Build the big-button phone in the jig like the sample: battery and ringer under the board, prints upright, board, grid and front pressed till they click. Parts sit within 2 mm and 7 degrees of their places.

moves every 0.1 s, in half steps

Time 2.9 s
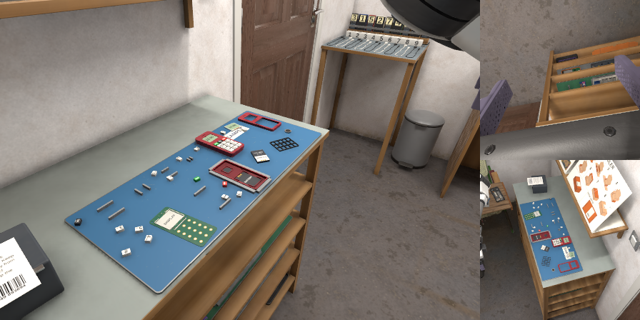C533 R612551381500600500443499418110e544499321

hold
B503498501
B510493503
B520486506
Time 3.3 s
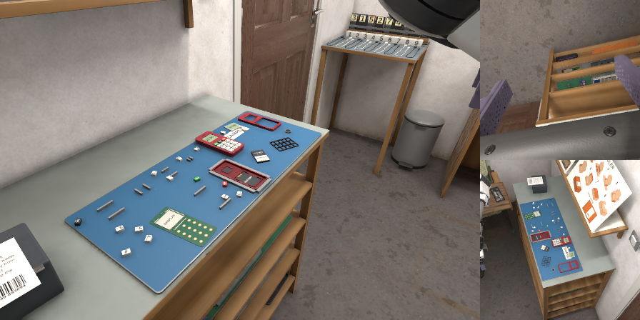C533 R611550382500600500443500418110e544499322

B530478510
B540471513
B547466515
B553463516
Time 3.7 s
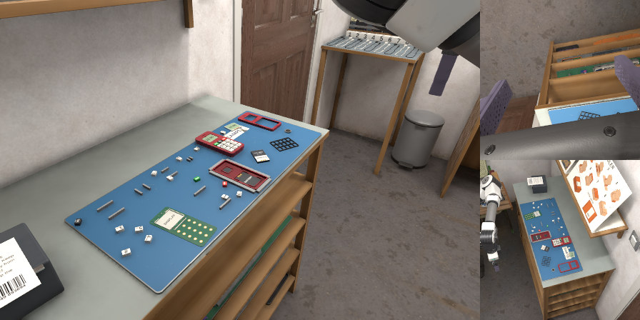C533 R600550399500600500446500416110e536499335

B556461517
B558459518
B557460518
B554462518
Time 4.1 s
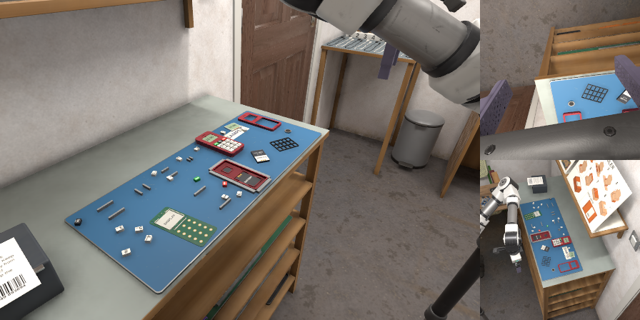C533 R583551422500600499450499413110e523499354

B549466516
B542470514
B534476510
B524482508
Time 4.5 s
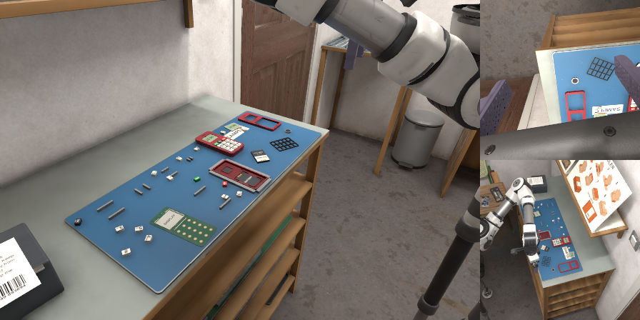C533 R571551437500600499453499412110e512499368

B514490504
hold
hold
hold
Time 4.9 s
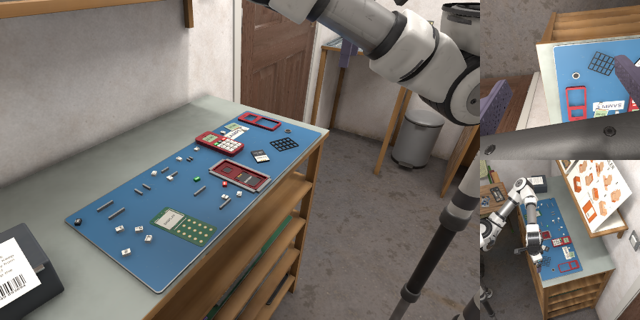C533 R569550439500600500454499411110e510499371

hold
hold
hold
hold
R487498492500490500500e491518491
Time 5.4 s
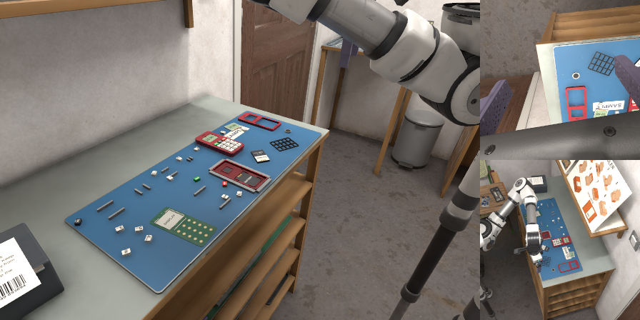C533 R569551439500600500454499411110e510499371

R470496482500480500500e484534477
R444504466500462500500e483536441
R425514453500446500500e494524404
R411522443500434500500e504518380
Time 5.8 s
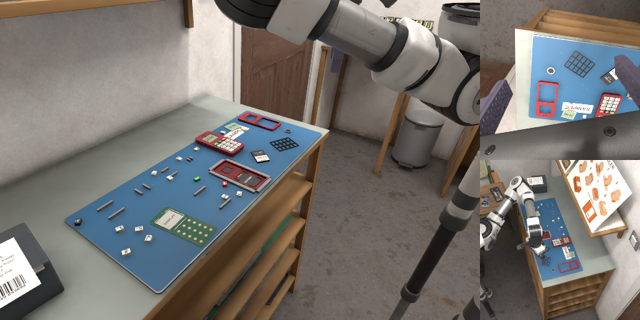C533 R558552432500600500482500402110e508505360

R404528440500432500500e512520374
R401534440500430500500
R403540439500430500500
R403542439500430500500
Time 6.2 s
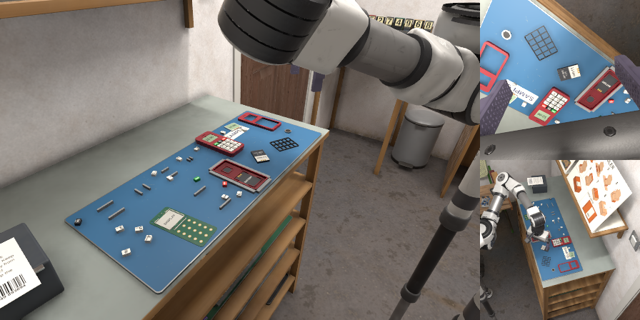C533 R538559419500600500530500405110e511510336

R403546439498430501500
R409546444498434501500
R421546450500444503500
R443540464501460502500
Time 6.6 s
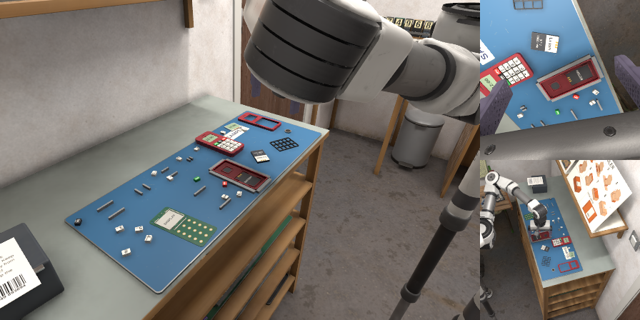C533 R521568409500600500567500426110e518514320

R464532477500474500500
R483518490500486500500
hold
R499500498
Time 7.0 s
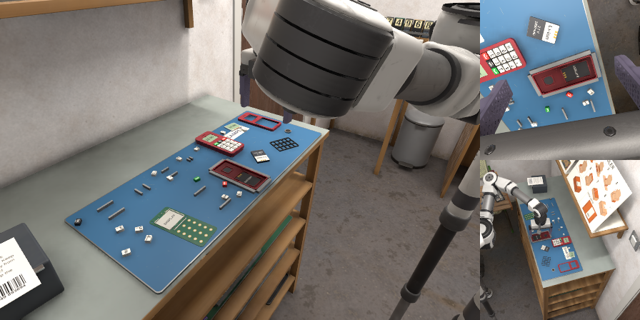C533 R518571407500600500574500432110e520516316

hold
R500500500
R500502503500494500460
R500508507500484500460
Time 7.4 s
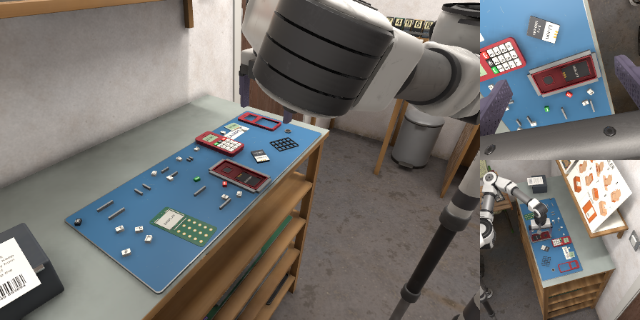C533 R518572407500600500575500434110e520516316

R498524511500462500460
R498546518500440500500
R499568523500422500500
R498580526500412500460
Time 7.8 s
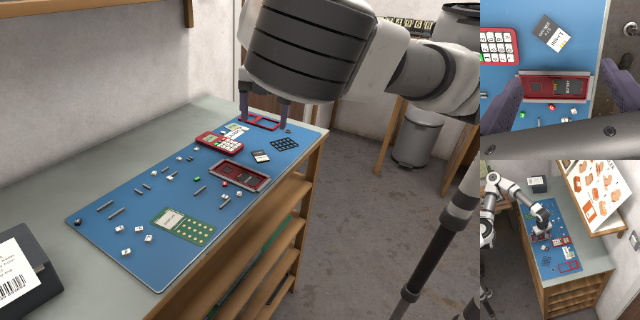C533 R518582410500600500596500472076e518515320

R498584526500412500460
R499582523500418500500
R500572517503434500500
R499554513503454500500
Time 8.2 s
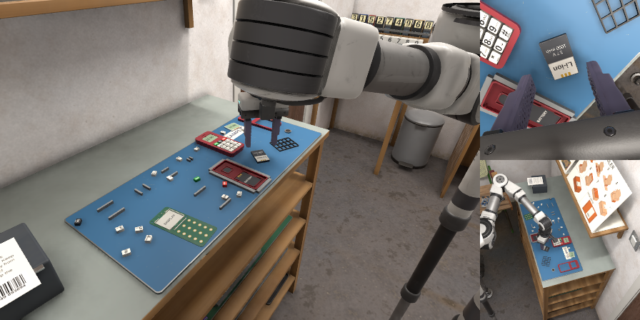C533 R517597415500600500597500523049e513517326

R500534507500474500500
R501516504500488500500
R500504500
hold
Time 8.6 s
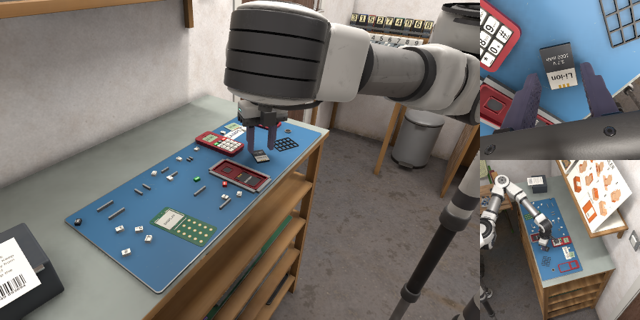C533 R517601415500600500595500531043e512519328

hold
R500510500
R501520502
R501522502
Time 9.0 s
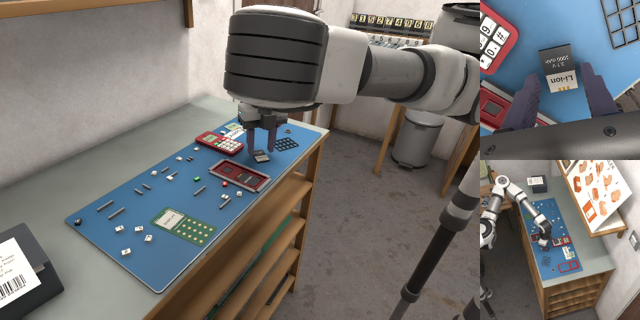C533 R517603415500600500595500531043e512520328

R498516501
R500512500
R500508500
hold
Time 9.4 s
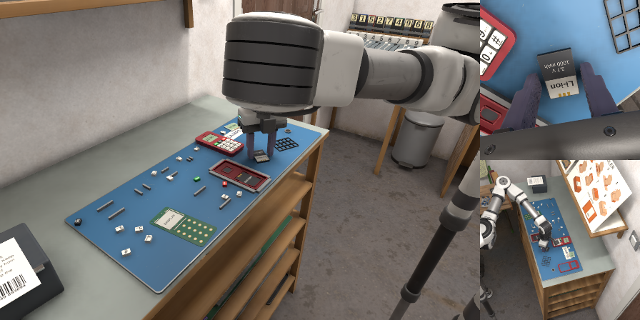C533 R517605415500600500595500531043e511522329

hold
R500500500498500501488
hold
hold
hold
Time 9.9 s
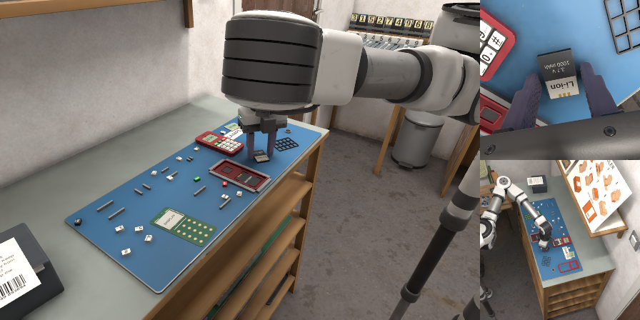C533 R517605416500600500595500531042e511522329

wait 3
R500500500500500500496
hold
hold
R500486500
R500472500500502500500
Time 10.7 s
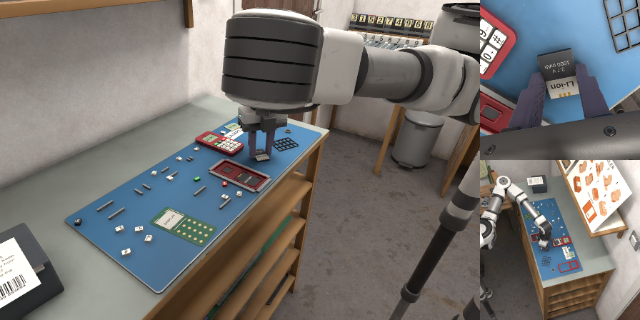C533 R517603415500600500595500531033e511521329

R498468494500516500500
R496476488500534500500
R492484479500562500500
R489488471500586500500
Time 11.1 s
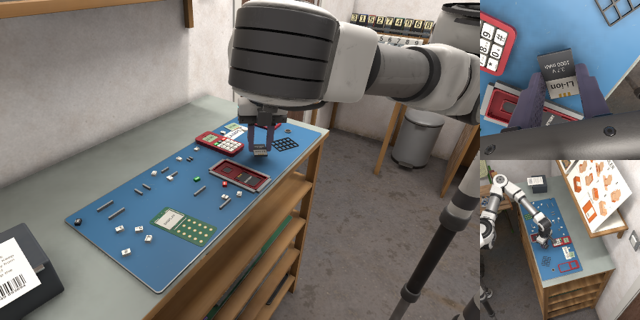C533 R516599413500600500600500501033e513519326

R487492465500602500500
R488494462500610500500
R487498460500614500500
R487498460498616501500
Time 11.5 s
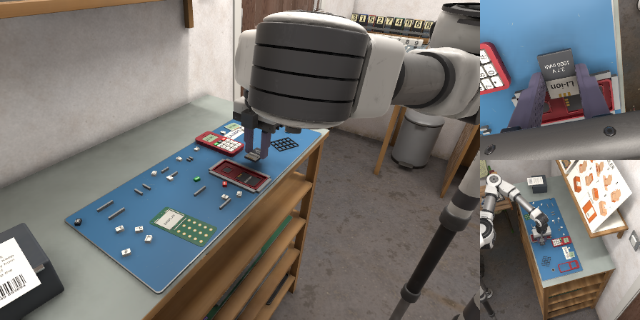C533 R514598406500600501580501440033e518520317

R487500460498616501500
R488502462498616501500
R487504460497616500500e524518461
R487504460498614501500
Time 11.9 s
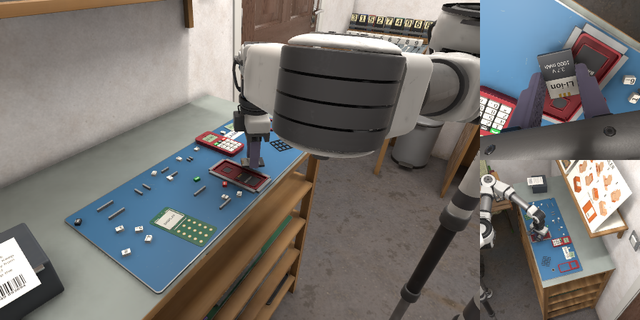C533 R511598397500600500502500400033e523522310

R487506465500604500500
R489506471500592500500
R492508479498568501500
R494508485498546501500
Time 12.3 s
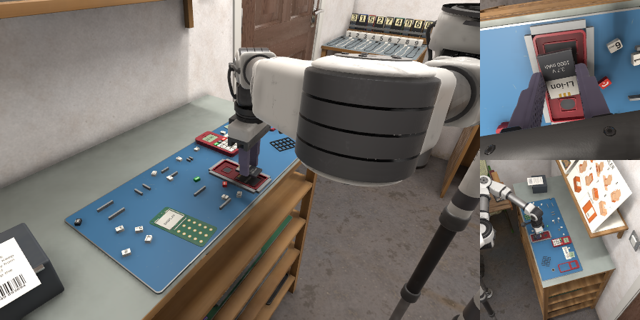C533 R509600392499600500448500414033e527525305

R499506491500524500500
hold
hold
hold
R500508503
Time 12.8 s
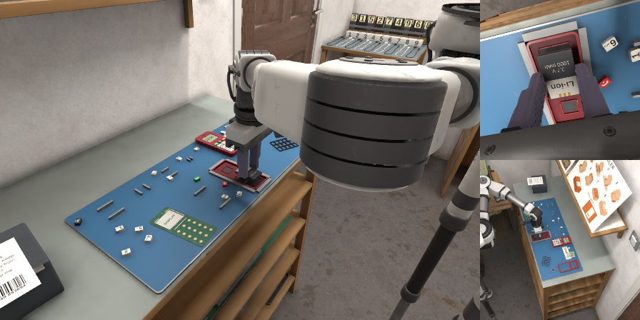C533 R509600391500600501442500418033e528525304

R500514503
R501518502
R500514500
R500510500
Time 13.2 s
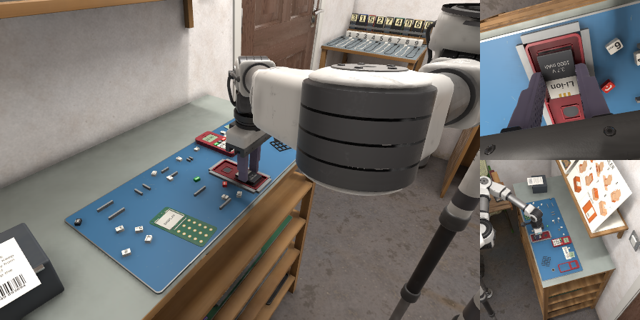C533 R509603391500600500443500418033e527527304

R500508500
R500504500
hold
hold
R500500500499500498510
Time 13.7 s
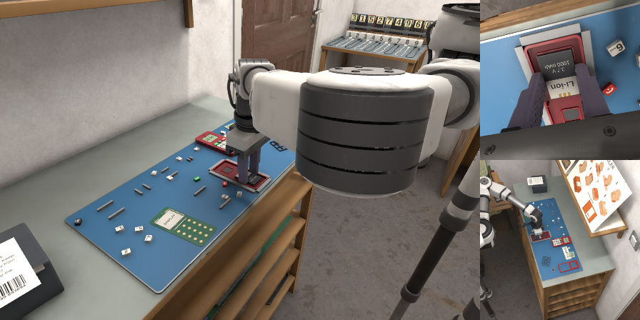C533 R509604391500600501443500418033e527527304

R500500500499500498506
hold
hold
hold
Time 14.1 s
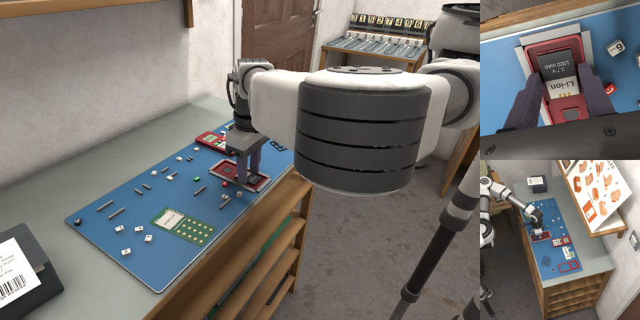C533 R509604391500600500443500418039e527527304

hold
R500496500
R500492500
R500490500
hold
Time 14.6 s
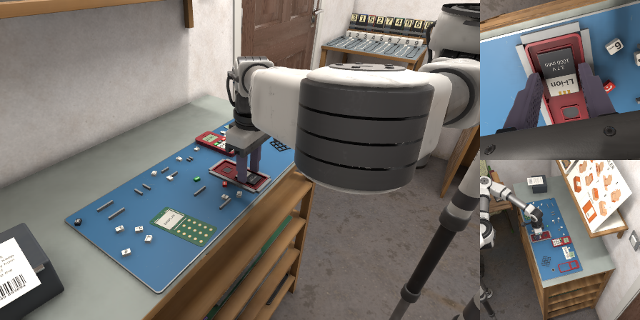C533 R509603391500600500443500418039e527527304

hold
hold
R500500500500500500475
hold
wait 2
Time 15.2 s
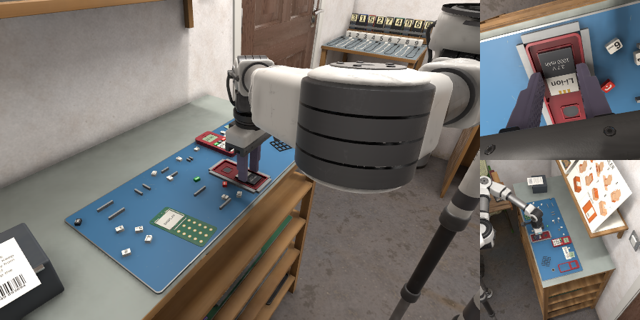C533 R509603391500600500443500418028e527526304

hold
hold
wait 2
R500502500
R500508500
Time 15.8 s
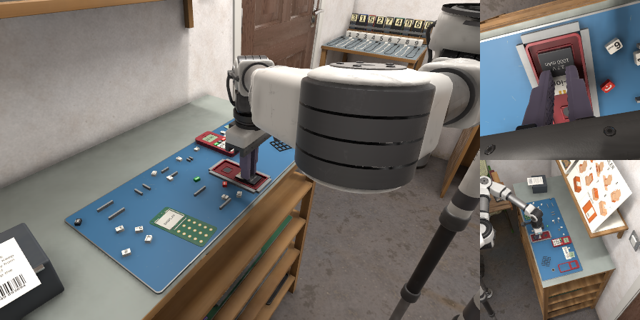C533 R509603391500600500443500418014e527526304

R500512500
R500512500
R500510500
R500514500
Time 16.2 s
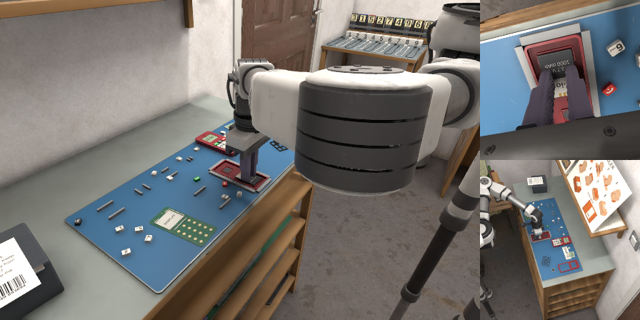C533 R509604391500600500443500418014e527527304

R500516500
hold
R500516500500500500500
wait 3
R500510500
R500502500
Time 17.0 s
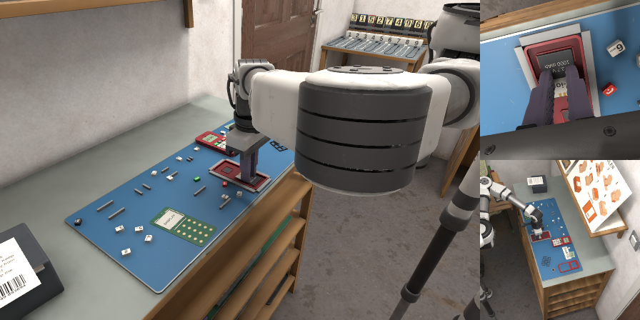C533 R509604391500600500443500418014e527527305

R500488500
R500474503500500500514
R508466514
R516470533
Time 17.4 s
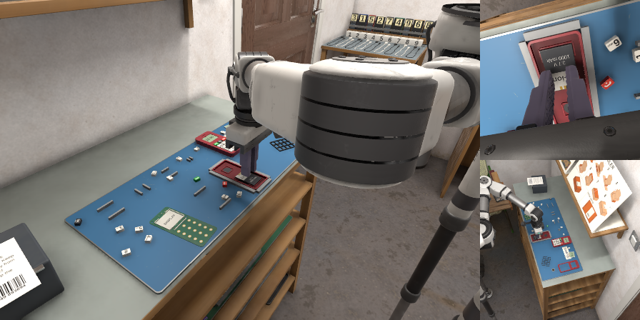C533 R510600392500600500443500418020e527525305

R531478561
R544484587
R555488603
R557490609
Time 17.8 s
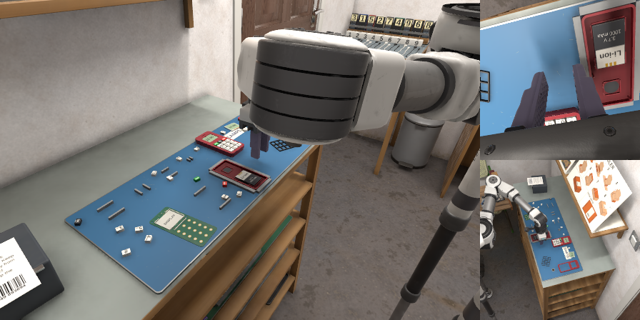C533 R517596407500600500443500418028e516523319

R558494611
R559498612
R559504612
R558508611
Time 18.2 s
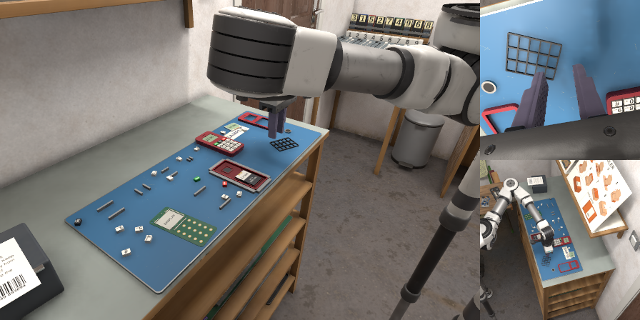C533 R529596430500600499443499418028e505522344

R553512602
R546516590
R533518565
R522518541
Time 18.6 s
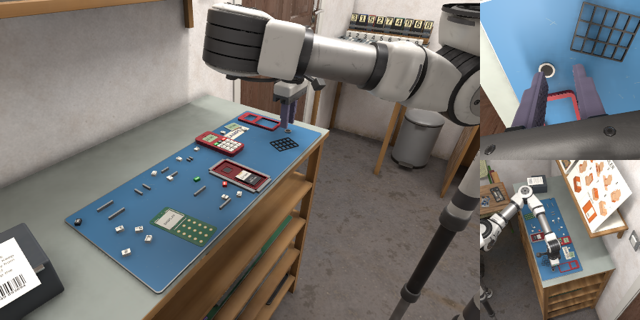C533 R538599448500600499443500418028e502524367

R511512519
hold
hold
hold
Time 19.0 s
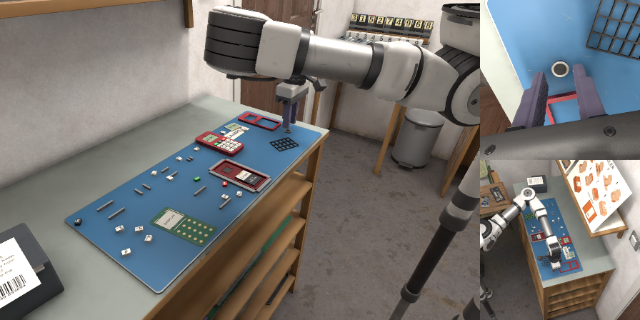C533 R540600450500600500443500418028e502525370

hold
R498510501
R498520501
R498524501
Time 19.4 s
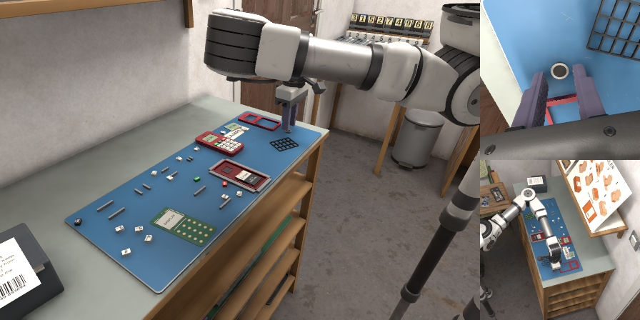C533 R539603450500600500443500418028e502526370

R500520500
R500512500
R500508500
hold
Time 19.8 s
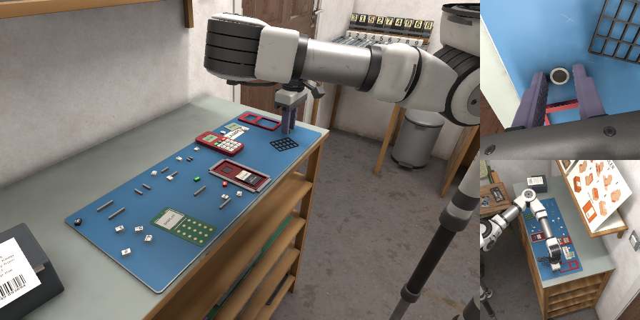C533 R539605450500600500443500418028e502528371

hold
hold
R500500500500500500489
hold
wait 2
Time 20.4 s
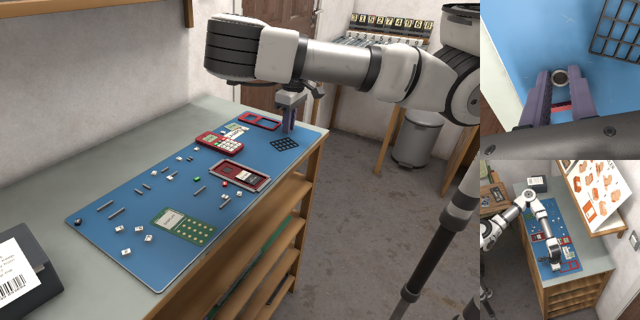C533 R539605450500600500443500418019e502528371

hold
hold
hold
hold
R500486500
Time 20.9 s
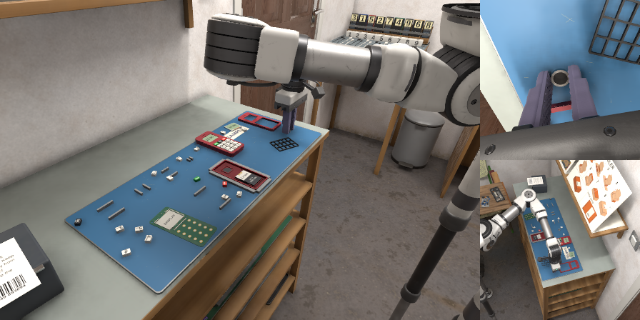C533 R539605450500600500443500418019e502528371

R499472498e501494494
R489464488
R478468472
R456474448
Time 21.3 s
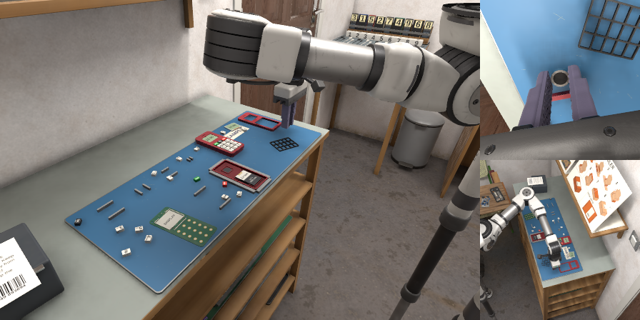C533 R537599448500600500443500418019e502526366

R438480426
R426486413
R420490407
R418494404
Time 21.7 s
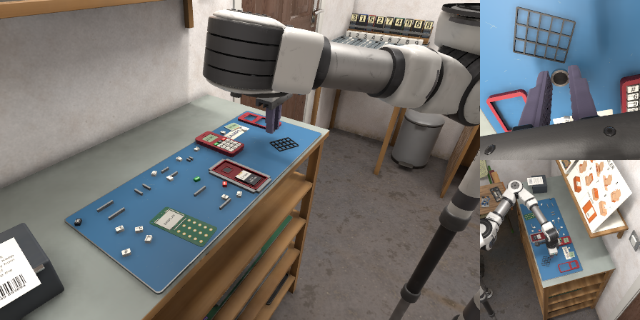C533 R524596432500600500443500418019e505524344

R419498403
R419504403
R420508404
R426512413
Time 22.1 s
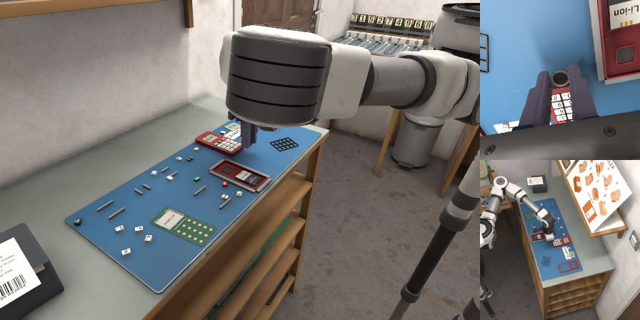C533 R508596412501600500442501418019e513524323

R436514423
R452518443
R469518463
R486512483
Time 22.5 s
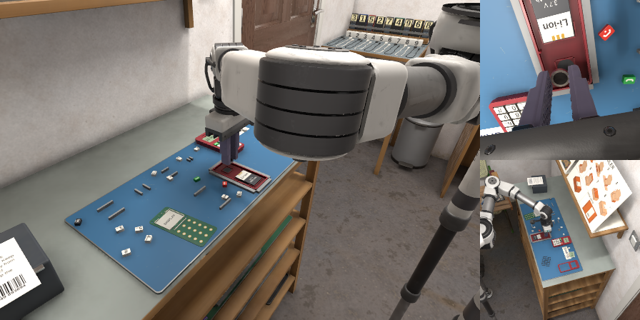C533 R498600400500600500443501418019e519526314

hold
hold
hold
R500510500
R500518500
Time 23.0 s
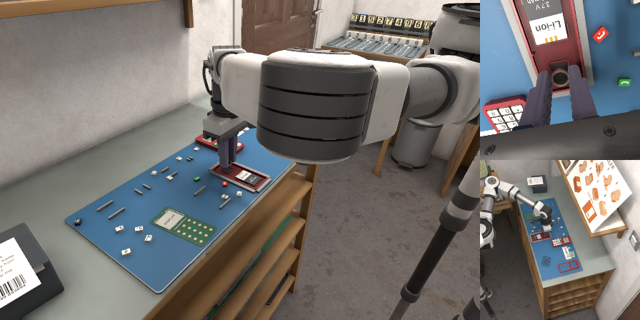C533 R497601399500600500443500418019e519526313

R501520502
R501516502
R500512500
R499508498
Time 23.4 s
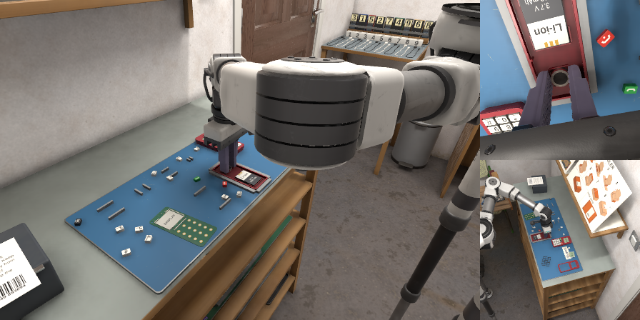C533 R497604400500600500443500418019e519528314

R500504500
hold
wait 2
R500500500500500500505
hold
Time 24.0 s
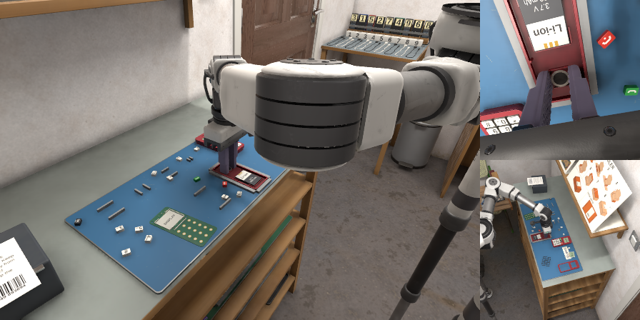C533 R497605400500600500443500418019e519528314

hold
hold
hold
hold
R500498500
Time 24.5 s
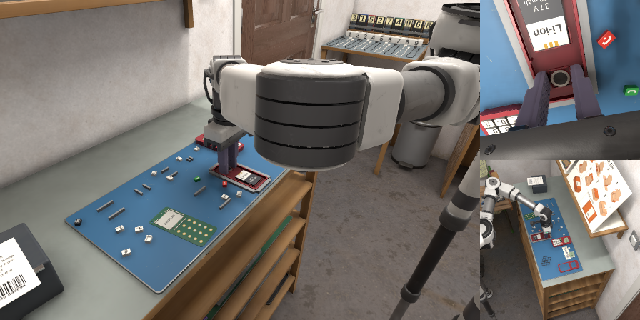C533 R497605400500600500443500418024e519528314

R500486500
R499472498
R495466493500494500500
R493466483500486500500
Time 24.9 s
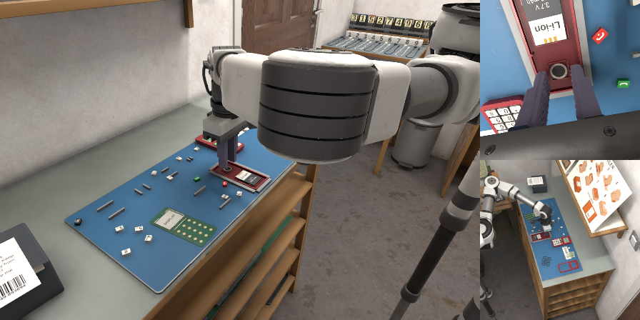C533 R497600399500600500445500417024e520526313

R485454469500472500500
R481436455500460500500
R476422446500452500500
R476420441500450500500
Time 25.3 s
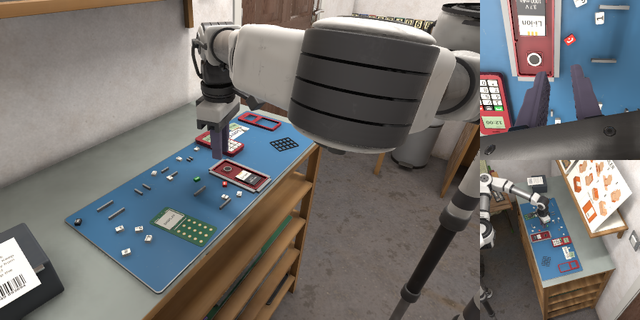C533 R493587390500600500470500405024e526519307

R476426446500452500500
R481434452500458500500
R486450466500468500500
R491468477500480500500
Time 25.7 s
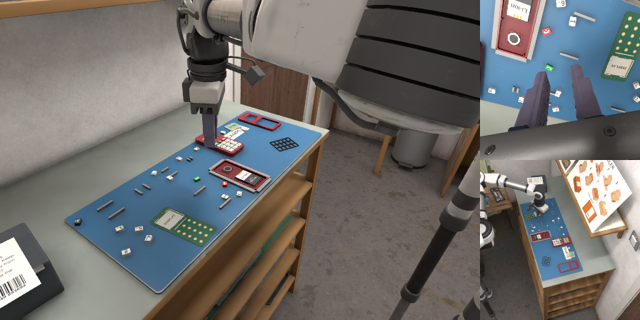C533 R490574381500600500496500400024e534512302

R495486489500490500500
hold
hold
R496504491500506500539
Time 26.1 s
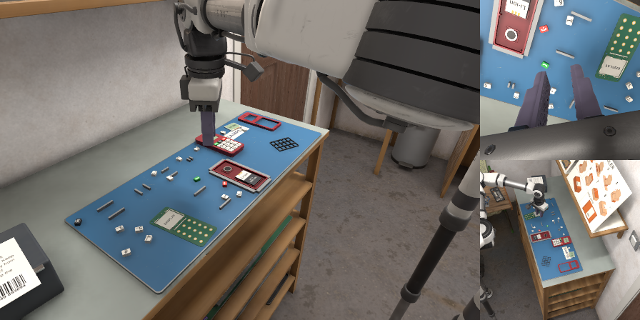C533 R489573380500600500499500400024e535511302

R489512478500512500500
R479530456500522500500
R473550441499532498500
R467568428499538498500
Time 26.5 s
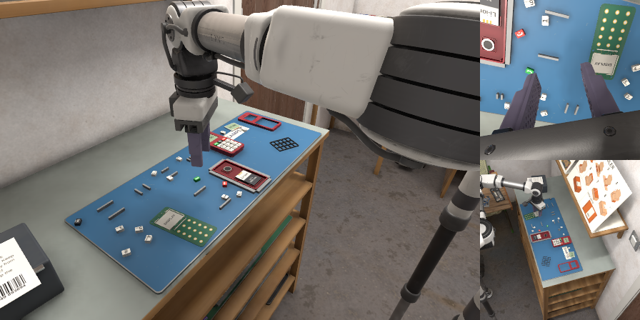C533 R485580371500600500481500402051e537516298

R464576425500540500500
R467578428498538501500
R471574437498534501500
R479562453498524501500
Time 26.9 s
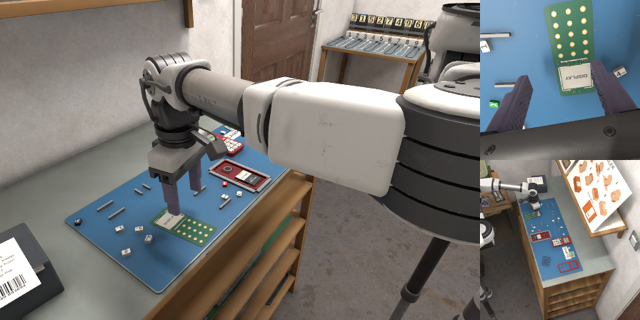C533 R479596357501600500457500409063e540527293

R486546470500516500500
R492524486
R498510497
hold
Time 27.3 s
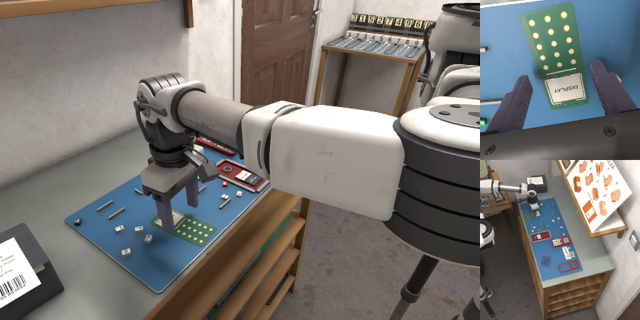C533 R477600355501600500453500412063e541530292

hold
R500498500
hold
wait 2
R500498500
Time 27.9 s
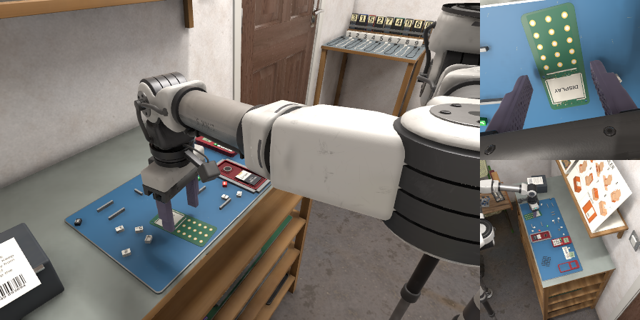C533 R477600355501600500453500412063e541530292

hold
hold
hold
R502514499
R500526497
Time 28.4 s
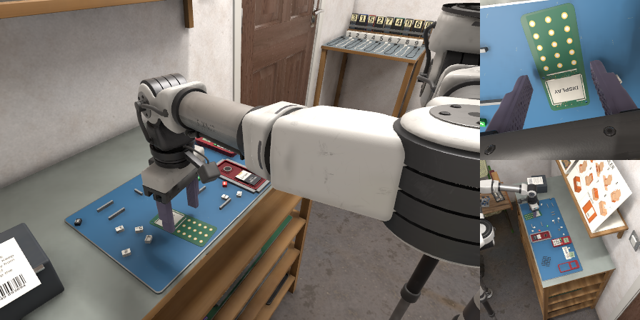C533 R478601355501600500453500412063e541530292

R500528500
R498520501501500502500
R500516500
R502512499
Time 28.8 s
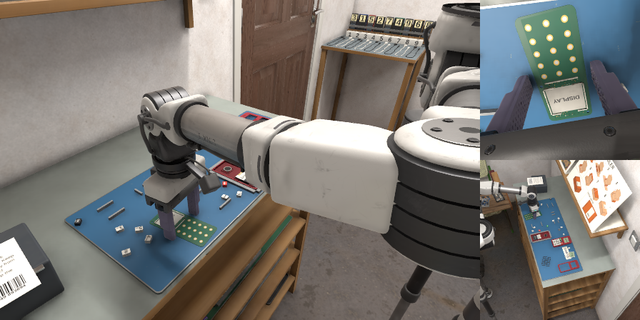C533 R477606354500600500453500412063e541533292

hold
hold
R500500500500500500489
hold
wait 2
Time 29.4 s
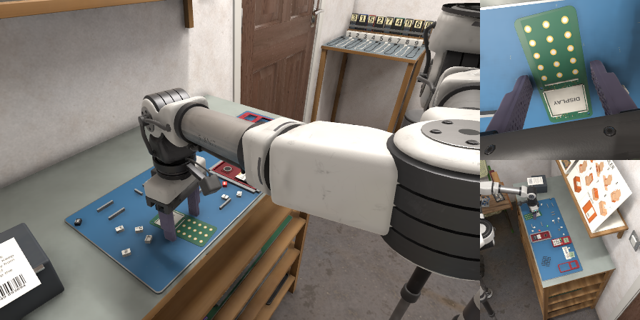C533 R477606354500600500453500412057e541533292

hold
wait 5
R498502501
hold
hold
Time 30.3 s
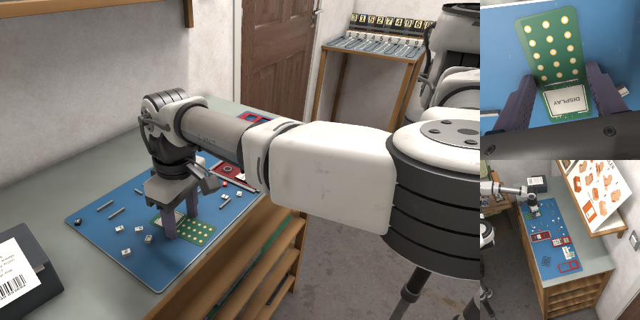C533 R477606355500600500453500411054e541533292

hold
R500488500
R502474503
R510464515
R524466534500504500500
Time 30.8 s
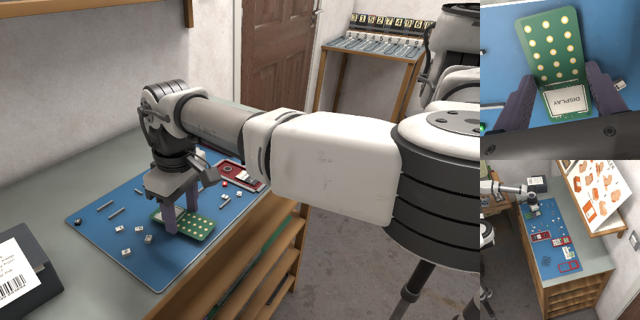C533 R478602356500600500453500412054e541531292

R544472567500506500500
R563482593500510500500
R577490612500510500500e460496530
R578496618500510500500
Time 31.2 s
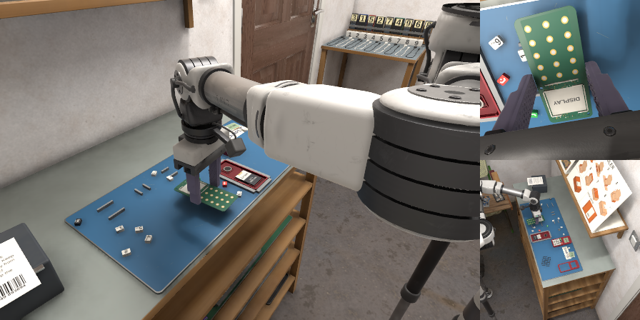C533 R489598372500600500448500414054e536528296

R575504614502510499500
R566512598502510499500
R551518572500508497500
R532518546
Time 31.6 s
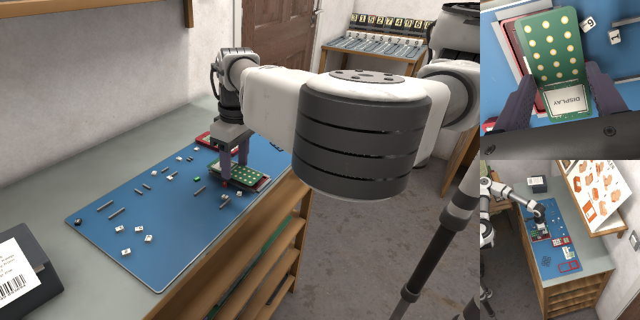C533 R502599392500600500443500418054e526528305

R515512521500502500500
R506506508
hold
hold
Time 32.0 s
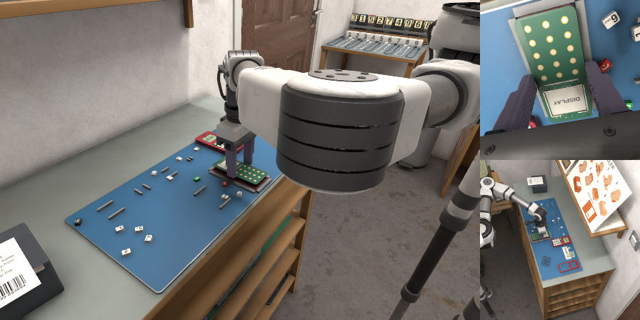C533 R504601395500600500442500418054e524529308

hold
R499504498
R499510498
R499512498
R500510500
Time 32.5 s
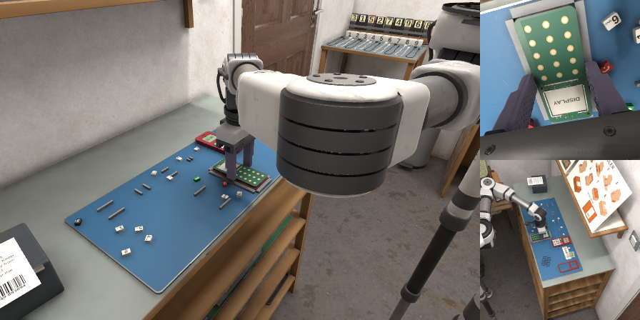C533 R504603394500600500442500418054e524530307

R500508500
hold
R500502500
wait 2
R500502500500500500505
hold
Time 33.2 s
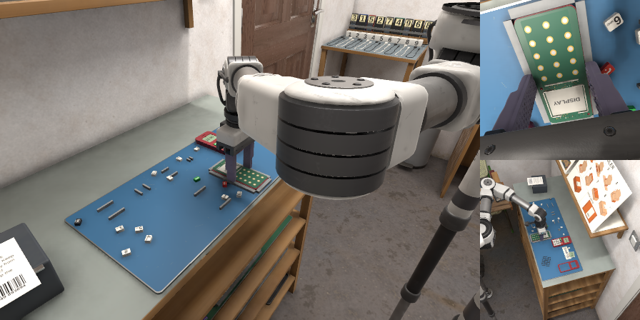C533 R504604394500600500442500418054e523530307

hold
hold
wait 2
R500496500
R500490500
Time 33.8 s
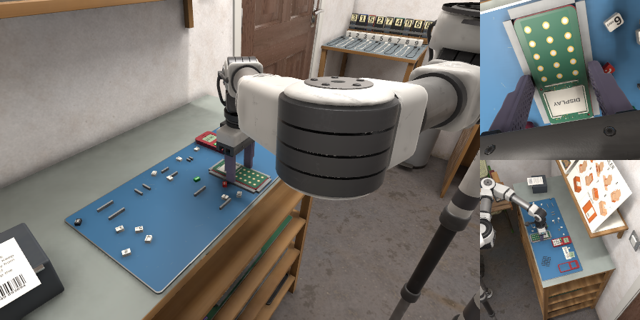C533 R504604394500600500442500418059e523531307

R502488499
R507492495
R508496494
hold
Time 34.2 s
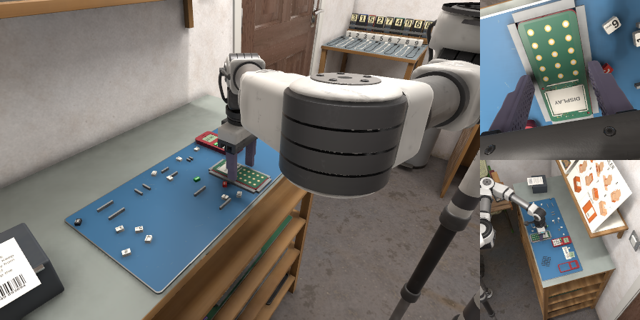C533 R505602394500600500442500418059e524529307

R502500499
hold
R500500500500500500471
R500500500
hold
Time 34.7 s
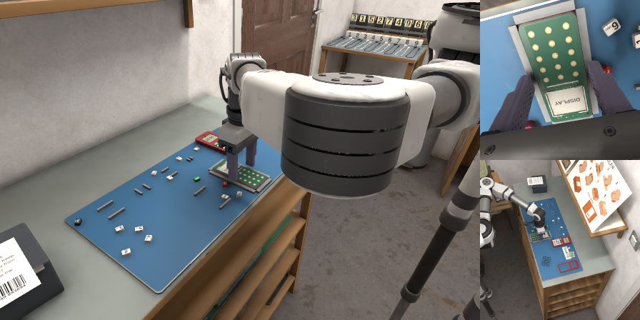C533 R505602394500600500442500418056e524529306

hold
hold
hold
R500502500
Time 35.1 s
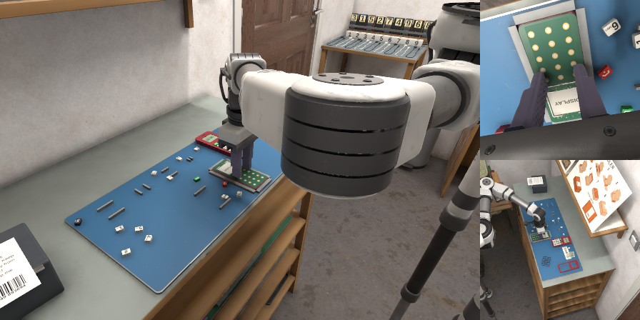C533 R505602394500600500442500418030e524529306

R500508500
R500514500
R500516500
R500518500
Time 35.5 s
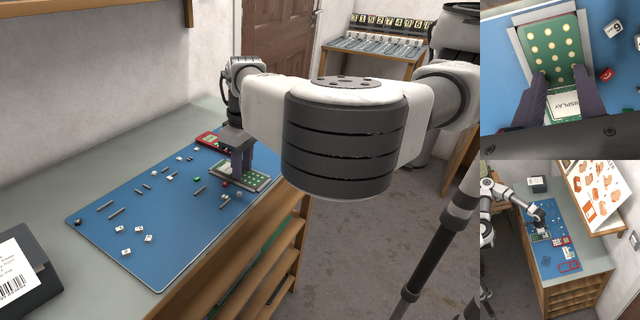C533 R505604394500600500442500418030e524530307

R500526500
R500530500
R500532500
hold
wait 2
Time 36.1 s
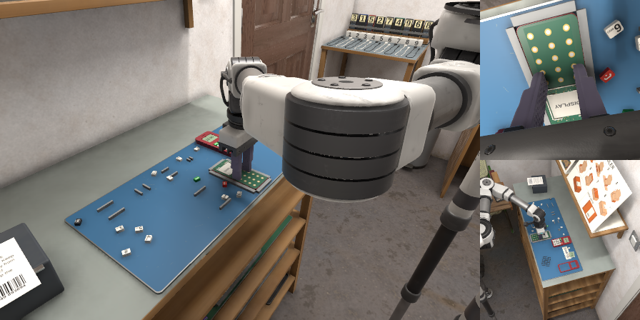C533 R505604394499600500442500418030e524531307

hold
R500518500
R500504500
R500488500
R500476503500502500521
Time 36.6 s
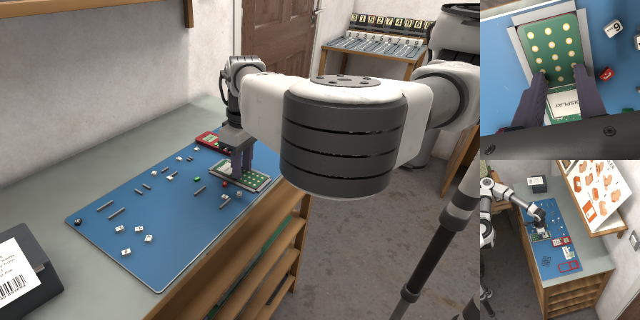C533 R505603394500600500442500418030e524530307

R498468518
R496470542500504500500
R492476582500506500500
R487482614500510500500
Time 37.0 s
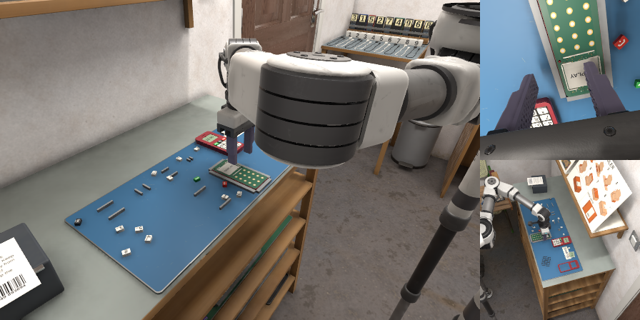C533 R504597405500600500440500420051e519527313

R485488635500512500500
R484494644500512500500
R484500648500514500500
R486506647501514502500
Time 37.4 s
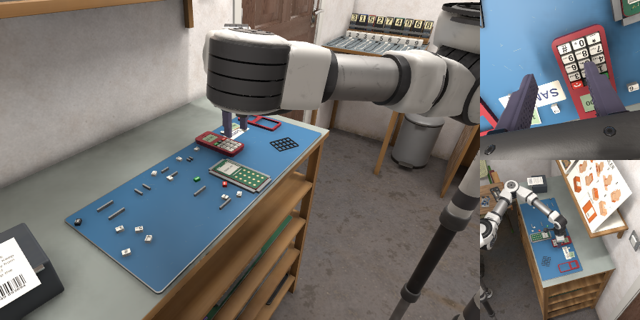C533 R501596433501600499432500426051e506527340

R485512635501512502500
R487516617503510500500
R489520586502508499500
R493520556
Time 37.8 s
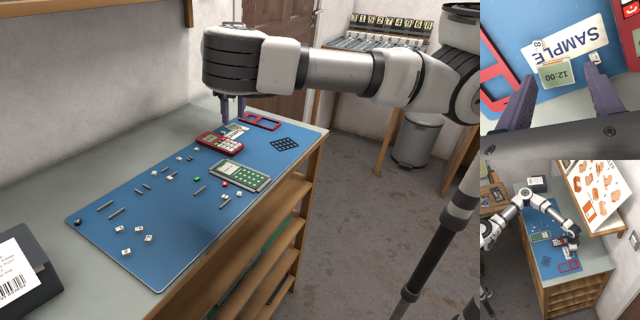C533 R499599455501600500428501431051e501531364

R496514525501502502500
R499508508
hold
hold
hold
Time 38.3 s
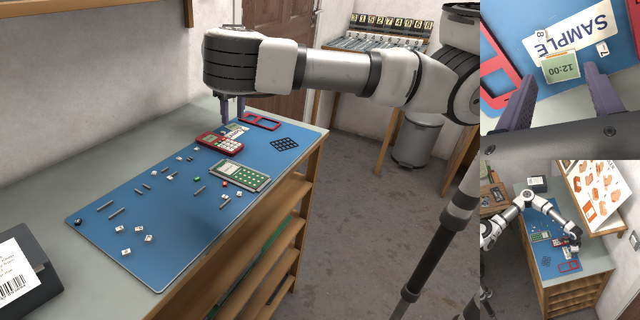C533 R498600457500600500427500431051e501532367

R500510500500498500500
R500522500500494500500
R500526500
R499520498
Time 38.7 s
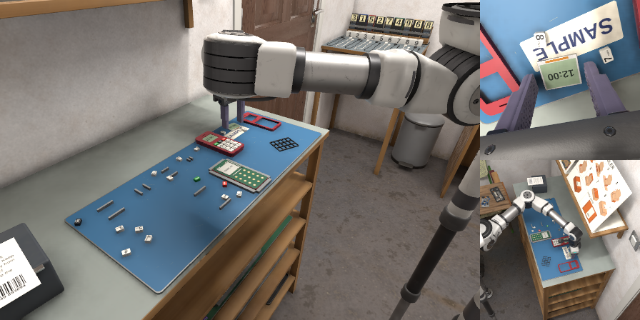C533 R498604457500600500429500429051e501533367

R500512500
R500508500
hold
R500502500
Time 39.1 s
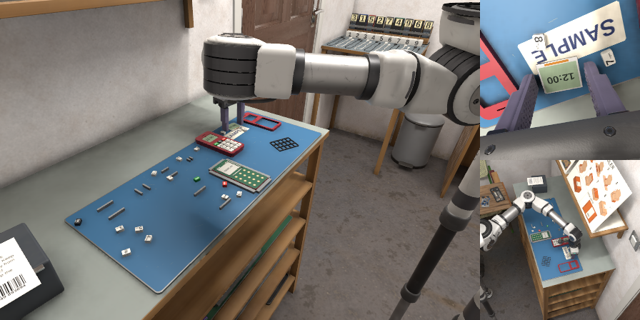C533 R498605457500600500429500429051e501534367

R500502500500500500489
hold
R500500500
hold
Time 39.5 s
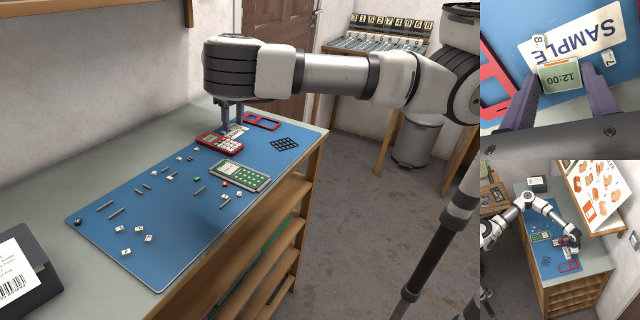C533 R498605457500600500429500429042e501534367

hold
R500500500500500500497
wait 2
R500486500
R500472497
R500464483
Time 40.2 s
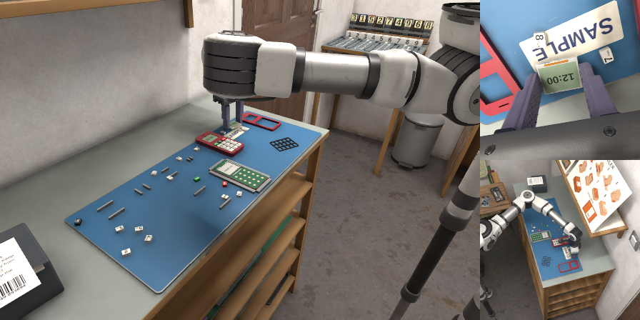C533 R498603457500600500429500429041e501533367

R500468461500496500500e502488457
R497474426500494500500
R496482397500490500500
R497488377500488500500
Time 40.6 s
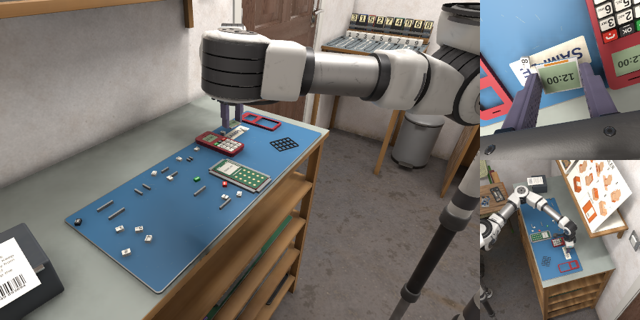C533 R498598443500600500432500427041e502530353

R498492369499488498500
R498498365499490498500
R496504366499490498500
R497510377500488500500
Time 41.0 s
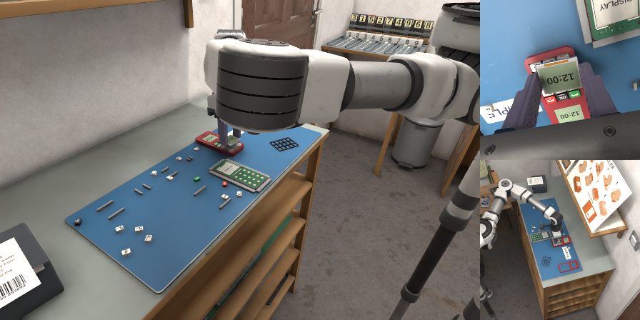C533 R498597417500600501438501422041e510528328

R497514392499490498500
R498518421497494500500
R499518450497496500500
R501512477
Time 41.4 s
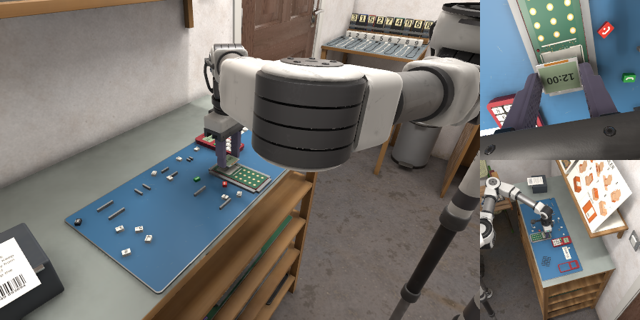C533 R498600400500600500442500418041e519529314

hold
R500502500500500500500
hold
R500500500
R500502500
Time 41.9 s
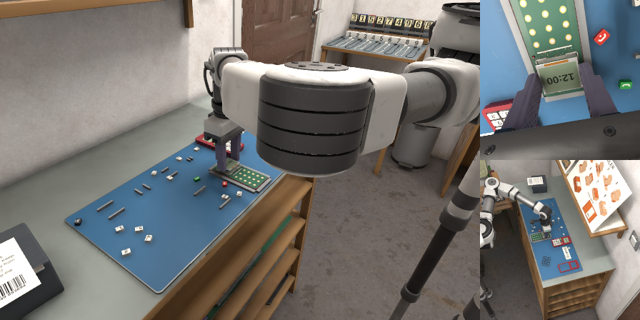C533 R498601399500600500443500418041e519529313

R500506500
R498510501
R498510501
R500508500
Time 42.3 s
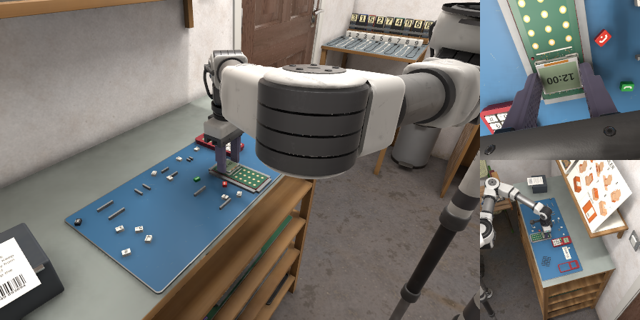C533 R497602399500600500443500418041e519530313

R500506500
R500504500
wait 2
R500502500500500500505
hold
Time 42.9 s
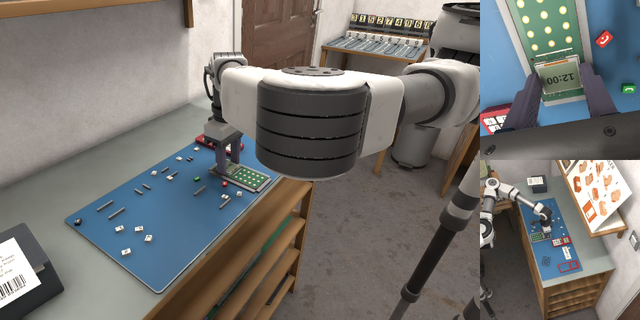C533 R497603399500600500443500418041e519530313

hold
hold
hold
hold
R500494500
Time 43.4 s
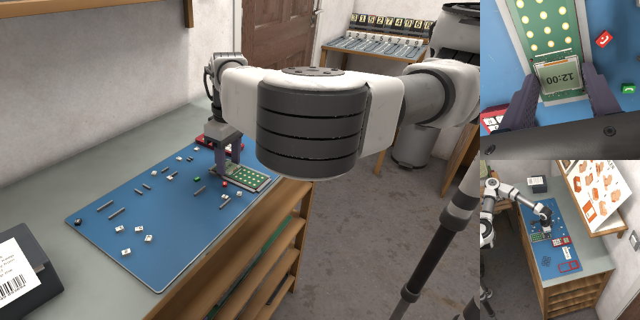C533 R497603399500600500443500418046e519530313

R500480500
R505470504500494500513
R516472513500486500500
R536480531500470500500
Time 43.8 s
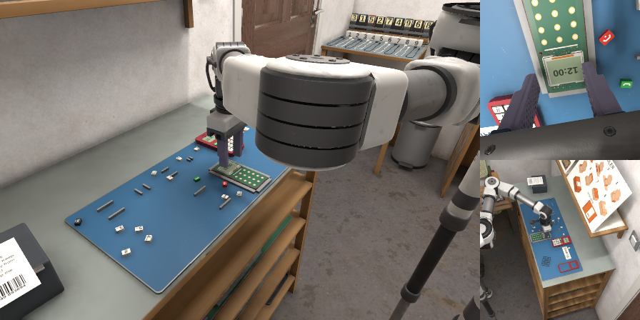C533 R500598401500600500448500415046e519528313

R557486553500452500500e477492536
R574490567500436500500e466496553
R583494573500430500500e463490565
R587496575500426500500e461486576
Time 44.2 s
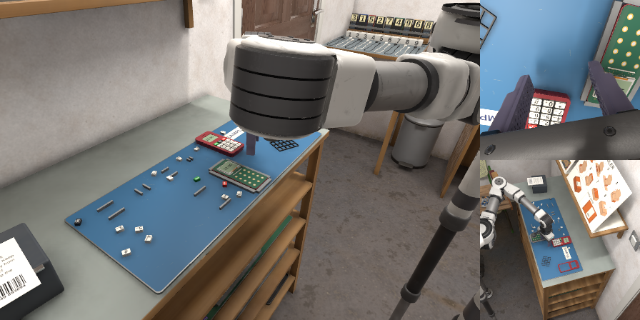C533 R514596414500600499488499401059e513526323

R589502577502424499500
R583508573502428499500
R576512566500434500500
R561516552500446500500
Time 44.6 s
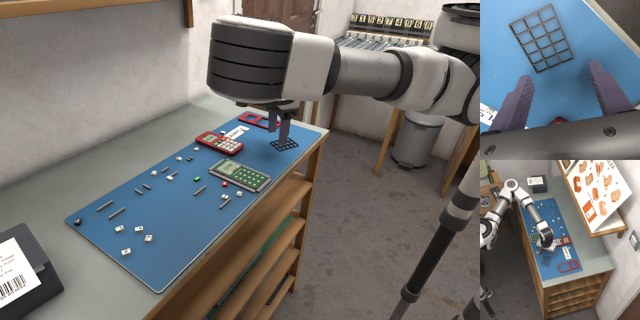C533 R530598428500600499535499407059e506524341

R543518536500462500500
R522514521502478499500
R509506509
hold
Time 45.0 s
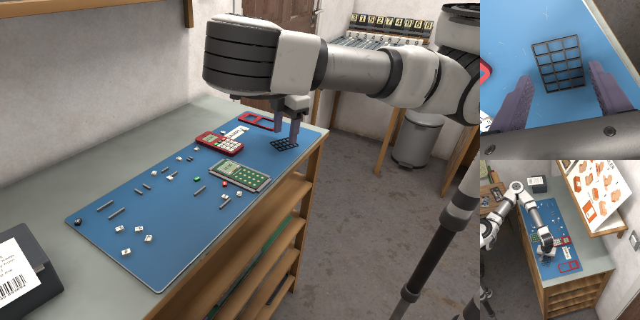C533 R534600432500600500548500412059e504525349

hold
R500512500
R500524500
R500526500
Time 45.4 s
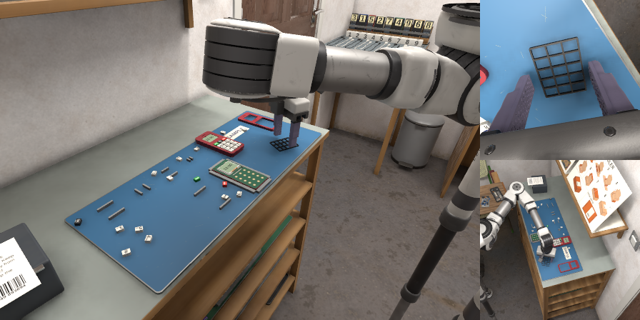C533 R534603432500600500548500412059e504526349

R500520500
R500514500
R500510500
hold
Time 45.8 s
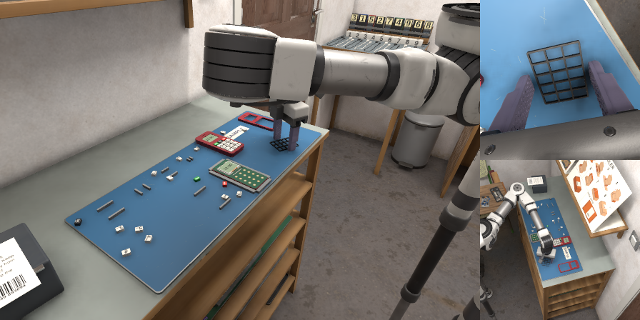C533 R534606432500600500548500412059e503528349

hold
hold
R500500500500500500486
hold
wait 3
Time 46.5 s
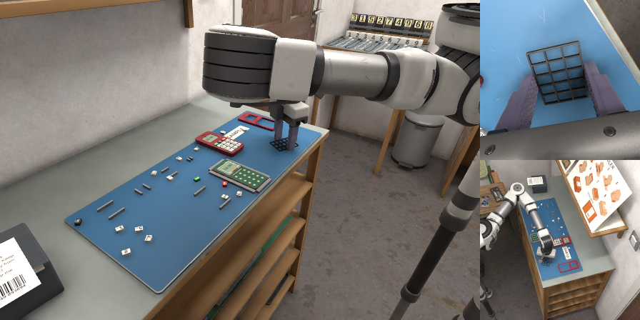C533 R534606432500600500548500412050e503528349

hold
hold
R500500500500500500493
R500500500500500500504
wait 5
R500484500
R499470498500502500500
R491464484500512500500
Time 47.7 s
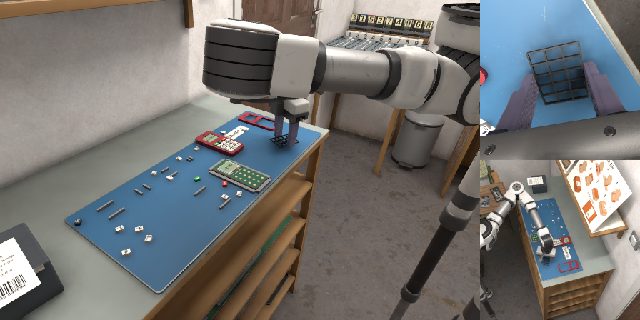C533 R534602432500600500547500412050e504526349

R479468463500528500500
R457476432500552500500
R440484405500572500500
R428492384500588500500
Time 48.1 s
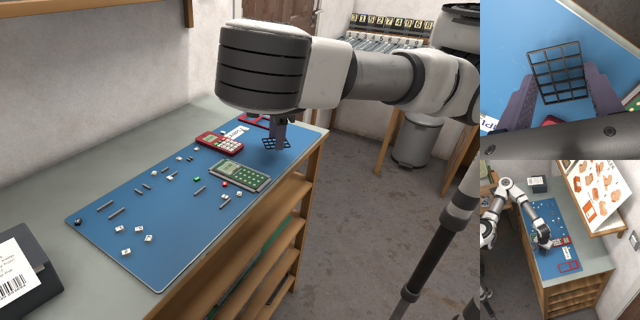C533 R527598420500600500517500401050e509524332

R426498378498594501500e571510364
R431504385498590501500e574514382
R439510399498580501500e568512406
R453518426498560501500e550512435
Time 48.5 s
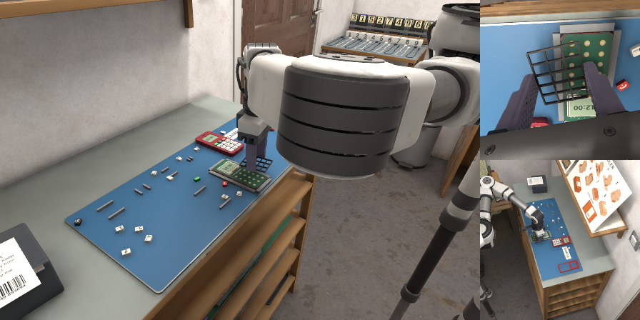C533 R512599395500600500453500412050e524526308

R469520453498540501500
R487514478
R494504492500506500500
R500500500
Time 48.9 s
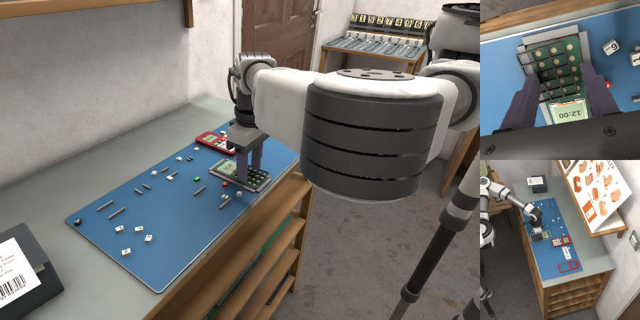C533 R510601390500600500443500418044e528528303

hold
R500500500500500500540
R508488504500500500540
R519472513500500500540
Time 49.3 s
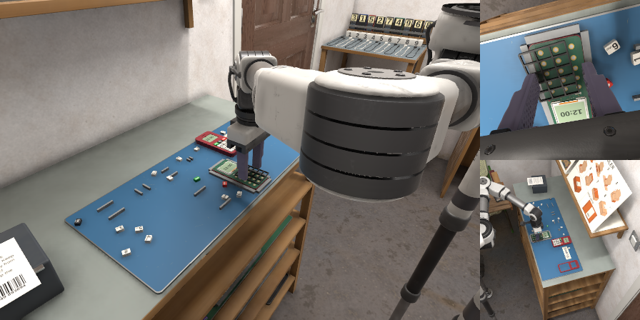C533 R511600391500600500443500418054e528527303

R540454528500500500540
R559442542500500500540
R575438550500500500535
R581438556
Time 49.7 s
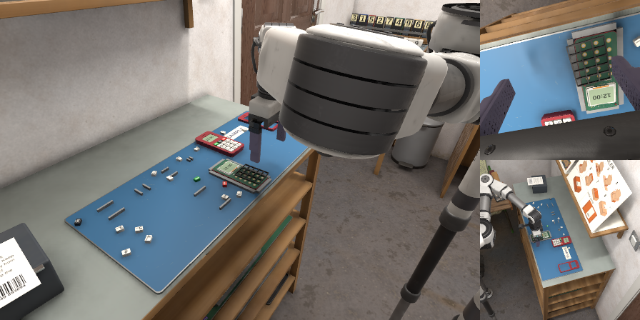C533 R523588399500600500443500418110e525521308

R582440557
R582444557
R578454552
R569464547
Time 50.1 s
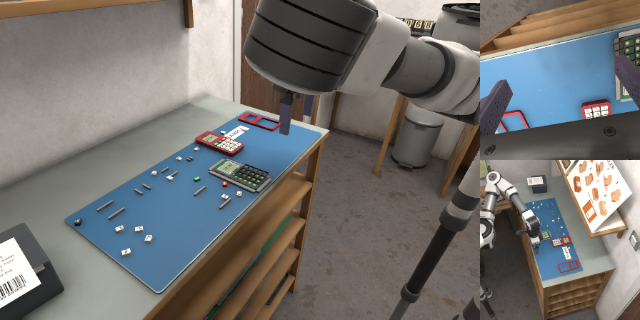C533 R539578410499600500443499418110e518513321

R553480536
R534494525
R518500512
hold
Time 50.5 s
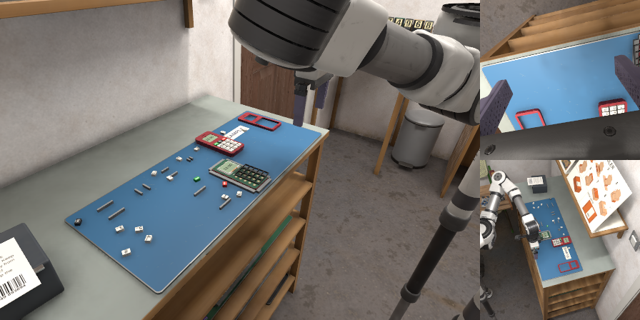C533 R545576414500600500443500418110e514509330

hold
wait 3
R498502501
hold
R500500503
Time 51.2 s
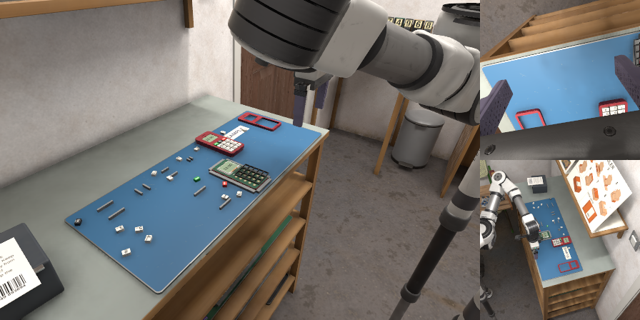C533 R545577415500600500443500418110e514509330

hold
hold
hold
R486502490500500500460
R469504480500498500460
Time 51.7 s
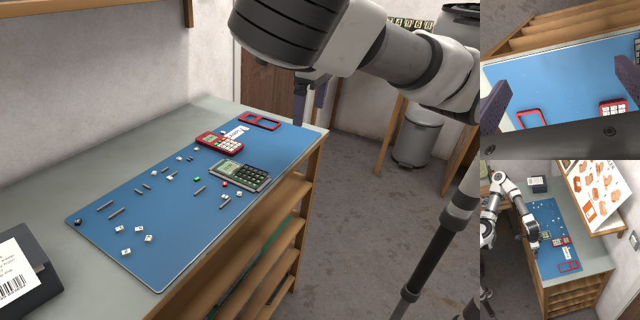C533 R544577414500600500443500418110e514510329

R442520463500496500460
R421538450500496500500
R406556439498494501463
R401562435498494501500
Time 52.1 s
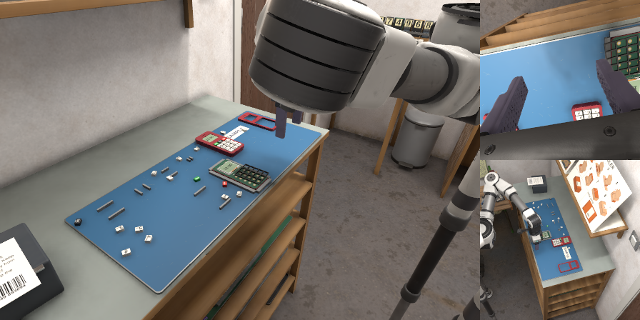C533 R530583405500600500445500416067e520517316

R406566439498494501500
R416564447500494500500
R438556461
R460544474
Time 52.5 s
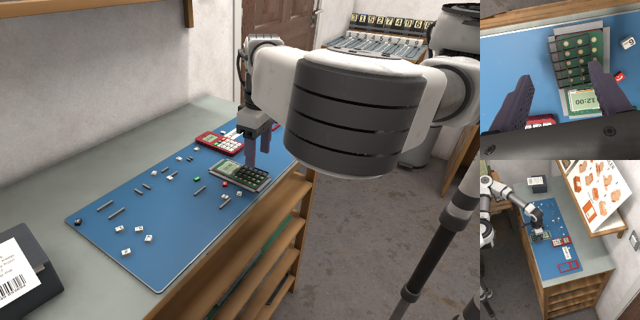C533 R514594395501600500448501414059e526525306

R482524488
hold
R499500498
R500500500
hold
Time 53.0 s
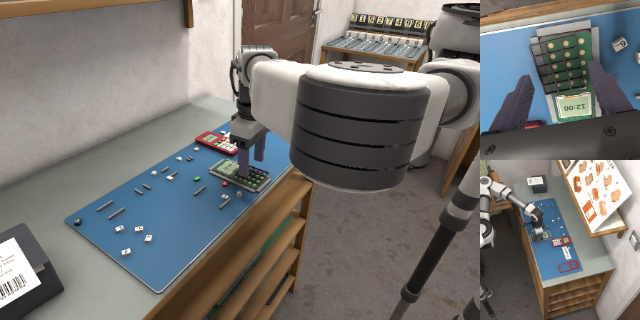C533 R511599393500600500448500414059e526527305

R501506502500498503500
R501516502502498506500
R503520500
R502520499502500503500
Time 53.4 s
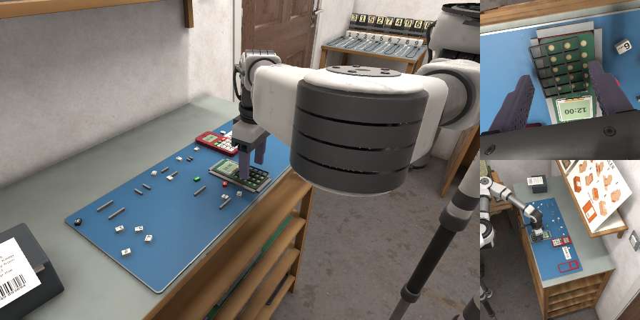C533 R511601393498600501449499414059e526528305

R500514500
R500510500
R498506501
hold
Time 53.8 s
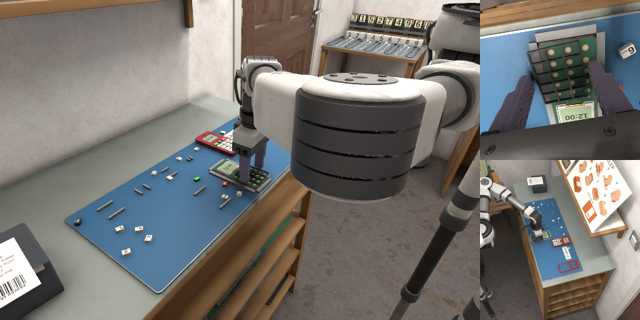C533 R511603393497600501449500414059e526529305

hold
hold
R502500499500500500486
hold
R500500500
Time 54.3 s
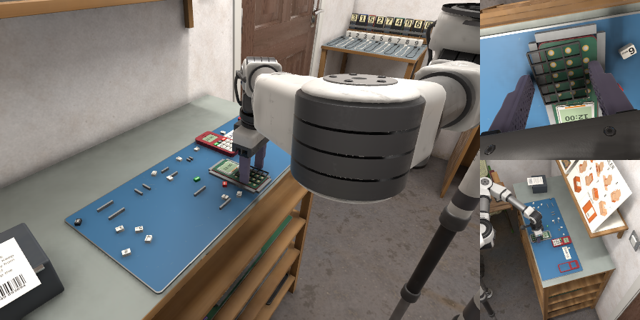C533 R511604393497600501449500414059e526529305

hold
hold
hold
hold
R500500500500500500493
R500500500500500500504
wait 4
R500494500
R499488498500502500500
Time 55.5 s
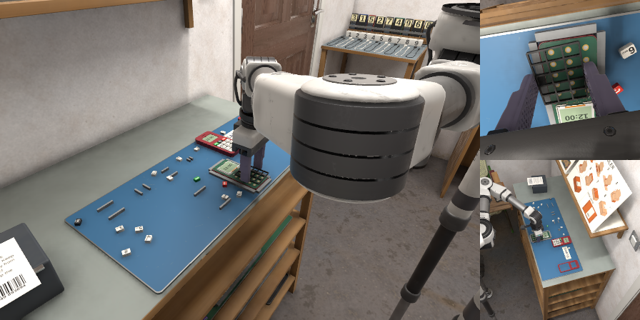C533 R511603393497600501449500414050e526529305

R493490490498508497500
R488496484498516494500
R490500485498514494500
R497500492499506498500
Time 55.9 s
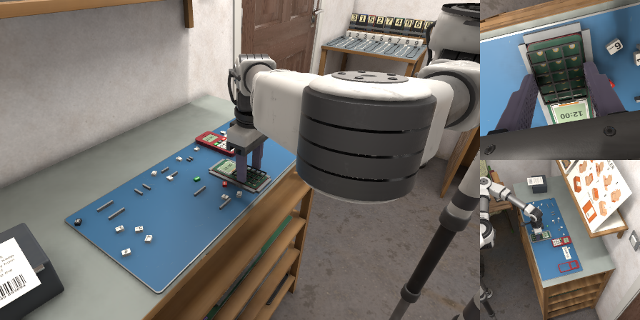C533 R510602391500600500443500418050e527528304

hold
hold
hold
R498504501
R500506500
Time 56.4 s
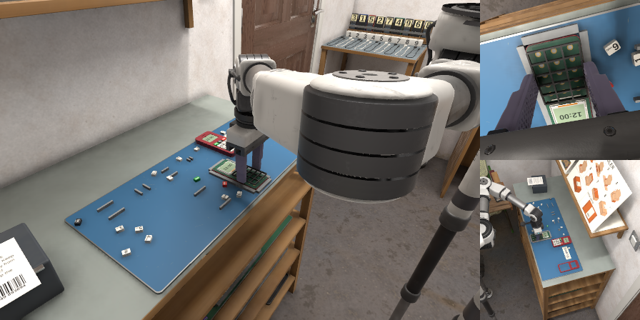C533 R510602391500600500442500418050e527528304

R500506500
R500506500
hold
hold
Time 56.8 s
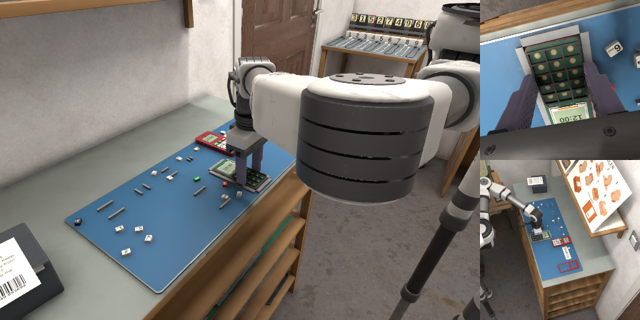C533 R510603391500600500442500418050e527529304

R500502500
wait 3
R500500500500500500510
R500500500500500500505
hold
hold
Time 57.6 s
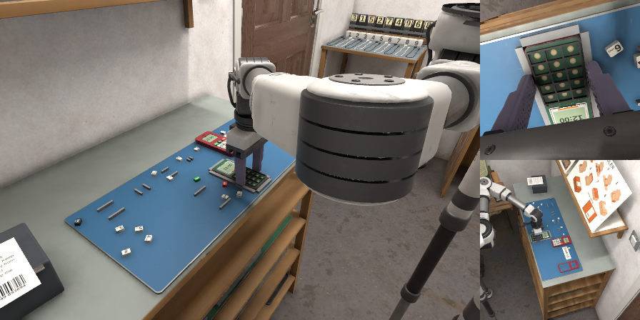C533 R510603391500600500442500418059e527529304

hold
hold
R500496500
R500488500
R500486500500502500500
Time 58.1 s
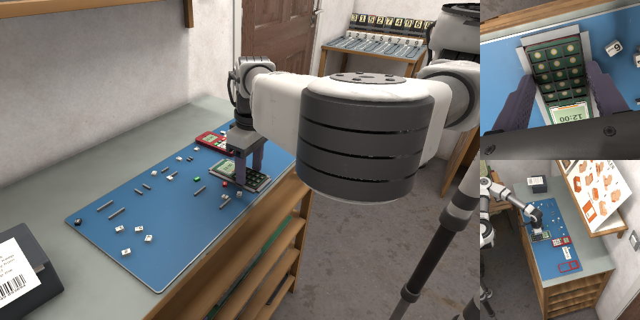C533 R510603391500600500442500418055e527528304

hold
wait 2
R500500500500500500477
hold
hold
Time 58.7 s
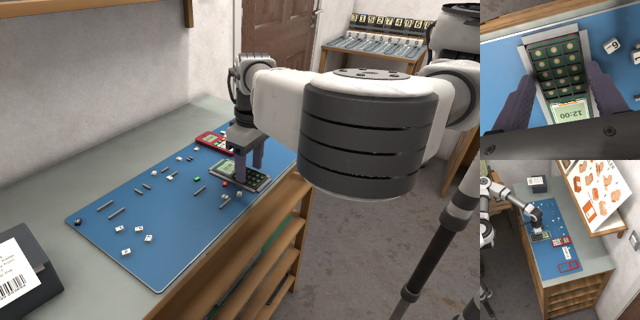C533 R510601391500600500442500419054e527528304

hold
hold
hold
R500502500
R500508500
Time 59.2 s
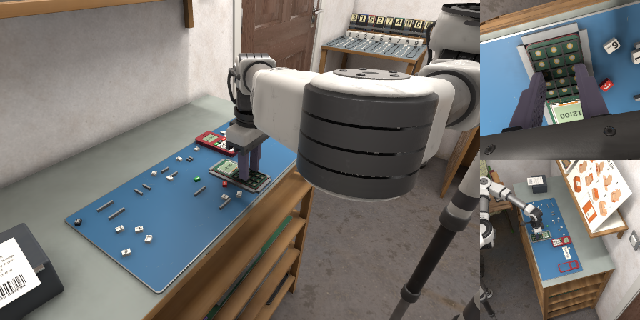C533 R510602391500600500442500419032e527528304

R501512502
R501516502
R500518500
R500524500
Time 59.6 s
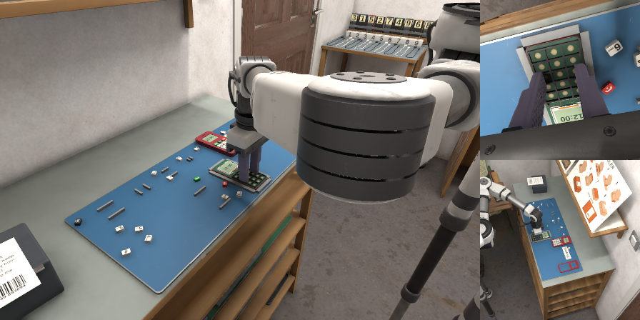C533 R510603391500600500442500419032e527528304

R500530500
R500532500
R500534500
hold
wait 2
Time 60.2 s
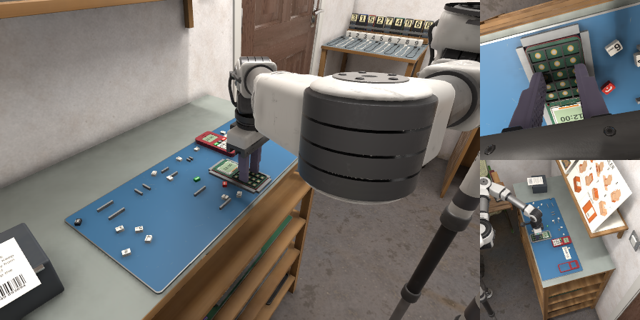C533 R510603391499600500442500419032e527528304

R500518500
R500504500
R500490500
R497476500500500500491
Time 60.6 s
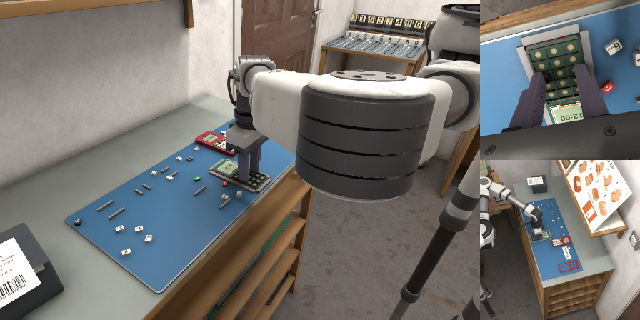C533 R510602391500600500442500419032e527528304

R483470500500502500500
R463478499500506500500
R428488499500512500500
R400494497500518500500
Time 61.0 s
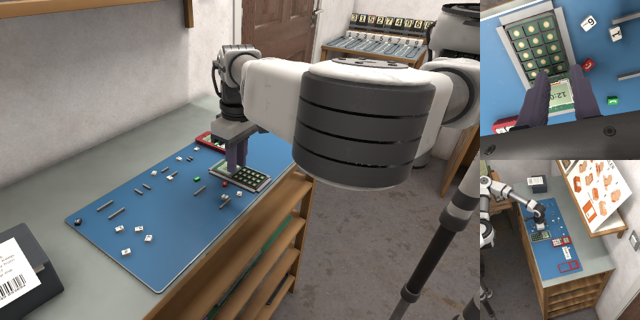C533 R500598391500600500437500422023e527526305

R390500497500520500500
R398508498500518500500
R423514498501514502500
R448516500500510503500
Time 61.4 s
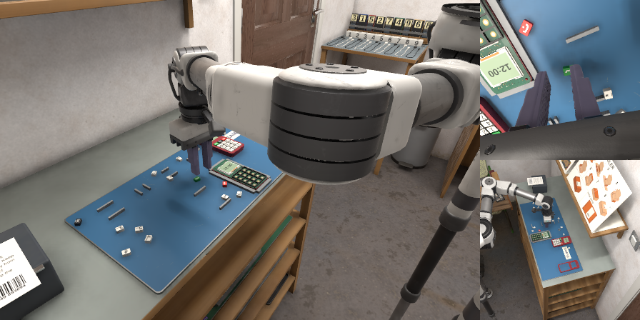C533 R482599390501600501429501430023e522528310

R476512500
hold
hold
hold
hold
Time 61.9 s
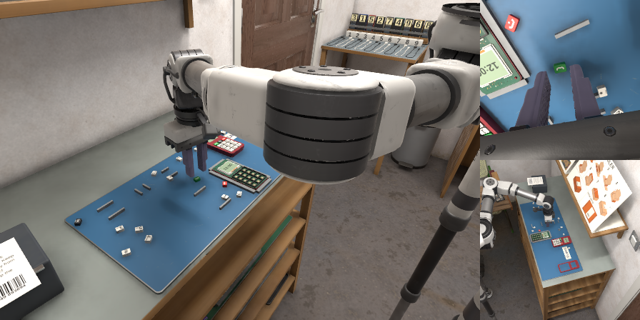C533 R480600390500600500428500431023e521529311

R500510500
R500520500
R500522500
R500516500
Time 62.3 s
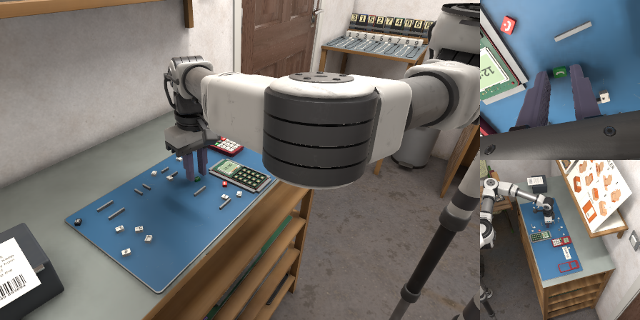C533 R480603390500600500428500431023e521531311

R500510500
R500508500
hold
hold
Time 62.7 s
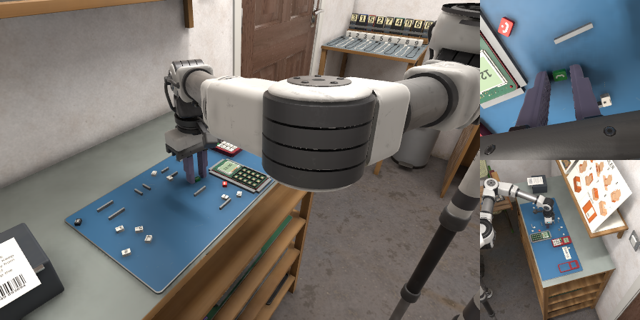C533 R480605390500600500428500431023e520531311

R500500500500500500488
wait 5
R500500500500500500497
R500500500500500500497
R500500500500500500497
hold
hold
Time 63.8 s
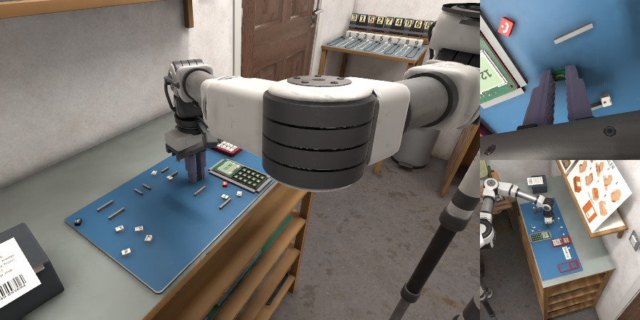C533 R480605390500600500428500431013e520531311

R500486500
R500472500500498500500
R503470500500486500500
R507480500500470500500
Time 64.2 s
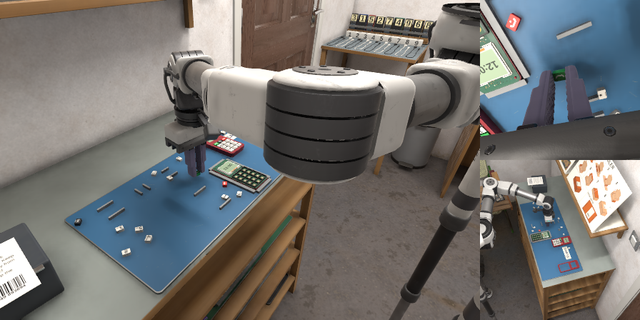C533 R480600390500600500432500427013e521529311

R513488501502444499500
R518492502502422499500
R523494501500406500500
R524496500500400500500
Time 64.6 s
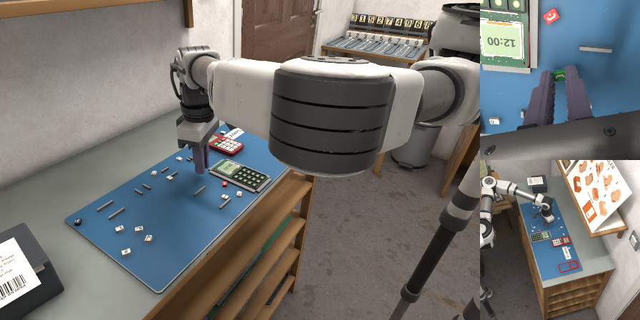C533 R484598390500600500480500402013e522527310

R524496500500398500500
R526498502502396499500
R526498502500396500500
R524498500500396500500
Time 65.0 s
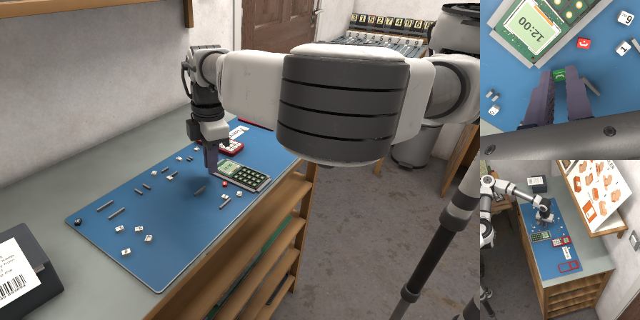C533 R489598391500600500549500413013e523524309

R524498500500396500500
R523500501502396499500
R524500503502396499500
R526500502500396500500
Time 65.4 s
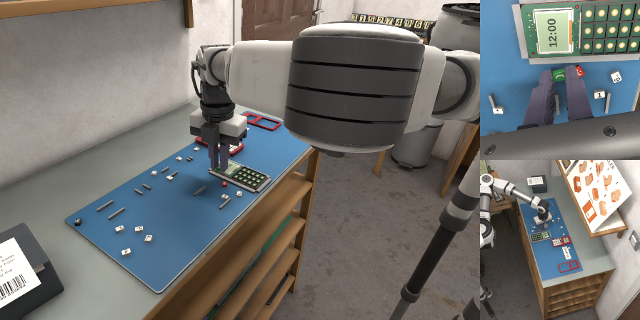C533 R494598391500600500594500467013e525520308

R526502502500396500500
R524504500500394500500
R524504500500394500500
R523504501500398500500
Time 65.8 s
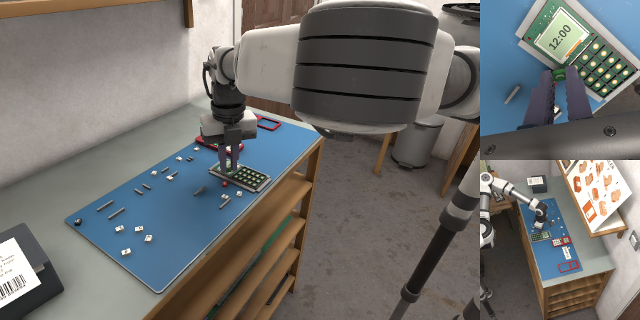C533 R499599391500600500593500538013e526517308

R523504501500406500500
R520504501502416499500
R516506501502438499500
R508506501500460500500
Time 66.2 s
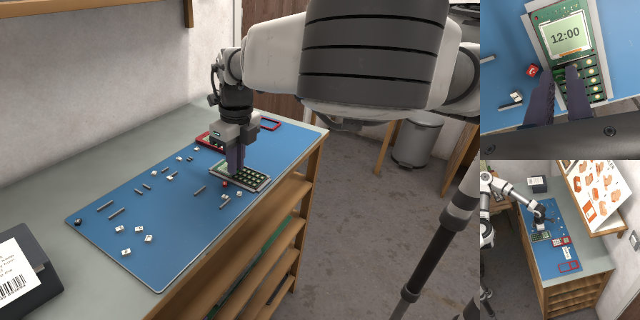C533 R502600391500600500562500578013e527514308

R504504499500480500500
hold
R500500500
hold
hold
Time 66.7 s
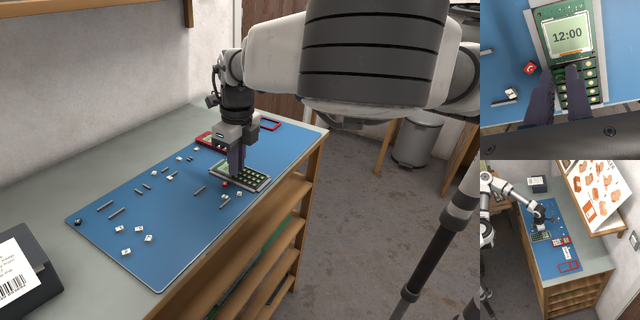C533 R502600391500600500558500582013e527514309

R500504500
R500510500
R500512500
R500510500
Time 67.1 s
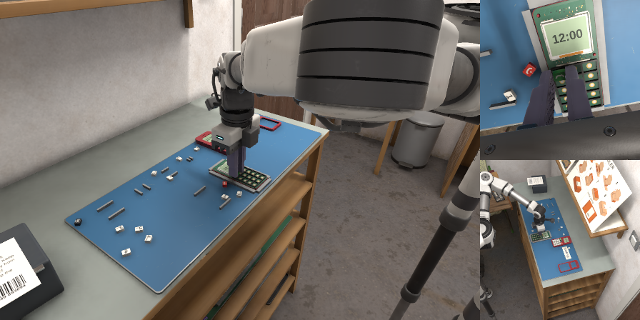C533 R502601391500600500558500582013e526515309

R500506500
R500506500
hold
hold
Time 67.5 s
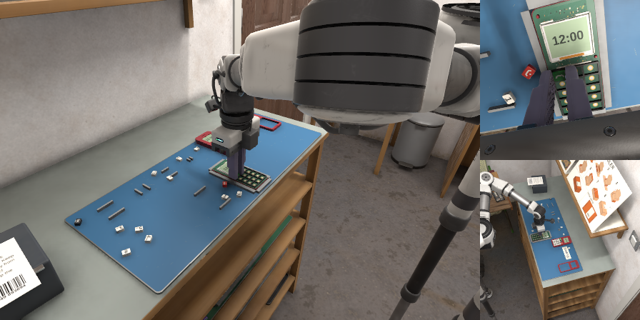C533 R502603391500600500558500582013e526515309

hold
R500500500498500501505
hold
R500500500500500500500
hold
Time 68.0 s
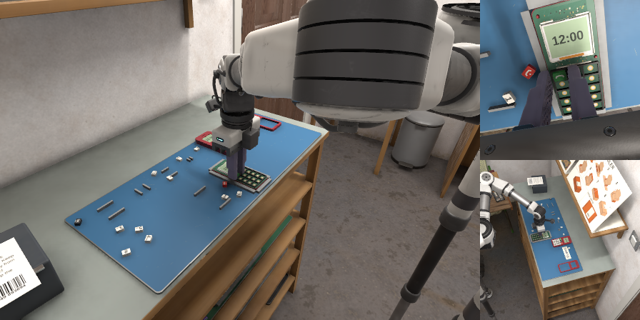C533 R502603391500600500558500582018e526515309

R500498500
R500488500
R500480500500502500497
R498480497500510500500
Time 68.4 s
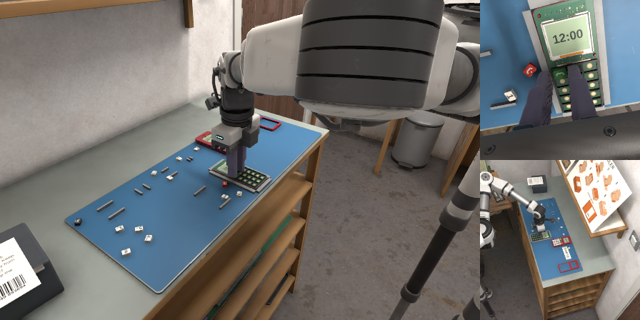C533 R502601391500600500558500581018e527514309

R495488493500522500500
R488494486500542500500e506512491
R485496482500562500500e508516484
R481498477500574500500e512518479
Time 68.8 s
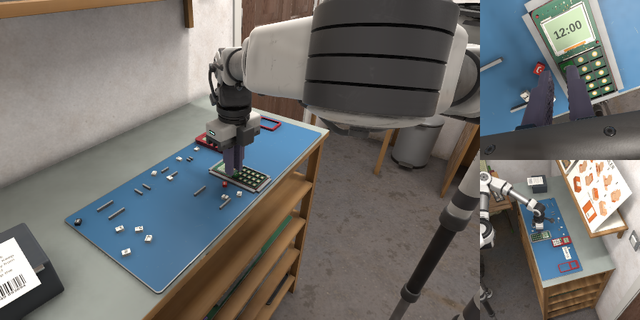C533 R501599389500600500577500563015e528515306

R481502477500576500500
R482506478500572500500
R485506482500564500500
R490508485500548500500
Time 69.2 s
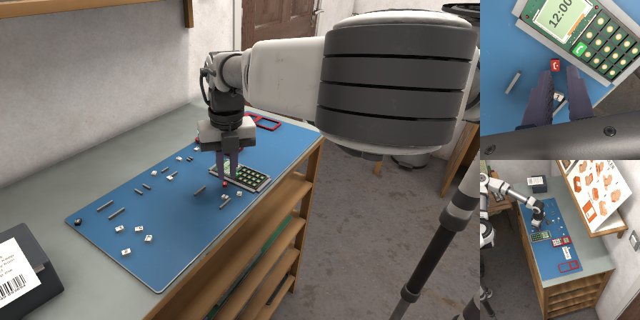C533 R497599385500600500597500524015e530518303

R493508490500532500500
R497506495500516500500
hold
hold
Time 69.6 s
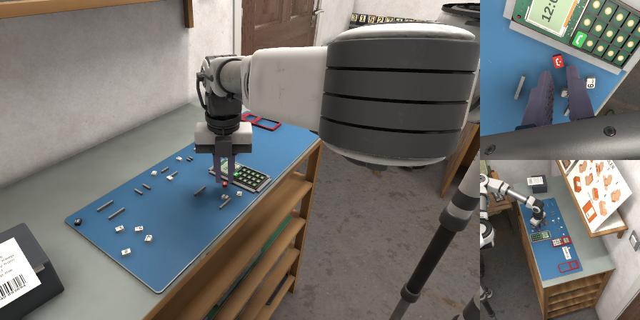C533 R496600383500600500600500504015e531519303

hold
R500508500
R500516500
R500520500
R500516500
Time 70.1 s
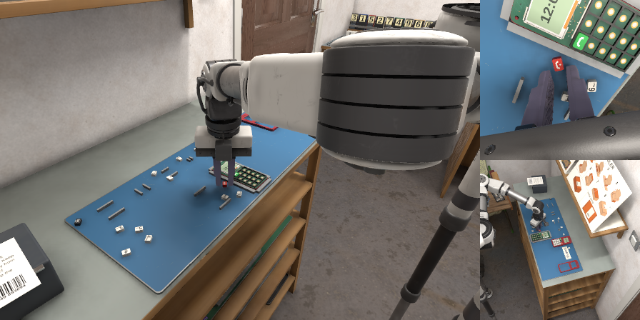C533 R496603383500600500600500504015e530521303

R500512500
R500508500
hold
hold
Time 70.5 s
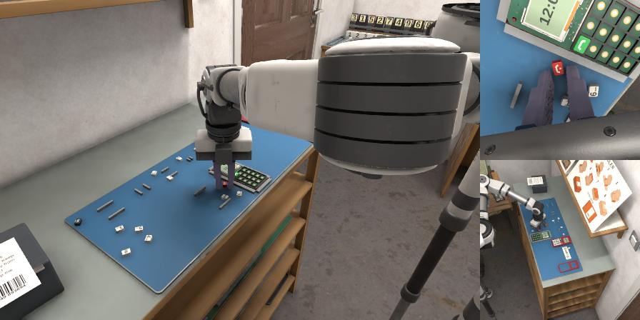C533 R496605383500600500600500504015e530522303

R500500500498500501493
hold
hold
hold
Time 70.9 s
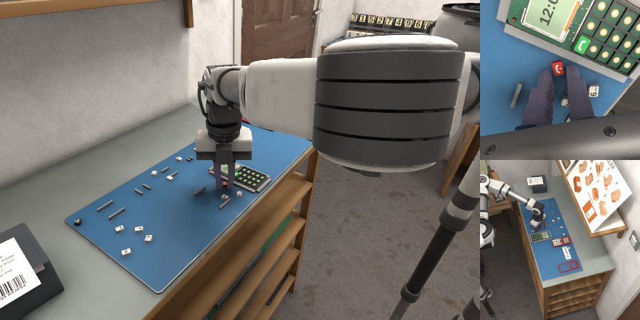C533 R496605383500600500600500504011e529521303

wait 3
R500500500500500500497
hold
hold
R500480500
R501462502500502500500
R506462508500510500500
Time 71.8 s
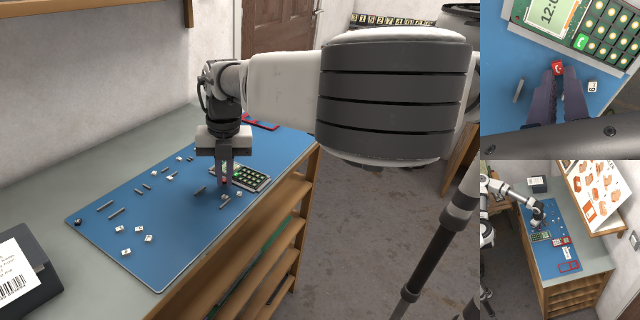C533 R496601383500600500600500504009e530519303

R513478515500524500500
R524490530500544500500
R532496541500562500500
R536500548500568500500
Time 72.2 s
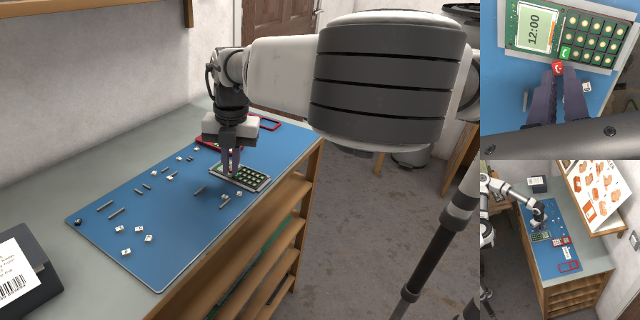C533 R500598388499600500597501477009e528518305

R533504543499564498500
R524508534500548497500
R515512521502532499500
R507508510500516500500
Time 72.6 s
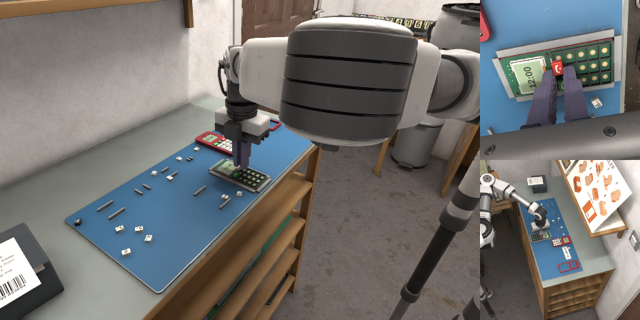C533 R505599395500600500583500445009e524520310

R502504503500506500500
hold
R500500500
hold
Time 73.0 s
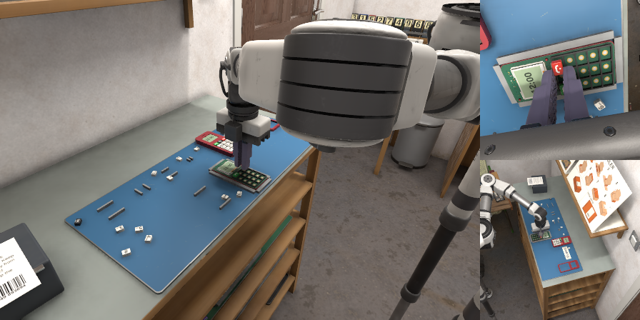C533 R506600396500600500582500442009e523520310

hold
R500506500
R500510500
R500512500
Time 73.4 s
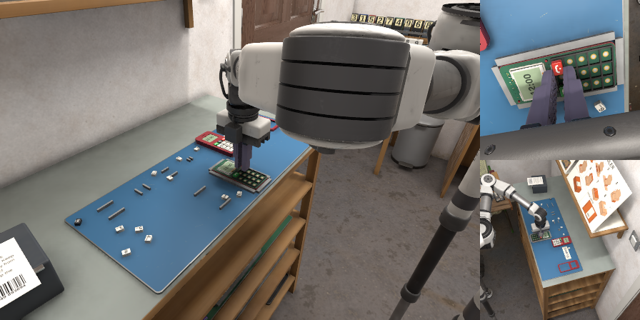C533 R506601396500600500582500442009e523521310

R500510500
hold
R500504500
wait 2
R500504500500500500506
hold
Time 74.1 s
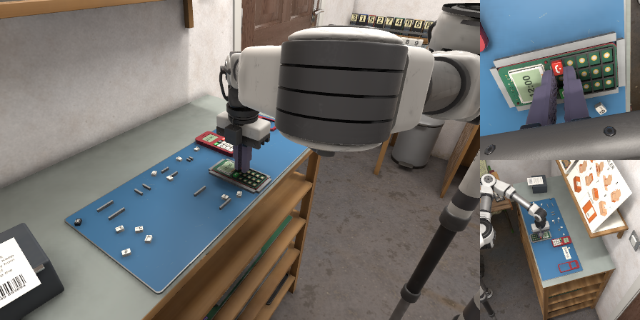C533 R506602396500600500582500442009e523521310

hold
hold
hold
hold
R500494500
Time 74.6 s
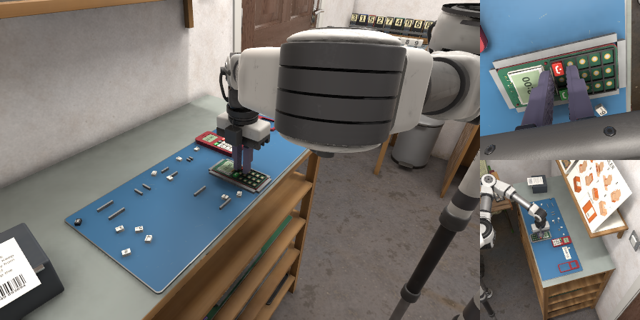C533 R506602396500600500582500442015e523522310

R500484500
R498478497500506500503
R496482491500518500500
R491488480500538500500
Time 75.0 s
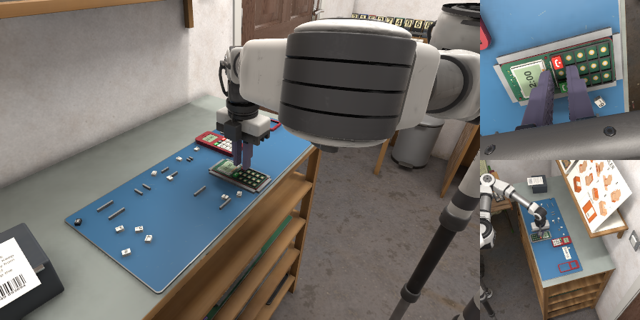C533 R506599396500600500580500440015e524520309

R484492467500562500500
R477494457500580500500
R477498453500590500500
R477500453500594500500e529520465
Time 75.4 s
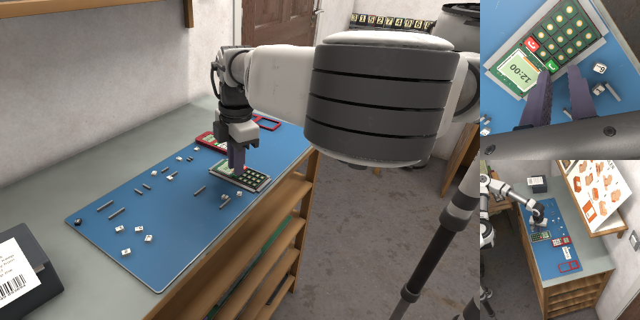C533 R502598388500600500539500408018e529521303

R475502451500596500500
R475506454500592500500
R479508456498584501500
R484510467498568501500
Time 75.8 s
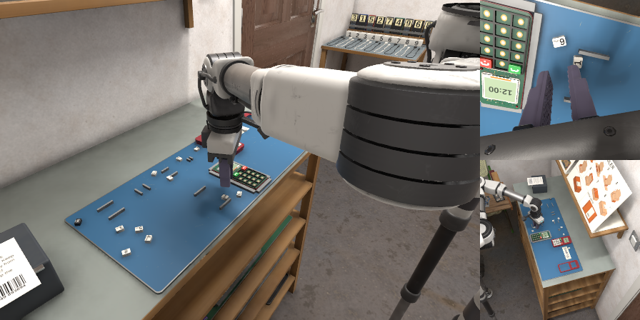C533 R497599378500600500478500402018e535525298

R488510476500548500500
R494508487500528500500
R498504494
hold
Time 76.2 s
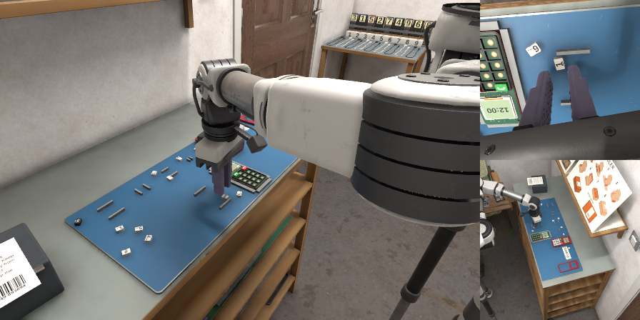C533 R495600375500600500456500410018e536526296

R500500500
hold
R500502500
R500510500
R500518500
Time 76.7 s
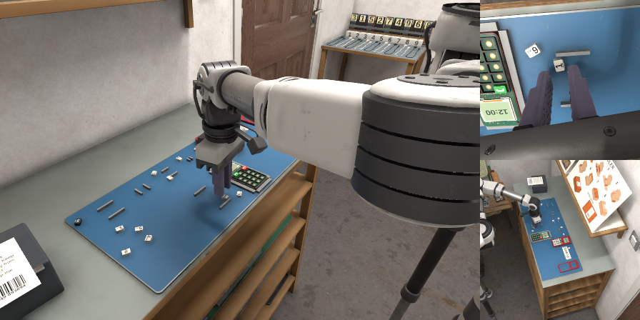C533 R495601375500600500456500410018e536526296

R500520500
R500516500
R500512500
hold
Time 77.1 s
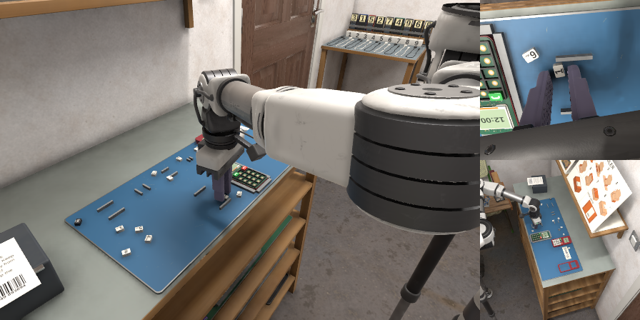C533 R495604375500600500456500410018e536528296

R500504500
hold
R500500500500500500490
hold
hold
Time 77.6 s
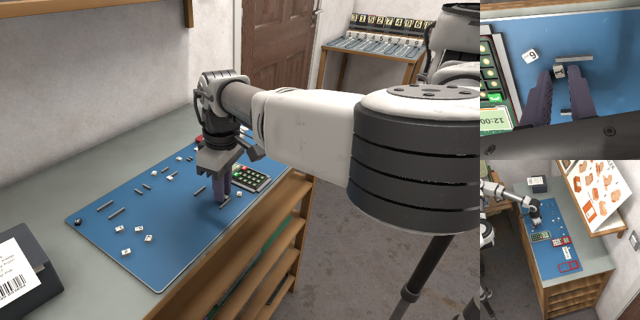C533 R495605375500600500456500410018e536528296

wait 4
R500500500500500500497
hold
hold
R500486500
R500472500500498500500
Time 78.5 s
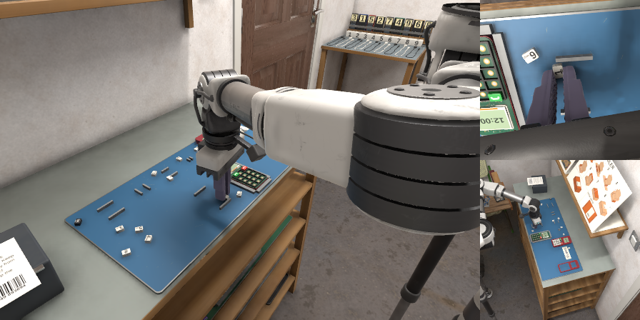C533 R495604375500600500456500410009e536528296

R502468503500488500500
R506476508500472500500
R510486518500450500500
R514492524500428500500
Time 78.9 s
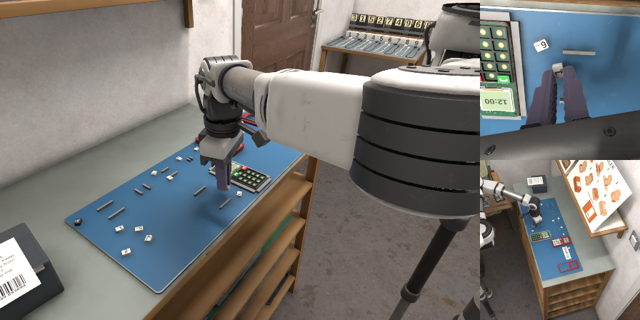C533 R496599376500600500468500405009e536524297

R520496528500414500500
R521496529500408500500
R522500531500406500500
R519502531502406499500
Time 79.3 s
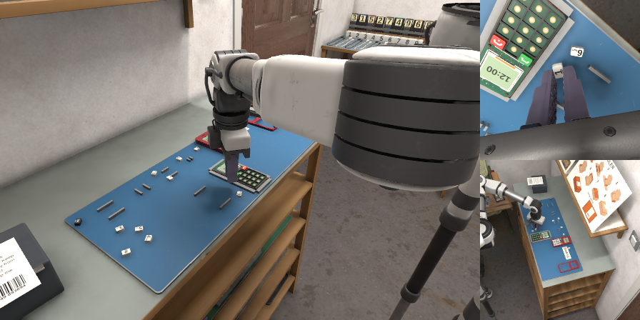C533 R500598382500600500534500406009e533522300

R518504529502412499500
R517504525500422500500
R513506518500442500500
R508508511500462500500
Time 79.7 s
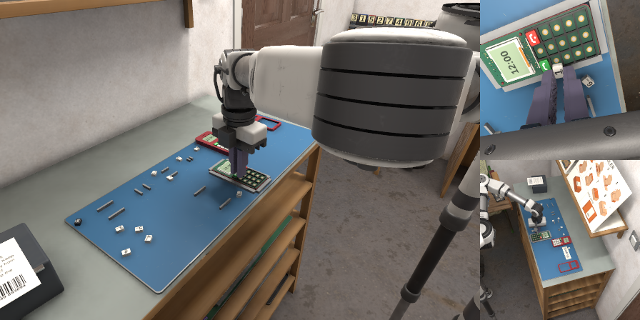C533 R504599387500600500577500436009e529520303

R503506505500482500500
hold
hold
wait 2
R500504500
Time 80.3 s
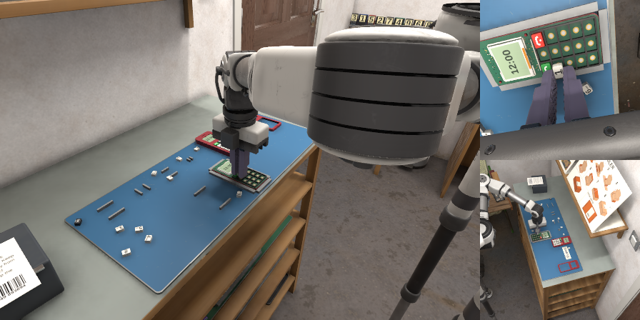C533 R504600388500600500582500442009e529520304

R501510502
R501512502
R500508500
R499506498
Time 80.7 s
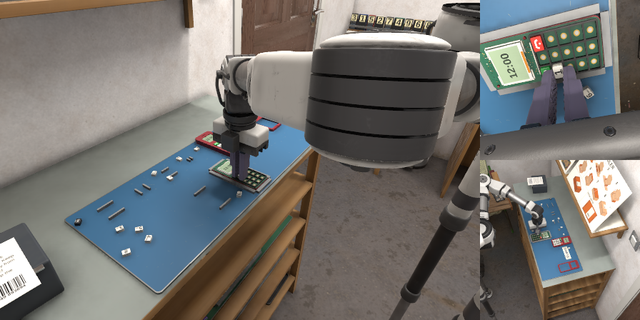C533 R504602388500600500582500442009e528521304

hold
R500504500
hold
hold
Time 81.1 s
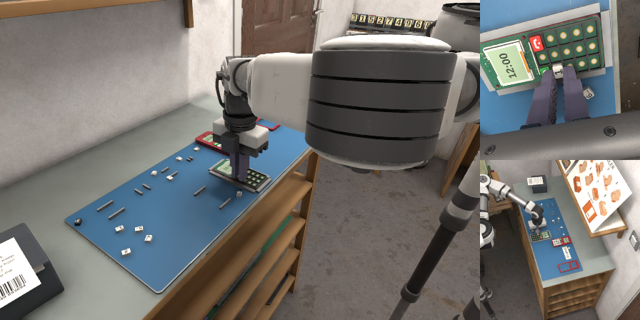C533 R504602388500600500582500442009e528521304

R500502500500500500506
hold
hold
hold
R498496501
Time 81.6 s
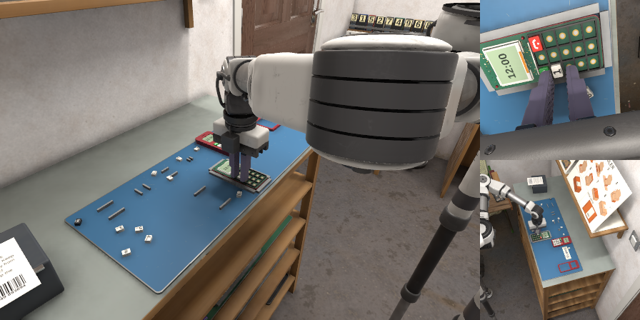C533 R504602388500600500582500442015e528521304

R498486501
R492478496500494500507
R478478486500486500500
R456482469500472500500
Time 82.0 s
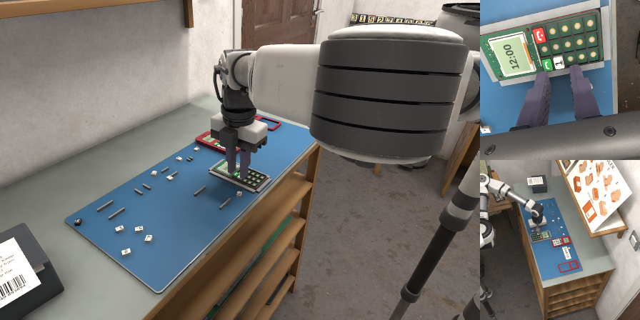C533 R503599387500600500584500446022e529520304

R431484453500456500500
R411486440500442500500
R398488432500436500500
R394494430500434500500
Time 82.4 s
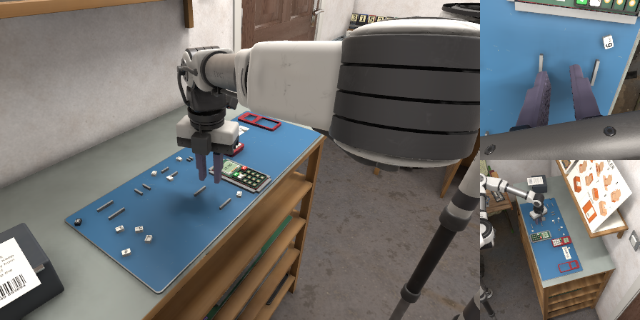C533 R486596376501600500598499479022e532519301

R393498428501432502500
R394504430500432503500
R394506430498432501500
R400510434498436501500
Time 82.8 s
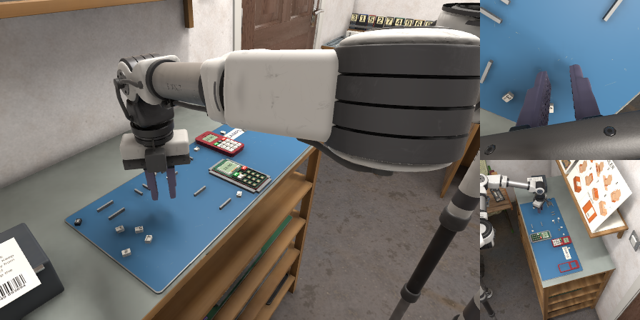C533 R465596362500600500597500526022e531520302

R409516440498442501500
R427518451498454501500
R450520467500468500500
R470516482501482502500
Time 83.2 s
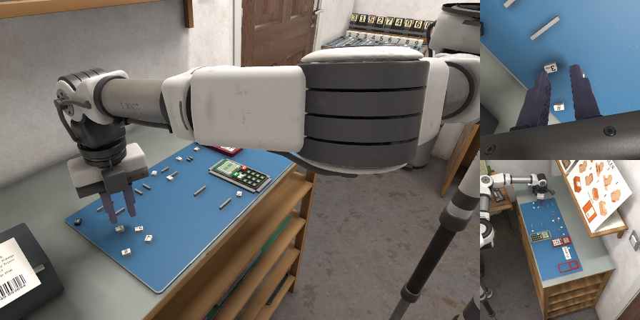C533 R450599352501600500583499556022e526524306

hold
hold
R501500502498500501500
hold
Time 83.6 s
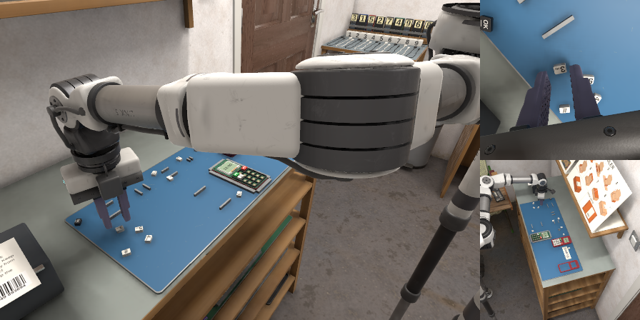C533 R448600351500600500581500559022e525525306

hold
R500510500
R500518500
R500522500
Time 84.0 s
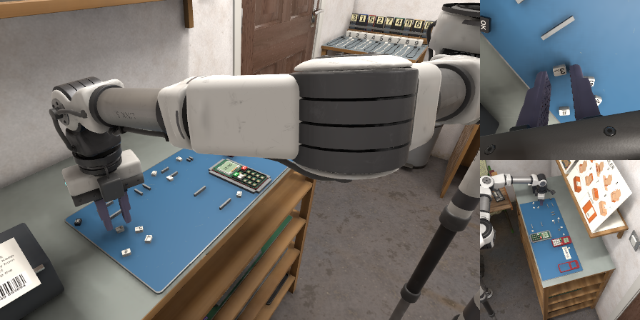C533 R449602351500600500581500559022e525526306

R500516500
R500510500
R500506500
hold
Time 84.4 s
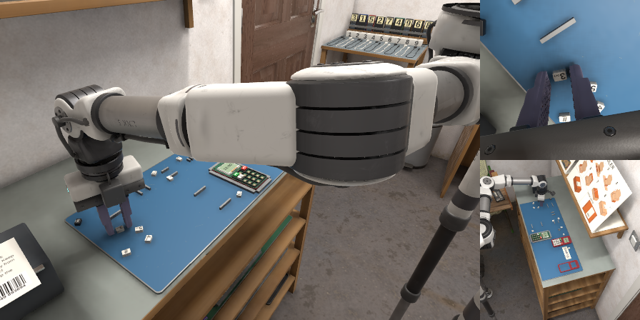C533 R448604351500600500581500559022e525527306

R500502500
R500500500500500500489
hold
hold
hold
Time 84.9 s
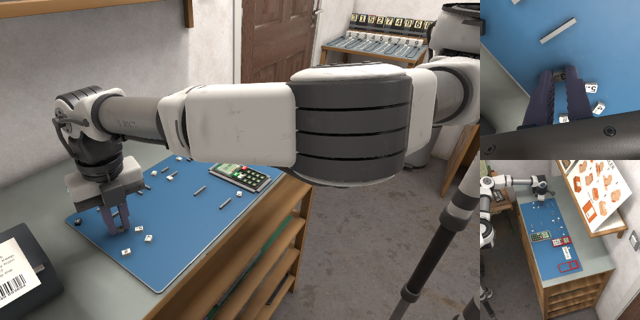C533 R448604351500600500581500559014e525527306

R500500500500500500497
hold
R500500500500500500497
R500500500500500500497
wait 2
R500486500
R501472502500502500500
R510466508500514500500
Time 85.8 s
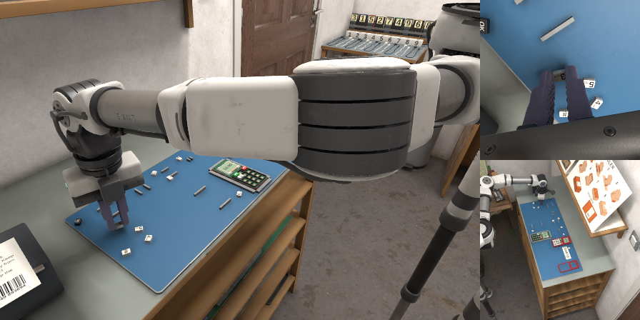C533 R449601351500600500581500558013e525526306

R524472517500532500500
R546480534500560500500
R565484547500584500500e519494482
R576488556500600500500e521496481
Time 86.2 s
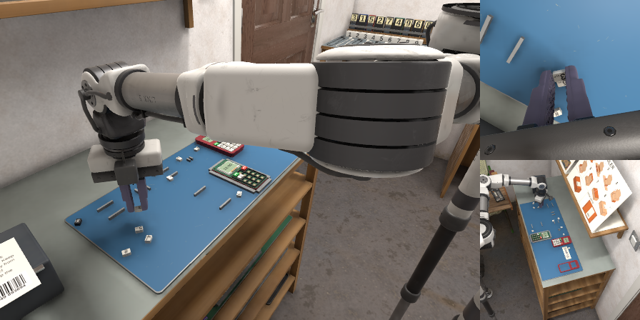C533 R459597358499600500599501517013e528523304

R581490560500608497500e517500483
R584492563500612497500
R585494562499612498500
R584496561500610500500
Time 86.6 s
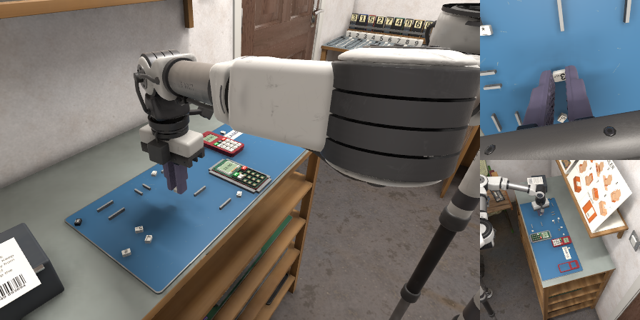C533 R475596371500600500582500443013e531522301

R584498561502610499500
R584502563500612497500
R584504563499612498500
R584506563500612500500
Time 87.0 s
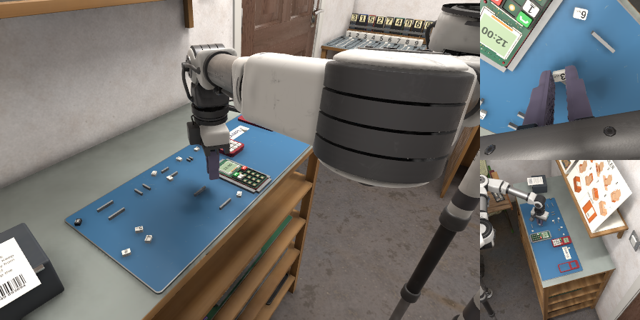C533 R492596383500600500519500402013e530523302

R584508561502610499500
R578512555500600497500
R567514550499588498500
R550514536500566500500
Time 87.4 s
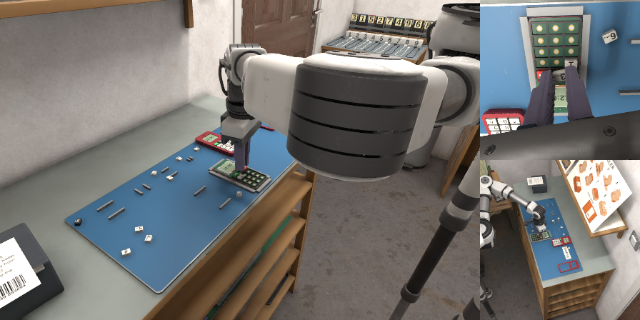C533 R507598394500600500454500411013e526525306

R533514523500544500500
R514510510500520500500
R505504504
R500500500
hold
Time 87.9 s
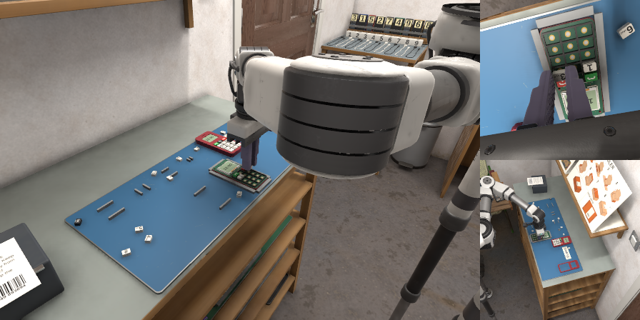C533 R510600396500600500443500418013e524526308

hold
R500504500
R500510500
R500512500
R498510501
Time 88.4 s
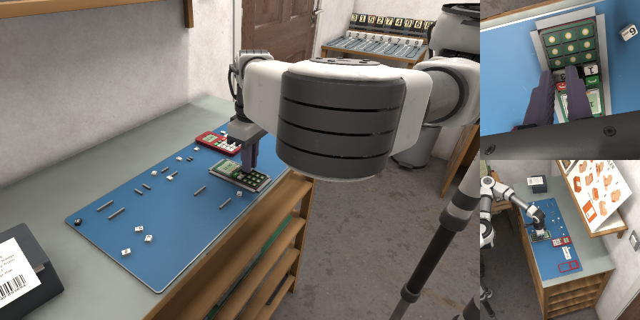C533 R510602396500600500443500418013e523527308

R498506501
R500504500
hold
hold
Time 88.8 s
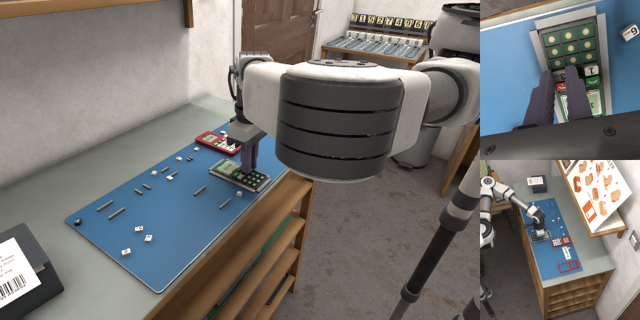C533 R510602396500600500443500418013e523527308

hold
R500502500500500500505
hold
hold
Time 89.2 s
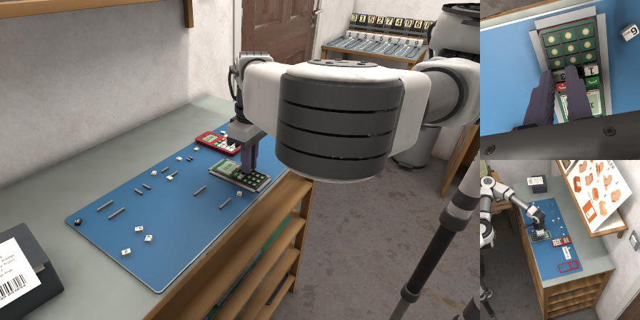C533 R510602396500600500443500418013e523527308

hold
hold
R500500500
R500494500
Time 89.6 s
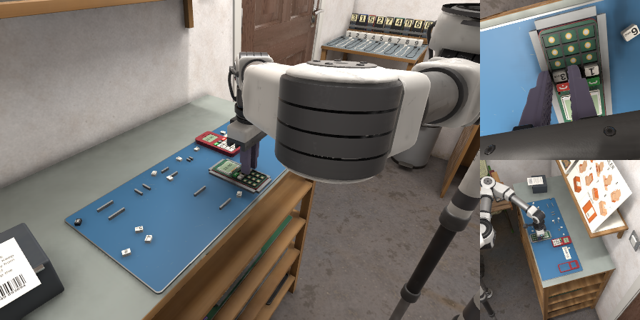C533 R510602396500600500443500418018e523527308

R500484500
R490472497
R474462491500498500500
R446462482502496499500
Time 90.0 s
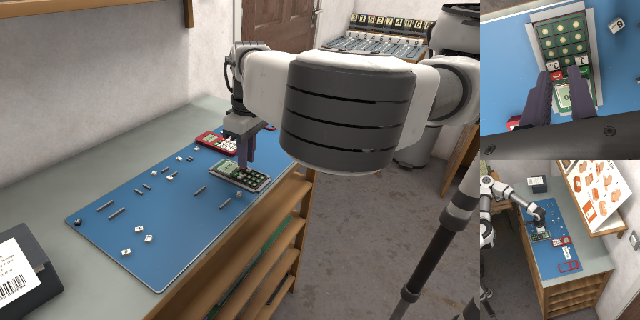C533 R507596395500600500443500418018e524525308

R414472472500492500500
R389484463500490500500
R376490460500490500500
R372494458500490500500
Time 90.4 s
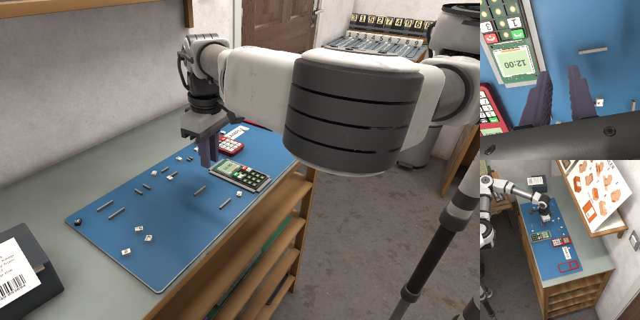C533 R485593388501600501449501414018e525524307

R371498459498490501500
R371502459498488501500
R371506459500488503500
R376512460501490502500
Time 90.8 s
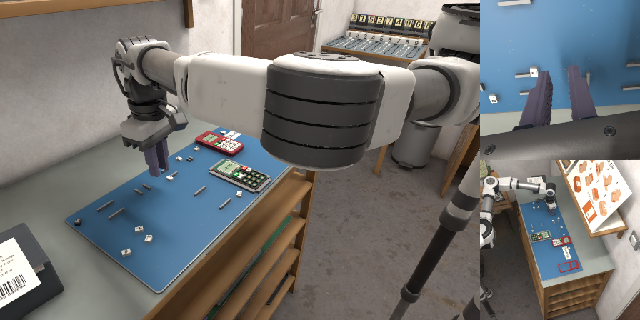C533 R459593379501600501456501410018e520527312

R387516465500492500500
R409518471498492501500
R437520481
R465516488500496503500
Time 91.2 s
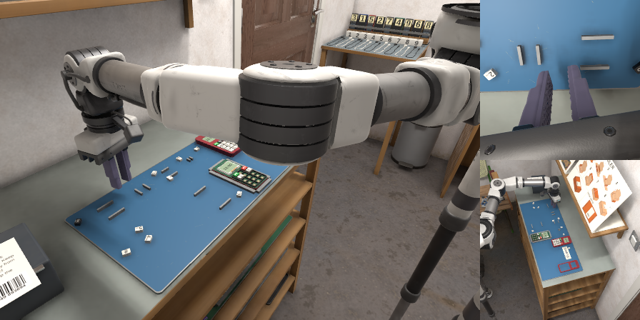C533 R443596374501600501460501408018e515531319

R485508496
hold
hold
hold
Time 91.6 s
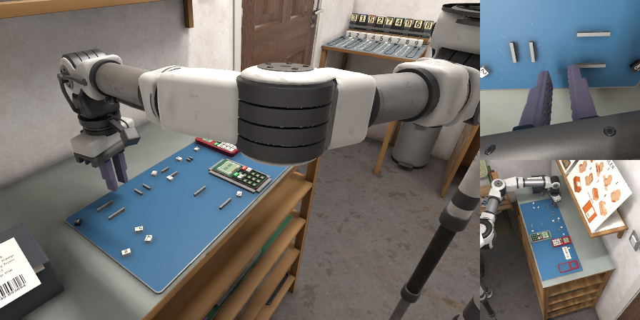C533 R442597374500600501461501408018e514531320

R492496489500492500504
R481494477500480500500
R463496455500462500500
R453502440500448500500
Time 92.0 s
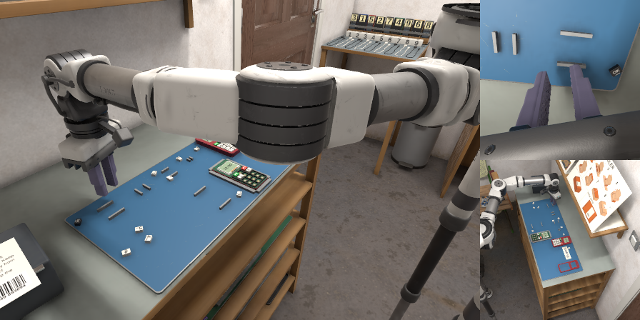C533 R437596367500600501477501403022e514531320

R447510432500442500500
R451514437500446500500
R462518453498460501500
R476518470498474501500
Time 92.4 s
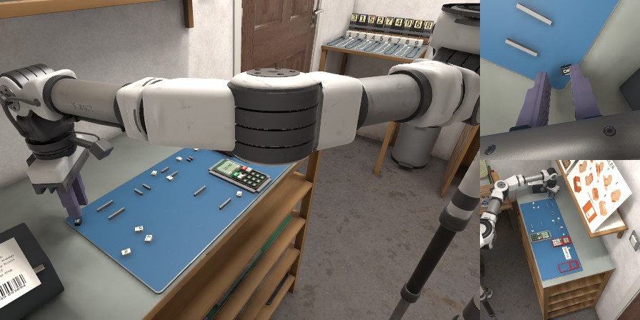C533 R428599356500600501511501401022e512534323

R488512486498488501500
R495504493
hold
R500500500500500500500
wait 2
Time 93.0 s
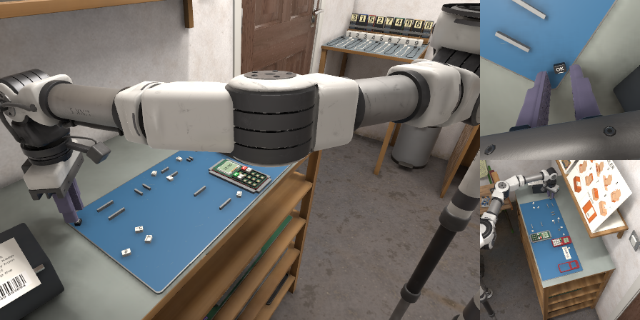C533 R427600355500600500514500401022e511535324

R500508500
R500518500
R500522500
R500516500
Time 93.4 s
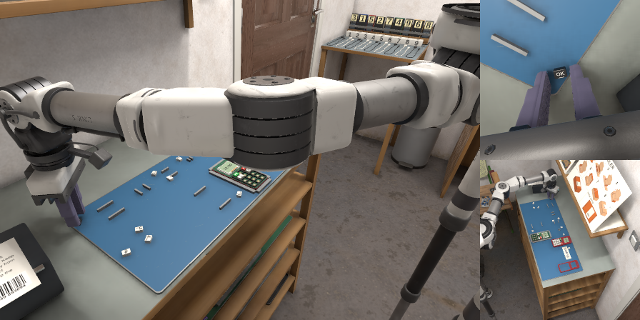C533 R427603355500600501514500401022e511536324

R500510500
R500506500
R500504500
hold
R500500500500500500489
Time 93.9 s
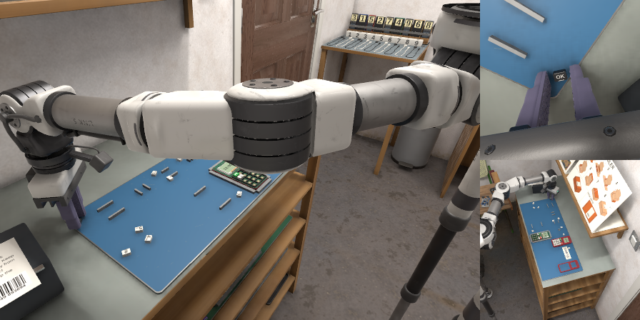C533 R427604355500600500514500401022e511537324

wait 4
R500500500500500500497
hold
R500500500500500500497
hold
hold
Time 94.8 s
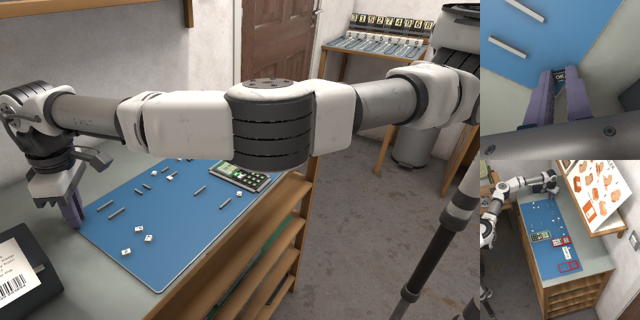C533 R427604355500600500514500401013e511537324

R500486500
R503472500500496500500
R517466507500486500500
R537472518500470500500
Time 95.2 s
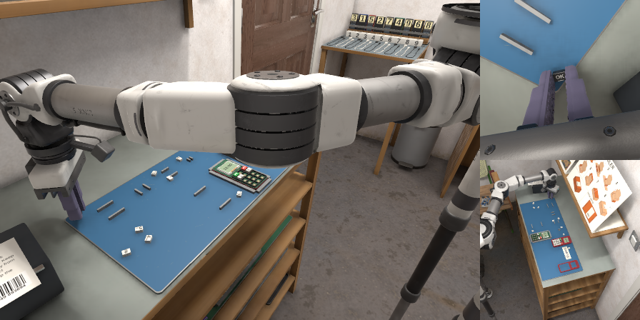C533 R429599356500600500520500402013e512534323

R566480534500442500500
R592482548501418502500
R611486557503402500500
R616488558502396499500
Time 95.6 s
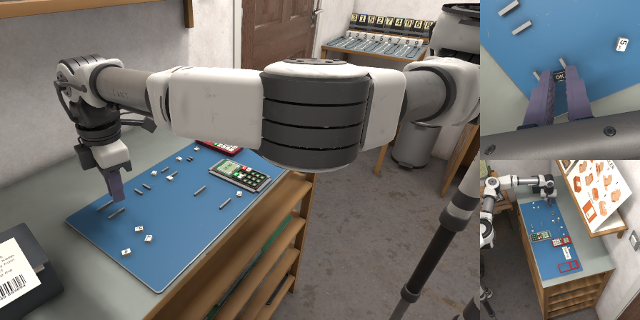C533 R448596366499600500570501428013e519528313

R619494561502394499500
R619496561502394499500
R620498560502394499500e523472481
R619500561502394499500
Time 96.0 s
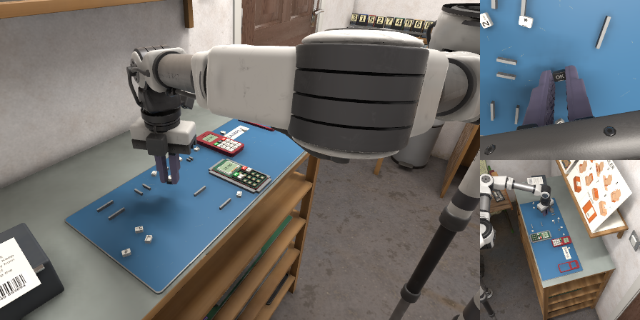C533 R471595377499600500600501493013e525521307

R619504561502396499500
R619506561502396499500
R614510557502400499500
R604512554502406499500
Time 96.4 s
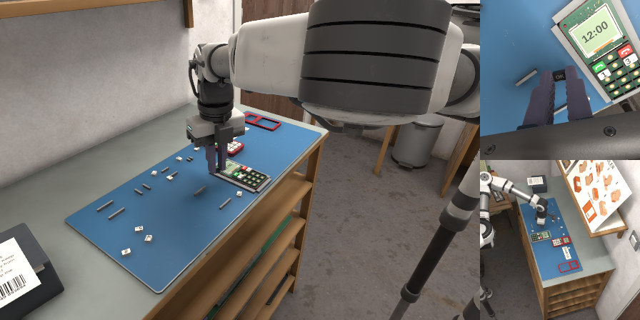C533 R494597389499600500581501559013e527515308

R582514543502424499500
R558516530500446497500
R533514516500470497500
hold
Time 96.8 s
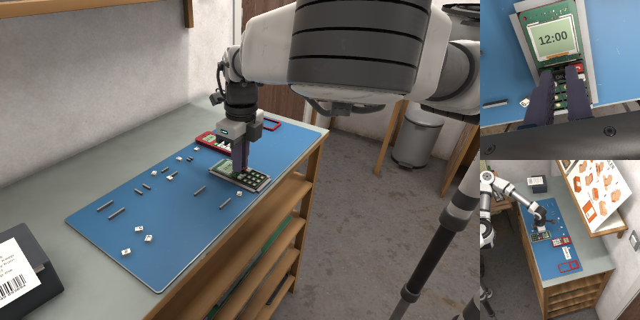C533 R505600394500600500557500582013e525512311

hold
R498500501500500500500
hold
hold
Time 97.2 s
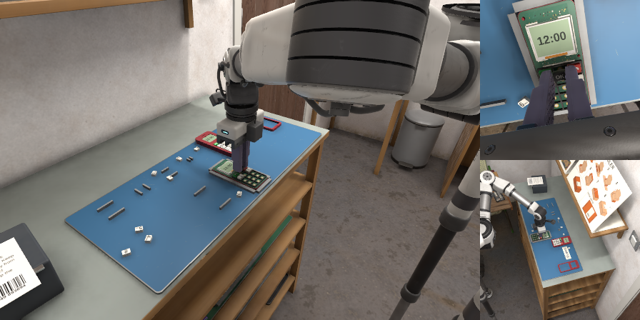C533 R505600394500600500557500582013e525513311

R500504500
R500508500
R500510500
R500510500
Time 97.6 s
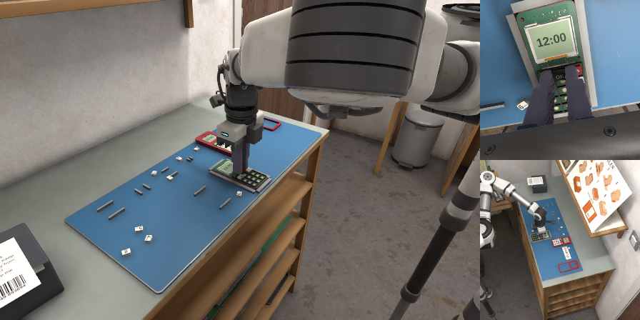C533 R505601394500600500557500582013e525513312

hold
R500504500
R500502500
hold
hold
R500502500500500500505
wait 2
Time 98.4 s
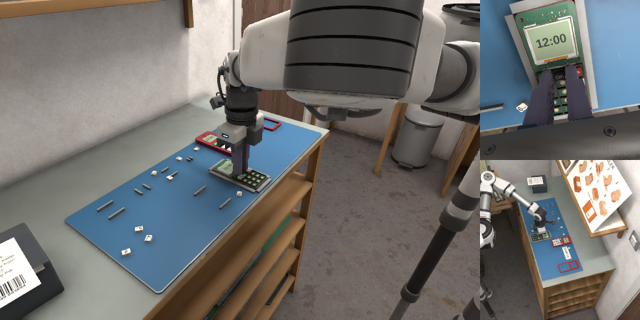C533 R505602394500600500557500582016e524514312

hold
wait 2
R500496500
R500486500
R493478500500498500504
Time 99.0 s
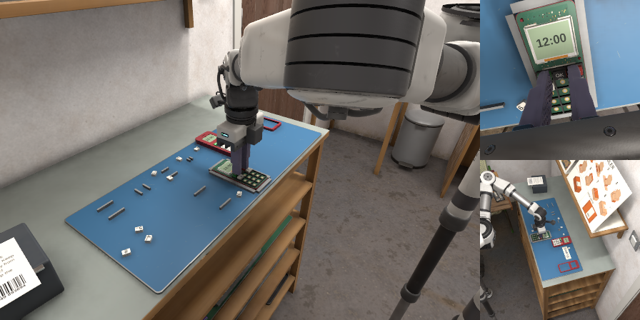C533 R505601394500600500557500582018e525513311

R477478499500494500500
R450482501500486500500
R421486502500476500500
R399490503500470500500
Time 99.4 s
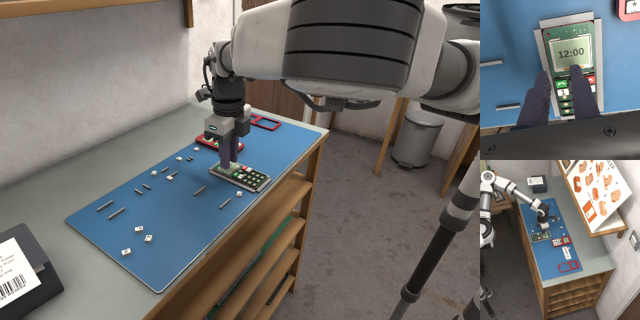C533 R496597395500600500550500587022e524512313

R388494501500466500500
R382498502501466502500
R381502501500464503500
R387508499498466501500
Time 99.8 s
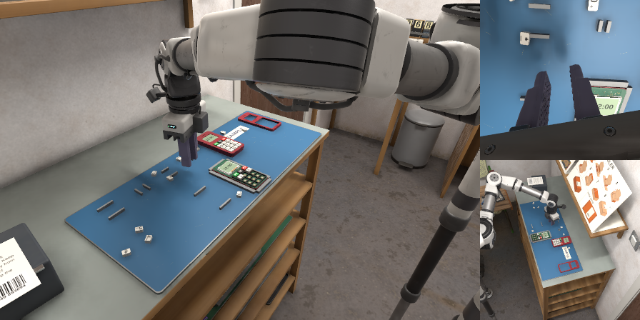C533 R473596395500600500528500596022e518515320

R396512502498468501500
R418516502500476500500
R442518501501484502500
R467516499500490503500
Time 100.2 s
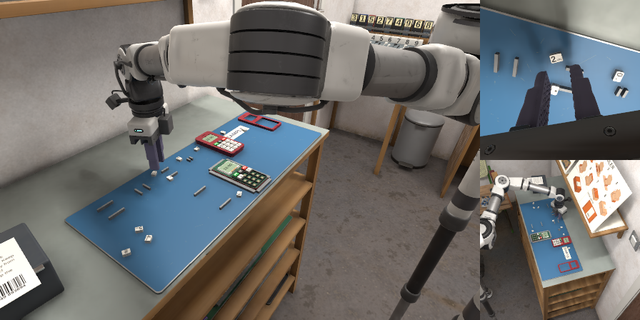C533 R456599395501600500510499599022e512520328

hold
hold
hold
hold
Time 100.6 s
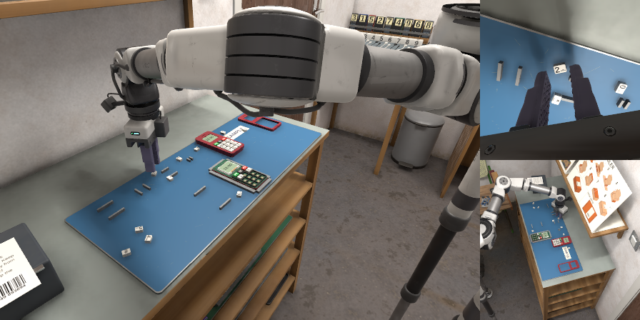C533 R454600395500600500508500600022e511521328

hold
R498510501
R498518501502500499500
R500520500
R500516500
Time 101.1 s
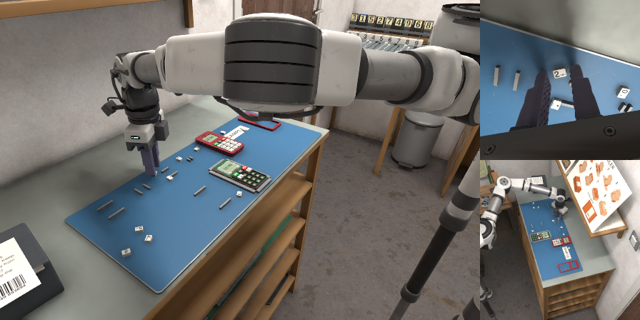C533 R454603395500600500508499600022e511523328

R500512500
R500508500
R500504500
hold
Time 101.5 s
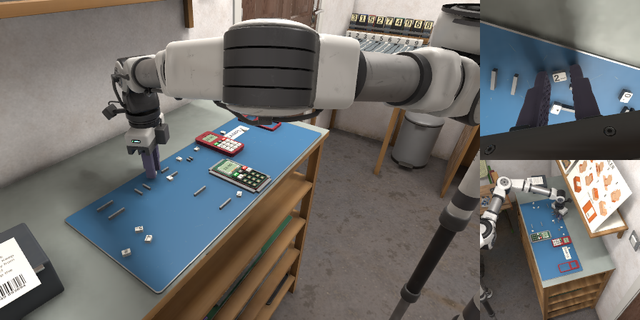C533 R454604395500600501508499600022e511523329

R500500500500500500489
hold
hold
hold
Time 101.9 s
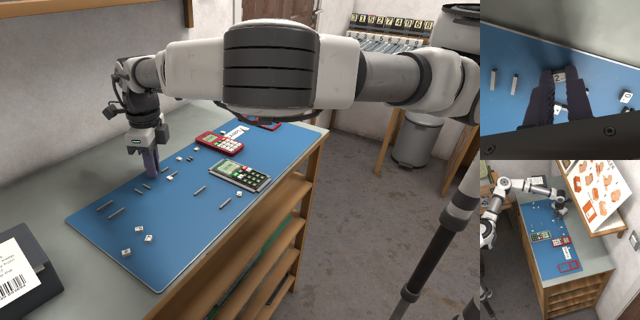C533 R454604395500600501508499600013e511523329

R500500500500500500497
hold
R500500500500500500497
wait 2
R500486500
R503472500
R516464498500504500500
R536470499500510500500
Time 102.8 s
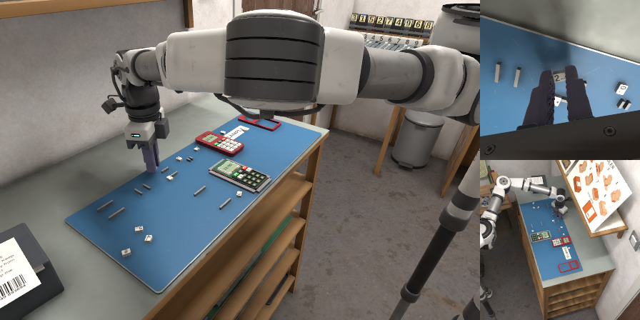C533 R455600395500600501509499600013e512521328

R567476497500520500500
R594482495500526500500
R614488495500532500500
R621492495500534500500
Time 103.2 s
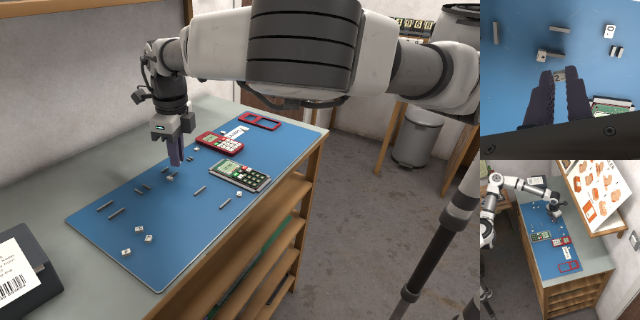C533 R472596394500600500525500597013e518515320

R626498495499536498500
R623504494499536498500e533488460
R614510495500534497500
R600512496500528497500
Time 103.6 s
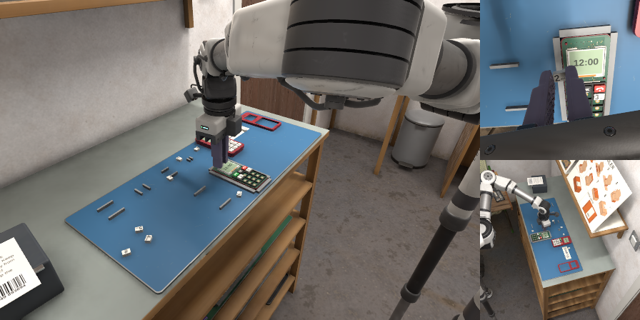C533 R496597393500600500548500588013e525512312

R575516496500520497500
R550518499500514500500
R524512500
hold
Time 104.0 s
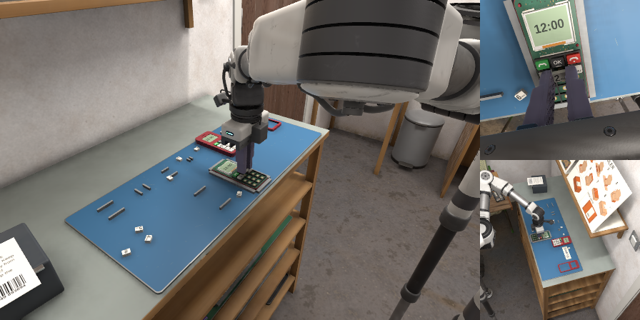C533 R507600393500600500557500582013e527512310

hold
R497506500
R498510501
R498510501
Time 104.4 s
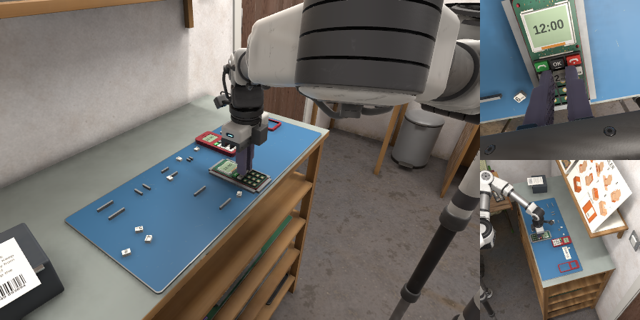C533 R507601393500600500557500582013e526512310

R500508500
R500506500
R500506500
R500502500
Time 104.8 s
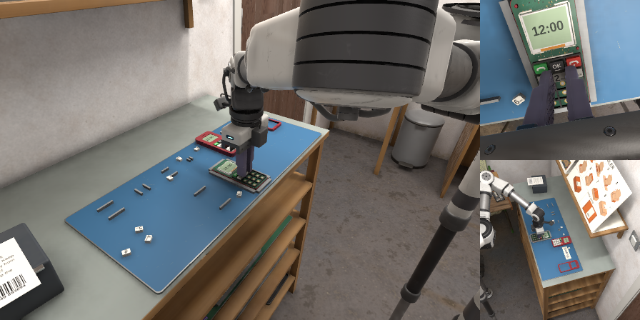C533 R507602393500600500557500582013e526513310

hold
hold
R500502500500500500505
hold
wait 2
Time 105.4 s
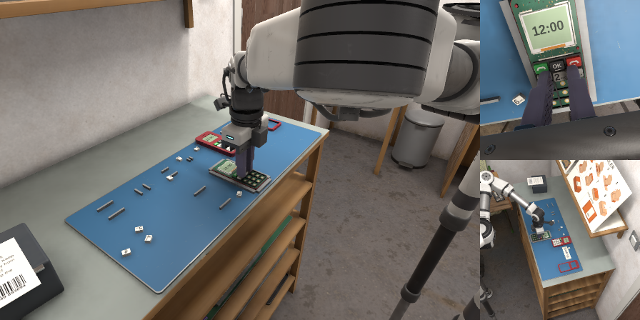C533 R507602393500600500557500582018e526513310

hold
hold
R500496500
R500486500
R494478495500504500500
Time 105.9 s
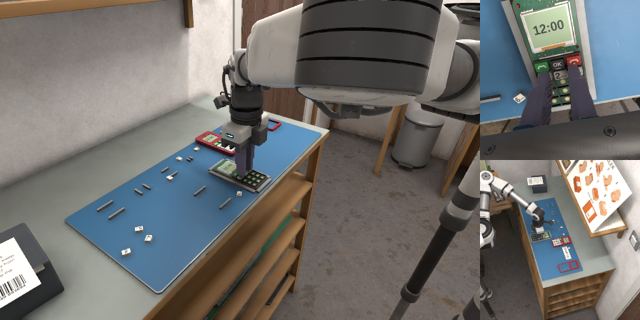C533 R507600393500600500557500582018e526512310

R485478482500512500500
R466480463500522500500
R446484440500536500500
R429486423500546500500
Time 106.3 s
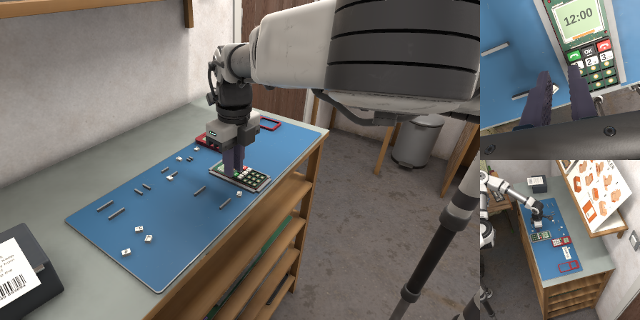C533 R499597384500600500571500570018e531511305

R419490413500552500500
R418494411500554500500
R417500409500554500500
R417504409498556501500
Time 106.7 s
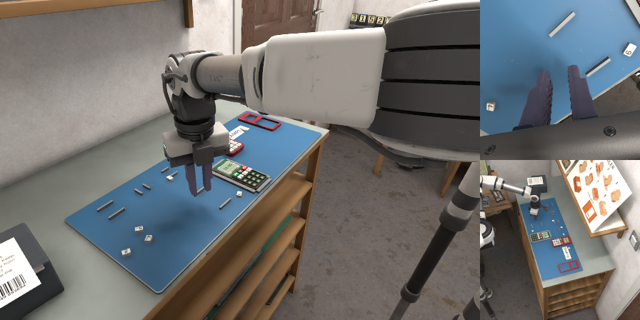C533 R483596366501600501592499540018e537515298

R417508409498556501500
R420510414498552501500
R428514421500548500500
R442518438498540501500
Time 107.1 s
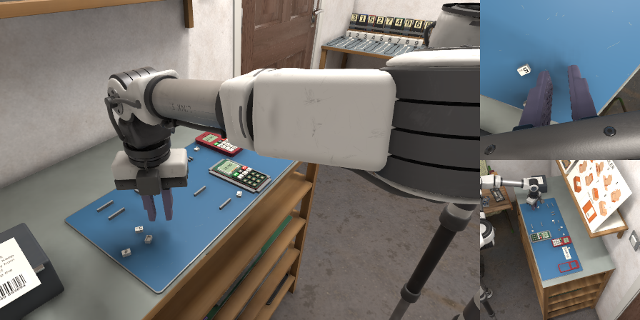C533 R467598349501600501600499506018e538521296

R460520457498528501500
R477514477498516501500
R491508491
hold
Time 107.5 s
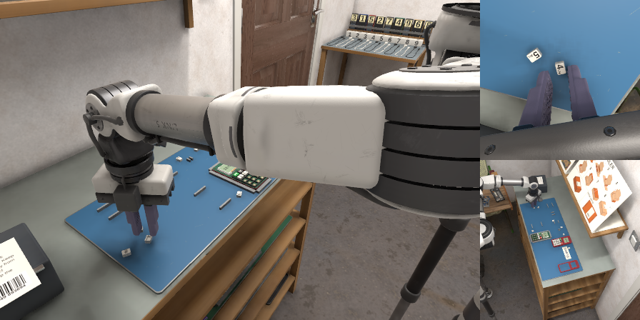C533 R463600345500600500600500496018e537524296

hold
hold
R500508500
R500518500
R500520500
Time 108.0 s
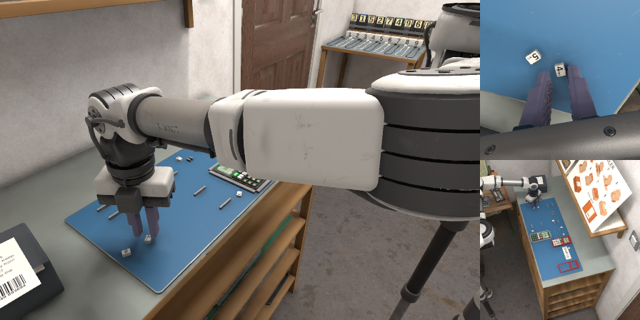C533 R463602345500600500600500496018e537525296

R500516500
R500510500
R500508500
hold
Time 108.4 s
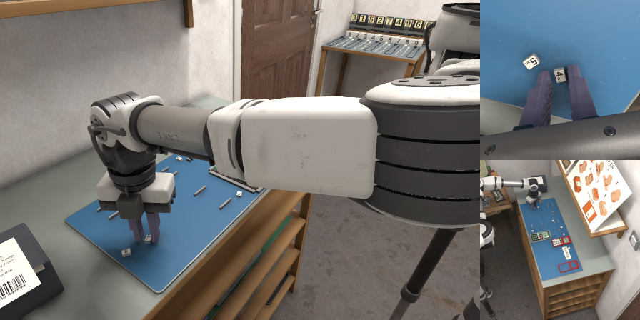C533 R463604345500600500600500496018e536526296

hold
R500500500500500500490
hold
hold
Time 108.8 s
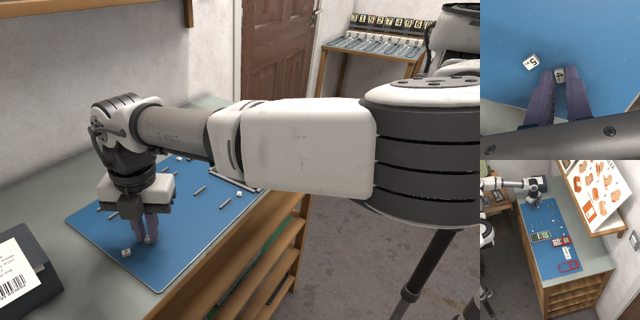C533 R463605345500600500600500496010e536526296

hold
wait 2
R500484500500500500497
R501470502500498500500
R507466507500486500500
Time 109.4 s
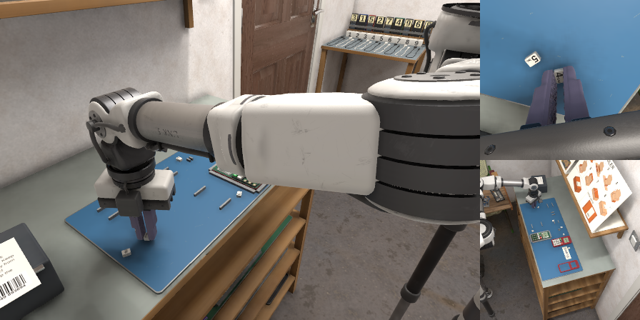C533 R463602345500600500600500497009e537525296

R517474517500470500500
R532482531500446500500
R546484544500424500500e510480498
R557486553500408500500e508474501
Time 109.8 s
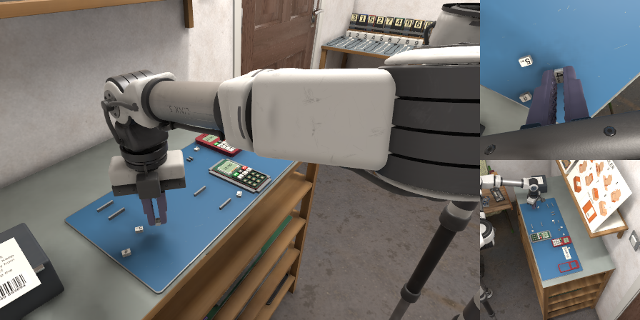C533 R469597351500600500595500530009e538521296

R559490556502400499500
R560492558502398499500
R560494558500398500500
R560496558500398500500
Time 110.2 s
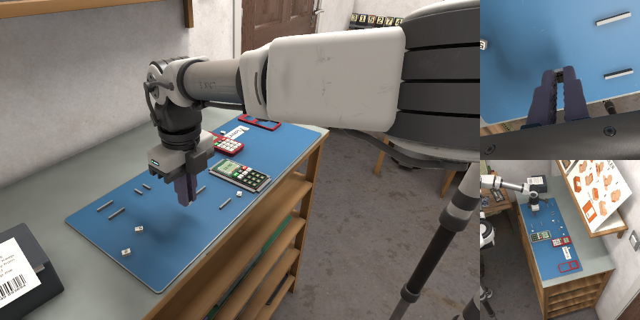C533 R481596362500600500555500584009e539514297

R560500558500396500500e493494507
R561502559502396499500e491506504
R560504561502398499500e486496512
R560506558500398500500e482500515
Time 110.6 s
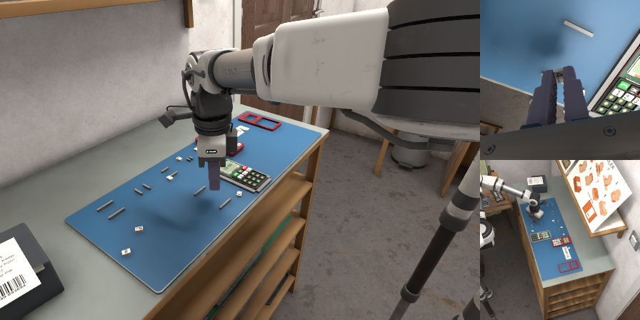C533 R493596374500600500487500599009e537512299

R559508556500398500500e478514513
R555510554500406500500e474510518
R548512547500418500500
R537514535500438500500
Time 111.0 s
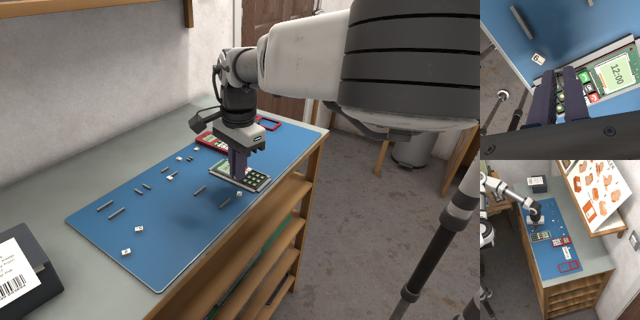C533 R504598385500600500430500572009e532513303

R523514523500458500500
R510510510502480499500
hold
hold
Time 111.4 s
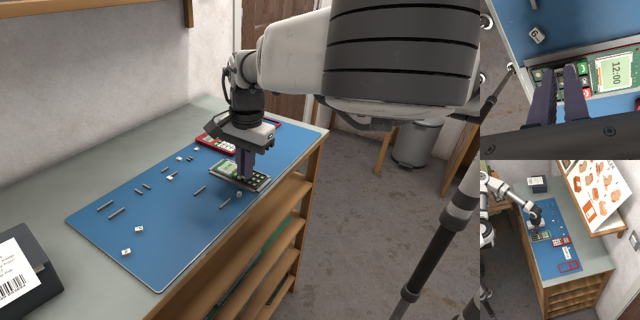C533 R507600387500600500418500557009e531513305

R500500500500500500500
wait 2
R500504500
R500508500
R500510500
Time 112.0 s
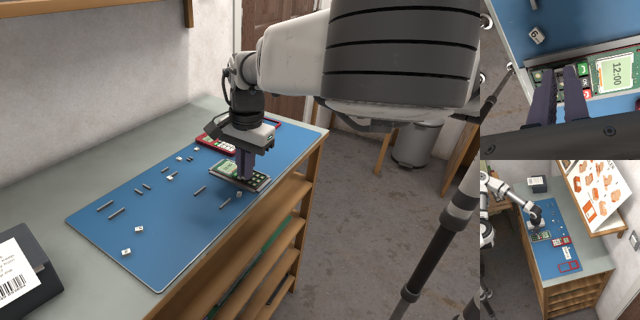C533 R507601387500600500418500557009e530513305

R500508500
R500506500
R500504500
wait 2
R503502500
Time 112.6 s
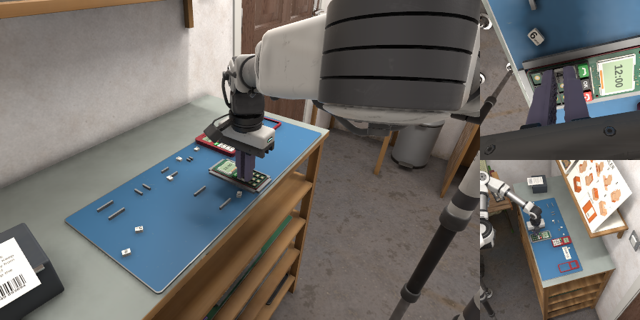C533 R507602387500600500418500557009e530514305

hold
R503502500
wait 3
R500500500500500500506
hold
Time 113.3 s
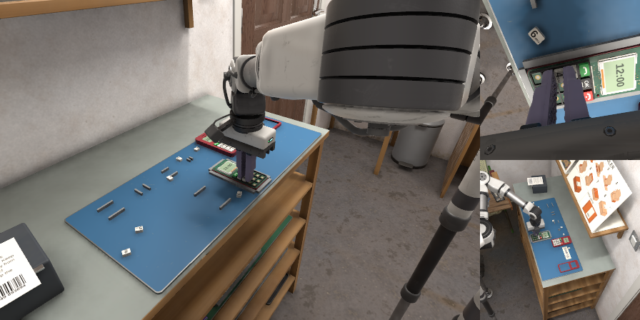C533 R508602388500600500418500557009e530513305

hold
hold
hold
R500490500
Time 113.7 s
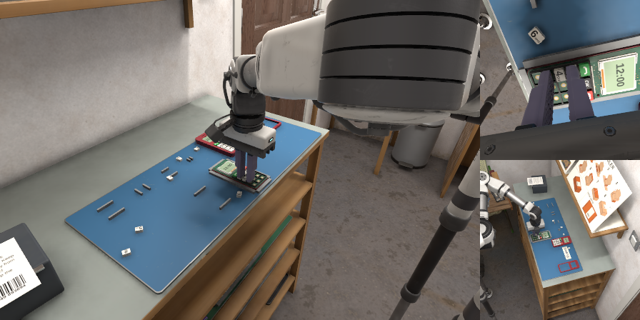C533 R508602388500600500418500557015e530513305

R499482498500502500503
R485476489500506500500
R466478475500512500500
R435480453500522500500
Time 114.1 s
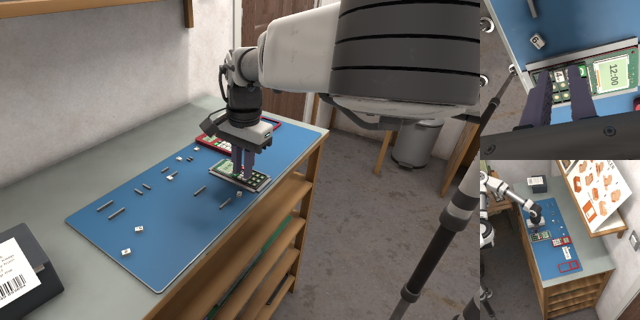C533 R505598385500600500420500561018e532512304

R410484434500532500500
R392488420500540500500
R385494417500544500500
R383502414498544501500e498536490
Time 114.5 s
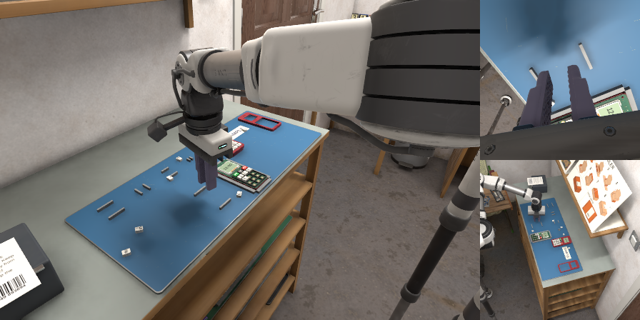C533 R485595371501600501438500579018e536515299

R384506415498544501500
R392512420498540501500
R404516430498536501500
R430522449500526503500
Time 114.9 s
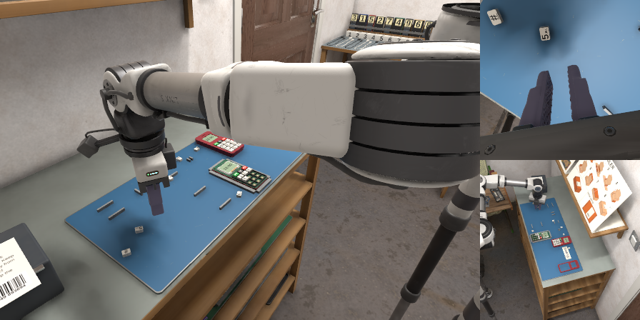C533 R463597355501600500462500592018e533522300

R454522469500518503500
R478514486
hold
R500500500500500500500
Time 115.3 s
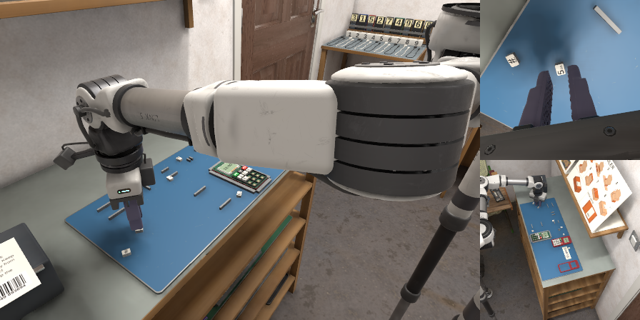C533 R457600351500600500469500595018e531525301

hold
hold
R498510501
R498518501
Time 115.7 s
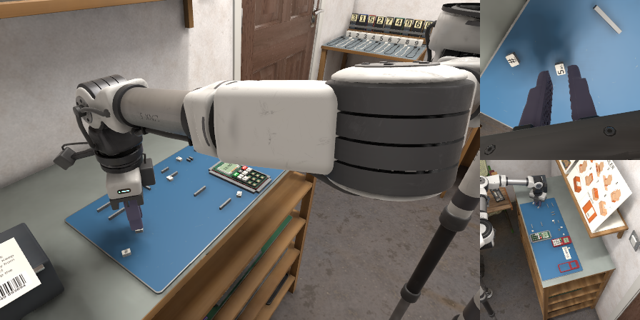C533 R457600351500600501469500595018e531525301

R500522500
R500516500
R501510502
R501506502
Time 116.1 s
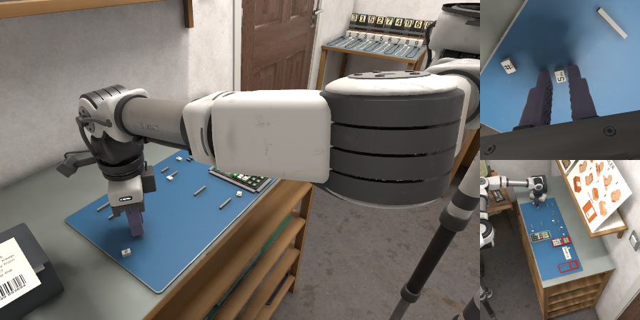C533 R457604351500600500469500595018e530527301

R500504500
hold
R500500500500500500490
hold
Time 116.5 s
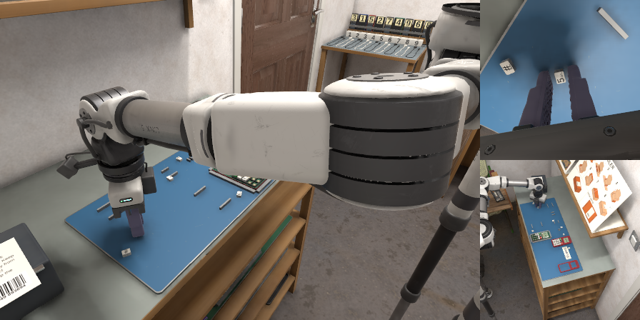C533 R457604351500600501469500595018e530527301

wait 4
R500500500500500500497
hold
hold
R500486500
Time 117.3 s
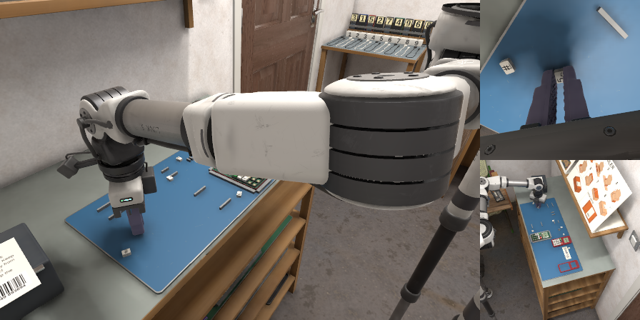C533 R457604351500600501469500595009e530527301

R501472502500502500500
R510466508500516500500
R524472517500532500500
R546478534500560500500
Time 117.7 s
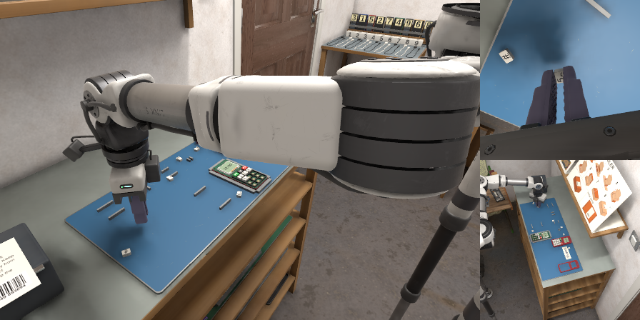C533 R461598353500600500484500599009e532524300

R563482548500586500500
R576486559500604500500
R581490563500612500500
R584492563500614500500e509506491
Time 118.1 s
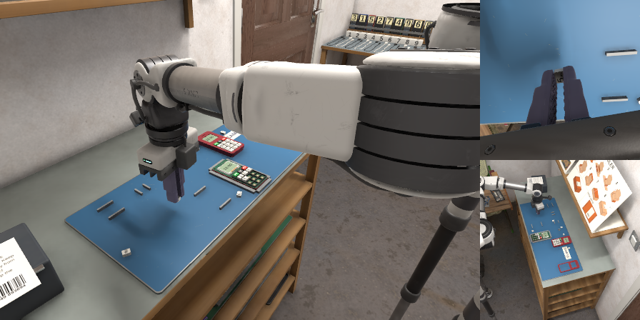C533 R476596365499600500553500585009e535522298

R584496563499614498500
R582498565499614498500
R583502566500614497500
R585506565502614499500
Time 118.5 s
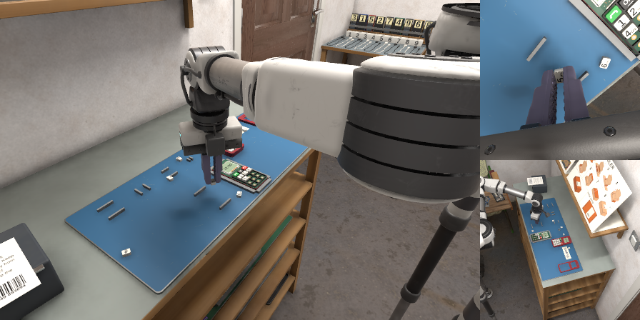C533 R492596378500600500598500522009e534523298

R584508563502612499500
R577512558500604500500
R567514550499592498500
R548516537499568498500
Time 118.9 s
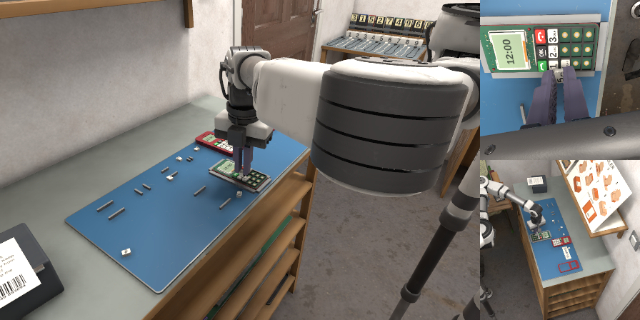C533 R506598388500600500592500461009e530525302

R532514524500544500500
R515510511502522499500
hold
hold
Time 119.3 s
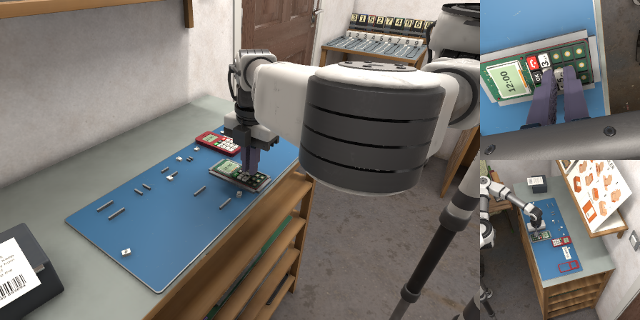C533 R510600391500600500582500442009e528526304

R500500500
hold
R500502500
R498508501
R498510501
R500510500
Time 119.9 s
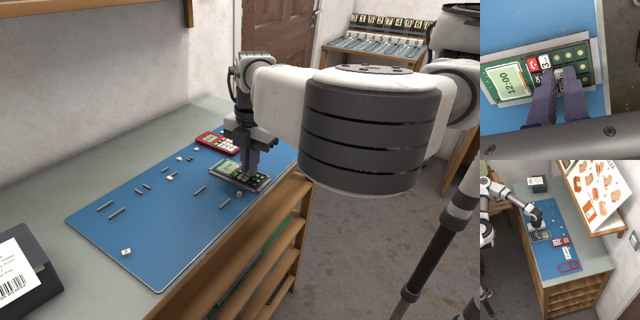C533 R510601391501600500582500443009e528527304

R500508500
R500506500
hold
hold
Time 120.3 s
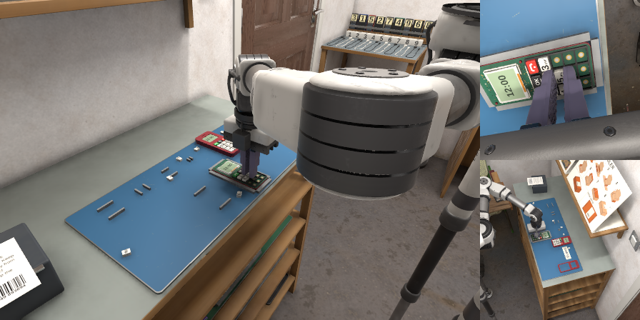C533 R510602391500600500582500443009e527527304

R500502500500500500506
Re500508497
hold
hold
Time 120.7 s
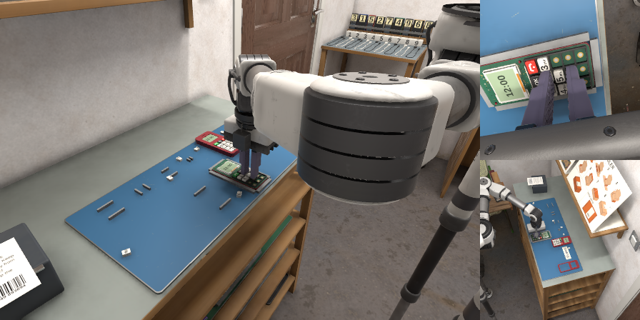C533 R510602391500600500582500443015e527528304

R500496500
R500486500
R497480492500492500503
R491482480498482501500
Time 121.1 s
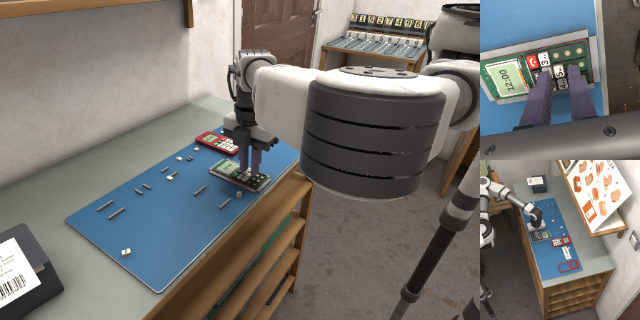C533 R510599390500600500584500445018e528527303

R482490461500464500500
R476498441500446500500
R475504437500442500500
R480510451500454500500
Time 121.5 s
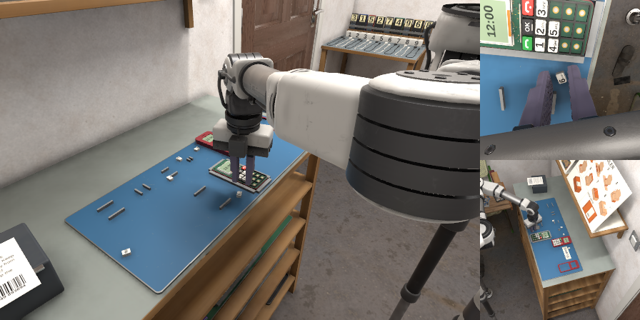C533 R505599379500600500597500476018e536526297

R488512472500474500500
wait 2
R500500500500500500500
hold
R500502500
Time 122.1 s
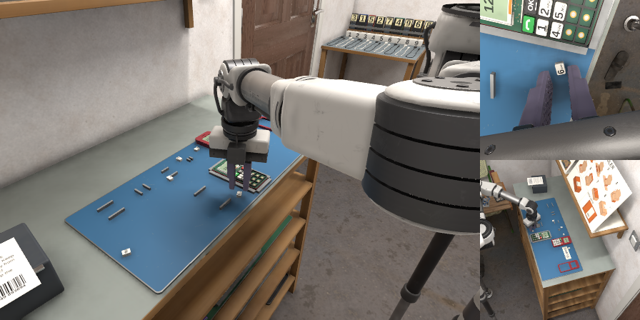C533 R504600377500600500599500484018e538526295

R500508500
R500518500
R500520500
R500516500
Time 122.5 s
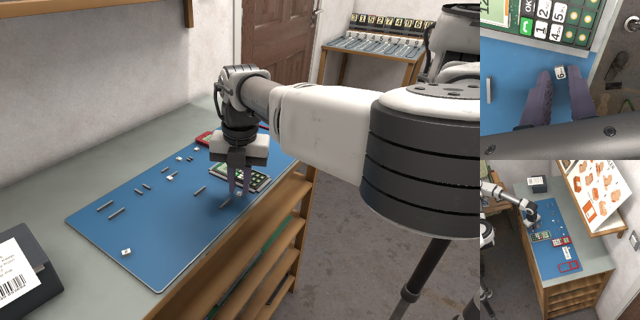C533 R504603377500600500599500484018e538528295

R500510500
R500506500
R500504500
hold
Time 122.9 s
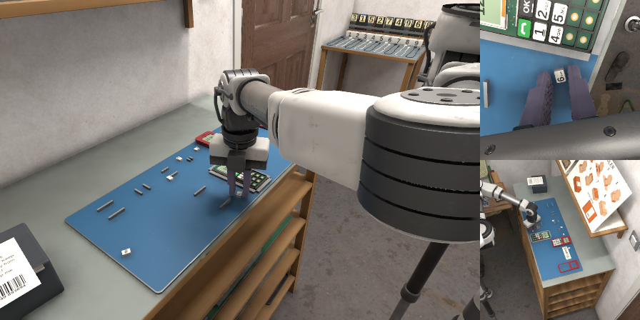C533 R504605377500600500599500484018e537528295

hold
R500500500500500500490
hold
hold
hold
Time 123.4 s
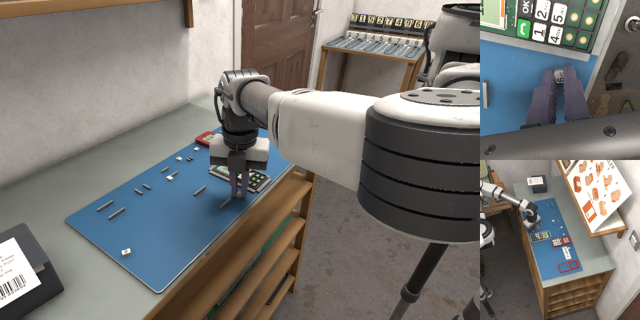C533 R504605377500600500599500484010e537528295

hold
hold
R500478500500500500497
R501460504
R507460517500512500500
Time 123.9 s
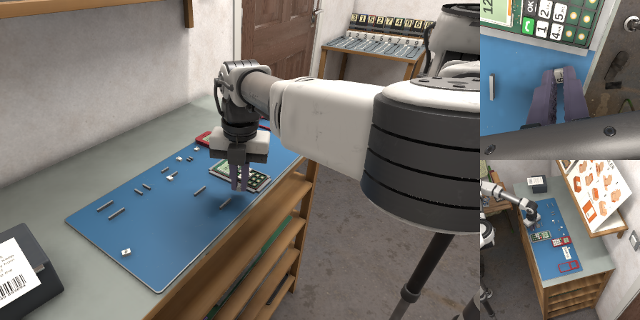C533 R504600377500600500599500484009e538526295

R517478535500526500500
R528492561500546500500
R536500580500558500500
R533508572500554500500
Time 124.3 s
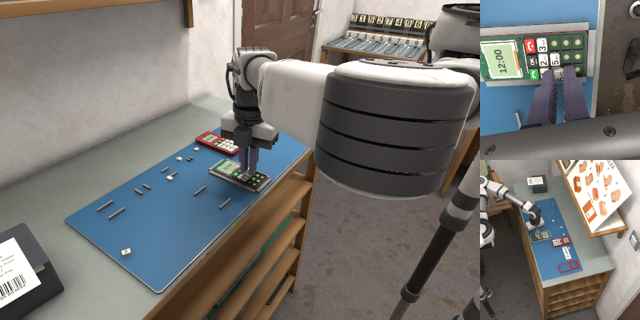C533 R510598390500600500588500453009e530525301

R523514547500536500500
R511510522500518500500
hold
hold
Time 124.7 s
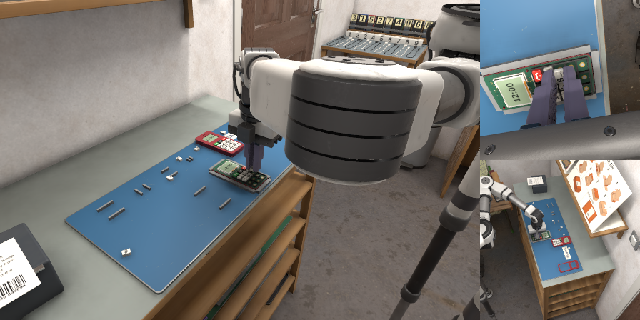C533 R512600394500600500582500443009e525526306

R500500500
hold
R500502500
R500508500
R500510500
R500510500
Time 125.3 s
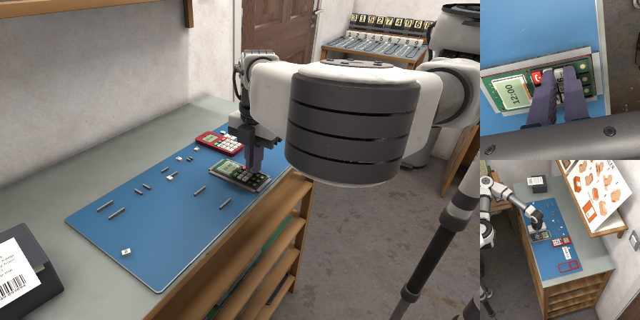C533 R512601394500600500582500443009e525527306

R500506500
R500504500e498510501
R500502500
R500502500
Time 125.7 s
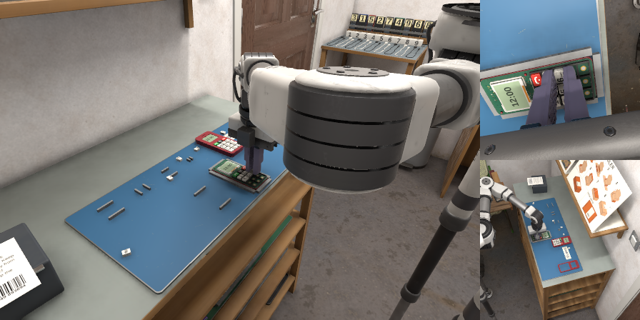C533 R512602394500600500582500443009e525528306

hold
hold
R500502500500500500506
hold
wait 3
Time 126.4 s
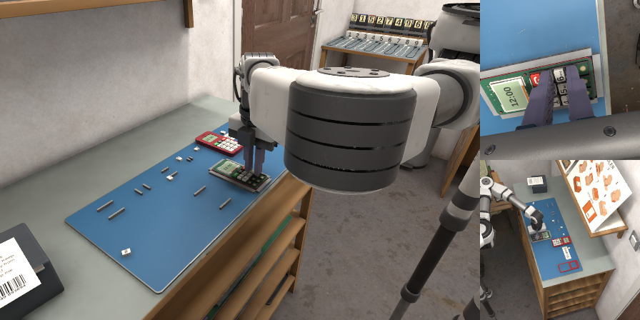C533 R512602394500600500582500443015e525528306

R500502500
R500496500
R500486500
R497478510500500500507
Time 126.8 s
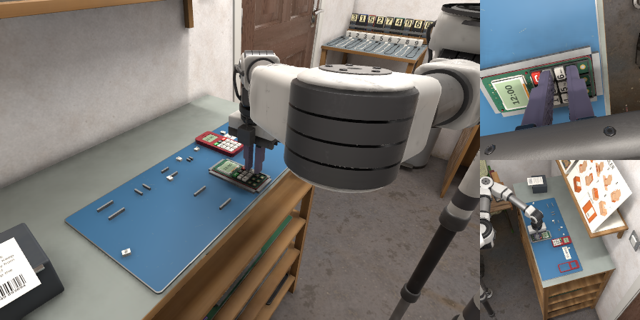C533 R512600394500600500582500443021e525528306

R490478524
R480480551500498500500
R469484581
R460488604500496500500
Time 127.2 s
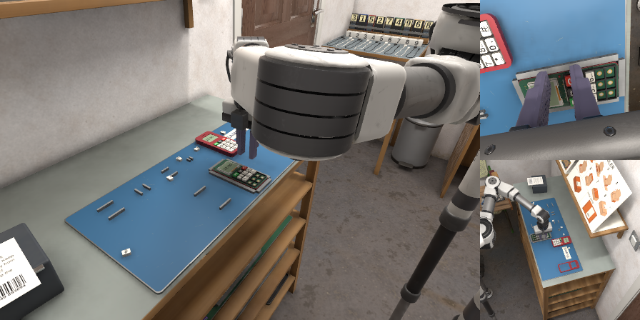C533 R507597406500600500583500444022e519526315

R455492617500496500500
R453498621500494500500
R453504621
R454510615501496502500
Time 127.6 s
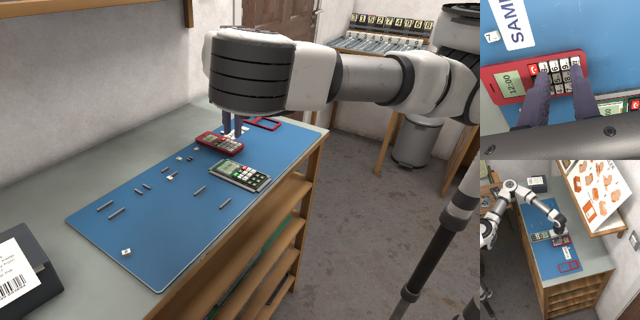C533 R498596430501600499585499447022e506527338

R459512605501496502500
R467516585
R475520559501498502500
R486518532
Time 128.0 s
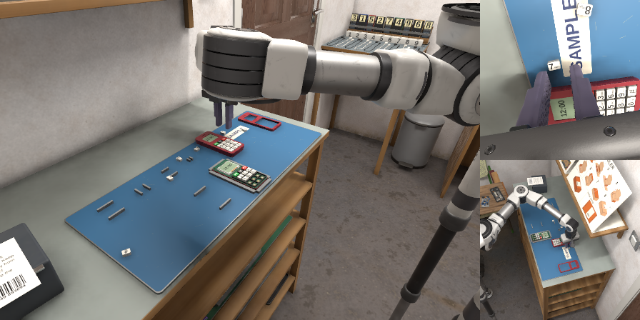C533 R492600445500600500586500448022e502530356

hold
hold
R500500500
hold
hold
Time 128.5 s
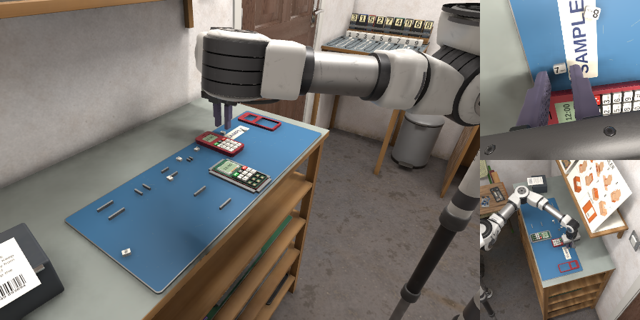C533 R491600446500600500586500448022e502530357

R500508500
R500518500
R500522500
R500518500
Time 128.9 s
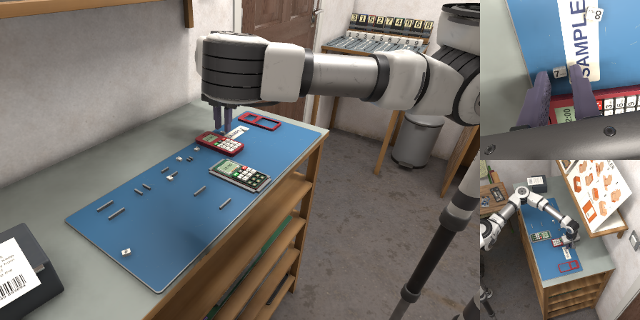C533 R491603446500600500586500448022e502532357

R500510500
R500506500
hold
R500502500500500500489
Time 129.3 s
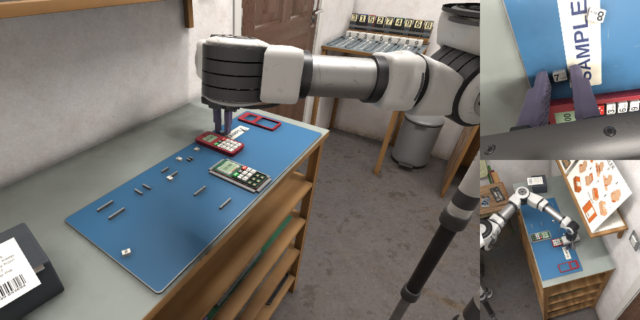C533 R491604446500600500586500448022e502533357

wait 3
R500500500500500500497
hold
R500500500500500500497
R500500500500500500497
hold
hold
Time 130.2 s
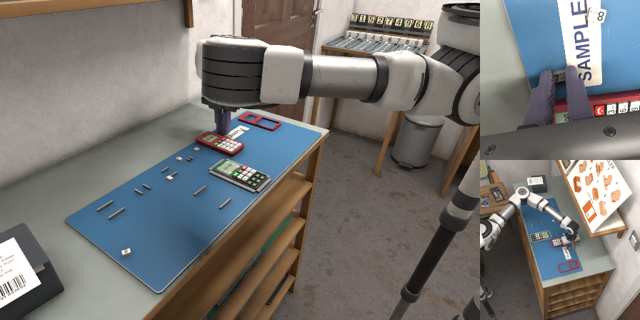C533 R491604446500600500586500449013e502533357

R500480500
R500462497500496500500
R505458482500486500500
R513470459500472500500
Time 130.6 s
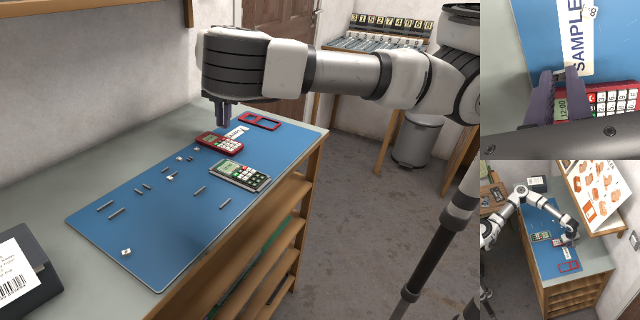C533 R492599445500600500588500452013e502530356

R522478423500446500500
R532484392502424499500
R537488369500408497500
R541492361499402498500e553480367
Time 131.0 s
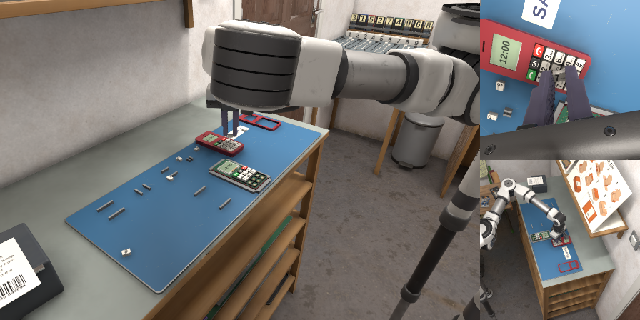C533 R499595422500600501600500505013e507525336

R542498358499398498500
R541506361500400500500
R538512370499406498500
R534516385499418498500
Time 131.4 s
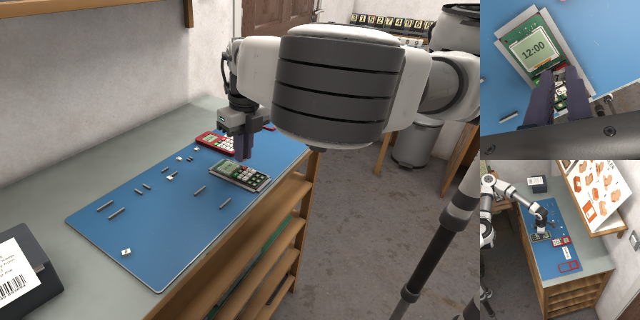C533 R507597396500600500575500566013e522521311

R526520416499440498500
R517520444500462500500
R507514475500482500500
hold
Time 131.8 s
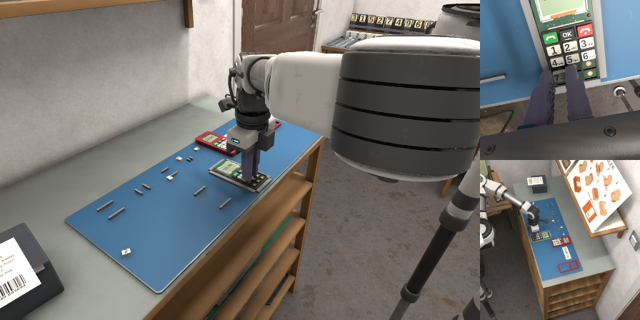C533 R510600386500600500557500582013e533521300

R500500500
hold
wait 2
R498506501
R498510501
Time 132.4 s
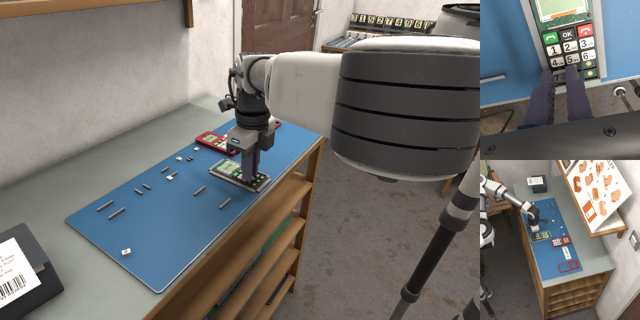C533 R510600386500600500557500582013e532521301

R500512500499498498500
R500510500
hold
R500504500
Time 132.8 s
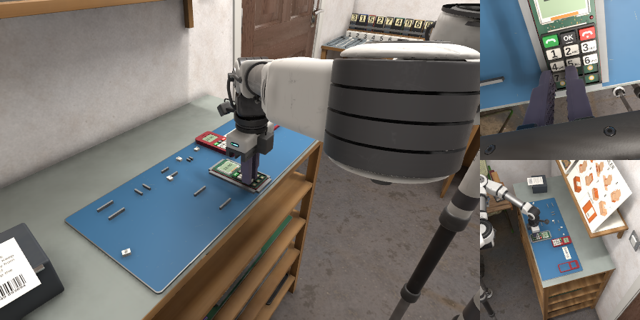C533 R510602386501600500557500582013e532522301

hold
hold
R500502500500500500505
hold
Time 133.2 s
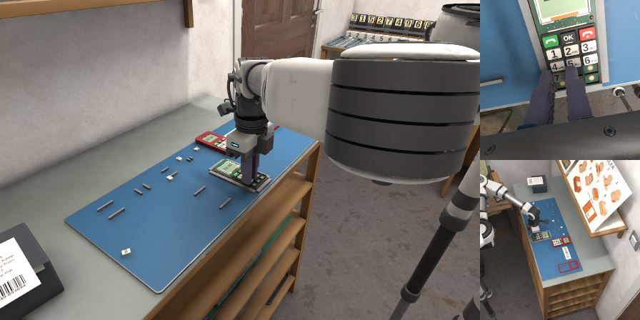C533 R510602386501600500557500582013e532522301

hold
hold
R500500500
R500492500
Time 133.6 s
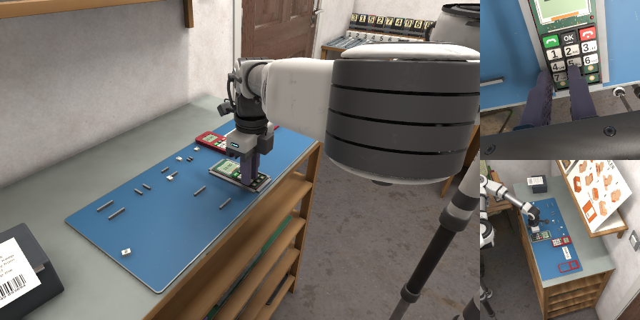C533 R510602386501600500557500582018e532522301

R501482502
R500476517500502500500
R498478536500506500500
R497482568500510500500
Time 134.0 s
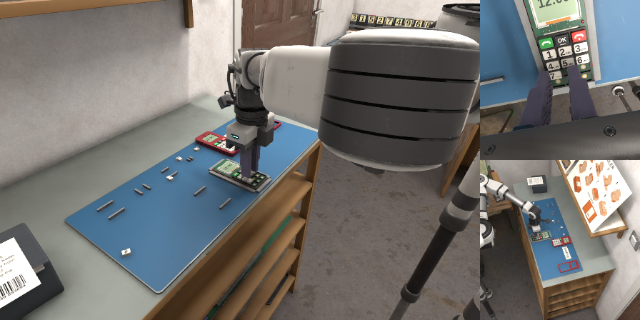C533 R510598389501600500558500581018e530520303

R496486596500512500500
R496488616500516500500
R496492623500516500500
R497496624501516502500
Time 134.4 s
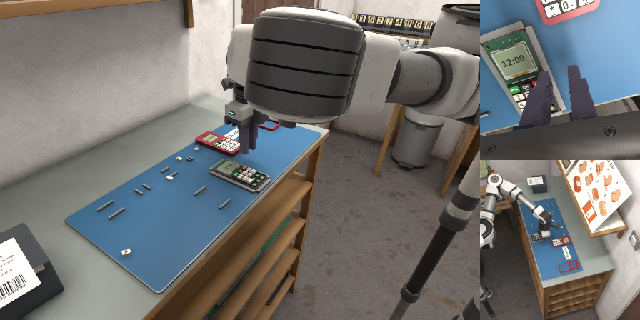C533 R509596407501600499565500576018e515520322

R497500624501516502500
R496504623501518502500
R495510621500516500500
R496514613500514500500
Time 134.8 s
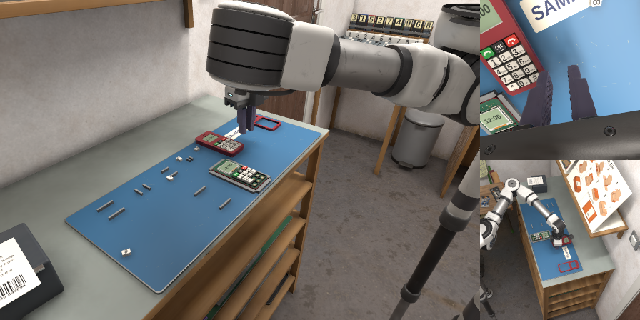C533 R508596435500600499574500567018e505522346

R497516600500514500500
R497518573503510500500
R496518547503506500500
R498512521
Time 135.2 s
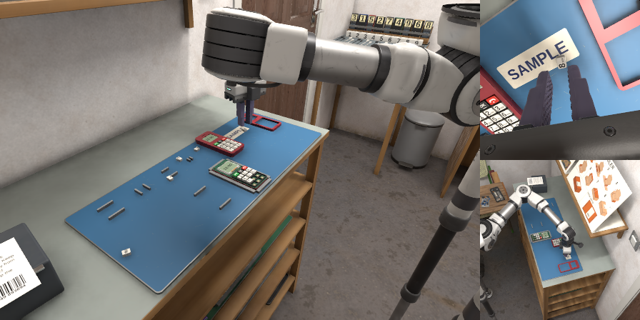C533 R507600450501600500579500562018e502525362

hold
hold
hold
hold
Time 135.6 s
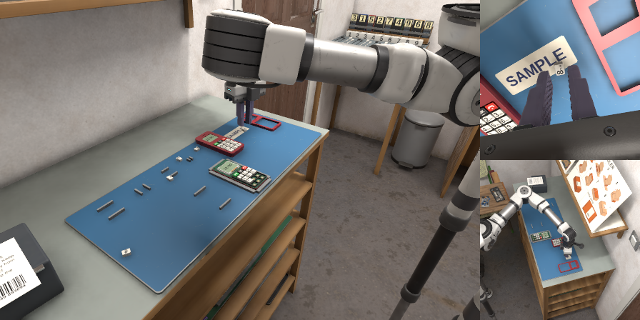C533 R507600451500600500579500562018e502526363

R500510500
R500518500500502500500
R500520500
R500516500
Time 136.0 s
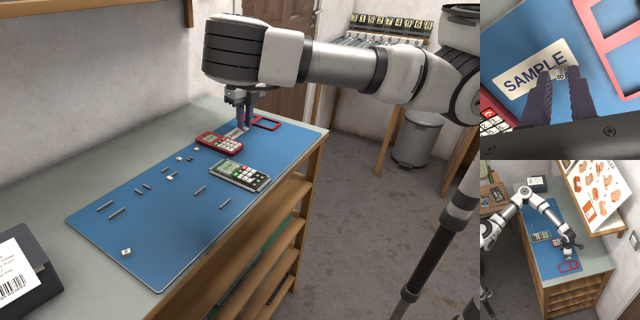C533 R507603451500600500579500561018e502527363

R500512500
R500508500
hold
hold
R500500500500500500490
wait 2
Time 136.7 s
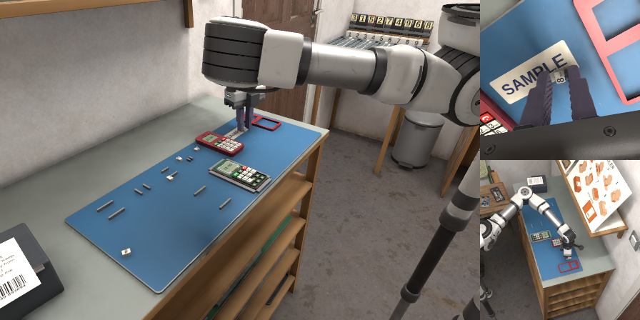C533 R507605451500600500579500561018e502528363

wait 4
R500500500500500500497
hold
hold
R500486500
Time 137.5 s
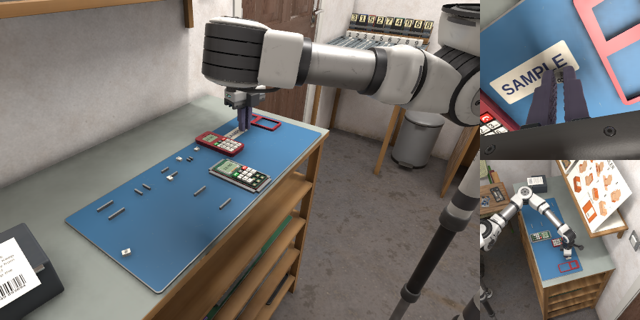C533 R507605451500600500579500561009e502528363

R500470497500502500500
R501464480500510500500
R503468459500524500500e505488455
R505474421500546500500e510492417
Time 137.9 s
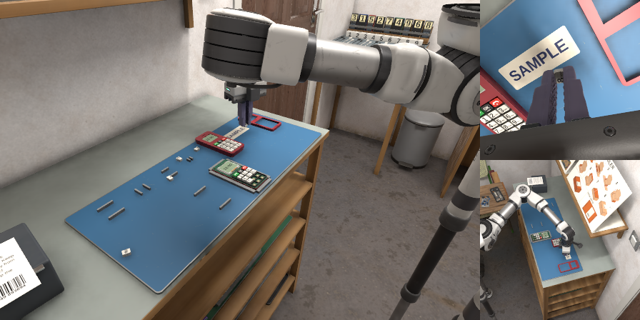C533 R507599448500600500584500555009e502525359

R508480389500564500500
R510486365500576500500
R512492357499582498500
R512498354497586500500
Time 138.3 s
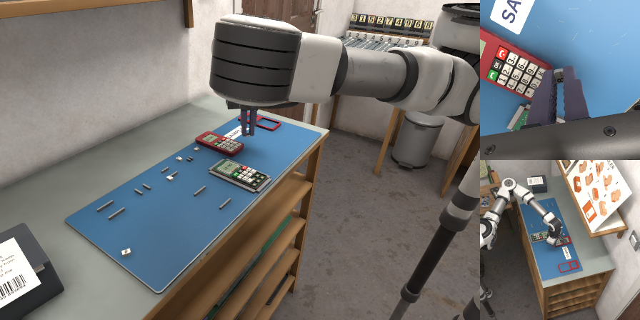C533 R509595423500600501600500509009e509523334

R511504355497584500500
R510512365500578500500
R509516381499568498500
R508520414499552498500e560518426
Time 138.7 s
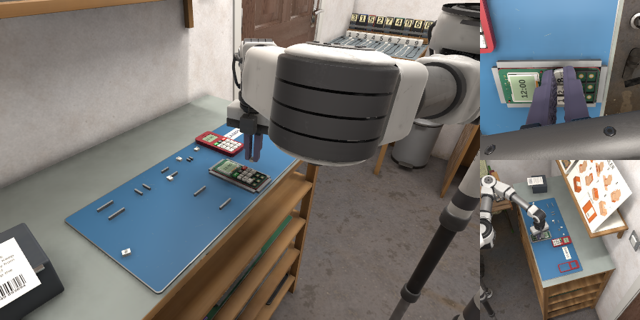C533 R512597396500600500590500456009e524525308

R504520443497534500500e540516452
R502514474500516500500
R500506490
hold
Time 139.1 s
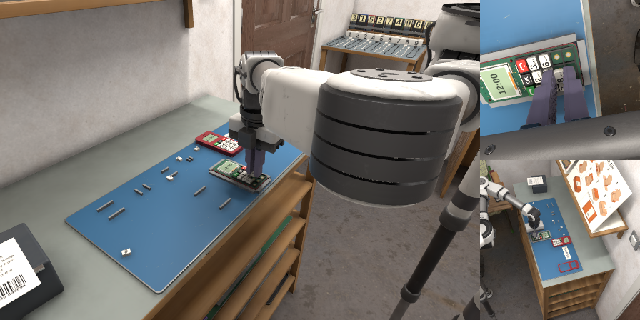C533 R513600389500600500582500443009e530527301

hold
hold
R498504501
R498508501
R500510500
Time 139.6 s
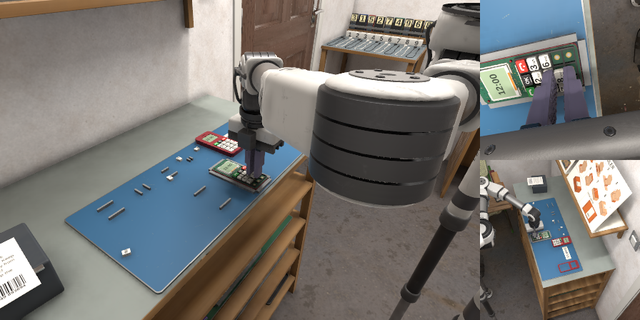C533 R512601389500600500582500443009e529527302

R500508500
R500506500
R500504500
hold
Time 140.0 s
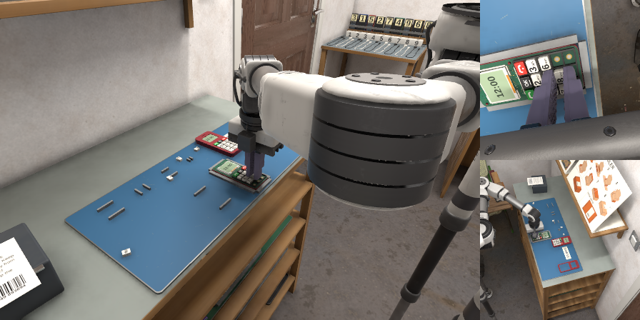C533 R512602389500600500582500443009e529528302

hold
hold
R500502500500502500506
hold
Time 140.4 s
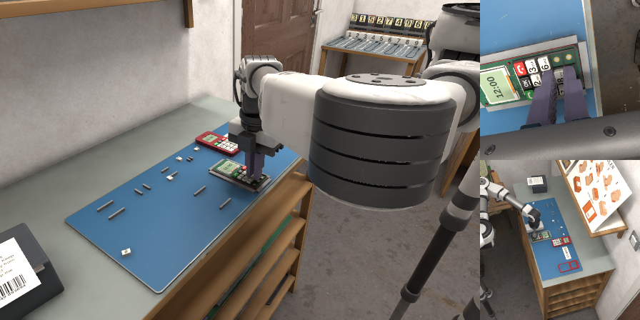C533 R512602389500600500582500443009e529528302

hold
hold
R498500501
R498492501
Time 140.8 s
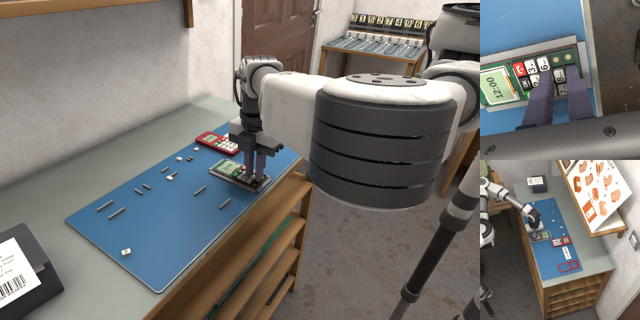C533 R512602389500600500582500443015e529528302

R498482504500500500503
R490478510
R476480522
R452484543500498500500
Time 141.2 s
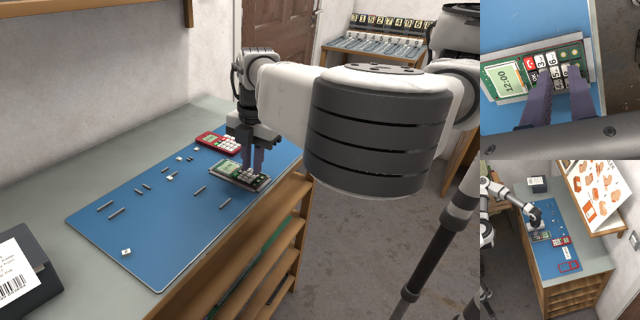C533 R510598391500600500582500443018e528526303

R435486560
R421492572500498500500
R415496577500498500500
R414500580500496500500
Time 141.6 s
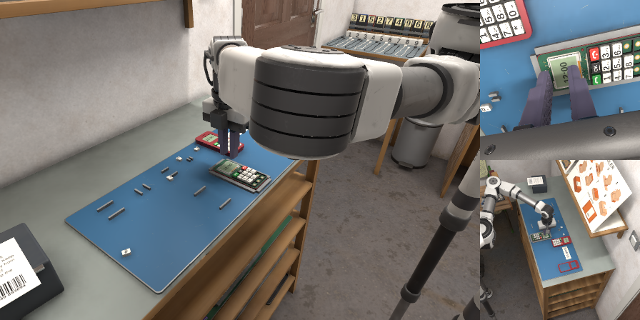C533 R495596404501600500583499444018e516526317

R415504577
R421510572500498503500
R429514562500498503500
R449518546
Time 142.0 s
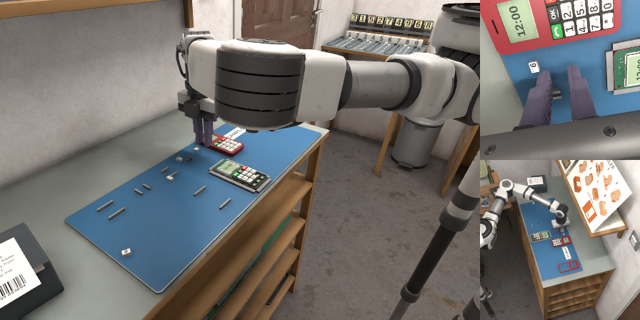C533 R480598419501600500584499445018e508529334

R466518529
R485512513
R493504505
hold
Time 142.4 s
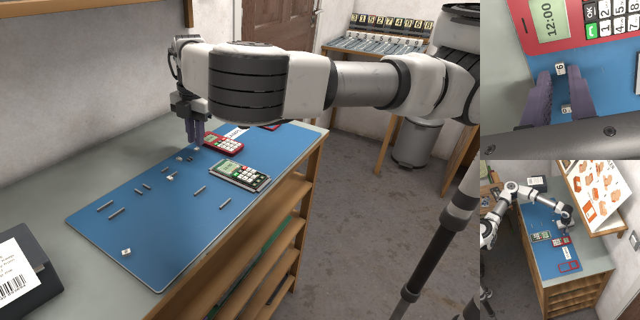C533 R475600423500600500584500446018e506530339

hold
R502510499
R502518499
R500520500
R500516500
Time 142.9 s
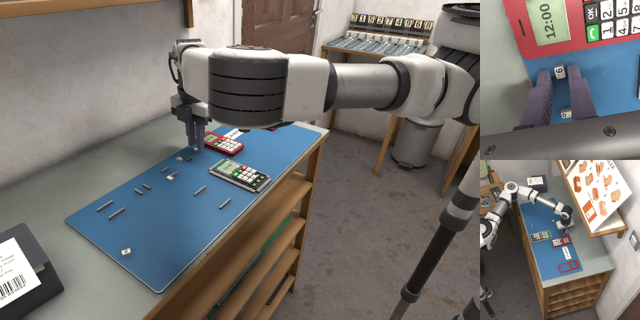C533 R475603423500600500584500446018e506532339

R500512500
R500508500
hold
hold
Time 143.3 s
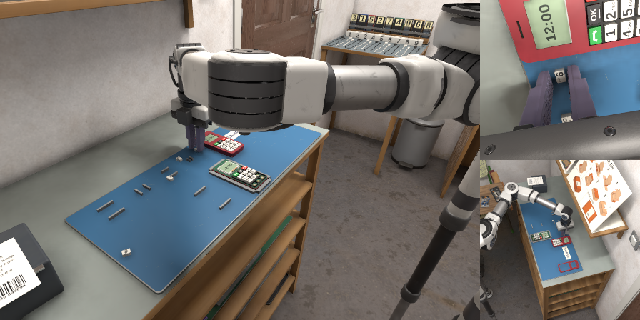C533 R475604423500600500584500446018e505533339

R500500500500500500491
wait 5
R500500500500500500497
hold
hold
hold
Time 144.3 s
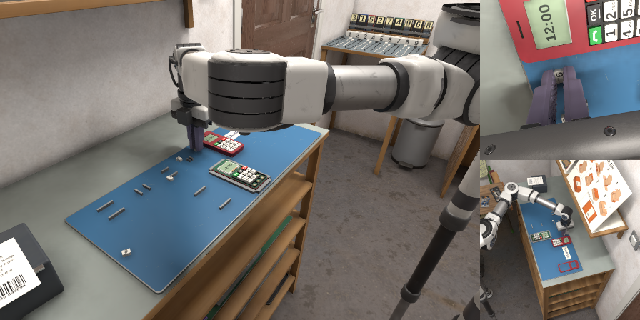C533 R475604423500600500584500446009e505533339

R500480500
R502462499500498500500
R507462495500486500500
R515478490500470500500
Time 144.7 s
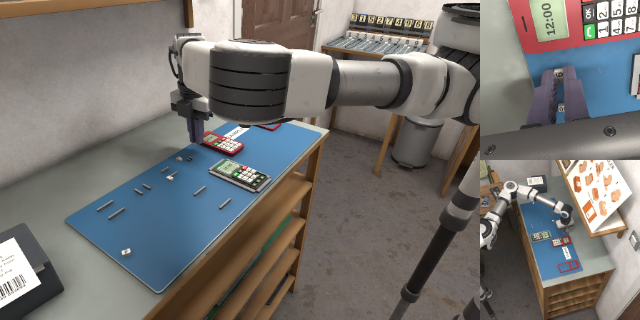C533 R476599422500600500587500451009e506530338

R525488480500442500500
R534490471500418500500
R542490466502402499500
R546492465502396499500e521486456
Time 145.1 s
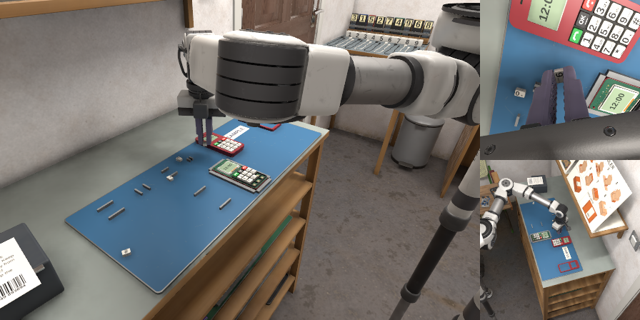C533 R483597417500600500600500505009e509526332

R548494464500392500500
R547496462499390498500
R547496462499390498500
R548498464500390500500
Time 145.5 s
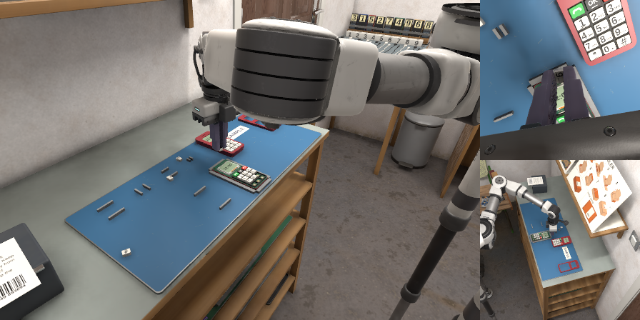C533 R493596409500600500569500572009e513522324

R548500464500392500500
R547502462500392500500
R547504462500390500500
R548504464500390500500
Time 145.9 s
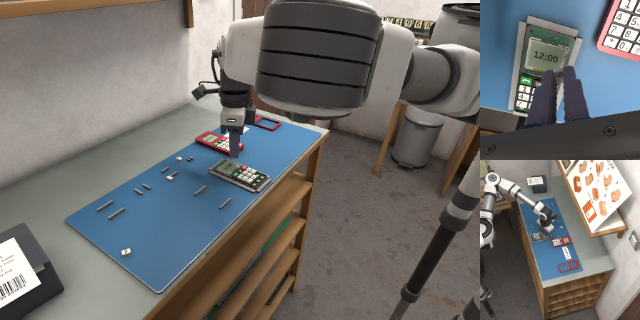C533 R502596402500600500501500600009e519517317

R548506464502390499500
R545508463502392499500
R542510466499400498500e528486470
R538510471499414498500
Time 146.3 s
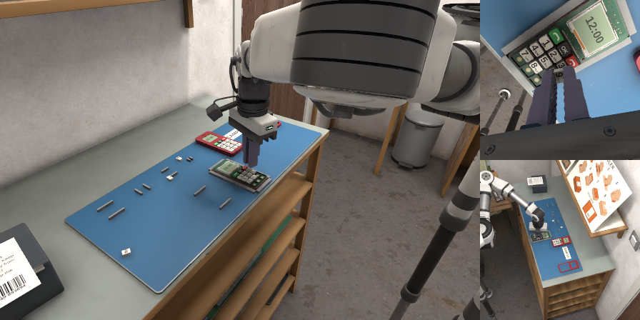C533 R511598395500600500436500577009e526513310

R528512478500436500500
R517510486500458500500
R508506494500478500500
hold
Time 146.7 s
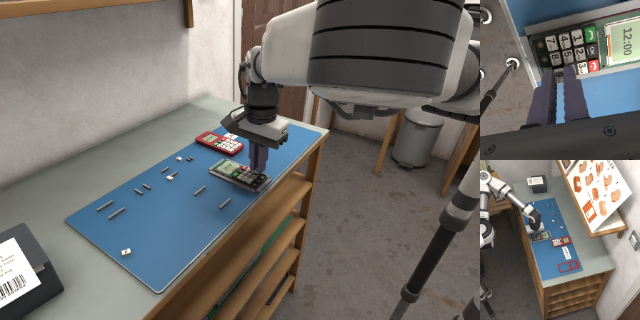C533 R515600392500600500418500557009e528512308

hold
hold
R500506500
R500510500
R500512500
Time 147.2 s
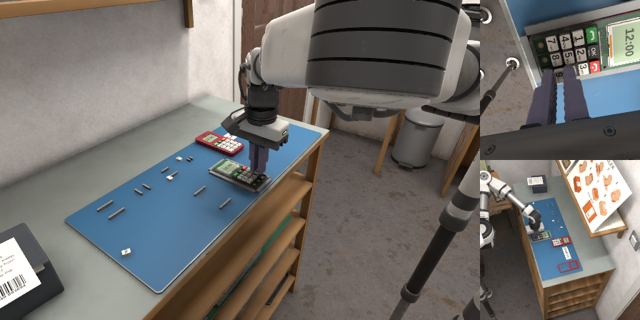C533 R515601392500600500418500557009e528512308

R500508500
R500506500
R500504500
hold
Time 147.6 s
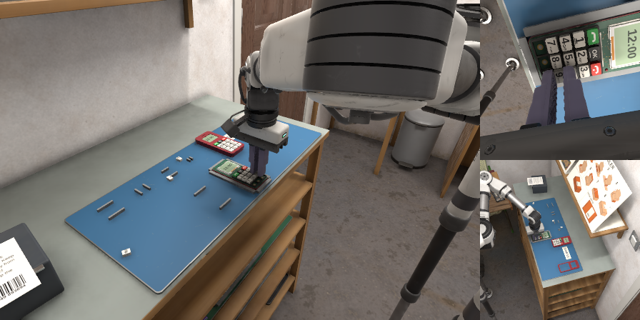C533 R515602392500600500418500557009e528513308

hold
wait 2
R500502500500500500506
hold
hold
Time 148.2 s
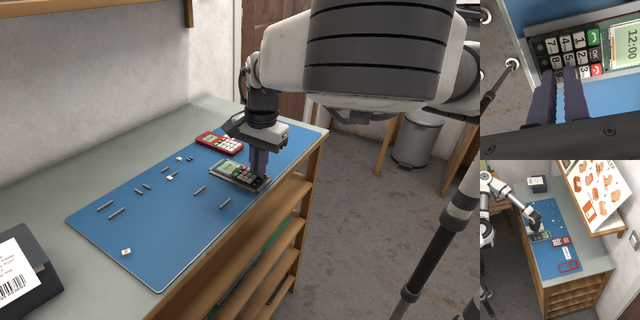C533 R515602392500600500418500557015e528513308

R498502501
R498496501
R498486501
R496480501500508500507
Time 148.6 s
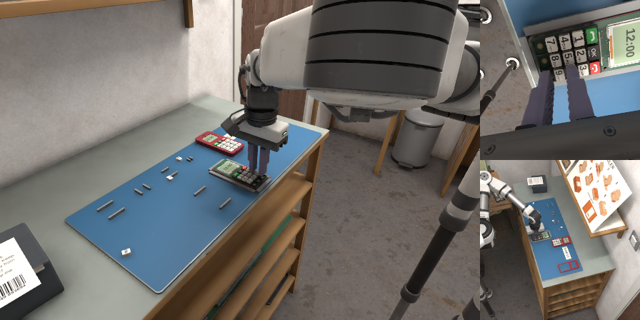C533 R515600392500600500418500557022e528512308

R487482499500522500500
R474488498499546498500
R460490499499574498500
R447490498500594500500
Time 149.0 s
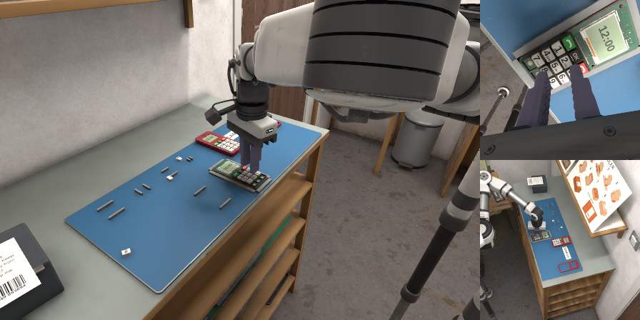C533 R509598392501600500445501583022e528512308

R442492497500606500500
R440494498500612500500
R440494498500614500500e487530502
R439496497501614502500
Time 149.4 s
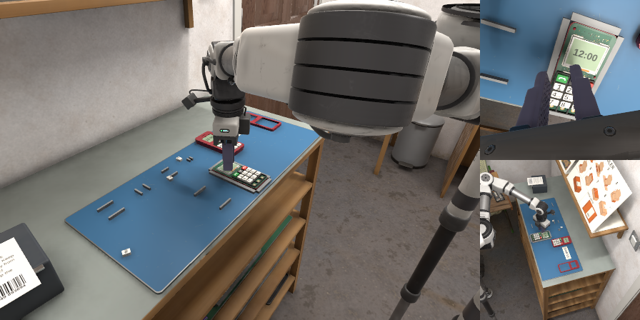C533 R497596392501600500518500598022e526517309

R439498497501612502500
R439500497500612500500
R438502499500614500500
R438504499500614500500
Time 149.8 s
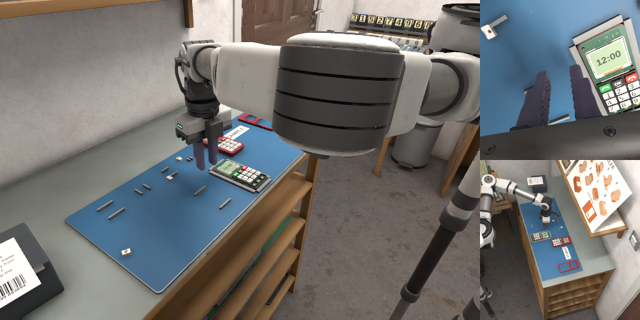C533 R484596391501600500582499558022e523522310

R440504498500614500500
R439506497501614502500
R439508497501614502500
R442510497500608503500
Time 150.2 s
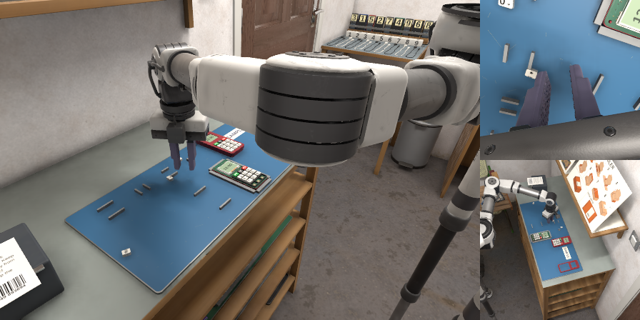C533 R472598390501600501599500484022e519527313

R447512498498598501500
R457512498500580500500
R470512499500556500500
R484508499500532500500
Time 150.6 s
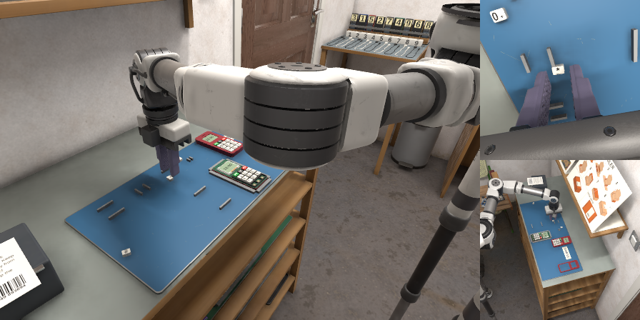C533 R464600390501600500579500439022e516530317

R494504499
hold
R500500500
hold
R500502500
R500508500
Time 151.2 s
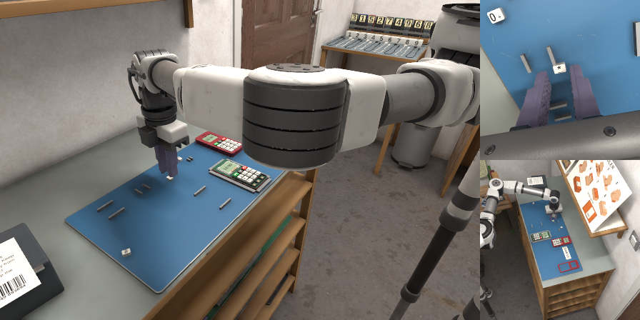C533 R464600390500600500577500437022e516531317

R500516500
R500520500
R500518500
R500512500
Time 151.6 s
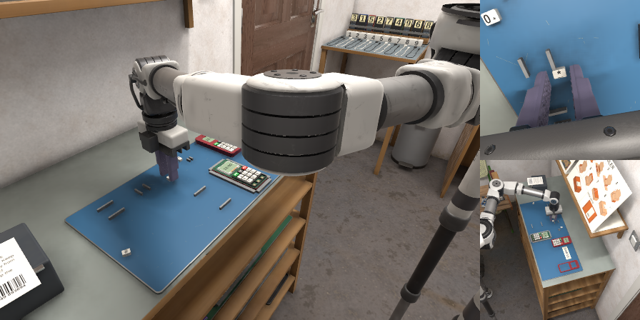C533 R464604390501600500577500437022e516532317

R500506500
hold
hold
R500500500501502502489
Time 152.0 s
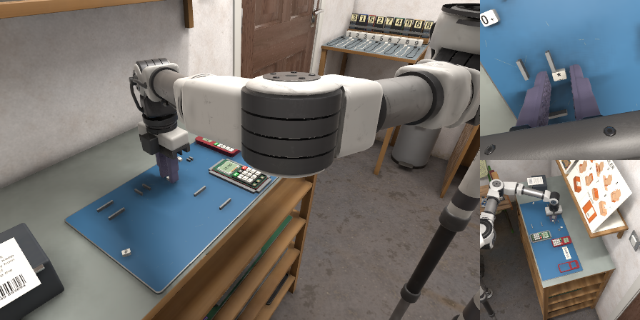C533 R464604390500600500577500437022e516533317

hold
R500500500500500500500
hold
hold
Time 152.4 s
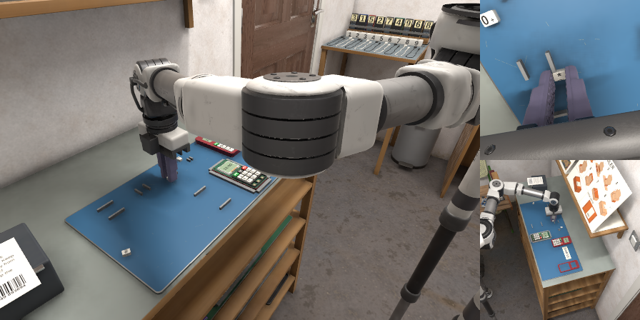C533 R464604390500600501577500436013e516533317

R500500500500500500497
R500500500500500500497
R500500500500500500497
R500500500500500500497
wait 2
R500486500
R502472499500498500500
R513466498500486500500e509484489
R532472497500468500500e515486480
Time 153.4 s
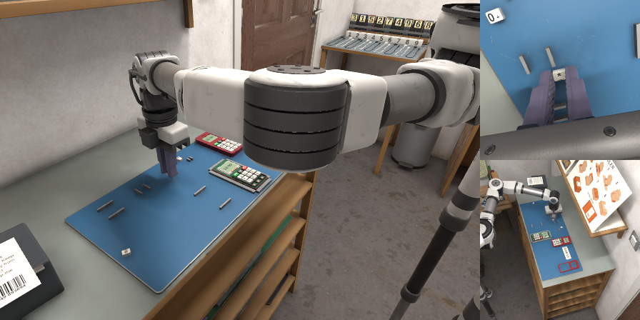C533 R465600390500600500579500439013e516531317

R560478492500440500500e524482468
R587482488500416500500
R604488485500400500500
R612492485500392500500
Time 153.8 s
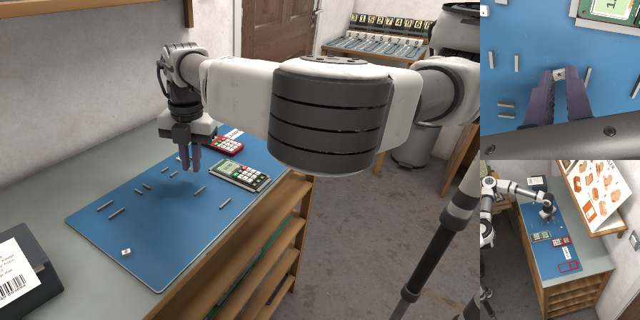C533 R480597388499600500599501486013e523526309

R614498485500388500500
R614502485500388497500
R606508487500398497500
R591512487502410499500
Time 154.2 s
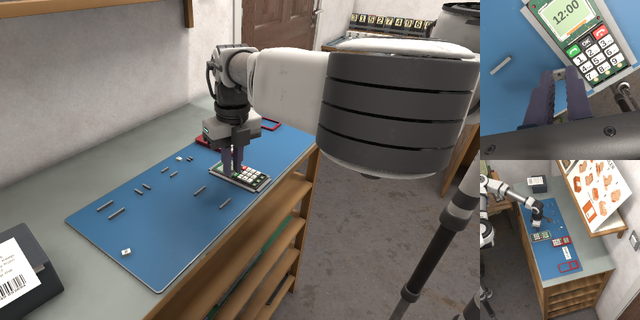C533 R503597385500600500582500557013e531521301

R567516492500432500500
R544516493500456500500
R520512498499478498500
R507504500
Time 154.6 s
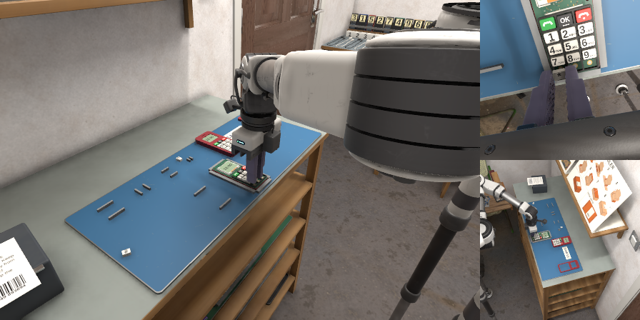C533 R513600384500600499558501582013e535520299

hold
hold
hold
R500506500
R498510501
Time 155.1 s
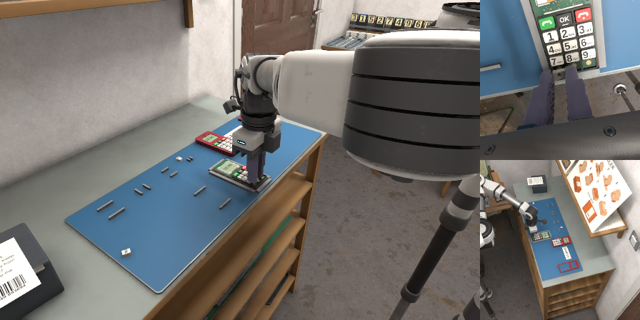C533 R513600384500600499557501582013e534520299

R498512501
R500508500
R502506499
R500504500
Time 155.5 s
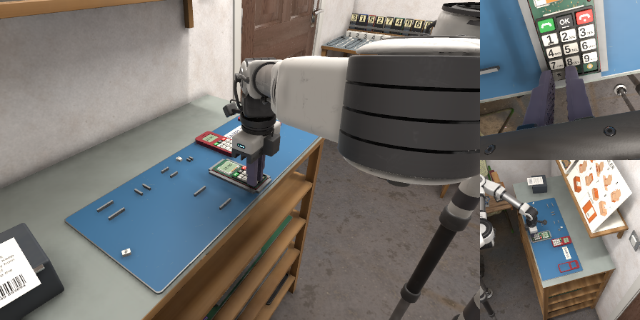C533 R513602384500600499557501582013e534521299

hold
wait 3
R500502500500500500505
hold
hold
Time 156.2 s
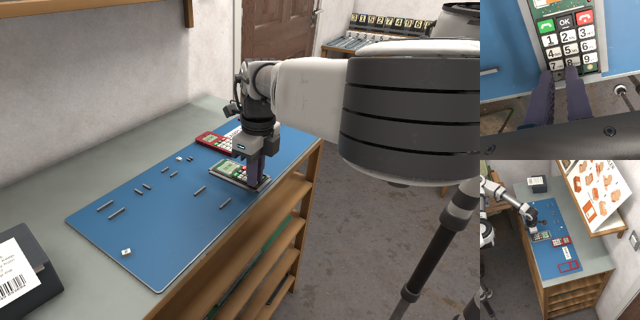C533 R513602384500600499557500582013e534521299

hold
hold
hold
R500496500
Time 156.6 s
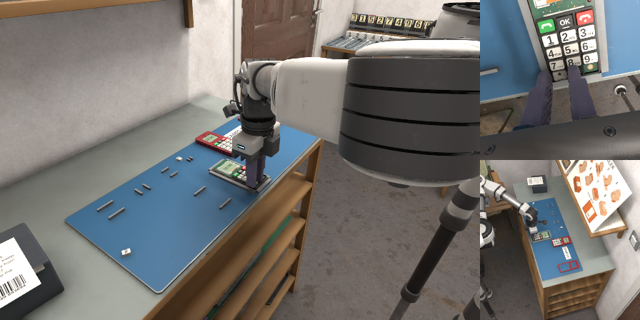C533 R513602384500600499557500582018e534521299

R500486500
R493478505
R479478512
R454480525
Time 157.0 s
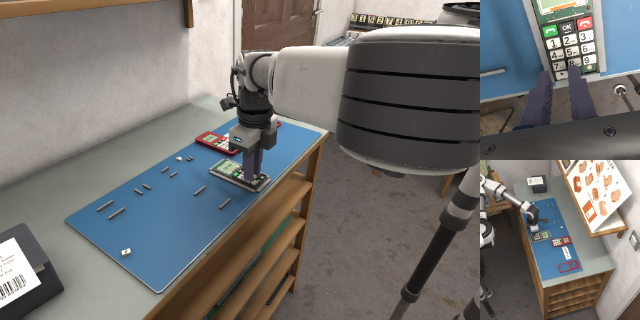C533 R510598385500600499557500582018e533519300

R428484541502498499500
R408488553
R396494561500498500500
R391498564500498503500
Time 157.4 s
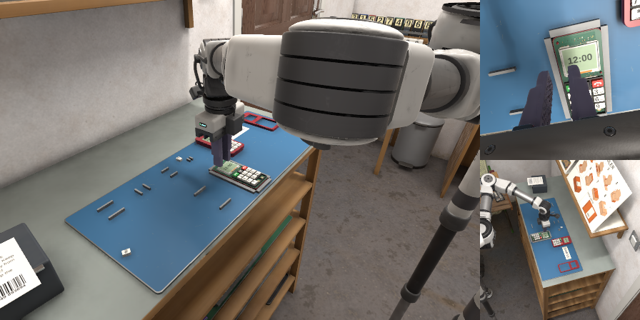C533 R491596396501600500556500583018e523520311

R391504564e440524579
R395508559501498502500
R405512552500498500500
R423516544
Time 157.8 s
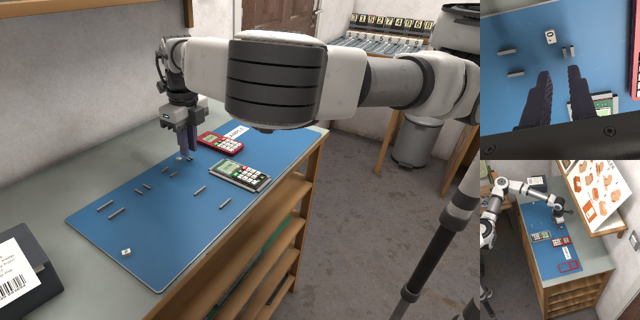C533 R471597407501600500555499584018e512525326

R447520530
R470516516
R487508506501498502500
hold
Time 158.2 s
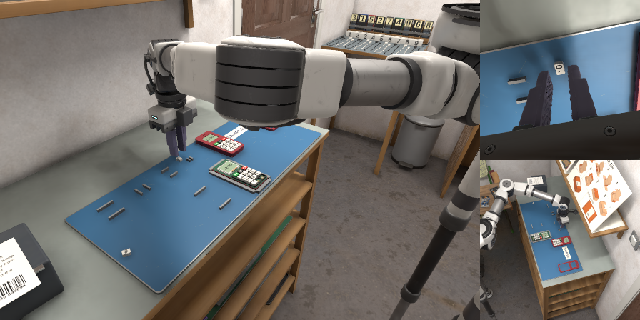C533 R466600411501600500554499584018e508527332

hold
hold
hold
R500510500
R500518500
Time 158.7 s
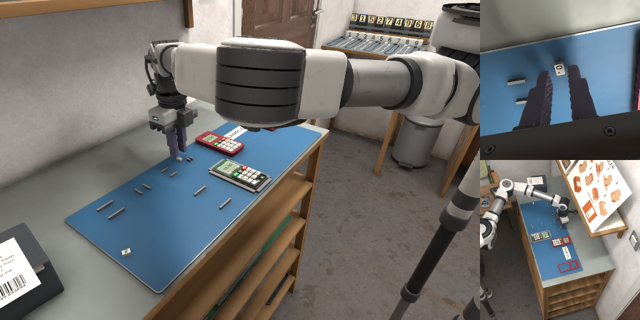C533 R466601411500600500554500584018e508528332

R500522500
R500516500
R500512500
R500508500
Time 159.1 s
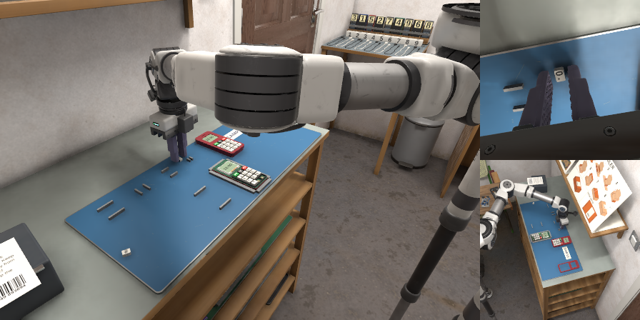C533 R466604410500600500554500584018e508529332

hold
hold
R500500500500500500490
hold
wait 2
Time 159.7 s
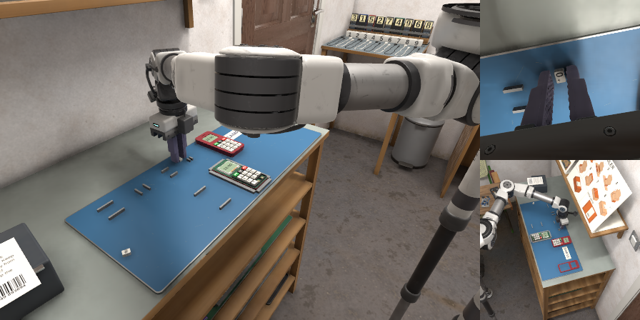C533 R466604410500600500554500584010e508530332

hold
hold
R500500500500500500497
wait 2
R500484500
R502470499500498500500
R514464492500488500500
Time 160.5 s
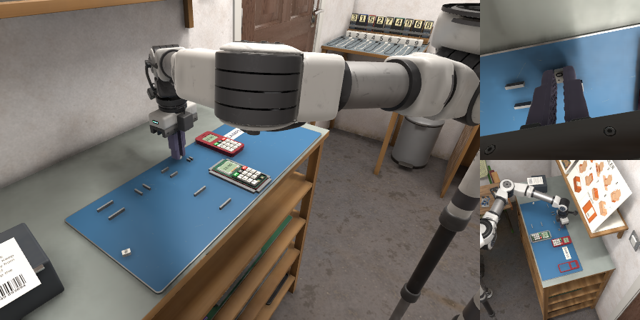C533 R466602410500600500554499584009e508528332

R533472484500472500500
R561478469500444500500
R586482459500422500500
R605486451500406500500
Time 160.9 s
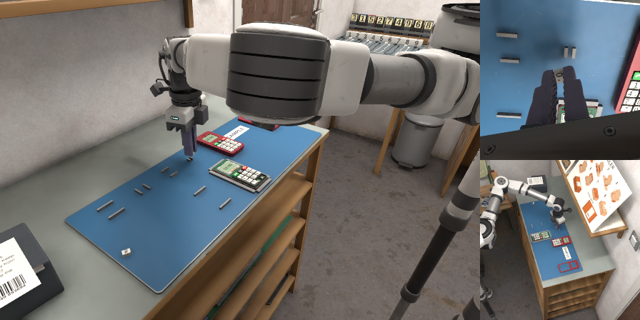C533 R477597405500600500523500597009e513522324

R612492448500400500500
R616498445500396497500
R613502445500396497500
R605508448499404498500e554474448
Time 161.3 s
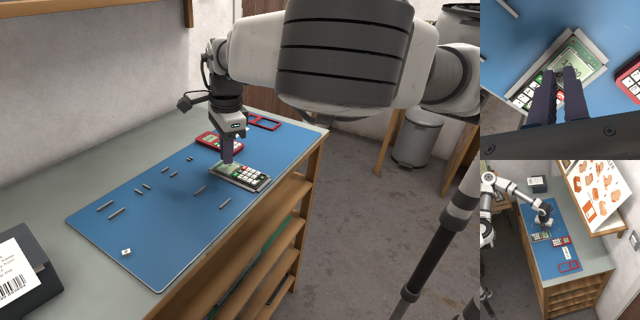C533 R499596395500600500454500589009e525514311

R593514454499416498500
R569518469500438500500
R544518479500460500500
R520512491500480500500
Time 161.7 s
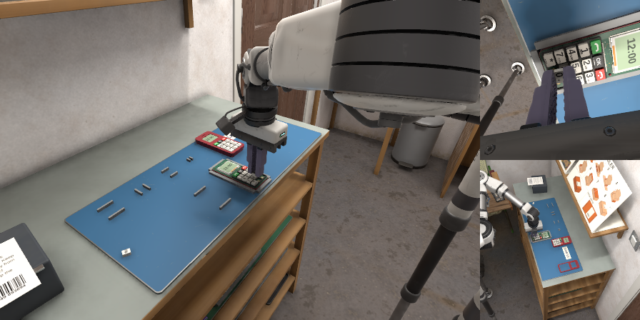C533 R514599388499600500420500560009e532511304

hold
R502500499
hold
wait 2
R498506501
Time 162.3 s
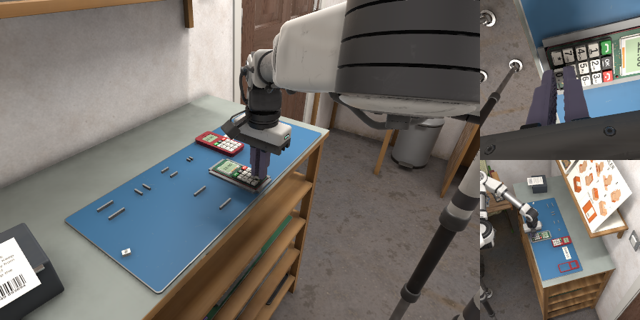C533 R515600387500600500418500557009e533511304

R498510501
R500510503
R501508502
R500506500
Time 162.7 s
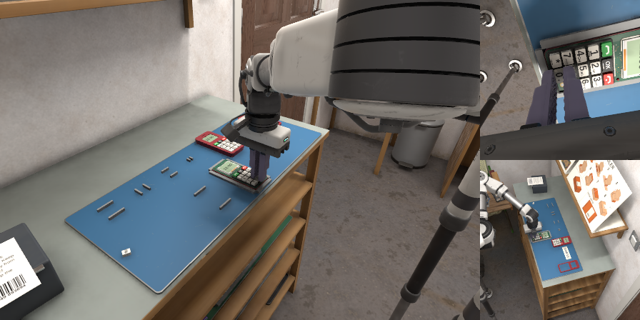C533 R515602387500600500418500557009e532512304

R500504500
R500502500
hold
hold
R500502500500500500506
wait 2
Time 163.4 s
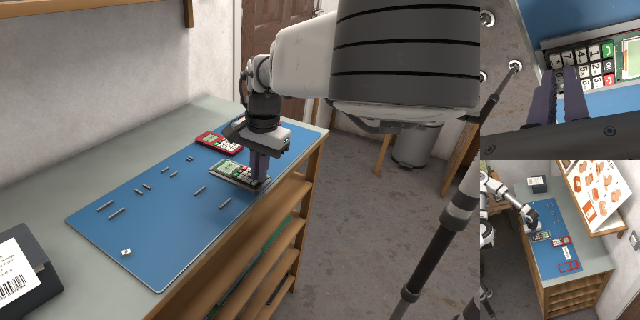C533 R515602387500600500418500557010e532513304

hold
hold
hold
R500496500
R500486500
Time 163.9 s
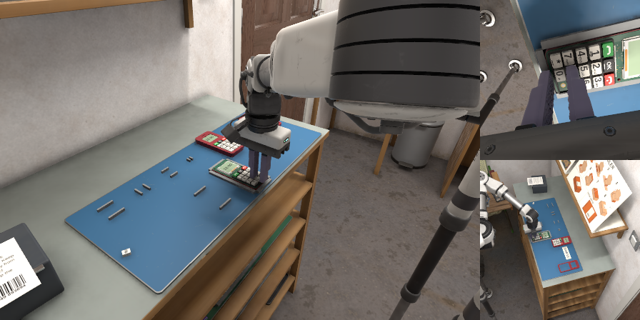C533 R515602387500600500418500557015e532512304

R491478494500502500503
R477478482500504500500
R452482460499510498500
R426484437499518498500
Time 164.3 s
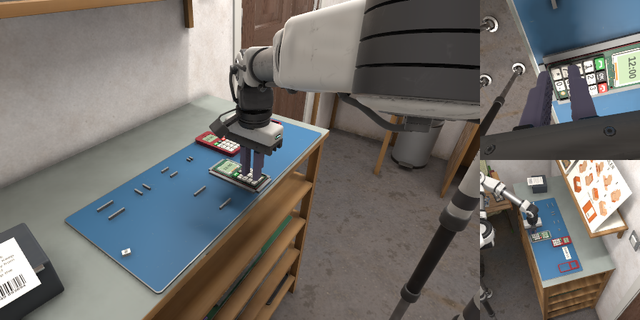C533 R509598382500600499421501561018e535511302

R404486419500522500500
R392490410500524500500
R389494405500526500500
R387498406500528500500e509532481
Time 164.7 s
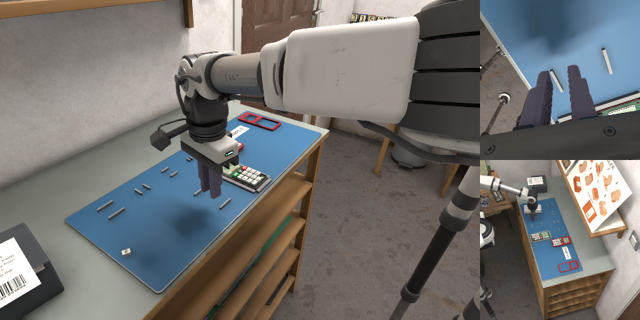C533 R488595364501600500433501574018e541513296

R387502406501528502500
R387508406500526503500
R392512410498524501500
R404516419498524501500
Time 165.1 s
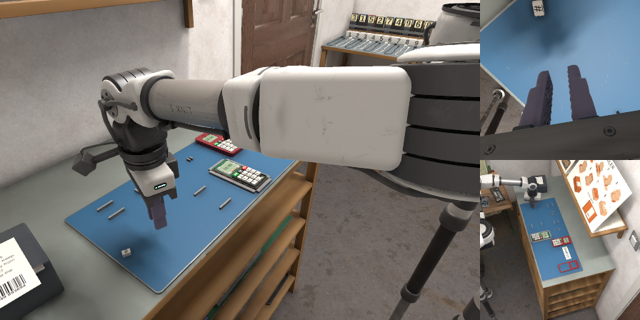C533 R468596348501600501445500583018e539520295

R422518435498520501500
R445520456498514501500
R468516476
R486508490
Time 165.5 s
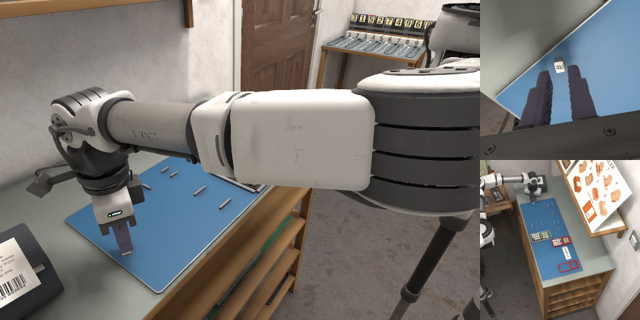C533 R456600337501600500454500589018e535525297

R496502498
hold
hold
R500508500
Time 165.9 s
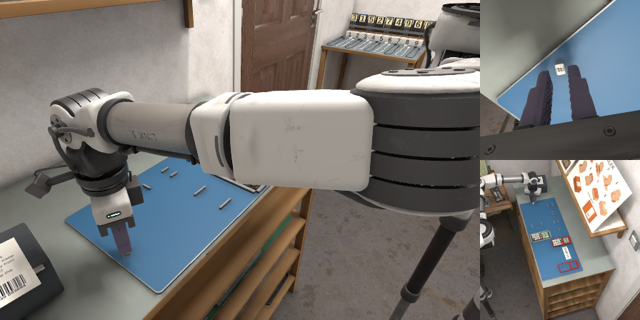C533 R456600337500600500454500589018e535525297

R500518500
R500520500
R498516501
R500510500
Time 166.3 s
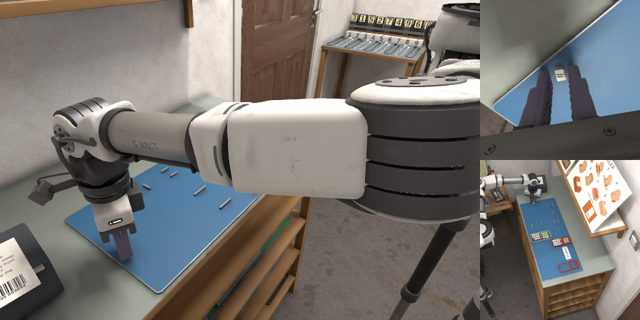C533 R456603337500600500454500589018e535527297

R501508502
hold
R500502500
R500500500500500500490
hold
R500500500
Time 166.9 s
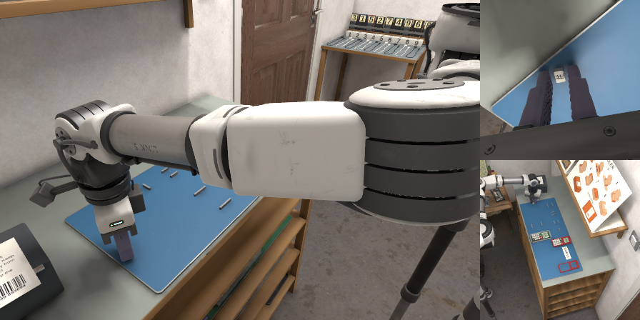C533 R456604338500600500454500589018e534527297

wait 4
R500500500500500500497
hold
hold
R500486500
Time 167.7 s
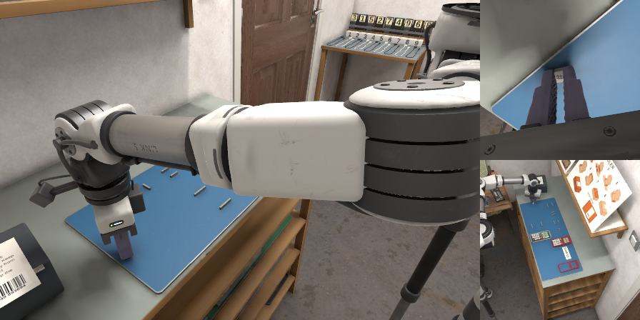C533 R456604337500600500454500589009e534527297

R501472502500504500500
R511468509501514502500
R525474522501530502500
R545478539500556500500
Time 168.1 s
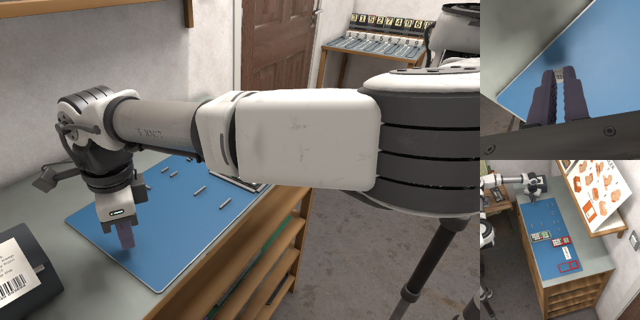C533 R458599339500600501462499593009e536524296

R564482556499580498500
R577488568500596500500
R582490572500602500500e518498487
R584492571500604500500e513502491
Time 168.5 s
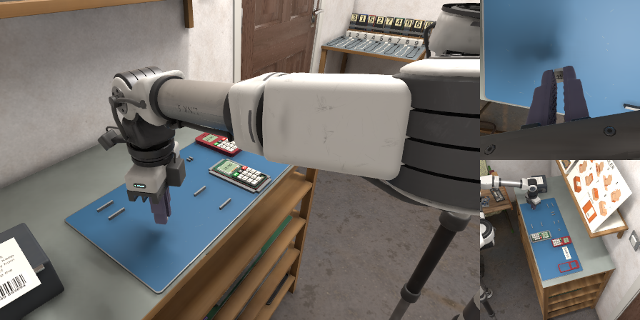C533 R472596352499600500523500597009e540522294

R585492572500604497500e505502497
R585496572500604497500e500502500
R583498573502606499500e493506505
R583504573500606500500e489508505
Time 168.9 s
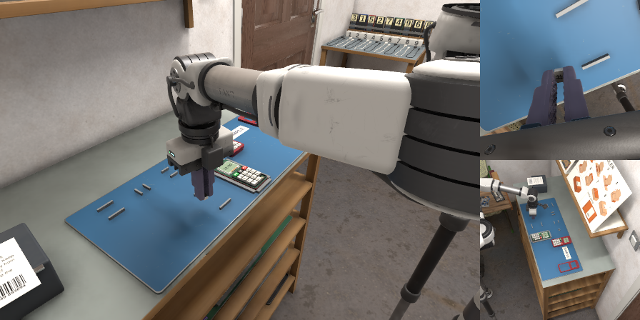C533 R489595366500600500582500557009e541523294

R585504575500606500500
R586508574500604497500
R585508572500602497500
R578512565502596499500
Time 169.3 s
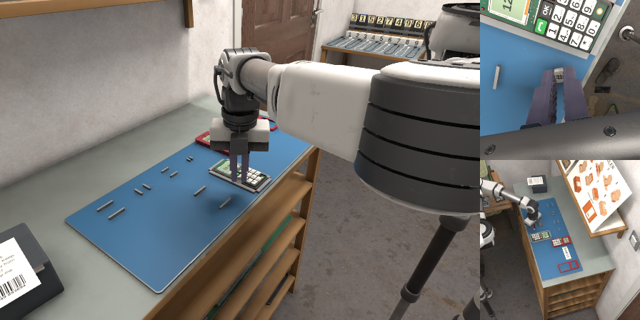C533 R506597381500600500599500488009e536524297

R567512558500584500500
R550514543500562500500
R532514529499540498500
R515510514502520499500
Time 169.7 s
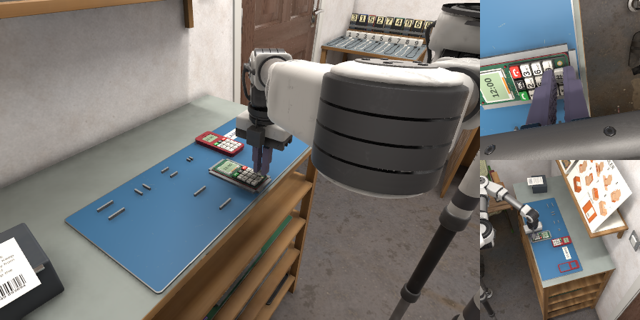C533 R517599390500600499584500445009e529525302

hold
R500500500
hold
hold
R500504500
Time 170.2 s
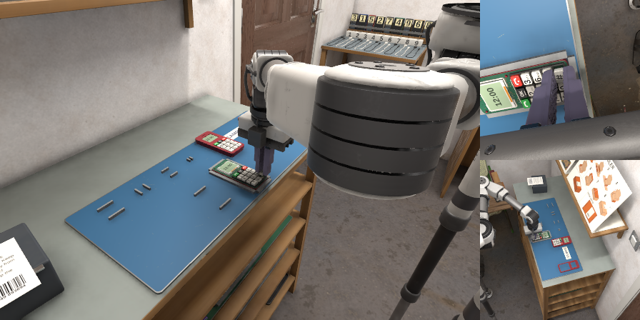C533 R517600391500600500582500442009e529526302

R500508500
R500510500
R500510500
R500508500
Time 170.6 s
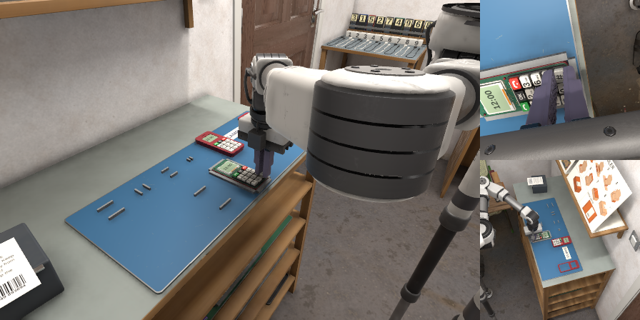C533 R517602391500600500582500443009e529527302

hold
hold
hold
R497502500
hold
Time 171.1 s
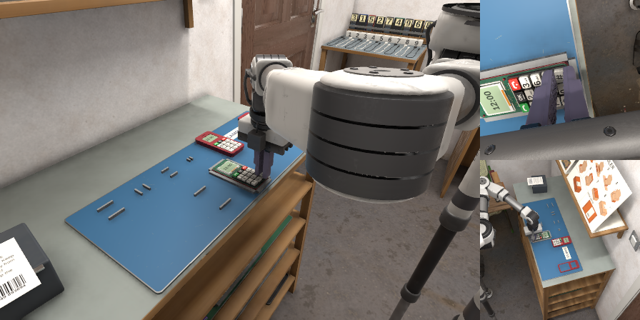C533 R517602391500600500582500443009e529527302

R497502500
hold
R500502500
hold
hold
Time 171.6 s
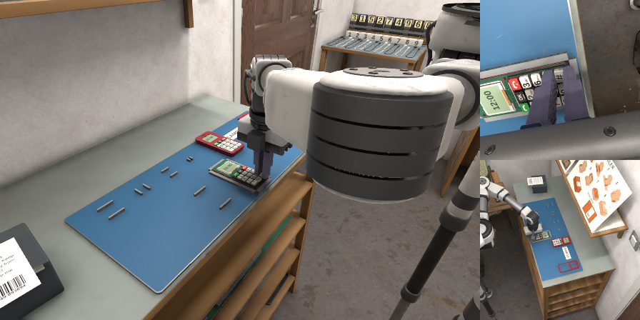C533 R517602390500600500582500443009e529527302

R500502500499500498506
hold
hold
hold
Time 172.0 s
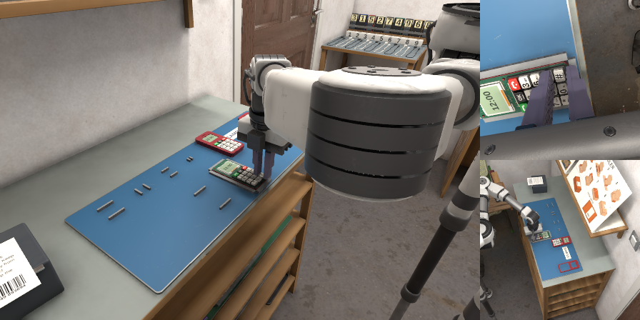C533 R517602390501600500582499443015e529527303

hold
hold
R498496501
R498486501
R500478510500506500540
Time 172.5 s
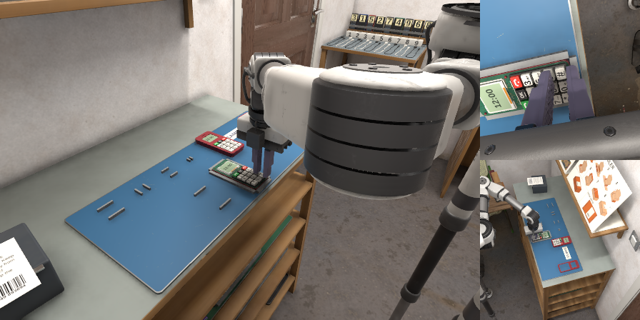C533 R517600391501600500582499443015e529526303

R502478528500516500540
R504482558500534500540
R506484591500556500540
R508486619500572500540
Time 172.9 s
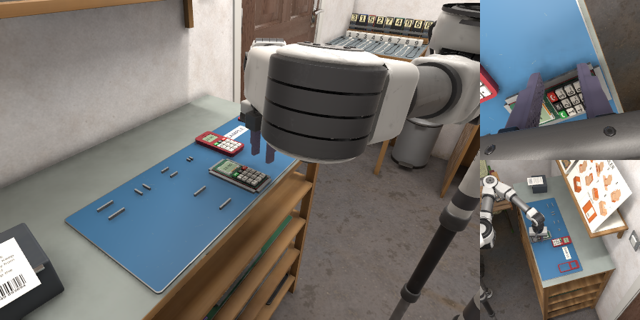C533 R518597404500600500562499422044e521525312

R507490635501580502532e419510635
R509494641501584502500e428516641
R509498641500586500500
R510502640500586500500
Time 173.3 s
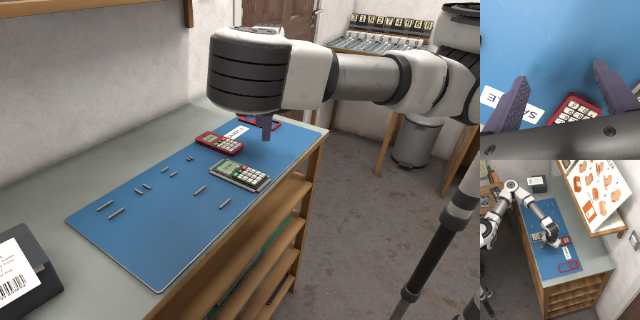C533 R519595432500600499509499400069e506527340

R507508639500584500500
R507510632503580500500
R508514622503574500500
R506518596501560502500
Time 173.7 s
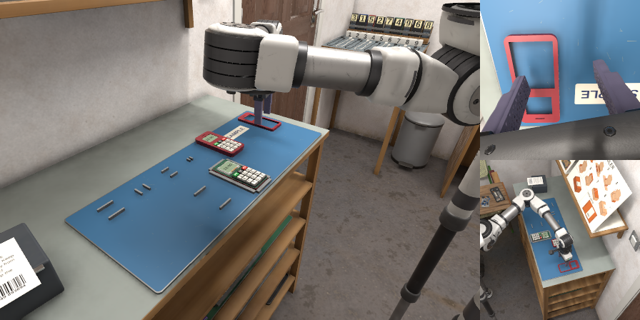C533 R521598458500600500456500410069e501530367

R503520567500542500500
R499516537500524500500
hold
hold
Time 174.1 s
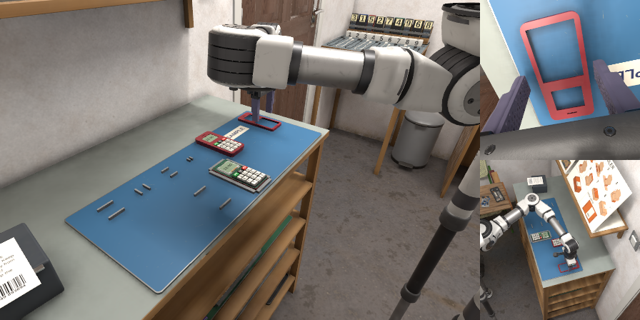C533 R521600464500600499443500418069e502533377

hold
hold
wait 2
R500512500
R500522500
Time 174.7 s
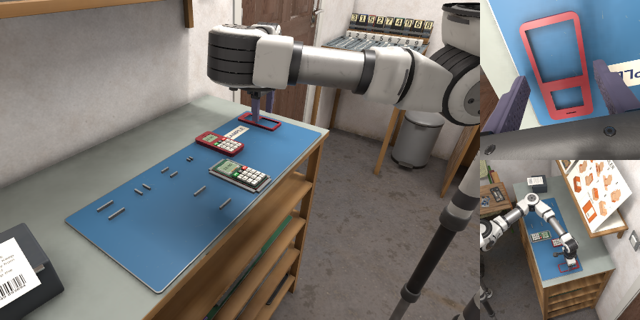C533 R521601464500600500443500418069e502533377

R500524500
R498518501
R500512500
R500508500
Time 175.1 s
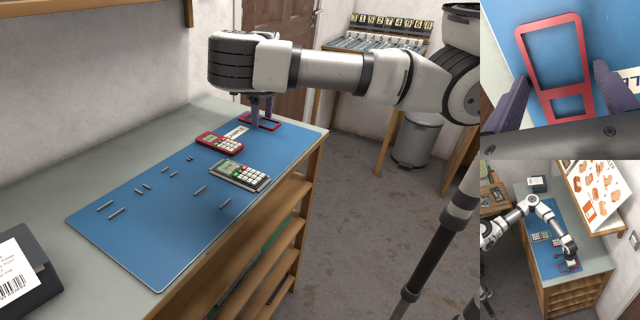C533 R521605464500600500443500418069e501535377

hold
R500502500
R500500500500500500482
hold
R500500500
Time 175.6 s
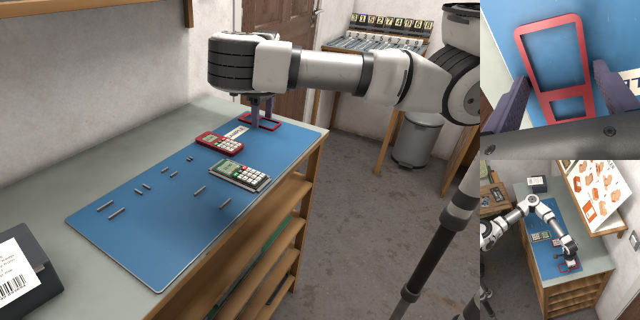C533 R521605464500600500443500418067e501535377

hold
hold
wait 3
R500486500
R500472497
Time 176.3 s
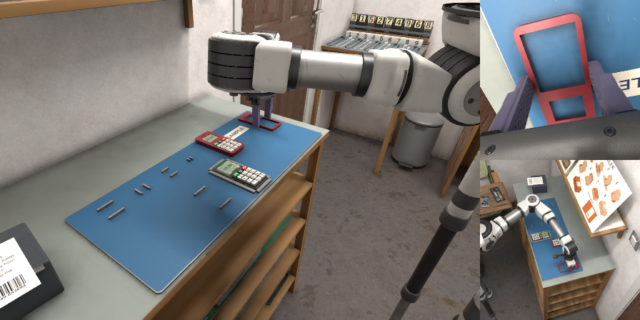C533 R521604464500600500443500418059e501535377

R496464483
R491468463
R483476427
R479482397e499492388
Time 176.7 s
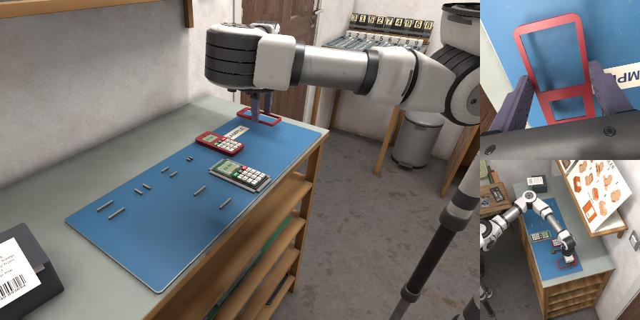C533 R520599460500600500443500418059e501531369

R474486376
R471490369
R470494367
R470498364500502500500
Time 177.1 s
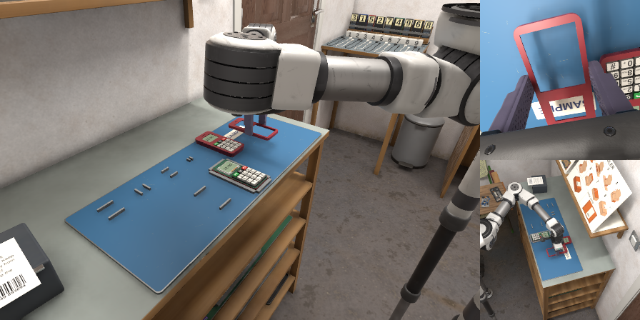C533 R514596432500600500443500418059e505529342

R470502364
R472508366
R474512379
R477514394e564512403
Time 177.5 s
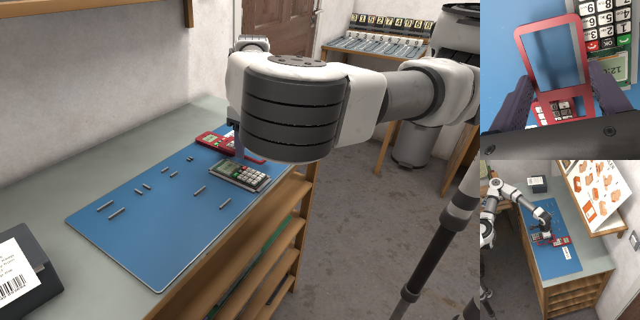C533 R508597405500600501443500418059e517529316

R484516421
R490518448
R496512476
R497506492
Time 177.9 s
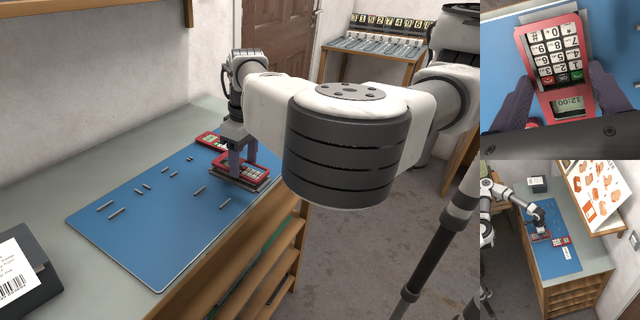C533 R506600394500600500443500418059e525532306

hold
hold
hold
R501504502
R501510502
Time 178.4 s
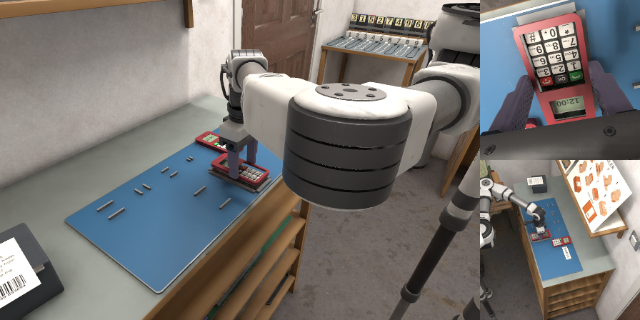C533 R506601393500600500443500418059e525532306

R500510500
R498508501
hold
R500504500
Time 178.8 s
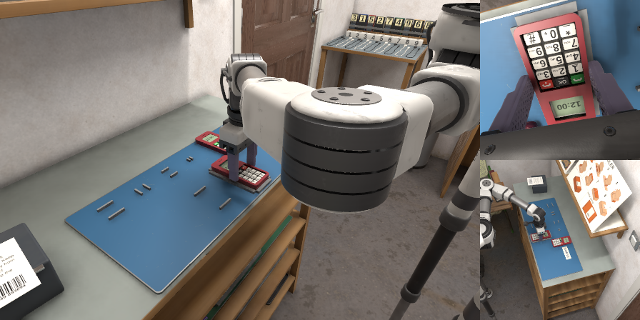C533 R506602394500600500443500418059e525533306

R500504500
R500504500
R500504500
R500504500
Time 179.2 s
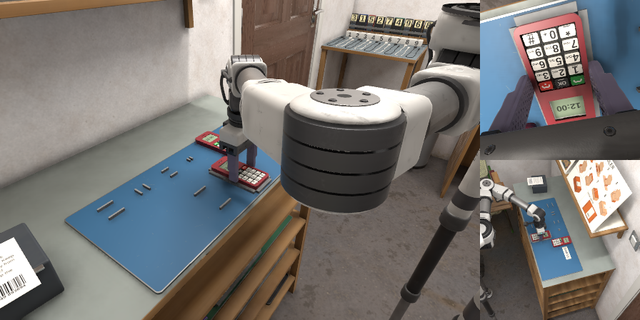C533 R506603394500600500443500418059e525533306

hold
hold
R500502500500500500510
R500502500500500500506
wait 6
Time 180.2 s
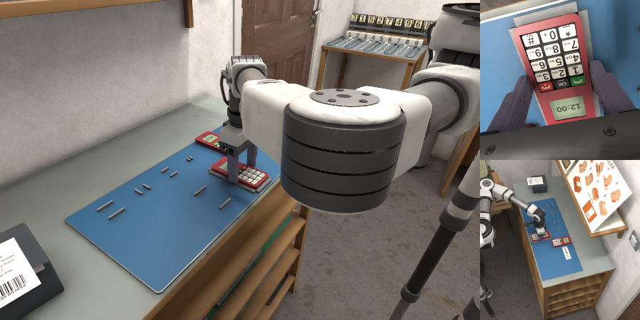C533 R506603394500600500443500418065e524533306

hold
hold
R500494500
R500484500
R490482507
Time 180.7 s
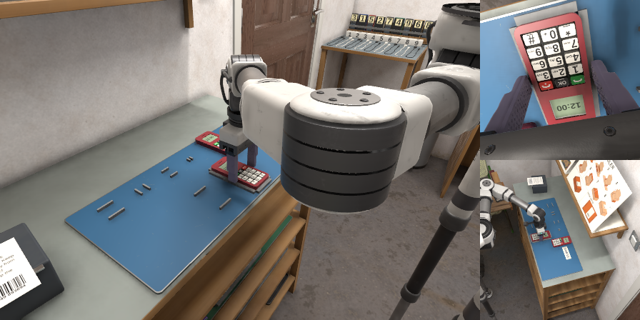C533 R506602394500600500443500418065e525532306

R472490520500502500500
R467498523
R480500514
R495500503
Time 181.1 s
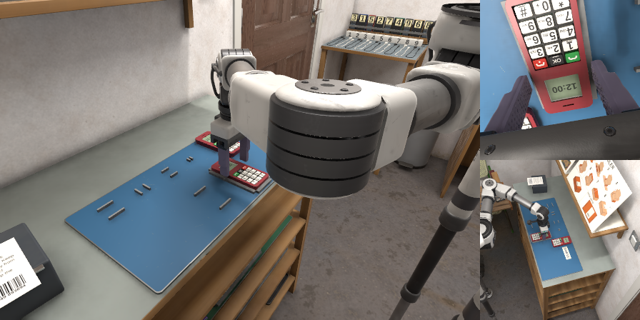C533 R501601397500600500442500419065e522532309

hold
R500500500500500500473
hold
hold
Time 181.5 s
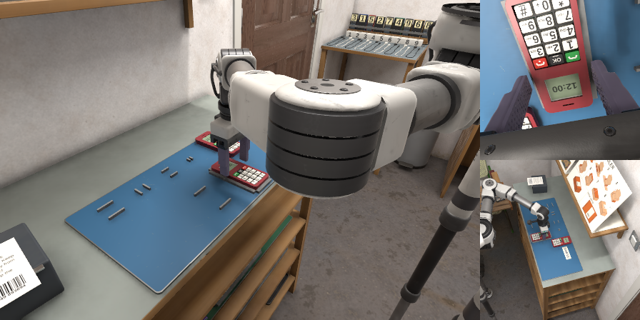C533 R501601397500600500442500419064e522532309

hold
hold
hold
R500502500
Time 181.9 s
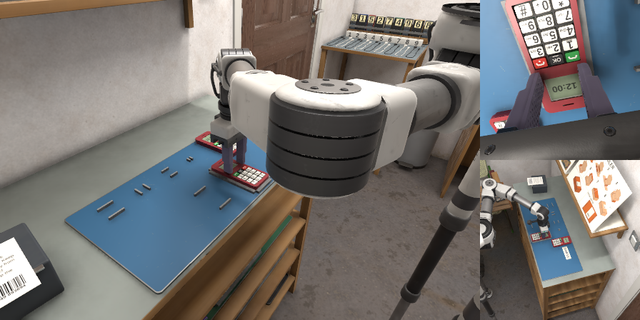C533 R501601397500600500442500419038e522532309

R500508500
R500514500
R500516500
R500518500
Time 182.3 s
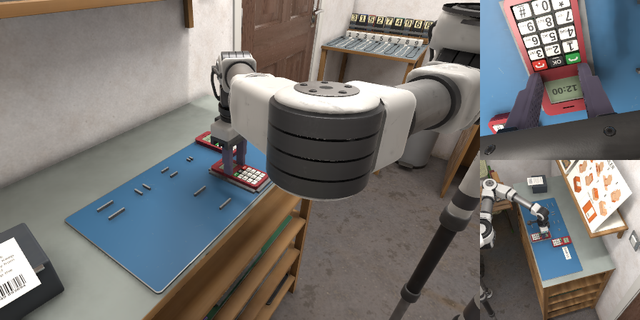C533 R501602397500600500442500419038e521533310

R500526500
R500530500
R500532500
R500532500
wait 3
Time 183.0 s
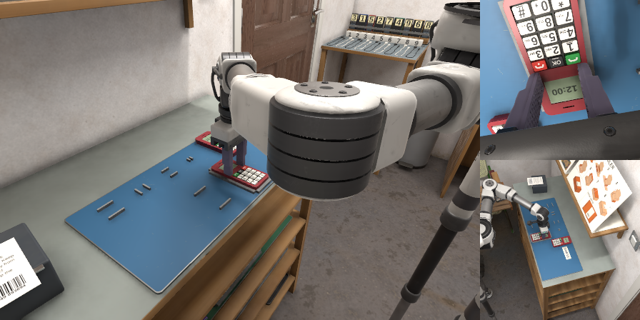C533 R501603397500600500442500419038e521533310

R500518500
R500504500
R500490500
R500478500500500500540
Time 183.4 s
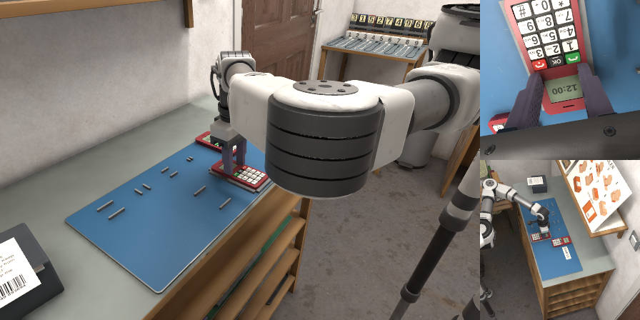C533 R501601397500600500442500419038e521532310

R507468495500500500540
R515464490500500500540
R529450479500500500540
R541432471500500500540
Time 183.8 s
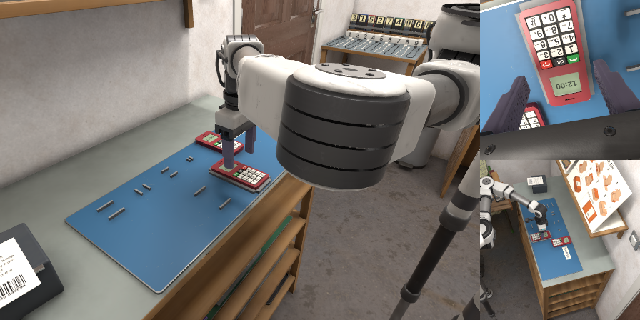C533 R504594395500600500442500419069e524528307

R545424466500500500540
R541428468500500500530
R531448478
R520466486
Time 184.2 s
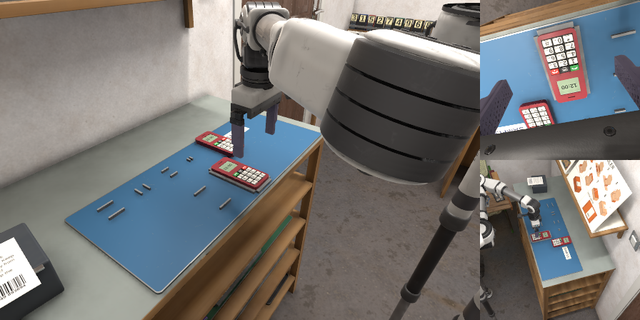C533 R513580389500600500442500419110e532521301

R510486493
hold
hold
hold
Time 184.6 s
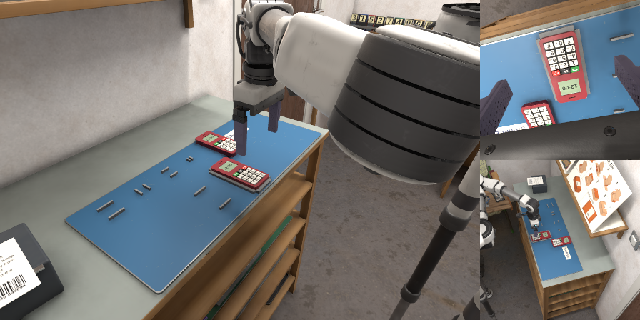C533 R514579388500600500442500419110e533520300

hold
R500500500
hold
hold
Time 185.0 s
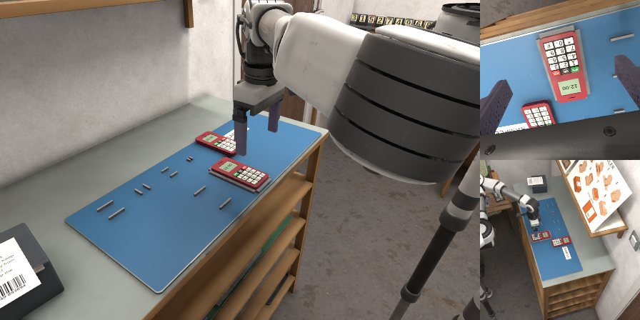C533 R514579388500600500442500419110e533520300

hold
hold
hold
hold
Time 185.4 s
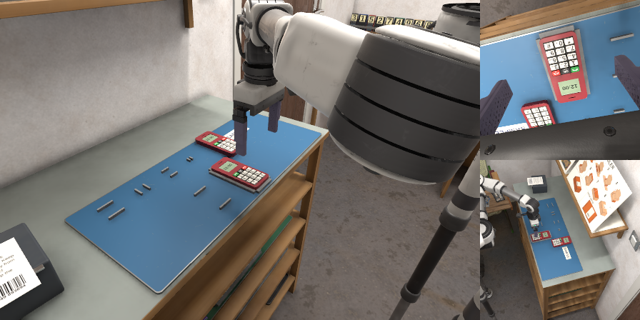C533 R514579388500600500442500419110e533520300

done
